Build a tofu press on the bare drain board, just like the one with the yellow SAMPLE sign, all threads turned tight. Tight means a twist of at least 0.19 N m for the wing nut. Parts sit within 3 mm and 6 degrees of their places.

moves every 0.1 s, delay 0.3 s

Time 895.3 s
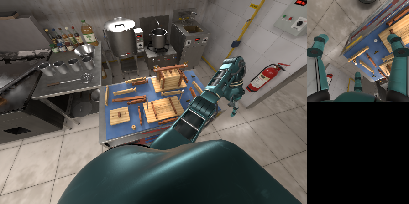C556 R599633336500600500442500581148t500416653i573542653m427542653e547591302 E465556

hold
R499495502500498499500t500506500i495497500m505497500
R498489504501494498500t500512500i490494500m510494500
R489493507501488498500t500511500i490494500m510494500
R473505507501481498500t500509500i491495500m509495500
R459517506501477498500t500506500i491495500m509495500
R451524502500477499500t500505500i491495500m509495500
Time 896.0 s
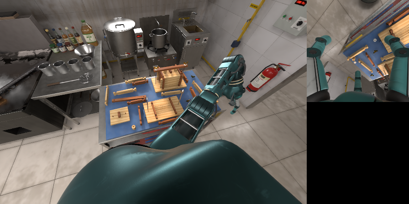C556 R598630337501600501439500579139t500422653i567539653m433539653e546592303 E465556

R449526499500480499500t500505500i491495500m509495500
R448526497501482499500t500507500i491495500m509495500
R448525496502484499500t500508500i491495500m509495500
R448524496502485500500t500508500i490494500m510494500
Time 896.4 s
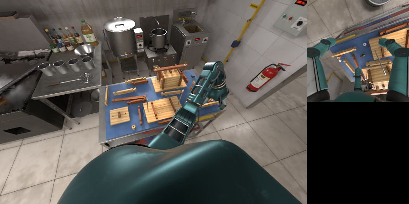C556 R581637339503600503416502554112t500433653i554531653m446531653e534610300 E465556

R448523495502486500500t500508500i490494500m510494500
R448522493501486500500t500508500i490494500m510494500
R447521492501486500500t500508500i489494500m511494500
R447520491501486501500t500509500i489494500m511494500
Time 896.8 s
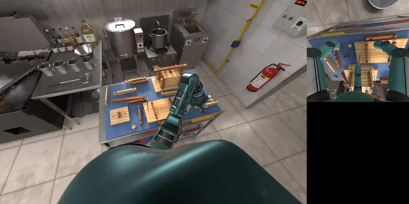C556 R562646338504600506407502536092t500441653i545526653m455526653e519627293 E465556

R447519490501486501500t500512500i489494500m511494500
R448519488500486501500t500512500i495497500m505497500
R448518487500486501500t500513500i495497500m505497500
R448518487501486502500t500507499i498499499m502499499
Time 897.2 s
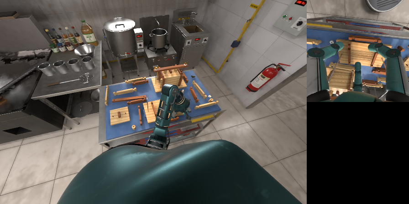C556 R537656334503600509401502513062t500453653i531518653m469518653e505638282 E465556

R448517486501486502500t500508497i487492495m513492495
R448517484501485502500t500503500i499499500m501499500
R449516484501486502500t500504500i496497499m504498499
R449516483501486502500t500513496i488493494m512493494
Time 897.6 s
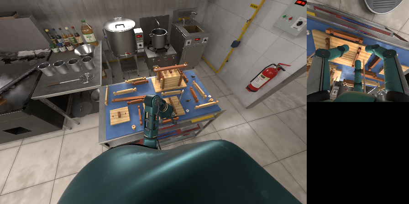C556 R514664329500599510400501493044t500467652i525514652m475514652e495644269 E465556

R448516483501485502500t500499500i502501501m498501501
R448516483502483502500t500498501i507504502m493504502
R449515483502482502500m490506504
R448515482502481502500t500499501
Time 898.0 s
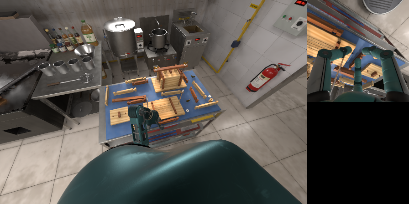C556 R492671321497599512404500472022t500477650i515508648m485509648e490647256 E465556

R450515482503480502500i502501501
R452514483503480503500
R461511486502483503500
R473508490501488502500
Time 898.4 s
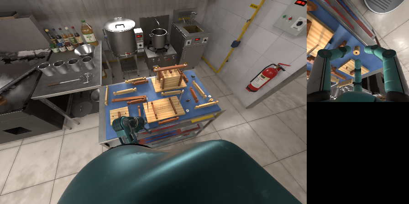C556 R470677314492599513415500447040t500472652i524514652m476514652e491648247 E465556

R484505494501493501500
hold
hold
hold
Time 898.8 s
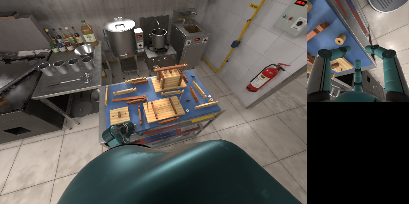C556 R456681308487598514428500430040t500472652i525514653m476514652e492648243 E465556

hold
E502500
E517499
E544498
E577496
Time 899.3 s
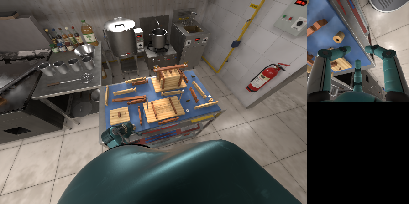C556 R455682308486598514429500429040t500472652i525514653m476514652e493648242 E465556

E609494
E633492
E648491
E652491
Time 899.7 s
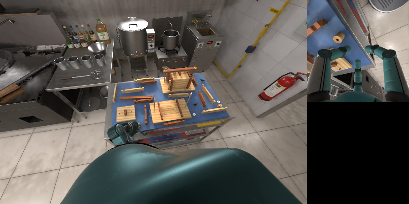C555 R467682314488598516420500440040t500472652i525514653m476514652e494649243 E473555

E644492
E625493
E595495
E560497
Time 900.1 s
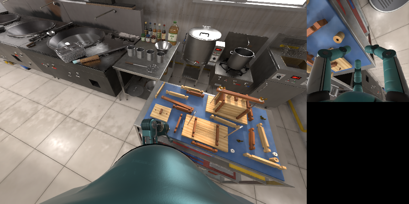C553 R518683318499598520400500495040t500472652i525514653m476514652e502649244 E507553

hold
hold
hold
hold
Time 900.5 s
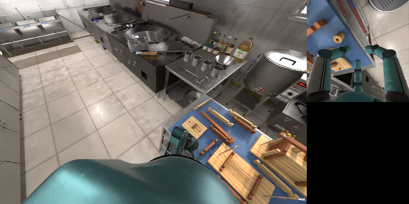C552 R553683302508598518407500538040t500472652i525514653m476514652e507650242 E532552

hold
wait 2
B500500498
B500500493
B500500486
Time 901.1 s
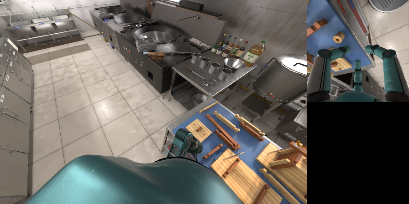C552 R558683299509598518410500544040t500472652i525514653m476514652e508650241 E536552

B500500479
B500500473
B500500467
B500500461
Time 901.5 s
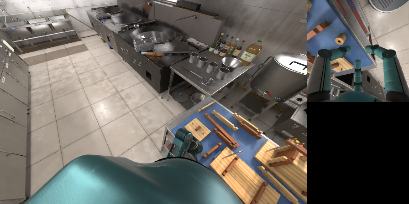C552 R558683298509598518410500544040t500472652i525514653m476514652e508650242 E536552

B500500455
B500500449
R501500499 B500500445
B500500440
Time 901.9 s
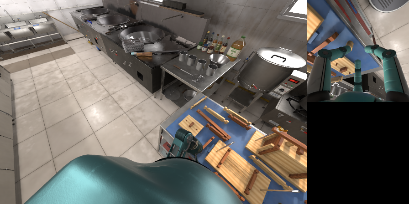C552 R558683298509598518410500544040t500472652i525514653m476514652e508650242 E536552

B500500436
B500500431
B500500428
B500500424
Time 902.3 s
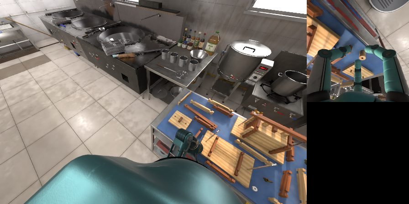C552 R558683298509598518410500544040t500472652i525514653m476514652e508650242 E536552

B500500421
B500500418
B500500416
B500500414
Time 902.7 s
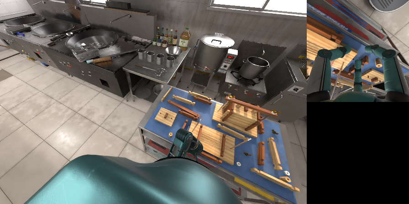C552 R558683298509598518410500544040t500472652i525514653m476514652e508650241 E536552

B500500413
B500500412
B500500411
B500500412
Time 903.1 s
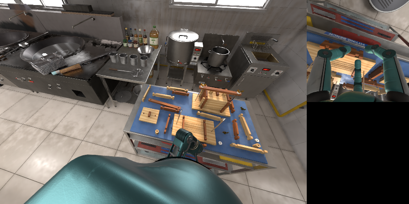C552 R558683298509598518410500544040t500472652i525514653m476514652e508650242 E536552

B500500412
B500500414
B500500415
B500500417
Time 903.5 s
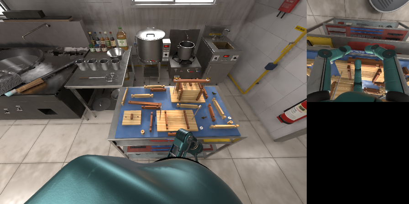C552 R558683298509598518410500544040t500472652i525514653m476514652e508650241 E536552

B500500419
B500500422
B500500426
B500500430
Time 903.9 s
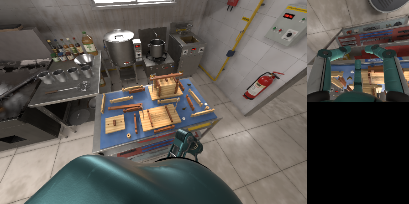C552 R558683298509598518410500544040t500472652i525514653m476514652e508650242 E536552

B500500434
B500500439
B500500443
B500500448
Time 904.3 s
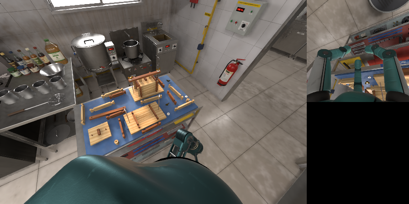C552 R558683298509598518410500544040t500472652i525514653m476514652e508650241 E536552

B500500454
B500500460
B500500465
B500500471
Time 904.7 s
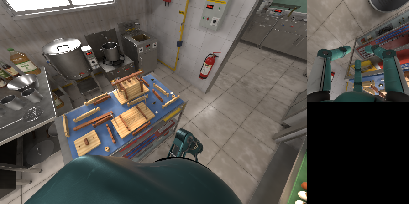C552 R558683298509598518410500544040t500472652i525514653m476514652e508650242 E536552

R499500501 B500500477
B500500484
B500500490
hold
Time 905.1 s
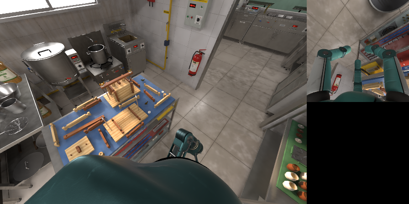C552 R558683298509598518410500544040t500472652i525514653m476514652e508650241 E536552

B505500499
B513500501
B522500501
B531500501
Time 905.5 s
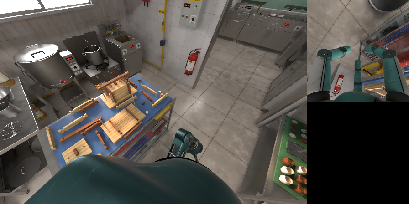C552 R558683299509598518410500544040t500472652i525514653m476514652e508650241 E536552

B539500500
B547500500
B554500500
B559500500
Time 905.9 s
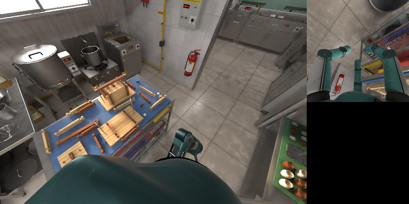C552 R558683299509598518410500544040t500472652i525514653m476514652e508650240 E536552

B563500499
B567500499
B571500499
B572500500
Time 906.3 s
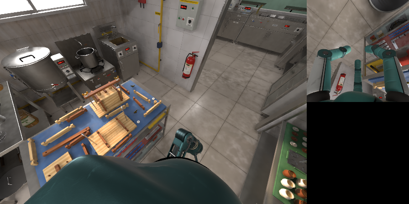C552 R558683299509598518410500544040t500472652i525514653m476514652e507650239 E536552

B572500500
B571500500
B570500500
B566500500
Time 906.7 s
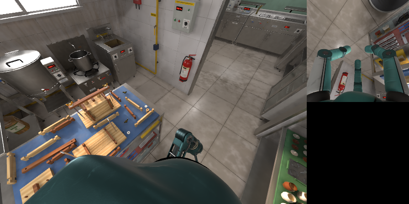C552 R558683298509598518410500544040t500472652i525514653m476514652e506650238 E536552

B562500499
B557500499
B552500500
B544500500
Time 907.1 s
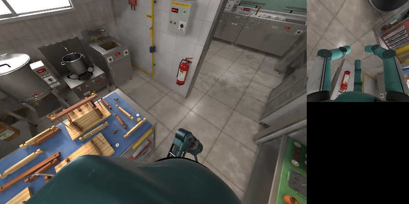C552 R558683298509598518410500544040t500472652i525514653m476514652e506650238 E536552

B536500500
B528500500
B519500500
B511500500
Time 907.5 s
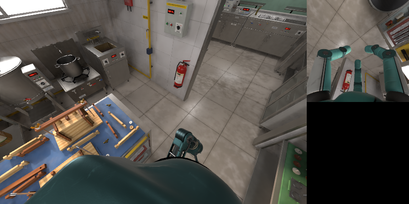C552 R558683298509598517410500544040t500472652i525514653m476514652e506650239 E536552

B503500503
B500500511
B499500525
R499499500 B500500538
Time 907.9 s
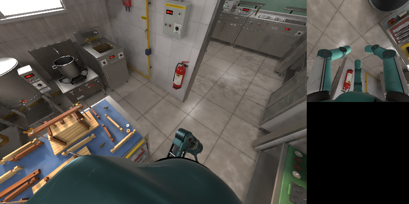C552 R558683298509598517410500544040t500472652i525514653m476514652e508650241 E536552

B500500550
B500500560
B500500568
R499500500 B500500573
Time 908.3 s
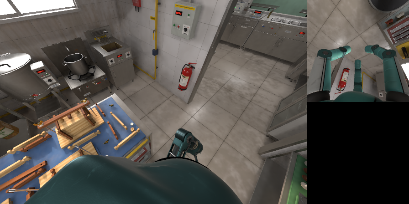C552 R558683299509598518410500544040t500472652i525514653m476514652e509650242 E536552

B500500577
R499500500 B500500578
B500500577
B500500574
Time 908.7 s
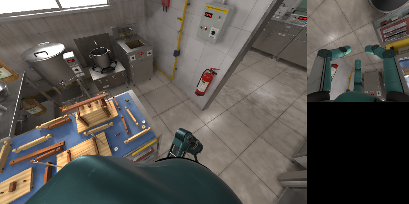C552 R558683299509598518410500544040t500472652i525514653m476514652e509650241 E536552

B500500569
B500500561
B500500551
B500500540
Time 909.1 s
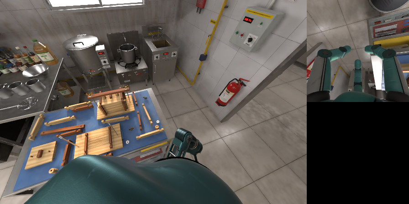C552 R558683299509598518410500544040t500472652i525514653m476514652e509650241 E536552

R501500499 B500500528
B500500514
hold
R501500500
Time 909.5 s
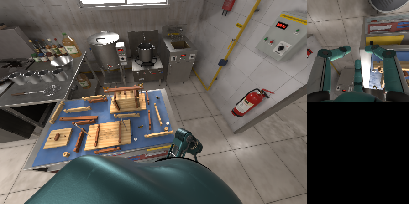C552 R558683299509598518410500544040t500472652i525514653m476514652e508650242 E536552

hold
hold
R500498501
R499491503500499500500
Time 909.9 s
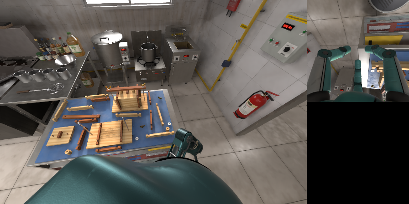C552 R558683299509598518410500544040t500472652i525514653m476514652e508650242 E536552

R497483507500498500500
R491483520500494500500
R484489533500490500500
R479497542500488500500
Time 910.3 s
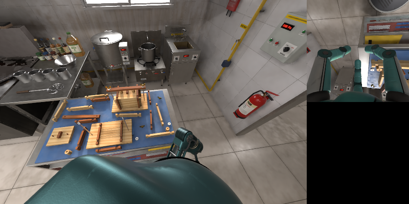C552 R558681299509598518410500543040t500472652i525514653m476514652e509650242 E536552

R477502545500488500500
R475504546500489501500
R474505546501489501500
R473506546501489500500
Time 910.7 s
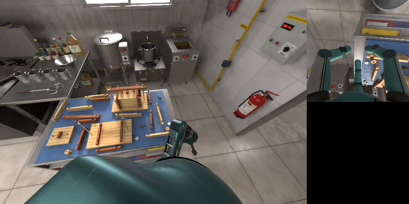C552 R552677311507598518405501532040t500472652i525514653m476514652e511649250 E536552

R473507545501490500500
R473507544500490501500
R472508544500489501500
R472508543501489501500
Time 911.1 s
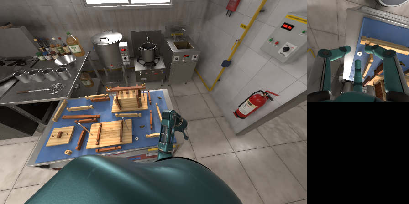C552 R541679331504598519401501516040t500472652i525514653m476514652e511647262 E536552

R471508543501490500500
R471508543501490500500
R472508542501490500500
R474509539501489501500
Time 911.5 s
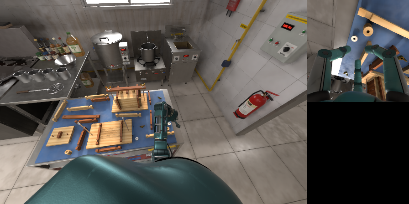C552 R527683351500598519400500499040t500472652i525514653m476514652e509643274 E536552

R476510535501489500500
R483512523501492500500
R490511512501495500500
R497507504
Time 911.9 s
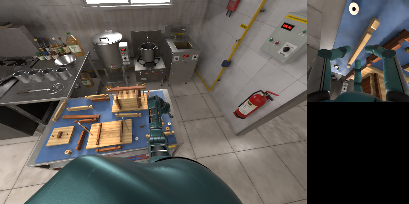C552 R516687369497598519401500484040t500472652i525514653m476514652e505636288 E536552

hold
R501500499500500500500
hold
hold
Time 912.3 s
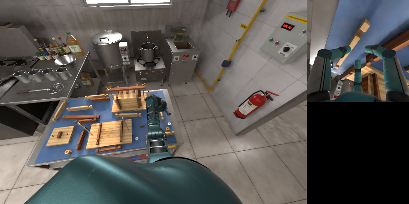C552 R511690374496598519403500477040t500472652i525514653m476514652e503632293 E536552

R500491501
R501482503501500500500
R501479507502501500500
R501484510503501501500
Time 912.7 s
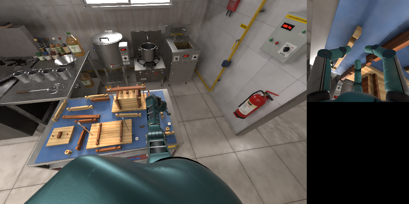C552 R512690373496598519403500477040t500472652i525514653m476514652e503632293 E536552

R502491514504501501500
R502497515504501501500
R502501514504501501500
R502503513504501501500
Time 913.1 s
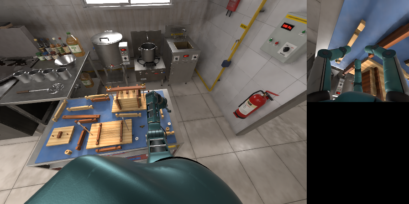C552 R512683376495597522402500478040t500472652i525514653m476514652e503631294 E536552

R503504513505501501500
R502505513505501501500
R502507511504501501500
R502508511504501501500
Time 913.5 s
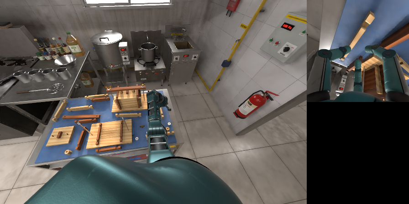C552 R513683383494596528402500480040t500472652i525514653m476514652e504628297 E536552

R502509509505501501500
R502510507505500501500
R501511504
R500510502
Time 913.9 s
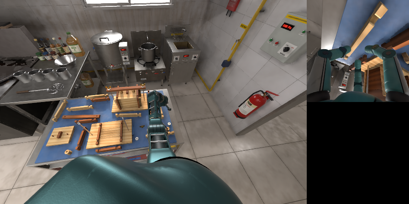C552 R514686388493594534402500481040t500472652i525514653m476514652e504626299 E536552

R500506500
hold
hold
R500506501501501500500
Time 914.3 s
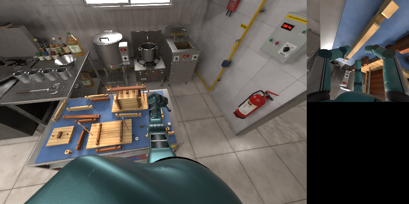C552 R514691390492592537402500481040t500472652i525514653m476514652e505626300 E536552

R500513503
R499515503501501500500
R500514502
R500514501
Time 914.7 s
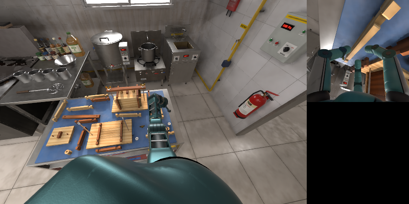C552 R514693390493592538402500482040t500472652i525514653m476514652e505626300 E536552

R500511500
R500506500
R500502500
hold
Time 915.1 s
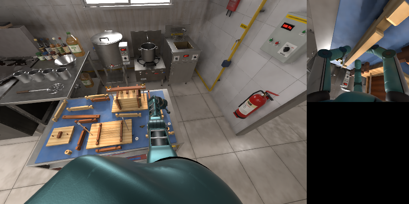C552 R514698391493592539402500482040t500472652i525514653m476514652e504622303 E536552

Rt500502500i497498500m502499500
Rt500508500i492496500m507496500
Rt500511500i489494500m510494500
Rt500511500i490494500m510494500
Rt500503499i495497498m504498498
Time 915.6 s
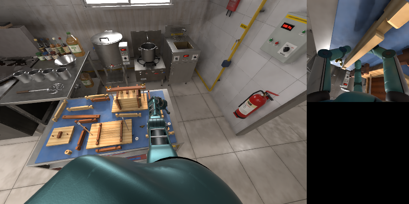C552 R514700391493592539402500482040t500472652i525514653m476514652e504621305 E536552

Rt500504497i494496496m506497496
R499499500
R499493500t500507498i494497498m506497498
R500487500m504497499
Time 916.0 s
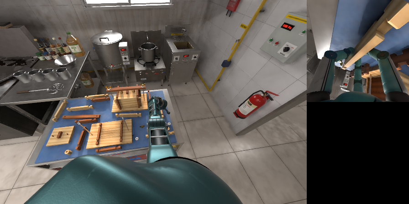C552 R514700391493592539402500482020t500481653i515509653m485509653e504621305 E536552

R501482500
R501482499
R500488499
hold
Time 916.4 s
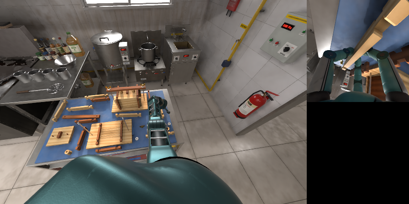C552 R514697391493592539402500482016t500481653i513507652m487508651e504623303 E536552

hold
hold
hold
Rt500507497i497497498m503497499
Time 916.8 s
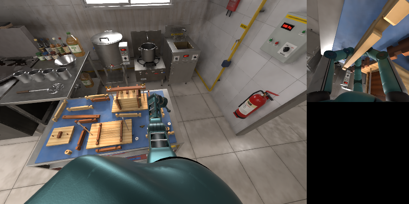C552 R514692391493592539402500482016t500481653i512507652m487508651e504625301 E536552

R500494500i497497498m503497499
R499483500499500499500i497497498m502497499
R495471497498498499500i497496498m502496498
R489461492496496500500i497496498m502496498
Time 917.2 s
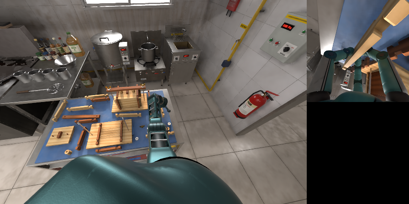C552 R514692391493592539402500482016t500481653i512507652m487508651e504625301 E536552

R483457485494494501500i498496498m502496498
R476456481494492502500i498496498m502496498
R471458478494490502500i498496499m502496499
R469461476494488503500i498496499m502496499
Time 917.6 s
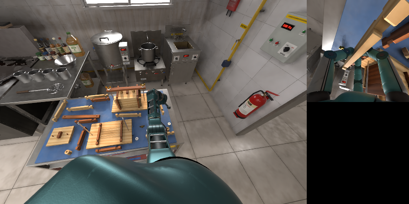C552 R512681389493593536402500480016t500481653i512507652m487507651e503627299 E536552

R466464477495485503500i498496499m502496499
R461466479497483503500i498496498m502496498
R457471482500482502500i498496498m502496498
R454476485502480502500i498496498m502496498
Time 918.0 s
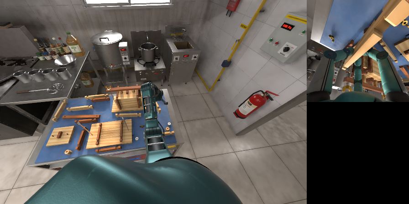C552 R499661379484595526407494465016t500481653i513507652m487508652e500628297 E536552

R452483487503479501500i498496499m501496499
R451490488503479500500t500508497i498496499m501496499
R451496487503479500500i498496499m501496499
R452501485503479500500i498496498m501496499
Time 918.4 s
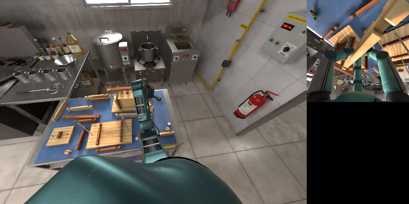C552 R480650371476595521420493440016t500481653i513507652m487507651e495629295 E536552

R451506482502479501500i498496498m501496499
R450510480500480502500i498496498m501496498
R452515479498481502500i499496499m501496499
R454520479497482501500i499496499m501496499
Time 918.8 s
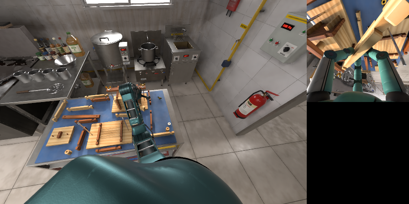C552 R459649365471594517442497419016t500481653i513507652m487508651e488630291 E536552

R456525480498482501500i499496499m501496499
R457530482499481501500i498496499m501496499
R461535483501481501500i498496499m501496499
R464539485504481502500i498496498m501496498
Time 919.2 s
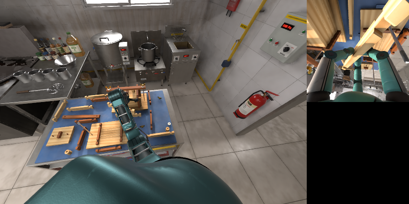C552 R439656356466594506467493406016t500481653i513507652m487508651e482632287 E536552

R467541486506482503500i498496498m501496499
R471541486507484503500i499496498m501496499
R478536488506487503500i499496498m501496499
R487529492505492502500i499496499m501496499
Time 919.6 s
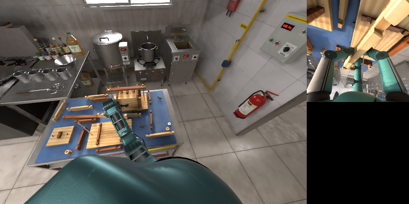C552 R422672349464593498494496400016t500481653i513507652m487508651e479634281 E536552

R495518497503496501500i499496499m501496499
R499508499i499496499m502496499
R500501500i498496499m501496499
Ri498496499m501496499
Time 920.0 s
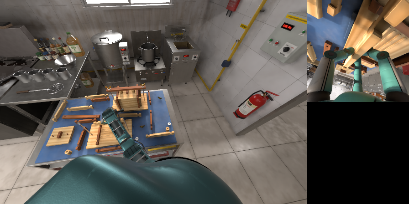C552 R414686344462593499511503401016t500481653i513507652m487508651e479636277 E536552

Ri498496499m501496499
R500502500500500501500i498496498m501496498
R501506500500499501500i498496498m501496498
R502509500i499496499m501496499
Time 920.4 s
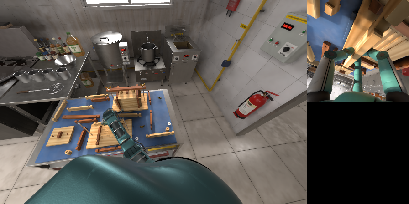C552 R414687344462592499511503401016t500481653i513507652m487508652e479637276 E536552

R502508500i499496498m501496499
R501507500i499496498m501496499
R500508500i498496499m501496499
R500510500i499496499m501496499
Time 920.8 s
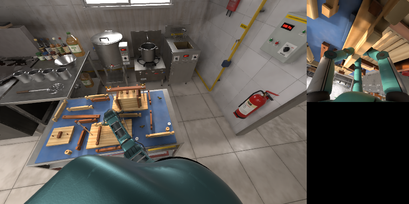C552 R414689344461592498512503401016t500481653i513507652m487508651e480637276 E536552

R500511500i499496499m501496499
R500509500i498496499m502496499
Ri499496499m502496499
Ri498496499m502496499
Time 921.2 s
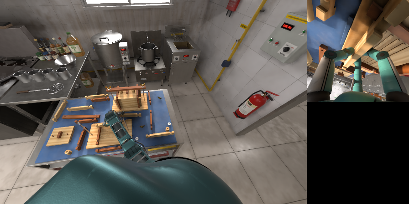C552 R414693344461592498512503401016t500481653i513507652m487508651e480637276 E536552

Ri498496499m501496499
Ri498496499m501496499
Rt500504498i499498499m501498499
Rt500499500i500500499m501500500
Ri501501500m499501500
Rt500499500i502501500m498501500
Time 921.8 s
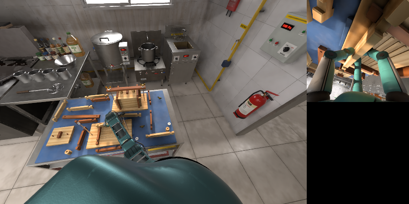C552 R414695344461592499512504401017t500480653i513507652m487508652e479637276 E536552

Rt500498500i503501500m497502500
Rt500497500i503502500m497502500
Rt500493499i509505500m492505500
Rt500496500i508505501m493504501
Rt500498500i506503501m495503501
hold
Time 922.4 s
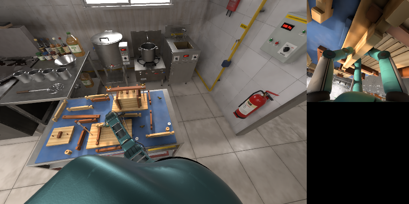C552 R414695344461592498512503401021t500478653i515509652m485509652e480637276 E536552

R500494500
R499484500
R501473501t500498500i502501500m498501500
R503463502500501499500
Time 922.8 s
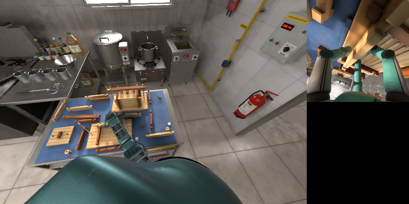C552 R414695344461592498512504401035t500474653i522513652m478513652e480637276 E536552

R508455504500502498500
R512450504499504498500
R517448503498505497500
R521449501498506497500
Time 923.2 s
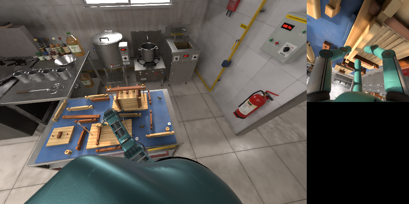C552 R414687345461592499512504401038t500473653i523513653m477513652e480637276 E536552

R524450498499507497500
R527452494498508497500
R531455491498510497500
R537459491498512498500
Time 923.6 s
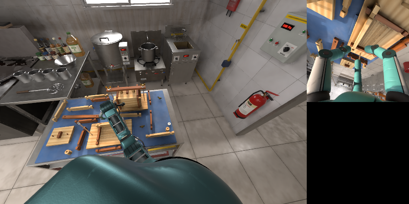C552 R421663346464593501505502400040t500472653i524514653m476514652e479635279 E536552

R543467492499513498500
R549480495500514497500
R553493498499515495500
R555504500498515493500
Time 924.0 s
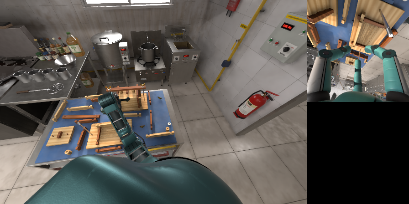C552 R434644343467594504490501400040t500472653i524514653m476514652e479633282 E536552

R554513500497514492500
R552518498495513492500
R550522495494512493500
R549526492493512493500
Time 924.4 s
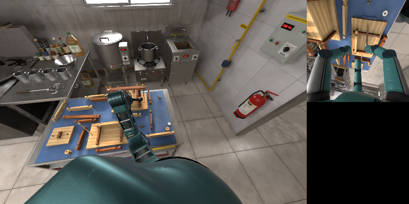C552 R456639342474596510470502405040t500472653i524514653m476514652e485635283 E536552

R546529490492512494500
R544532489492512494500
R541536489493513495500
R538539489495513495500
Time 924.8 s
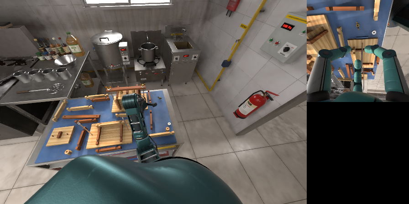C552 R475647340484598507455499411040t500472653i524514653m476514652e493639279 E536552

R536541490497513496500
R534543490499513496500
R531543490500511496500
R527543490502510495500
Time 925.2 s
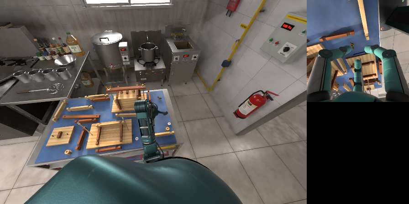C552 R495663335492600498437493422040t500472653i524514653m476514652e501644271 E536552

R521538492502508496500
R514530493502505498500
R507519496
R503509498501500499500
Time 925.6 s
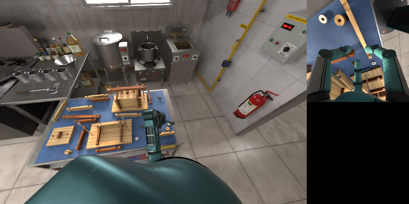C552 R509682331498600498425497434040t500472653i524514653m476514652e505648260 E536552

hold
hold
hold
R499507498500501500500
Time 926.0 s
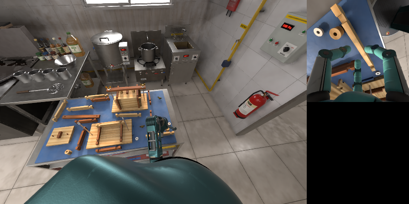C552 R513691329499600500422499438040t500472653i524514653m476514652e506649255 E536552

R499515497
R499518498
R500516500
R500510500
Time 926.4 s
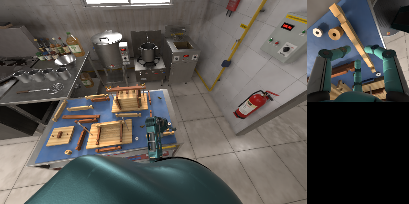C552 R512693329500600500421500438040t500472653i524514653m476514652e506649254 E536552

hold
hold
Rt500504500i497499500m502499500
Rt500509500i493496500m507496500
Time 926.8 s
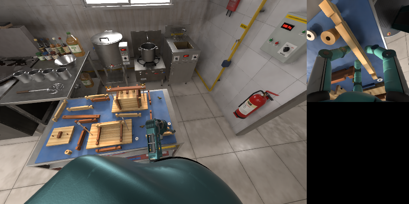C552 R512698328500600500421500438040t500472653i524514653m476514652e506649253 E536552

Rt500513500i489494500m510494500
Rt500506500i490494500m510494500
Rt500506500i495497500m505497500
Rt500503499i497498498m501499499
Rt500507497i493496496m504497497
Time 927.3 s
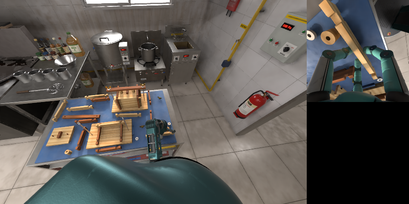C552 R512698328500600500421500438026t500480653i519511653m481511653e506649253 E536552

Ri491495495m506496496
R500498500t500506497i490494495m507496497
R500490500i491495496m505497498
R500481500
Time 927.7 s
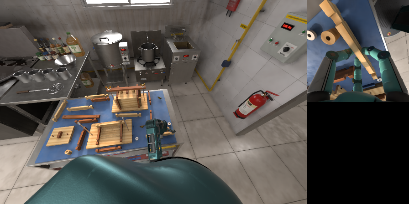C552 R512698328500600500421500438018t500484653i517510653m485509652e506649253 E536552

R500476500m504498498
R500476500
R500484500
R500494500
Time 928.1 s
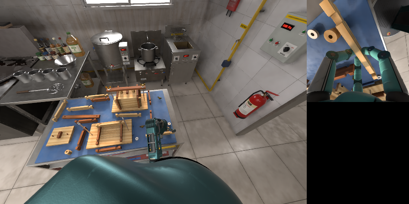C552 R512694328500600500421500438016t500486652i517510653m487507651e506649253 E536552

Ri490494495m504499498
Rm504499498
R500498500m504499498
R499489502500500499500m504500499
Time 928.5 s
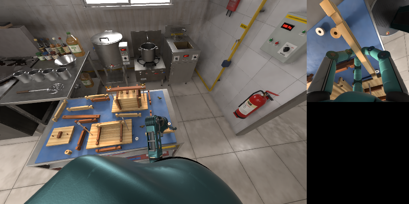C552 R512687328500600500421500438016t500486652i517510653m487507651e506649255 E536552

R498478505501499498500m504500499
R495466510501497497500t501504499i490494495m504500499
R491457514502495496500m505500499
R486451517503495495500m505500499
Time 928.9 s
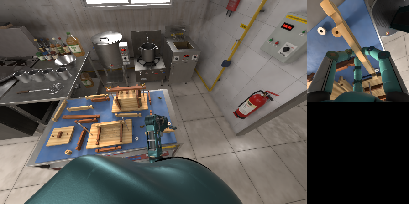C552 R512684329501600500421501438016t500486652i516510653m487508651e506648256 E536552

R483450516503495495500i490493495m505500498
R479450515503494496500m504500498
R476451513504494497500t501503498m504501498
R471453512505495498500i490493495m504501499
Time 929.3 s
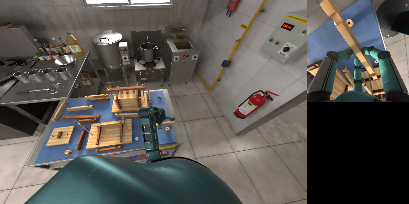C552 R508666335507600504426508433016t500486652i517510653m487508652e503646265 E536552

R466457511506496499500i490493495m504501499
R460463510506496501500i490493495m504501499
R455469510507496502500t501503499i490493495m505501499
R451477507506496503500t501503499i490493495m505501499
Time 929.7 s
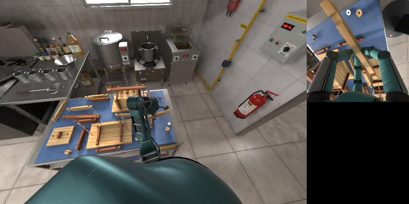C552 R497646341510599512432516429016t500486652i516509653m487508652e495640277 E536552

R447484504505495504500i490493495m505501499
R445491501503494505500i490493495m504501499
R445496498502493505500i490493495m504501499
R446500495501493505500m504501498
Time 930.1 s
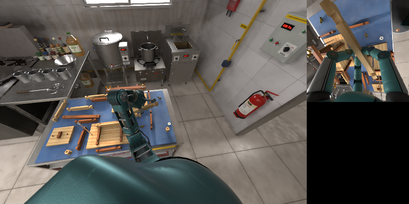C552 R477634344507598521436520426016t500486652i516510653m487508652e484634284 E536552

R446503493500493504500m505501498
R446506491498493504500i490493495m505501499
R446510490497494505500i490493495m504501499
R448516489496497504500i490493495m504501499
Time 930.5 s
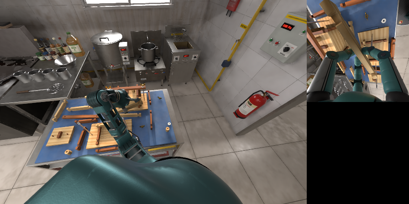C552 R454633343498597524442518421016t500486652i516510653m487508652e474630283 E536552

R452523487495499504500m505501498
R458532485493502503500m505501498
R467539483492505502500i490493495m504501499
R475545482491508500500i490493495m504501499
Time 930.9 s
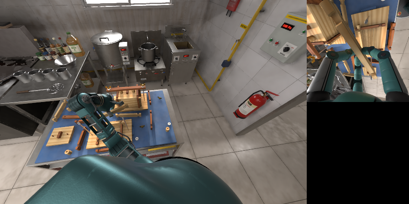C552 R431638339492598519446512416016t500486652i516510653m487508652e465627280 E536552

R482548480491510499500i490493495m504501499
R488549479491511497500i490493495m505501499
R494550478492512496500i490493495m505501499
R500548478493512496500i490493495m505501499
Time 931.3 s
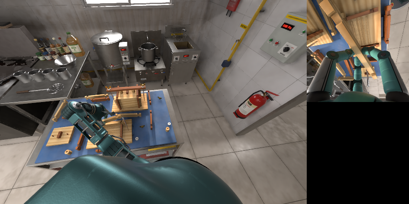C552 R418656331492599507439501421016t500486652i516509653m487508652e460625277 E536552

R504545480495511496500i490493495m505501498
R505536485496508496500i490493495m505501498
R504526490498505497500i490493495m505501498
R502513495499502499500i490493495m504501499
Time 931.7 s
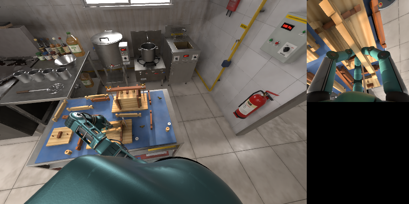C552 R416677322498600497426497432016t500486652i516510653m487508652e459625275 E536552

Ri490493495m504501499
Ri490493495m504501499
Ri490493494m505501498
R501500500i490493494m505501498
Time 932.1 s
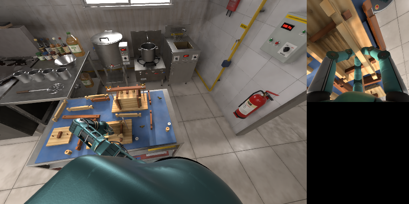C552 R417686318502600494422498437016t500486652i516510653m487508652e458625274 E536552

R501502500501500501500i490493495m505501499
R502505499502500502500i490493495m504501499
R502506499i490493495m504501499
R501507499i490493495m505501498
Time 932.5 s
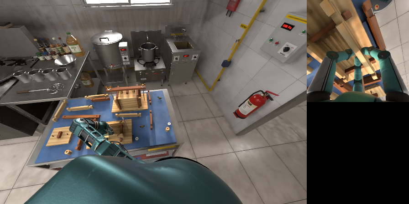C552 R418686318501600494422498437016t500486652i516509653m487508652e458625274 E536552

R500508500i490493495m505501498
R500510500i490493495m505501498
R500511500i490493495m504501499
R500511500i490493495m504501499
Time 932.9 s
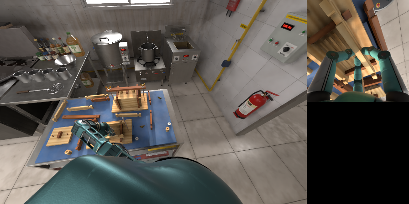C552 R418689318500600496422497437016t500486652i516509653m487508652e459627273 E536552

R500507500i490493495m504501499
Ri490493495m505501499
Rt501503499i490493495m504501499
Rt501503499i490493495m504501499
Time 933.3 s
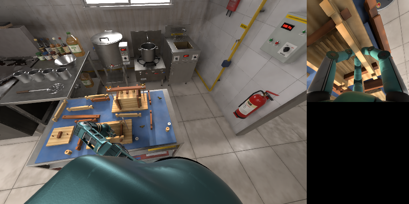C552 R418694318500600496422497437016t500486652i516510653m487507652e459627273 E536552

Ri492495496m503501499
Rt500501500i497498499m501500500
Rt500499500i501500500m499500500
Rt500498500m499501500
Rt500497500i501501500m498501500
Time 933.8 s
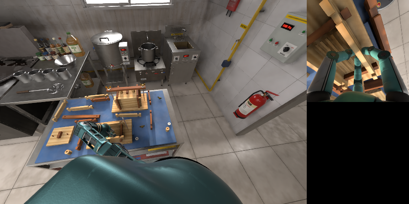C552 R418693318500600496422497437016t500486652i517510653m487507652e459627273 E536552

R500501499t500497500i502501500m497502500
Rt500493500i505503499m494503500
Rt500491500i506504499m491505500
Ri503502499m493504500
Rm496502501
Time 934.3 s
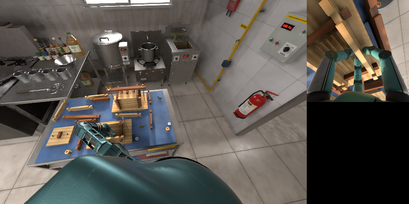C552 R418694317500600496422497437021t500483652i519511653m485509652e459627273 E536552

R500498501
R500490501
R500479501t500498500i501501500m498501500
R501470505501498501500
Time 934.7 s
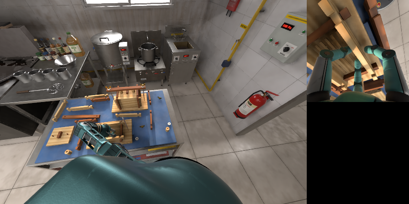C552 R418694317500600496422497437036t500475652i523514652m478513652e459627273 E536552

R502463510501496501500t500498500
R504457516502494500500
R506455521503492500500
R510454524503491500500
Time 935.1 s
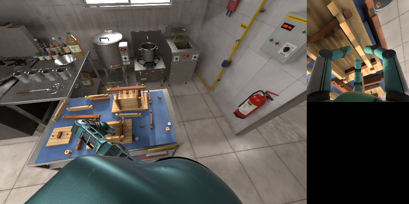C552 R418686318499600497423497436039t500473652i524514652m476514653e460627273 E536552

R514456524503491499500
R519457524504491498500
R523459523504492497500
R529461523503493497500
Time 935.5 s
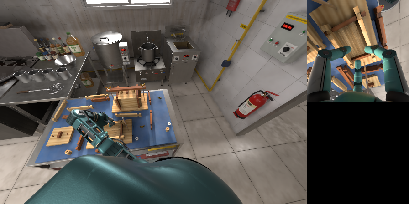C552 R420667327499600500430499428040t500472652i524514652m475514653e460626276 E536552

R533466522502494496500
R539473521500495495500
R543481520498496494500
R547489518496497494500
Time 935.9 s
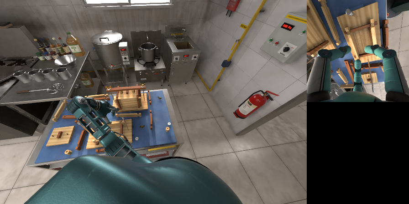C552 R430650337501600505439505421040t500472652i524514652m475514653e462624281 E536552

R550495516494498494500
R552501513492498493500
R551506511491498493500
R549513511491498493500
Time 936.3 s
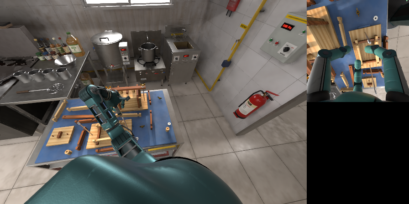C552 R448641345509600503445507417040t500472652i524514652m475514653e468623288 E536552

R545520512491498493500
R539530514493497494500
R533537516495497495500
R528543515497497495500
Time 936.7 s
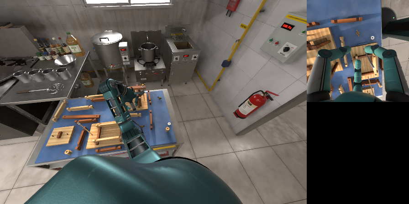C552 R470643350518598491448502415040t500472652i524514652m475514653e477624293 E536552

R524546514499497496500
R520548511500497497500
R518548508500497498500
R515548505500497499500
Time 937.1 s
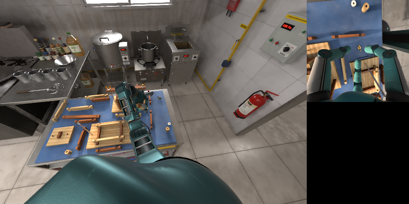C552 R485658356527595483451498413040t500472652i524514652m475514653e485627294 E536552

R512544502500497500500
R509537500500498501500
R506527499500499501500
R502514499
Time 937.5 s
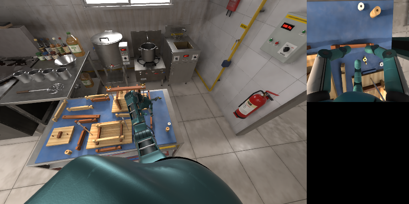C552 R493678360531594483455498411040t500472652i524514652m475514653e489630293 E536552

hold
R499500500501499500500
hold
hold
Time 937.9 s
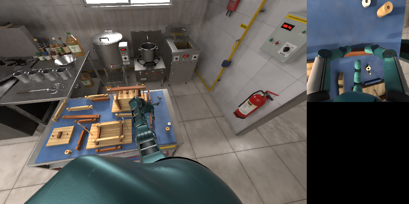C552 R496690360530594482457497410040t500472652i524514652m475514653e491631292 E536552

R500506500
R500512500
R501515500
R500514501
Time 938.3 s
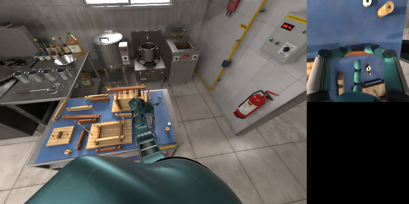C552 R496690360531594483458498409040t500472652i524514652m475514653e491631291 E536552

R500513500
R499510500
R500506500
hold
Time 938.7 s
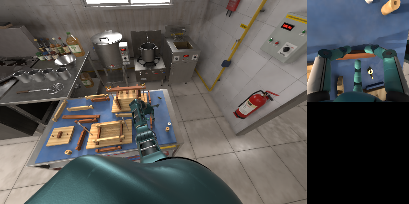C552 R496696360531594483457497410040t500472652i524514652m475514653e491631292 E536552

hold
Rt500502500i498499500m503499500
Rt500508500i493496500m507496500
Rt500512500i490494500m510494500
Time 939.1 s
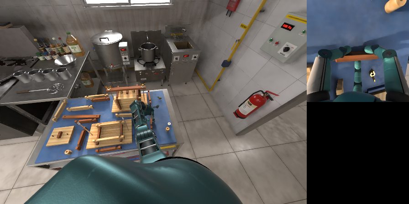C552 R496699360531594483458498410040t500472652i524514652m475514653e491630293 E536552

Rt500511500i490494500m510494500
Rt500503499i496498499m505497498
Rt500503498i495497497m507496496
R500499500
R500494500t500505498i494496497m509495496
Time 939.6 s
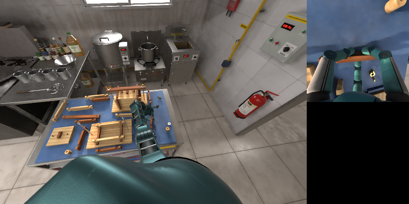C552 R496699360531594483458498410021t500482653i516509653m483510653e491630293 E536552

R500487500
R500482500
R500482500
R501488500
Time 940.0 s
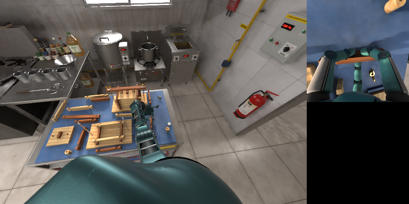C552 R496698360531594483458498410018t500484651i514508651m484510652e491630292 E536552

R501496499499500500500
hold
R500500500
R499498500
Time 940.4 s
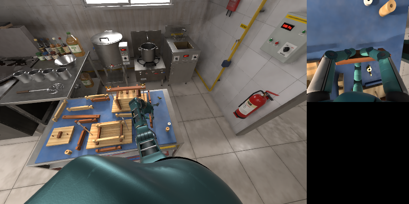C552 R496691360531594483458498409016t500485651i513507651m483510653e491631291 E536552

R496490501501500500500
R490482501502501501500
R479478501503503502500
R467477501505504503500
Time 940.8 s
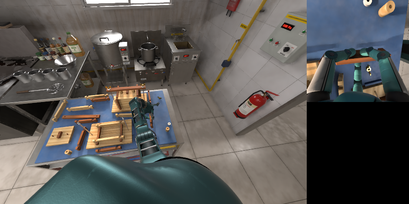C552 R496691360531594483458497410016t500485651i513507651m483510653e491631291 E536552

R457478502508504505500
R453481503509504507500
R452482504509502509500
R454480505509499512500
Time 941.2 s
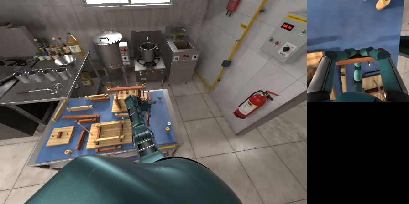C552 R487683360527595486455500411016t500485651i513507651m483510653e487630291 E536552

R458478506508495513500
R463477506505490513500
R470479505502486511500
R475482503499483508500
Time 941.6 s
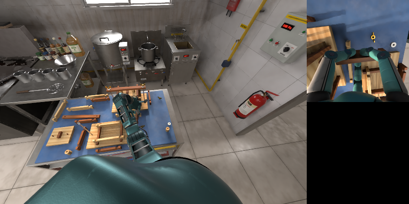C552 R467675362514599499452506412016t500485651i513507651m483510653e481629290 E536552

R474486501496482508500
R469488498494484510500
R462491492492489513500
R456494486491495515500
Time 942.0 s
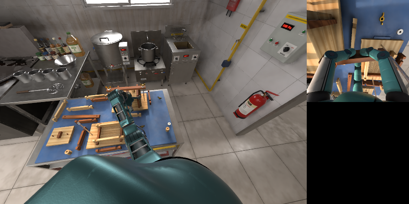C552 R453666364499600504468503405016t500485651i513507651m483510653e479627291 E536552

R454497480489500515500
R457500474488503513500
R469509468489506505500
R484519464491508496500
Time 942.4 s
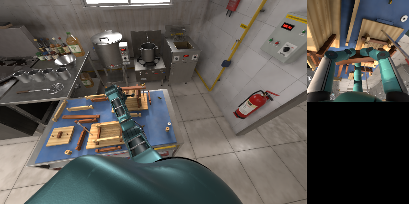C552 R436662361482598492485489402016t500485651i513507651m483510653e476623294 E536552

R504527464495507488500
R520530468499505482500
R530527475501504479500
R531524480502503480500
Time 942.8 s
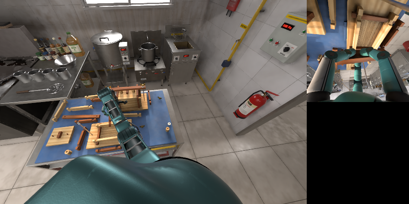C552 R423666348473594479479473406016t500485651i513507651m483510653e472623291 E536552

R525519486502502485500
R516515492502501490500
R507508497
R502503499
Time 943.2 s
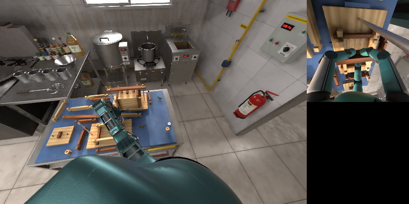C552 R434677337498598480466481408016t500485651i513507651m483510653e472629283 E536552

R500500499
hold
R500500499
R501504499
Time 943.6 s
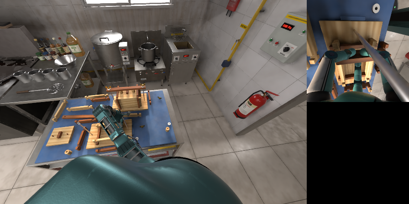C552 R439682335506598482464486408016t500485651i513507651m483510653e472631280 E536552

R501508499501500501500
R501509499
R501507500
R500507500
R500509500
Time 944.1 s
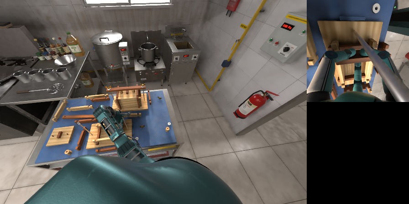C552 R439683334506598483464486408016t500485651i513507651m483510653e473632279 E536552

R500511500
R501511500
R501507500
hold
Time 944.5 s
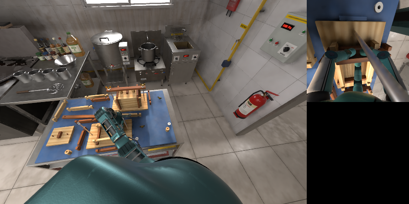C552 R439686334505598483464486408016t500485651i513507651m483510653e473633279 E536552

hold
Rt500501500i498499499m508496497
Rt500496501i503502501m502499499
Rt500491502i508505502m496502500
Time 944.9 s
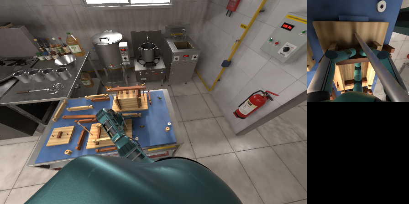C552 R439690334505598483464486408016t500485651i512507650m483510653e474633279 E536552

Rt500489501i510506502m494503500
Rt500492501i509505502m494504500
Rt500496500i504503500m496502500
Rt500499500
hold
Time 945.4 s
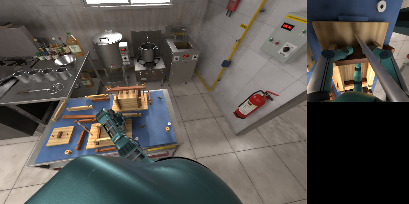C552 R439690334505598483464486408031t500476652i520512652m479512653e474633279 E536552

R499494500
R499484500
R495474503499499500500t500498500i502501500m499501500
R488468510497497499500
R478465516495494498500
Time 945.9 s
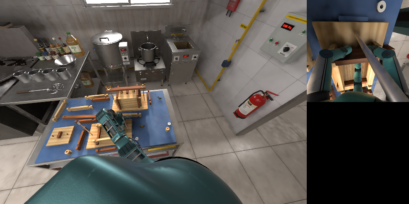C552 R439689334505598483464486408037t500474652i523513652m477513653e474633279 E536552

R469465521493492498500
R465467518495495499500
R465469511500501502500
R473479499507508505500
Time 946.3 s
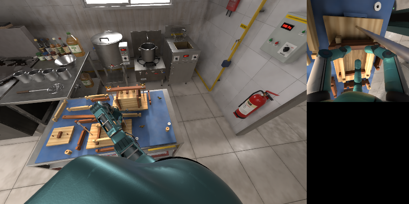C552 R434677338507598480468483407040t500472652i524514652m476514653e468626285 E536552

R484491487513515508500
R494504474516519508500
R497510465516518505500
R498516458514516502500
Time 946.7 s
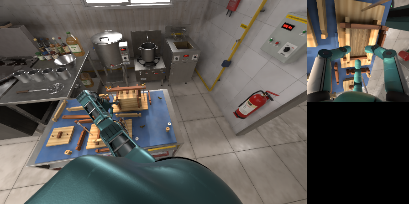C552 R420664342505598479468482407040t500472652i525514652m476514653e458612291 E536552

R498521453511514500500
R500525450510514500500
R504528451510516502500
R507530454511516503500
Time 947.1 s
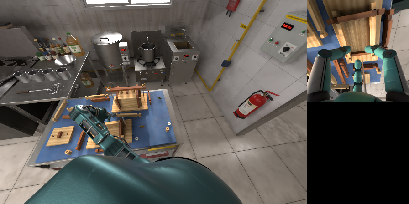C552 R417668330495600502446499416040t500472652i525514652m476514653e461627276 E536552

R507532459511514503500
R505529468509510502500
R505525480506506501500
R503516491502504500500
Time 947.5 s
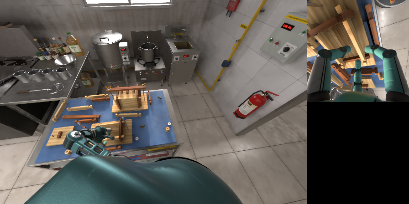C552 R419679310494598519429509430040t500472652i525514652m476514653e468638259 E536552

R501507497
hold
hold
hold
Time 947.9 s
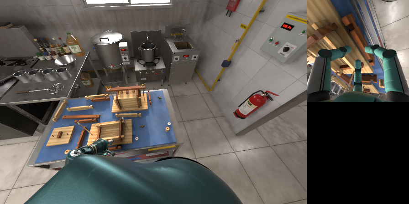C552 R421689301495595529422515440040t500472652i525514652m476514653e472641253 E536552

R500506500501499499500
R500512500
R501515500
R501514500
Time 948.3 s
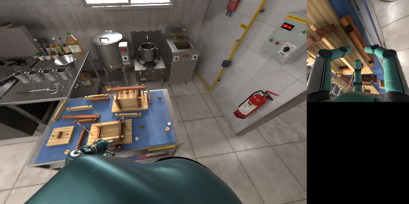C552 R421690300495596529421514440040t500472652i525514652m476514653e472641253 E536552

R500513500
R500510499
R500506499
hold
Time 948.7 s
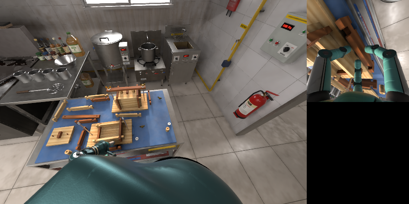C552 R421695300496595530422516439040t500472652i525514652m476514653e472641252 E536552

hold
Rt500503500i498499500m503498500
Rt500508500i493496500m508496500
Rt500512500i490494500m511494500
Rt500511500i490494500m507496500
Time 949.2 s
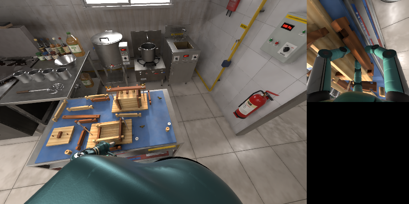C552 R421698300496595530422515440040t500472652i525514652m476514653e472641252 E536552

Rt500505500i496498500m505497500
Rt500501499i498499499m503498499
Rt500504497i494496496m507496496
R500500501i493496496
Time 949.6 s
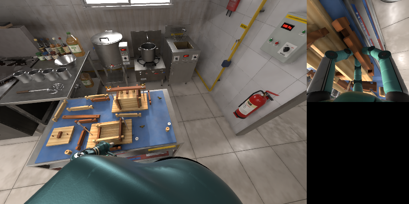C552 R421698300496595529422515439021t500482653i517510653m484509653e472641252 E536552

R500499501t500505498i492495496m507496496
R500493500
R500486500m505497498
R500482500
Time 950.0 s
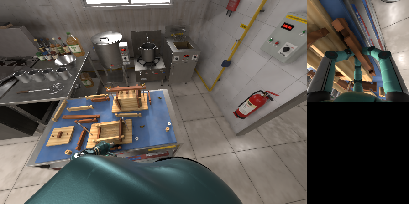C552 R421698300496595529422515439016t500485651i517510652m488507651e472641252 E536552

R500483500
R500489499
hold
R500499500
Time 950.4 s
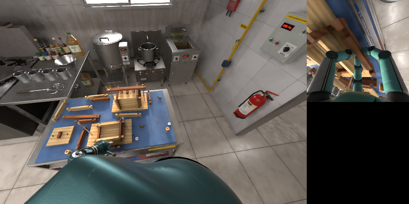C552 R421692300496595529422515439015t500486651i517510652m489507651e472641252 E536552

hold
R499498500500499500500
R496491501500497501500
R492483503499495502500
R487479504497491502500
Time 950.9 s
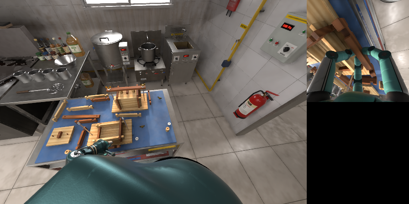C552 R421690300496595529422515439015t500486651i517510652m489507651e472641252 E536552

R484478504495487502500
R482481504494483501500
R484485506494481499500
R487488510496480498500
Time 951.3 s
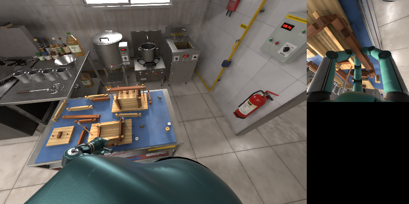C552 R417683301491596526428512431015t500486651i517510652m489507651e471641253 E536552

R490490514499479498500
R492492516501479498500
R493493517501479498500
R494494516500479498500
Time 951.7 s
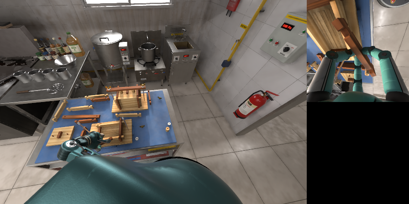C552 R410677304487598516450507414015t500486651i517510652m489507651e469639256 E536552

R494495515500479498500
R493496515499479498500
R492497515499479498500
R491499516498479498500
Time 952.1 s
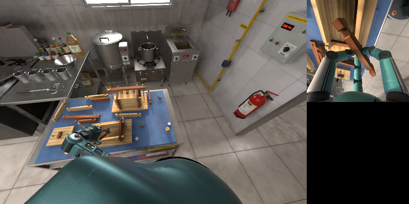C552 R407675311486598512480509402015t500486651i517510652m489507651e469638259 E536552

R490500517498480499500
R490502518499480499500
R489504517500479498500
R487505515500479497500
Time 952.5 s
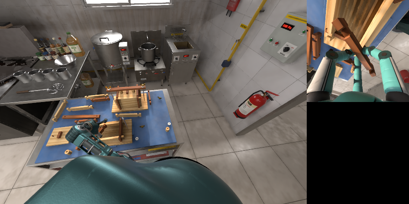C552 R403674317487599505511506401015t500486651i517510652m489507651e468636264 E536552

R486505513500479497500
R486506511501480498500
R488507509502482498500
R492509506502487499500
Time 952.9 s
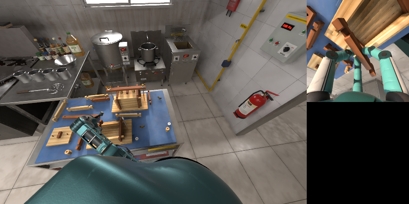C552 R398676324490600500540504409015t500486651i517510652m489507651e465632270 E536552

R496510503501493500500
R499507500
R500502500500499500500
hold
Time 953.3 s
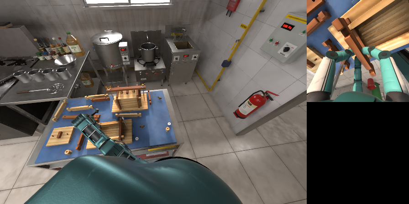C552 R394680327493600500560504420015t500486651i517510653m489507651e462628274 E536552

R499499500
hold
R500500499
R500504499
R500508499501501499500
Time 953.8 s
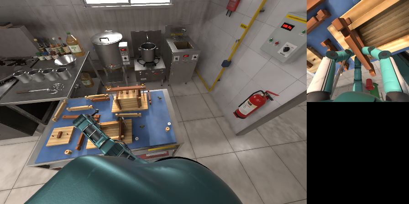C552 R394681328493600500561504421015t500486651i517510652m489507651e462628275 E536552

R500509500
R500508500
R500508500
R500510499
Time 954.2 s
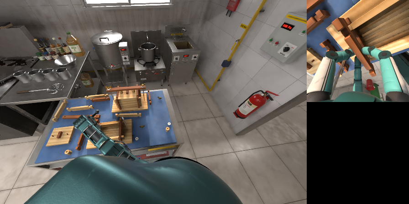C552 R394683327494600501561505421015t500486651i517510652m489507651e461628274 E536552

R500511500
R500511500
R500507500
hold
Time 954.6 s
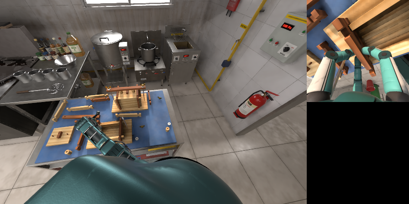C552 R394687327494600501561505421015t500486651i517510652m489507651e461628274 E536552

hold
Rt500501499i493496497m503498498
Rt500496500i498499498m497502500
Rt500490501i504502499m491505501
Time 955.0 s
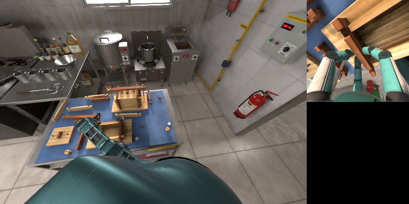C552 R393689328493600501561505421015t500486651i517510652m489506651e461628274 E536552

Rt500488502i505503500m489506502
Ri506503501m489506502
Ri503502501m495503501
Rt500499500
hold
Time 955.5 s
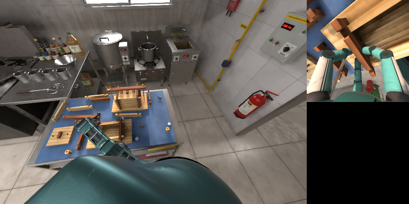C552 R394689327494600501561505421028t500477652i520511652m482510652e461628274 E536552

R500494500
R500485500
R506478501500501501500t500498500i502501500m498501500
R516475503499503502500
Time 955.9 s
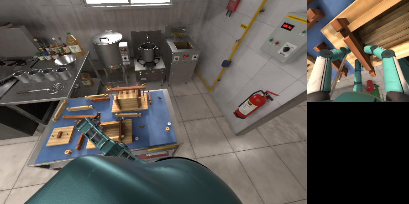C552 R394689327494600501561505421036t500474653i523513653m477513653e461628274 E536552

R530481507498505503500
R542491511497508504500
R547498518496511503500
R544497527497513500500
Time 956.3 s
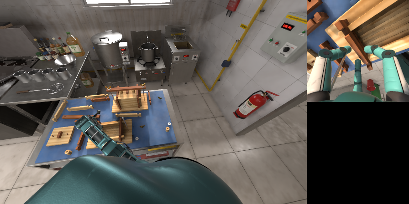C552 R397681328492600501559506420039t500472653i524514653m476514653e465630274 E536552

R539495535497514499500
R536494538497515499500
R537496538497515500500
R539498536498514501500
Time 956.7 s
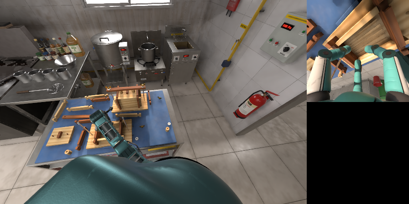C552 R414678335488599498546504412040t500472653i525514653m475514653e474635275 E536552

R540502535499514502500
R538507536499514502500
R532515534499513502500
R524524531500511503500
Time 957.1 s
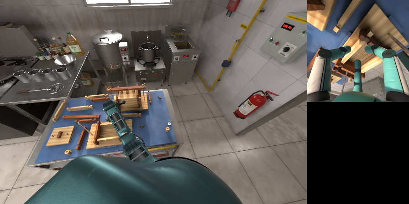C552 R430677351487599497526500404040t500472653i525514653m475514653e479633283 E536552

R515529524501508503500
R508525514501504502500
R503516505501502501500
R501506501
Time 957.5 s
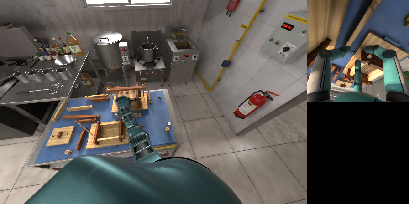C552 R443683366482598498508499400040t500472653i525514653m475514653e484630290 E536552

hold
R500500500
hold
R500503500
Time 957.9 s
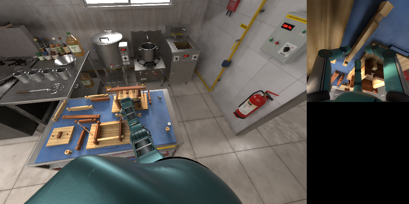C552 R446690370480598499504500400040t500472653i525514653m475514653e485628292 E536552

R500508499
R500513498
R500515498
R500513499
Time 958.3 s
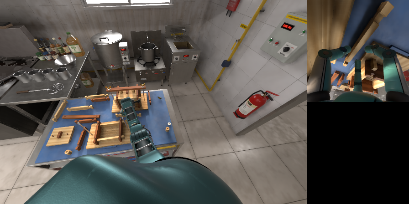C552 R446690370480598499504500400040t500472653i525514653m475514653e485628292 E536552

R500511500
R500508500
R500504500
hold
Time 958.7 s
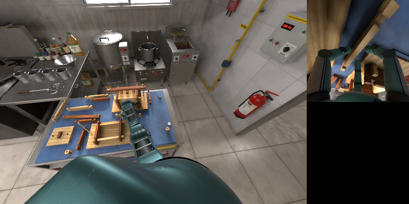C552 R446696369480598499504500400040t500472653i525514653m475514653e484628293 E536552

hold
Rt500506500i495497500m505497500
R501500500t500511500i490494500m510494500
Rt500512500i489494500m511494500
Rt500502499i497498498m504498498
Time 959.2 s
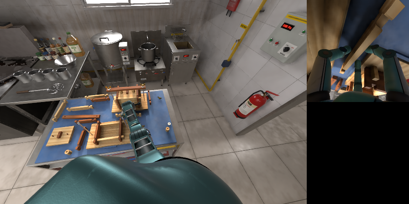C552 R446698369480598499504500400040t500472653i525514653m475514653e484628293 E536552

Rt500505497i493496496m507496496
Rt500506497
R500496500m506497498
R500490500
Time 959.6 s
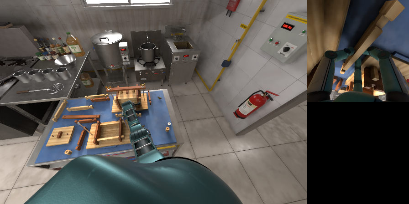C552 R446698369480598499504500400021t500481653i516509653m484509653e484628293 E536552

R500485500i497498499m503498499
R500482500
R500484500i496498499m504498498
hold
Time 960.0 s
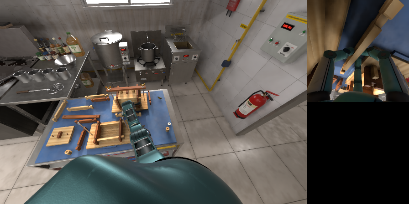C552 R446696369480598499504500400017t500481652i514508651m486508651e485628293 E536552

hold
hold
hold
hold
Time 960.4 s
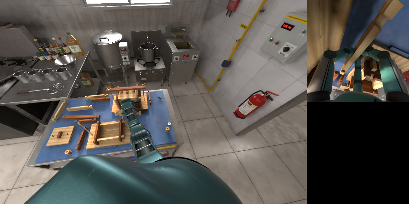C552 R446691369480598500504500400017t500481652i513508651m487508651e485629292 E536552

R499489498
R497478496500501500500
R492473490499502499500
R487473483499502498500
R481477480
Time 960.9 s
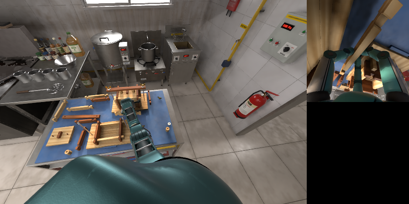C552 R446689369480598499504500400017t500481652i513508651m487508651e485629292 E536552

R478482481500499499500
R477486484500497500500
R477489486501496500500
R476490486501496500500
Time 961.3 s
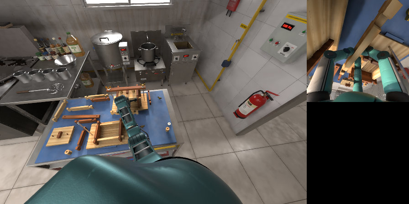C552 R441679363482598500501500400017t500481652i513508651m487508651e482631288 E536552

R476492484500497500500
R477493483500497500500
R477495483501497500500
R478497483501497500500
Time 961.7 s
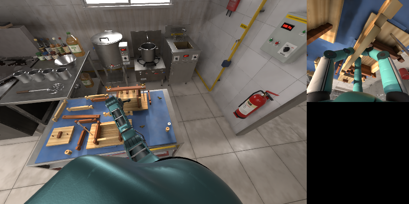C552 R431673357482598500506501400017t500481652i513508651m487508651e478631285 E536552

R479499484501497500500
R482502486502497500500
R485506488
R491509492501499500500
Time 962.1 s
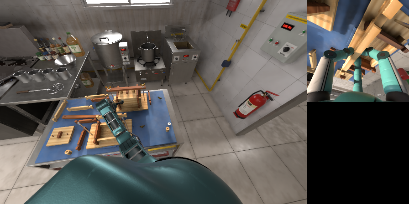C552 R421671349482598500510502401017t500481652i513508651m487508651e474631282 E536552

R496510496
R499507499m502498499
hold
R500500500500499500500
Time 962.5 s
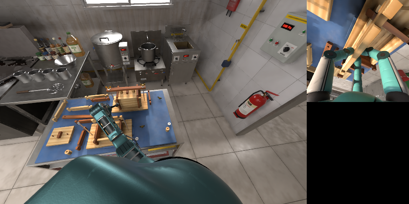C552 R415673345483598502513504401017t500481652i513508651m487508651e472631279 E536552

hold
hold
R500504499500501501500
R500508500
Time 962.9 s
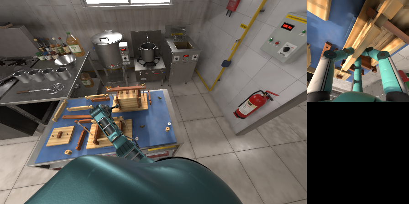C552 R414675344483598502514504401017t500481652i513508651m487508651e472632279 E536552

R500509500
R500507501i497497498m502497499
R501508500
R501509500i497497498m502497499
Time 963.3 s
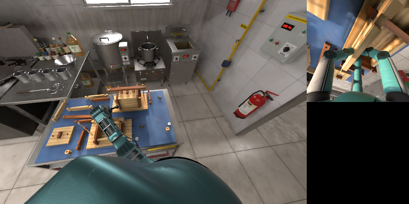C552 R414677344482598502513504401017t500481652i513508651m487508651e472632278 E536552

R500511500m502497498
R500511500m502497498
R500507499m502497498
Rm502497499
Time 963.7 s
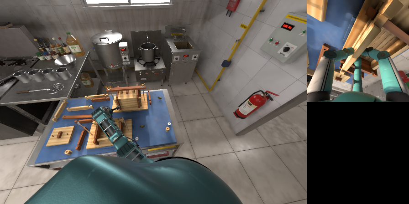C552 R414681344482598502513504401017t500481652i513507651m487508651e472632278 E536552

Rm502497499
Rm502497499
Rt500504498i498498499m501498499
Rt500502500i499499500m500499500
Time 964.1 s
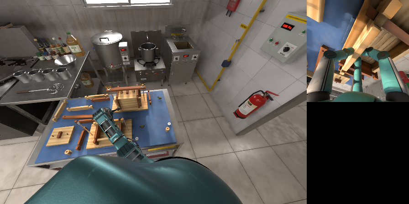C552 R414684344482598502513504401016t500481652i513507651m487508651e472633278 E536552

Rt500499500i501500500m499500500
Rt500499500i501501500m499501500
Rt500498500i502501500m498501500
Rt500498500i503502500m497502500
Rt500495499i506504500m494503500
R500500500i507504501m494504501
Rm495503501
Rt500499500i504502501
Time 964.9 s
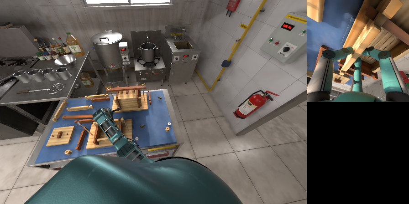C552 R414684344482598502513504401023t500477653i515509651m484509651e473633278 E536552

R500498500m498501501
R500489501
R501479501t500498501i503502501m497502501
R505469503500501500500t500498500
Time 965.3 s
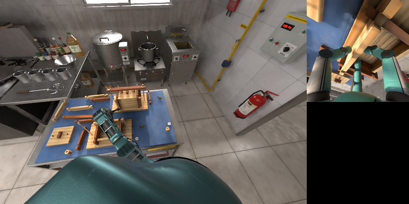C552 R414684344482598502513504401034t500474652i522512652m479512652e472633278 E536552

R510462505500503500500
R518457507500506500500
R526457508500508499500
R533459509500509499500
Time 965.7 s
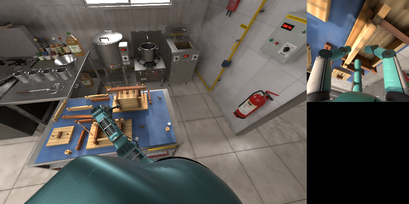C552 R416674345482598502512505401039t500472652i524514653m476514653e472632279 E536552

R538462509501510500500
R541466509502511500500
R544471509502512500500
R546477512503513501500
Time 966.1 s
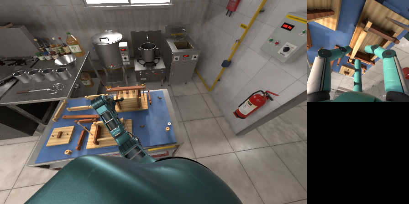C552 R427656349482598505500506400040t500472652i525514653m476514653e474631282 E536552

R549483515504514501500
R551488517504515501500
R550492517505515500500
R551495517505515500500
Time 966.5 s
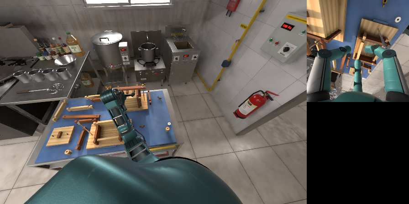C552 R443645353482598512485509402040t500472652i525514653m476514653e479632285 E536552

R551496516505515500500
R552498515504515500500
R552499514504515500500
R552500514504515499500
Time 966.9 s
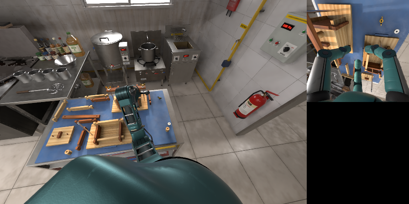C552 R467641361485596523461516409040t500472652i525514653m476514653e487633287 E536552

R552501514504515499500
R551502514504515500500
R551503514504516500500
R549503514504515500500
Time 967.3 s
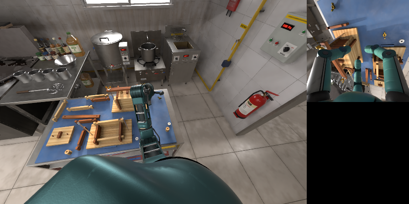C552 R489641367491594532442521421040t500472652i525514653m476514653e495635288 E536552

R545502513504514500500
R532502509504510500500
R520501505503506499500
R509501502
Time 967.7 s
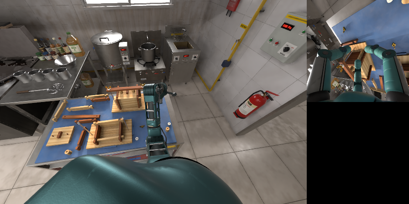C552 R511642374498592538426524437040t500472652i525514653m476514653e503634289 E536552

hold
R499500500
hold
hold
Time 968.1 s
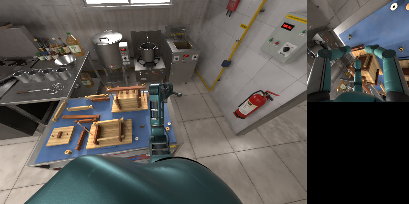C552 R519642376501591541422527443040t500472652i525514653m476514653e506634290 E536552

hold
E492498
E468493
E437487
E411483
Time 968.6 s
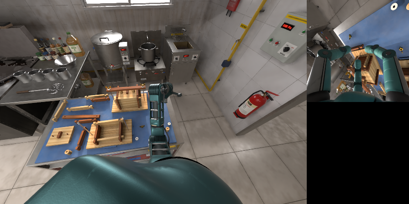C552 R518642376501591541422527443040t500472652i525514653m476514653e506634290 E536552

R500500500 E405482
E421485
hold
hold
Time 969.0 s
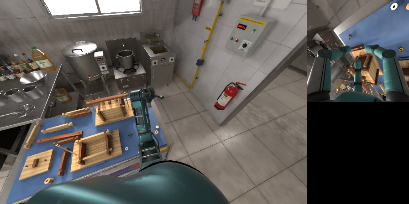C549 R481644375491591540439527425040t500472652i525514653m476514653e491635288 E521549

hold
hold
hold
hold
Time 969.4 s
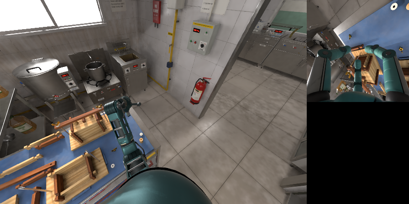C546 R450644367482591537457527414040t500472652i525514653m476514653e478636284 E509546

hold
B500500499
B500500492
B500500480
R501500500 B500500467
R502500500 B500500456
R503500501500501500500 B500500446
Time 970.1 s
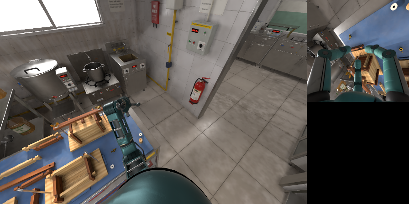C546 R449644367482591537457527414040t500472652i525514653m476514653e478636284 E508546

B500500437
B500500430
B500500425
B500500422
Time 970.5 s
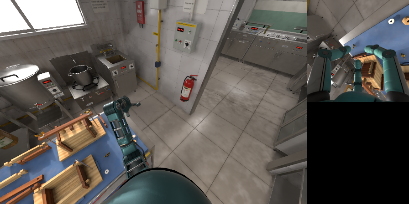C546 R450644367483591537457527414040t500472652i525514653m476514653e478636284 E508546

B500500420
B500500420
B500500422
B500500426
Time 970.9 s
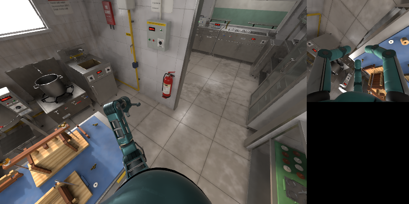C546 R450644367483591537456527414040t500472652i525514653m476514653e478636284 E508546

B500500433
B500500440
B500500448
B500500459
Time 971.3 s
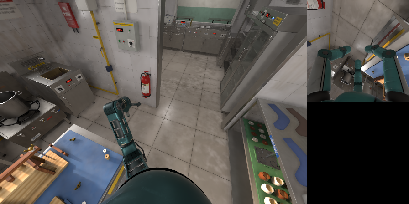C546 R450644367483591537456527414040t500472652i525514653m476514653e478636284 E508546

B500500470
R499500499 B500500483
hold
R498500499
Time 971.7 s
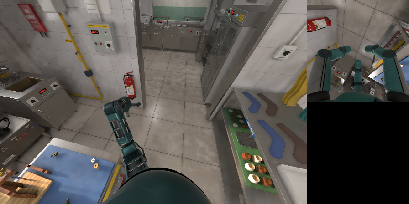C546 R450644367483591537456527414040t500472652i525514653m476514653e478636284 E508546

hold
hold
hold
hold
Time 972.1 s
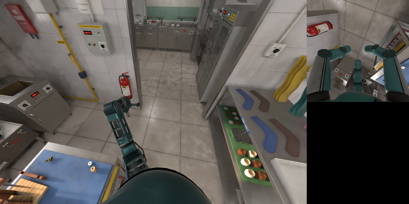C546 R450644366483591537456527414040t500472652i525514653m476514653e478636284 E508546

B499500500
B495500500
B488500499
B479500499
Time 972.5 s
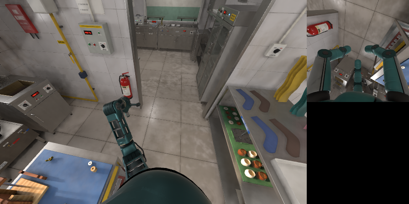C546 R449644366483591537456527414040t500472652i525514653m476514653e478636284 E508546

B471500499
B464500500
B457500499
B450500499
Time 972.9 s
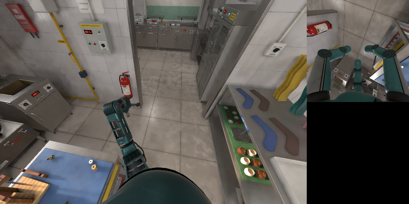C546 R449645366483591537456526414040t500472652i525514653m476514653e478636283 E508546

B444500499
B439500499
B436500498
B432500498
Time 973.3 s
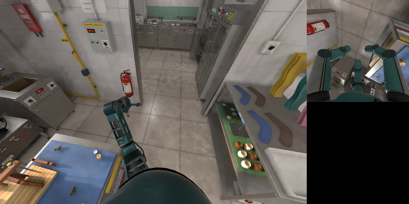C546 R449645366483591537456527414040t500472652i525514653m476514653e478636284 E508546

B429500498
B427500499
B426500499
B427500498
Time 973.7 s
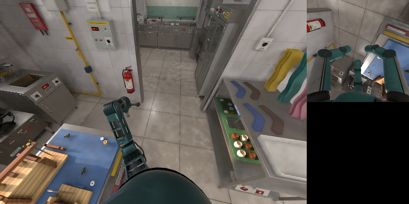C546 R449644366483591537456527414040t500472652i525514653m476514653e478636284 E508546

B427500498
B430500498
B433500499
B436500499
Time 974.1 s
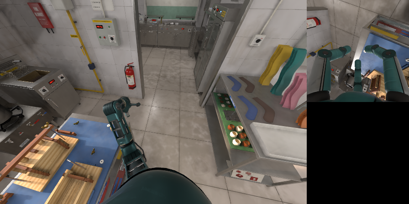C546 R449644367483591537456527414040t500472652i525514653m476514653e478636284 E508546

B440500499
B446500499
B452500499
B459500499
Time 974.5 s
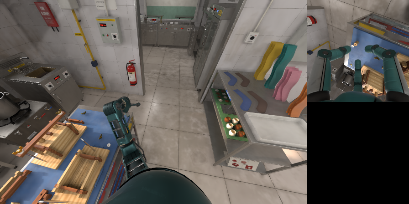C546 R449644367483591537456527414040t500472652i525514653m476514653e478636285 E508546

B466500499
B473500499
B481500500
B489500500
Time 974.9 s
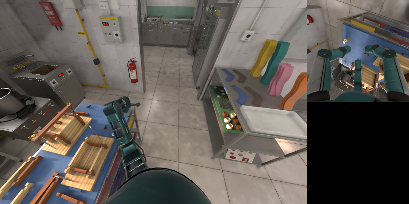C546 R449644367483591538456527414040t500472652i525514653m476514653e478636285 E508546

B496500501
B500500505
B501500512
B500500520
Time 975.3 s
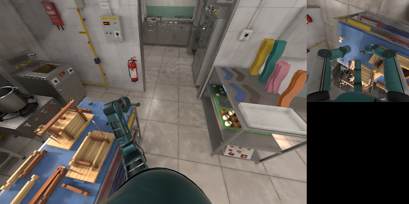C546 R449644367483591538456527414040t500472652i525514653m476514653e478636285 E508546

B500500526
R498499498 B500500533
B500500539
R499500500 B500500545
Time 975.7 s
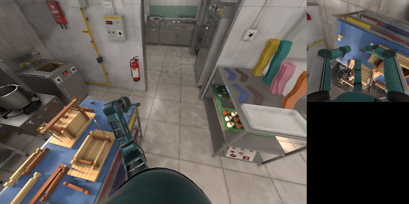C546 R449645366483591537456527414040t500472652i525514653m476514653e478636283 E508546

B500500551
B500500556
B500500562
R499500499 B500500566
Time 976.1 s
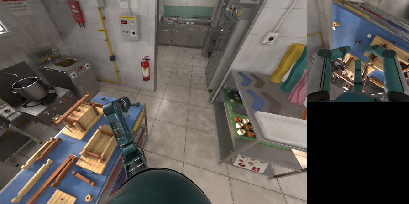C546 R449644366483591537456527414040t500472652i525514653m476514653e478636284 E508546

B500500571
B500500574
B500500578
B500500581
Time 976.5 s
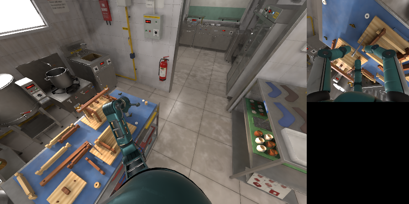C546 R449644366483591537456527414040t500472652i525514653m476514653e478636284 E508546

B500500584
B500500585
B500500586
B500500587
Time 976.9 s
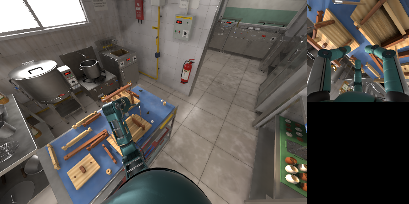C546 R449645366483591537456527414040t500472652i525514653m476514653e477636284 E508546

B500500588
R500500499 B500500588
B500500587
B500500585
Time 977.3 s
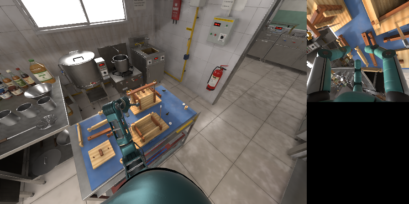C546 R449645366483591537456527414040t500472652i525514653m476514653e478636284 E508546

B500500583
B500500579
B500500576
B500500574
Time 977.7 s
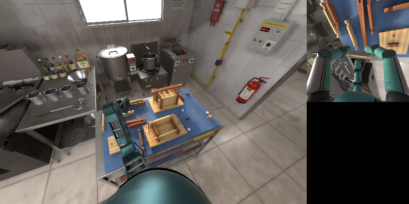C546 R449645366483591537456527414040t500472652i525514653m476514653e478636284 E508546

B500500569
B500500565
B500500559
R501499501 B500500554
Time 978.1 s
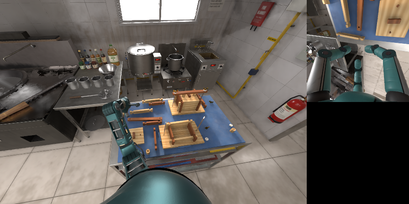C546 R449645366483591537456527414040t500472652i525514653m476514653e478636284 E508546

B500500549
R501500500 B500500543
B500500536
R501500500 B500500530
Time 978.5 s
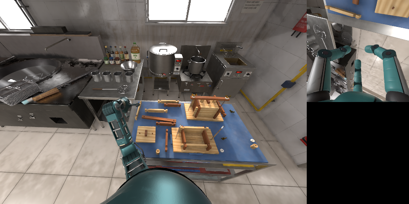C546 R449644366483591537456527414040t500472652i525514653m476514653e478636284 E508546

B500500523
B500500516
R502500500 B500500509
hold
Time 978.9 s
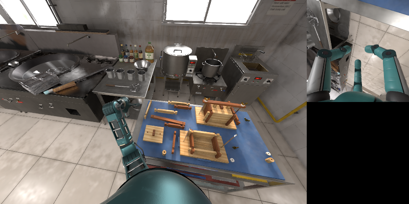C546 R449645366483591537456527414040t500472652i525514653m476514653e478636284 E508546

R501500500
hold
hold
R500501500
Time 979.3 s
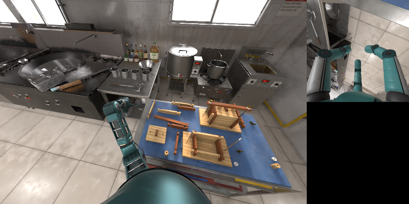C546 R450645366483591537456527414040t500472652i525514653m476514653e478636284 E508546

R500504500e500504500
R500510500e500510500
R500516500e500516500
R500520500e500520500
R500525500e501523498
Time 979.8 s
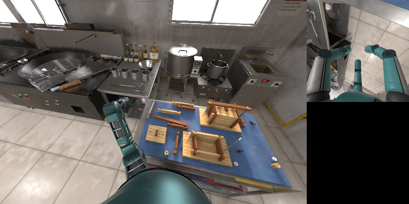C546 R450645366483591537456527414040t500472652i525514653m476514653e478636284 E508546

R500526500e501523498
R500524499e501522499
R500521500e500521500
R500520500e500521500
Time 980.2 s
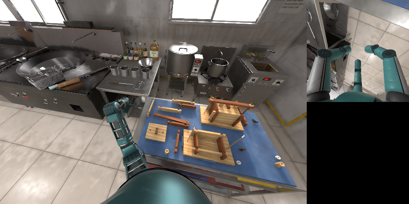C546 R449646366483591537456527414040t500472652i525514653m476514653e478636284 E508546

R500521500e500521500
R500520500e500521500
R500520500e500521500
R500519500e499520501
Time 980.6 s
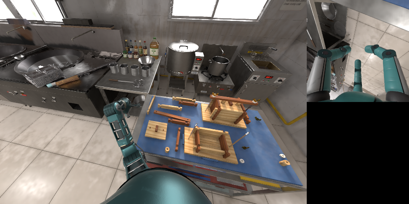C546 R449646366483591537456527414040t500472652i525514653m476514653e478636283 E508546

R500520500e500521500
R500521500e500521500
R500521500e500521500
R500521500e500521500
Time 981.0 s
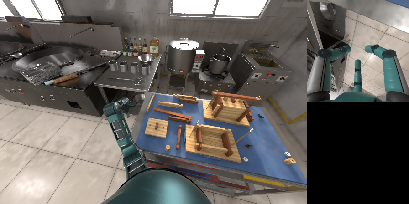C546 R449646366483591537456527414040t500472652i525514653m476514653e478636283 E508546

R500521500e500521500
R500521500e500521500
R500520500e500521500
R500519500e500520501
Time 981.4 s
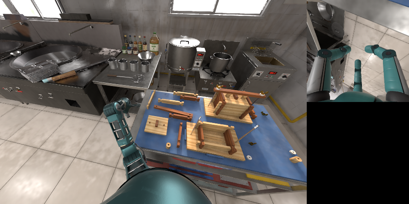C546 R449646366483591537456527414040t500472652i525514653m476514653e478636283 E508546

R500516500e499519502
R500510500e499515503
R500505500
hold
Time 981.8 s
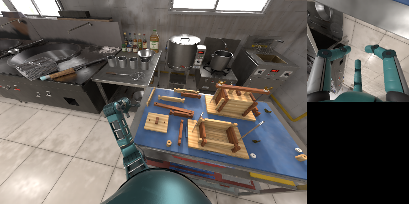C546 R449646366483591537456527414040t500472652i525514653m476514653e478636283 E508546

hold
R502491502
R505481506500502500500
R513478518501505500500
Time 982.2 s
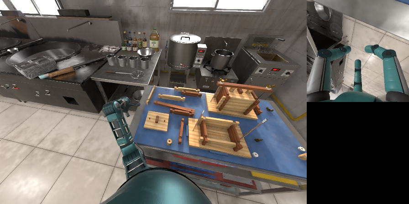C546 R449644366483591537456527414040t500472652i525514653m476514653e478636284 E508546

R522484529501507500500
R530491538500509500500
R535497542500509500500
R537501542501508500500
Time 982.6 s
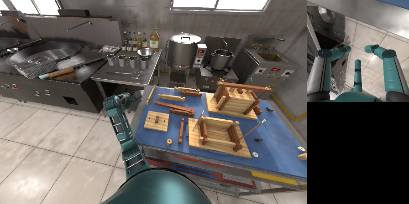C546 R453637372485591539452528417040t500472652i525514653m476514653e477633289 E508546

R537502541503508499500
R538503540503508499500
R538504540503508499500
R539504540502507500500
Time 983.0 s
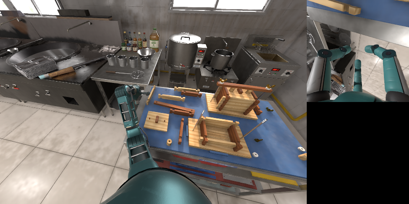C546 R468636389489591540443528423040t500472652i525514653m476514653e481626299 E508546

R538505539501507500500
R537507537499506501500
R532510532498505501500
R523512522499504501500
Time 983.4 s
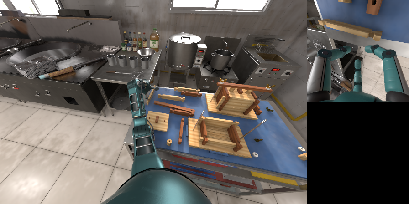C546 R484638406495590543435530430040t500472652i525514653m476514653e487618308 E508546

R512513511
R504508504500501500500
hold
hold
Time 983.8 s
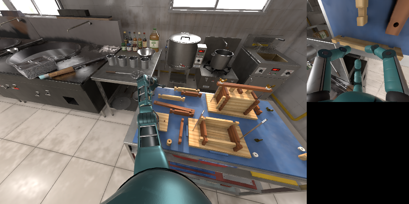C546 R496642417496591541430527434040t500472652i525514653m476514653e493605317 E508546

hold
R500508500
R500515500
R500518499
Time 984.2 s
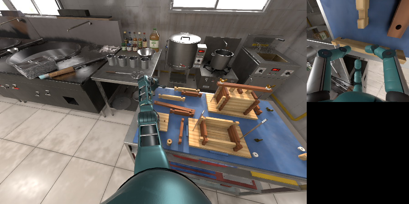C546 R496644418497591541429527435040t500472652i525514653m476514653e493604318 E508546

R500516500
R500514500
R500511500
R500507499
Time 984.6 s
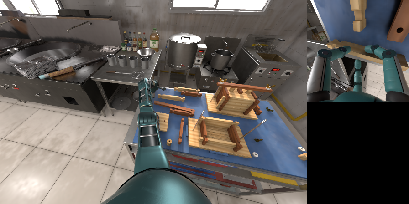C546 R496649418497591541429527435040t500472652i525514653m476514653e493605317 E508546

hold
R500500500
Rt500502501i497498500m503498500
Rt500508501i492495500m508496500
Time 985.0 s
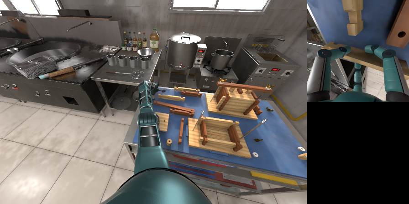C546 R496653418497591541429527435040t500472652i525514653m476514653e493606317 E508546

Rt500512500i489494500m511494500
Rt500505499i497498499m503498499
Rt500506498i493496497m507496497
hold
R500499500
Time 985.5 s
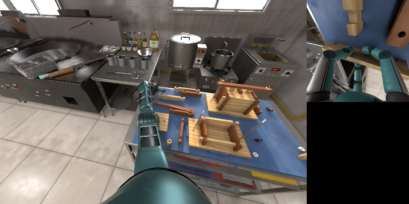C546 R496653418497591541429527435023t500481653i517510653m483510653e493606317 E508546

R500493500
R500487500
R500482500
R500482500i497498499m506497498
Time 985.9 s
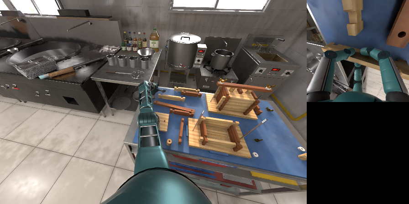C546 R496653418497591541429527435019t500483652i514508651m484510652e493606317 E508546

R500488500t500502499
hold
Rt500503499i496498498m507496497
R500499500
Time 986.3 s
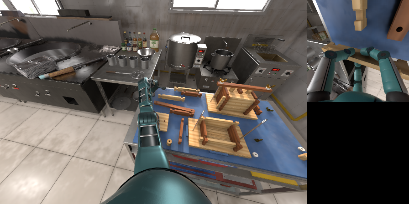C546 R496646418497591541429527435018t500483652i514508651m484510652e493605317 E508546

R500499500 E498500
E481503
Ri496498498 E452508
E421514
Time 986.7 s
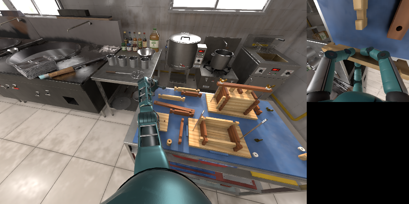C546 R496646418497591541429527435018t500483652i514508651m484509652e493605318 E508546

E401518
E401518
E423514
hold
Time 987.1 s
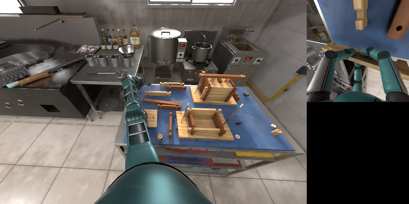C548 R457645414488591540444527421018t500484652i513508651m484509652e475604315 E496548

hold
hold
hold
hold
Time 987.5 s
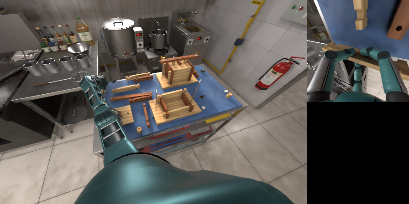C552 R403644392477591534471527408018t500484652i513508651m484509652e450603304 E478552

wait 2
R500499500
R500495500e501496500
R500489500e501490500
R500483500e501484500
R500478499e500481500
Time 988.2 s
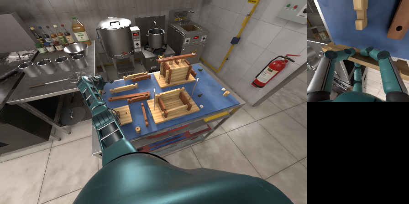C552 R401644391476591534472527408018t500484652i513508651m484509652e449603303 E478552

R500474499e500479500
R500476500e500479500
R500479500e501480500
R501480500e501480500
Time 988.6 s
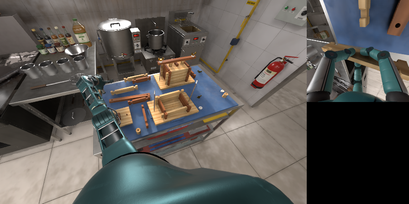C552 R401643391476591534472527408018t500484652i513508651m484509652e449603303 E478552

R501479500e501479500
R500479500e500479500
R500480500e500480500
R500480500e500481500
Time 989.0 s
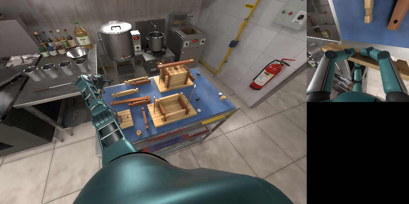C552 R401642391476591534473527408018t500484652i513508651m484509652e449603303 E478552

R500481500e501481500
R500481500e501481500
R500480500e500481500
R500482500e501482500
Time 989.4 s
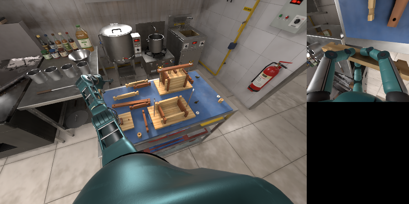C552 R401642391476591534472527408018t500484652i513508651m484509652e449602303 E478552

R500482500e501482500
R500482499e501482500
R500481500e501481500
R500481500e501481500
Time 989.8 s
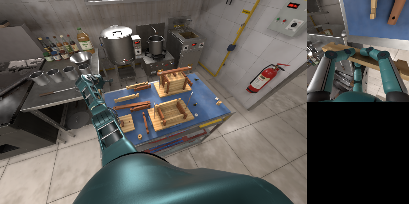C552 R401642391476591534472527408018t500484652i513508651m484509652e449602303 E478552

R500481500e501481500
R500481500e501481500
R500483500e501482500
R500487500e501483499
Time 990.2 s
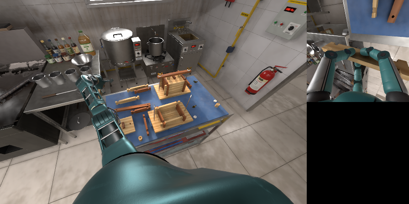C552 R401642391476591534472527408018t500484652i513508651m484509652e449601303 E478552

R501493500e501489499
hold
hold
R499499500
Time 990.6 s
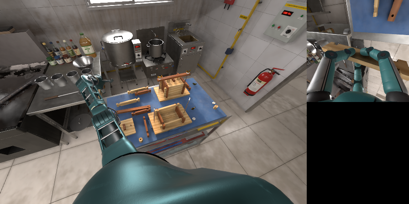C552 R401643391476591534472527408018t500484652i513508651m484509652e449603303 E478552

hold
hold
R503493499500501500500
R507484499500502500500
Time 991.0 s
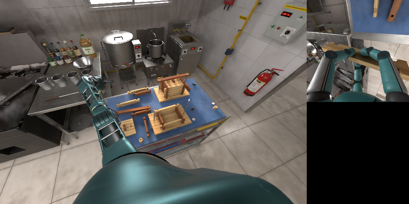C552 R401644391476591534472527408018t500484652i513508651m484509652e450603303 E478552

R517479497499507500500
R531479493499513499500
R543484489499516498500
R549489486498518499500
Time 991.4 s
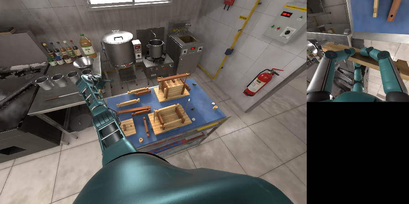C552 R402641391477591534471527408018t500484652i513508651m484509652e450603303 E478552

R552491484498518499500
R553492483499518499500
R552494482499517498500
R553495483499515498500
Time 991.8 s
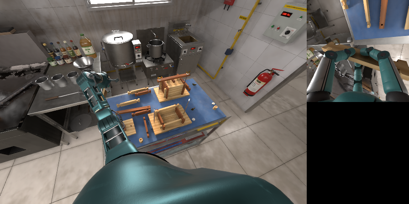C552 R418634387485592537453526416017t500484652i513508651m484509652e454610301 E478552

R553496482499514498500
R553497482499514499500
R553498483499514499500
R554499483499514498500
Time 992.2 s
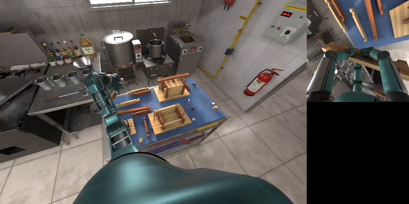C552 R440631380495592539434526429017t500484652i513508651m484510652e461619298 E478552

R553500483498514498500
R553501482498514498500
R553502482498514498500
R553503482498514498500
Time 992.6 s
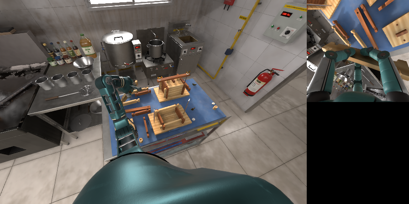C552 R463630372504592538422527443017t500484652i513508651m484510652e469625296 E478552

R552504481497514498500
R552505481496515499500
R551508482497516499500
R550512483497516498500
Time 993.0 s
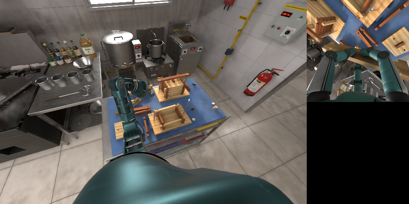C552 R482631366512593535414527457017t500484652i513508651m484510652e478629294 E478552

R548519485498516498500
R546526489499516498500
R542533491500515498500
R538539493501514498500
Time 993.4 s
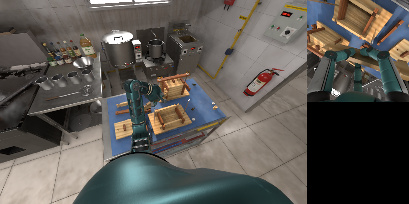C552 R507635357521594526406527479017t500484652i513508651m484510652e487632293 E478552

R532543493502512498500
R528546493503511499500
R524546492504509499500
R520545491504508499500
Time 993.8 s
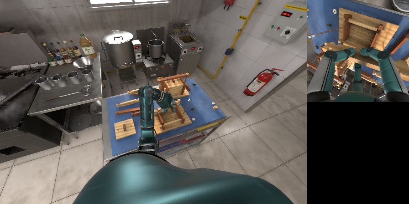C552 R526648353528594520404529500017t500484652i513508651m484509652e494637287 E478552

R515539491503506500500
R509530493502504500500
R504518496
R501508499501501500500
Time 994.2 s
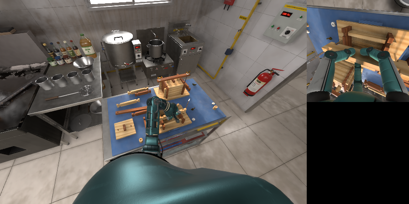C552 R536668350532592521406530515017t500484652i513508651m484509652e498642278 E478552

hold
hold
hold
R499503499501499499500
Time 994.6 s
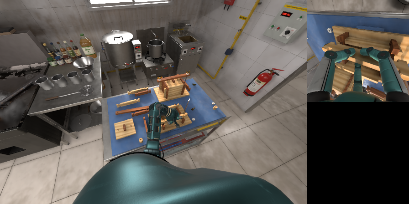C552 R539677348533592521406529519017t500484652i513508651m484509652e498643275 E478552

R499506499
R499508499501499499500
R500507500
R500508500
R500509500
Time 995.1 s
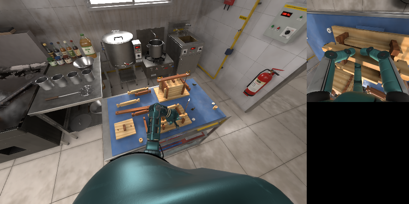C552 R539678348533592522406529519017t500484652i513508651m484509652e498644273 E478552

R500511500
R500511500
R500507500
hold
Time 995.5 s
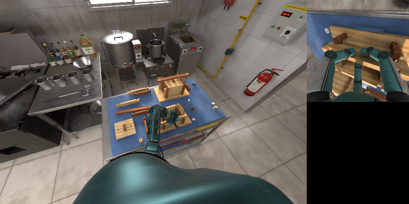C552 R539682348534591523406530518017t500484652i513508651m484509652e498644273 E478552

hold
Rt500501499i498499499m506497497
Rt500497500i503501501m501499499
Rt500492501i508505502m496503500
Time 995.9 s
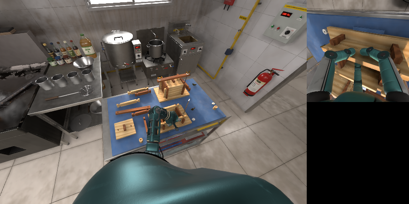C552 R539685348534591523406530518017t500484652i513507651m484510652e498644272 E478552

Rt500491501i509505502m494503500
Rt500493501i509505501m494504500
Ri504502500m496502500
hold
hold
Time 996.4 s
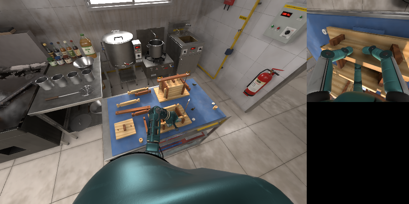C552 R539685348534591523406530518031t500476652i520512652m479512652e498644272 E478552

R500494500
R500484500
R499472500499500500500t500498500i502501500m499501500
R498463498497499500500
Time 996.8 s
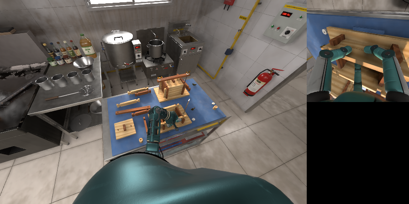C552 R539685348534591523406530518037t500474653i523513652m477513652e498644272 E478552

R494456496494497501500
R487451494492495503500
R480451497492492504500
R473454504494488504500
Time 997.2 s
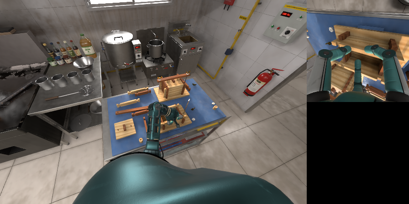C552 R538672347533592521406530516039t500472653i524514652m476514652e498643274 E478552

R468460513498486504500
R465467522503485503500
R463473528506485502500
R461478531506484502500
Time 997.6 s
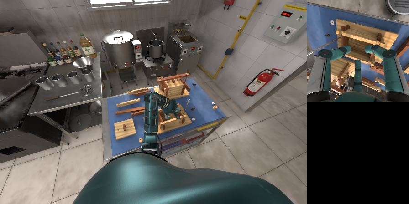C552 R529652347526595517403526501040t500472653i525514652m476514652e497640282 E478552

R458484530505483502500
R456493526502481503500
R454504520499480504500
R453515514497481505500
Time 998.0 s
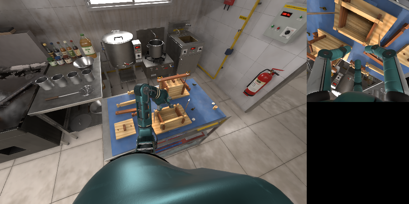C552 R512641359518594528405524480040t500472653i525514652m476514652e491635290 E478552

R455526511496482505500
R460534510495485505500
R465540511496487504500
R471544513499489503500
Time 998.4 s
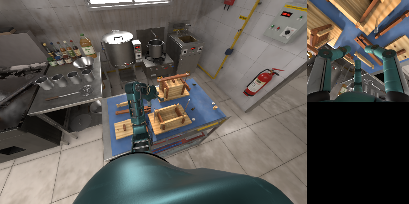C552 R493644367505596529413518454040t500472653i525514652m476514652e486633292 E478552

R477548514501491501500
R480550513502492500500
R483550511503492500500
R485548508504493501500
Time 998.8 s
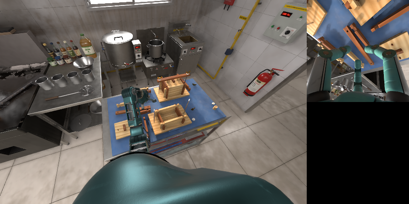C552 R478661372495597525422512438040t500472653i525514652m476514652e483634289 E478552

R488542504503494501500
R492534501502495500500
R497522500
R499510500501499501500
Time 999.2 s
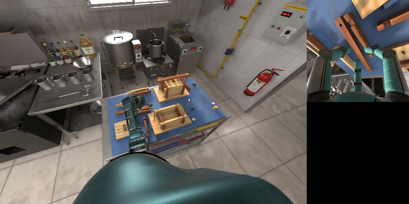C552 R470682376492596527430514430040t500472653i525514652m476514652e482636286 E478552

hold
hold
hold
hold
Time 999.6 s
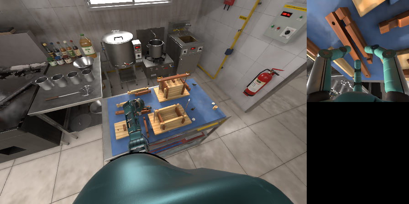C552 R469690376491596528432514428040t500472653i525514652m476514652e482637285 E478552

R501506500
R502512501500500499500
R502515501
R501513500
R500512500
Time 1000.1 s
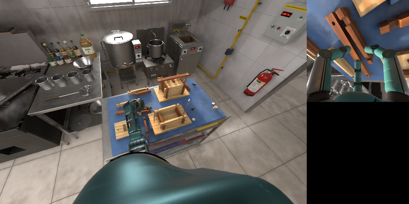C552 R469690376491596528432514428040t500472653i525514652m476514652e482637285 E478552

R500511500
R500506500
hold
hold
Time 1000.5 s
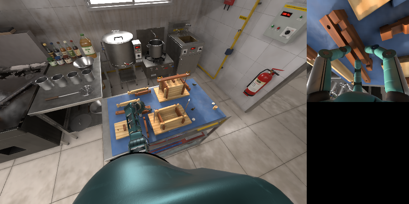C552 R469696376491596528432515428040t500472653i525514652m476514652e482637285 E478552

Rt500506500i495497500m505497500
Rt500512500i491495500m509495500
Rt500513500i490494500m510494500
Rt500502499i497499499m503499499
Rt500504498i493496497m506496497
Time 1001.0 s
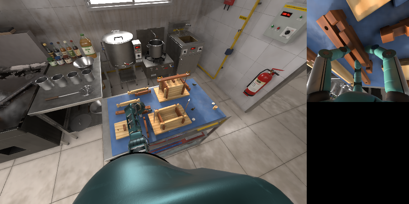C552 R469698377491596528432515428038t500473653i524514652m476514652e482637285 E478552

Rt500504497i493496496m506497497
R500497500
R500490500i493496497
R500484500t500503499
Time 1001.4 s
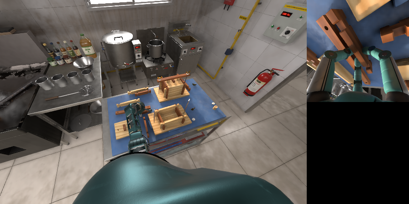C552 R469698377491596528432515428022t500482652i518510653m484509652e482637285 E478552

R500481500
R500485500
R500492500
R500498500
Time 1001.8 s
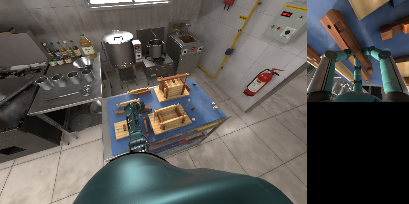C552 R469694377491596528432515428017t500484651i517510652m487508651e482637285 E478552

hold
hold
R499489500501503503500
R499478500502507506500
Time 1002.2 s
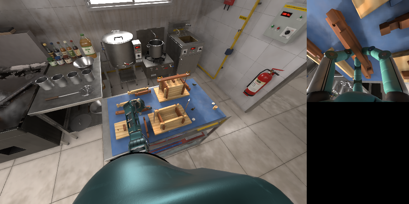C552 R469690377491596528432515428017t500485651i517510652m487508651e482637285 E478552

R498470499502511512500
R496467498502515517500
R495466497502518520500
R495467496502519522500
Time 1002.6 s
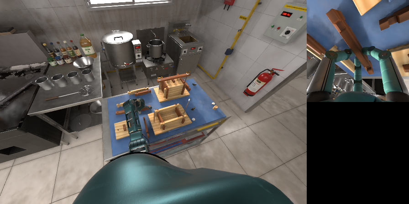C552 R469684377487594530427512433017t500485651i517510652m487508651e483637284 E478552

R496468495502520523500
R497469494502520523500
R499470493502520522500
R501472492502520522500
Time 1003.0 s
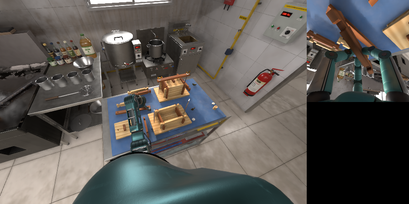C552 R466670375469586540412489455017t500485651i517510652m487508651e484638284 E478552

R503475491501520522500
R505478491500521522500
R508481491500521521500
R510484491500522520500
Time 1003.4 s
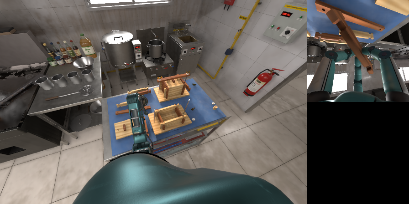C552 R466657373457572554410460481017t500485651i517510652m487508651e487639282 E478552

R513488492500523518500
R514492492500523518500
R516496494500524517500
R517498495499524517500
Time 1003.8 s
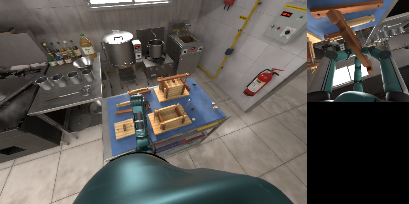C552 R469649369456559568425435508017t500485651i517510652m487508651e490641279 E478552

R517499496499524517500
R518501497499525516500
R517501498499525516500
R516502498499525517500
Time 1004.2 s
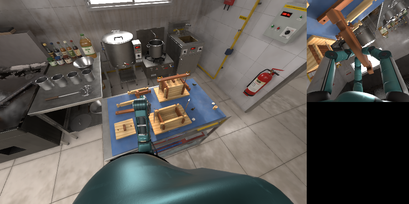C552 R477647367469550581451419531017t500485651i517510652m487508651e492644274 E478552

R515502498499525517500
R515502499498525516500
R515502499498525516500
R515502500498525517500
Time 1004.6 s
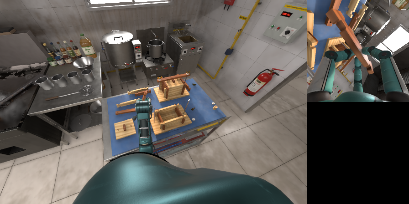C552 R483648366487546588481412543017t500485651i517510652m487508651e493645271 E478552

R515502499498524517500
R515500499498525517500
R515500499498525517500
R516499500498525517500
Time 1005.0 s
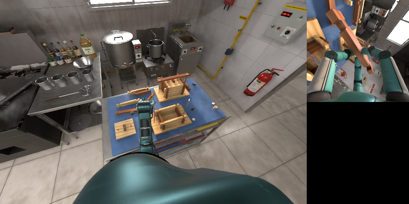C552 R491649366511549587524414545017t500485651i517510652m487508651e493645271 E478552

R517497500498525517500
R517495500499524517500
R518494500499524517500
R519494500498524517500
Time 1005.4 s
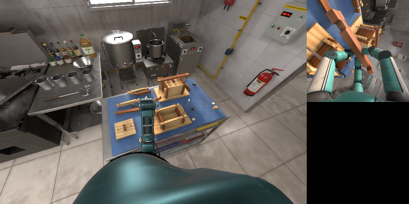C552 R498649366528556578559426532017t500485651i517510652m487508651e494644274 E478552

R518495499498524517500
R518496499497524517500
R517498498496524518500
R516501497496523519500
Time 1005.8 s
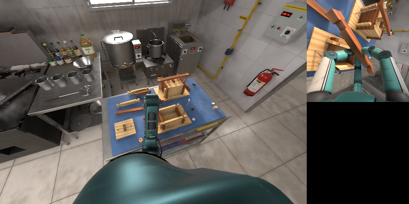C552 R505647365537565566580441512017t500485651i517510652m487508651e497641279 E478552

R514507496495522519500
R512511494493521519500
R508516492491520520500
R505520490490519520500
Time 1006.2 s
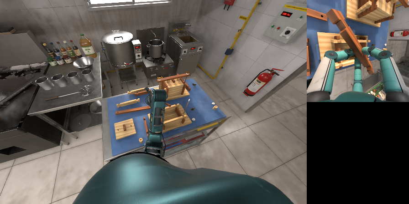C552 R513647364538580547593468481017t500485651i517510652m487508651e501639284 E478552

R503524488489519520500
R501526488488518520500
R498528487488516520500
R496527487489514518500
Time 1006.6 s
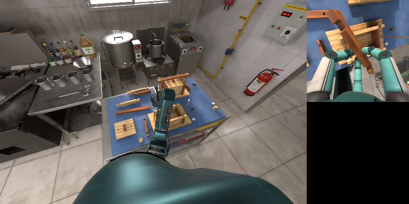C552 R516654360525593528590487459017t500485651i517510652m487508651e505637285 E478552

R496524489492510513500
R497519493495506508500
R498510496497503504500
R499503499
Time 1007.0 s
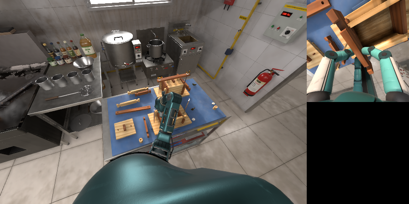C552 R514667354500600505578504438017t500485651i517510652m487508651e509638284 E478552

hold
hold
R501503501
R501507501501499499500
R501509500
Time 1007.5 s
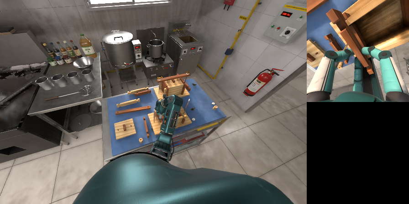C552 R514671352494600502575505434017t500485651i517510652m487508651e510638282 E478552

R500508500
R500508500
R500509500
R500511500
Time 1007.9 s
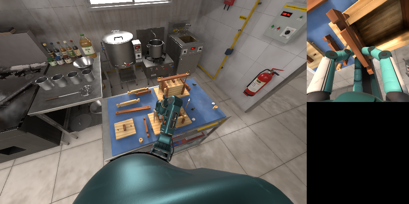C552 R514673353495600502576505435017t500485651i517510652m487508651e510639281 E478552

R500511500
R500507500
hold
hold
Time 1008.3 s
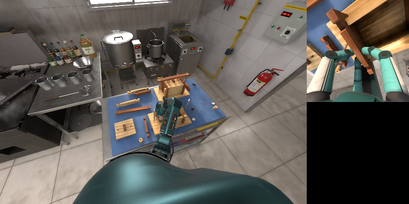C552 R514676353495600502576505435017t500485651i517510652m487508651e509639280 E478552

Rt500501500i495497498m502499499
Rt500496500i499499499m497502500
Rt500491501i504502500m492505501
Rt500489501i506503500m491505502
Rt500492501i506504501m492505502
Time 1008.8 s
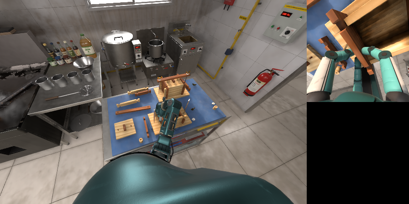C552 R514679353495600503576505435017t500485651i517510652m487507651e509640280 E478552

Ri504502501m496502501
R500494500i501501500
R500484500
R500472503500501499500t500498500i502501500m498501500
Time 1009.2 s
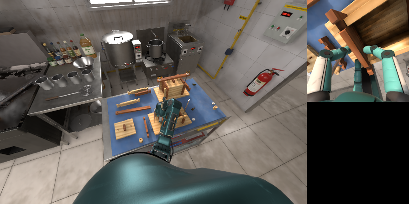C552 R514679353495600502576505435035t500474652i522513652m478513652e509640280 E478552

R500464509501502498500
R500459517502503497500t500499500
R499456526504504496500
R497456532505506496500
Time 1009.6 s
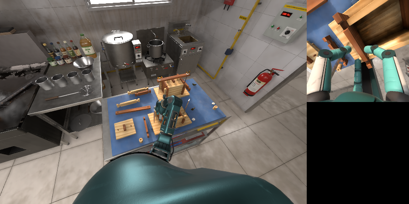C552 R514671354496600503575505434038t500472652i524514652m477514652e509639282 E478552

R493458535507507496500
R490461537508507497500
R486463539509507498500
R483466540510507500500
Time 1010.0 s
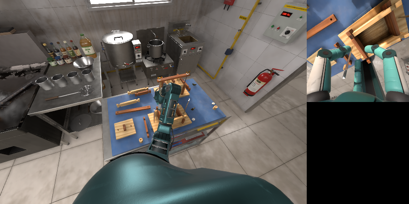C552 R513652365502600509571505429040t500472652i525514653m476514652e510632292 E478552

R480469540510506501500
R479470541510505501500
R478470540510505501500
R478469539509504501500
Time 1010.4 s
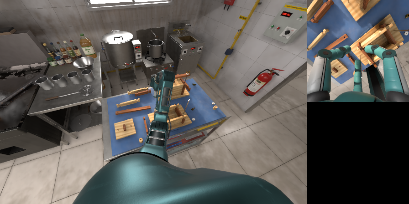C552 R507637382505598521563513424040t500472652i525514653m476514652e507623303 E478552

R477467538508503502500
R477466537508503501500
R477466536508503501500
R476465535508503500500
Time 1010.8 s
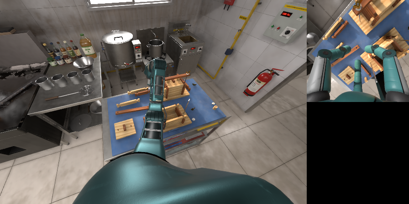C552 R498624399505594533558524422040t500472652i525514653m476514652e502614312 E478552

R476465535509504500500
R476465535510504499500
R476466535510504499500
R476466534510505498500
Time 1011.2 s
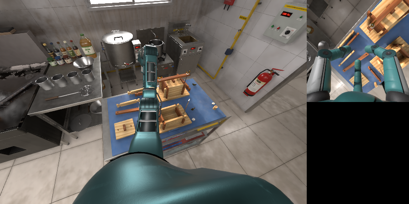C552 R489611413506591541554532422040t500472652i525514653m476514652e496600320 E478552

R477467532511505498500
R481473525510504499500
R487482516508502499500
R494491507505501499500
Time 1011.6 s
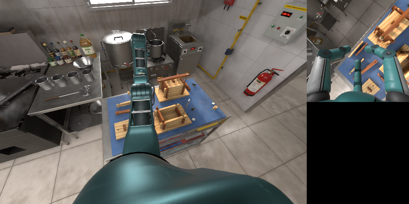C552 R478595430511584554549542424040t500472652i525514653m476514652e488583325 E478552

R498497503
hold
hold
hold
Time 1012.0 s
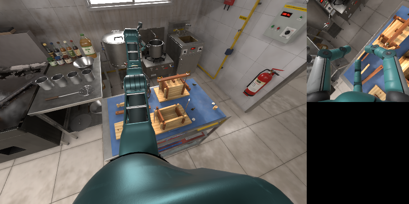C552 R473588436514578561548549427040t500472652i525514653m476514652e483573326 E478552

hold
R500503500
R500507500e500506500
R500511500e500511500
R500514500e500514500
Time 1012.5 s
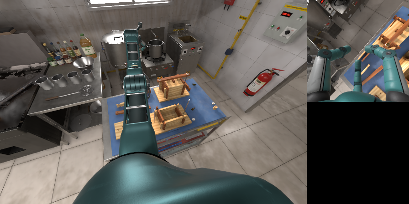C552 R473588436514578561548549427040t500472652i525514653m476514652e483573326 E478552

R500516500e500516500
R500519500e500519500
R500523499e500523500
R500522499e500522500
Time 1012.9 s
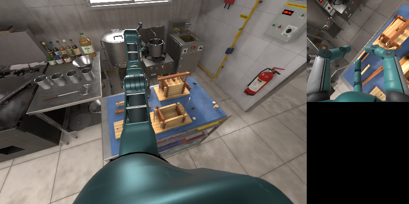C552 R473589436514578561548549427040t500472652i525514653m476514652e483573326 E478552

R500518500e500518500
R500518500e500518501
R500518500e500518500
R500517500e500517500
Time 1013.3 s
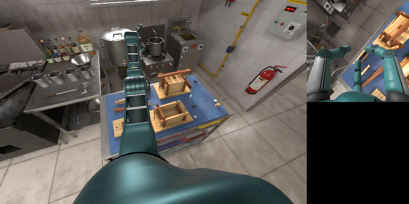C552 R473590436514578561548549427040t500472652i525514653m476514652e483575326 E478552

R500517500e500517500
R500516500e500516500
R500515500e500515500
R500514500e501515501
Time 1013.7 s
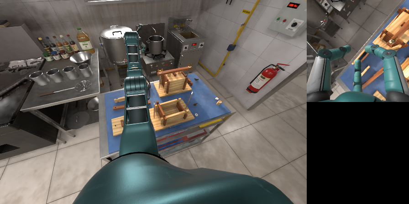C552 R473590436514578561548549427040t500472652i525514653m476514652e483574326 E478552

R500519500e500519500
R500521500e500521500
R500522500e500522500
R500521500e500521500
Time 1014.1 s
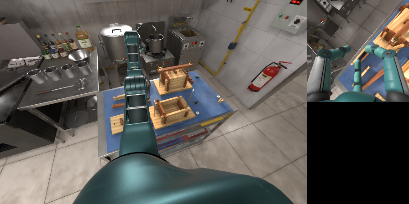C552 R473590436514578561548549427040t500472652i525514653m476514652e483574326 E478552

R500520500e500520500
R500520500e500520500
R500520499e500521501
R500520500e500520500
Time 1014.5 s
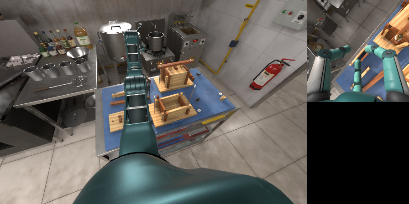C552 R473590436514578561548549427040t500472652i525514653m476514652e483575326 E478552

R500520500e500520500
R500519500e500519500
R500518500e500518500
R500519500e500519500
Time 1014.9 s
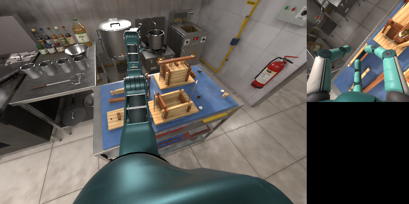C552 R473590436514578561548549427040t500472652i525514653m476514652e483574326 E478552

R500519500e500520500
R500522500e500521500
R500520500e500520500
R500520500e500520500
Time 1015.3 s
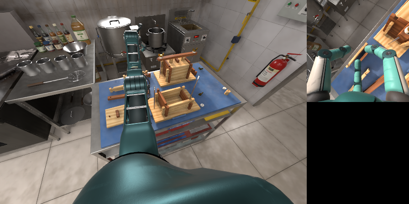C552 R473590436514578561548549427040t500472652i525514653m476514652e483575326 E478552

R500519499e501521501
R500521499e501522501
R500522500e500521500
R500519500e499518501
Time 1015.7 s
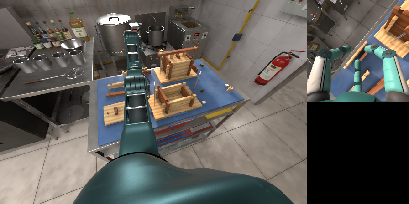C552 R473590436514578561548549427040t500472652i525514653m476514652e483573326 E478552

R500518500e500518500
R500517500e500517500
R500516500e500516500
R500515500e500515501
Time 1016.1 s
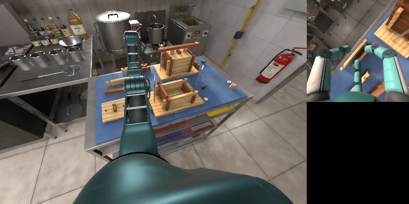C552 R473590436514578561548549427040t500472652i525514653m476514652e483574326 E478552

R500518500e500518500
R500518500e500518500
R500518500e500518500
R500517500e500517500
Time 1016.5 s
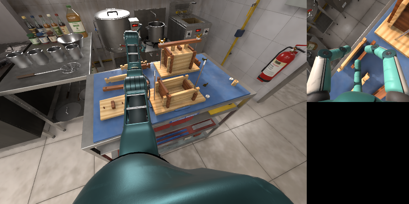C552 R473590436514578561548549427040t500472652i525514653m476514652e483574326 E478552

R500517500e500517500
R500518500e500518500
R500518500e500518500
R500517500e500517500
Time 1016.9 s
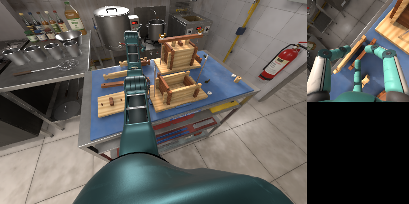C552 R473590436514578561548549427040t500472652i525514653m476514652e483574326 E478552

R500513500e500515501
R500509499e500511501
R500505499e500507501
R500502500
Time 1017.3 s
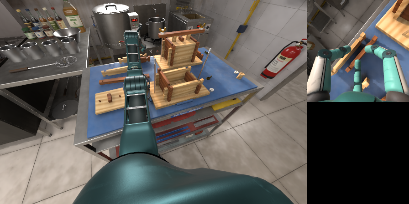C552 R473590436514578561548549427040t500472652i525514653m476514652e483574326 E478552

hold
hold
hold
R500499500
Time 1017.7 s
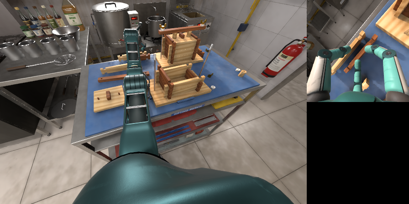C552 R473588436514578561548549427040t500472652i525514653m476514652e483573326 E478552

R500491500
R500483500
R500481499
R500486499
R500494499
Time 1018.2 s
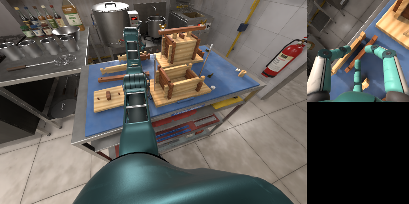C552 R473585436514578561548549427040t500472652i525514653m476514652e483572326 E478552

R500502500
R500507500
R500510500
R500512500
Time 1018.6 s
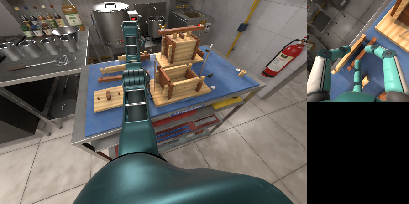C552 R473581436514578561548549427040t500472652i525514653m476514652e483568327 E478552

R500512500
R500514500
R499515500
R499515500
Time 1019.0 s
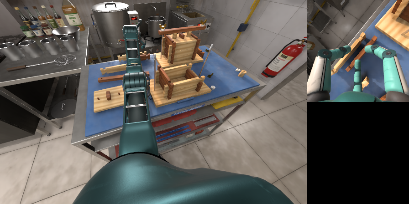C552 R473585436514578561548549427040t500472652i525514653m476514652e483571327 E478552

R500515500
R500514500
R500512500
R500508499
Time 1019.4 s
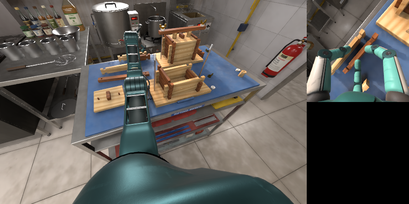C552 R473590436514578561548549427040t500472652i525514653m476514652e483576326 E478552

hold
hold
Rm497502501
hold
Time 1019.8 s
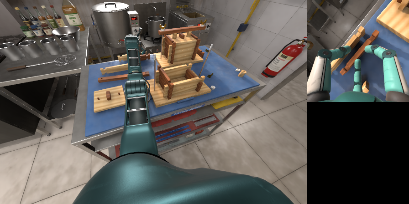C552 R473595436514578561548549427039t500472652i525514653m478513651e483579326 E478552

Rm499500500
R500502501
R501508501
R502513501499500501500
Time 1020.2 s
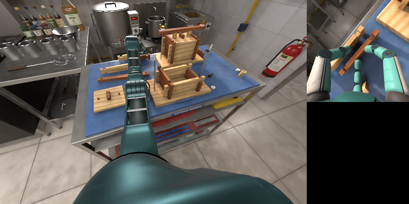C552 R473596436514578561548549427041t500472652i525514653m475514652e483579325 E478552

R502515501
R501513500
R499512500
R499508500
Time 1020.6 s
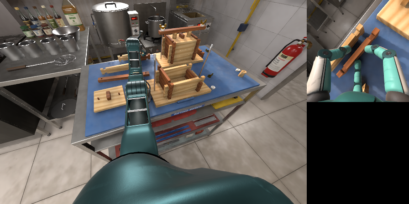C552 R474599436513579560547549426040t500472652i525514653m475514652e483580325 E478552

hold
R500501500
hold
Rt500505500i495497500m504498501
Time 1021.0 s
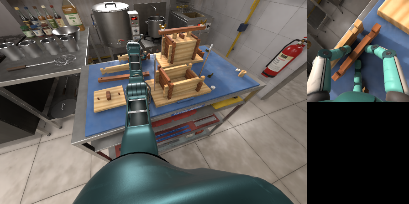C552 R473604436513579560547549426040t500472652i525514653m476514652e484582325 E478552

Rt500511500i490494500m509495501
Rt500512500i489494500m510494500
Rt500500499i498499499m502499499
Rt500500498i497498497m502499497
Rm503499497
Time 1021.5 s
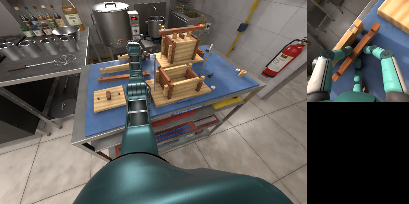C552 R473604436513579560547549426032t500476652i521512653m479512653e484583325 E478552

R500496500t500507498i493496497m507496497
R500490500
R500484500
R500481499m503498499
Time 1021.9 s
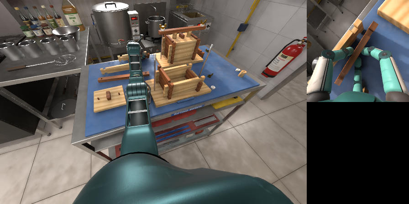C552 R473604436513579560547548426021t500479651i516509651m484509650e484583325 E478552

R500484500i497498499
R500492500
R500498500
hold
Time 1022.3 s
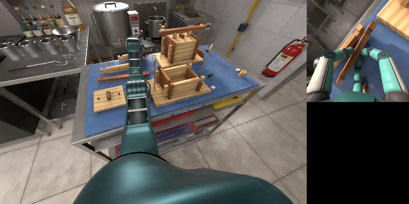C552 R473597436513579560547549427017t500481652i513508650m487508650e484580325 E478552

hold
hold
R501489498500499497500
R503478496499497493500
R507468493497493486500
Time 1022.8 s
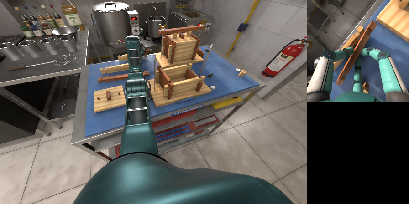C552 R474596436513579560547549426017t500481652i513508651m487508650e483578326 E478552

R510466490495490480500
R513464488495488476500
R513466488495486474500
R512466489496485474500
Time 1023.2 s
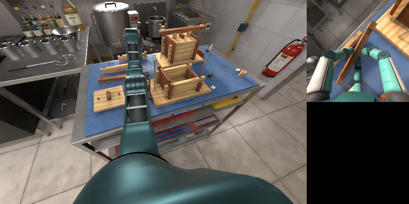C552 R476587434520578559559539429017t500481652i513508651m487508650e483574326 E478552

R512467489497485474500
R512468489498484474500
R512468490499484474500
R512469491500484474500
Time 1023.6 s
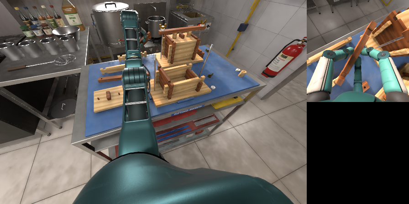C552 R481572429536570561581508442017t500481652i513508651m487508650e483566327 E478552

R512470491500485473500
R511472491501485473500
R511472491502486473500
R512474491502487473500
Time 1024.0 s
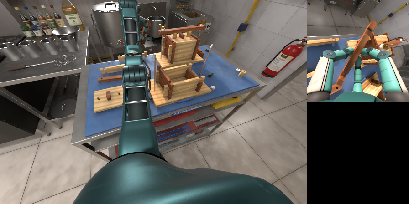C552 R487558425545555571589475463017t500481652i513508651m487508650e484563327 E478552

R512473490502487472500
R511474490502488472500
R510475489503489472500
R510477488502490471500
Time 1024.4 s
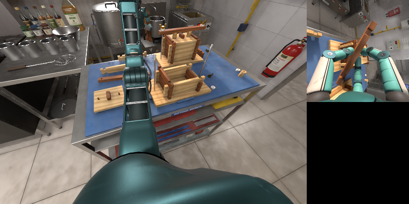C552 R492546422547534582578441479017t500481652i513508651m487508650e484565327 E478552

R509477488502490471500
R508477488501491471500
R507479488501491470500
R505480488499492470500
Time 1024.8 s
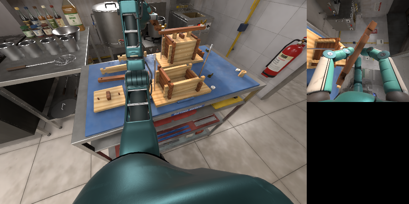C552 R496535417542512590550415488017t500481652i513508651m487508650e485568327 E478552

R505482488498493470500
R504482488497493470500
R504485489495493471500
R504487490494494471500
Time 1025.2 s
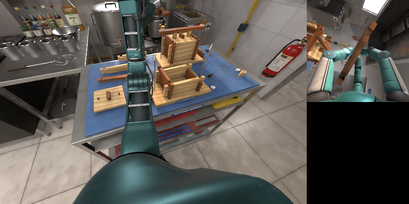C552 R499526412531495595511401492017t500481652i513508651m487508650e486570327 E478552

R504491490492494471500
R505494490490494471500
R507496491488494472500
R508499492487495473500
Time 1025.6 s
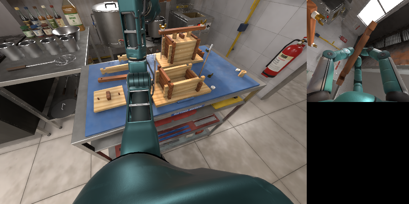C552 R500520408518492598469405498017t500481652i513508651m487508650e487570327 E478552

R510501492485495474500
R511504492483494475500
R513506492482494476500
R514509492480494477500
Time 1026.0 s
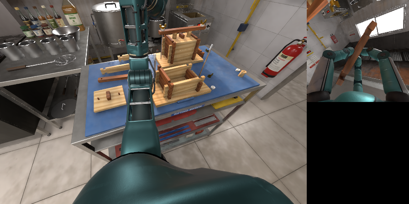C552 R503519404508504600434426509017t500481652i513508651m487508650e488567327 E478552

R516511493479494478500
R517512493478493481500
R519514492476492483500
R520516491475491484500
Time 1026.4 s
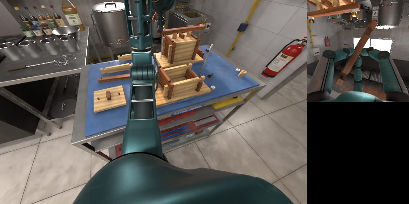C552 R509523401505530595412457518017t500481652i513508651m487508650e491562328 E478552

R521518490475491485500
R522519490474491487500
R524520489473491489500
R525523487473490490500
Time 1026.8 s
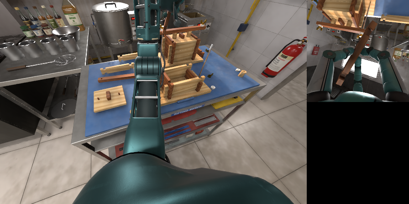C552 R517530397505559580402487516017t500481652i513508651m487508650e496555327 E478552

R525525485473490491500
R525527484473491492500
R525529484473491493500
R526531482472491493500
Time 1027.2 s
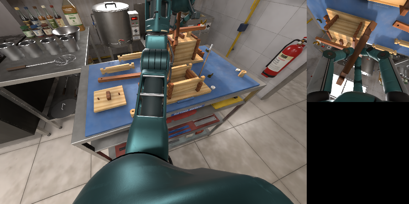C552 R527541391507585552400507503017t500481652i513508651m487508650e502549326 E478552

R526532481472492493500
R526533481472492493500
R525534480472492494500
R523533481473493495500
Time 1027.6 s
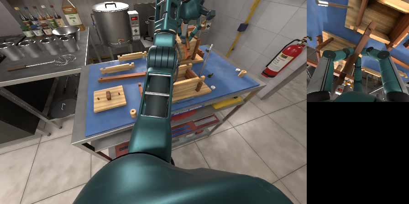C552 R538554383513598516402515485017t500481652i513508651m487508650e507546325 E478552

R521532482476494495500
R515527487482495496500
R509521491488497497500
R503511496
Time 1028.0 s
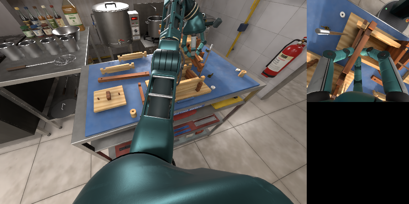C552 R549568373521595478406513468017t500481652i513508651m487508650e510549325 E478552

R500503499499499500500
hold
R500500499500500500500
R500500500
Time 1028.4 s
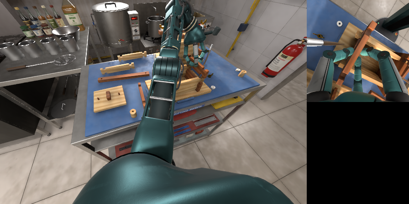C552 R553575370525590465408512463017t500481652i513508651m487508650e511555326 E478552

hold
hold
R500504500
R500508501501500501500
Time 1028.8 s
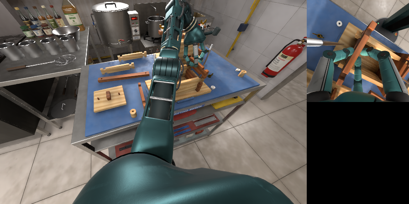C552 R553575370525590465408511462017t500481652i513508651m487508650e511556326 E478552

R500509501
R500508500501500500500
R500509500
R500509500
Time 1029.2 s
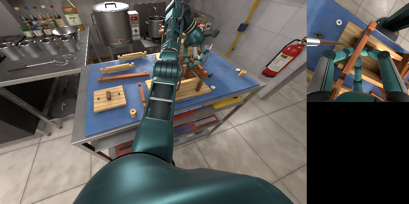C552 R552577370525591466408511462017t500481652i513508651m487508650e511557326 E478552

R500510500
R500511499
R500507500
hold
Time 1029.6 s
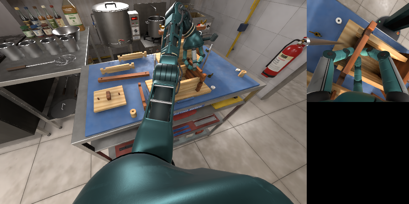C552 R553581370525591466408511463017t500481652i513508651m487508650e511562326 E478552

hold
R500501500
Rt500502499i500500499m499500500
Rt500497500i506503501m494503501
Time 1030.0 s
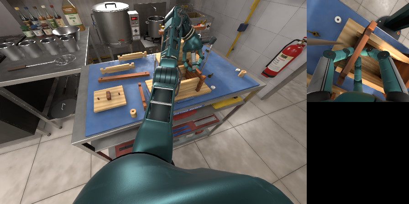C552 R553583370525591466408511463016t500481652i513507651m487507650e511565326 E478552

Rt500494501i509505502m491505502
Rt500494500i509505502m491505502
Rt500496500
Rt500498500
hold
R500498500
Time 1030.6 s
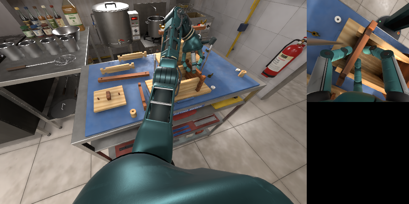C552 R553584370525591466408511463033t500475652i521512652m479512652e511565326 E478552

R500489500
R499478501501499501500t500498500i502501500m498501500
R495468506507498503500
R490462512514496505500
R484457517522494508500
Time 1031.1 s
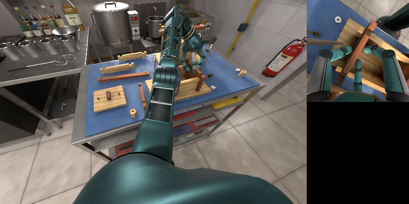C552 R553582370525591466408511463036t500473652i523513652m477513652e511563326 E478552

R478456519527492509500
R474456517530491509500
R471457514531491508500
R468458509531493507500
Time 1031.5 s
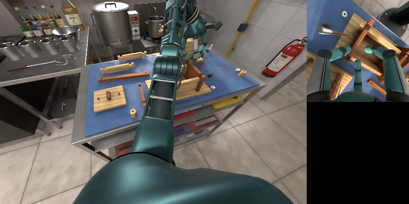C552 R548567375519597485409512460040t500472652i525514652m476514652e511553326 E478552

R465459505531495507500
R462462501532498509500
R461466499532502512500
R462472499530506516500
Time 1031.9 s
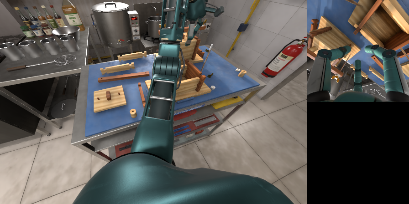C552 R536548383507595530413521456040t500472652i525514652m475514652e511555326 E478552

R464478499528509519500
R468483501526511522500
R472485503524512524500
R475488505522513526500
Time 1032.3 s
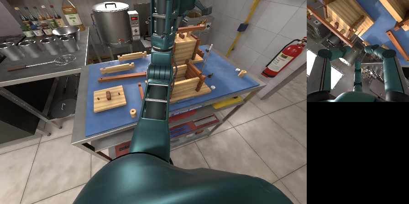C552 R520533384495571570408524469040t500472652i525514652m475514652e505561327 E478552

R476490506520512528500
R477491508519511529500
R478492510519510530500
R478495512518509531500
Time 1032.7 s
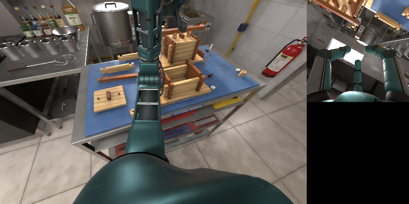C552 R507526385490539592400498490040t500472652i525514652m475514652e495569328 E478552

R478496514516508532500
R477499515514507533500
R477501516514507534500
R478505516512507534500
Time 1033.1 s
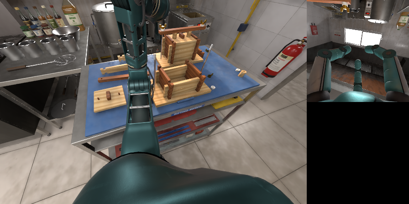C552 R497522390494508599410457499040t500472652i525514652m475514652e485575327 E478552

R478508517511506535500
R479511516509506535500
R479514515507506536500
R480517514506506536500
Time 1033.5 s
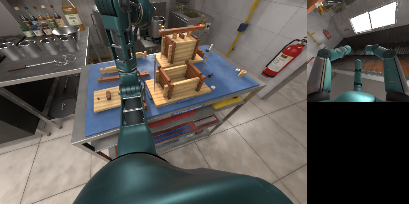C552 R488522396506489599441420495040t500472652i525514652m475514652e477578325 E478552

R480519513504507536500
R481520512503507536500
R481520510503507537500
R482519509502507536500
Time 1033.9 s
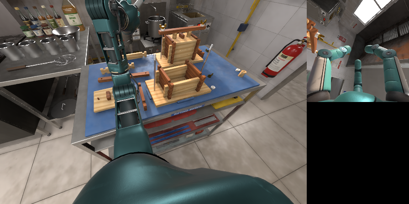C552 R480527403522485596487402488040t500472652i525514652m475514652e471580323 E478552

R481517507502507536500
R482513506502507536500
R481510506501507536500
R482505506501507536500
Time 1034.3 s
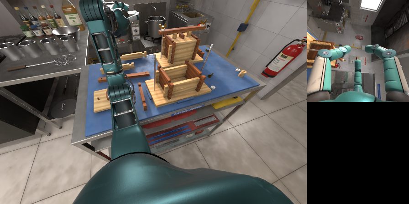C552 R473535407536496593531407483040t500472652i525514652m475514652e467579321 E478552

R482502506501507536500
R482499507501507536500
R482498508501507536500
R482495508500508536500
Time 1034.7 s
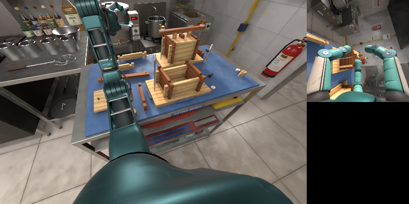C552 R464541410544518588576440475040t500472652i525514652m475514652e465575321 E478552

R482494509499508535500
R482493510498509535500
R483493510497510535500
R483492510497510535500
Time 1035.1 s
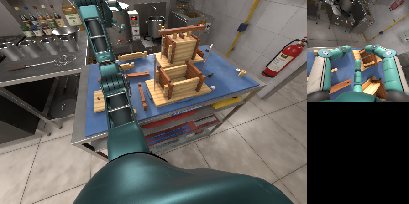C552 R456541413539540583592485464040t500472652i525514652m475514652e464568322 E478552

R483492511497510534500
R484493510496510532500
R486493509496509529500
R489494506497507522500
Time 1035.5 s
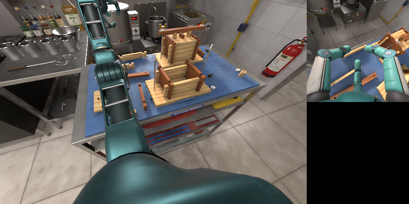C552 R448538417524560576582529451040t500472652i525514652m475514652e465556322 E478552

R493495504499505514500
R496498502500502507500
hold
hold
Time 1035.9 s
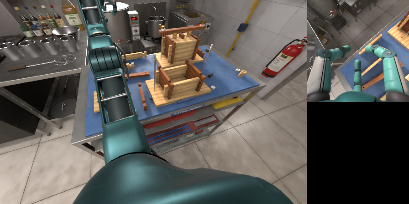C552 R441536421507571570557555439040t500472652i525514652m475514652e466544320 E478552

R500500500500500500500
hold
hold
R501500500
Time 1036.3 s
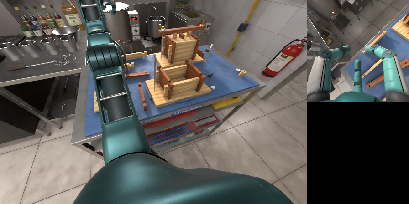C552 R440535421504572570552558438040t500472652i525514652m475514652e466543320 E478552

B500500497
B500500491
B500500482
B500500474
R502499501 B500500467
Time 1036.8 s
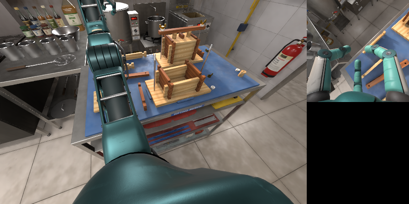C552 R440535421504572570552558438040t500472652i525514652m475514652e466543320 E478552

B500500461
B500500454
R501500500 B500500448
B500500442
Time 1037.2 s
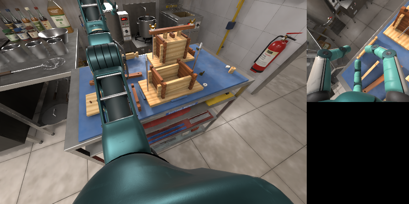C552 R441535421504572570552558438040t500472652i525514652m475514652e465543319 E478552

B500500437
R501500500 B500500432
B500500428
R501500500500501500500 B500500423
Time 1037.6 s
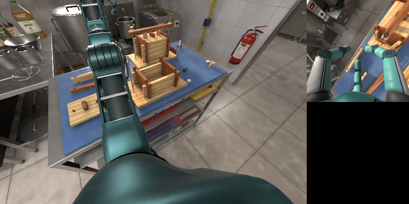C552 R441535421504572570552558438040t500472652i525514652m475514652e467543320 E478552

B500500421
B500500418
B500500416
B500500414
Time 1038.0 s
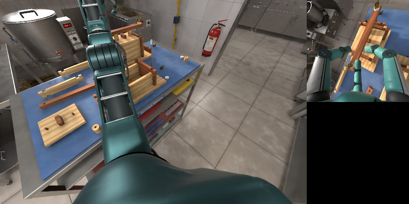C552 R441535421504572570552558437040t500472652i525514652m475514652e464543319 E478552

B500500413
B500500413
B500500414
B500500415
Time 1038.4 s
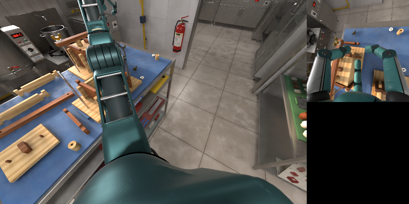C552 R441535421504572570552558437040t500472652i525514652m475514652e464543319 E478552

B500500416
B500500419
B500500422
B500500426
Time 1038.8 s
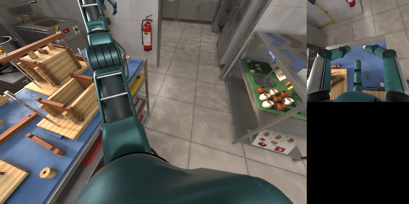C552 R441535421504572570552558437040t500472652i525514652m475514652e467543320 E478552

B500500430
B500500435
B500500441
B500500446
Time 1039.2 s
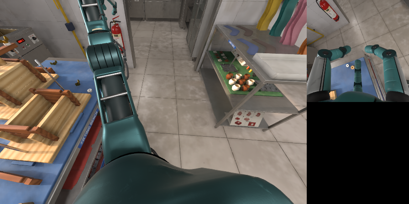C552 R441535421504572570552558437040t500472652i525514652m475514652e464543319 E478552

R499500499 B500500452
B500500459
B500500465
B500500472
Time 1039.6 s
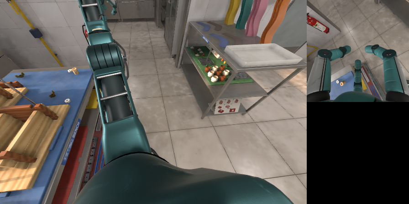C552 R441535421504572570552558437040t500472652i525514652m475514652e465543319 E478552

R499500500 B500500480
R498500500 B500500488
R497499499500499500500 B501500494
B508500498
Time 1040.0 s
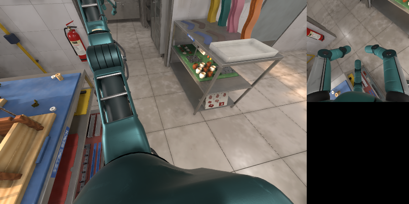C552 R441535421504572570552558437040t500472652i525514652m475514652e466543320 E478552

R500500500 B522500500
B533500501
B535500501
B524500501
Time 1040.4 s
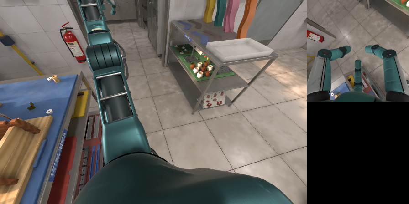C551 R440534421503571570552558438040t500472652i525514652m475514652e466543320 E478552

B510500502
B501500506
B499500513
B499500521
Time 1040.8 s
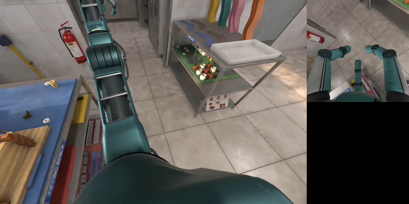C552 R441537421504572569553557437040t500472652i525514652m475514652e468542317 E478552

R497505504 B499500529
R497502501 B500500537
B500500544
B500500550
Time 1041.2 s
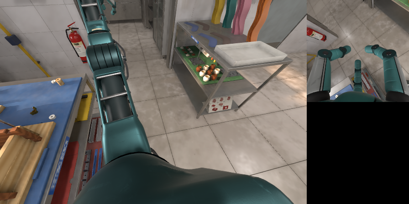C552 R440535421503572570552558438040t500472652i525514652m475514652e467543320 E478552

B500500556
R499501501 B500500562
B500500567
B500500571
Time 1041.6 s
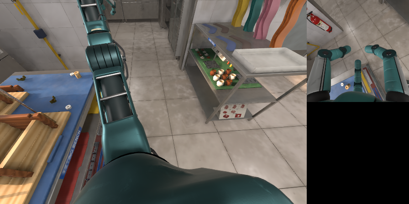C552 R440535421503572570552558438040t500472652i525514652m475514652e468543321 E478552

B500500576
R499500499 B500500579
B500500582
B500500584
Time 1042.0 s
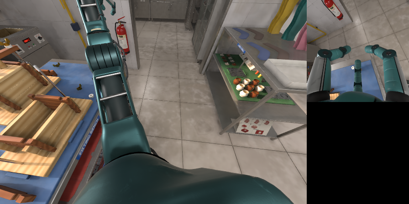C552 R440535421504572570552558438040t500472652i525514652m475514652e469543321 E478552

B500500585
B500500587
B500500587
B500500587
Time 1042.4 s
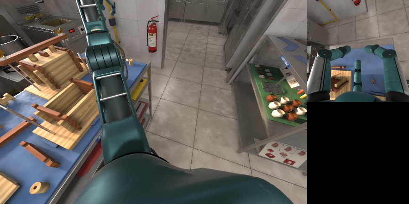C552 R440536421504572570552558438040t500472652i525514652m475514652e469543321 E478552

B500500585
B500500583
B500500579
B500500577
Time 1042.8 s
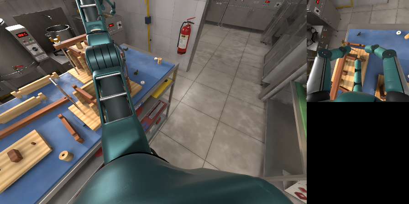C552 R440536421504572570552558438040t500472652i525514652m475514652e466543320 E478552

B500500573
B500500568
R501499500 B500500563
B500500557
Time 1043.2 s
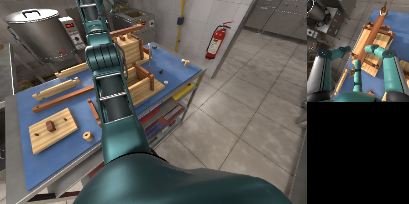C552 R440535421504572570552558438040t500472652i525514652m475514652e469543321 E478552

B500500552
R501500500 B500500545
B500500538
B500500531
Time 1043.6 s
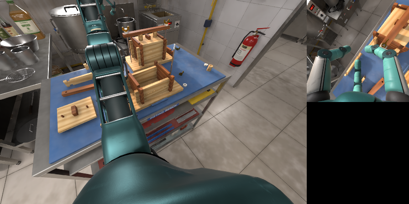C552 R440535421504572570552558438040t500472652i525514652m475514652e468543320 E478552

R501500501 B500500523
B500500515
R503500501 B500500508
R502500500
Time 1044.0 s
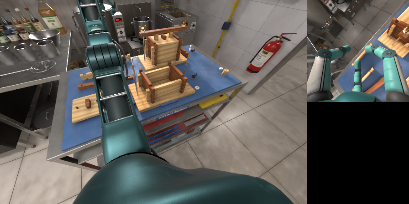C552 R440535421504572570552558438040t500472652i525514652m475514652e467543320 E478552

hold
hold
R498506506
R496515512501500501500
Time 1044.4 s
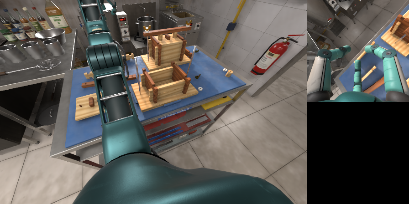C552 R440535421504572570552558438040t500472652i525514652m475514652e467543320 E478552

R496525514501500502500
R496535514500500504500
R496541513498500504500
R497543511498500504500
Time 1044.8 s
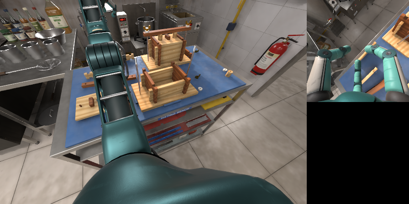C552 R439539424503571570552559438040t500472652i525514652m475514652e467542320 E478552

R498544509498500504500
R498545508498500504500
R498544507498500503500
R498544505498500503500
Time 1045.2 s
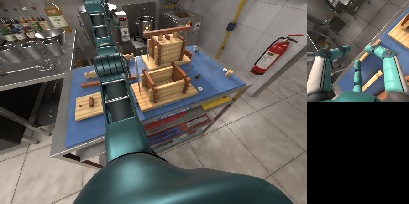C552 R438557429499573568548560437040t500472652i525514652m475514652e467551322 E478552

R498544504498500504500
R499544504498500504500
R500540503498500504500
R500536502499500504500
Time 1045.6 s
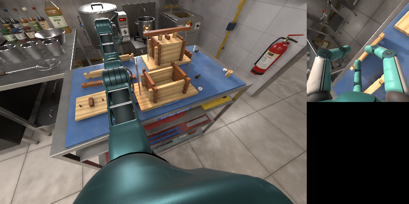C552 R437573431496575566546560435040t500472652i525514652m475514652e468563323 E478552

R500528501
R500519500500500501500
R500509500
hold
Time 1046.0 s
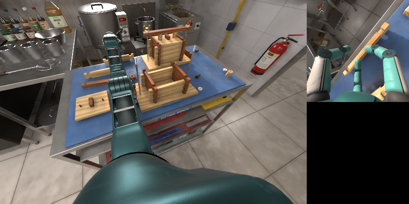C552 R437592433491576564542561433040t500472652i525514652m475514652e469573323 E478552

hold
hold
R499507500499500501500
R499512500
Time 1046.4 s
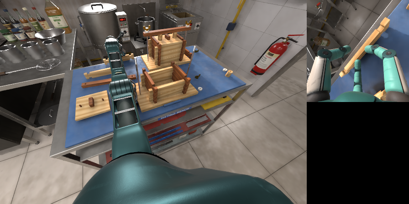C552 R436595433491576564542562433040t500472652i525514652m476514652e469577323 E478552

R500515500
R500515501
R500513501
R500511500
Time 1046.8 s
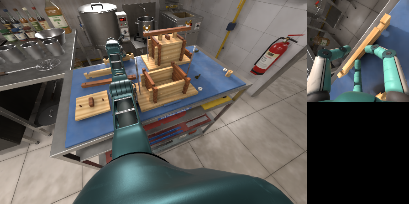C552 R436599433490576564541562433040t500472652i525514652m476514652e469577323 E478552

R500507499
hold
hold
Rt500502500i498499500m501499501
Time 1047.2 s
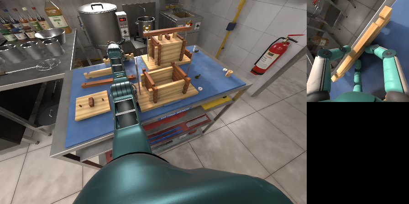C552 R436604433490576564541561433040t500472652i525514652m476514652e470580322 E478552

Rt500508500i493496500m506497501
Rt500512500i490494500m509495500
Rt500512500i490494500m510494500
Rt500503499i495497498m505497498
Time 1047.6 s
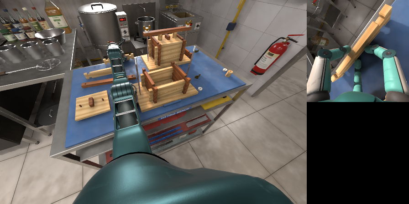C552 R436604433490576564541562433038t500473652i524514652m477513652e470581322 E478552

Rt500503497i494497496m506496496
R500498500
R500493501t500507498i494496498m507496498
R500486501m505497499
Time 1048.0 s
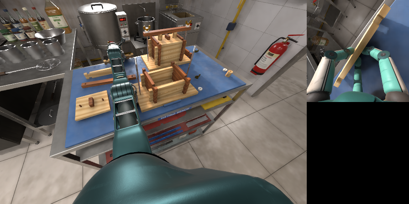C552 R436605433490577564541561433020t500481653i516509652m485509652e470581322 E478552

R500482500
R500482499
R500487500
R500495500
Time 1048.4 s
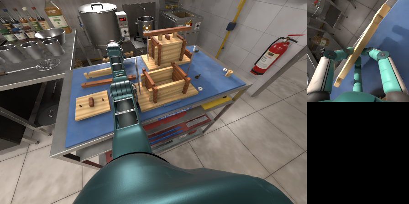C552 R436601433490576564541561433016t500481653i513508651m487507651e470579322 E478552

hold
hold
hold
R500498500
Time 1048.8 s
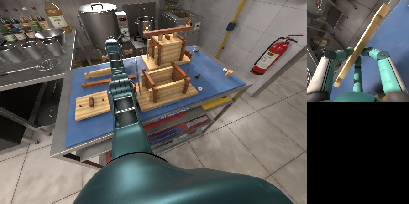C552 R436597433490576564541561433016t500481653i513507651m487507651e469576323 E478552

R500494500e499493500
R500489500e499489500
R500485499e500485500
R500482499e499483500
R500478500e500478500
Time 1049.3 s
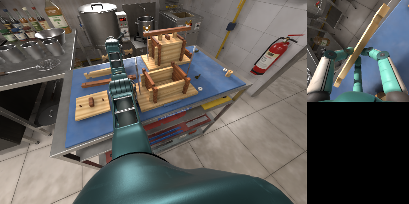C552 R436597433490577564541561433016t500481653i513507651m487507651e469576323 E478552

R500476500e500476500
R500472500e500474500
R500472500e499474500
R500475500e500476500
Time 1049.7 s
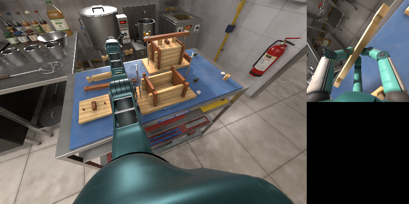C552 R436597433490576564541561433016t500481653i513507651m487507651e469576323 E478552

R500477499e500477500
R500477500e500478500
R500479500e500479500
R500479500e500479500
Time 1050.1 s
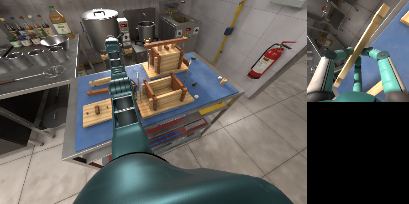C552 R436595433490576564541562433016t500481653i513507651m487507651e469575323 E478552

R500479500e500479500
R500479499e500480500
R500478499e500479500
R500477500e500477500
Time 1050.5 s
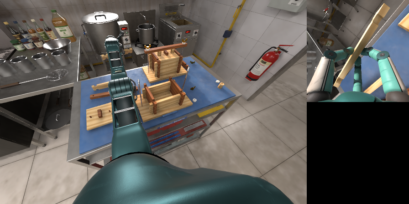C552 R436595433490576564541561433016t500481653i513507651m487507651e469575323 E478552

R500478500e500477500
R500477500e500477500
R500477500e500477500
R500476500e500477500
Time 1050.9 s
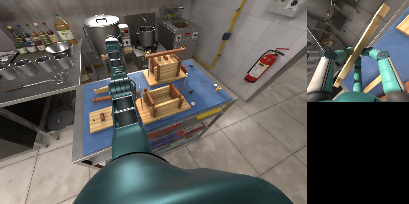C552 R436595433490577564541561433016t500481653i513507651m487507651e469575323 E478552

R500478500e500479500
R500482499e500482500
R500480499e500480500
R500476500e500476500
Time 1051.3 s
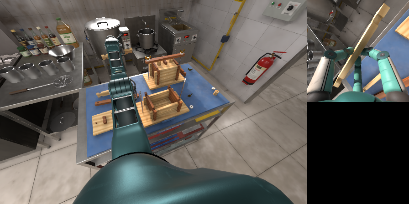C552 R436595433490576564541561433016t500481653i513507651m487507651e469574323 E478552

R500476500e500476500
R501477500e500477500
R501477500e500477500
R500476500e500477500
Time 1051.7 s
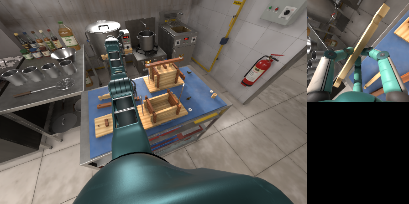C552 R436595433490576564541561433016t500481653i513507651m487507651e469575323 E478552

R500478499e499478500
R500478499e499478500
R500479500e500478500
R500482500e500480500
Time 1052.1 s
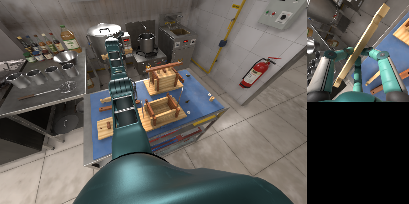C552 R436595433490576564541561433016t500481653i513507651m487507651e469575323 E478552

R500487500e500484500
R500491500
R500496500
hold
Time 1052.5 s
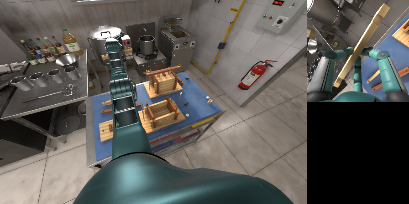C552 R436596433490576564541561433016t500481653i513507651m487507651e469576323 E478552

R500498500
hold
hold
R501498499
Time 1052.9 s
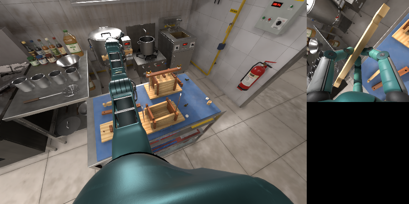C552 R436597433490576564541561433016t500481653i513507651m487507651e469576323 E478552

R503491498
R506484496499501499500
R513486490498501498500
R520493482497501498500
R527503474496501498500
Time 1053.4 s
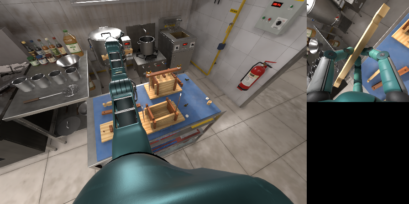C552 R437595433490576564541561433016t500481653i513507651m487507651e470576323 E478552

R531507469496502498500
R535510465495502497500
R538511462495502497500
R539512461494503497500
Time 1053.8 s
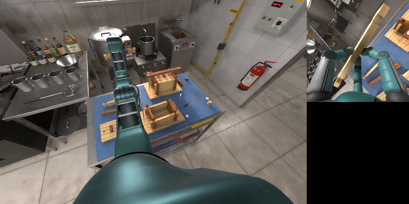C552 R445592426493579561542558430016t500481653i513507651m487507651e473586322 E478552

R541513462493503496500
R541513463493503496500
R540515464493504496500
R540516464493504496500
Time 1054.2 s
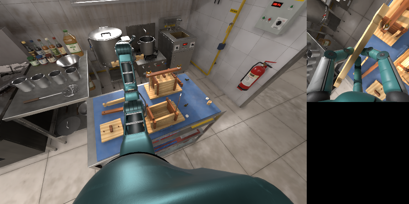C552 R458596412497582557541553426016t500481653i513507651m487507651e479602317 E478552

R539515463493504496500
R539515462493503496500
R539515461492503496500
R539514461492503497500
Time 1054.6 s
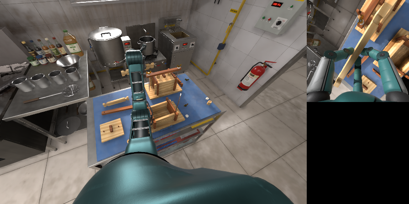C552 R475602396505587550540544420016t500481653i513507651m487507651e487612312 E478552

R538515461492503497500
R537519462492502497500
R535524463492501497500
R532531465492500497500
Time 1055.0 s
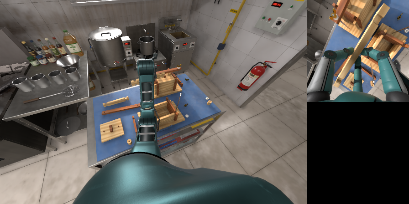C552 R494609378512591540538533414016t500481653i513507651m487507651e495620307 E478552

R528536467493500498500
R523539468493499498500
R519541468494498498500
R516541469495498499500
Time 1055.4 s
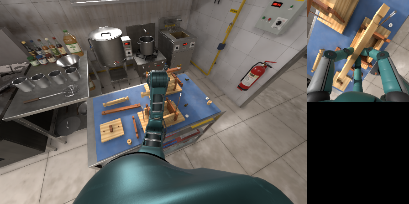C552 R509619362516594530538522410016t500481653i513507651m487507651e503628299 E478552

R512539472496499500500
R508533478497499500500
R504524486498499500500
R502513494
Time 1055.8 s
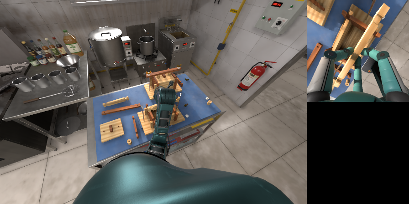C552 R517634350518596524540515410016t500481653i513507651m487507651e506638284 E478552

R501505498
hold
hold
R500504501500501501500
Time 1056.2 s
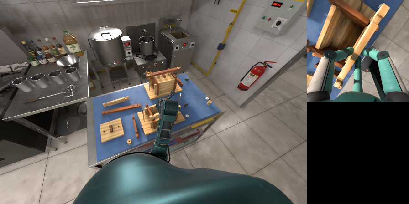C552 R520647342517596520541512410016t500481653i513507651m487507651e505643273 E478552

R501508501
R501510501500500501500
R500508500
R500508500
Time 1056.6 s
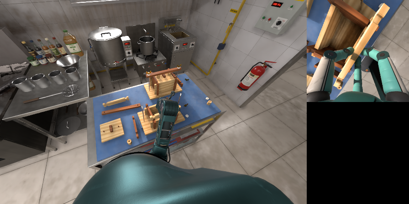C552 R520648342517596520541512409016t500481653i513507651m487507651e505643273 E478552

R500509500
R500511500
R500511500
R500507500
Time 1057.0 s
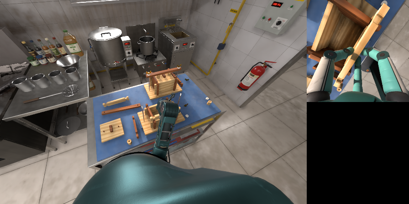C552 R520651342516597520541512409016t500481653i513507651m487507651e504644270 E478552

hold
hold
Rt500506497i497498498m503498498
Rt500501499i502501500m498501500
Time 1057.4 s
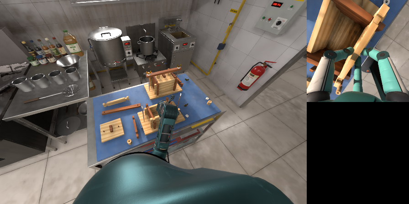C552 R521656342516597520541512409016t500481653i513507651m488507651e504645268 E478552

Rt500495499i508505501m492505501
Rt500493499i510506501m490506501
Rt500494500i509505501m490506501
Rm495503501
Ri501501500
hold
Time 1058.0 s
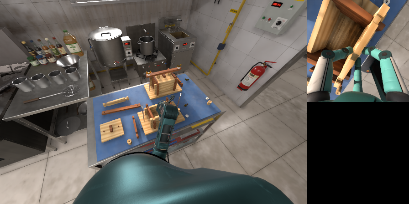C552 R521656342516597520541512409028t500477652i519511652m482511652e504646267 E478552

R500494500m501500500
R500484500
R496473503500499500500t500498500i502501500m499501500
R491464509500497500500
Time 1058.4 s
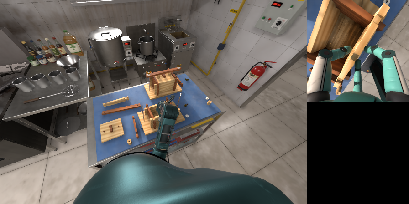C552 R521656342516597520541512409037t500473652i523513652m476514653e504646267 E478552

R483460515501495501500t500499500
R474459520502492501500
R465462522501489500500
R460466522501487500500
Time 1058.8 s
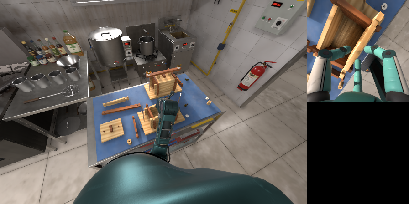C552 R519645344516597521543512410039t500472652i524514652m476514653e505642275 E478552

R456472521501486500500
R452478519500485500500
R448485518499483499500
R447492517499482499500
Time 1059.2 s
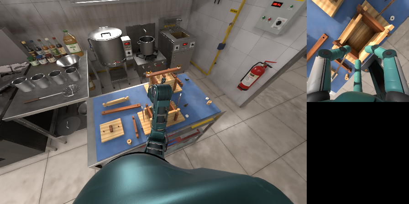C552 R505629353512596525555514418040t500472652i525514652m475514653e503634291 E478552

R446497518500482499500
R446499518500482500500
R446501517500482500500
R446504517500483500500
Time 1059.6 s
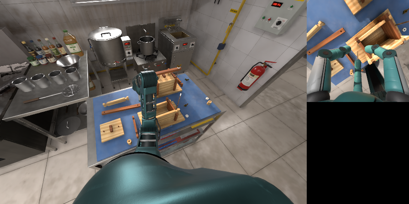C552 R484623360508596526573512433040t500472652i525514652m475514653e494626301 E478552

R447508518500484501500
R449512519499484501500
R451517521500485502500
R453521522501486502500
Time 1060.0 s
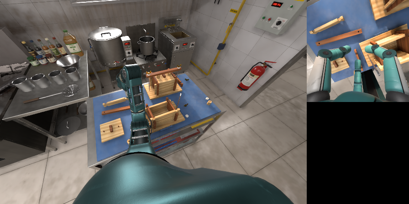C552 R461623368502596526588511454040t500472652i525514652m475514653e483621305 E478552

R457525521502487502500
R460528520503489502500
R468526516503491502500
R478520511502494502500
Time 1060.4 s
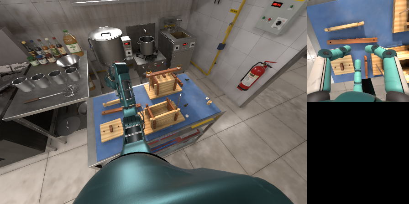C552 R439630376495597525596511474040t500472652i525514652m475514653e475616307 E478552

R489512506502497502500
R496506503
hold
R501500500
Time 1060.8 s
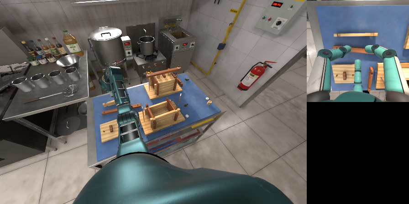C552 R425640383490596526598514488040t500472652i525514652m475514653e470612308 E478552

hold
R501502500
R500506500e500505500
R500514500e500513500
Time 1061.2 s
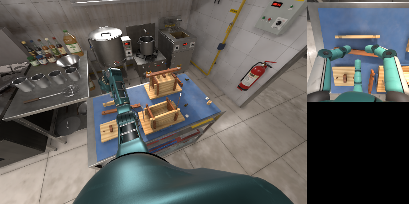C552 R424642383489596527598515489040t500472652i525514652m475514653e470612308 E478552

R500521500e500520500
R500527500e500524499
R500526500e500524499
R500524500e500523499
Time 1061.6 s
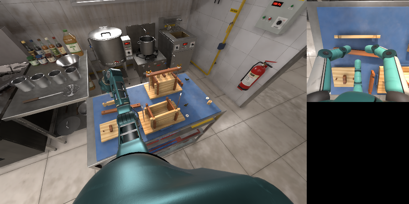C552 R424642383489596527598515489040t500472652i525514652m475514653e470613308 E478552

R500521500e500521500
R500520500e500520500
R500520500e500520500
R500519500e500520500
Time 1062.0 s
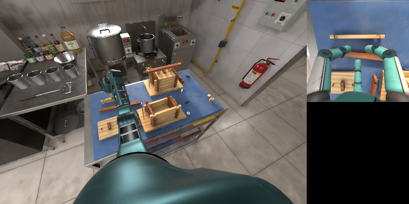C552 R424644383489596527598515489040t500472652i525514652m475514653e470613307 E478552

R500519500e500520500
R500520500e500520500
R500517500e500519501
R500510500e499515502
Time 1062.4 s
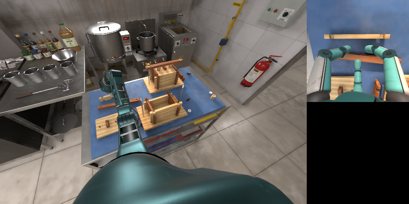C552 R424644383489596527598515489040t500472652i525514652m475514653e470614308 E478552

hold
hold
hold
hold
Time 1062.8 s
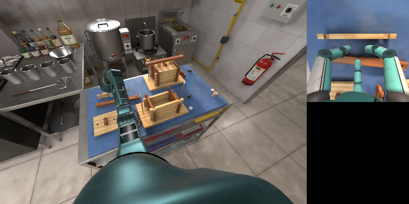C552 R424642383489596527598515489040t500472652i525514652m475514653e470613308 E478552

hold
R500492501
R500482502
R498478504
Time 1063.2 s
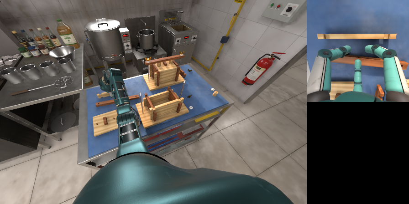C552 R424642383489596527598515489040t500472652i525514652m475514653e470612308 E478552

R497483507
R495490509500499500500
R495496510
R495501510
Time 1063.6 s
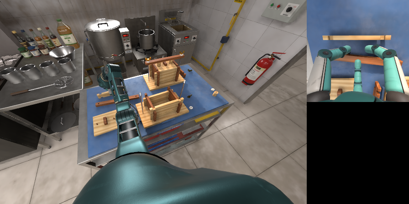C552 R423635385489596527598515489040t500472652i525514652m475514653e469609310 E478552

R496503509
R496504509
R495506509
R495508509
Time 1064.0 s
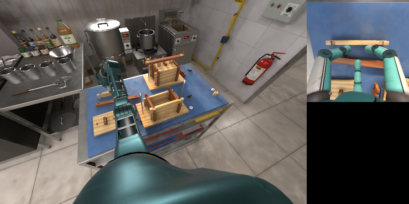C552 R421634389488596527598515489040t500472652i525514652m475514653e468603313 E478552

R496509508
R497509507
R497510505
R499511503
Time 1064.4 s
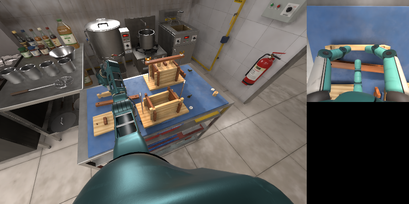C552 R419636392489596527598515489040t500472652i525514652m475514653e467599315 E478552

R500511501
R500507501
R500503500500501500500
hold
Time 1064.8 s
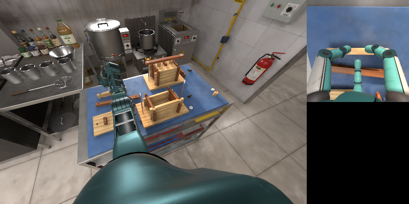C552 R418641394488596527598515489040t500472652i525514652m475514653e467596316 E478552

hold
R499508500
R499517500500499499500
R500520500
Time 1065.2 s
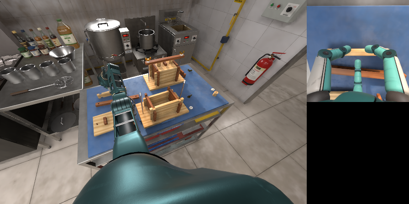C552 R418642394489596527598515489040t500472652i525514652m475514653e467597316 E478552

R500517500
R500510500
hold
R500500500
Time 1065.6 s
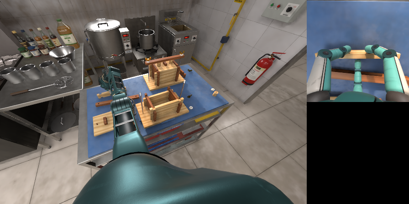C552 R418649394489596527598514489040t500472652i525514652m475514653e466597316 E478552

Rt500503500i498499500m503498500
Rt500508500i493496500m508495500
Rt500512500i490494500m511494500
Rt500511500i490494500m507496500
Rt500505500i495497500m506497499
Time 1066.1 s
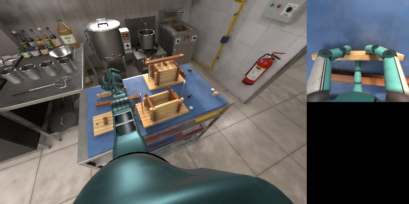C552 R418650394489596527598514489039t500472652i525514652m476514653e466597316 E478552

Rt500501500m503498499
Rt500503498i496498497m508495496
Rt500506497i494496496m511494495
R500499500
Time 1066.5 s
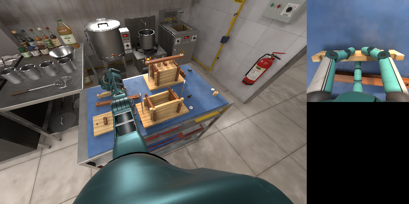C552 R418650394489596527598514489020t500483653i516509653m483510654e466597316 E478552

R500493500
R500487500i496498499
R500482500
R500482500i496499499
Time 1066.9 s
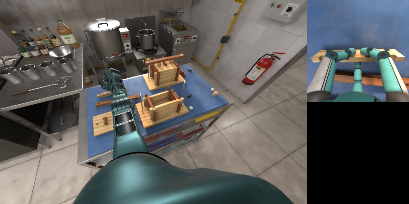C552 R418650394489596527598514489016t500485652i513508651m484510653e466597316 E478552

R500487500
hold
Ri496499498
Ri496499498
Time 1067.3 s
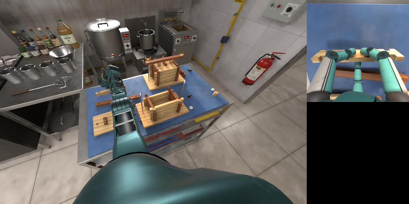C552 R418644395489596527598514489016t500486652i513508652m483510653e466596316 E478552

Ri496499499
R500497500i496500499m510493495e500499499
R500492500i496500499e500494499
R500486500i496500498e500488499
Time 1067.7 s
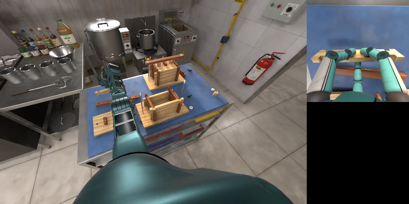C552 R418643394489596527598514489016t500486652i513508651m483510653e466596316 E478552

R500480500i496500499m511493495e500484499
R500479499i496500499m511493495e500483499
R500479500i496500499m511493495e500482499
R500482500t499503499i496500498e500483499
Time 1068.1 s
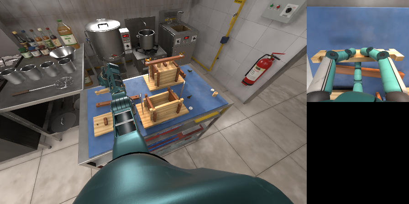C552 R418642394489596527598514489016t500486652i513508652m483510653e466596316 E478552

R500485500i496500498e500484499
R500485500t499503499i496501498m511493494e501484499
R500484500t499503499i496501499m511493494e501484499
R500483500t499503499i496501499m511493494e501484499
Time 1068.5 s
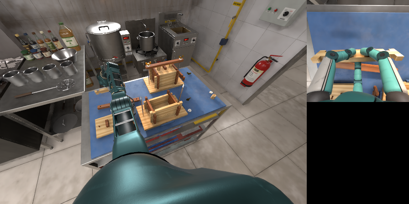C552 R418640395489596527598514489016t500486652i513508652m484510654e466596316 E478552

R500483499i496501499m511493494e501484499
R500482500i496501499m511493494e501482499
R500483500i496501499m511493494e500483499
R500484500i496501499m511493494e501484499
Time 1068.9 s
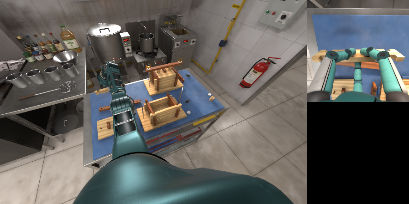C552 R418641395489596527598514489016t500485652i513508651m484509653e466596316 E478552

R500484500i496501499m511493494e501484499
R500484500i496501499m511493494e501484499
R500483500i496501499m511493494e501484499
R500484500i496501499m511493494e501484499
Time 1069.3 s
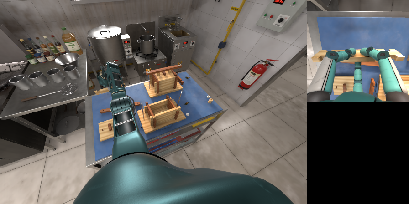C552 R418641394489596527598514489016t500485652i514508651m484509653e466595316 E478552

R500483500i496501499m511493494e500484499
R500484500i496501499m511493494e501484499
R500484500i496501499m511493494e501484499
R500483500i496501499m511493494e501484499
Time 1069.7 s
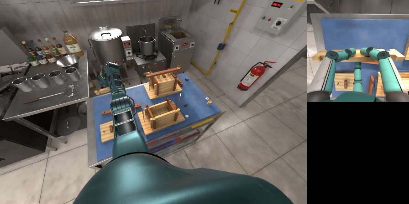C552 R418641395489596527598514489016t500485652i514508651m484509653e466596316 E478552

R500483500i496501499m511493494e501484499
R500484500i496501499m511493494e501484499
R500484500i496501499m511493494e501484499
R500485499i496501499m511493494e501485499
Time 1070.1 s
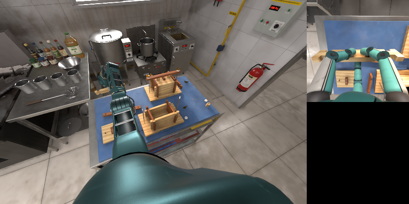C552 R418641394489596527598514489016t500485652i514508652m484509653e466596316 E478552

R500488500i496501499m511493494e501484498
R500493500i496501499m511493494e501488499
Ri496501499m511493494e501494499
Ri496501499m511493494
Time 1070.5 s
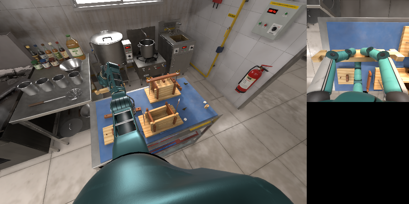C552 R418641394489596527598514489016t500485652i514508652m484509653e466596316 E478552

Ri496501499m511493494
Ri496501499m511493494
Ri496501499m511493494
R502493500i496501499m511493494
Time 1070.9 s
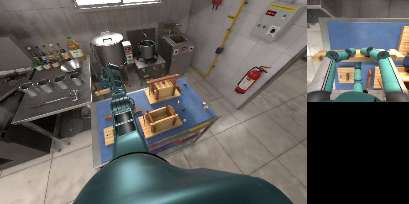C552 R418643394489596527598514489016t500485652i514508652m484509653e466596316 E478552

R504486499i496501499m511493494
R513484499499500500500i496501499m511493494
R525488498497499499500i496501499m511493494
R537496497496499499500i496501499m511493494
R546504495495499498500i496501499m511493494
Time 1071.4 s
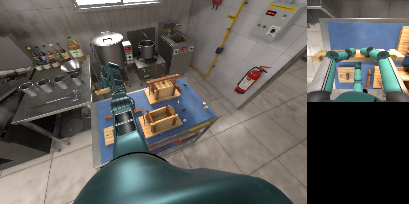C552 R419640394489596527598514489016t500485652i514508652m484509653e467596316 E478552

R551510493495500498500i496501499m511493494
R551512492495500498500i496501499m511493494
R550514491496500498500i496501499m511493494
R549513490496500498500i496501499m511493494
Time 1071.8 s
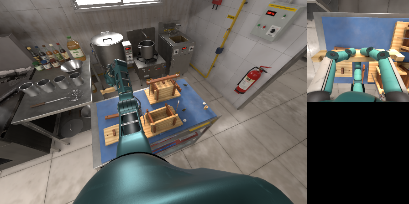C552 R433638393490597523599512490016t500485652i514508652m484509653e474600317 E478552

R549514489496500498500i496501499m511493494
R549515489496501498500i496501499m511493494
R548515489496501498500i496501499m511493494
R548515488497500498500i496501499m511493494
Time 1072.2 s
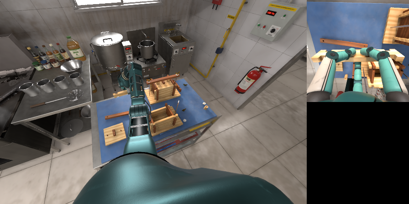C552 R454644389493598517599509489016t500485652i514508652m484509653e485608315 E478552

R548516486497500498500i496501499m511493494
R548516485497501498500i496501499m511493494
R547516484496501498500i496501499m511493494
R546516484496501498500i496501499m511493494
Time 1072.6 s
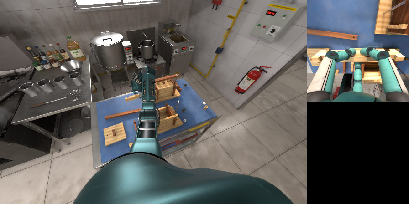C552 R475650384495599512599506488016t500485652i514508652m484509653e495613312 E478552

R544517484496501498500i496501499m511493494
R538518486497501498500i496501499m511493494
R528517489498501498500i496501499m511493494
R516515493i496501499m511493494
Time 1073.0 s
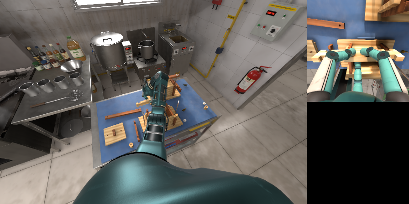C552 R495657378498600507599503487016t500485652i514508652m484509653e505618308 E478552

R506510497499500499500i496501499m511493494
Ri496501499m511493494
Ri496501499m511493494
Ri496501499m511493494
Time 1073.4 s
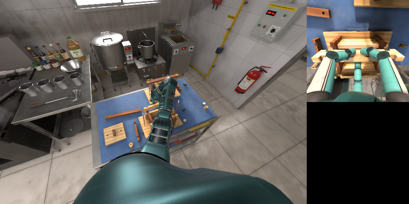C552 R507664373500600505599501486016t500485652i514508652m484509653e510620305 E478552

Ri496501499m511493494
R500502500i496501499m511493494
R500506500i496501499m511493494
R500508500501501501500i496501499m511493494
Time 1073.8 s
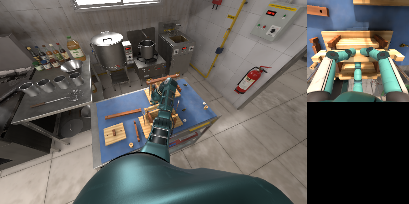C552 R508666373500600504599500486016t500485652i514508652m484509653e511620305 E478552

R500508500i496501499m511493494
R500508500i496501499m511493494
R500509500i496501499m511493494
R500510500i496501499m511493494
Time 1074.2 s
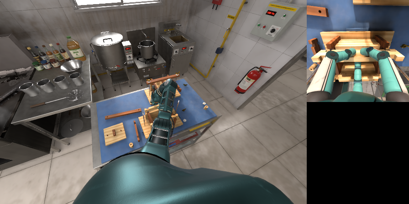C552 R508668373500600505599501485016t500485652i514508652m484509653e511621304 E478552

R500510500i496501499m511493494
R500508500i496501499m511493494
Ri496501499m511493494
Ri496501499m511493494
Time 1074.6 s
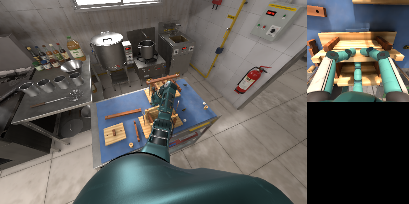C552 R508672373500600505599501485016t500485652i514508652m484509653e511621304 E478552

Ri496501499m511493494
R500501500i496501499m510493495
Rt500501500i498500500m505497498
Rt500499500i501500500m500500501
Rm499500500
Rt500498500i502501500m499501500
Rt500497500i503502500m499501499
Rt500496500i504502500m498501499
Rt500491500i508505500m494504499
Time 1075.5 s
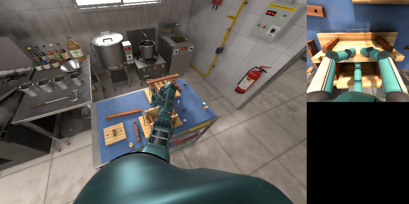C552 R508674373500600505599501485018t500485652i514508652m482510654e511622304 E478552

Rm495503499
Ri504503501m497502500
Rt500498500
R500494500
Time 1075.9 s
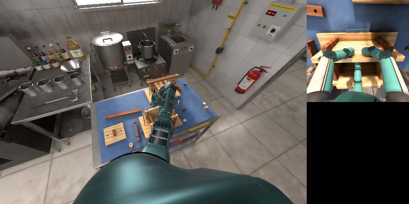C552 R508674373500600505599501485027t500480652i518510652m480512653e511622304 E478552

R500484500t500499500i501500500
R497472499t500498500i502501500m499501499
R494464498499502500500t500498500
R485461493499506501500
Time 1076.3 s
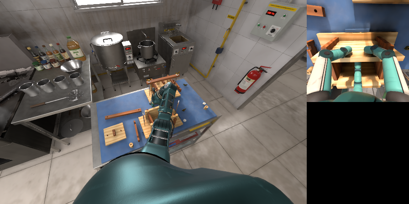C552 R508673373500600505599501485036t500474652i523513653m477514653e511622304 E478552

R475462487499509502500
R466466480500511504500
R462470478500511505500
R460474477500511505500
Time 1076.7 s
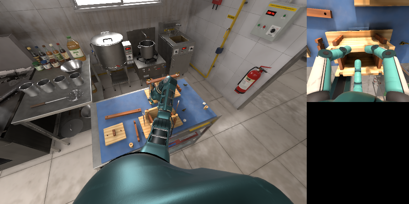C552 R505659372499600505598502481040t500472652i524514653m476514652e509621304 E478552

R458478477500512505500
R457489476498511505500
R457502474494509504500
R458513472491506503500
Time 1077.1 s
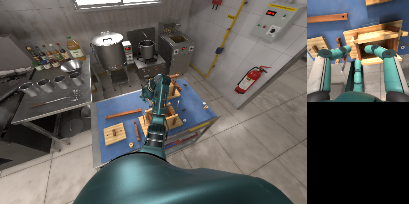C552 R490646363494600506594507466040t500472652i525514653m475514652e503627300 E478552

R461519471489504502500
R465525469489502501500
R469529469489502500500
R475535470491503499500
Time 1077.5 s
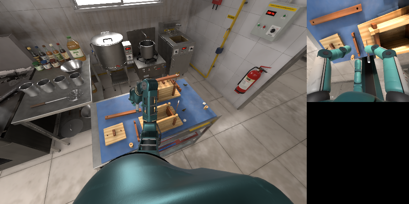C552 R472645352489599500588509453040t500472652i525514653m475514652e495633294 E478552

R482540474494505498500
R492546480499507497500
R503549489504508496500
R513548495507509495500
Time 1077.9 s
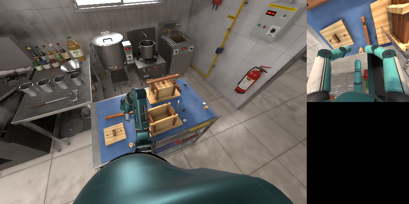C552 R459657338489598485586502449040t500472652i525514653m475514652e489638284 E478552

R520544500509508494500
R520536502509506494500
R516528501507504495500
R509517501504502497500
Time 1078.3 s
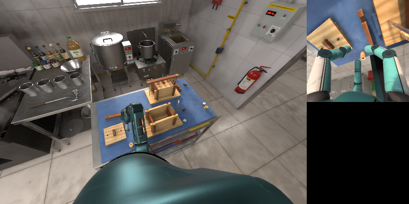C552 R459677333494599489579498439040t500472652i525514653m475514652e490645269 E478552

R503507501502501499500
hold
hold
R500501500
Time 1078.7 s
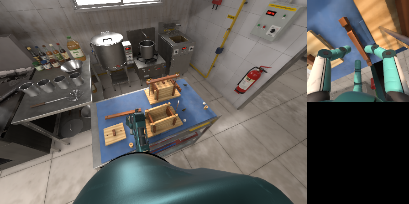C552 R466690334500600499575499434040t500472652i525514653m475514652e492648260 E478552

R499508500
R499515500501500500500
R499517500
R499516500
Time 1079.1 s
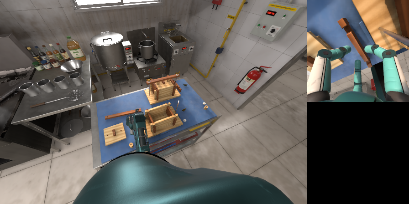C552 R466691334500600499575500434040t500472652i525514653m475514652e492648260 E478552

R500510499
hold
R500500500
Rt500502500i497498500m501499500
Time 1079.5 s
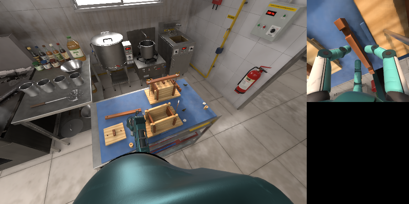C552 R465697334500600500575500434040t500472652i525514653m475514652e492648258 E478552

Rt500508500i492496500m506496500
Rt500511500i489494500m509495500
Rt500511500i491495499m510494500
Rt500505500i495497499m504498500
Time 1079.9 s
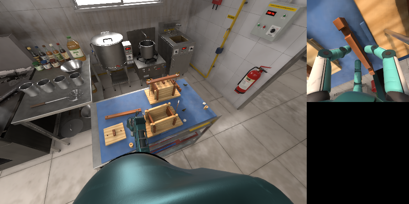C552 R465698334500600500575500434039t500472652i524514653m476514652e492648258 E478552

Rt500499500i499500499m504498500
Rt500502499i496497498m502499499
Rt500506498i491495496m506496497
R500499500t500507498
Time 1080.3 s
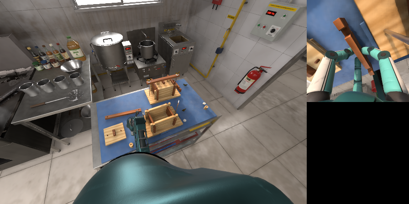C552 R465698334500600500575500434020t500483653i517510653m484509653e492648258 E478552

R500493500t500505498i491494496
R500487500i491495496
R500483500
R500482500m504498498
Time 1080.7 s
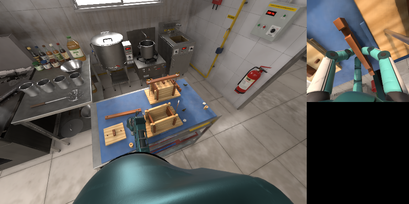C552 R465697334500600500575500434017t500485652i516509653m486508652e492648258 E478552

R500488500m504498498
hold
hold
hold
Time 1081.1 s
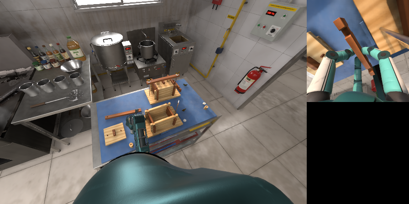C552 R465690334500600500575500434017t500485652i516509653m486508651e492648259 E478552

R499489501i491494496m504499499
R497477502499500501500m504499499
R494465503498499502500m504499499
R492457504498499503500m504500498
R491450504498498504500i491494495m504500498
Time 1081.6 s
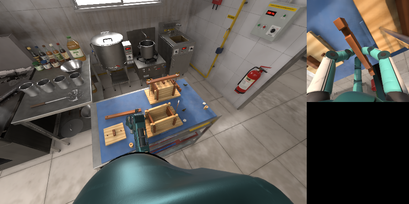C552 R465689334500600500575500434016t500485652i516509653m486508651e492648260 E478552

R492447504497497503500i491494495m504500498
R496445504498498502500i491494495m504500498
R501445505499499502500i491494496m504500499
R509448509502500502500i491494496m504500499
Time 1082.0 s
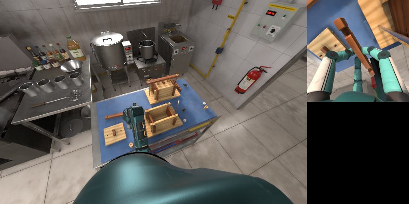C552 R462671335496600498576502435016t500485652i516509653m486508651e490645268 E478552

R518453515504501501500i491494496m504500499
R527461520507503500500m504500499
R533470522508504499500m504501499
R534481520506504499500t501503499i491494495m504501499
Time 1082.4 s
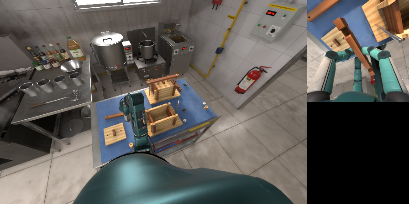C552 R462649338493600498577504436017t500485652i516509653m486508651e489639283 E478552

R533489516504502498500t501503499i491494495m504501499
R531498512502501497500t501503499i491494495m504501499
R530507509501501497500i491494495m504501498
R528522505499499496500t501503498i491494495m504501498
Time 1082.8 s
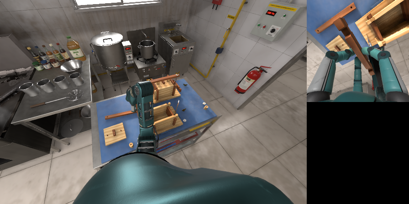C552 R475635347493599508574511433017t500485652i516509653m486508652e494634292 E478552

R525535502497497495500i491494496m504501499
R518543498496495495500i491494495m504501499
R511544496496494496500i491493495m504501499
R505537495498495498500i491493495m504501499
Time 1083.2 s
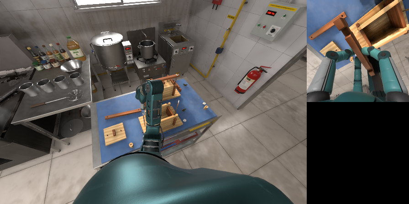C552 R488639351497600509574508433017t500485652i516509653m486508651e499634292 E478552

R502526497499497499500i491493495m504501499
R501514498i491493495m504501499
Ri491493495m504501499
R500500500i491493495m504501499
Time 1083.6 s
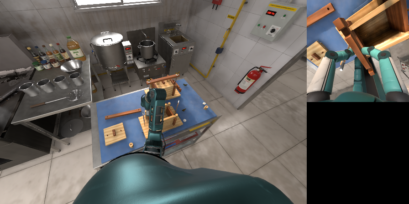C552 R494656349502600504579501439017t500485651i516509653m486508651e500638284 E478552

Ri491493495m504501499
Ri491493495m504501499
R499503501499500500500i491493495m504501499
R499507501498500500500i491493495m504501499
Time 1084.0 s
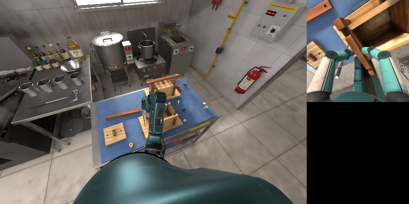C552 R494660349503600504580500440017t500485651i516509653m486508651e500640282 E478552

R499509501i491493495m504501499
R499508500i491493495m504501499
R500508500i491493495m504501499
R500509499i491493495m504501499
R500511499i491493495m504501499
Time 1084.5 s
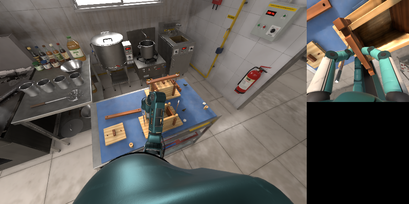C552 R494662349503600502580499440017t500485651i516509653m486508652e500640282 E478552

R500511500i491493495m504501499
R500507500i491493495m504501499
Ri491493495m504501499
Ri491493495m504502499
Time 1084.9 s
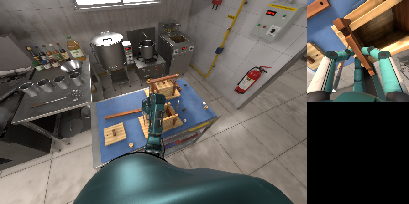C552 R493666349503600502580499440017t500485651i516509653m486508651e500641280 E478552

Ri491493495m504502499
Rt500502499i493495496m503501499
Rt500501500i498498499m501500500
Rt500499500i501500500m499500500
Rm499501500
Rt500498500i501501500m498501500
Rt500497500i502501500m497502500
Rt500493500i505503499m494503500
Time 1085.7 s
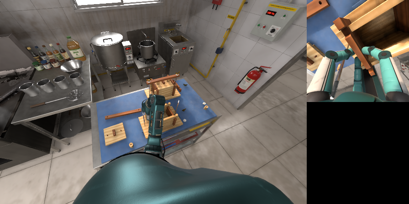C552 R493668349503600502580499440019t500484652i518510653m486508651e500641280 E478552

Rt500491501m493504501
Ri503502500
hold
R500498500
R500490500
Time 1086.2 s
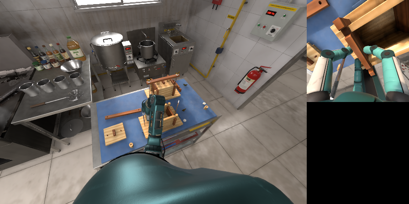C552 R493668349503600502580499440032t500476652i522513652m480512652e500641279 E478552

R500479500t500498500i502501500m498501500
R499468500501500501500
R498460498503501503500t500498500m498501500
R496454492506502506500
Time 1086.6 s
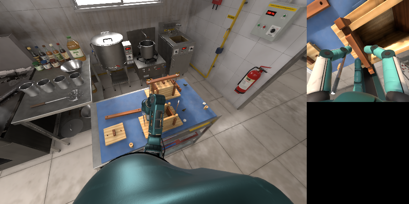C552 R494665349503600502580499440036t500474653i523513653m478513652e500641280 E478552

R493454485508502508500
R487465473507501508500
R479481463504499507500
R471500460501496504500
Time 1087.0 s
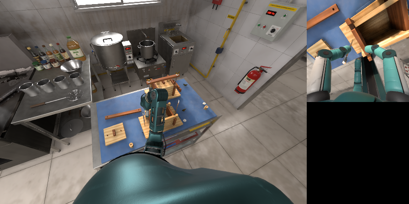C552 R492650348498600507579506439040t500472653i525514653m476514652e501638284 E478552

R466514462498492501500
R463520465496488500500
R462520467496486499500
R462519467496485498500
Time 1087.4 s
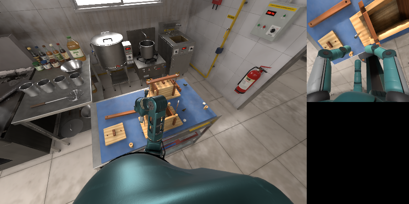C552 R484641335489598515578518441040t500472653i525514653m476514652e500642278 E478552

R463517466496485498500
R463517464496486498500
R464519464496487499500
R466522464497488501500
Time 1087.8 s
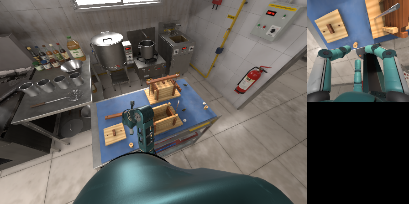C552 R467650318489599507590513458040t500472653i525514653m476514652e494646267 E478552

R468524464499489503500
R472524465502489504500
R477523467503490505500
R485518476502493505500
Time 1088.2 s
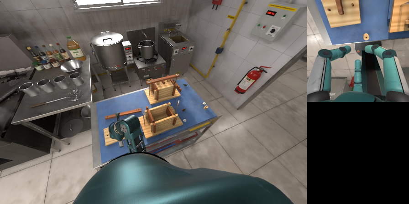C552 R452659303490599501596510475040t500472653i525514653m476514652e491649255 E478552

R491512485501496504500
R496505494
hold
R500500501
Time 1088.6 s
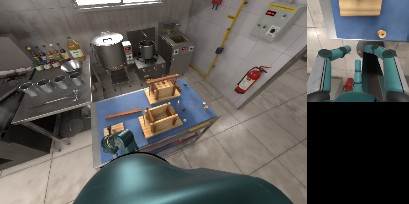C552 R443667291484599502598516488040t500472653i525514653m476514652e496650241 E478552

hold
E501500
E513499
E537499
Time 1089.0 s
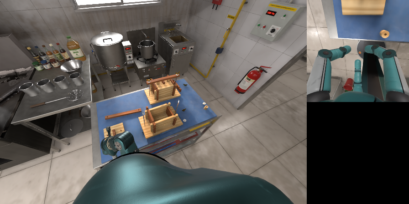C552 R443668290483599502598517489040t500472653i525514653m476514652e498650238 E478552

E568498
E599497
R500500500501500500500 E626496
E647495
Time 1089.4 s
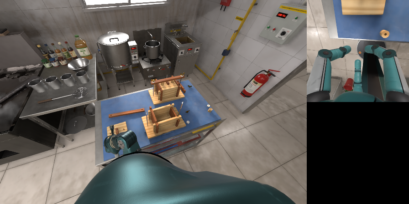C552 R447668294483599503597517481040t500472653i525514653m476514652e498650239 E482552

E659495
E663495
E658496
E644496
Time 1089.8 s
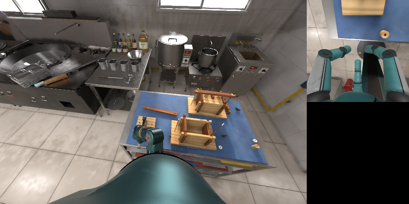C551 R487669312488598512574517435040t500472653i525514653m476514652e503650238 E513551

E622497
E593497
E559498
hold
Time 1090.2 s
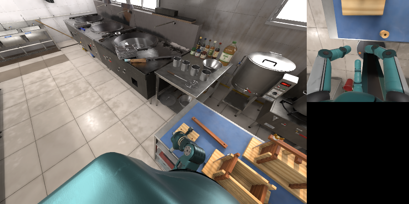C550 R540669303498598517518517403040t500472653i525514653m476514652e507650235 E551549

hold
hold
hold
hold
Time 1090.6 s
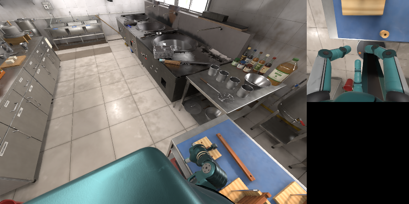C549 R557669290502598517492517402040t500472653i525514653m476514652e508651233 E565549

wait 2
B500500498
B500500493
B500500486
B500500478
B500500470
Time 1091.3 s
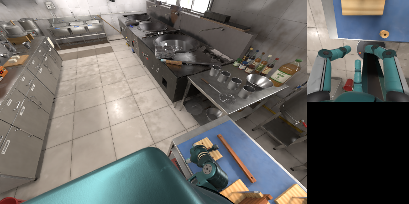C549 R558669290502598517492517402040t500472653i525514653m476514652e508651233 E566549

R501500499 B500500464
B500500458
B500500452
B500500446
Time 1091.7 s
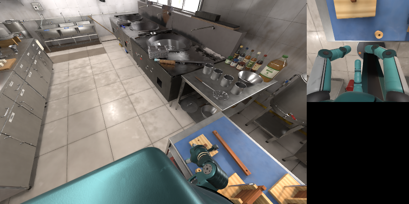C549 R558669290502598517492517402040t500472653i525514653m476514652e508651233 E566549

B500500441
B500500435
B500500431
B500500426
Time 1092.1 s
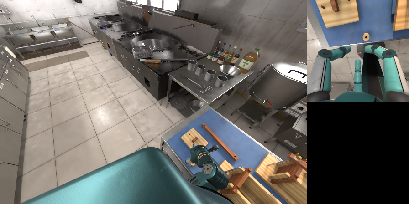C549 R558669289502598517492517402040t500472653i525514653m476514652e508651233 E566549

B500500423
B500500420
B500500418
R500500499500501500500 B500500415
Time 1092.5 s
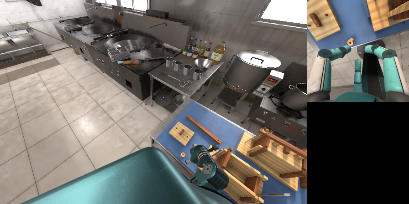C549 R558669289502598517492517402040t500472653i525514653m476514652e508651233 E566549

B500500414
B500500413
B500500413
B500500413
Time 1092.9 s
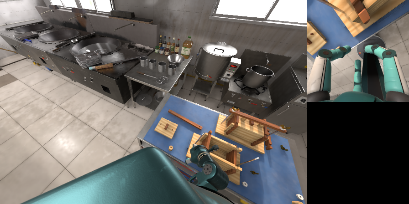C549 R558669289502598517491517402040t500472653i525514653m476514652e508651233 E566549

B500500414
B500500415
B500500418
B500500420
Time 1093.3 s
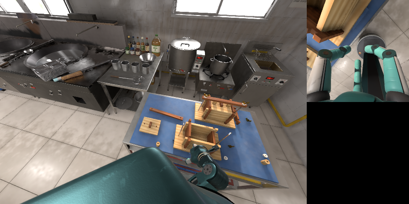C549 R558669289502598517491517402040t500472653i525514653m476514652e508651233 E566549

B500500423
B500500427
B500500432
B500500437
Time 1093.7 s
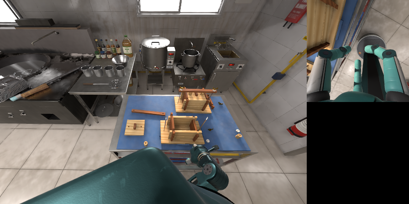C549 R558669289502598517491517402040t500472653i525514653m476514652e508651233 E566549

B500500441
B500500446
R500500501 B500500453
B500500459
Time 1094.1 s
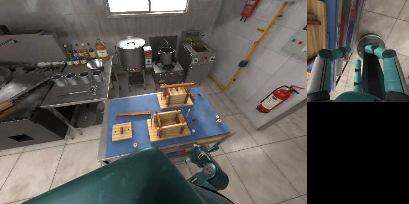C549 R558669289502598517491517402040t500472653i525514653m476514652e508651233 E566549

B500500466
R499500500500499500500 B500500472
B500500479
B500500486
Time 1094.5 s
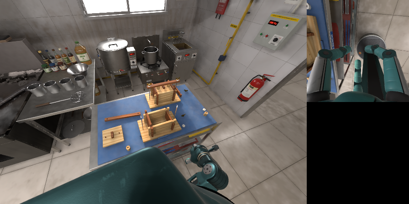C549 R558669290502598517491517402040t500472653i525514653m476514652e508651233 E566549

B500500493
R500500501
hold
hold
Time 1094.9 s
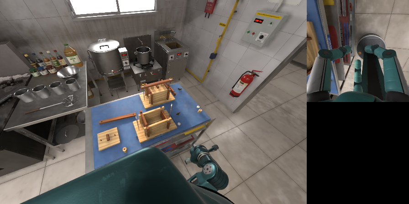C549 R558669290502598517492517402040t500472653i525514653m476514652e508651233 E566549

hold
hold
B504500500
B509500500
B515500499
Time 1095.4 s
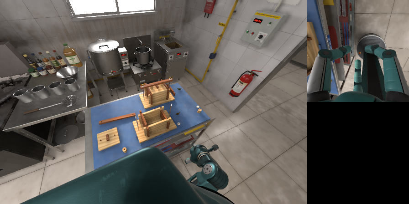C549 R558669290502598517492517402040t500472653i525514653m476514652e508651233 E566549

B520500499
B526500499
B531500500
B536500500
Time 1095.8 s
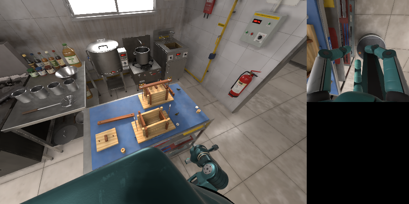C549 R558669290503598517492517402040t500472653i525514653m476514652e508651233 E566549

B541500499
B546500499
B551500499
B555500499
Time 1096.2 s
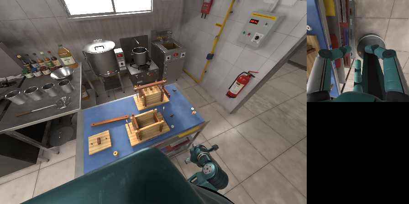C549 R558669290502598517492517402040t500472653i525514653m476514652e507651232 E566549

B559500499
B562500499
B565500499
B568500499
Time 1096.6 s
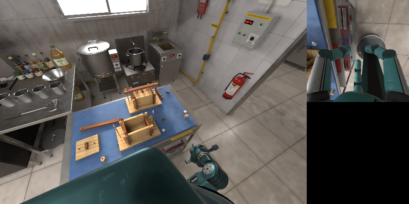C549 R558669290502598517492517402040t500472653i525514653m476514652e506651231 E566549

B571500499
B573500498
B574500498
B575500498
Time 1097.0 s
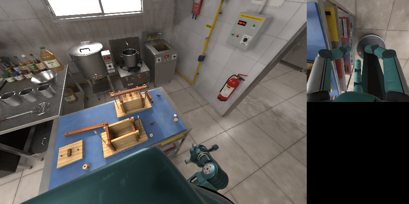C549 R558669290502598517492517402040t500472653i525514653m476514652e505651231 E566549

B577500499
B576500499
B577500499
B576500498
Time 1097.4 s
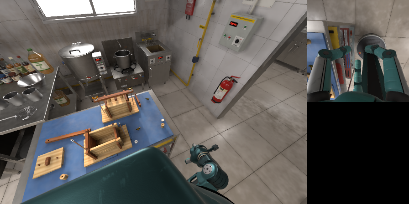C549 R558669290502598517492517402040t500472653i525514653m476514652e508651233 E566549

B575500498
B573500499
B571500499
B570500499
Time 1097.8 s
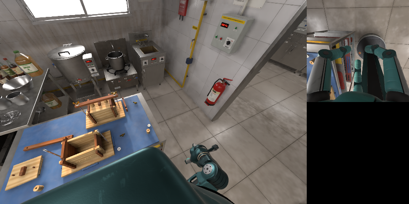C549 R558669290502598517492517402040t500472653i525514653m476514652e504651231 E566549

B567500499
B565500499
B561500499
B557500499
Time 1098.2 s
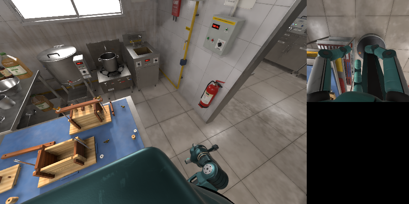C549 R558669290502598517492517402040t500472653i525514653m476514652e505651231 E566549

B553500499
B549500499
B544500499
B540500499
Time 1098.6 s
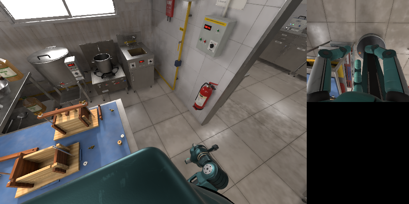C549 R558669290502599517492517402040t500472653i525514653m476514652e507651232 E566549

B535500499
B529500499
B524500500
B518500500
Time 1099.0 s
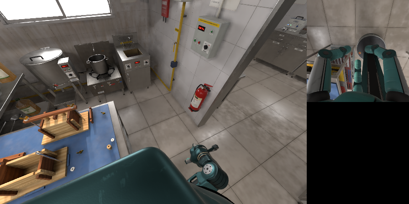C549 R558669290502598517492517402040t500472653i525514653m476514652e506651232 E566549

B513500500
B507500500
B503500502
B503500506
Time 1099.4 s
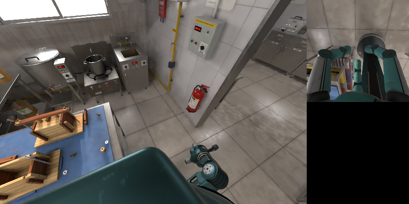C549 R558669290502598517492517402040t500472653i525514653m476514652e507651232 E566549

B505500513
B509500520
B513500527
B517500533
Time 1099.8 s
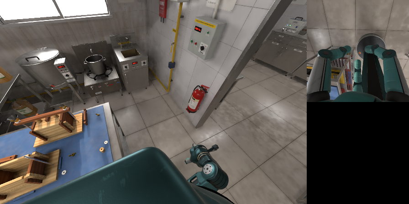C549 R558669290502598517492517402040t500472653i525514653m476514652e508651233 E566549

B520500540
R500500501 B522500546
B525501552
B528501558
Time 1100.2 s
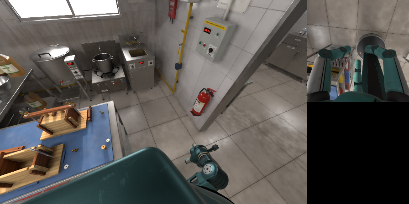C549 R558669290502598517492517402040t500472653i525514653m476514652e508651233 E566549

B531501563
R501501501 B533502568
B535502573
B537502576
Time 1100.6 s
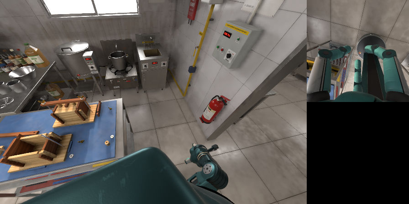C549 R558669290502598517492517402040t500472653i525514653m476514652e507651232 E566549

B539503579
R499500501 B541503584
B542503584
B542503586
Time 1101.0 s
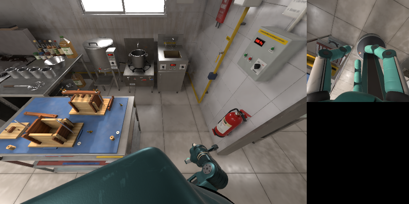C549 R558669290502598517492517402040t500472653i525514653m476514652e506651232 E566549

B543504588
B543504589
B543504587
B543504586
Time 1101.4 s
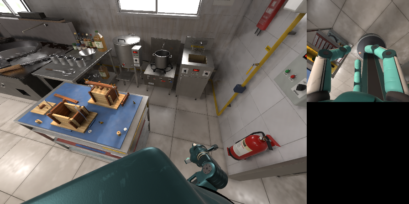C549 R557669290502598517492517402040t500472653i525514653m476514652e506651231 E566549

B542504584
B541504583
B540504579
B539503576
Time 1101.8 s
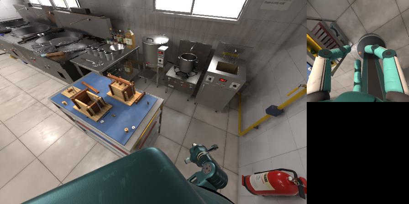C549 R558669290502598517492517402040t500472653i525514653m476514652e506651231 E566549

B538503573
B536503571
B533503567
B531503562
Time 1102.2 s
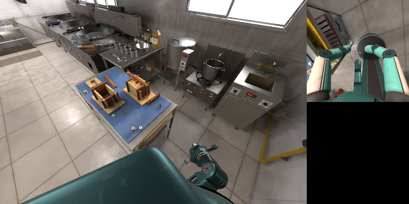C549 R558669290502598517492517402040t500472653i525514653m476514652e506651231 E566549

B529502556
B526502550
B522502545
R500499499 B519502540
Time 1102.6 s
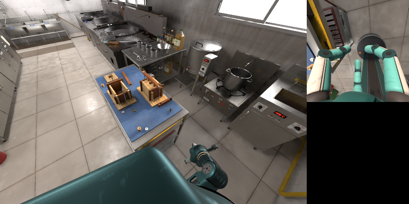C549 R558669290502598517492517402040t500472653i525514653m476514652e506651232 E566549

B517501533
B514501526
B510501521
B506501515
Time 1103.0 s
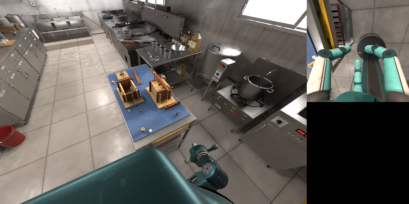C549 R558669290502599517492517402040t500472653i525514653m476514652e507651232 E566549

R500500499
B505501503
B515501502
B529501501
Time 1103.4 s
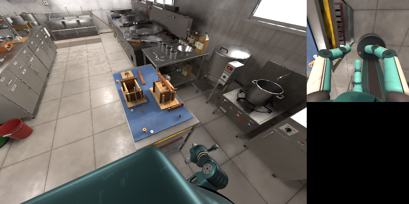C549 R558669290502599517492517402040t500472653i525514653m476514652e507651232 E566549

B542501495
B553500493
B560500492
B563499493
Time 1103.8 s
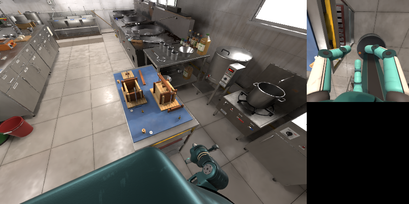C549 R559669290503598518492518402040t500472653i525514653m476514652e509651233 E566549

B564499493
B561499494
B554499496
B544499496
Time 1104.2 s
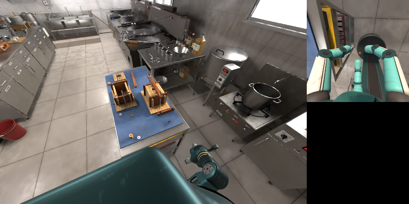C549 R558669290502598517492517402040t500472653i525514653m476514652e504651231 E566549

B532499497
B518499498
hold
hold
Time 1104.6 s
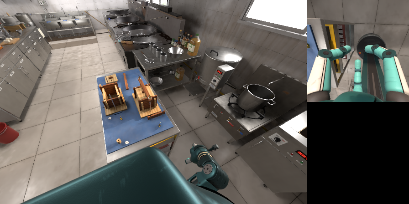C549 R557669289502599517492517402040t500472653i525514653m476514652e505650231 E566549

hold
hold
hold
R502501501
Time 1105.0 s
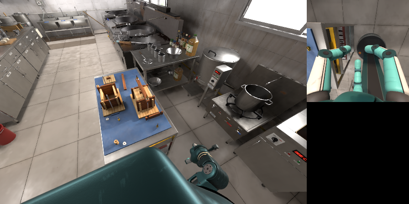C549 R558669290502598517492517402040t500472653i525514653m476514652e508651233 E566549

hold
hold
R496495504499499501500t500503500i498499500m502499500 B500500500
R493492512498497503500t500503499i496498499m503498499
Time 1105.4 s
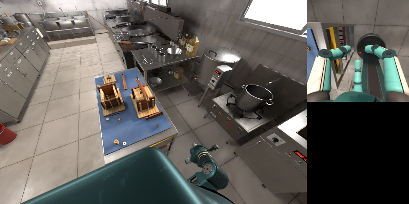C549 R558669290502598517492517402040t500472653i525514653m476514652e507651232 E566549

R488496526499494502500t500506498i492496497m507496497
R483503539501491500500t500501500i499499500m501500500
R478507546501490499500t500503499i497498499m503498499
R476509548501491499500t500498501i502501501m498501502
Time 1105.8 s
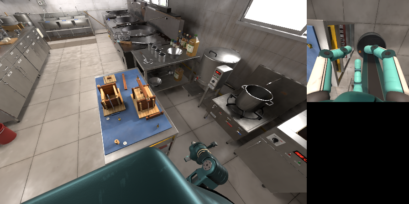C549 R556667293500599516494516401035t500474652i522513652m478513652e511651235 E566549

R475511549501491500500i502501501
R476511550501492501500
R476511550501493501500
R476511550501493501500
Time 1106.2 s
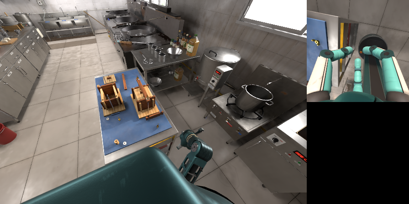C549 R547671312499599516508516402031t500476652i520512652m479512652e515651239 E566549

R474511549501493500500
R473511548501493500500
R472511548501494500500
R472511547501494500500
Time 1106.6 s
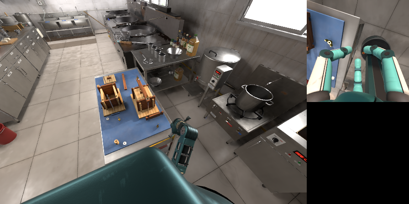C549 R536675333496599515518516403034t500475652i522513652m478512653e518649250 E566549

R472511547501494500500
R471511547501494500500
R470511546501495500500
R470511545501495500500
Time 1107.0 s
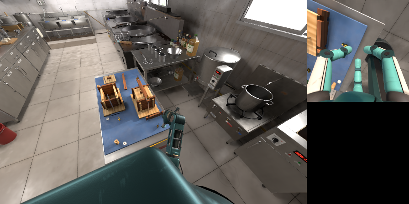C549 R524680353495599515528515405034t500475652i522513652m478512653e519645264 E566549

R471511543500495500500
R473511539500495499500
R481512528501496499500
R489512516
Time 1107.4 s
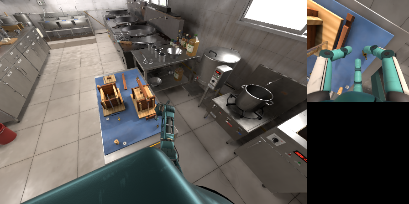C549 R511685372494599514535515408034t500475652i522513652m478512653e516638280 E566549

R496508506
hold
hold
hold
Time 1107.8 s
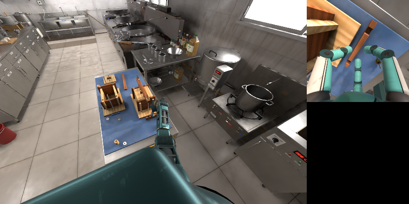C549 R504690382494599513539514409034t500475652i522513652m478512653e513629292 E566549

hold
R500507500500499500500
R500512499
R500514499500499500500
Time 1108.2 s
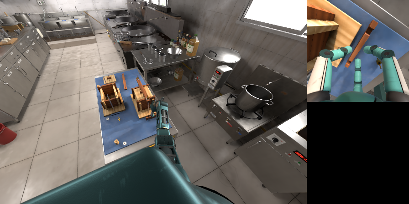C549 R504690382494599514539515409034t500475652i522513652m478512653e513628293 E566549

R500514500
R500513500
R500510500
R500506499
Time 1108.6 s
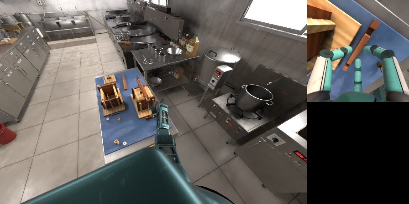C549 R503695382494599514541515410034t500475652i522513652m478512653e513628293 E566549

hold
hold
Rt500502500i498499500m503498500
Rt500508500i493496500m508496500
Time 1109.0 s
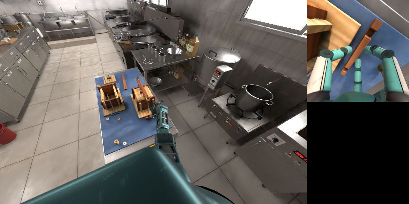C549 R503699382494599514541515410034t500475652i522513652m478512653e513627294 E566549

Rt500504500i497498499m502499499
Rt500504498i494496497m506497497
Rt500505498i492496497m508496497
hold
R500499500
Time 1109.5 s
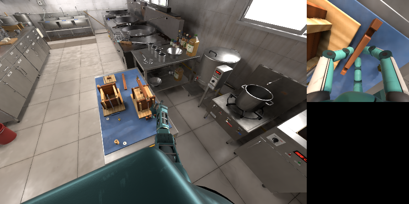C549 R503699382494599514541515410024t500480652i518510652m483510653e513627294 E566549

R500493500
R500487500m503498498
R500483500t500505498
R500482500
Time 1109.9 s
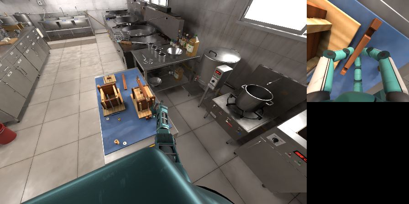C549 R503699382494599514541515410017t500480652i513507651m487507651e513627294 E566549

R500487500
hold
hold
hold
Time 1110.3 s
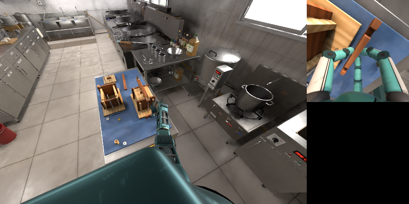C549 R503692382494599514541515410016t500480652i513507651m488507651e513628293 E566549

R504493497500499501500
R508488492499497503500
R514492481499493507500
R517499472500489509500
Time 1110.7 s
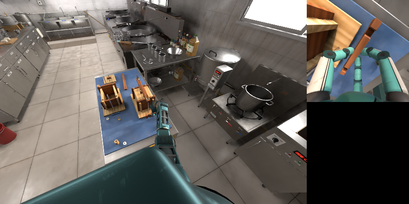C549 R503691382494599514541515410016t500480652i513507651m488507651e513628292 E566549

R507500467501485508500
R491495469502481504500
R473489474501480499500
R460485478500480494500
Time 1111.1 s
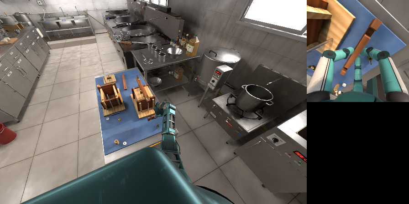C549 R509688373483598512550519415016t500480652i513507651m488507651e518633287 E566549

R452482481499482492500
R451480482499483492500
R452481482500483495500
R453483480500483499500
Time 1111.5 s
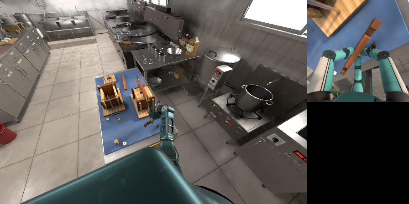C549 R497683362484598509572518433016t500480652i513507651m488507651e516638280 E566549

R453484480500482501500m502498500
R452484480501482502500
R451485481501482503500
R452485481500483502500
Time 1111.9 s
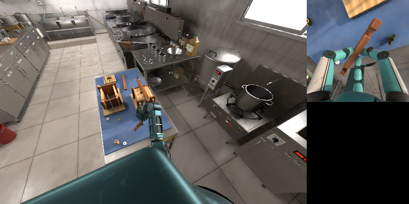C549 R476676354488599506587513453016t500480652i513507651m488507651e507638279 E566549

R452484481500484500500
R452484480500484499500
R452485480501482499500
R452485481501481499500
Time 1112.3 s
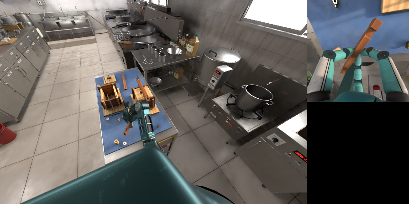C549 R459670347485599504595516474016t500480652i513507651m488507652e500637280 E566549

R457487483500481500500i498498499m502498498
R464489486500483500500
R477492491500488501500
R487495495500493501500
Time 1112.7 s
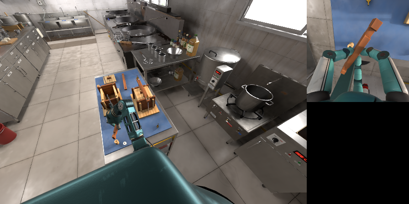C549 R436663337486599501599514503016t500480652i513507651m488507652e490633282 E566549

hold
R499499499
hold
hold
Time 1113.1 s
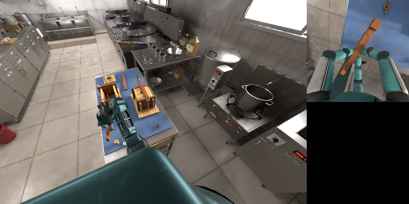C549 R427660333486599499597514519016t500480652i513507651m488507651e484629284 E566549

B497500500
B488500500
B474500500
Ri498498499m502498499 B461500499
Ri498498499m501498499 B450500499
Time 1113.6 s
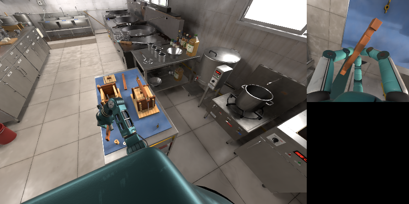C549 R427660333486599499597514519016t500480652i513507651m488507651e483629284 E566549

Ri498497499m501498499 B442500499
Ri498497499m501498499 B437500499
Ri498497499m502498499 B436500499
Ri498497499m502498499 B439500499
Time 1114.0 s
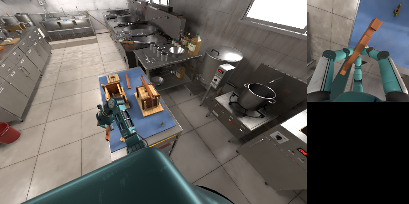C549 R426660333485599498597515519016t500480652i513507651m488507651e482629284 E566549

Ri498497499m502498499 B444500500
Ri498497498m502498499 B452500500
Ri498497498m502498499 B464500500
Ri498497498m502498499 B477500500
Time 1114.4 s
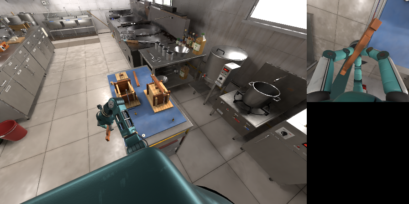C549 R427660334486599499597514519016t500480652i513507651m488507651e484629284 E566549

Ri499498499m502497499 B489500499
Ri499498499m501497499 B496500496
Ri499497499m501497499 B497500491
Ri498497499m501497499 B493500484
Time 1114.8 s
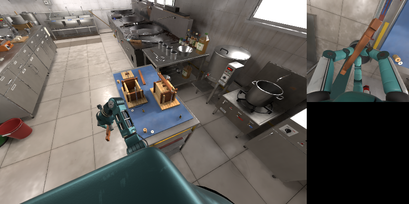C549 R427661334486599499597513519016t500480652i512507650m488507651e485629285 E566549

Ri498497499m501497499 B488500476
R497500498i498497499m501497499 B484500469
Rt500506498i499497499m501497499 B481501463
R501500500i499497499m501497499 B478501456
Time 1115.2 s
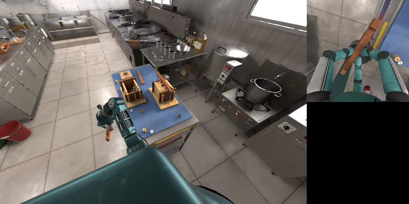C549 R426660333486599499597514519016t500480652i513507651m488507651e482629284 E566549

Ri499497499m501497499 B476501451
Ri498497499m501497499 B473501446
Ri498497499m501497499 B470502440
Ri498497499m501497499 B467502434
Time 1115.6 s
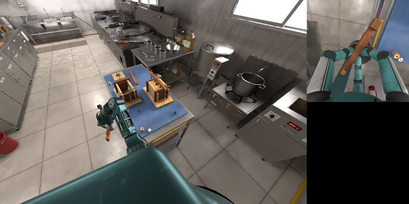C549 R427660334486599499597514519016t500480652i513507651m488507651e484629285 E566549

Ri498497499m501497499 B465502431
Ri498497498m501497499 B463503427
R501500501t500505498m503498498 B461503422
B460503420
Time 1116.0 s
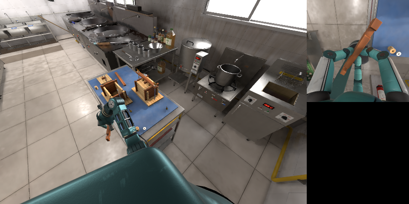C549 R427660334486599499597514519016t500480652i513507651m488507651e483629284 E566549

B459503419
B458504416
B457504415
B457504416
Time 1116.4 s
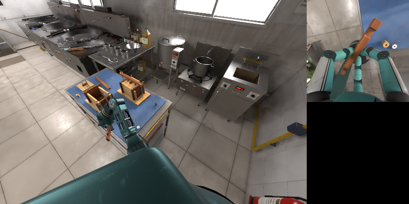C549 R427660334486599499597514519016t500480652i512507651m488507651e483629284 E566549

B457504416
B456504414
B457504415
B458504417
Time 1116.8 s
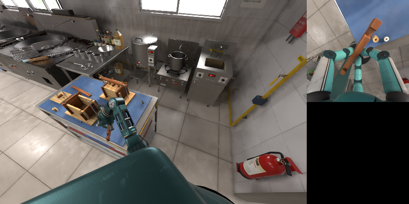C549 R427660334486599499597514519016t500480652i512507650m488507651e483629284 E566549

B459504420
B460503423
R500500501 B462503425
B464503428
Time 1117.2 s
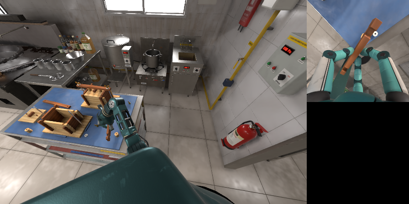C549 R427660334486599499597514519016t500480652i512507650m488507651e484629285 E566549

B465503431
B468503437
B471502442
R500500500 B473502448
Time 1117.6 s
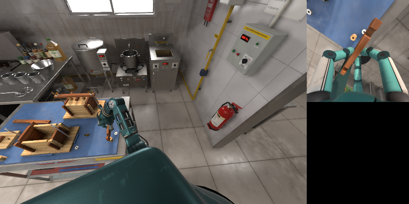C549 R427660334486599499597514519016t500480652i512507650m488507651e483629284 E566549

B475502452
B479502458
B482502465
B485501472
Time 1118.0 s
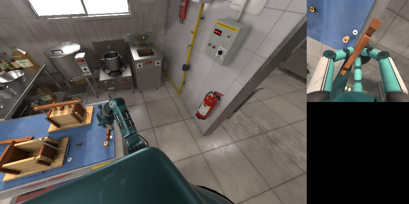C549 R427660334486599499597514519016t500480652i512507650m488507651e483629285 E566549

R500499500 B489501479
B492501484
B496501489
R501500500
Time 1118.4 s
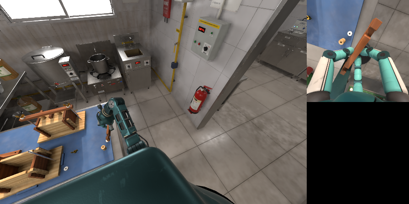C549 R427660334486599499597514519016t500480652i512507650m488507651e484629285 E566549

hold
R501500500
hold
hold
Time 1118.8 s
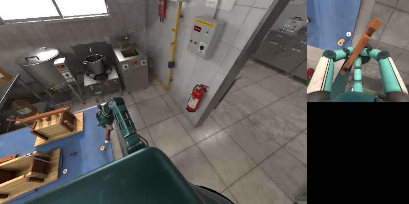C549 R427660334486599499597514519016t500480652i512507650m488507651e484629284 E566549

hold
hold
B500500500
B496500500
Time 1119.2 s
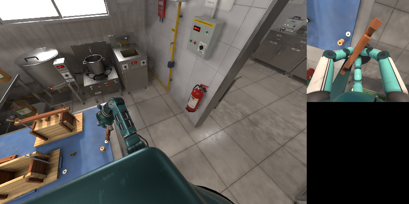C549 R427660333486599499597514519016t500480652i512507650m488507651e483629284 E566549

B486500501
B474500503
B463499508
B453499510
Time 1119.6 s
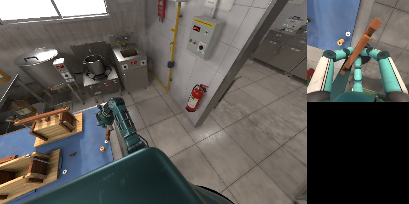C549 R427660333486599499597514519016t500480652i512507650m488507651e483629284 E566549

Ri498498499m502499499 B444499508
B439499507
B435498506
B432498506
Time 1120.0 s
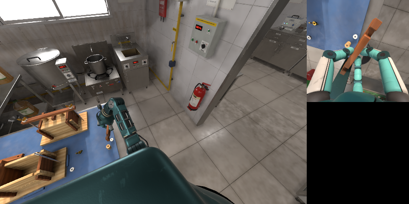C549 R426660333485599498597515519016t500480652i512507650m488507651e482629284 E566549

B432498504
B435498502
B440498501
B447499499
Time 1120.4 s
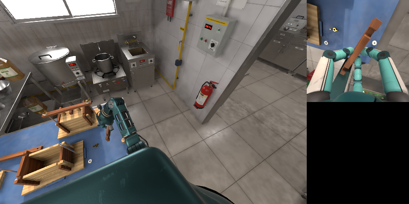C549 R427660333486599499597514519016t500480652i513507651m488507651e483629284 E566549

B455499498
B465499498
B476499499
B489499498
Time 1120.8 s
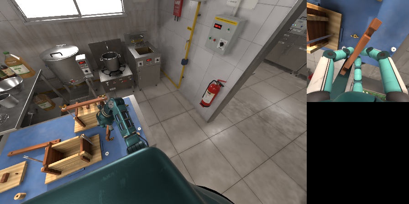C549 R427661334486599499597514519016t500480652i513507651m488507651e485629285 E566549

hold
hold
hold
hold
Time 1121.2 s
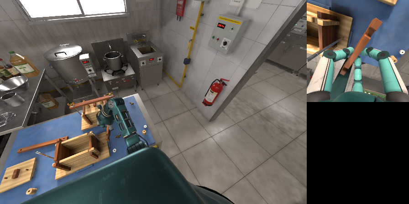C549 R427661334486599499597514519016t500480652i513507651m488507651e485629285 E566549

hold
hold
hold
hold
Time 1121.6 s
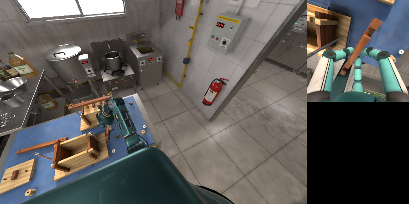C549 R426660333486599499597514519016t500480652i513507651m488507651e482629284 E566549

R501489500 B500500500
R498478499500499500500
R492469496500497500500
R487467493500496499500
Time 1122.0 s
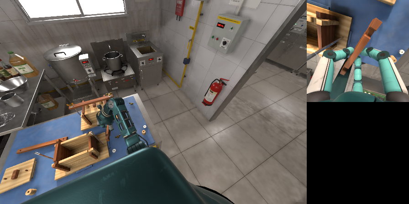C549 R427660333486599499597514519016t500480652i513507651m488507651e483629284 E566549

R483467490500495500500
R480470489500495500500
R479475488500495500500
R478479486500495500500
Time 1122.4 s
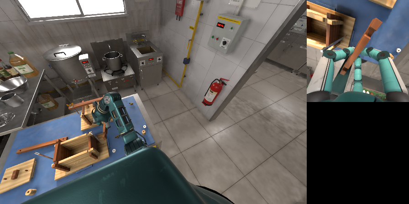C549 R424649332486599498597514522016t500480652i513507651m488507651e480625287 E566549

R477486483499495500500
R475491482499496500500
R474497482499495501500
R474503482499495502500
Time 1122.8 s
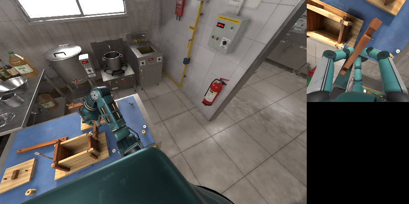C549 R415638327486599498595514529016t500480652i513507651m488507651e473619289 E566549

R474518483499495502500
R477533486499495501500
R483543490500495500500
R490545494501497500500
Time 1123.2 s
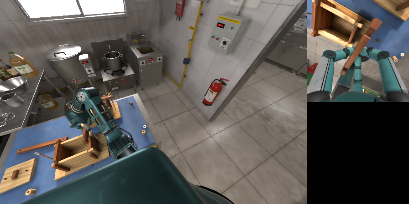C549 R404637319486599495592515536016t500480652i513507651m488507651e467616286 E566549

R495538497502498500500
R499527498
R500513499
R501505499500500500500
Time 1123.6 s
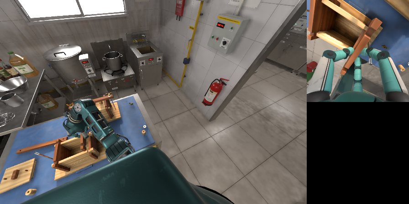C549 R397653315486599494590515541016t500480652i513507651m488507651e465620282 E566549

R500500500
hold
hold
R500503500500500499500
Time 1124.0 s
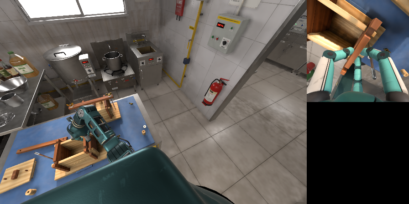C549 R396661314486599495589515543016t500480652i513507651m488507651e466622280 E566549

R499507499
R499509499
R500509499
R500508500t500506497i499498499
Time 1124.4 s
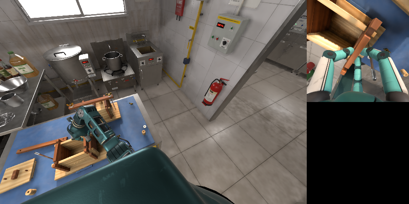C549 R396661314487599495589514543016t500480652i513507651m488507651e466621280 E566549

R500509500
R500510500
R500511500
R500507500
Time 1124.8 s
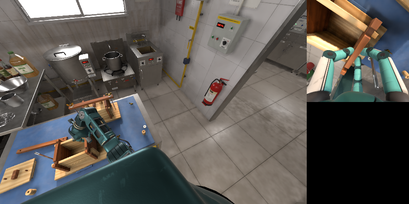C549 R396665314487599495589514543016t500480652i513507651m488507651e466622280 E566549

hold
hold
Rt500504498m501500499
Rt500501500i500499500m501500500
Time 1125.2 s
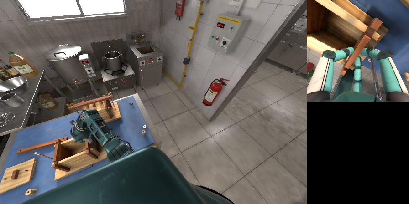C549 R396669314487599495589514543016t500480652i513507650m488507651e466622279 E566549

Rt500499500i501500500m499500500
Rt500499500i501501500m499501500
Rt500498500i502501500m498501500
Ri503502500m497502500
Rt500495500i506504501m493504501
Rt500496500i507504501m493504501
Ri506503501m494503501
Ri504502501m496502501
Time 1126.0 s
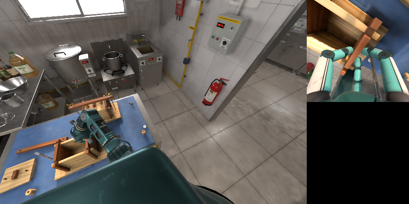C549 R396669314487599495589514543021t500477652i514508650m486508651e466622279 E566549

R500498500
R500490500
R500480500t500497500i504502500m496502500
R500470500
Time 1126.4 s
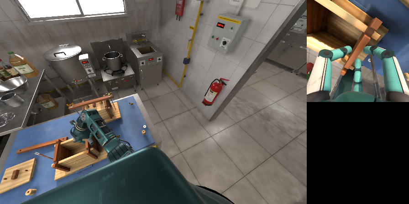C549 R396669314487599495589514543034t500474652i522512652m478512652e466622279 E566549

R501463500500501500500
R505457499501502500500
R511455497501503500500
R519463496501505499500
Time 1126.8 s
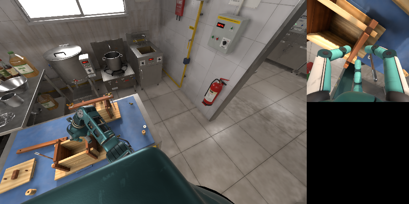C549 R396659314487599495589514542041t500471652i525514652m475514652e465621280 E566549

R525475496500506498500
R528490495499507497500
R528500495499507497500
R526508494498507497500
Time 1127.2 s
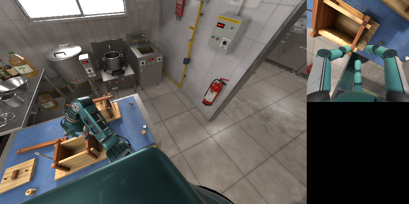C549 R402643313487599498592513537043t500471652i526515652m474515652e465620281 E566549

R525513492498506497500
R524521491498506497500
R523526491499507497500
R521526492499507498500
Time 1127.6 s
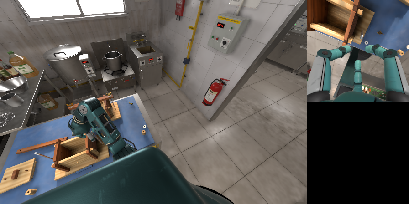C549 R412642311490599497595510529043t500471652i526515652m474515652e471626279 E566549

R517521494499506498500
R511514496499504499500
R505508498500502499500
hold
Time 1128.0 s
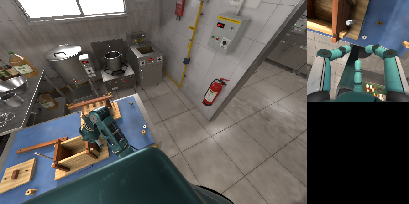C549 R423653307493600496598507518043t500471652i526515652m474515652e478634273 E566549

hold
hold
hold
hold
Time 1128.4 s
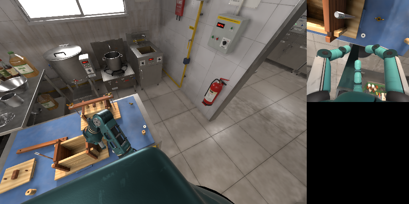C549 R425656306494600496599506515043t500471652i526515652m474515652e481637270 E566549

B497500500
B490500500
B483500500
B476500500
B469500500
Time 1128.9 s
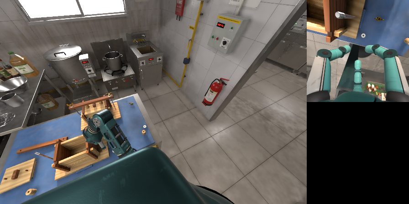C549 R424656306494600496599506515043t500471652i526515652m474515652e481637270 E566549

B462500501
R499500499 B457500501
B452500501
B446500501
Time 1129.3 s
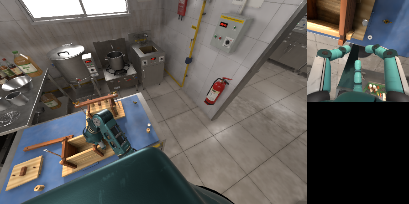C549 R424656306494600496599506515043t500471652i526515652m474515652e483637271 E566549

B441500501
B437500502
B433500502
B430500502
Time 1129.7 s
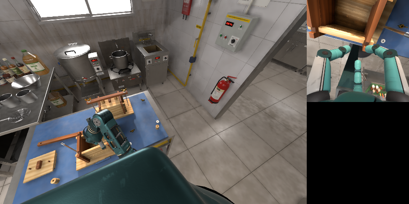C549 R424656306494600496599507515043t500471652i526515652m474515652e483637271 E566549

B428500502
B426500503
B425500503
B425500503
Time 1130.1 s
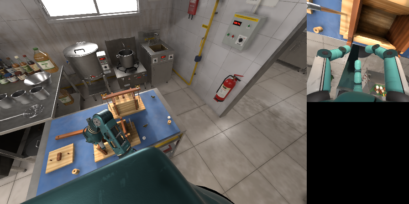C549 R425656306494600496599506515043t500471652i526515652m474515652e485637272 E566549

B426500502
B427500502
B428500502
B431500502
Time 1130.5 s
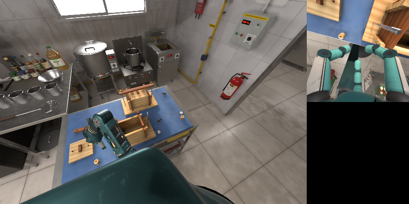C549 R425656306494600496599506515043t500471652i526515652m474515652e485637272 E566549

B434500502
B437500502
B441500502
B447500502
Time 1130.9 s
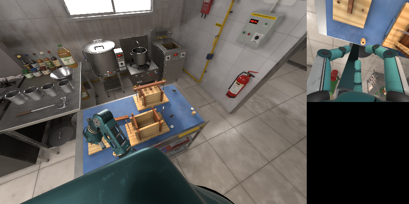C549 R425656306494600496599506515043t500471652i526515652m474515652e485637272 E566549

B452500502
B458500502
B464500501
B470500501
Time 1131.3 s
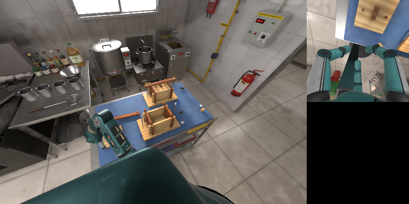C549 R425656307495600496599506515043t500471652i526515652m474515652e484637272 E566549

B477500500
B484500500
B491500500
hold
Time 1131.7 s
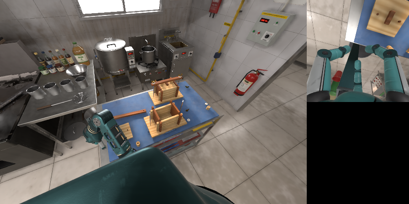C549 R425656307495600496599506515043t500471652i526515652m474515652e483637271 E566549

hold
hold
hold
hold
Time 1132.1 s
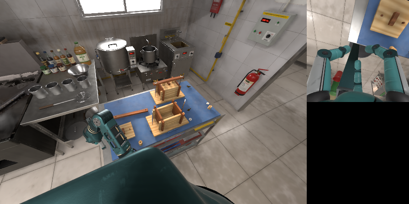C549 R425656306494600496599506515043t500471652i526515652m474515652e482637271 E566549

hold
hold
hold
R501491502500501500500
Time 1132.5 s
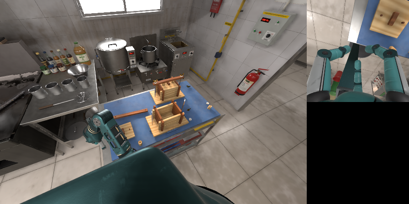C549 R425656306494600496599506515043t500471652i526515652m474515652e481637270 E566549

R501483505500503500500
R502488512500509499500
R504501519500514499500
R507514525501516499500
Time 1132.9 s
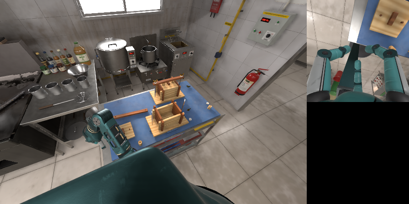C549 R425654307494600496599506514043t500471652i526515652m474515652e481636271 E566549

R509523529501517498500
R511529531500517498500
R512531530500517499500
R513534530501518499500
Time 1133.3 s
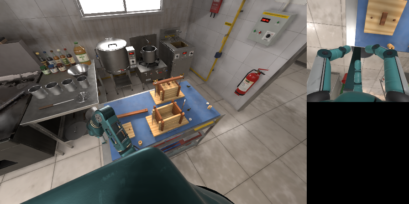C549 R427656316495600498600505495043t500471652i526515652m474515652e481635273 E566549

R513535530502518498500
R513535529502517498500
R513535528501517499500
R512534525501516499500
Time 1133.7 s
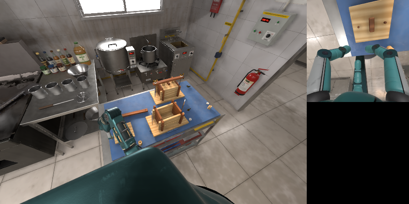C549 R432669328497600498595502469043t500471652i526515652m474515652e485636274 E566549

R510530521501515499500
R507524513501511499500
R503518506501506500500
R501510502501503500500
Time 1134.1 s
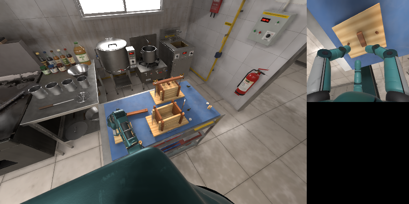C549 R437684340499600499585500448043t500471652i526515652m474515652e487636275 E566549

R500503500501501500500
R500500500
hold
R500501500
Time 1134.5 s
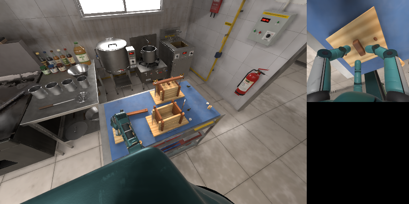C549 R438690343500600499580500440043t500471652i526515652m474515652e487636276 E566549

R500507500
R500514501
R500517501
R500514500
R500509500
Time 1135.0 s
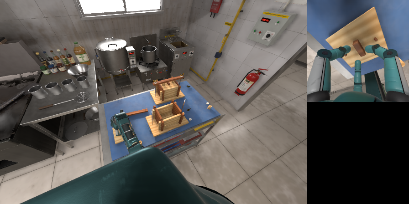C549 R438691343500600500580500441043t500471652i526515652m474515652e487636276 E566549

hold
hold
Rt500502500i499499500m501499500
Rt500508500i494496500m506496500
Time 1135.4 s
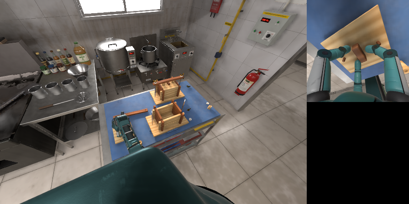C549 R438697343500600500580500441043t500471652i526515652m474515652e487636276 E566549

Rt500512500i491495500m509495500
Rt500511500i491495500m510494500
Rt500501500i497498500m503498500
Rt500501498i498499498m501499498
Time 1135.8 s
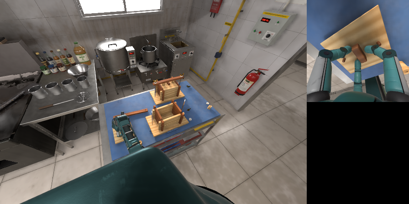C549 R438697343500600500580500441035t500476652i523513652m477513652e487636276 E566549

R500499500t500503497i494497496m503498497
R500493500
R500486500t500505498i492495497m505497498
R500481500t500505498i491495496m505497498
R500481499t500504499i492495497m504498499
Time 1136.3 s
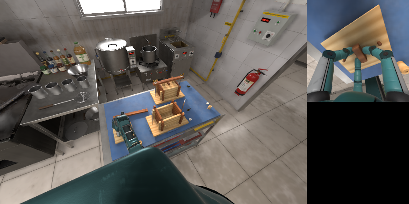C549 R438697343500600500580500441024t500481652i519511652m483510651e487636276 E566549

R500487500t500504499i491494496m504498499
R500494500t500505499i489493495m505498498
Rt500505498i488492494m506497497
Rm506497497
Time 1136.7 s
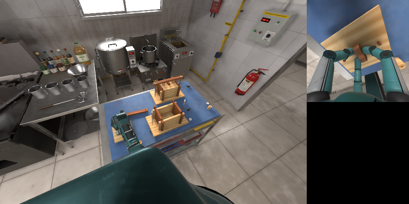C549 R438691343500600500580500441022t500483651i519511652m484509651e487636276 E566549

R500498500i488492494m506498498
R501489500i488492494m506498498
R502477502500499499500i489493494m505498498
R506464504499499499500i489493494m506499497
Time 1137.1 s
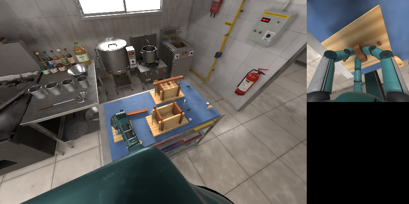C549 R438689343500600500580500441021t500483651i519511652m485509650e487636276 E566549

R511455506498500499500i488492494m506499497
R516451507497500499500i488492494m506499498
R520449507497499498500i489492494m505499498
R524449506498499497500i489492494m505500498
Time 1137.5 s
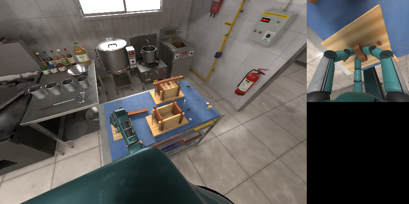C549 R440681344501600499581499441020t500484651i519511652m485509651e487635278 E566549

R528450506t501504498i489492494m506500498
R531453506499500498500t501504498i488492494m506500498
R534456508499499498500t501504498i488492494m505500498
R537460513501499499500i488492494m505500499
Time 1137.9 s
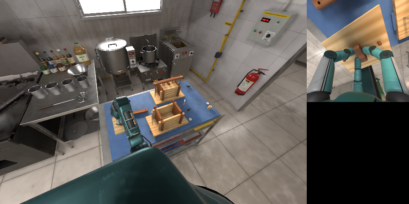C549 R447660346503600497581496442020t500484651i519511652m485508651e487630285 E566549

R541465517502500499500t501504499i488492494m505500499
R545474519502502500500i488492493m505501498
R548482520502502500500t501504499i488492494m506501498
R551490519501502500500t501504498i488491493m505501498
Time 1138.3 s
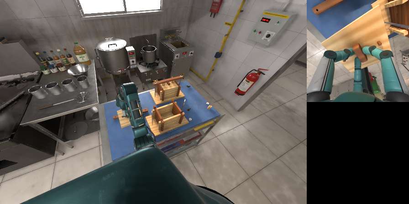C549 R461642350504600497582495443020t500484651i519511652m485509651e491624293 E566549

R553494518500503500500t501504498i488492494m505501498
R554495517501503501500t501504498i488492494m505501498
R553496516501502500500t501504498i488492493m505501498
R553498516502502500500t501504498i488491493m505501498
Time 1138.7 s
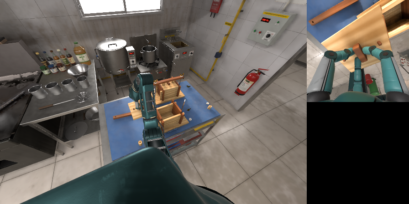C549 R481634359504600500580496440020t500484651i519511652m485509651e501620300 E566549

R552501516i488491494m505502499
R549512515501499500500i488491494m505502499
R544524514500498500500t501504499i488491494m505502499
R535535510499497500500t501504499i488491494m505502499
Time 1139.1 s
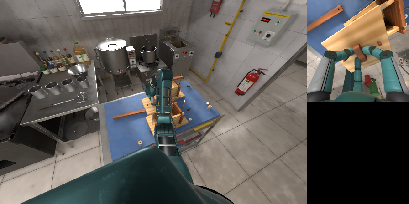C549 R504633366503600501578498437020t500484651i519511652m485509650e514616303 E566549

R527538506499497500500t501504498i488491493m505502498
R517533502t501504498i488491493m505502499
R509524500t501504498i488491493m505502499
R503512499t501504498i488491493m505503499
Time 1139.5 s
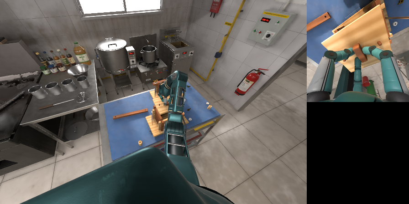C549 R521640372503600501579498439021t500484651i519511652m485509651e524615304 E566549

Rt501504498i488491493m506502498
R500499500t501504498i488491493m506502498
R500499500500499500500t501504498i488491493m505502498
Ri488491494m505503499
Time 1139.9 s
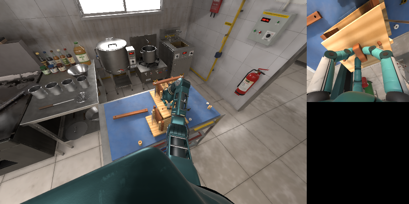C549 R527653373503600500580498441021t500484651i519511652m485509651e527617301 E566549

Ri488491494m505503499
R500500499t501504499i488491494m505503499
R500504499500501501500t501503498i488491493m506502498
R500507499499501501500t501504498i488491493m506502498
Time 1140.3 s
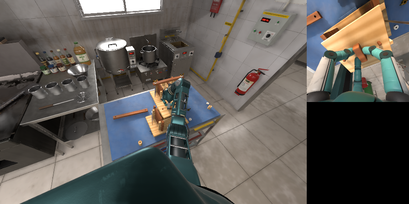C549 R527653373503600500581498441021t500484651i519511652m485509651e527617301 E566549

R500508499t501504498i488491493m505502499
R500507500i488491493m505503499
R500507500t501504499i488491494m505503499
R500508500t501504499i488491494m505502499
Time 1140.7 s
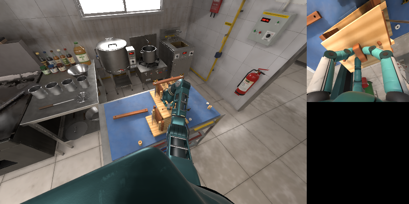C549 R527655373502600499580498441021t500483651i519511652m485509651e527617301 E566549

R500510499t501504499i488491494m506502499
R500512499t501504498i488491493m506502499
R500512500t501504498i488491493m505502498
R500511500t501504498i488491493m505502498
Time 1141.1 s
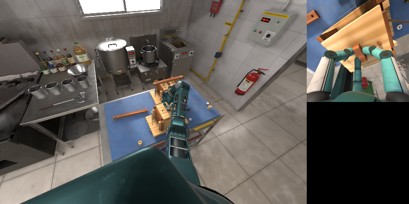C549 R527659373502600499580498441021t500483651i519511652m485509651e527618301 E566549

R500507500t501504498i488491493m505503498
Rt501504498i488491493m505503499
Rt501503498i488491493m505503499
Rt501503498i488491493m505503499
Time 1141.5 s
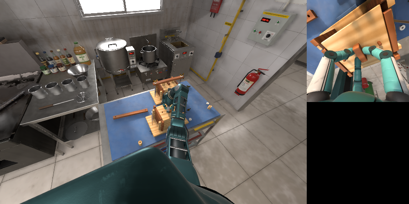C549 R527664373502600499580498441021t500484651i519511652m485509651e526619300 E566549

Rt501504498i488491493m505503499
Rt501504499i488491494m505502499
R501500500t501503499i491493495m504502499
Rt500501500i497498499m501501500
Rt500499500i501500500m499500500
Rt500498500m499501500
Rt500498500i501501500m498501500
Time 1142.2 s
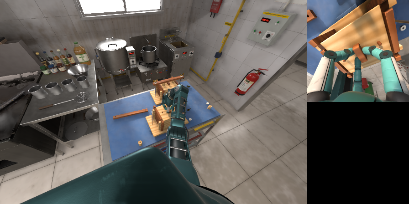C549 R527665373502600499580498441021t500483651i519511652m485509650e527619300 E566549

Rt500497500i501501500m497502500
R500500500t500493500i504502500m495503501
Rt500491500i504502500m493504501
Rt500493501i502501500m494503501
Rt500497501m497502501
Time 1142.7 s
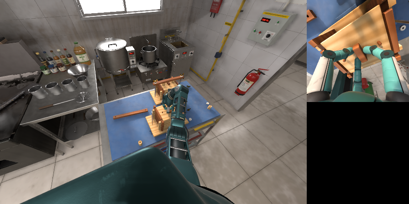C549 R528665373502600499580498441027t500480651i521512652m482510651e527619300 E566549

R500498500
R500489500
R499478499t500497500i502501500m498501500
R495468495
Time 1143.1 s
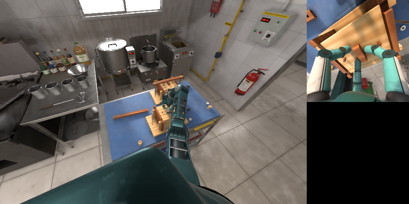C549 R528665373502600499580498441039t500472652i524514652m476514652e527619300 E566549

R489462490500498501500t500498500i502501500m498501500
R480463480501496501500
R471468471501495500500
R462477466501495501500
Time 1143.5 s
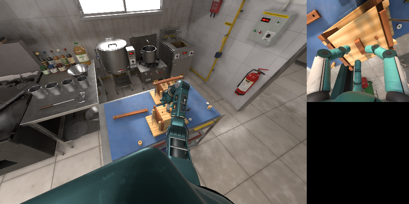C549 R526655371502600499581498441042t500470652i525515652m475514652e526618300 E566549

R458486466501494502500
R456497467500494502500
R456505468499494502500
R457514466497495503500
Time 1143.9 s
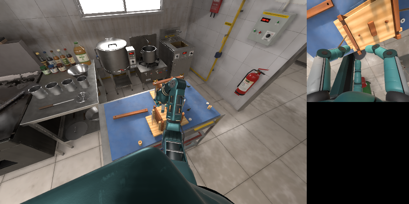C549 R513642360500600502585501447043t500470652i526515652m474515652e522623297 E566549

R461521465496495502500
R466528466495495501500
R470533468495495501500
R474540472496495501500
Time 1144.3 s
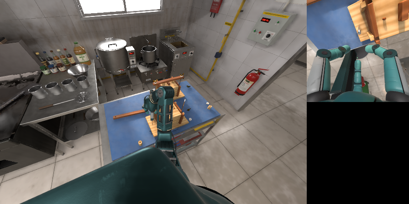C549 R497644347498600502588503453043t500470652i526515652m474515652e513631289 E566549

R477545477499495500500
R480548480501495500500
R483550481502494500500
R487549481503494499500
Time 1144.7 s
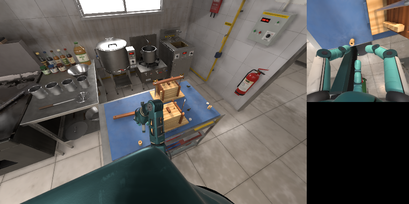C549 R483661333497600495592501460043t500470652i526515652m474515652e508640277 E566549

R491545483503495499500
R495537487503497499500
R497527491502498499500
R499515495
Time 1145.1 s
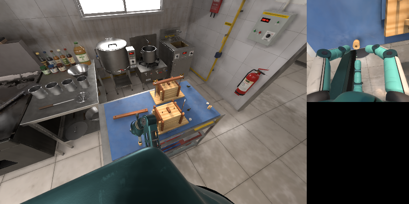C549 R476681325499600498595500468043t500470652i526515652m474515652e507646262 E566549

hold
hold
R500500500
R500501500
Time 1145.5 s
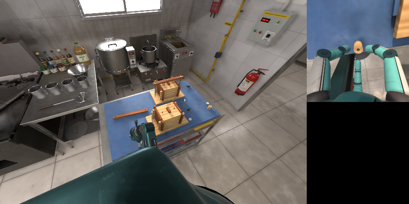C549 R475691322500600500596500470043t500470652i526515652m474515652e507648254 E566549

R500506499
R501512499
R501515500500499500500
R500515500
R500514500
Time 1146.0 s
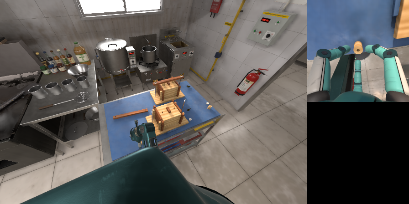C549 R475691322500600500595500470043t500470652i526515652m474515652e507648254 E566549

R500512500
R500507500
hold
hold
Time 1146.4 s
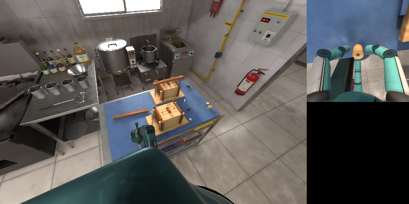C549 R475698321500600500596500471043t500470652i526515652m474515652e508649253 E566549

Rt500502500i498499500m502499500
Rt500508500i493496500m507496500
Rt500512500i490494500m510494500
Rt500511500i490494500m510494500
Rt500503499i495497498m504498498
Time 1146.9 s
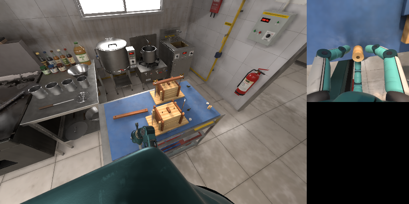C549 R475700321500600500596500471043t500470652i526515652m475515652e508649253 E566549

Rt500504497i493496496m507496496
R500499500
R500493500m506497498
R500487500t500504499
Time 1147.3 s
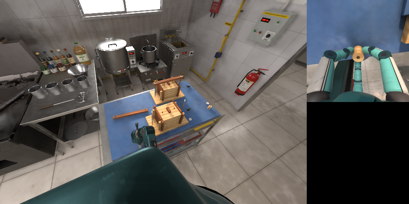C549 R475700321500600500596500471024t500480653i518510653m483510653e508649253 E566549

R500483500
R500483500
R500488500
hold
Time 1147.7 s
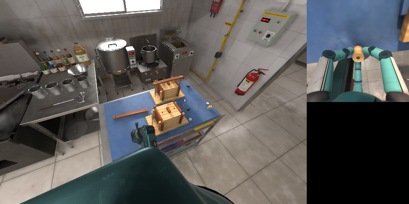C549 R475697321500600500596500471023t500481651i517510652m483510652e508649253 E566549

hold
hold
R501489502500501500500
R503477505499502500500
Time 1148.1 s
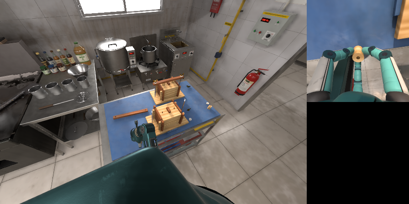C549 R475692321500600500596500471023t500481652i517510652m483510652e507649254 E566549

R507465510497504500500
R511458514496506500500
R516453518496508500500
R521453520496510500500
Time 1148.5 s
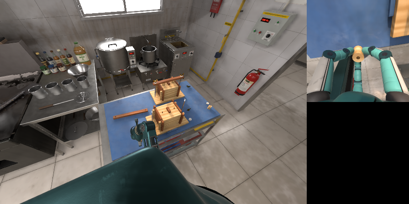C549 R476686323500600499595500469023t500481652i517510652m483510652e507648255 E566549

R526455522496511499500
R529457523497511499500
R532461525500512499500
R534466528502512499500
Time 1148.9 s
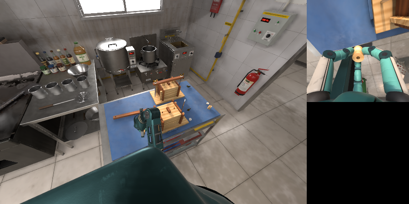C549 R484667330499600494590498457023t500481652i517510652m483510652e507644268 E566549

R537471530502513499500
R540476531502514499500
R543482532502515499500
R544487532502515499500
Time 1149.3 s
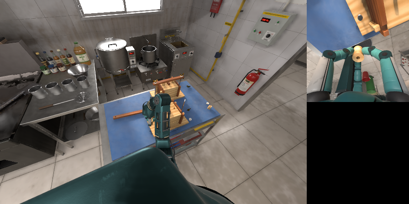C549 R497651341499600494582498442023t500481652i517510652m483510652e511636283 E566549

R545494532501514498500
R545501533501514498500
R543508535502514498500
R541514536502514499500
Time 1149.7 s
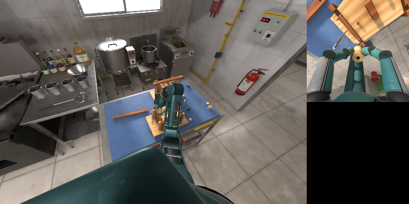C549 R515644355499600496567498426023t500481652i517510652m483510652e519628292 E566549

R536519535502514500500
R531522532503513500500
R522522523503510500500
R512520513502506500500
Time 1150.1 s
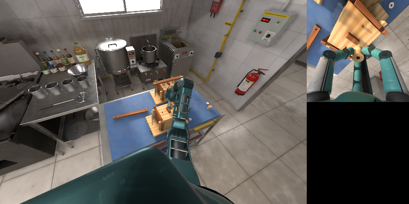C549 R533648370499600497551497414023t500481652i517510652m483510652e527620299 E566549

R504512505
hold
hold
Ri495496498m505496498
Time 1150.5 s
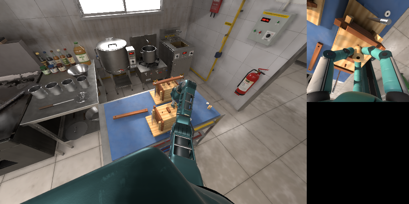C549 R541656378498600498539499408023t500481652i517510652m483510652e531615301 E566549

R500501500
R499504500501500499500i495496498m505496497
R498508500
R498508500
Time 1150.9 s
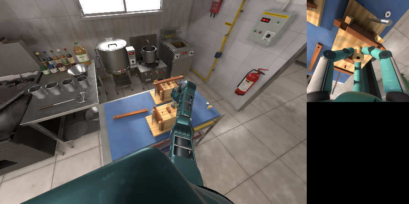C549 R541657378499600499539500408023t500481652i517510652m483510652e531616301 E566549

R499508500i494495498m505496498
R500508500i494495498m505496498
R500509499i494495497m505496498
R500505500
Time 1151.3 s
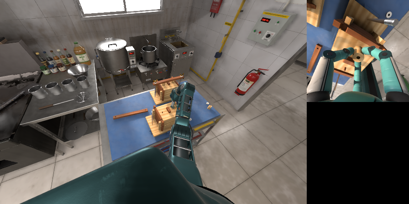C549 R541660379499600500539500408023t500481652i518510652m483510652e531617301 E566549

R500502500
Ri495496497m505496497
Ri495496497m505496497
Rt500503499i496497498m504497498
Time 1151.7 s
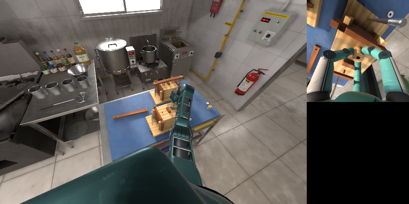C549 R541662379499600500539500408023t500481652i517510652m483510652e530618300 E566549

Rt500501500i498499500m501499500
Rt500499500i500500501m499500500
Rt500499500i501501500m499501500
Rt500498500i501501500m498501500
Rt500497500i502501499m498501500
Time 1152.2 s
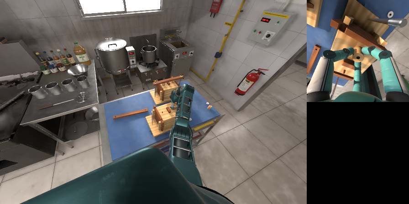C549 R541662379499600500539500408023t500480652i518510652m483510652e531618300 E566549

Rt500494500i505503500m495503500
Rt500494500i505503500m495503500
hold
hold
R500498500
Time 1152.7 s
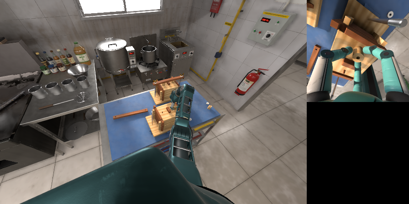C549 R541663378499600500539500408033t500475652i521512652m479512652e531618300 E566549

R500489500
R500479500t500498500i502501500m498501500
R500470501
R500466501
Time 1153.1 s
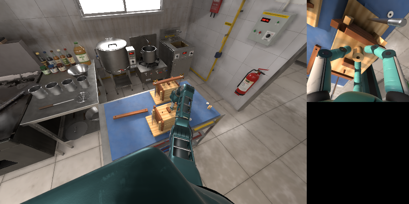C549 R541662378499600500539500408039t500472652i524514653m476514652e531618300 E566549

R501470501
R501480501
R501488501
R500491500
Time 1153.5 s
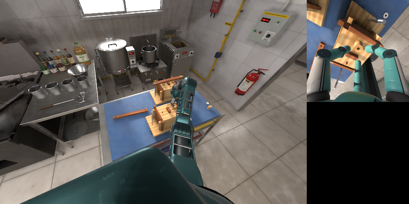C549 R541649379499600501539501408043t500470652i526515653m474515652e531615302 E566549

R500494499
R500495499
R500496499
R500496499
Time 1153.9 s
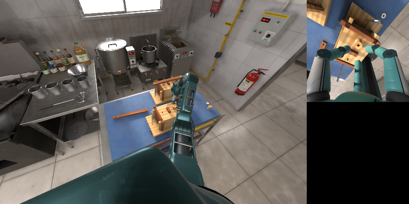C549 R541644379499600500539501408043t500470652i526515653m474515652e532612304 E566549

R500497499
R500498499
R500498500
hold
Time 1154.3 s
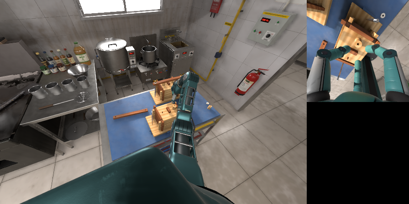C549 R541643379499600500539500408043t500470652i526515653m474515652e532611304 E566549

hold
hold
B502500500
B510500499
B520500499
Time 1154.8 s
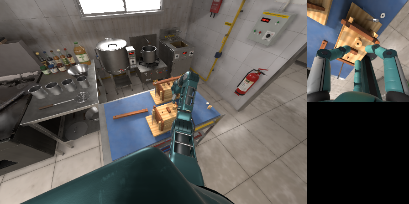C549 R541642379499600500539500408043t500470652i526515653m474515652e532611304 E566549

B531500498
B541500498
B550500497
B557500496
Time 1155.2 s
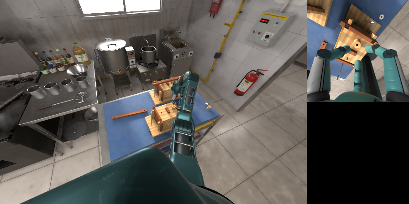C549 R542641379500600500539500408043t500470652i526515653m474515652e534611305 E566549

B563500495
B567500496
B568500496
B569500495
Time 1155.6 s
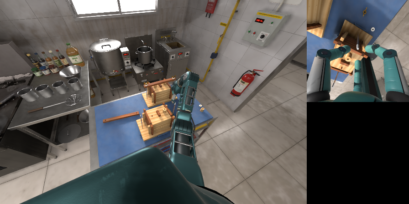C549 R541642379499600500539500408043t500470652i526515653m474515652e532611304 E566549

B568499495
B565499495
B559500497
B553500499
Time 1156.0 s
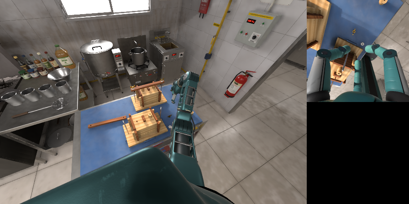C549 R541642379499600500539500408043t500470652i526515653m474515652e532611304 E566549

B545500498
B536500497
B526500498
B515500499
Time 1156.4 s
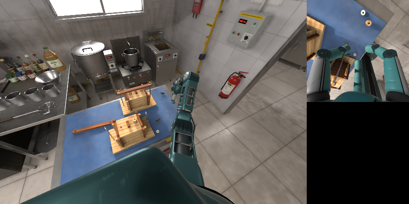C549 R541642379499600500539500408043t500470652i526515653m474515652e531611304 E566549

R497499498
hold
hold
hold
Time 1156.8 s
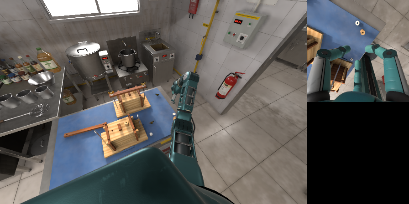C549 R541642378499600500539500408043t500470652i526515653m474515652e531611304 E566549

hold
hold
hold
hold
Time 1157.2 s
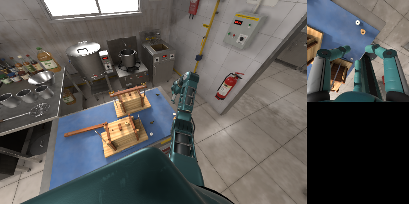C549 R541642379500600500539500408043t500470652i526515653m474515652e533611305 E566549

hold
R500491500
R501486501500502500500
R503493501500505500500
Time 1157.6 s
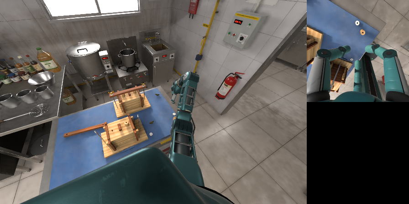C549 R541642378499600500539500408043t500470652i526515653m474515652e532611304 E566549

R504507501500507500500
R505523501500508500500
R506534500499508500500
R506542499499509500500
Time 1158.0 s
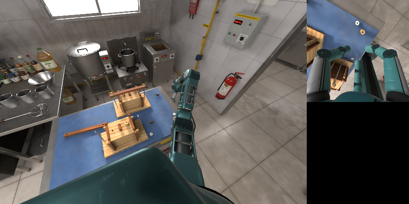C549 R541639379499600500536501407043t500470652i526515653m474515652e532610305 E566549

R506545498500509500500
R506548497501509500500
R506549496501509499500
R505549494500509499500
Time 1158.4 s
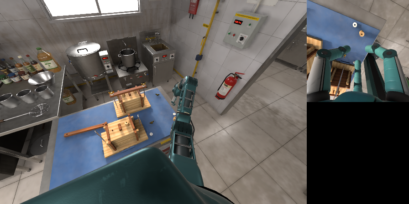C549 R544651379499600499525499403043t500470652i526515653m474515652e532614302 E566549

R505547493500508499500
R504543494501508499500
R503539495501508500500
R502529496501506500500
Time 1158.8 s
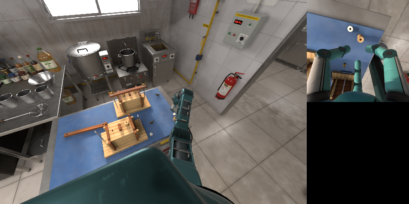C549 R546672377500600499512499401043t500470652i526515653m474515652e530621297 E566549

R502520497
R501510499
R500503500
hold
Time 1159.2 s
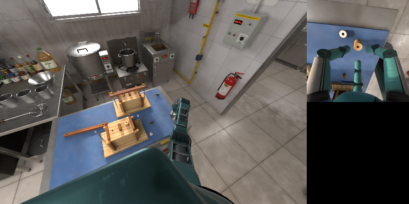C549 R548688375500600500501500400043t500470652i526515653m474515652e529624295 E566549

hold
R499506500500501500500
R499512501
R500515501
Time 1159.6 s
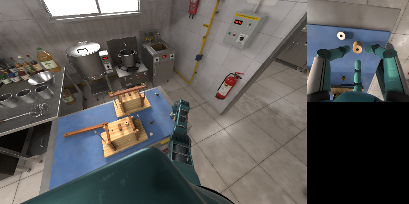C549 R548691375500600500501500400043t500470652i526515653m474515652e530624294 E566549

R500515501
R500514500
R500511500
R500507500
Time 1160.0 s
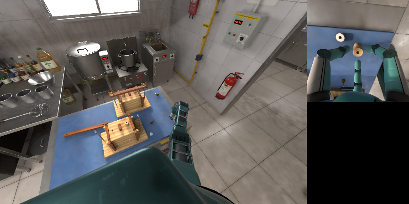C549 R548696375500600500500500400043t500470652i526515653m474515652e530623296 E566549

hold
hold
Rt500502500i497498500m502499500
Rt500508500i492496500m506496500
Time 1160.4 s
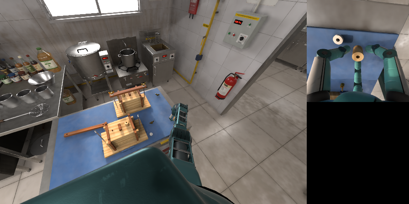C549 R548700375500600500500500400043t500470652i526515653m474515652e530621298 E566549

Rt500511500i489494500m510494500
Rt500511500i493496500m510494500
Rt500504500i495497499m504498500
Rt500500499
Rt500503498i493496497m505497497
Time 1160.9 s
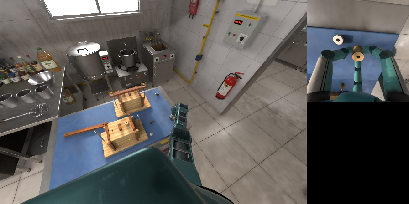C549 R548700375500600500500500400026t500479652i518511653m481511652e530621298 E566549

Ri494497497
R500499500
R500493500m504498498
R500487499
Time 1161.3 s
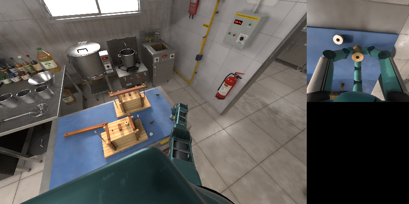C549 R548700375500600500500500400024t500480652i517510653m482510652e530621298 E566549

R500483499
R501482500
R500488500t500504499m505497498
R500496500
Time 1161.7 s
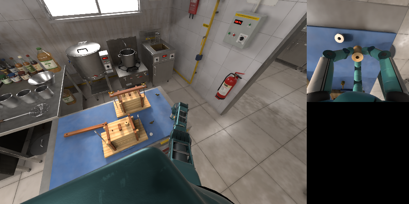C549 R547696375500600500500500400023t500480652i517510652m482510652e530622296 E566549

Rt500504498i495496498
hold
R500498500t500505498m505496498
R498489499499499500500i494496497
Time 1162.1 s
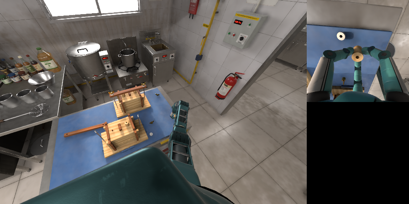C549 R548692375500600500500500400023t500480652i517510652m482510652e529624295 E566549

R494478498499497500500i494496497m505496497
R486467496498493500500i494496497m506496497
R478460491497489500500i494496497m506496497
R471457487496486500500i494496497m505496498
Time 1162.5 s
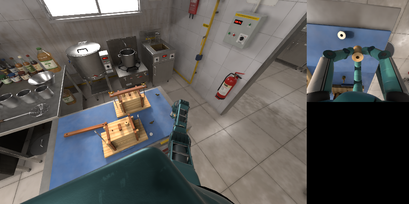C549 R547689375500600499501499400023t500480652i517510653m482510652e529624295 E566549

R467458483496484500500
R464460482496483500500
R462462481497483501500
R460463483498484502500
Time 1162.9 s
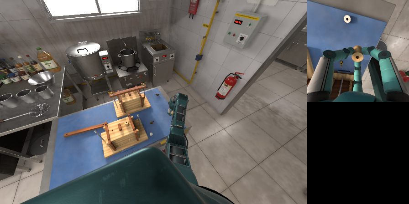C549 R537673371501600496517496402023t500480652i516510652m483510652e526627293 E566549

R457465485499484503500
R454467487500484503500
R452469488500484503500
R450472488501483503500i494495497m505496497
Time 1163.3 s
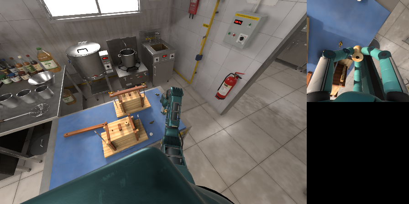C549 R521657363501600494540494409023t500480652i516510652m482510652e520628292 E566549

R449475488501482503500i494495497m505496497
R448479486501481503500i494495497m505496497
R448482484501480503500i494495497m505496498
R448487482501478502500i494495497m505496498
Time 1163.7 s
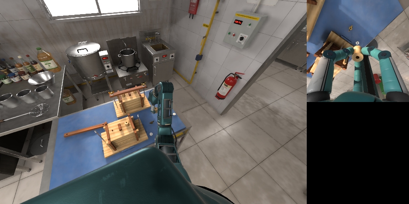C549 R501644358499600496561498421023t500480652i516510652m483510652e513627294 E566549

R447492481500478501500i494495497m505496498
R447498480500478501500i494495497m505495497
R448504479500478501500i494495497m505495497
R449510478499478501500i494495498m505495498
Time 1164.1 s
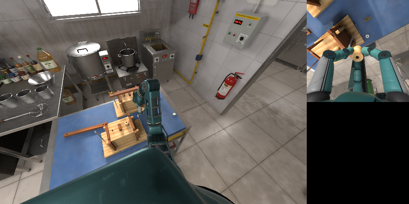C549 R479638351497600497582501443023t500480652i516509652m482510652e504626295 E566549

R450514478499478501500i494495497m505495498
R450518479500478501500i494495497m505495498
R452521480501477501500i494495497m505495497
R455524481502477501500i495495497m505495497
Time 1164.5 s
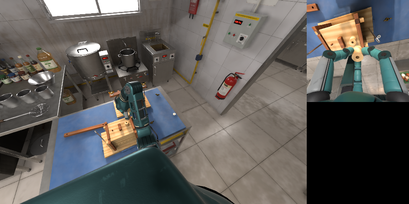C549 R457640342498600496596501472023t500480652i516510653m483510652e493626293 E566549

R460525483503479501500i495495497m505495497
R471524487502484501500i495495497m505495498
R483520491501490501500i495495497m505495498
R493512496i495495497m505495497
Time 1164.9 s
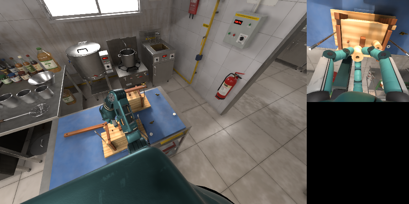C549 R437649333499600497600501505023t500480652i516509653m483510652e484626288 E566549

Ri495495497m505495497
R501500501500500501500i495495497m505495497
Rt500506498i495495498m504495498
Ri495495498m504495498
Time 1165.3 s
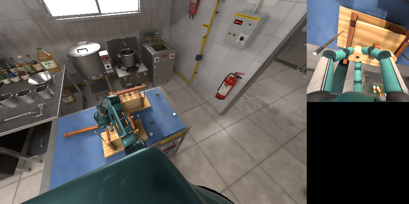C549 R431656330498600499598502518023t500480652i516510652m483510652e481628284 E566549

Ri495495497m504495497
R500503499501500500500i495495497m505495497
R501507499502500500500i495495497m505495497
R501509499i495495498m505495498
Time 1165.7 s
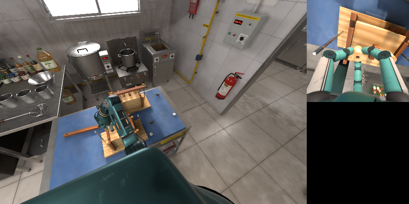C549 R431656330498600499598503518023t500481652i517510653m483510652e481628284 E566549

R500509500i495495498m504495498
R500509500i495495497m504495498
R500508500i495495497m505495498
R500505500i495495497m505495498
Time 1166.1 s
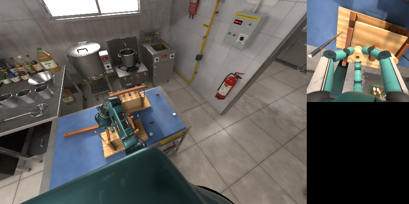C549 R431659330498600500598502518023t500481652i517510653m482510652e482629283 E566549

Ri495495497m505495497
Ri495495497m505495497
Ri495495497m505495497
Rt500504498i496496498m503496498
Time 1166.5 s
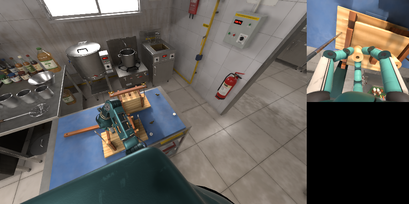C549 R431662330498600500598502518023t500481652i517510652m483510652e482630282 E566549

Rt500501499i499499499m501499499
Rt500499500i501500500m499500500
Rt500499500i501501500
Rt500498500i502501500m498501500
Rt500498500i502501500m498501500
Rt500495500i505503500m495503500
Rt500494500i506503500
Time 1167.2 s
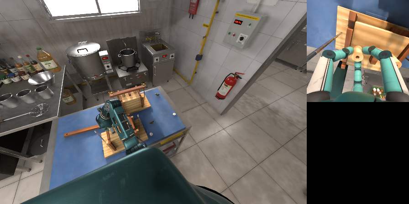C549 R431662330498600500598502518026t500479652i518510653m481511652e482630282 E566549

hold
hold
R500498500m499501500
R500490500
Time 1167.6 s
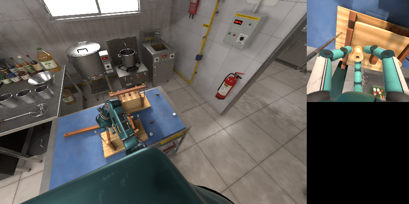C549 R431662330498600500598502518037t500473652i523513653m477513652e482630282 E566549

R501480501t500497500i502501500m497502500
R507471504500502500500t500492500i507504500m492504500
R516468509499505500500t500491500i508505500m492505500
R530472516499509500500
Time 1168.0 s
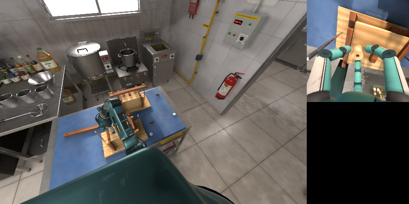C549 R431660330498600500598502518040t500472652i524514653m476514652e482630282 E566549

R540479521498512500500
R546485523498514500500
R547489523499514500500
R548492523500514499500
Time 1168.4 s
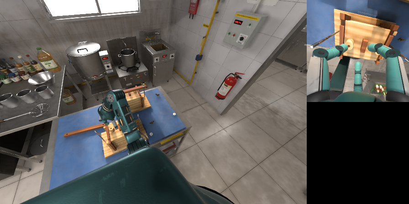C549 R440647335497600500600503508058t500463652i532519653m468519652e484626288 E566549

R548493523500514499500
R547495524500514499500
R548497525501513499500
R548498524501513499500
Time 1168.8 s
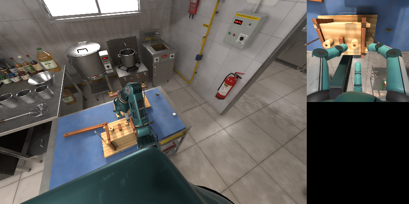C549 R457643344497600499599503490059t500462652i533519653m467519652e493625293 E566549

R548498523501514499500
R549498523501514499500
R549499522501514499500
R548499522500514499500
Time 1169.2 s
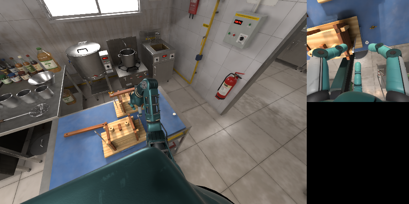C549 R480641356498600500595502468059t500462652i533519653m467519652e503623297 E566549

R549499521500513499500
R550500521501513499500
R550501520501514499500
R548500521500514499500
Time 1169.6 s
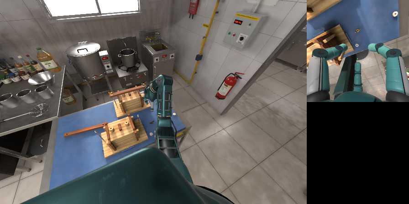C549 R500641365499600500586501450059t500462652i533519653m467519652e513620301 E566549

R548500523500513499500
R547501524500513499500
R547502525500514499500
R545502524501513500500
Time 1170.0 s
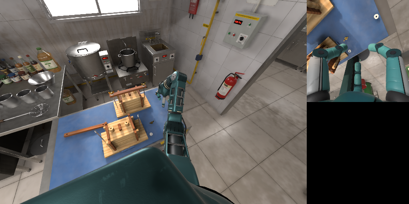C549 R521641374500600500575500433059t500462652i533519653m467519652e523615304 E566549

R542502521501512500500
R531502514501510499500
R519501508501506499500
R507500503501503499500
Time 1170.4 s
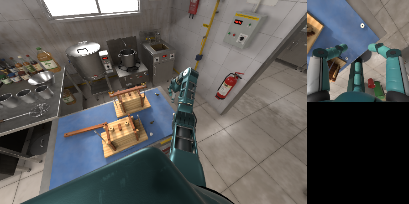C549 R541642385500600500560500420059t500462652i533519653m467519652e533603309 E566549

R502499501
R499501500500500500500
hold
hold
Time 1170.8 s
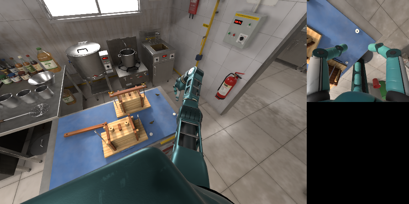C549 R548642388500600500554500416059t500462652i533519653m467519652e537596311 E566549

B499500500
B493500500
B482500501
B468500503
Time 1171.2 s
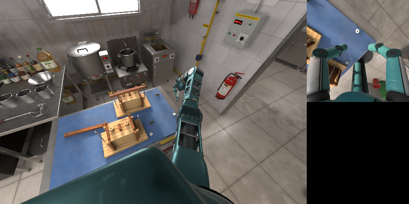C549 R548643388500600500554500416059t500462652i533519653m467519652e537596311 E566549

B456500504
B446500505
B439500506
B435499506
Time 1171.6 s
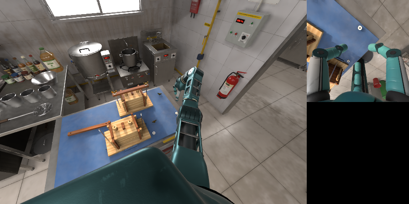C549 R547643387500600500554500416059t500462652i533519653m467519652e537596311 E566549

B436499506
B438500504
B443500503
B451500504
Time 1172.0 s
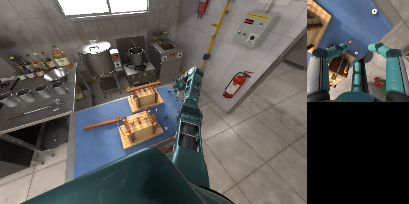C549 R548643388500600500554500416059t500462652i533519653m467519652e541596312 E566549

B462500504
B474500502
B488500501
B498500504
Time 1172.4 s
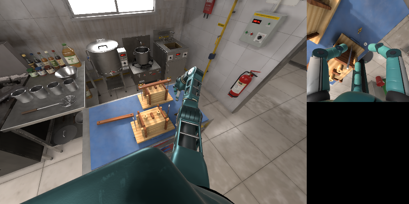C549 R548642388501600500554500416059t500462652i533519653m467519652e540596312 E566549

B501500514
B501500527
R497499500 B500500539
R494498500 B500500550
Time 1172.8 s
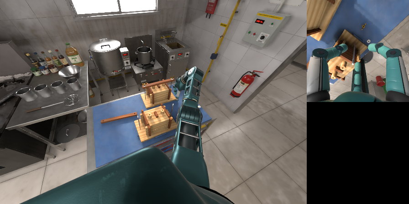C549 R548643388500600500554500416059t500462652i533519653m467519652e538596311 E566549

B500500559
B500500567
R501501500 B500500573
B500500577
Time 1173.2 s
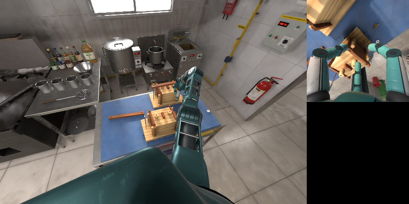C549 R548642388500600500554500416059t500462652i533519653m467519652e539596310 E566549

R499500500 B500500580
B500500581
B500500579
B500500575
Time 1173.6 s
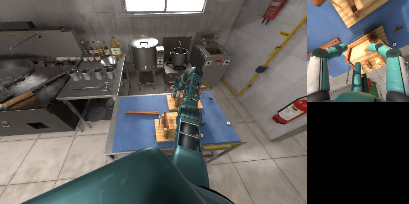C549 R547643388500600500554500416059t500462652i533519653m467519652e538596310 E566549

B500500569
B500500562
B500500553
R501500499 B500500542
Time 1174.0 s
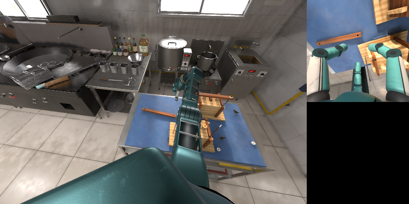C549 R547643388500600500554500416059t500462652i533519653m467519652e539596310 E566549

B500500531
R502500499 B500500519
hold
R503499499
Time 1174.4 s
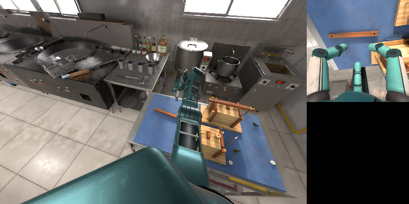C549 R547643388501600500554500416059t500462652i533519653m467519652e538596310 E566549

hold
hold
hold
hold
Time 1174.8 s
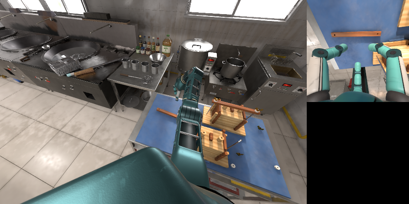C549 R548643388500600500554500416059t500462652i533519653m467519652e537596311 E566549

hold
R500503500e500503500
R501509500e500509500
R500515499e500515500
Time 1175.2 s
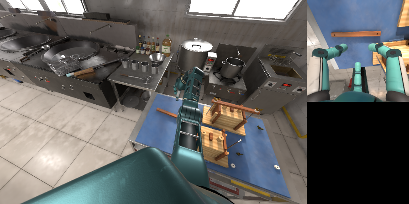C549 R548643388500600500554500416059t500462652i533519653m467519652e537596311 E566549

R500519500e500519500
R500524500e500522500
R500527500e500524500
R500526500e500524500
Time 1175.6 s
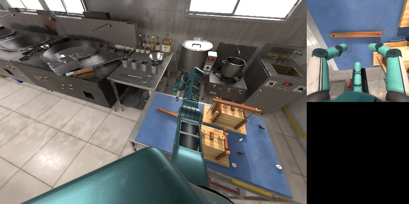C549 R548643388500600500554500416059t500462652i533519653m467519652e537596311 E566549

R500524500e500523500
R500521500e500522500
R500520500e500521500
R500520500e500521500
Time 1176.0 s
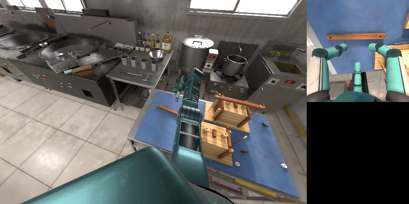C549 R548644388500600500554500416059t500462652i533519653m467519652e537595311 E566549

R500521500e500521500
R500520500e500521500
R500520500e500521500
R500521500e500522500
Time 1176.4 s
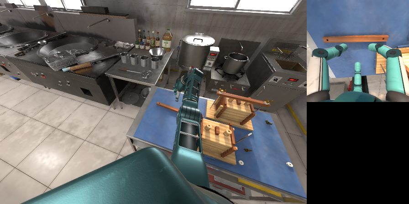C549 R548644388500600500554500416059t500462652i533519653m467519652e537595311 E566549

R500522499e500522500
R500521499e500521500
R500520500e500519500
R500519500e500519500
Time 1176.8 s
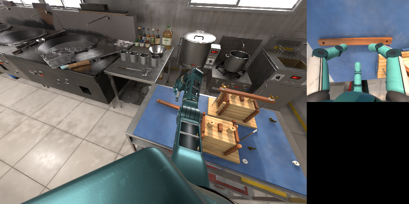C549 R548644388500600500554500416059t500462652i533519653m467519652e537595311 E566549

R500518500e500519500
R500518500e500519500
R500516500e500518501
R500511500e500516501
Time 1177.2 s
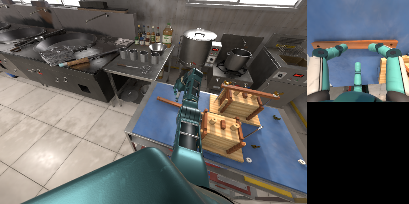C549 R548644388500600500554500416059t500462652i533519653m467519652e537595311 E566549

hold
hold
hold
hold
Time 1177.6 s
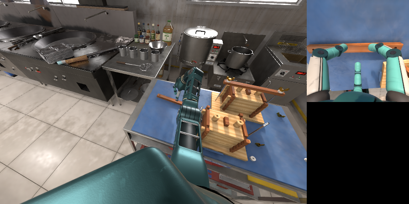C549 R548643388500600500554500416059t500462652i533519653m467519652e537596311 E566549

hold
R500492500
R499483501
R496479503499500498500
R494483504498500497500
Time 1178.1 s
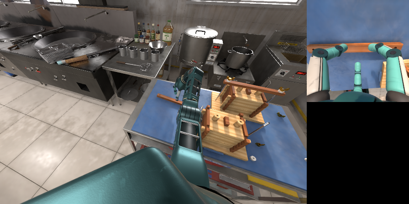C549 R548642388500600500554500416059t500462652i533519653m467519652e537596311 E566549

R494490504499499499500
R496496502501499501500
R499501500
R500504499501500502500
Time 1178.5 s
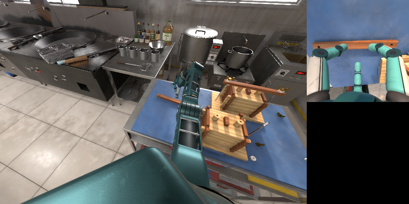C549 R547635389502600499554498416059t500462652i533519653m467519652e536591313 E566549

R500506500
R499507500500499500500
R499508500500499500500
R499509499
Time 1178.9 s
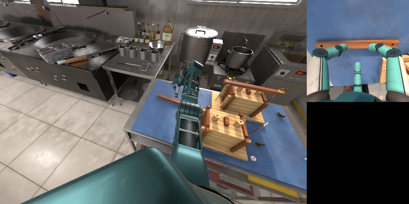C549 R545635389501600500554499416059t500462652i533519653m467519652e536592313 E566549

R500510498
R499511498500499500500
R499512499
R500511500
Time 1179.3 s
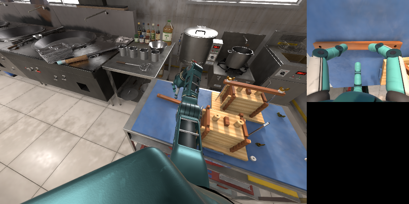C549 R545638389500600500555500417059t500462652i533519653m467519652e536593312 E566549

R500507500
hold
hold
hold
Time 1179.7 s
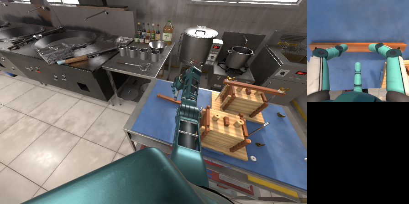C549 R545643389500600500556500417059t500462652i533519653m467519652e536595312 E566549

R499508500
R499517500
R499521500
R500519500
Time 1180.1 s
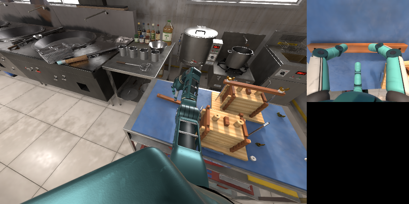C549 R545644389500600500556500417059t500462652i533519653m467519652e536595312 E566549

R500517500
R500514500
R500508500
hold
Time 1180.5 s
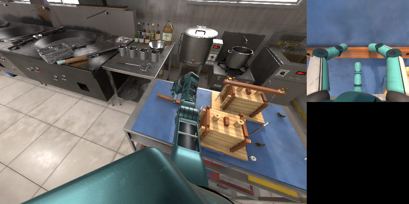C549 R545652389500600500556500417059t500462652i533519653m467519652e535597311 E566549

hold
Rt500503500i497498500m502499500
Rt500508500i492496500m507496500
Rt500512500i489494500m510494500
Rt500511500i490494500m510494500
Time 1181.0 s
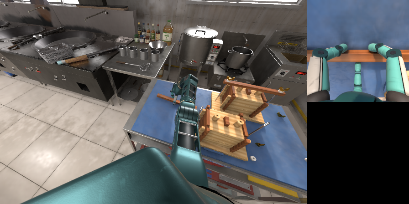C549 R545655389500600500556500417059t500462652i533519653m467519652e535597311 E566549

Rt500503499i496498498m503498499
Rt500504498i493496497m507496497
Rt500506497i492495496m510494496
R500494500m509495497
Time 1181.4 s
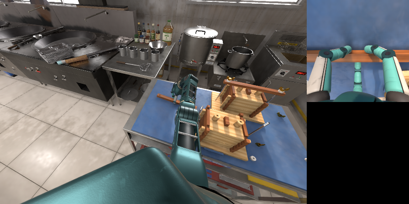C549 R545655389500600500556500417038t500474653i523513653m475514653e535597311 E566549

R500486500i493496497
R500481500m510494497
R500481500t500504499
R500488499t500505499i493496498m511494496
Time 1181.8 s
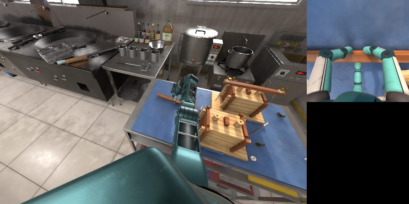C549 R545654389500600500556500417034t500476651i520512651m475514652e535597311 E566549

R500495499i493496497
hold
Rt500504498
Rm512493495
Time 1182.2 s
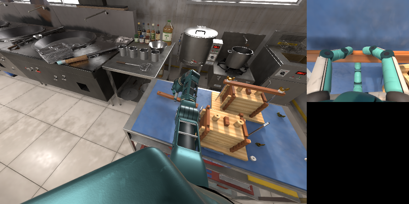C549 R545648389500600500556500417033t500477651i519511651m475514653e535596311 E566549

R500497500
R500492500e500493500
R500485500e500486500
R500480500e500481500
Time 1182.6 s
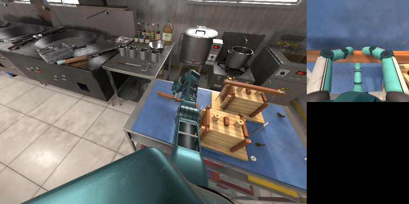C549 R545648389500600500556500417032t500478651i518511650m475515653e535596311 E566549

R500476499e500480500
R500476499e500480500
R500478500e500480500
R500481500e500481500
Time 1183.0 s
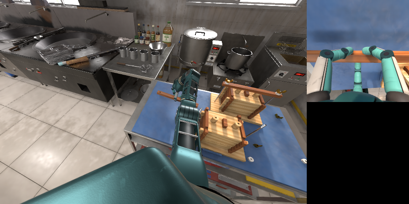C549 R545646389500600500556500417032t500478651i518511650m475515653e535597311 E566549

R500482500e500482499
R500482500e500482499
R500483500e500483499
R500483500e500483499
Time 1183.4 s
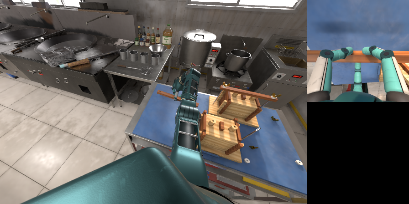C549 R545645389500600500556500417032t500478651i518511650m475515653e535597311 E566549

R500484499e500483499
R500481499e500481499
R500478500e500479500
R500479500e500480500
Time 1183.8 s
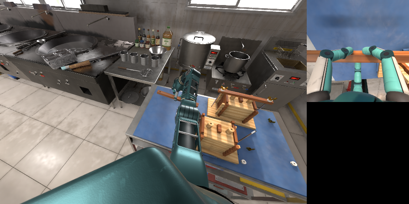C549 R545645389500600500556500417032t500478651i518511650m475515653e535597312 E566549

R500481500e500482500
R500484500e500484499
R500484500e500484499
R500484499e500484499
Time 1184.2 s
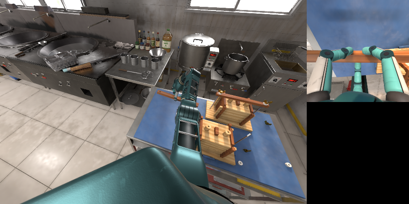C549 R545645389500600500556500417032t500478651i518511650m475515653e535597312 E566549

R500481499e500482499
R500481500e500481499
R500481500e500481500
R499482500e500482499
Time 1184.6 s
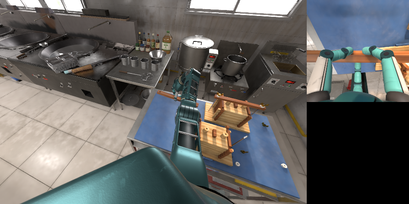C549 R545646389500600500556500417032t500478651i518511650m475515653e535596311 E566549

R500483500e500482499
R500488500e500484499
Re500491499
hold
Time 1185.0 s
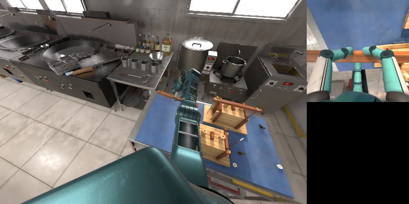C549 R545646389500600500556500417032t500478651i518511650m475515653e535597311 E566549

hold
hold
hold
B500500499
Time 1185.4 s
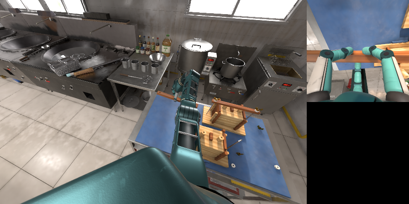C549 R545647389500600500556500417032t500478651i518511650m475515653e535596311 E566549

B500500492
B500500480
R501499499 B500500466
R502499499 B500500455
R503499498 B500500445
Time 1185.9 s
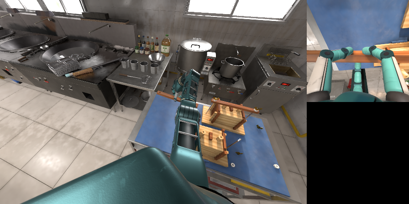C549 R545647389500600500556500417032t500478651i518511650m475515653e535596312 E566549

B500500437
B500500430
B500500425
B500500422
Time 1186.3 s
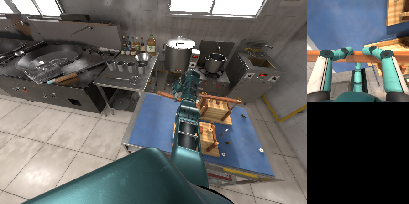C549 R545647389500600500556500417032t500478651i518511650m475515653e533596312 E566549

B500500420
R501499499 B500500420
B500500421
B500500427
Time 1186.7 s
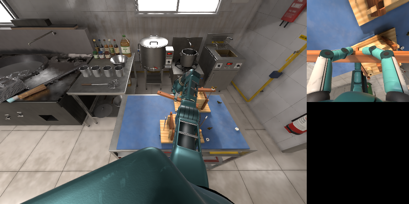C549 R545647388500600500556500417032t500478651i518511650m475515653e533596312 E566549

R499500500 B500500433
B500500441
B500500450
B500500461
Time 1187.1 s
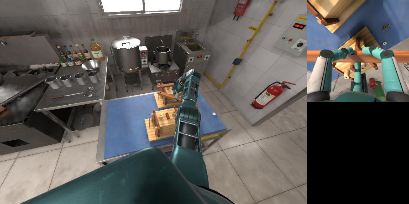C549 R545647388500600500556500417032t500478651i518511650m475515653e533596312 E566549

R498499500 B500500473
B500500485
R497499501 B502500495
R498499501 B510500500
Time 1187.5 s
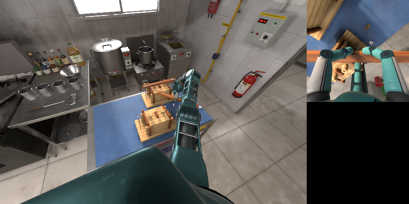C549 R545647389500600500556500417032t500478651i518511650m475515653e535596312 E566549

B521500501
B533500500
R506502501500500501500 B544500500
B554500500
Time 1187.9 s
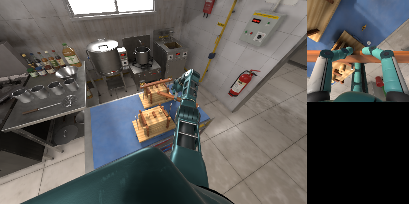C549 R545646389501600500556500417032t500478651i518511650m475515653e536596312 E566549

B561500500
B565500500
B567500500
B567500499
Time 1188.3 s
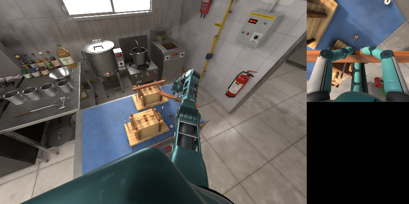C549 R545647389500600500556500417032t500478651i518511650m475515653e532596310 E566549

B565500499
B560500499
B554500500
B545500500
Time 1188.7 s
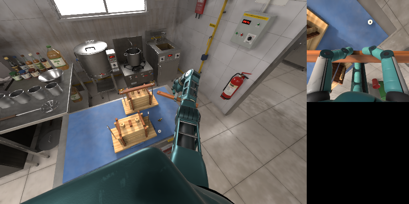C549 R545647389500600500556500417032t500478651i518511650m475515653e532596310 E566549

B534500500
B523500500
B511500500
hold
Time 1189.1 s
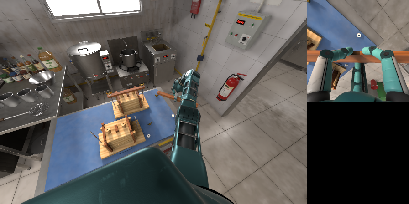C549 R544647388499600500556500417032t500478651i518511650m475515653e532596310 E566549

hold
hold
hold
hold
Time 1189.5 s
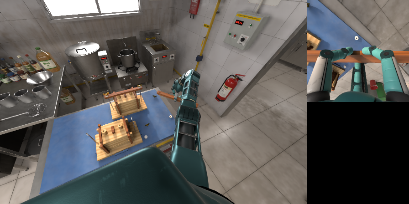C549 R544647389500600500556500417032t500478651i518511650m475515653e535596311 E566549

R499491500500499500500
R492482498500497500500
R478478493499494500500
R465482489498491500500
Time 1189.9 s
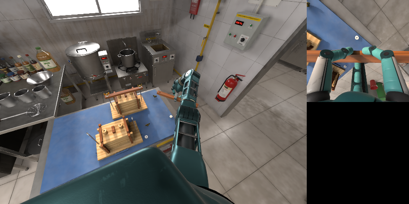C549 R544647389500600500556500417032t500478651i518511650m475515653e535596311 E566549

R456487486499488500500
R451493483499487501500
R449496481498488501500
R449497480498489500500
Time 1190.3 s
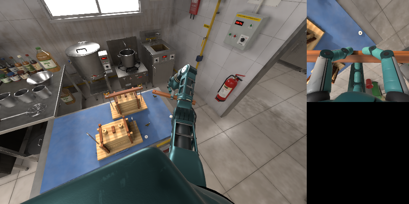C549 R534639386500600499564499423032t500478651i518511650m475515653e532599311 E566549

R449497479499490500500
R449498479499490501500
R449499479499490501500
R449500478499490501500
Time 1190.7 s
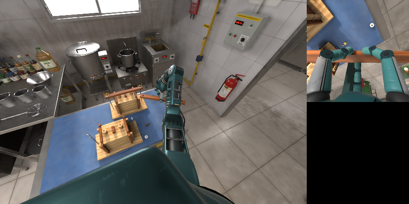C549 R513637377500600498577498436032t500478651i518511650m475515653e521607309 E566549

R450500477499490501500
R451500476499491500500
R452500475499491500500
R452500474499490500500
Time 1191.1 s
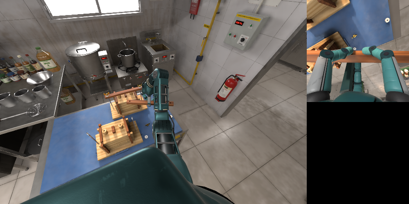C549 R491637368500600498585499448032t500478651i518511650m475515653e510614305 E566549

R452501473499490501500
R452501473500491501500
R454501473500491501500
R454501472499491500500
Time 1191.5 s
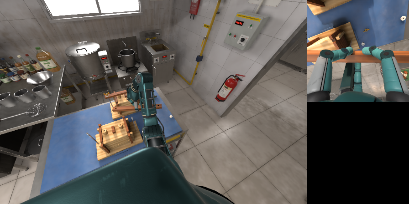C549 R471637357501600497592498460032t500478651i518511650m475515653e499618301 E566549

R454501471500490500500
R454502471500489501500
R458505472500489501500
R464507476500490501500
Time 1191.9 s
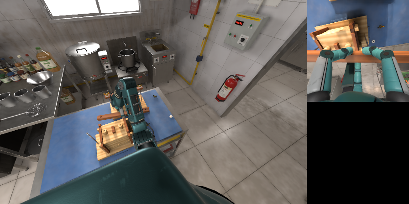C549 R451638346501600497596498473032t500478651i518511650m475515653e489621296 E566549

R476509483500493501500
R487509491500496500500
R496506497500498500500
hold
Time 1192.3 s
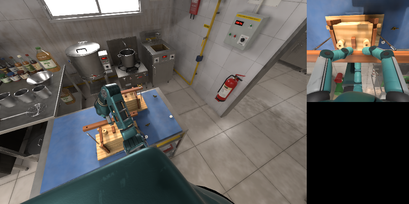C549 R436640336501600497599499486032t500478651i518511650m475515653e480622290 E566549

hold
hold
R499503499499500500500
R498507499
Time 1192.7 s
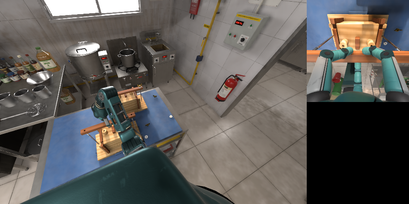C549 R432642333501600497600499490032t500478651i518511650m475515653e478623288 E566549

R499508499499500499500
R500506500
R500504500
R500503500
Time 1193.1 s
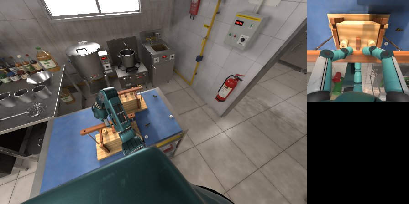C549 R432644333501600496600499490032t500478651i518511650m475515653e478623288 E566549

R500502500
hold
hold
hold
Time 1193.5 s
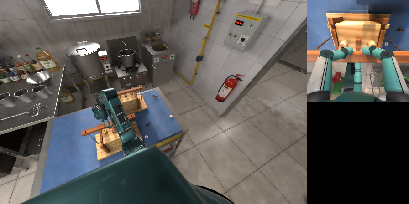C549 R432646333501600496600498490032t500478651i518511650m475515653e478624287 E566549

R500505500
R501511499
R501515499
R500516500
R500516500
R500513500
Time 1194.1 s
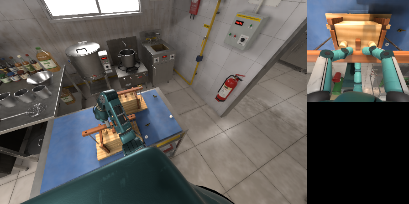C549 R432648333501600496600498490032t500478651i518511650m475515653e479625287 E566549

R500508499
hold
hold
hold
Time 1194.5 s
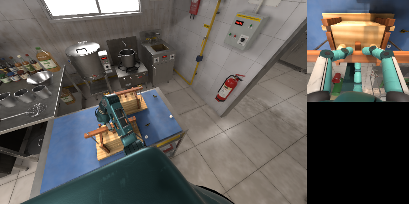C549 R432655333501600496600498490032t500478651i518511650m475515653e480627285 E566549

R500501500t500503499
Rt500499500i499499499m507496497
Rt500492501i506504501m500500499
Rt500487502i512507502m495503500
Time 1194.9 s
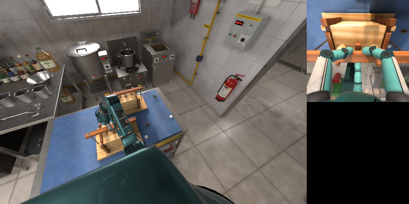C549 R432656333501600496600498490032t500478651i518511650m475515653e480628284 E566549

Rt500488502i512507502m494503500
Rt500493501i509505502
Rt500498500i504502500
Ri501500500
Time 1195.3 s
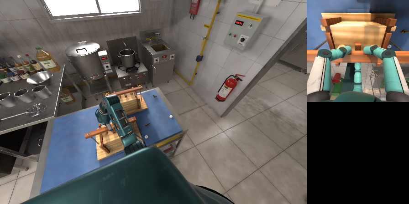C549 R432656333501600496600498490042t500471652i523513651m474515652e480628284 E566549

R500498500
R500489500
R502479500t500503500i498499500m502499500
R508471502500502502500t500505500i496498500m504498500
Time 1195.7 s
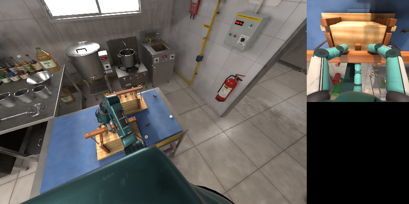C549 R432656333501600496600498490056t500464652i531518652m469518652e480628284 E566549

R517467504500505503500t500505500i496498500
R532474506500509503500t500505500i496498500m504498500
R544485507500512502500t500501500i499499500m501499500
R552494506500513501500t500503499i496497499m505497499
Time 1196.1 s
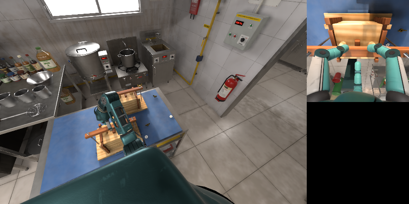C549 R433648334500600496599499489051t500467652i530517652m470517652e480626286 E566549

R555498504499512501500t500501500i499499500m501499500
R555503499497509504500t500502499i498499499m502499499
R555507494495508507500t500505499i494497498m505497498
R553512491495508507500t500501500i499499500m501499500
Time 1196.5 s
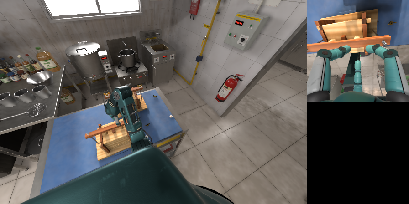C549 R450641336496600497596503474044t500471652i526515652m474515652e489628288 E566549

R551518489494509505500t500503499i496498499m504498499
R547526490493511501500t500497501i503502502m498501502
R542533492494513499500
R531542495496513497500
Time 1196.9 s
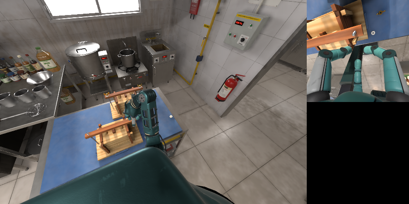C549 R472643335487599493592510461034t500475651i522513651m478513651e504634285 E566549

R520549498497512495500
R505552503500510493500
R493552506504507493500
R487551506507503492500
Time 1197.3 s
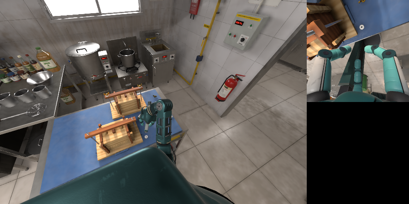C549 R490657331484598488583507445039t500472652i524514653m476514653e513641275 E566549

R486546505508500492500
R488537504508499493500
R491527502506499495500
R495514501
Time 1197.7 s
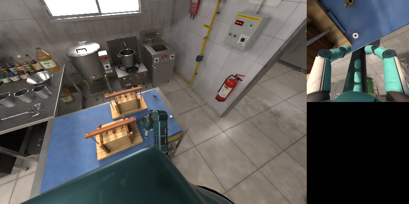C549 R490679333493599492577500436040t500472652i525514653m476514653e510645265 E566549

R498504501
hold
R500500500
R500501500
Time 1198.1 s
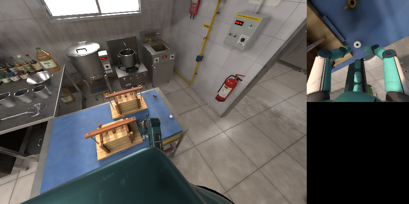C549 R486691334500600499578499437040t500472652i525514653m476514653e509647260 E566549

R500509500501500500500
R500517501
R500521501
R500520501
R500519500
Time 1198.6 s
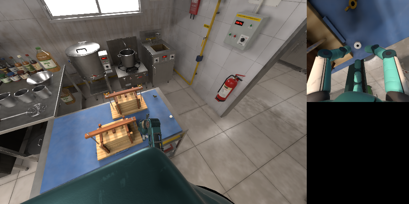C549 R486692334500600500578500437040t500472652i525514653m476514653e509647259 E566549

R500515500
R500509500
hold
hold
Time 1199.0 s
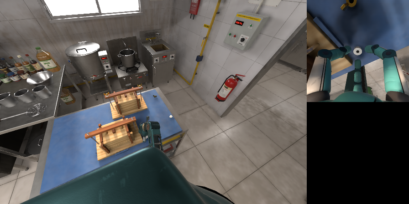C549 R486700335500600500578500437040t500472652i525514653m476514653e509647258 E566549

Rt500502500i497498500m502499500
Rt500508500i492496500m507496500
Rt500511500i489494500m510494500
Rt500511500i489494500m511494500
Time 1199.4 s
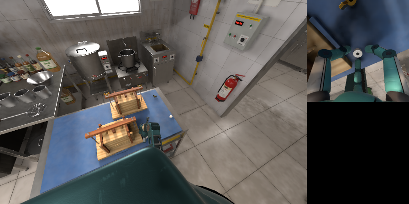C549 R486703335500600500578500437040t500472652i525514653m476514652e509647259 E566549

Rt500503499i495497498m505497498
Rt500505498i492495496m508496496
R499502500
R499495500t500506498
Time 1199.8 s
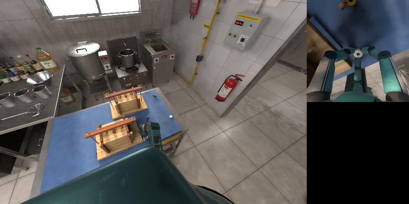C549 R486703335500600500578500437021t500483653i517510653m483510653e509647259 E566549

R500488500t500505498
R500483500
R500482500
R500488500
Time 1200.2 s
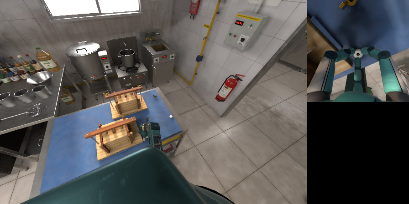C549 R486702335500600500578500437019t500483652i516509652m484509652e509647258 E566549

R500495500
hold
hold
R501490499500499501500
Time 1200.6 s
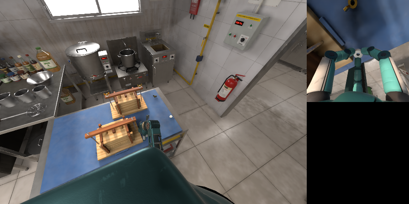C549 R486696335500600500578500437019t500483652i516509652m484509652e509647259 E566549

R503478498500498502500
R506466494499494504500
R507460490498490505500
R501455487499486504500
R492453485500483503500
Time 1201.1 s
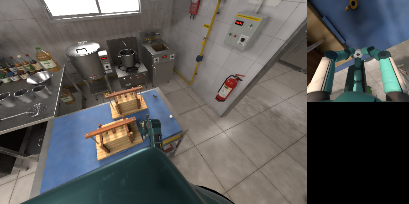C549 R486691334499600500579501438019t500483652i516509652m484509652e509647259 E566549

R477458487500484500500
R463464490500486498500
R454470492500489497500
R452474492501490497500
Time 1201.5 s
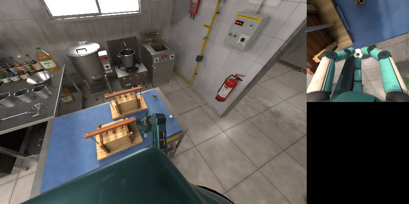C549 R486673329493600499589506454019t500483652i516509652m484509652e510646263 E566549

R451476492501490498500
R452477492501489500500
R452479492501488501500
R451480493500487501500
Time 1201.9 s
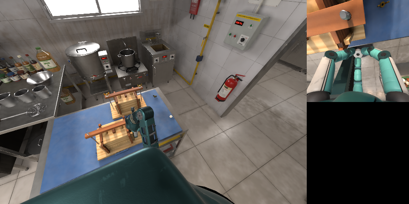C549 R469660325497600500595503470019t500483652i516509652m484509652e502643270 E566549

R450482494500487501500
R449483494500488501500
R448485494500489501500
R448487495499489501500
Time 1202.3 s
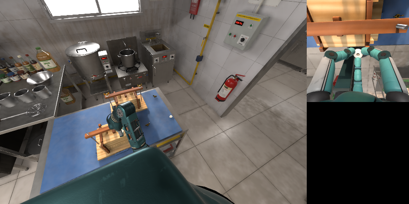C549 R448651322497600501599503488019t500483652i516509652m484509652e490637276 E566549

R448488495499488501500
R448489495500487501500
R451492495501487501500
R456495495501487502500
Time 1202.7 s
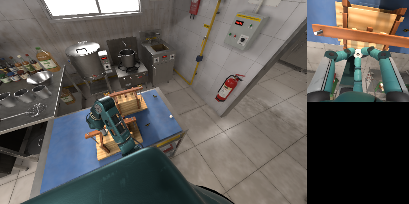C549 R427644319497600499600503505019t500483652i516509652m484509652e477629280 E566549

R469501496500490502500
R484506498500494501500
R494506500
hold
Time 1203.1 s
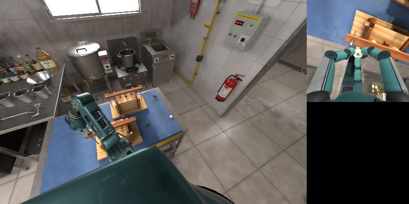C549 R406641317497600499597503524019t500483652i516509652m484509652e465618282 E566549

hold
hold
R500504500501500501500
R501508501501500502500
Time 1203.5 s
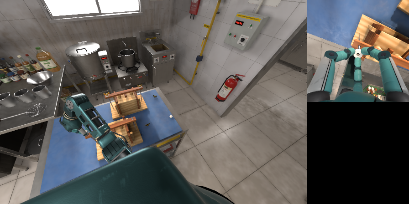C549 R401643317496600499596504529019t500483652i516509652m484509652e462616282 E566549

R501508501t500506498i494496498m506495498
R501505501m506495498
R500504500501500500500m506495497
R500504500m507495496
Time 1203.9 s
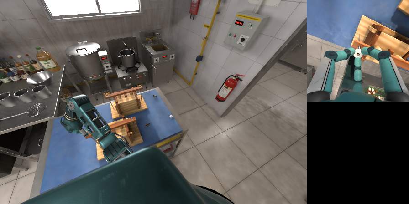C549 R401644317495600499596505529019t500483652i516509652m484509652e464618282 E566549

Rm507495496
Ri493496497m506495497
hold
hold
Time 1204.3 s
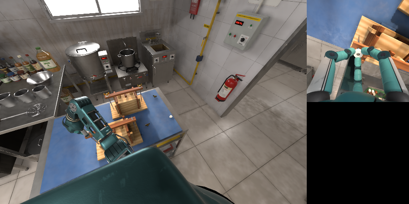C549 R401646317494600500596505529019t500484652i516509653m484509652e464619281 E566549

R500504499499500499500m506495497
R499508499m506495497
R499511499m506495497
R500511500m506495497
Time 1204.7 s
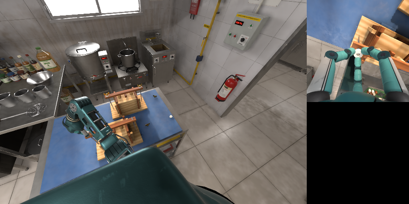C549 R401646317494600500596505529019t500484652i516509653m484509652e464619281 E566549

R501508500t500505497m506495497
Rm506495497
hold
R500500500m506495497
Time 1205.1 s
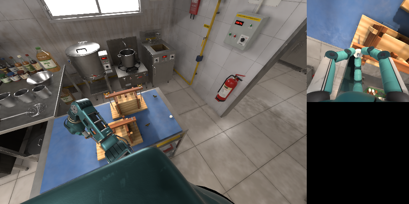C549 R401651317495600499596505529019t500484652i516509653m484509652e465620281 E566549

Rt500504498i495497498m505496498
Rt500501499i498499499m502499499
Rt500499500i501500500m499500500
Rt500499500i501501500m499501500
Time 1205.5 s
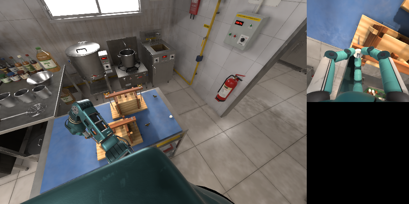C549 R401651317495600499596505529019t500484652i515509653m484509652e465620281 E566549

Rt500498500i502501500m498501500
Rt500498500i502501500m498501500
Rt500494500i506504500m495503500
Rt500494500i508505500
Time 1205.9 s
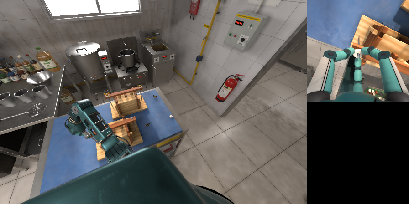C549 R401651317495600499596505529021t500482652i516509653m483510653e465620280 E566549

Rt500495500i508505500
Rt500497501
R500498500i501500501
R500489500i498499500
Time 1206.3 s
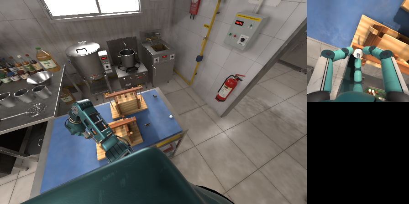C549 R401651317495600499596505529031t500477652i520512652m479512653e465620280 E566549

R500478500t500498500i499500500m498501500
R500469500500499500500
R500466499500498499500
R501473500500496499500
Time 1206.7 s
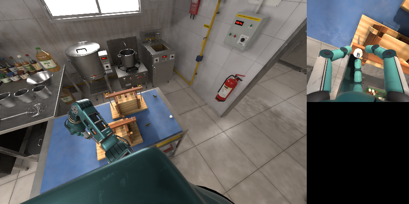C549 R401650317495600499596505529037t500474653i525514653m477513653e464620281 E566549

R502484499500495499500
R504493499500495499500
R504497498501495499500
R505502498501495499500
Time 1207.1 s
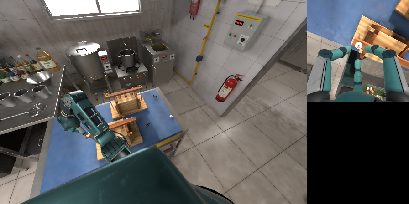C549 R401637317496600500595504532040t500472653i524514652m476514653e461614284 E566549

R505504497500495499500
R505504497500495498500
R504504498500495499500
R504504498500495499500
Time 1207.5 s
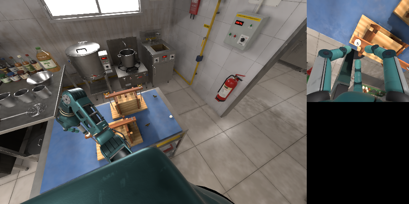C549 R403636316497600500592503539040t500472653i524514652m476514653e461613284 E566549

R504503498500495499500
R503502499
R502501499500498499500
hold
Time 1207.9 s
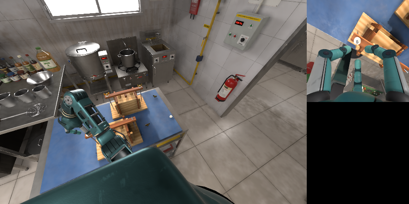C549 R405637315499600500589501546040t500472653i524514652m476514653e462614284 E566549

hold
hold
R500500500 B503500500
B511500500
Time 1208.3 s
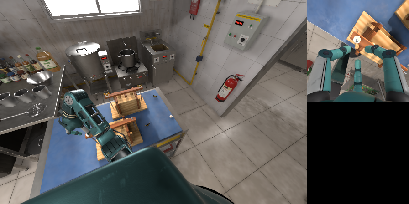C549 R406638315500600500587500549040t500472653i524514652m476514653e462614284 E566549

B523500500
B535500499
R505499502500500501500 B546500499
B555500499
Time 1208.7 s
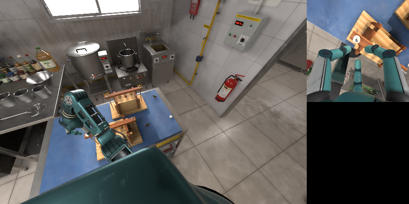C549 R406638315500600500587500549040t500472653i524514652m476514653e463614285 E566549

B561500499
B565500499
B567500499
R500500500 B566500499
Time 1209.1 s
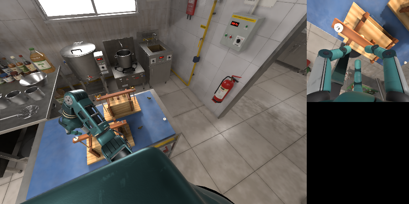C549 R406638315500600501587500549040t500472653i524514652m476514653e462614284 E566549

B562500499
B556500499
B548500499
B539500499
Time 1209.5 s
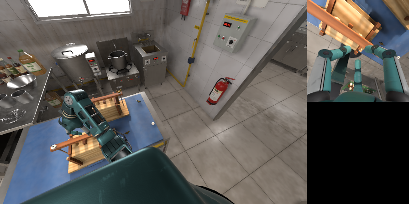C549 R406638315500600500587500549040t500472653i524514652m476514653e462614284 E566549

B528500499
B515500500
hold
hold
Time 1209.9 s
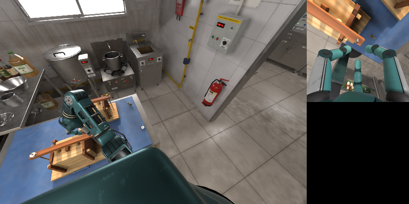C549 R405638315499600500587500549040t500472653i524514652m476514653e461614283 E566549

hold
hold
hold
hold
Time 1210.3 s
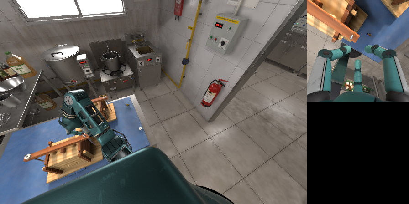C549 R406638315499600500587500549040t500472653i524514652m476514653e462614284 E566549

R503491503
R505485506500502500500
R516494514500504500500
R528510522499505500500
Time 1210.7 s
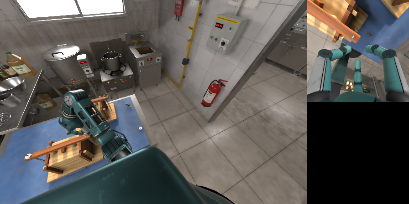C549 R406638315500600500587500549040t500472653i524514652m476514653e461614284 E566549

R537523527499506500500
R539529528500506500500
R539532526500506499500
R538532524500506499500
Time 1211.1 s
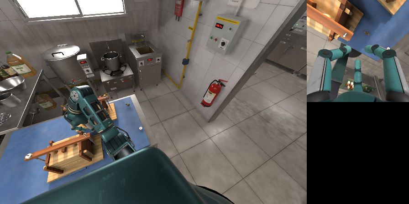C549 R413637321500600500590500545040t500472653i524514652m476514653e466615288 E566549

R538533523500506500500
R539534522500506500500
R539533521500505500500
R540533521500505500500
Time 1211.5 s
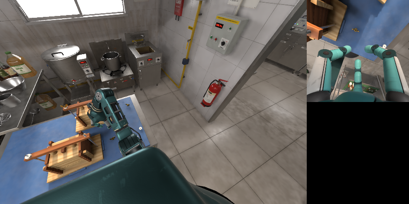C549 R428649332500600499593500536040t500472653i524514652m476514653e477621289 E566549

R540534520500506500500
R541534519500506499500
R540534517501506499500
R540533517501506500500
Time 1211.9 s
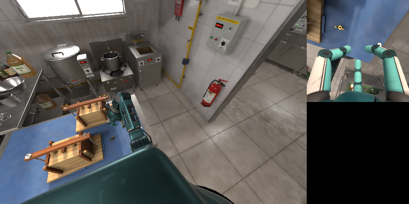C549 R445664341500600499596501529040t500472653i524514652m476514653e487626290 E566549

R539533516501507500500
R535532514501507500500
R525528509501505500500
R514521505501503500500
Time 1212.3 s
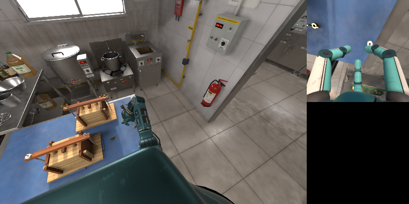C549 R462678349500600499598500520040t500472653i524514652m476514653e497629290 E566549

R506511502
hold
hold
hold
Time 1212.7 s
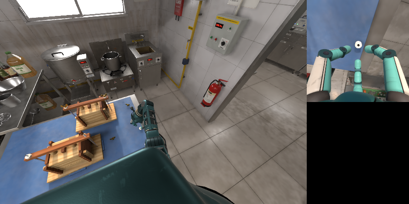C549 R473690353499600499599501512040t500472653i524514652m476514653e502629291 E566549

hold
R499509499500501500500
R498518499
R498522499
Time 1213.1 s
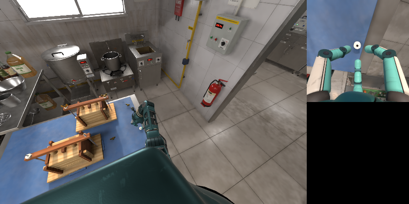C549 R474691354500600500599500512040t500472653i524514652m476514653e502629291 E566549

R499520500
R500518499
R500515500
R500509500
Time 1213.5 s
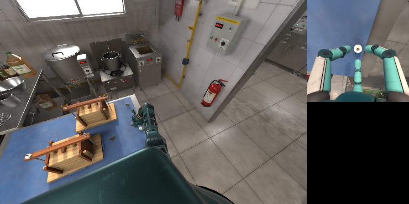C549 R473698353500600500599500511040t500472653i524514652m476514653e502629291 E566549

hold
hold
Rt500503500i498499500m502499500
Rt500509500i493496500m507496500
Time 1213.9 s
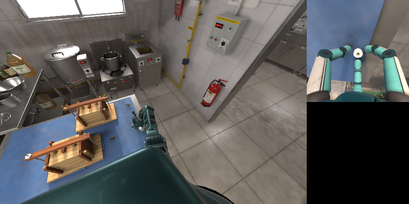C549 R473703353500600500599500511040t500472653i524514652m476514652e502627293 E566549

Rt500512500i490494500m510494500
Rt500508500i490494500m511494500
Rt500506500i495497500m505497500
Rt500501500i499500500
Rt500504498i495497497m505497497
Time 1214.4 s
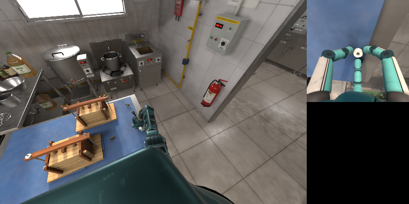C549 R473703353500600500599500511028t500480653i519511653m479512653e502628293 E566549

Rt500506497i492495496m508495496
R500501500
R500495500
R500488500
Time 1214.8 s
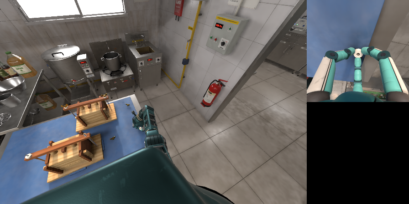C549 R473703353500600500599500511020t500483653i516509653m483510653e502628293 E566549

R500483500
R501482499
R501488499
hold
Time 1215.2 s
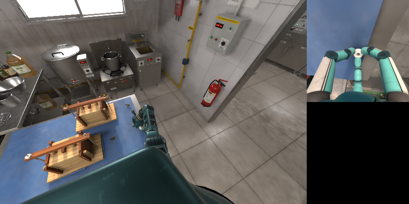C549 R473700353500600500599500511019t500484653i515509653m484509652e502628292 E566549

hold
hold
R498490500
R495479499500499499500
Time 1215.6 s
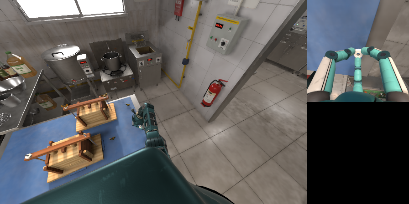C549 R473696353500600500599500511019t500484653i515509653m484509652e502630291 E566549

R487470495500496499500
R478466491500494499500
R469465487499493500500
R464466485499492500500
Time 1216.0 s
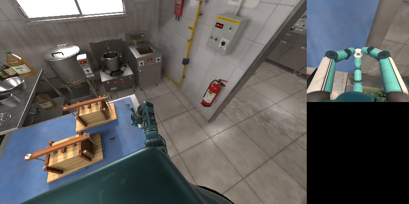C549 R472690353500600500599499512019t500484653i515509653m484509652e502630290 E566549

R461468484500492500500
R460470484500493500500
R460471483499494500500
R459471483499494500500
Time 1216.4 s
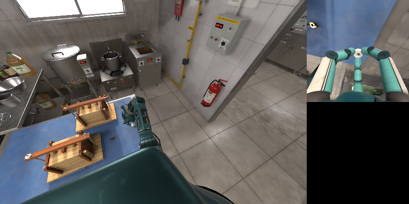C549 R459675347501600500597499523019t500484653i515509653m484509652e496629289 E566549

R459472482500494501500
R459472481500494501500
R459473479500494501500
R460474479500494501500
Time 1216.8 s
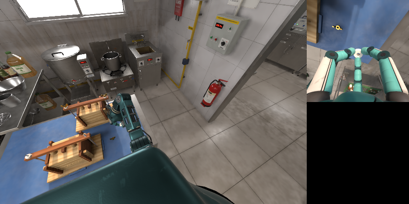C549 R441663340501600500595499532019t500484653i515509653m484509652e486626290 E566549

R459475478500494501500
R459475477500494501500
R459477476500494501500
R459480476500494501500
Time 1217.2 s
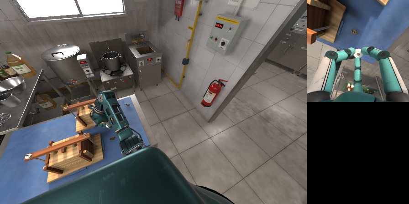C549 R424652331500600501591500541019t500484653i515509653m484509652e476621289 E566549

R460485476500494500500
R463490478500494500500
R475499484500496501500
R487506491500498501500
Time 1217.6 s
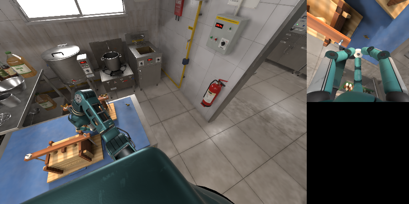C549 R407643321499600501587501549019t500484653i515509653m484509652e465615287 E566549

R496507496
R499502499
hold
hold
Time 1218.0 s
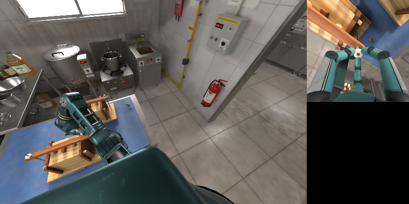C549 R397643315499600501585500553019t500484653i515509653m484509652e458611284 E566549

R501503499501500501500
R501506498502500502500
R501506499
R501505500
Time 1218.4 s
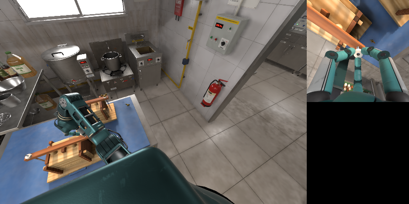C549 R397643315499600501585501553019t500484653i515509653m484509652e458611283 E566549

R501504500i493494496m506497497
R500504500
hold
hold
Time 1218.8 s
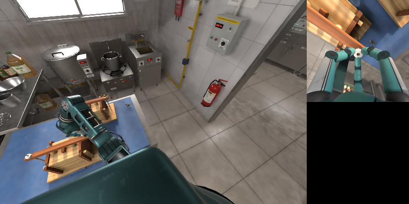C549 R397646315497600502585501553019t500484653i515509653m484509652e459613282 E566549

hold
R501504500
R501508500500500501500i493495496
R501511500t500506497i493494496
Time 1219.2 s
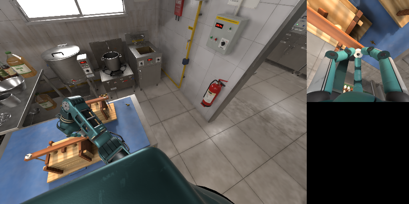C549 R397646315497600502585501553019t500484653i515509652m484510652e460614282 E566549

R500511500i493495496
R500508499i493495496
Ri493495497
Ri493494497
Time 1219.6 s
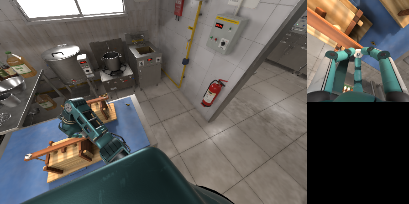C549 R398649315496600502585502553019t500484652i515509652m484510652e460615282 E566549

Ri493494497
Rt500504498i494496497m505498498
Rt500501500i498499499m502499500
Rt500499500i501500500m499500500
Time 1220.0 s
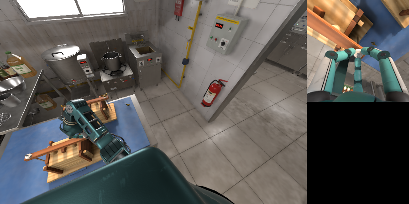C549 R398651315496600502585502553019t500484652i516509653m484510652e461616281 E566549

Rt500499500i501501500m499501500
Rt500498500i502501500m498501500
Rt500498500m498501500
Rt500494500i505503500m494503500
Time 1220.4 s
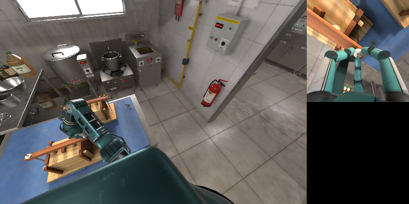C549 R398651315496600502585502553021t500483653i516509653m483510653e461616281 E566549

Rt500493500m493504500
hold
Rt500497500m498501500
R500498500m501500500
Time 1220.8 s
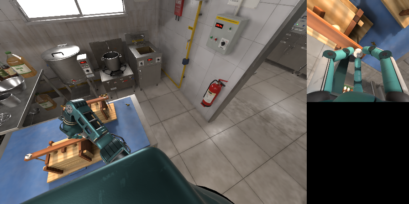C549 R398651315496600502585502553029t500478653i520511653m480512652e461616281 E566549

R500490500
R500481500
R502473501500501500500
R504471503500502500500
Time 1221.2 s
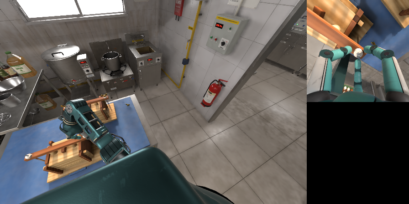C549 R398651315496600502585502553036t500474653i522513653m476514652e461616281 E566549

R510480508499506500500
R516494512498511500500
R521506515498513499500
R523512515499512498500
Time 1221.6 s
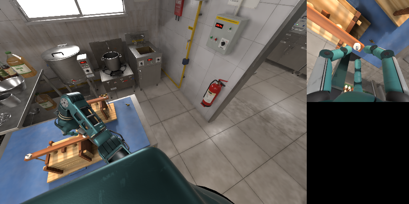C549 R398641315496600502586502552036t500474653i522513653m477513652e459613283 E566549

R524518514499512498500
R525523513499511497500
R527529512498511496500
R527535511498510496500
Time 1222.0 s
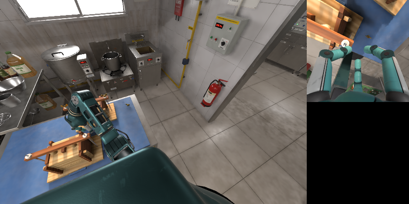C549 R407642322498600501594502535036t500474653i522513653m477513652e464615285 E566549

R522542509499509497500
R516547508499509498500
R507550507500508500500
R501550507501508502500
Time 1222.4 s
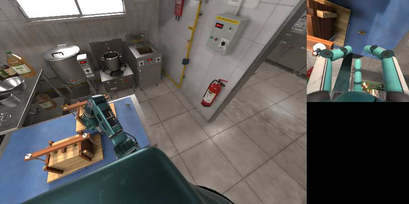C549 R419656327503600498598498520036t500474653i522513653m477513652e472622285 E566549

R498548506502507503500
R498544505503506502500
R499535504503504502500
R499525502502503501500
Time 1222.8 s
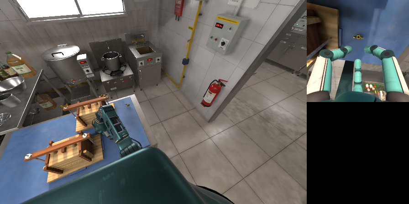C549 R421677330502600497600498508036t500474653i522513653m477513652e477628281 E566549

R500513501
hold
hold
hold
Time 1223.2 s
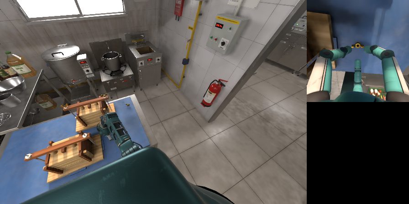C549 R421690331500600499600500502036t500474653i522513653m477513652e478630280 E566549

hold
R500509500
R499519499
R500522499
R500520500501500501500
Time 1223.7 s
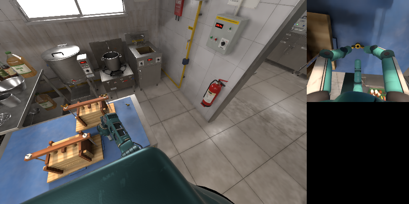C549 R421691331500600500600500502036t500474653i522513653m477513652e478630279 E566549

R500518500
R500515500
R500509500500500500500
hold
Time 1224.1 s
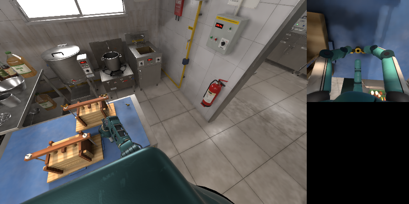C549 R421699331500600500600500502036t500474653i522513653m477513652e478630280 E566549

Ri501501500
Rt500503500i497498500m502499500
Rt500509500i492496500m507496500
Rt500512500i489494500m510494500
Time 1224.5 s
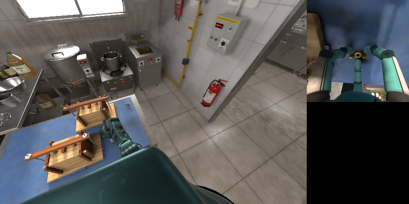C549 R420703332500600501600500502036t500474653i522513653m477513652e477629281 E566549

Rt500508500m510494500
Rt500506500m505497500
Rt500502499i498499499m502499499
Rt500505497i494497496m506497496
Rt500506497i493496496m507496496
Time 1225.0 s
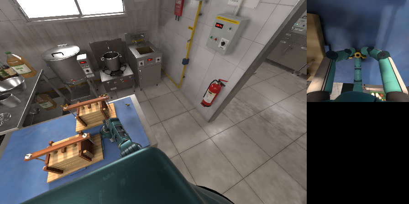C549 R420703332500600501600500502017t500484653i514508653m485509653e477629281 E566549

R500500499
R500494499
R500488500
R500483500i495497497
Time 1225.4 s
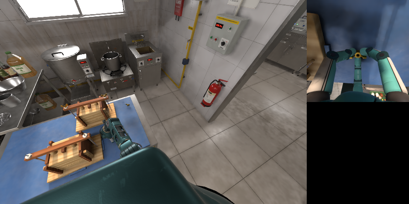C549 R420703331500600500600500502014t500486652i513507652m485508652e477629281 E566549

R501482500
R501488500
R500495500
hold
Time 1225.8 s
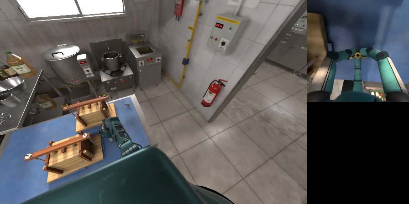C549 R420699331500600500600500502014t500486652i513507652m485508652e478630280 E566549

hold
hold
R499489499
R499477499500499500500
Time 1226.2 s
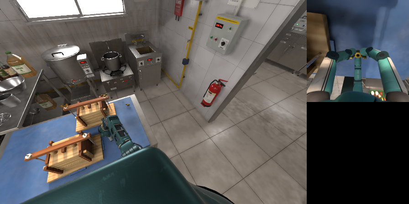C549 R421696331500600500600500502014t500486652i513507652m485508652e478630279 E566549

R499465497499497499500
R499456495498496498500
R499449493499496497500
R498446491499495497500
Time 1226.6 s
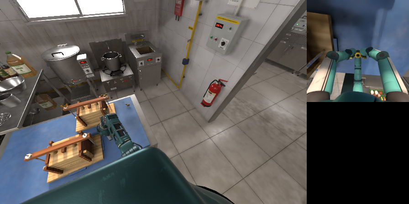C549 R420691331499600500600501502014t500486652i513507652m485508652e478630279 E566549

R495446490499495498500i495498498m507495496
R490447491499496499500
R483452491499496501500
R477457490499495502500t500505497m506495497
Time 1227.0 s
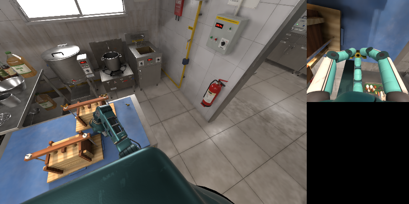C549 R420668328503600499600497509014t500486652i513507652m485508652e476628280 E566549

R475466488500495501500
R475473487501495501500
R476480486500495501500i495498498m507495497
R477485486500495501500i495498498m507495496
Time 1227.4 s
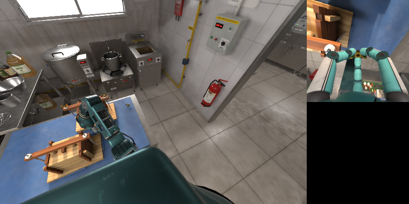C549 R412649324501600499599499516014t500486652i513507652m485508652e469622283 E566549

R479491488500496501500i495498498m507495496
R481496489500496501500
R488504492i495498498m506495497
R494508496500498500500
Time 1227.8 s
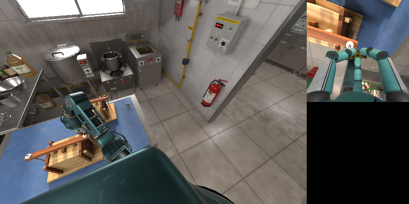C549 R402641318500600500597500523014t500486652i513507652m485508652e462615283 E566549

R498507499i495498498m506495497
Ri495498498m507495496
Ri495498498m507494496
Ri495498498m507495496
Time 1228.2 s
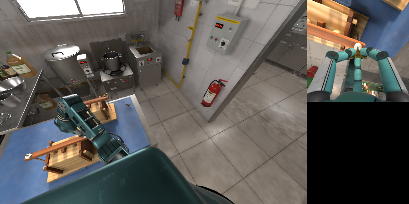C549 R398643315500600499596500527014t500486652i513507652m485508652e459614281 E566549

R501501500i495498498m506495497
R501504500501500500500i495498498m506495497
R500507500i495498498m506495497
R500507499i495498498m507495496
R500505499i495498498m507494496
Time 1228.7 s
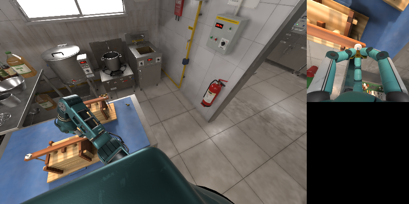C549 R397643315500600500596500527014t500486652i513507652m485508652e459614281 E566549

R500504500i495498498m507495496
R500504500i495498498m506495497
Ri495498498m506495497
Ri495498498m506495497
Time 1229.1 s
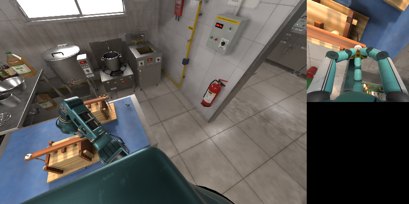C549 R397646315500600500596500527014t500486652i513507652m486508652e460615280 E566549

Ri495498498m507494496
Ri495498498m507494496
Ri495498498m507494496
R500501500i495498498m507495496
R500503500i495498498m507495497
R500503500i495498498m506495497
R500503500500501501500i495499498m506495497
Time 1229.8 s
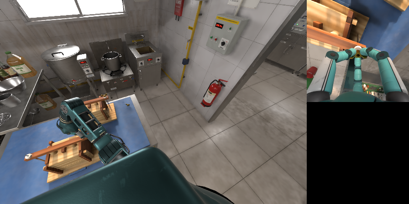C549 R397647315500600500596500527014t500486652i513507652m485508652e460616280 E566549

R500502500500507501500t499503499i496499499m506495497
R500500500500514500500i497500499m505496497
R500501500500518500500i497500499m505495497
R500501500500518500500i497500499m506495497
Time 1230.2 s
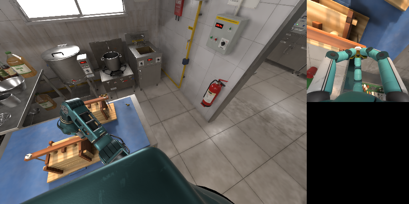C549 R397648315500600500597500526014t500486652i513507652m485509652e460616280 E566549

R500500501500518500500i497500499m506495497
R500501501500518500500i496499499m507494497
R500501500500518500500i496500499m507495497
R500500500500517500500i496500499m506495497
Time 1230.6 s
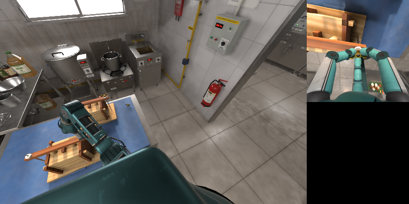C549 R397648315499600500600501504014t500486652i513508652m485509652e461619278 E566549

R500500500500511500500i495499498m507495496
Ri495499498m507494496
Ri495499498m507494496
Rt500504498i494499497m506495496
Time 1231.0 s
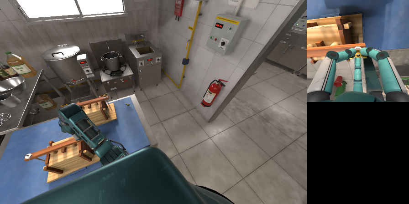C549 R397648315499600500598501478014t500486652i513508653m485508652e461621276 E566549

Rt500503499i495499498m505496497
Rt500501499i498500499m502499499
Rt500499500i501500500m500500501
Rt500498500i501501500m499501500
Rt500498500i502501500m499501500
Rt500497500i503501500m498501499
Rt500494500i506504500m495503500
Rt500489500i511507500m491505500
Rt500484500i513508500m487508500
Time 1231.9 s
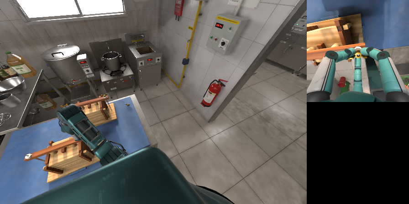C549 R397648315499600500597501475018t500484652i514508652m484509652e461621275 E566549

Rt500482500i515509500m485509500
Rt500482500i515509500m484509500
Rt500482500i516509500m483510500
Rt500482500i516509500m483510500
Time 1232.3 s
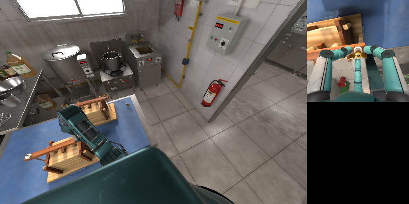C549 R397648315499600500597501475039t500473652i524514652m476514652e461621275 E566549

Rt500482500i516509500m483510500
Rt500483500i516509500m484509500
Rt500483500i516509500m484509500
Rt500483501i516509500m484509500
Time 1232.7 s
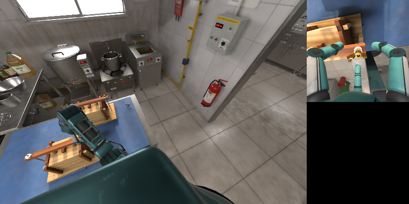C549 R397648315499600500597501475084t500450652i543525653m456525653e461621275 E566549

Rt500485501i516509500m486508500
hold
Rt500492499
Rt500496499
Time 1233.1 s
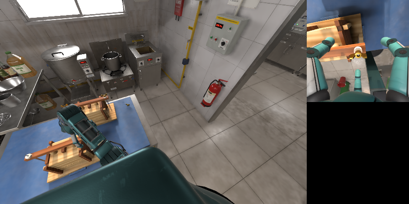C549 R397648315499600500597501475130t500427653i562536653m436537653e461621275 E566549

Rt500499500
Rt500501500
R500499500
hold
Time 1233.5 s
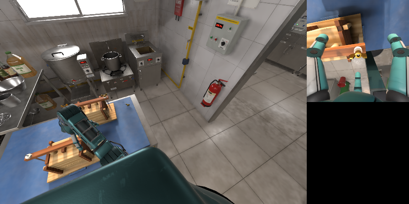C549 R397648315499600500597501475148t500415652i573542653m427542653e461621275 E566549

hold
R501499500
hold
R500499500
R500499500
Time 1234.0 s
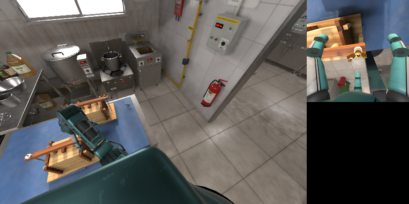C549 R397648315499600500597501475148t500416653i573542653m427542653e461621275 E566549

R502498499
R511498492500499500500
R521499484500498500500
R530499478500497499500
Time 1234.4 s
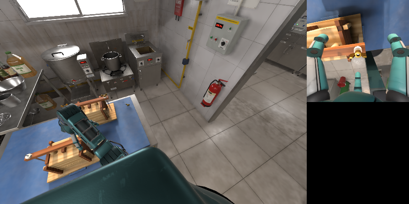C549 R398647315499600500597501475148t500416653i573542653m427542653e461621275 E566549

R534499476500497499500
R532499477500498499500
R527499481500498499500
R517499493
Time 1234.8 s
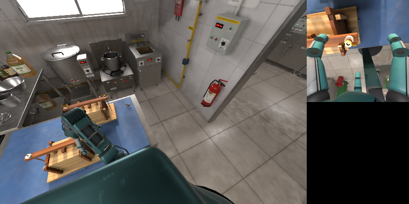C549 R407646308499600501597501478148t500416653i573542653m427542653e465627272 E566549

R508500506
R501500511
R497500510
R496500506
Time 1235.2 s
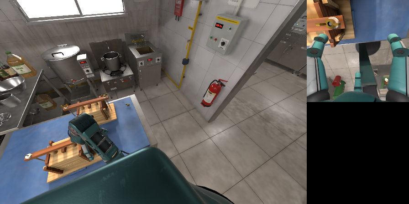C549 R417646303500600501598501480148t500416653i573542653m427542653e471633268 E566549

R496500504
R496500504
R496500505
R497500506
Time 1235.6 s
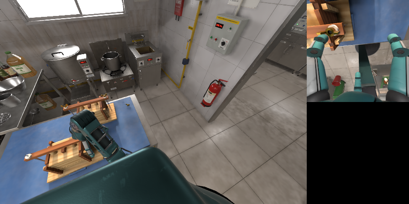C549 R416646307500600500598500480148t500416653i573542653m427542653e471632270 E566549

R498501507t500497499
R499501508
R500501508t500496499
R501501508
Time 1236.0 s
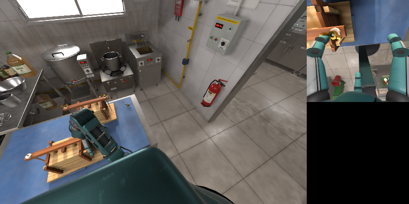C549 R414646309500600501598500480148t500418653i573542653m427542653e470630272 E566549

R502501509t500497499
R503500509500501500500
R504500508
R505500507
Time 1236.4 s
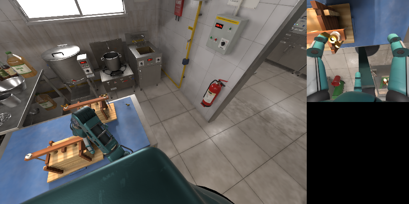C549 R415647311500600500598500481148t500415653i573542653m427542653e470630273 E566549

R506500507t500501500
R507500506
R507500505t500503501
R507500504t500504501
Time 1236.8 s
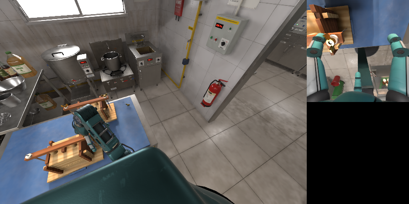C549 R416647313500600500598500481148t500412651i573542653m427542653e471629274 E566549

R508500503t500505502
R508500502t500506502
R508500500
R508499499t500506502
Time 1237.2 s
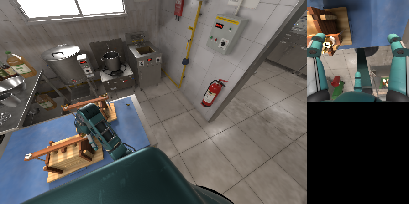C549 R418647315500600500598500481148t500412651i573542653m427542653e472630275 E566549

R507499498t500506502
R506500497
R506500495t500505502
R505500494t500505502
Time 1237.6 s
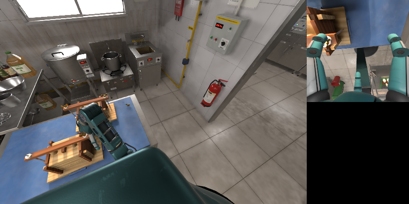C549 R420646315500600501598500480148t500414652i573542653m427542653e473630275 E566549

R504500493
R503500493
R503500492
R502500492
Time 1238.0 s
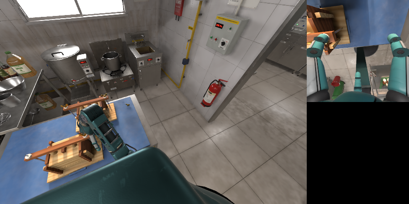C549 R422646313500600501598500480148t500416652i573542653m427542653e474631274 E566549

R501500491t500503501
R499500491t500502501
R498500491
R497500491
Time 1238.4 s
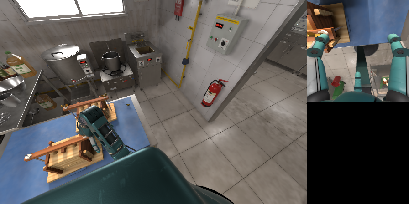C549 R422646311500600501598500479148t500418653i573542653m427542653e474632272 E566549

R496500491t500499500
R495500491t500498499
R494500492t500496499
R494501494t500495498
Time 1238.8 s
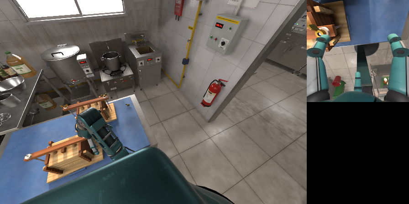C549 R421646309500600501598500479148t500420654i573542653m427542653e474633271 E566549

R493501496
R493500497t500495498
R493500498t500494498
R493501499t500493497
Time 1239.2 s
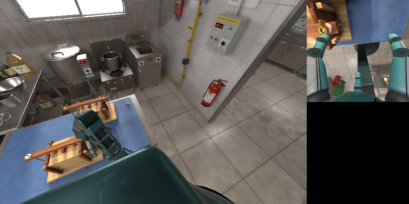C549 R420646307500600500598500479148t500419654i573542653m427542653e473633270 E566549

R493501500t500492497
R493500501
R493500502t500493497
R494501504
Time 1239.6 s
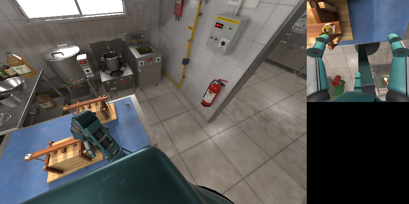C549 R417646306500600500598500479148t500418653i573542653m427542653e471632270 E566549

R496501505t500495498
R497500506
R498500506t500497499
R499500507t500498500
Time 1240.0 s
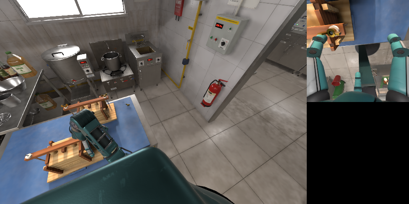C549 R416647307501600500598500480148t500414651i573542653m427542653e471631271 E566549

R499501507t500499500
R500501508
R502501508t500500499
Rt500501500
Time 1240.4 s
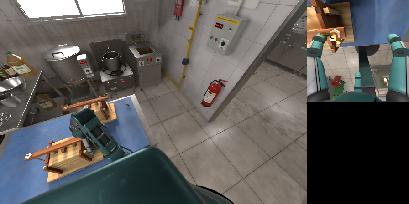C549 R415647310500600500598500481148t500413652i573542653m427542653e470630272 E566549

hold
hold
Rt500502501
R501500502
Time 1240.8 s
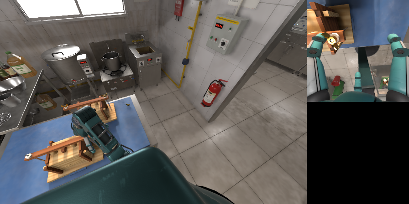C549 R415647312500600500598500481148t500413651i573542653m427542653e471630273 E566549

R502500505
R504500507t500502501
R505500507
R506501507t500502501
R507501507
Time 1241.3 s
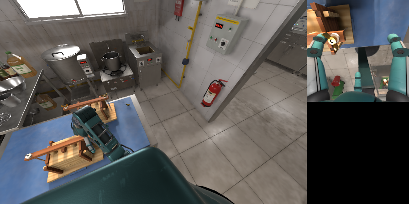C549 R415647312500600501598500481148t500414652i573542653m427542653e471630274 E566549

R507501506t500503501
R508500504t500504501
R508500502
R508500501t500505501
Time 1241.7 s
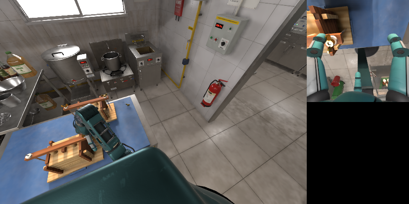C549 R417647314500600501598500481148t500414652i573542653m427542653e472629275 E566549

R508500500
R508500499
R508500498
R507500496t500504502
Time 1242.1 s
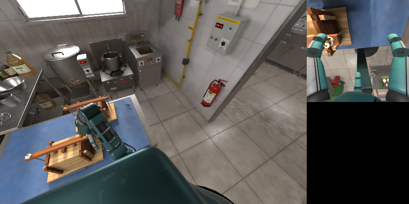C549 R419647315500600501598500480148t500414652i573542653m427542653e473630275 E566549

R506500495
R505500494t500505502
R504500493
R504500493
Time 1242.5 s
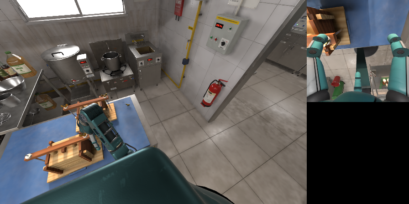C549 R421646315500600501598500480148t500415652i573542653m427542653e474631274 E566549

R503500492
R502500492
R501500491
R500500491t500502501
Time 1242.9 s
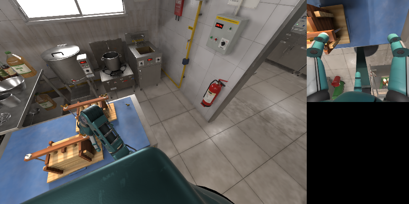C549 R422646313500600501598500479148t500416653i573542653m427542653e475632273 E566549

R498500491
R497500491
R496500490t500499500
R496501490
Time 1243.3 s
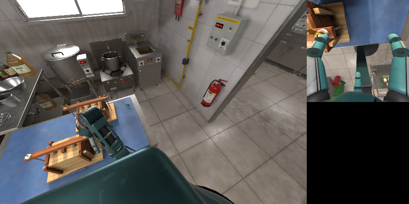C549 R422646310500600501598500479148t500418653i573542653m427542653e474633272 E566549

R495501491t500497499
R494501493
R493500495t500495498
R493500497t500495498
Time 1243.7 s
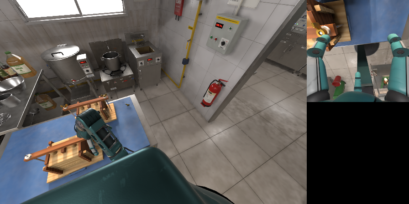C549 R421646308500600501598500479148t500420654i573542653m427542653e473633270 E566549

R493501499t500494498
R493501499t500493497
R493501500t500492497
R493501501
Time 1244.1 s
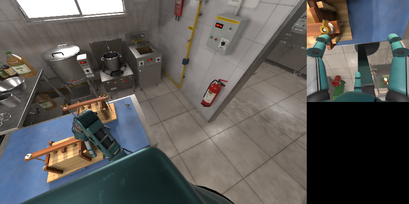C549 R419646306500600501598500479148t500419654i573542653m427542653e472633270 E566549

R494501502t500493497
R495501504
R496500505
R497500506t500497499
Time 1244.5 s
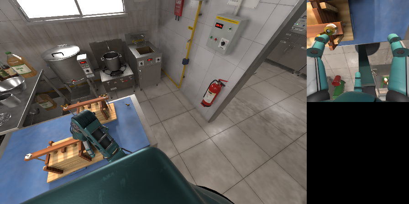C549 R416647307500600500598500480148t500417653i573542653m427542653e471632270 E566549

R498501506t500498500
R499501506t500499500
R500501507
R501501508
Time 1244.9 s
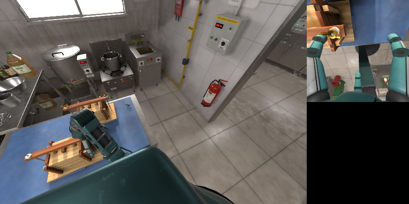C549 R415647308500600500598500480148t500414651i573542653m427542653e470631271 E566549

R502501508t500499500
R502501508
R503501508t500501500
R504501508t500501500
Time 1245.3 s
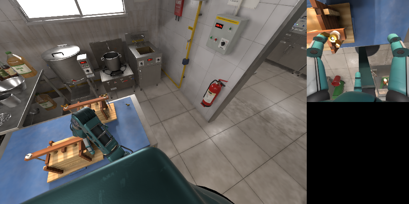C549 R415647311500600500598500481148t500414652i573542653m427542653e470630273 E566549

R505500507
R506500506
R507500506t500502501
R508500505t500503501
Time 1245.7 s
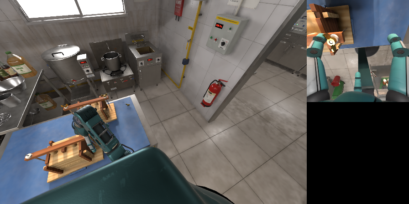C549 R415647313500600500598500481148t500414652i573542653m427542653e471630274 E566549

R508500503
R508500502t500505502
R508500501
R508500500t500505502
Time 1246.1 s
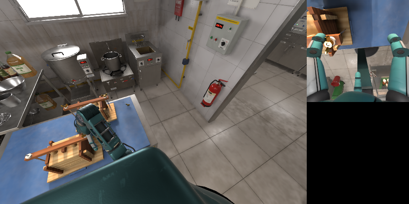C549 R417647315500600501598500481148t500412651i573542653m427542653e472630275 E566549

R508500498t500505502
R507501497t500506502
R507501496
R506500495
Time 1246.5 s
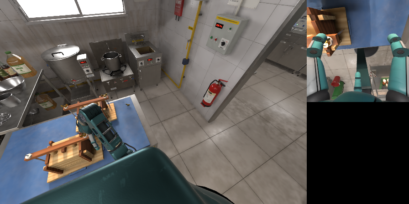C549 R420647315500600501598500480148t500413652i573542653m427542653e473630275 E566549

R505500494t500505502
R504500493t500505502
R504500492
R503500492
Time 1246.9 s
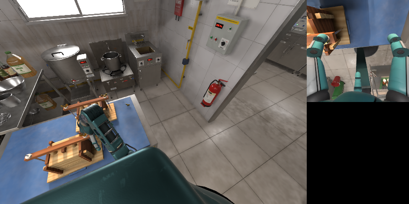C549 R421647314500600501598500480148t500415652i573542653m427542653e474631274 E566549

R501500491
R500500491
R499501491t500502501
R498501491t500501500
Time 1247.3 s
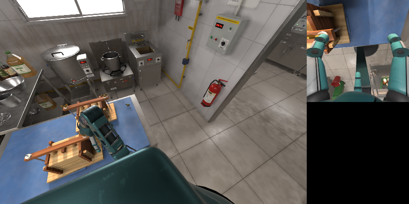C549 R422646312500600501598500479148t500417653i573542653m427542653e475632272 E566549

R497501490t500499500
R496501490t500498499
R495501491
R494500493t500496499
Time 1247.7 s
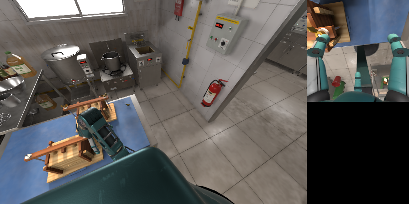C549 R422646310500600501598500479148t500419654i573542653m427542653e474633271 E566549

R493500494t500495498
R493500496t500494498
R495501497
Rt500493497
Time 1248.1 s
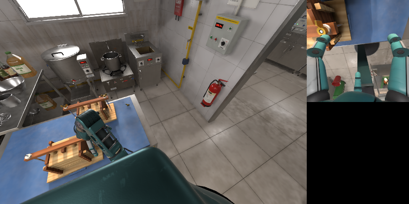C549 R420647307500600501598500479148t500420654i573542653m427542653e473633270 E566549

hold
Rt500493497
R497500499t500493497
Rt500493497
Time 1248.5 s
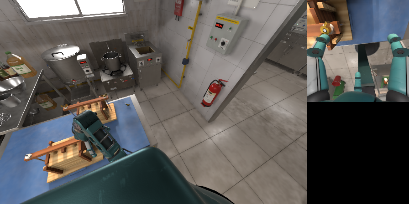C549 R418647306500600501598500479148t500419654i573542653m427542653e472633270 E566549

hold
hold
R496500498
R494500499t500494498
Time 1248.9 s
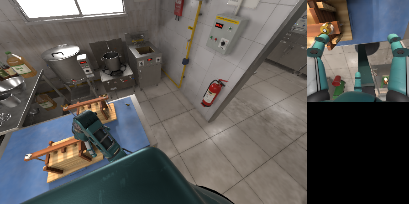C549 R418647306500600500598500479148t500418653i573542653m427542653e472633270 E566549

R493501500
R493501501
R494501502
R495501504t500497499
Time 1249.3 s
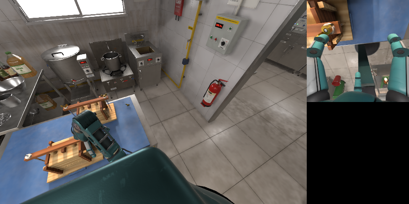C549 R417647306500600500598500479148t500417652i573542653m427542653e472632270 E566549

R496501505
R497500505
R498500506t500499500
R498501506
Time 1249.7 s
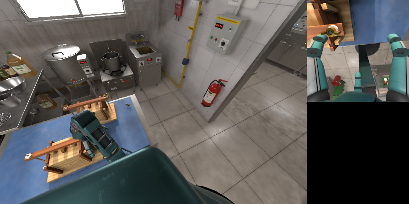C549 R416647307500600500598500480148t500414652i573542653m427542653e471632270 E566549

R499501507
R501501508t500498499
R502501508
R503501508
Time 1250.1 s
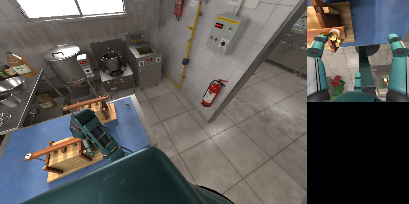C549 R414647309500600500598500481148t500416653i573542653m427542653e470631272 E566549

R503501508
R504500508
R505500507
R506500507
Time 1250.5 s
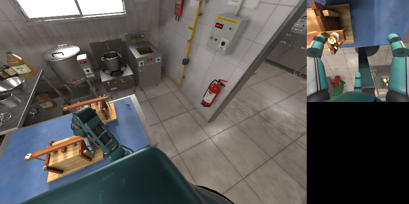C549 R415647312500600500598500481148t500414652i573542653m427542653e471630273 E566549

R507500506t500502501
R508500505t500503501
R508500503t500504502
R508500502t500505502
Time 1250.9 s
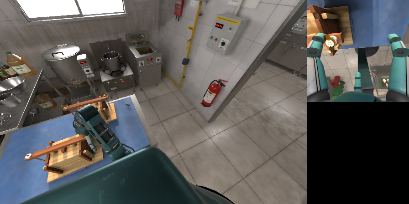C549 R416647314500600500598500481148t500412651i573542653m427542653e472630274 E566549

R508500501t500505502
R508500500t500506502
R508500499
R507501497
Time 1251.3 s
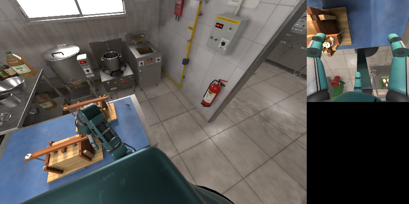C549 R418647315500600501598500481148t500412651i573542653m427542653e473630275 E566549

R507501496t500506502
R506500495
R505500494
R504500493t500505502
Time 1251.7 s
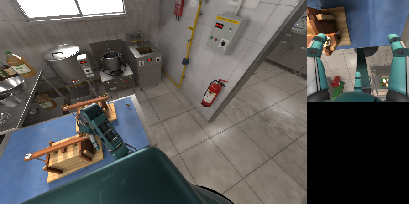C549 R421647315500600501598500480148t500414652i573542653m427542653e474631274 E566549

R504500492
R503500492
R502500491
R500500491
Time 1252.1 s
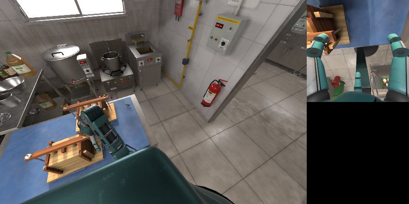C549 R422647313500600501598500480148t500416652i573542653m427542653e475632273 E566549

R499501491t500502501
R498501491
R497501490t500500501
R496501490t500499500
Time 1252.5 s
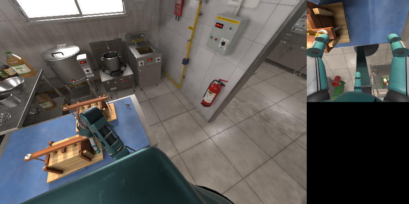C549 R422647311500600501598500479148t500418653i573542653m427542653e475633272 E566549

R495500491t500497499
R494500493t500496498
R494500495t500495498
R495500496t500494497
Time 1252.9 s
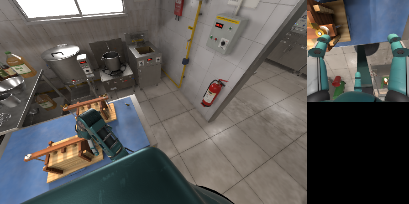C549 R421647308500600501598500479148t500420655i573542653m427542653e474633270 E566549

R496500498t500494497
R497500498t500493497
R500500492
R502500484500499500500t500498499i498499500m502499500
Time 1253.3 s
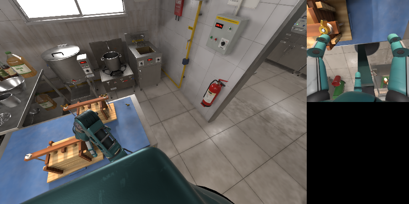C549 R419647307500600501598500479148t500419654i573542653m427542653e473633270 E566549

R499501486500495500500t500507500i493496500m507496500
R496502492500490500500t500513501i490494500m510494500
R493502497500487500500t500512500i491495499m509495499
R492502500499485500500t500508499i492495499m508495499
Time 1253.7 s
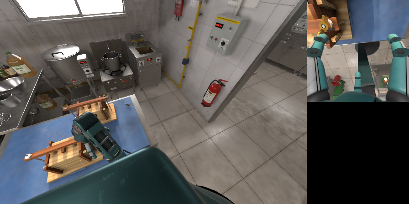C549 R419647303500600501598500480148t500415652i573542653m427542653e473634268 E566549

R491502500499484500500t500505499i491495499m509495499
R491501501500484500500t500504500i490494500m510494500
R490500500500484500500t500506500i489494500m511494500
R489500501500484500500t500508500i489494500m511494500
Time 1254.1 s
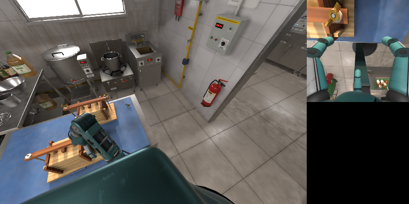C549 R417648301500600501600500497124t500430653i561535653m439535653e472633269 E566549

R489500502500484500500t500508500i490494500m511494500
R489501503500484500500t500508500i489494500m511494500
R488501505500485500500t500508500i496497500m504497500
R487501506500485500500t500509500i496498500m504498500
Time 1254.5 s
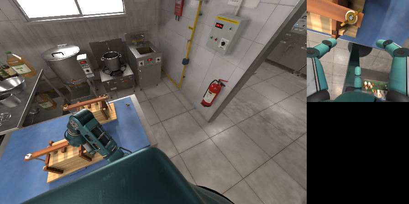C549 R413648302500600501598500521100t500437652i548528652m452528652e470630271 E566549

R487501507499484501500t500509500i497498500m502499500
R487501508499484501500t500501500m503498500
R488500511500484500500t500510499i484491497m516491497
R488500513500484500500t500504500i499500500m501500500
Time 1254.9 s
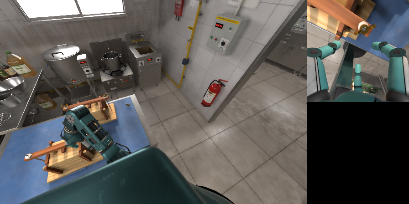C549 R407648304501600501590499543080t500447652i540523652m460523652e466625274 E566549

R488501515500485500500t500505500
R488501516500485501500i508505501
R489501515501487500500i507504501
R492500513501489500500
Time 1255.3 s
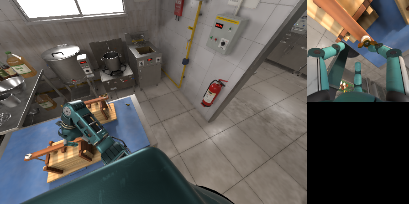C549 R402649308501600500578499563059t500456652i530517651m470518651e461618280 E566549

R496500508500494500500i502501500
Ri499499500
hold
Rt500502500i498499500m502499500
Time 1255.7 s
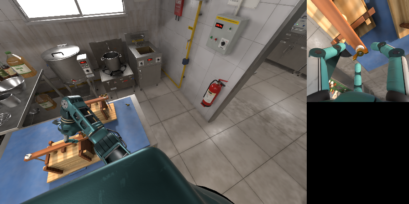C549 R398649314501600501564499577071t500457652i539522653m463521652e457608284 E566549

Rt500507500i494496500m507496500
Rt500512500i489494500m510494500
Rt500512500i489494500m510494500
Rt500502500i497498499m503498499
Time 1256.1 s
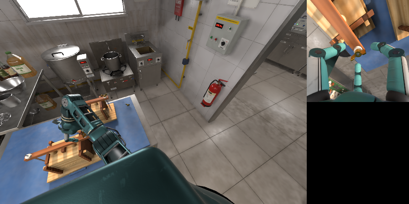C549 R398649315500600500563500577070t500457652i538522653m463521652e456606285 E566549

Rt500511497i485492495m515491495
Rt500503500i497498500m503498500
Rt500509498i489494497m510494497
Rt500514494i478488489m517490491
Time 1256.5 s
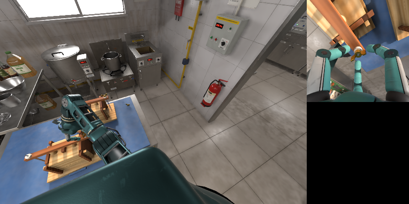C549 R398649315501600500563499577047t500469652i528516653m473516652e457607285 E566549

Rt500497501i500500501m496502502
Ri503502502
Rt500489505i506503503m487507506
Rt500496502m494503502
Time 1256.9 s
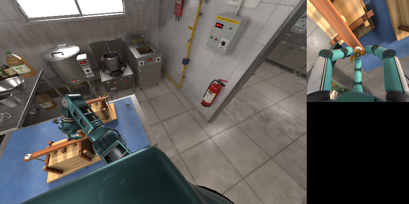C549 R398649315500600500563499577026t500479649i522513651m485509648e457606285 E566549

Rt500499500i501501500m498501500
Ri500500499
hold
R500500501i499500500
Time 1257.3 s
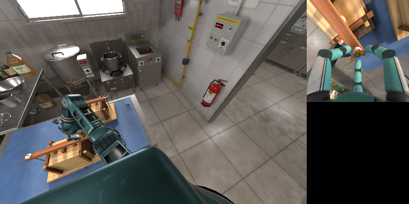C549 R398649315500600500563499577042t500471653i525514653m475514653e456607286 E566549

hold
hold
hold
hold
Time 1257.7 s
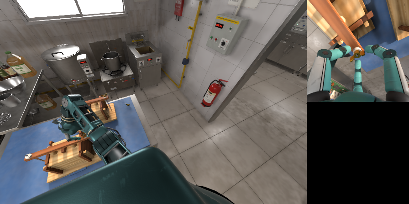C549 R398649315501600500563500577041t500471652i525514652m475514652e456606285 E566549

R500500500500505500500
R500500500500510500500
R501500499500512501500
R501500499500513501500
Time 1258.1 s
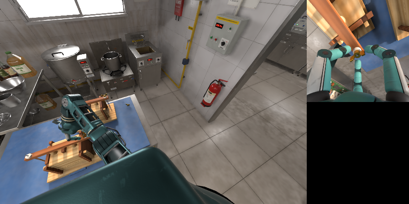C549 R398649315500600500563499577041t500471652i524514653m475514652e456606286 E566549

R501500499500513500500
R500499499500513500500
R500499499500513500500
R500500500500513500500
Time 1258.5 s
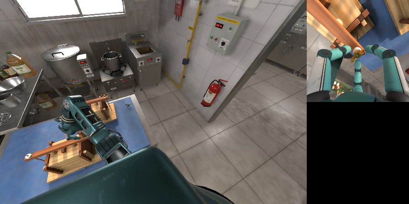C549 R398649315500600500575500566041t500471652i524514653m475514652e458610284 E566549

R500500499500513500500
R500500499500512500500t500502500i497498500m502499500
R500499500500508500500t500505500i495497500m504498500
R501500500m504498500
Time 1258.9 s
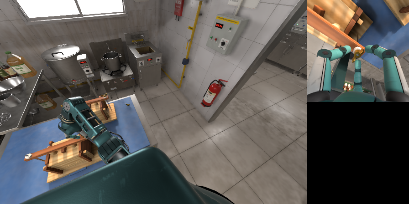C549 R398649315500600500586500550041t500471652i524514653m475514652e460614282 E566549

Rt500504500i495497500m504498500
Rt500504500i495497500m504497500
Rt500504500i495497500m504498500
Rt500504500i495497500m504497500
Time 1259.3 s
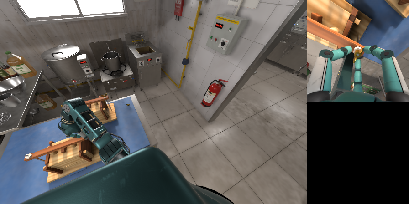C549 R398649315500600500592500540033t500475652i521512653m478513652e460615281 E566549

Rt500504500i495497500m504497500
R500500500500502500500t500504500i494497499m504497500
R500500500500508501500t500504500i494497499m505497500
R499500499500514501500t500499500i498499499m505497500
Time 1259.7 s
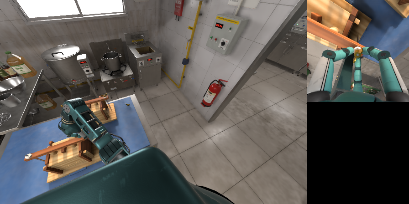C549 R398649315500600500592500540023t500480652i516509653m482510653e460615281 E566549

R499500499500517500500t500499500m505497500
R499500499500518500500t500506497i491495495m508495495
R499500499500519500500t500517492i478488486m520488486
R498500499501519500500t500526485i469482475m530483475
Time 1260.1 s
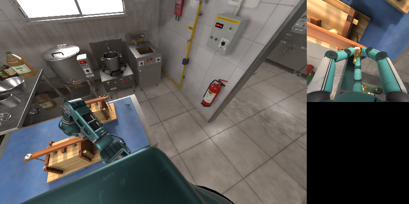C549 R398649315499600500596501529016t500483653i513507654m485508654e461617280 E566549

R498499499501519500500t500527484i467481473m532482474
R499499499500519500500m532482474
R499499499500519500500i469482474
R498499498500519500500
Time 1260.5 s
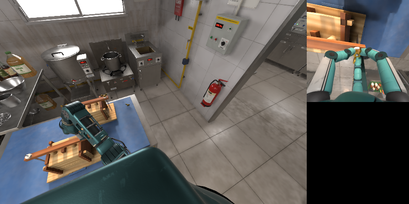C549 R398649315500600500600500503011t500485652i510506652m488507652e462620277 E566549

R498499499500518500500
R498499499500517500500
R498499499501511500500
hold
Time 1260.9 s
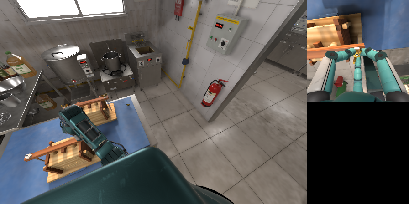C549 R398649315500600500597500476011t500485651i510506652m488507652e461622274 E566549

hold
R498499499500498500500t500520489i475486482m525486482
R498499499500496500500t500507497i491495495m509495495
R498499499500495500500t500499500i501500500m499500500
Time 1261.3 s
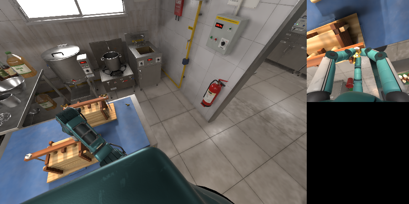C549 R398649315500600500592500460011t500485651i510506652m488507652e461623273 E566549

R498499499500494501500t500499500
R498499499500494500500t500499500i501501500m499501500
R499499500500494500500t500498499i501501499m498501499
R499499500t500495499i505503499m494503499
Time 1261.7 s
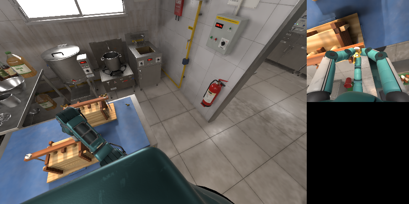C549 R398649315500600500593500463012t500484652i511506652m487508652e461622273 E566549

Rt500487500i513507499m488507500
Rt500488501i516510500m488507501
Rt500493501i514508500m492504501
Ri505503500m497502500
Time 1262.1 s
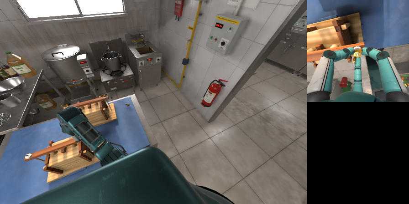C549 R398649315500600500596500471020t500481651i514508652m484509652e461622274 E566549

Ri499500500
hold
hold
R500500499
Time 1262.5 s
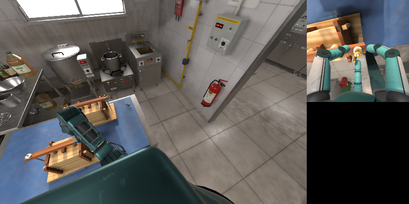C549 R398649315500600500596500471047t500470652i529517652m474515653e461622274 E566549

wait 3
R501499499500494500500
R500499500500488500500
R500500501500485500500
R500500500500484500500
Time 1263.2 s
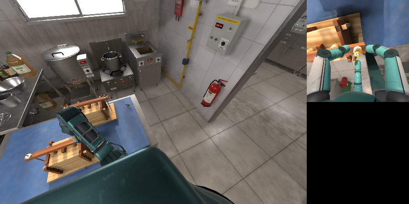C549 R398649314500600500596500472045t500469653i527516652m473515652e461622274 E566549

R500500500500484500500
R500500500500484500500
R500500500500484500500
R501500500500484500500
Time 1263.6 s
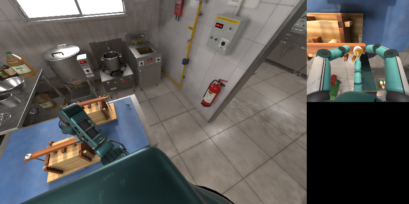C549 R398649314500600500600500494045t500470653i527516652m473515652e461621276 E566549

R501500500500484500500
R500500500500484500500
R500499500500484500500
R500499500499484500500
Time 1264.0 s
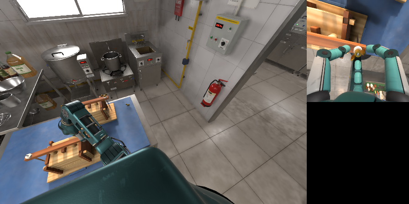C549 R398649314500600501598500517045t500470653i527516652m473515652e461619278 E566549

R500500500499485500500
R500500500500485500500
R500500500500484500500
R500500500500484500500
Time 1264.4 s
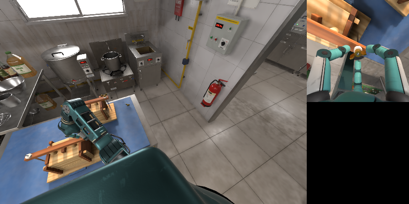C549 R398649314500600500592500540045t500470653i527516652m473515652e460616281 E566549

R500500500500485500500
R501500500500486500500t500503500i499499501m502499500
R501499500500492500500t500505500i497498501m504498500
R500499500t500505500i496498500
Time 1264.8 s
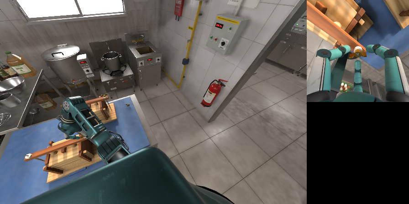C549 R398649314500600500580500560045t500470653i527516652m473515652e459612283 E566549

Rt500505500i495497500m504498500
Rt500505500i495497500m504498500
Rt500505500i496497500m504498500
Rt500505500i495497500m504498500
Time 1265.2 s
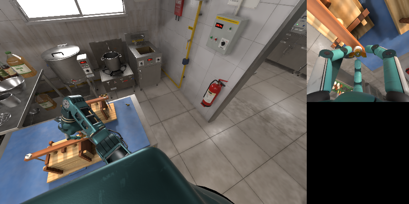C549 R398649315500600500574500568037t500475653i524514653m477514652e458610284 E566549

Rt500505500i495497500m504498500
Rt500505500i495497500m504498500
Rt500506500i495497500m504498500
R501500500500501500500t500506499i495497499m504497500
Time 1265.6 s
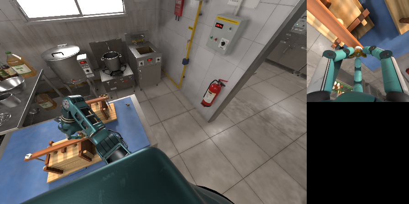C549 R398649314500600500574500568026t500480653i519511653m481511652e458610284 E566549

R501500500500507500500t500507499i500500499m504497500
R502500500500513500500m505497500
R502500499500516500500t500507497i491495496m507496496
R502500500500517500500t500516491i477487487m520489487
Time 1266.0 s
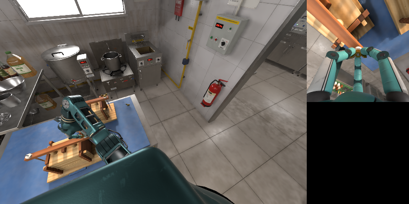C549 R398649315500600500575500566017t500484653i515508653m485509653e458610284 E566549

R502500501500518500500t500525484i466481475m530483476
R502500501500518500500t500525483i466480473m531482474
R503499500500518500500
R503499500500519500500
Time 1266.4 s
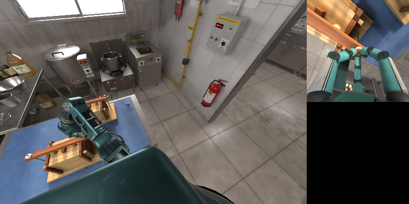C549 R398649314500600500588500548012t500488652i514508652m487507652e460614282 E566549

R503499500500519500500t500523485i468482475m531483475
R503499500500518500500m532483474
R503499500500518500500
R503499499500519500500i468482475m532483475
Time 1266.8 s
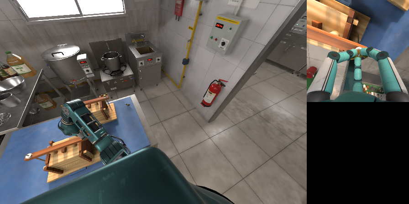C549 R398649314500600500597500524011t500489651i513507652m487507652e461617279 E566549

R503499499500519500500i468483475m532483475
R503499499500518500500i468483475m533483474
R504499498500512500500t500522486i469483475m533483474
Rt500521487i470484476m535482473
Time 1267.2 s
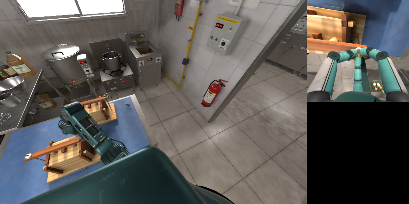C549 R398649314500600500600500500010t500490651i512507652m486508652e462620277 E566549

Rt500520487i470485476m535482473
Ri470485476m535482473
Rt500515491i476489484m528486482
R503499496500496499500t500505497i491496495m511495495
R503499495500489499500t500499500i501500500m500500501
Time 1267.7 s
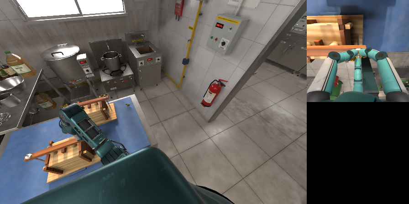C549 R398649315499600500599501488010t500491650i510506651m484509652e462621275 E566549

R504499496500485500500t500499500m499500500
R504499496499484500500t500499500i501500500m499501500
R503499497500484500500t500499499i501501499m498501499
R503499498500485500500t500494499i505503499m495503499
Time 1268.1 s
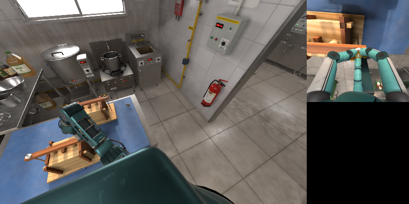C549 R398649315500600501600500499013t500489651i512507652m483510653e462620276 E566549

R503499498500491500500t500486500i511506500m491505500
Rt500480501i516509500m490506500
Rt500487501i515509500m494503500
Rt500495501i507504500
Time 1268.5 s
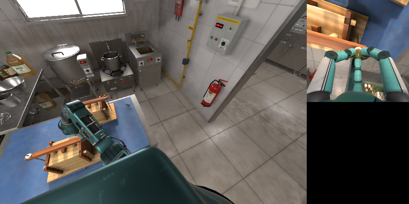C549 R398649315500600501598500520021t500484651i515509651m480511652e461619278 E566549

Ri500500501
Ri497498501
R500497500t500501500
R500488500
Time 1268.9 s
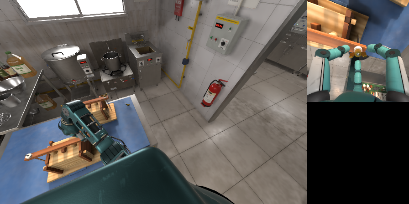C549 R398649314500600500598500521048t500468652i530517652m473516652e461618279 E566549

R501478501t500503500i498499500m502499500
R508473505500503500500t500502499i497498499m503498499
R517475511499508499500t500511496i486492494m514492494
R531489519499514500500t500503500i497498500m503498500
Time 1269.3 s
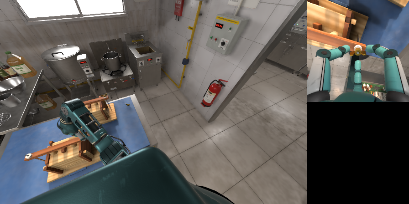C549 R398645314500600501598500521045t500469652i527516653m473516652e461618279 E566549

R543504525499518500500t500508498i490494497m510495497
R549516527499518500500t500497502i504503503m495503503
R548519526499517499500m496502502
R548520525500516499500
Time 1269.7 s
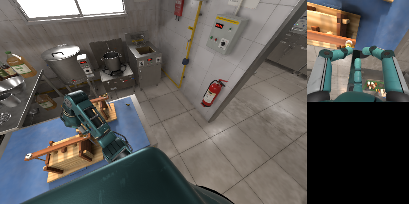C549 R408638320499600500600501507029t500476651i519511650m481511650e463616283 E566549

R547520525500514499500
R547521524500513499500
R547521523500513498500
R548521523500514499500
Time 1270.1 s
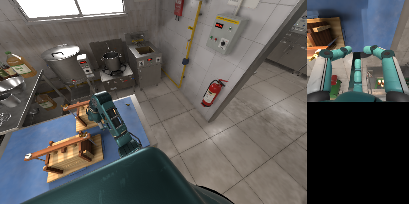C549 R428646331500600499598500482035t500474652i522513652m478513652e475625284 E566549

R548521522500514499500
R548522521500514499500
R549522520500514499500
R549522520500514500500
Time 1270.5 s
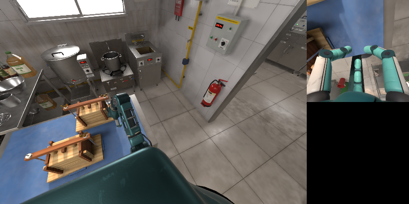C549 R448655341500600498593499463035t500474652i522513652m478513652e487630285 E566549

R549522519500514500500
R549522518501514499500
R550521517501514499500
R550521516500514499500
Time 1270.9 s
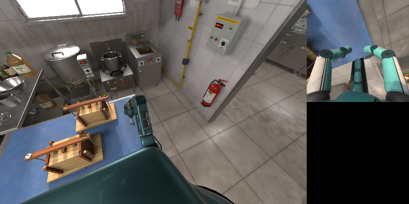C549 R469664350500600497583498445035t500474652i522513652m478513652e498634284 E566549

R550521516500514499500
R550521516501514498500
R551521516501515499500
R551521515501516499500
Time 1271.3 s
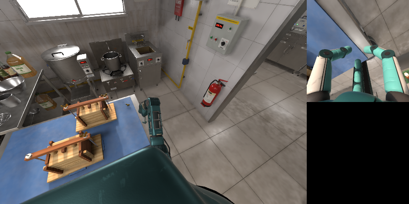C549 R490674357501600497570498429035t500474652i522513652m478513652e506635284 E566549

R551520515501517499500
R549519514502517500500
R545518512502517500500
R534513509502514500500
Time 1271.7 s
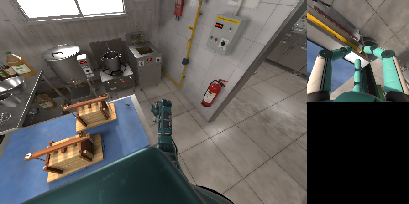C549 R511683364501600497552497415035t500474652i522513652m478513652e514634285 E566549

R522508506502509500500
R510504502
hold
hold
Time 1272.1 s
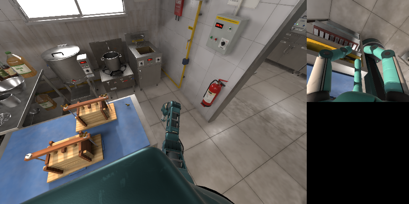C549 R528689369500600499532499405035t500474652i522513652m478513652e521632288 E566549

hold
hold
hold
B507500500
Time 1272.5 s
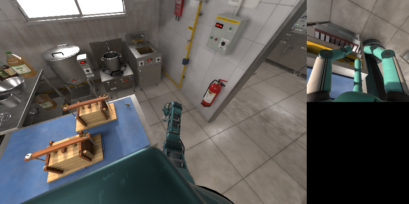C549 R530690369500600500531500405035t500474652i522513652m478513652e522632288 E566549

B518500500
B531500500
B543500500
B553500500
B561500500
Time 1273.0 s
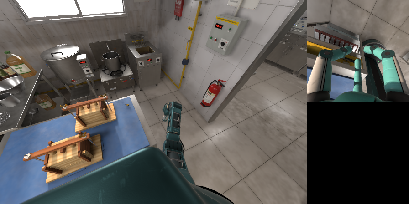C549 R530690370501600500531500405035t500474652i522513652m478513652e524632289 E566549

B565500500
B566500500
B563500500
B559500500
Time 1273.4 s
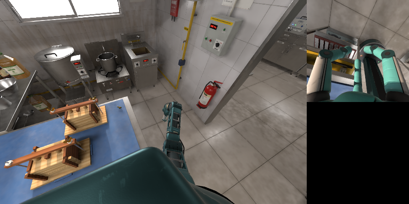C549 R530690369500600500531500405035t500474652i522513652m478513652e522632288 E566549

B552500500
B542500500
B530500500
B517500500
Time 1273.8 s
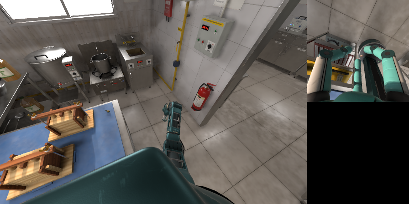C549 R529690369500600500531500405035t500474652i522513652m478513652e522632287 E566549

B506500501
B503500505
B505500512
B510500520
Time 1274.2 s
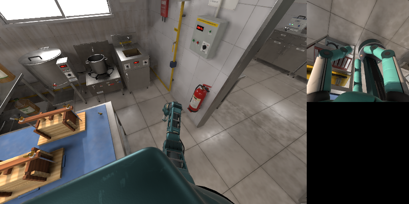C549 R529690369500600500531500405035t500474652i522513652m478513652e521632287 E566549

B513500527
R502501502 B517500533
B521501539
B524501545
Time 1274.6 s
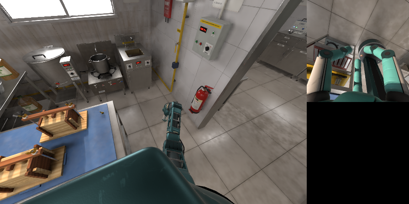C549 R530690370501600500531500405035t500474652i522513652m478513652e524632288 E566549

B526501551
B529501556
R500501501 B533502562
R500501501 B535502567
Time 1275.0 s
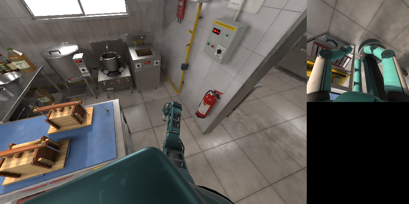C549 R529690370500600500531500405035t500474652i522513652m478513652e522632288 E566549

B537502570
B539503573
B541503579
B542503580
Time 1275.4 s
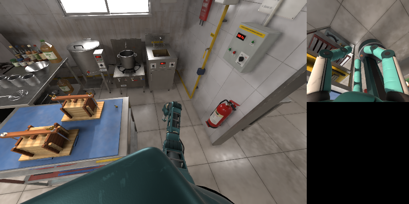C549 R529690370500600500531500405035t500474652i522513652m478513652e522632288 E566549

B543503582
B544504584
B546504587
R499500501 B546504586
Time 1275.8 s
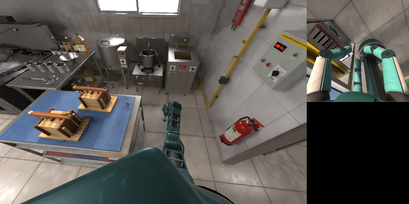C549 R529690370500600500531500405035t500474652i522513652m478513652e522632288 E566549

B546504586
B545504586
B545504584
B544504583
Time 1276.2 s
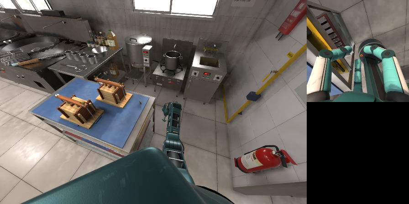C549 R529690370500600500531500405035t500474652i522513652m478513652e522632288 E566549

B543504581
B542504578
B541503575
R500500500 B539503572
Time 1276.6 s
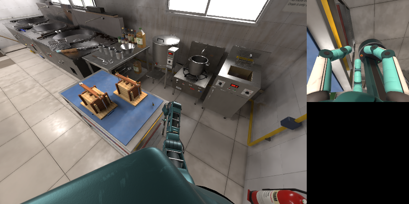C549 R529690370500600500531500405035t500474652i522513652m478513652e522632288 E566549

B536503569
B533503564
B531503558
B529502552
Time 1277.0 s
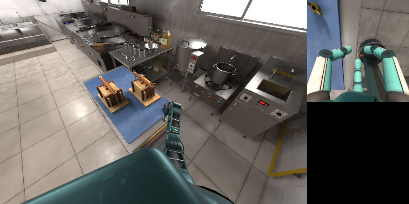C549 R529690370500600500531500405035t500474652i522513652m478513652e522632288 E566549

R500500499 B526502547
B522502542
B519502537
B516502530
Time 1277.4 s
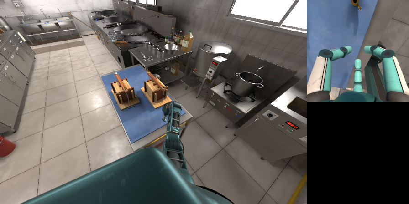C549 R529690370500600500531500405035t500474652i522513652m478513652e522632288 E566549

R500499500 B513501522
B509501516
R501499499 B505501511
B503501506
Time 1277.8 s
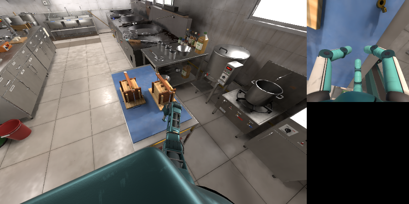C549 R529690369500600500531500405035t500474652i522513652m478513652e522632288 E566549

B511501503
B525501501
B541501496
B550500491
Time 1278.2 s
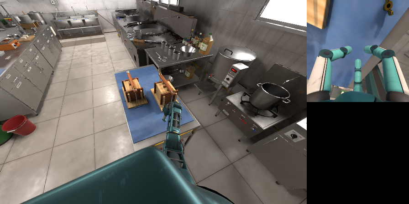C549 R529690369500600500531500405035t500474652i522513652m478513652e522632288 E566549

R507503503 B553500491
B547500491
B535500492
B518500492
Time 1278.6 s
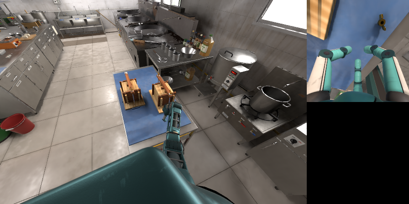C549 R531689370501600500531500405035t500474652i522513652m478513652e527632290 E566549

hold
hold
hold
hold
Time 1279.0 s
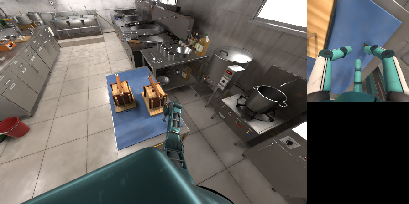C549 R528690369500600500531500405035t500474652i522513652m478513652e520631287 E566549

hold
hold
hold
hold
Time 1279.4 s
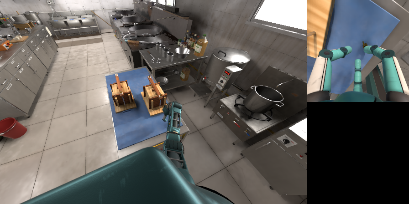C549 R530690370501600500531500405035t500474652i522513652m478513652e523632288 E566549

R499490499
R501482500
R502480501
R503484500
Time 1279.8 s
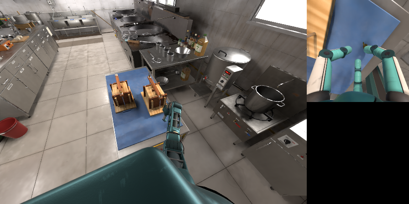C549 R530690370500600500531500405035t500474652i522513652m478513652e522632288 E566549

R502490499500501500500
R502496497
R503500495500501500500
R504503494500501500500
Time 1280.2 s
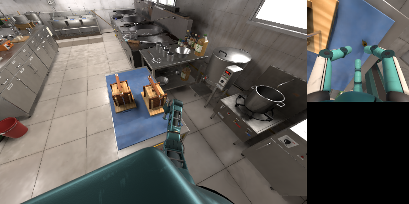C549 R530683369500600500531500405035t500474652i522513652m478513652e522631288 E566549

R504506493500502500500
R503507493
R502507494
R502508494500501500500
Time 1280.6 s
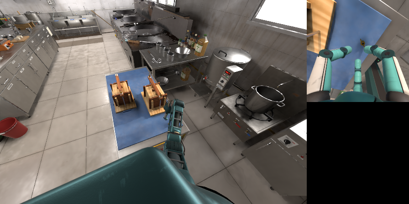C549 R531682368500600500529500404035t500474652i522513652m478513652e523633287 E566549

R502509494
R502510495500501500500
R501511496
R500511497
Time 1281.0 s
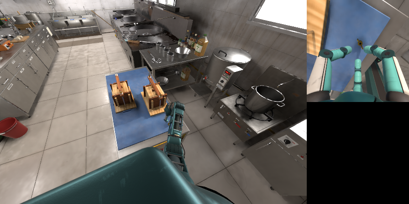C549 R532685365500600500527500404035t500474652i522513652m478513652e523635284 E566549

R500507499
hold
hold
hold
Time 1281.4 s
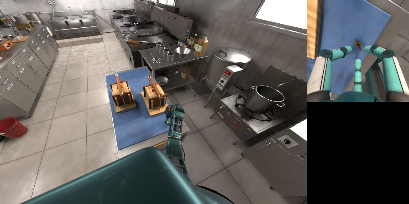C549 R533690363500600500527500404035t500474652i522513652m478513652e523636282 E566549

R501509501500501500500
R502518501
R501522501499501501500
R501521501
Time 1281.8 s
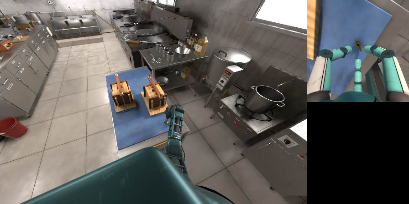C549 R533691364500600500526500404035t500474652i522513652m478513652e523636282 E566549

R501519500500500500500
R500516500
R500509500
hold
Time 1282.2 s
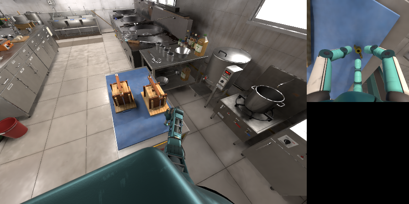C549 R533700364499600499525499403035t500474652i522513652m478513652e523635283 E566549

hold
Rt500502500i498499500m502499500
Rt500508500i493496500m507496500
Rt500511500i490494500m510494500
Rt500511500i490494500m510494500
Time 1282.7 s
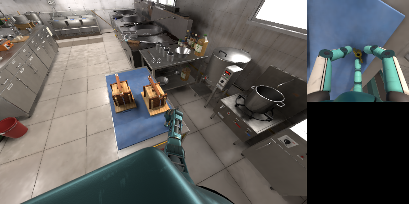C549 R533703364500600500525500403035t500474652i522513652m478513652e523635284 E566549

Rt500503499i495497498m504497498
Rt500504498i493496496m506496496
R499500500
R500494500t500505498i492495497m506497498
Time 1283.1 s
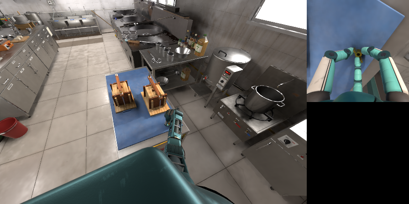C549 R534703364500600500525500403017t500484652i515509653m486508653e523635284 E566549

R500487500t500505498
R500482500
R500482500i492495496
R500488500
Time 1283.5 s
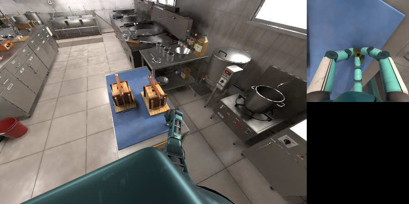C549 R533702364500600500525500403015t500485652i514508652m487507651e523635283 E566549

hold
hold
hold
B499500499
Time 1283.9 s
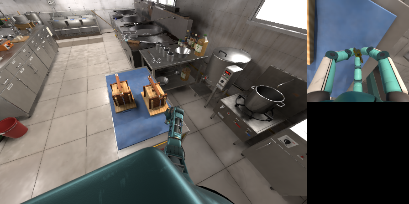C549 R533695364500600500525500403014t500485652i514508653m487507652e523635283 E566549

B491500499
B477500500
B462500501
B451500502
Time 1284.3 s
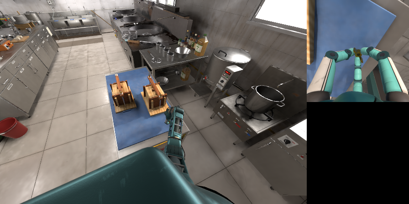C549 R533695364500600500525500403014t500485652i514508653m487507652e523635283 E566549

B444500502
B443500502
B449500502
B460500501
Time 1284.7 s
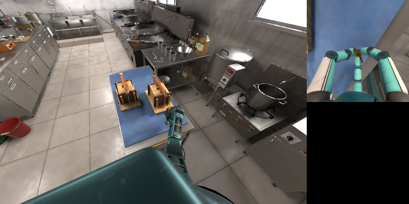C549 R533696364499600500525500403014t500485652i514508653m487507652e525635284 E566549

B475500500
B489500499
B497500495
B496500487
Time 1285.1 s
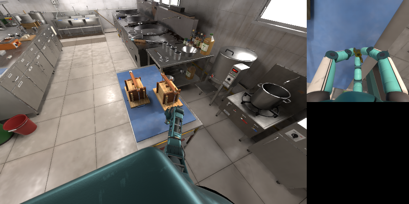C549 R534695364500600500525500403014t500485652i514508653m487507652e526635284 E566549

B492500479
R499499498 B488500473
R498498498 B484500468
B481500461
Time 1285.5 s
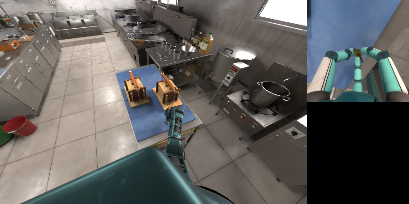C549 R533696364500600499525500403014t500485652i514508653m487507652e522635282 E566549

B478500455
B476501449
R501500500 B473501443
B470501438
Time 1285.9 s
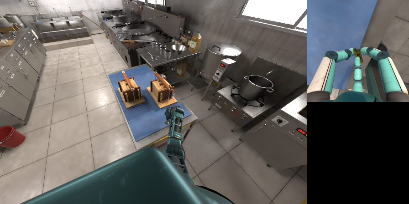C549 R534695364500600500525500403014t500485652i514508653m487507652e524635283 E566549

B467502434
B466502429
R500500499 B464502425
Rt500504499i492494496 B462502422
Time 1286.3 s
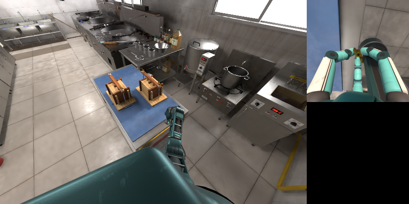C549 R533695364500600500525500403014t500485652i514508653m487507652e523635284 E566549

B460503418
B460503416
B459503415
Ri492494496m506498498 B458503414
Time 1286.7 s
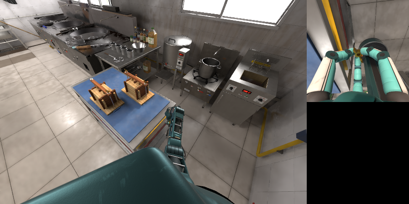C549 R534696364500600500525500403014t500485652i514508653m487507652e523635284 E566549

Ri492494496m506498498 B457503413
Ri492494495m506498497 B457504413
Ri492494495m506498497 B458504413
Ri492494495m506498497 B459504415
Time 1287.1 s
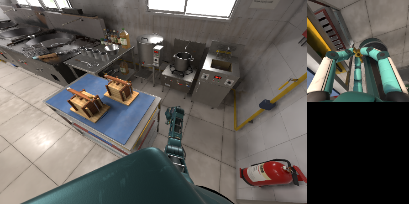C549 R534695364500600500525500403014t500485652i514508653m487507652e523635285 E566549

Ri492494496m505498498 B459503418
Ri492494496m505498498 B460503421
Ri492494496m505498498 B462503422
Ri492494496m505498498 B464503425
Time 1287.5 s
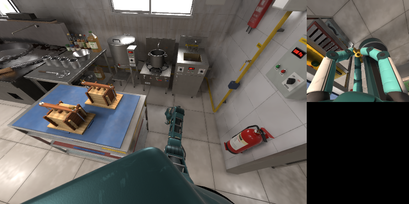C549 R534695364500600500525500403014t500485652i514508652m487507652e524635285 E566549

Ri492494496m505498498 B465503430
Ri492494496m505498498 B467503435
Ri492494496m505498498 B470502440
Ri492494496m505498498 B473502445
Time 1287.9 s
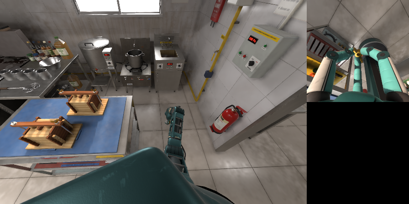C549 R534695364500600500525500403014t500485652i514508652m487508652e524635285 E566549

R500500501i492494496m505498498 B475502449
R500500501i492494496m505498498 B478502455
Ri492494496m505498498 B481501462
Ri492494496m505498498 B484501468
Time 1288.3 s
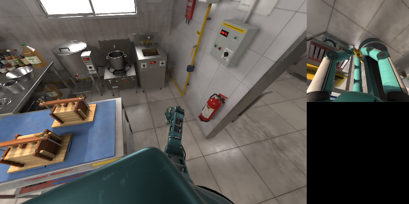C549 R534695364500600500525500403014t500485652i514508652m487508652e524635284 E566549

Ri492494496m505498498 B487501473
R500500501i492494496m505498498 B491501480
Ri492494496m505498498 B494501487
R499501501i492494496m505498498
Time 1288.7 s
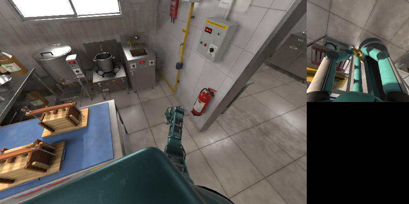C549 R534695364500600500525500403014t500485652i514508652m487508652e524635284 E566549

Ri492494496m505498498
R500500500i492494496m505498498
Ri492494496m505498498
Ri492494496m505498498
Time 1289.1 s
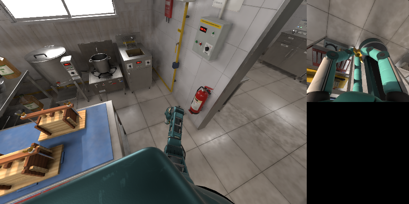C549 R533695364500600500525500403014t500485652i514508653m487508652e523635283 E566549

Ri492494496m505498498
Ri492494496m505498498
Ri492494496m505498498
Ri492494496m505498498
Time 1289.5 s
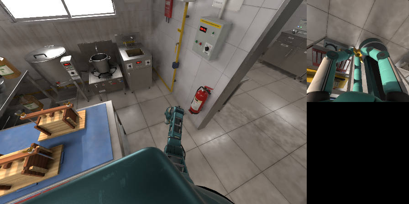C549 R533695364500600500525500403014t500485652i514508653m487508652e523635283 E566549

Ri492494496m505498498
Ri492494496m505498498
Ri492494496m505498498 B499500500
Ri492494496m505498498 B494500500
Ri492494496m505498498 B486500499
Ri492494496m505498498 B478500500
Ri492494496m505498498 B470500503
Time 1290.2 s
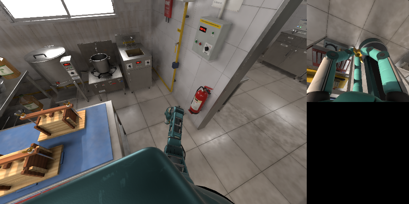C549 R533695364500600500525500403014t500485652i514508653m487508652e523635283 E566549

Ri492494496m505498498 B463499505
Ri492494496m505498498 B456499504
Ri492494496m505498498 B450499502
Ri492494496m505498498 B444499499
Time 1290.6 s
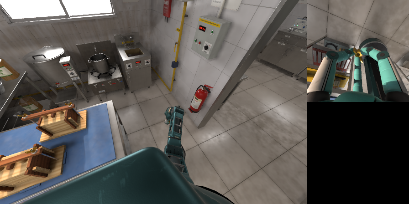C549 R533696364499600500525500403014t500485652i514508653m487508652e522635283 E566549

Ri492494496m505499498 B439499498
Ri492494496m505499498 B434499497
Ri492494496m505499498 B432499496
Ri492494496m505499498 B429499494
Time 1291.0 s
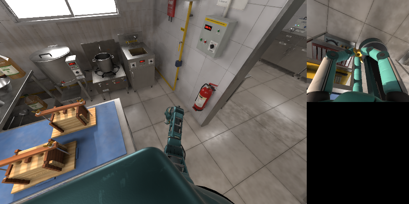C549 R533696364500600500525500403014t500485652i514508653m487508652e523635283 E566549

Rt501505498i492494496m505499498 B427500493
Ri492494496m505499498 B426500493
Ri492494496m505499498 B426500494
Ri492494495m505499498 B427500494
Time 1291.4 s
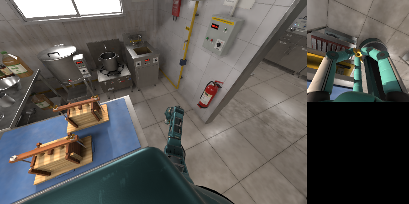C549 R533695364500600500525500403014t500485652i514508653m487508652e523635283 E566549

Ri492494495m505499498 B429500493
Ri492494496m505499498 B431500494
Ri492494496m505499498 B435500494
Ri492494496m505499498 B439500494
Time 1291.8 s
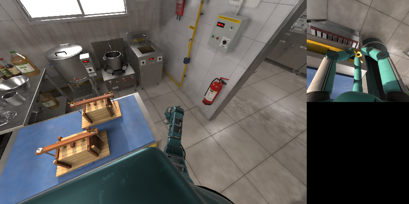C549 R533695364500600500525500403014t500486652i514508653m487508652e523635283 E566549

Ri492494496m505499498 B444500495
Ri492494496m505499498 B450500496
Ri492494496m505499498 B457500496
Ri492494496m505499498 B464500496
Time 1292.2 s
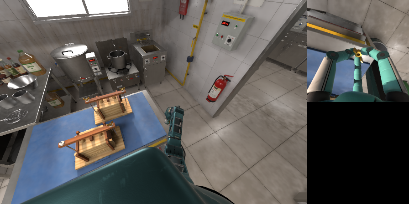C549 R534695364500600500525500403014t500486652i514508653m487508652e523635283 E566549

Ri492494496m505499498 B471500497
Ri492494496m505499498 B478500498
Ri492494496m505499498 B486500499
Ri492494496m505499498 B494500500
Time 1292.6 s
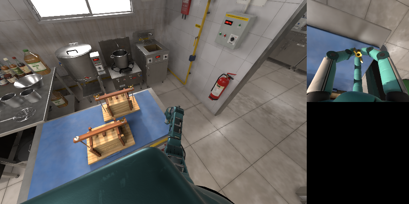C549 R534695364500600500525500403014t500486652i514508653m487508652e524635283 E566549

Ri492494496m505499498
Ri492494496m505499498
Ri492494496m505499498
Ri492494496m505499498
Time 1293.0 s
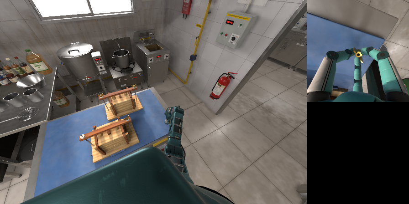C549 R534695364500600500525500403014t500486652i514508653m487508652e524635283 E566549

Ri492494496m505499498
Ri492494496m505499498
Ri492494496m505499498
Rt501504498i492494496m505499498
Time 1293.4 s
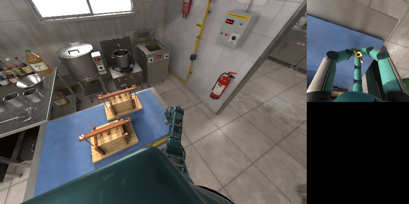C549 R533696364500600500525500403014t500486652i514508653m487508652e523635283 E566549

Ri492494495m505499498
Ri492494495m505499498
R498495499i492494496m505499498
R496485499500498500500i492494496m505499498
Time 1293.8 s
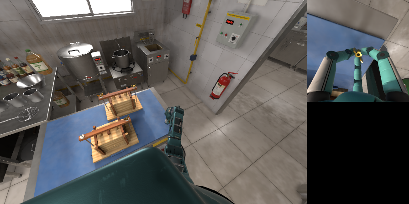C549 R533695364500600500525500403014t500486652i514508653m487508652e523635283 E566549

R490475498500495500500i492494496m505499498
R481467496499491500500i492494496m505499498
R472463493499487500500i492494496m505499498
R465461490499485500500i492494496m505499498
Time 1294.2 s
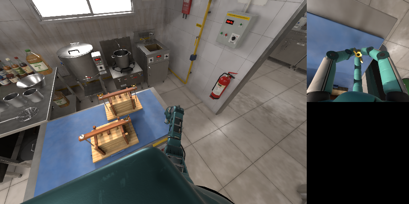C549 R533693364500600500526500404014t500486652i514508652m487508652e523635283 E566549

R462462488498484500500i492494496m505499498
R460462488498484500500i492494496m505499498
R460462488499485501500i492494496m505499498
R460463487500486501500i492494496m505500498
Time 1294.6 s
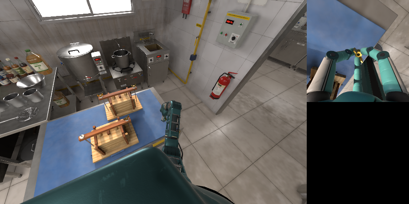C549 R522678361500600499542499409014t500486652i514508653m487508652e519636282 E566549

R459464486500487502500i492494496m505500498
R458465485499487502500i492494496m505500498
R457467485499487501500i492494496m505500498
R455469485500487501500i492494496m506500498
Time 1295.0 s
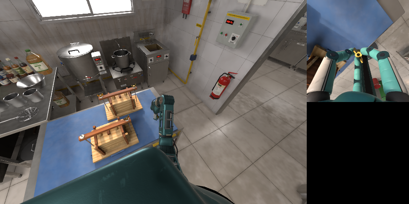C549 R506662356500600499561499421014t500486652i514508653m487508652e514635284 E566549

R453473484500486501500i492494495m506500498
R452477483500485501500i492494495m506500498
R451482482500485501500i492494496m505500498
R450485482500484501500i492494496m506500498
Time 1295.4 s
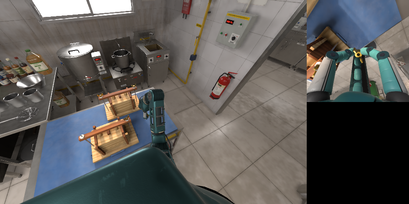C549 R487648349499600499575500434014t500486652i514508653m487508652e506633287 E566549

R449489482500484501500i492494496m506500498
R448492482500484501500i492494496m506500498
R447495481500484501500i492494496m506500498
R447496481500485501500i492494496m506500498
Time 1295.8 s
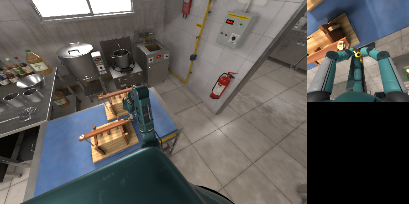C549 R467640342499600500588501452014t500486652i514508652m487508652e496630289 E566549

R448498480500485501500i492494496m506500498
R449500480500485500500i492494496m506500498
R448501479500485500500i492494496m506500498
R449502479500485500500i492494496m506500498
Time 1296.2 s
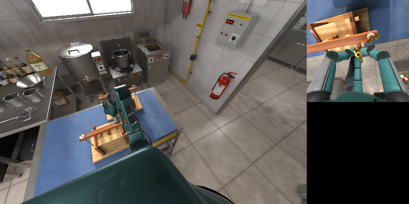C549 R444637334498600499596502474014t500486652i514508652m487508652e484626288 E566549

R449502479500484500500i492494496m506500498
R449502480501482500500i492494496m506500498
R450503480501481500500i492494496m506500498
R452504479501481500500i492494496m506500498
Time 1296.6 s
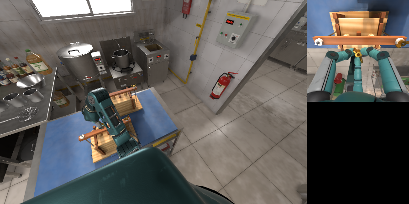C549 R423638325499600499600501496014t500486652i514508652m487508652e472622285 E566549

R460506482501483500500i492494496m506500498
R473509487500488501500i492494495m506500498
R487509493500493501500i492494495m506500498
R496506498i492494496m506500498
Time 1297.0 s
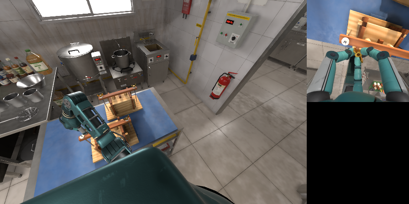C549 R404639317501600499598500519014t500486652i514508653m487508652e460615282 E566549

Ri492494496m506500498
Ri492494496m506500498
Ri492494496m506500498
R500501500i492494496m506500498
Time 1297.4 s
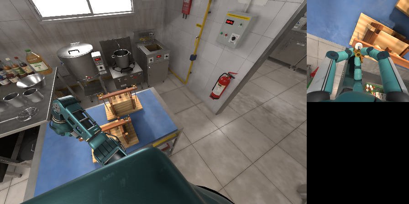C549 R394643312501600500594499534014t500486652i514508652m487508652e457612280 E566549

R500504501500500501500i492494496m506500498
R500507502i492494496m506500498
R501506501i492494496m506500498
R501505500i492494496m506500498
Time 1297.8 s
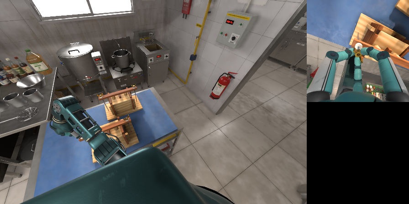C549 R394643313500600500594500534014t500486652i514508652m487508652e457612280 E566549

R500504500i492494496m506500498
R500503500i492494496m506500498
Ri492494496m506500498
Ri492494496m506500498
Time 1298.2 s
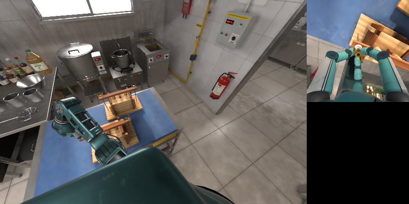C549 R394645313499600500594501534014t500486652i514508652m487508652e457613280 E566549

Ri492494496m506500498
Ri492494496m506500498
R500500500i492494496m506500498
R499502500i492494496m506500498
R499503500i492494496m506500498
R500503499500500499500i492494496m506500498
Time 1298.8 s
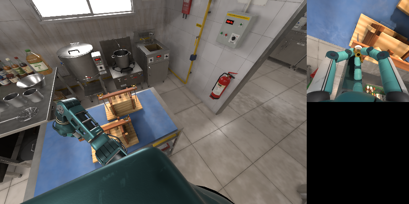C549 R394646313499600500594501534014t500486652i514508653m487508652e458614280 E566549

R500503500500504499500i492494496m506500498
R500501500500510500500i492494495m506500498
R500500500500515500500i492494495m506500498
R499500500500518500500i492494496m506500498
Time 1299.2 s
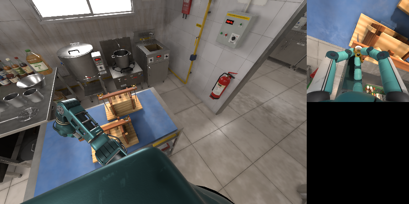C549 R394648313500600500594500534014t500486652i514508653m487508652e458614280 E566549

R499500500500518500500i492494496m506500498
R500500500500518500500i492494496m506500498
R500500500500518500500i492494496m506500498
R500500500500518500500i492494496m506500498
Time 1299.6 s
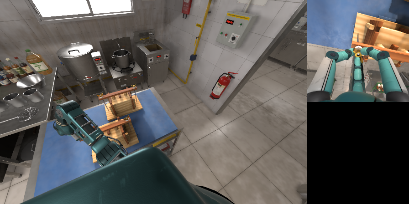C549 R394648313500600500599500512014t500486652i514508652m487508652e458616278 E566549

R500500500501515500500i492494496m506500498
Ri492494496m506500498
R500500500500502500500i492494496m506500498
Ri492494496m506500498
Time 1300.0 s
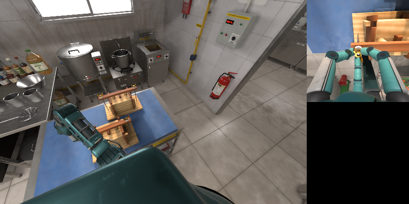C549 R394648313500600499599500486014t500486652i514508652m487508652e459618276 E566549

Ri492494495m506500498
Rt500502499i496497498m503500499
Rt500501500i499500500m501500500
Rt500499500i501500500m499500500
Rt500498500i501501500m498501500
Rt500497500i502501500m498501500
Rt500497500i502501500m497502500
Rt500491500i506504500m493504500
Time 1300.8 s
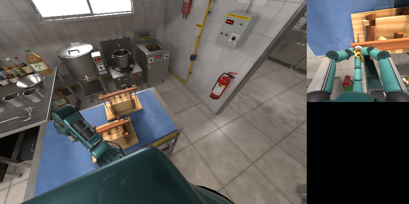C549 R394648313500600500598500483017t500484652i516509653m486508653e459619275 E566549

R500499500t500487500i510506500m489506500
Rt500483500i514508500m486508500
Rt500483500i516509500m484509500
Rt500483500i516509500m483510500
Rt500483500i516509500m483510500
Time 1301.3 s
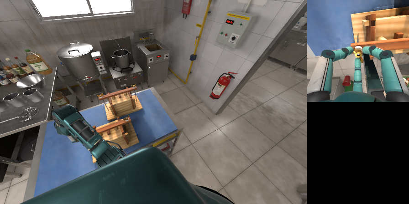C549 R394648313500600500598500482032t500475652i521512653m480512652e459619275 E566549

Rt500482500i516509500m484510500
Rt500482500i517510500m484509500
Rt500482500i517510499m484509500
Rt500485500i516509499m484509499
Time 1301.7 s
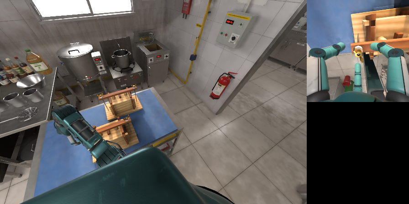C549 R394647313500600500598500482076t500454652i540523653m460523653e458619275 E566549

Rt500483500i516509499m484509499
Rt500488501i513507500m486508500
Rt500492501m491505500
Rt500493499
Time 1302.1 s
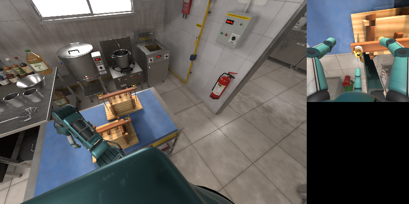C549 R394647313500600500598500482121t500431653i560535653m441534653e458619275 E566549

Rt500496499
Rt500499499
hold
hold
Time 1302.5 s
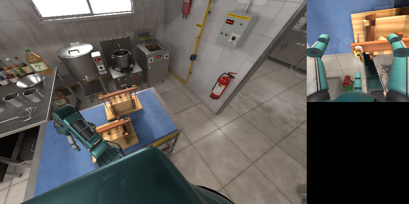C549 R394647313500600500598500482148t500417653i573542653m427542653e458619275 E566549

hold
R500499500
hold
R500498500
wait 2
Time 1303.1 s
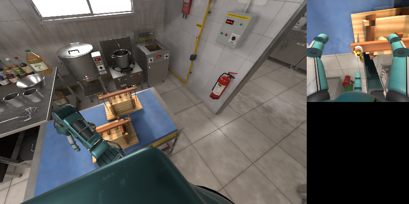C549 R394647313500600500598500482148t500416652i573542653m427542653e458619275 E566549

R506499497
R517498491
R527498486
R530498484500501500500
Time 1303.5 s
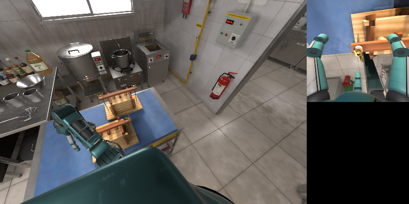C549 R394647313500600500598500482148t500416652i573542653m427542653e458619275 E566549

R527498487
R520499495
R513500503
R507500507
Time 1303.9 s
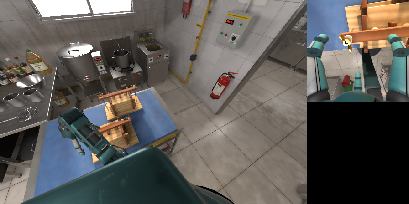C549 R404646308499600500598501482148t500416652i573542653m427542653e464626272 E566549

R504500507
R503500506
R503500506
R504500506
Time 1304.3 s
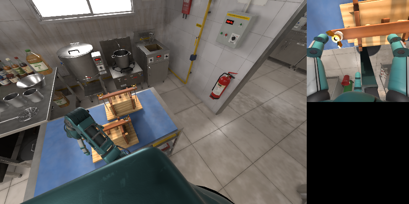C549 R409646309500600500598500482148t500416652i573542653m427542653e467628272 E566549

R505500506
R506501507
R507501507
R507500506t500501501
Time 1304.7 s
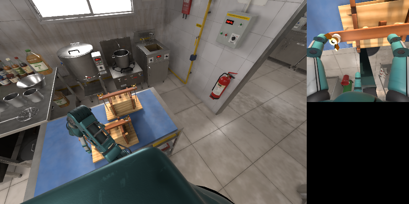C549 R411646311500600500598500482148t500415652i573542653m427542653e468628274 E566549

R507500505
R507500505
R507500504t500504502
R507500502t500505502
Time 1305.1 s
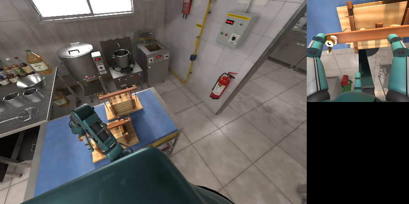C549 R413646313500600500598500483148t500413652i573542653m427542653e469628274 E566549

R507500501
R508500500t500506502
R507500499
R507500497t500506502
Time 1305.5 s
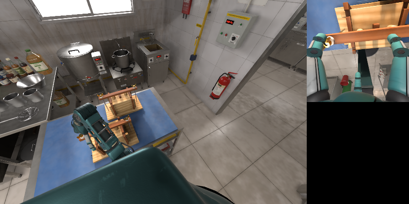C549 R415646314500600500598500482148t500413652i573542653m427542653e470628275 E566549

R506500496
R505500495t500506502
R504500494
R503500493
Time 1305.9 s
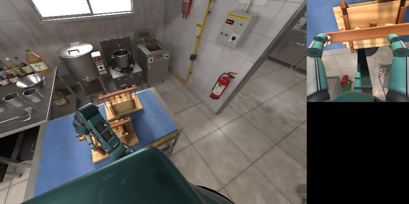C549 R417646313500600500598500482148t500415652i573542653m427542653e472629274 E566549

R502499493
R502499492
R501500492
R500500491t500502500
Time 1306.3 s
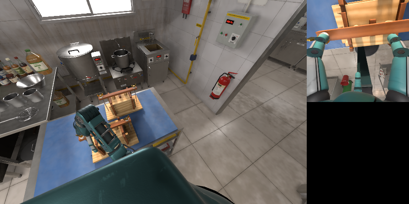C549 R418646311500600500598500481148t500417653i573542653m427542653e472630273 E566549

R499500491
R498500491t500501500
R496500492t500499500
R495500492
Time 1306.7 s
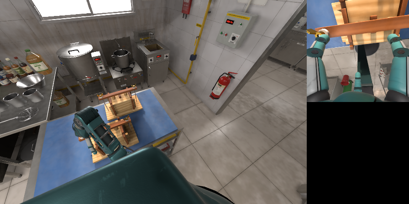C549 R418645309500600500598500481148t500419653i573542653m427542653e472631272 E566549

R494500492t500498499
R493500492t500497499
R493500494t500495499
R493500496t500494498
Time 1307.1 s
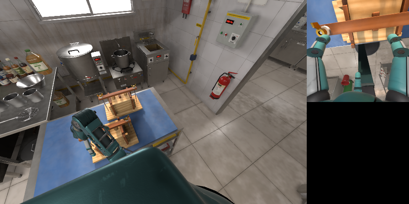C549 R417646307500600500598500480148t500420654i573542653m427542653e471631271 E566549

R493500498
R493500499t500494498
R492500499
R492501500t500492497
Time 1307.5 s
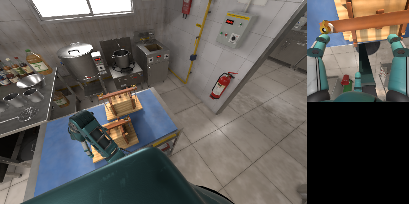C549 R415646305500600500598500481148t500419654i573542653m427542653e470631270 E566549

R492501501
R493501503t500492497
R494500504
R496500505
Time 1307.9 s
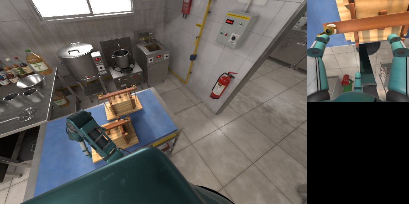C549 R413646305500600500598500481148t500417653i573542653m427542653e469631270 E566549

R498500506t500497499
R498501507t500499499
R499501507
R500501507t500500499
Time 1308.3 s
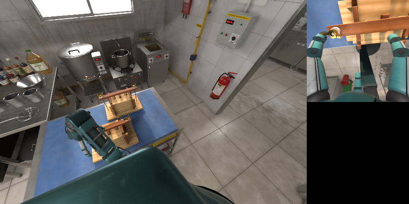C549 R411646307500600500598500482148t500413652i573542653m427542653e468630271 E566549

R501501508
R501500508
R502500508t500500501
R504500507t500501501
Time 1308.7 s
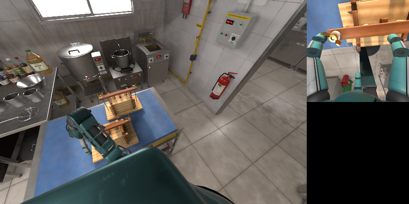C549 R411646309500600500598500482148t500414651i573542653m427542653e468629272 E566549

R505501507
R506501506t500502501
R506501506t500503501
R507500505
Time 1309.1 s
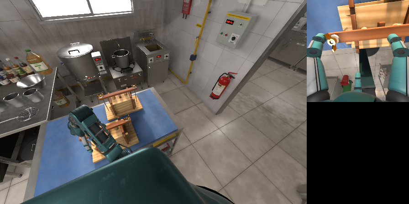C549 R412646312500600500598500483148t500413651i573542653m427542653e469628274 E566549

R506500503t500504502
Rt500504502
R503501501t500505502
hold
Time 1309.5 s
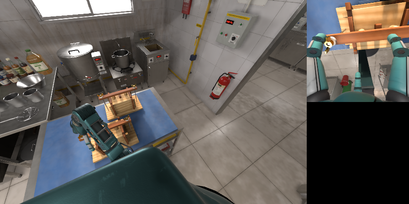C549 R414646314500600500598500482148t500413651i573542653m427542653e470628275 E566549

Rt500506502
Rt500505501
R504501500t500505501
R506500501
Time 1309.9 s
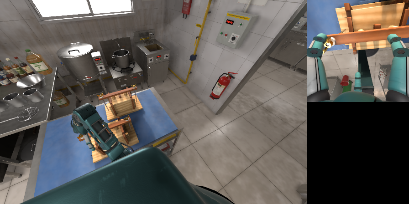C549 R414646314499600500598501482148t500414652i573542653m427542653e470628275 E566549

R508500500
R508500499
R508500498
R507500497
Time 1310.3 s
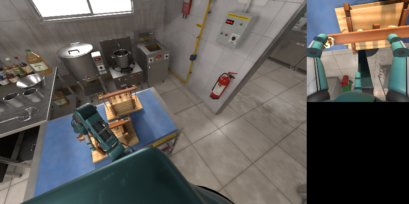C549 R415646314500600500598500482148t500416652i573542653m427542653e471628275 E566549

R506500496
R506500495t500504502
R505500494
R504500493
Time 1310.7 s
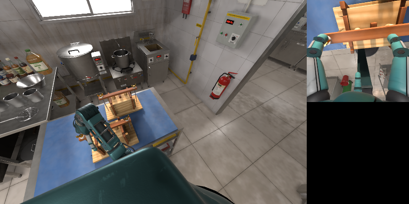C549 R417646313500600500598500482148t500416652i573542653m427542653e472629274 E566549

R503500493
R502500492t500503501
R501500491
R500500491
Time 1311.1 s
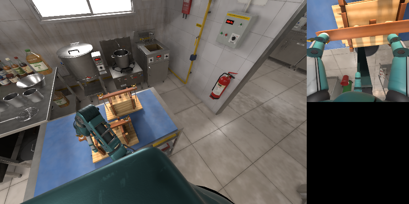C549 R418646312500600500598500481148t500416653i573542653m427542653e472630273 E566549

R499500491
R498500491t500501500
R497500490
R496500490t500499500
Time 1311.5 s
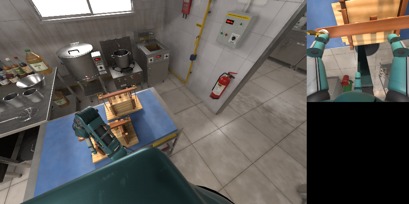C549 R418646309500600500598500481148t500418653i573542653m427542653e472631272 E566549

R495500491
R494500492t500497499
R493500493t500496498
R493501495t500494498
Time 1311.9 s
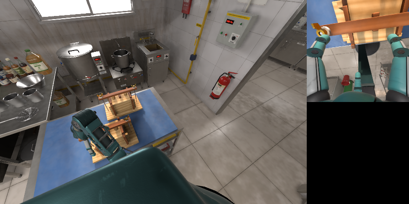C549 R417646307500600500598500480148t500419654i573542653m427542653e471632270 E566549

R493501497t500494498
R493501498t500494498
R493501499t500493498
R492501500t500493497
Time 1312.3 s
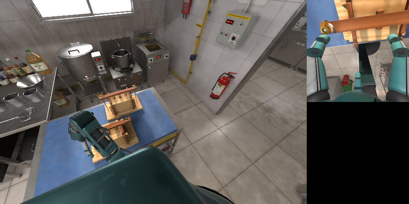C549 R415646305500600500598500481148t500419654i573542653m427542653e471631270 E566549

R492501501
R493500502t500494497
R495500504t500495498
R496501505
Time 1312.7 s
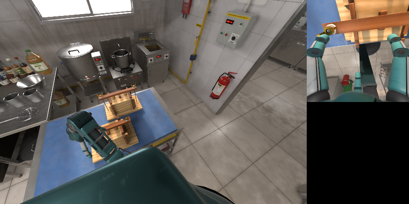C549 R413646305500600500598500481148t500417653i573542653m427542653e469631270 E566549

R498501506t500497499
R498500506t500498500
R498500507t500499500
R499501508t500499500
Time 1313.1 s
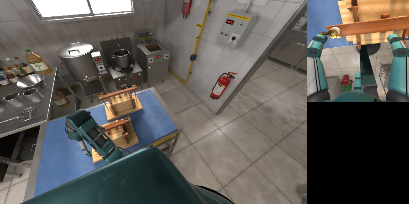C549 R411647307500600500598500482148t500414652i573542653m427542653e468630271 E566549

R501501508t500499500
R502501508
R503501508
R504501508
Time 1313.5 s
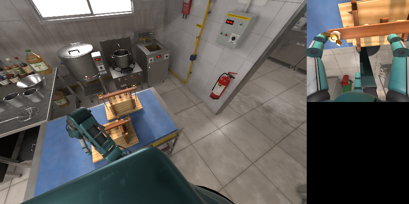C549 R411647309500600500598500482148t500414652i573542653m427542653e468629272 E566549

R504501507t500501500
R505501507
R506500506
R507500505t500503501
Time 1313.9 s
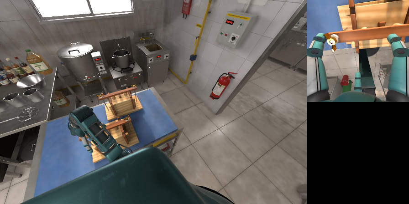C549 R412647312500600500598500483148t500413652i573542653m427542653e469628274 E566549

R507500504
R508500503t500504501
R508500501t500504501
R508500500
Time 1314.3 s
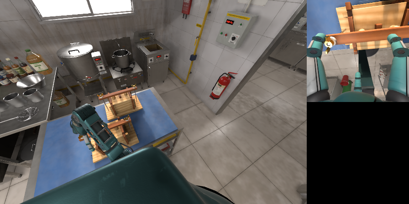C549 R413647313500600500598500482148t500413651i573542653m427542653e470628274 E566549

R508500499t500505502
R507500498
R507500497t500506502
R506500496
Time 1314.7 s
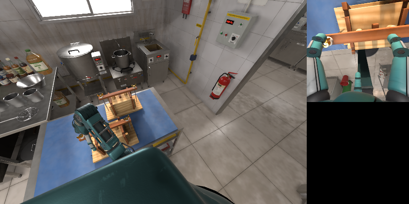C549 R416646314500600500598500482148t500413651i573542653m427542653e471629275 E566549

R506500495
R505500494t500505502
R504500493
R503500492
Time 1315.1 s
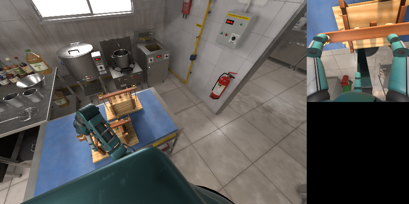C549 R417646313500600500598500481148t500415652i573542653m427542653e472630274 E566549

R502500491
R501500491
R500500491
R499500490t500502501
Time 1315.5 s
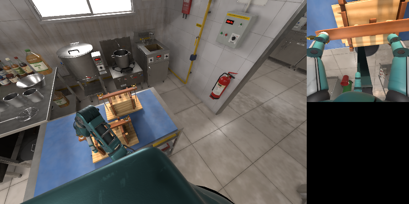C549 R418646311500600500598500481148t500417653i573542653m427542653e473631273 E566549

R498500490
R496500490t500500501
R495501491t500498499
R495501492
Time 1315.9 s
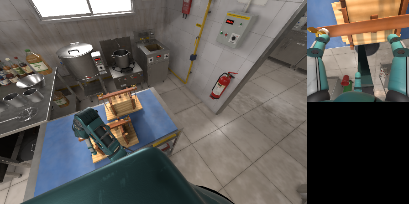C549 R418646308500600500598500480148t500419654i573542653m427542653e472632271 E566549

R494501493t500496498
R493501494t500494498
R493501496t500493498
R494500497t500493497
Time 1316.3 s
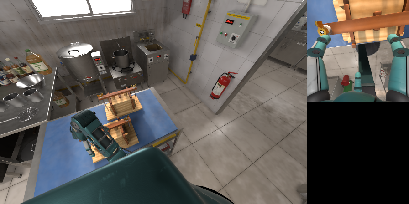C549 R416646306500600500598500480148t500421654i573542653m427542653e471632270 E566549

R493500498t500493497
R492501499t500493497
R492501500
R492501501t500492497
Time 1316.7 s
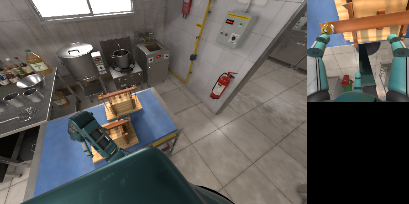C549 R415646305500600500598500481148t500419654i573542653m427542653e470631270 E566549

hold
hold
Rt500497499
Rt500498499
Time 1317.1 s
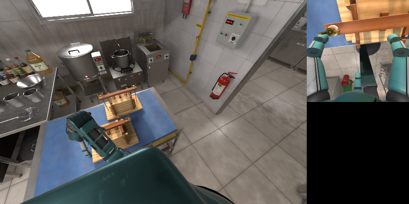C549 R412647306500600500598500482148t500415652i573542653m427542653e469630270 E566549

hold
R498500502t500499500
R497500504t500500501
R497501505
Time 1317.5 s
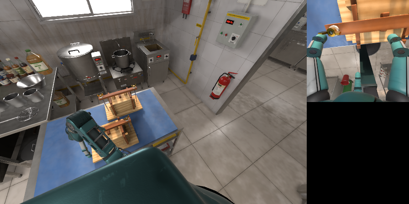C549 R412647306500600500598500482148t500414651i573542653m427542653e469630270 E566549

R498501506
R499501507t500499499
R499501507
R500501508
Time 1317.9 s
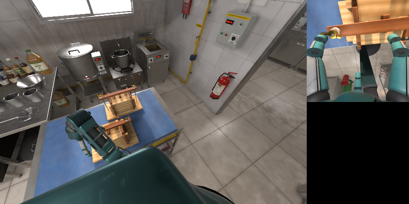C549 R411647307500600500598500482148t500415653i573542653m427542653e468630271 E566549

R501501508
R502501508
R503501508
R504501508
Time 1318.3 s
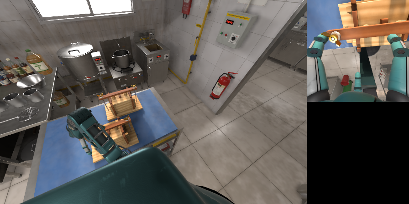C549 R411647310500600500598500482148t500415652i573542653m427542653e468629272 E566549

R505500507
R506500506t500501501
R506500505t500502501
R507500504t500504502
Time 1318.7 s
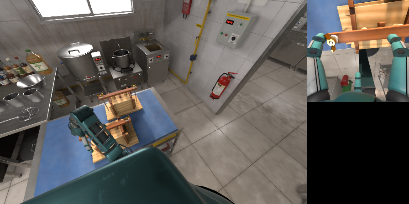C549 R412647312500600500598500483148t500413651i573542653m427542653e469628274 E566549

R507500504
R508500503t500505502
R508500501
R508500500t500505502
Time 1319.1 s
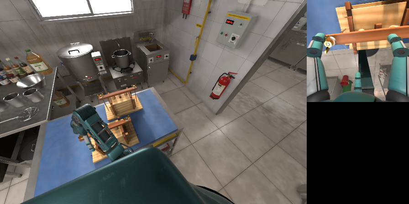C549 R413647313500600500598500482148t500412651i573542653m427542653e470629274 E566549

R507500498t500505502
R507500497t500506502
R506500496
R506500495
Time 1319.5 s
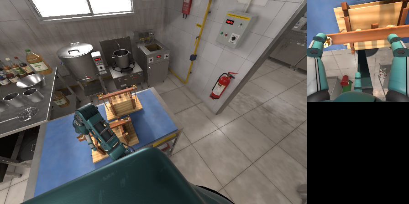C549 R416647314500600500598500482148t500413652i573542653m427542653e471629274 E566549

R505500494
R504500493
R503500493t500504501
R502500492
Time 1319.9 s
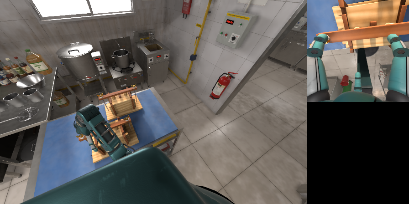C549 R418647313500600500598500481148t500415653i573542653m427542653e472630274 E566549

R502500491
R501500490
R499500491
R498500491t500501501
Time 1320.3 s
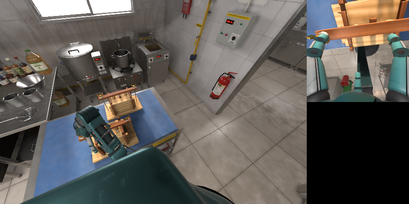C549 R418646311500600500598500481148t500417653i573542653m427542653e473631272 E566549

R497500491t500501500
R496500490t500499500
R495500490
R494501491t500497499
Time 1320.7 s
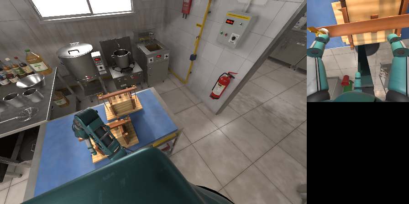C549 R418646308500600500598500480148t500418654i573542653m427542653e472632271 E566549

R493501493t500496498
R493501495t500494498
R493501496t500494498
R493501498t500494498
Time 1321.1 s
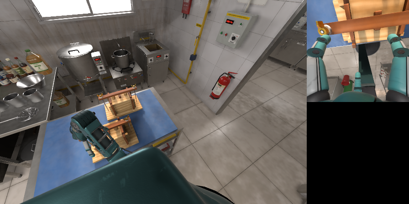C549 R416646306500600500598500480148t500420654i573542653m427542653e471632270 E566549

R493500499t500493497
R492501499t500492497
R492501500
R493501501
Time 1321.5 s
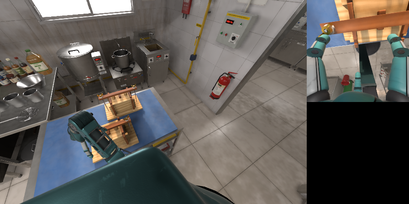C549 R414647305500600500598500481148t500419654i573542653m427542653e470631270 E566549

R495500503
R497500503
R498500503
R495500497t500497499
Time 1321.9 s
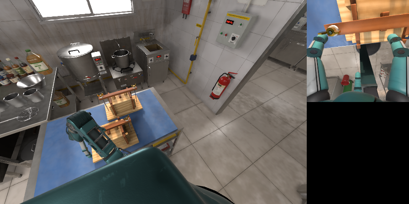C549 R412647306500600500598500482148t500414652i573542653m427542653e469631270 E566549

R489500490t500501500i499499500m502499500
R488500492500496500500t500509501i494496500m507496500
R491501499500491500500t500515501i490494500m510494500
R495501503500487500500t500513500i491495499m510494499
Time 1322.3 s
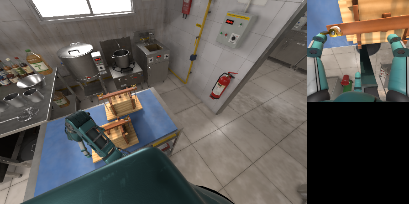C549 R410647305500600500598500482148t500413651i573542653m427542653e468630270 E566549

R498501503500485500500t500509500i491495500m509495500
R498501503500484500500t500505500i491495500m510494500
R496500503500484500500t500504500i490494500m510494500
R494500502500484500500t500505500i491495500m510494500
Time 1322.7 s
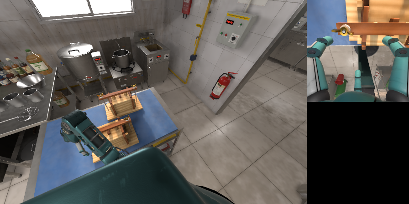C549 R407647304500600500600500493129t500427653i563537653m437536653e467628271 E566549

R494501502500484500500t500507500i491495500m510494500
R494501503500484500500t500509500i490494500m510494500
R494501504499484500500t500509500i490494500m510494500
R494501504499484500500t500509500i491495500m504498500
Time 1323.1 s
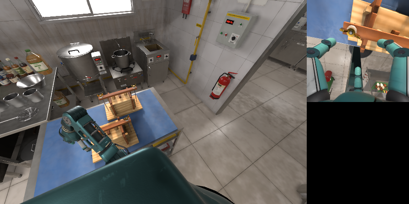C549 R405648305500600500598500520105t500435653i551530653m450529653e465626273 E566549

R493501504500484501500t500508500i496498500m504497500
R492500504500484501500t500508500i496498500
R491500505500484500500i499499500m501500500
R491500506500484500500t500506499i490494498m509495498
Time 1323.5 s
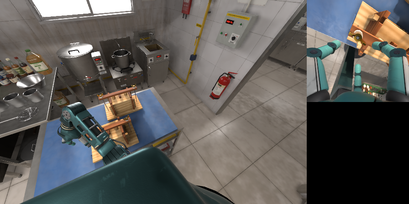C549 R403648307501600500592499540083t500445653i541524653m459523653e463622277 E566549

R491501506500484500500t500501500i499499500m501499500
R491501508500484500500t500501500i499500500m501499500
R490501509500484500500t500503501i504502501m497502501
R491500508500487500500t500503500i502501500
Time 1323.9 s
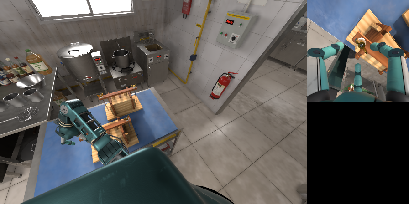C549 R399648309500600500580500560072t500453652i537521653m462522652e459616280 E566549

R493500506500490500500
R496500504500494501500
hold
hold
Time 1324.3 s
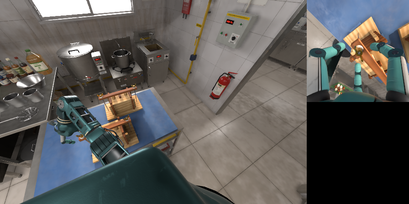C549 R395649313501600500563500577070t500456653i537521653m463521653e455606284 E566549

Rt500502500i498499500m502499500
Rt500507500i494496500m507496500
Rt500512500i490494500m511494500
Rt500512500i489494500m511494500
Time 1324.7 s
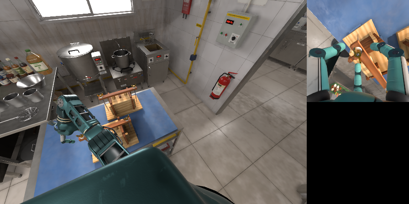C549 R394649313500600500560500580070t500456652i537521653m463522653e454603285 E566549

Rt500503499i496498499m504498499
Rt500512496i485491494m515491494
Rt500503500i498499500m502499500
Rt500509498i489494496m511493496
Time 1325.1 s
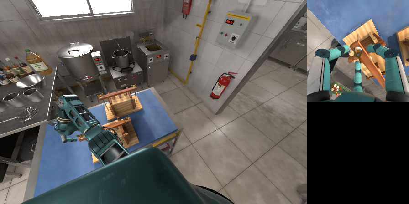C549 R394649313500600500560500580046t500469652i527516653m473516653e454603285 E566549

Rt500515494i482489491m520489490
R500500500t500497502i504502502m496502502
Rm490506504
Rt500488505i513508506m486508505
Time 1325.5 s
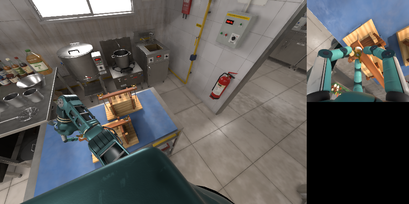C549 R394649313500600500560500580028t500476650i518511649m481511650e454603285 E566549

Rt500496501i506503502m493504502
Rt500502500i499500500m501499500
R501500500500501500500t500506500i495497500m505497500
R500500499501504499500i495497500m506497500
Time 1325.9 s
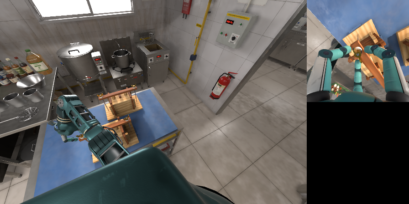C549 R394649313500600500560500580042t500472653i525514653m474515653e454603285 E566549

R500500500t500506500i495497500m505497500
R500500499500502500500t500506500i495497500m506497500
Rt500506500i495497500m506497500
Rt500506500i495497500m506497500
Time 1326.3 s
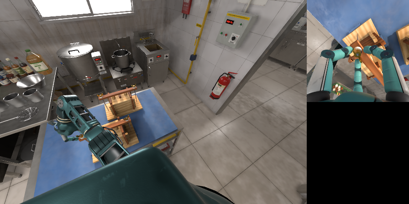C549 R394649313501600501563499578032t500477653i521512653m478513653e454604285 E566549

Rt500506499i495497499m506497499
R500499501500501500500t500507499i495497499m506497499
R500499501500506500500t500504499i499499499m502499499
R500500501500511500500t500510495i488493493m512493493
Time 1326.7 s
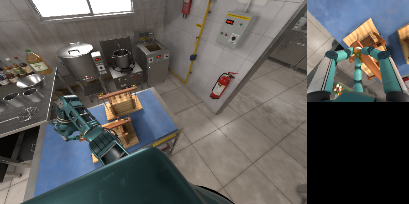C549 R394649313500600500564500577019t500483653i515509653m484509653e454604285 E566549

R500500501500515500500t500520489i476486484m523487484
R500500501500517500500t500528482i467481474m532481474
R500499501501517500500
R500499501501517500500t500526483m530483476
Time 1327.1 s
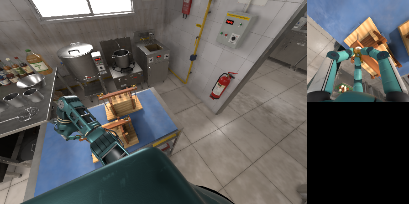C549 R394649313501600500571500570014t500486653i514508652m487507652e455606284 E566549

R500499501500517501500
R499499501500517501500m528484477
R500498502501517500500
R500498501501518500500
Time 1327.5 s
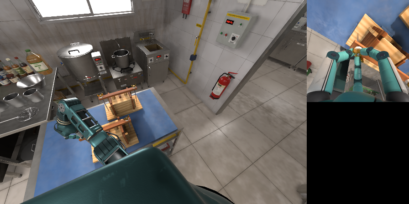C549 R394649313501600500585499553011t500486652i513508652m489506651e457611282 E566549

R500499501500518500500
R501499502500518500500
R501498502500517500500
R501498502501518500500i467480474m526485479
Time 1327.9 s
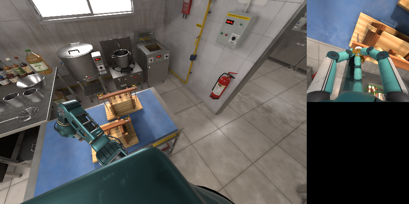C549 R394649313500600500596500528011t500487652i514508652m490506651e458615279 E566549

R501498503501518500500
R502498503500517500500
R502498503500512500500i466479473m525486480
hold
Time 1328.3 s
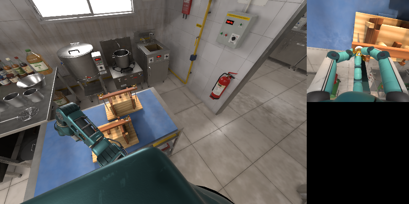C549 R394649313501600500600499507010t500488652i515509652m491505650e459618277 E566549

R503498503500503500500i466479472m524487481
Ri465478472m524488481
Rt501523485i465478472m524488482
Rt501523485i465478472m524488482
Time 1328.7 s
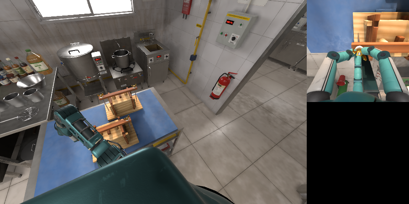C549 R394649313501600500600499492010t500488651i516509653m492505650e459619276 E566549

Rt501520487i469480477m521490485
R503499504500497500500t500509496i486491493m509496495
R503499504500490500500t500499500i500500501m499500500
R503499504500486500500t500499500i501500500
R502499504500485500500t500499499i501501499m499501499
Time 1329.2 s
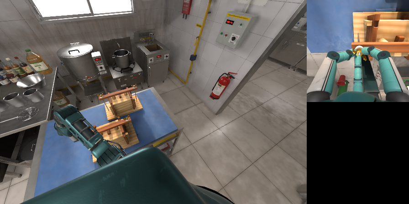C549 R394649313501600500600499492010t500488651i516509653m492505650e459619276 E566549

R502499504500484500500t500499499i502501499m499501499
R501499503500484500500t500496499i504502500m496502500
R501499502500489500500t500489500i508505500m489506501
Rt500483500i510506500m483510502
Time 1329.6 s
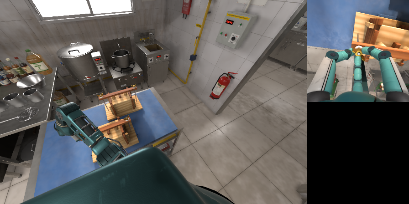C549 R394649313501600500599499513015t500485652i517510653m489506650e459617277 E566549

Rt500483500i506504500m488507502
Rt500493500
R500500499t500501500
hold
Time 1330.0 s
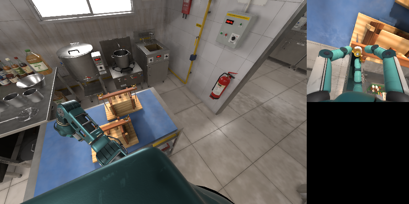C549 R394649313501600501597499525041t500471652i526515653m477513652e458615279 E566549

R500499500
R500492500
R500483500t500498501i502501500m498501500
R501474498t500492501i507504500m493504500
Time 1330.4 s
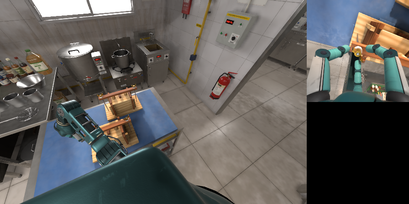C549 R394649313501600500597499525045t500469652i527516653m474515652e458615279 E566549

R503468494t500487500i511506500m488507500
R507466485t500484500i514508500m485509500
R513468475t500485500i514508500m486508500
R517475467
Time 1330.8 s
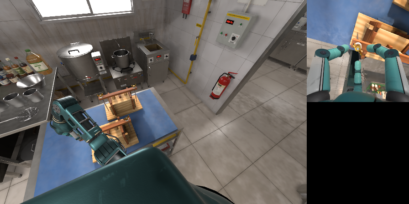C549 R394641313501600501597499525054t500464653i531518653m470517653e457613280 E566549

R518483464
R515490468
R512496475
R507499486
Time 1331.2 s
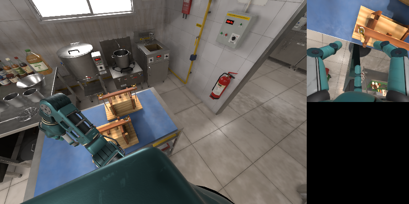C549 R400628302500600501597500525088t500447653i545526653m455526653e456614277 E566549

R503501495
hold
hold
hold
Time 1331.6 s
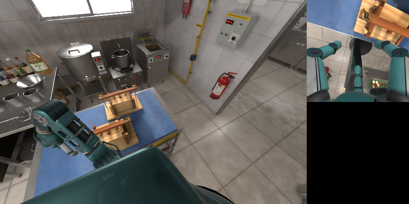C549 R404626293500600501597499525090t500447653i546527653m454526653e457618273 E566549

hold
hold
hold
hold
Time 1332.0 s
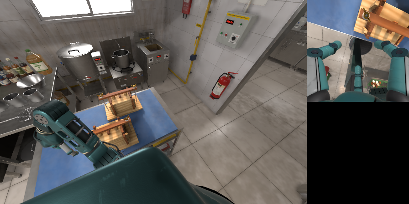C549 R404627293501600500597499525090t500447653i546527653m454526653e457618273 E566549

hold
hold
hold
hold
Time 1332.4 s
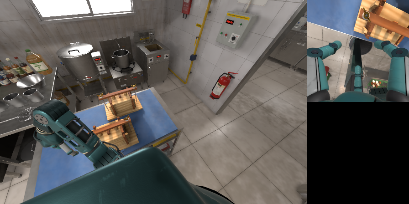C549 R404627293501600500597499525090t500447653i546527653m454526653e457618273 E566549

hold
hold
hold
hold
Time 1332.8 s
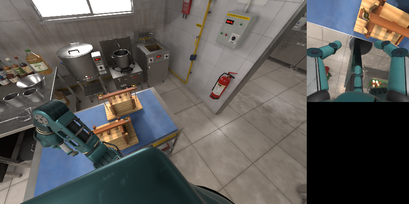C549 R404627293501600500597499525090t500447653i546527653m454526653e457618273 E566549

done
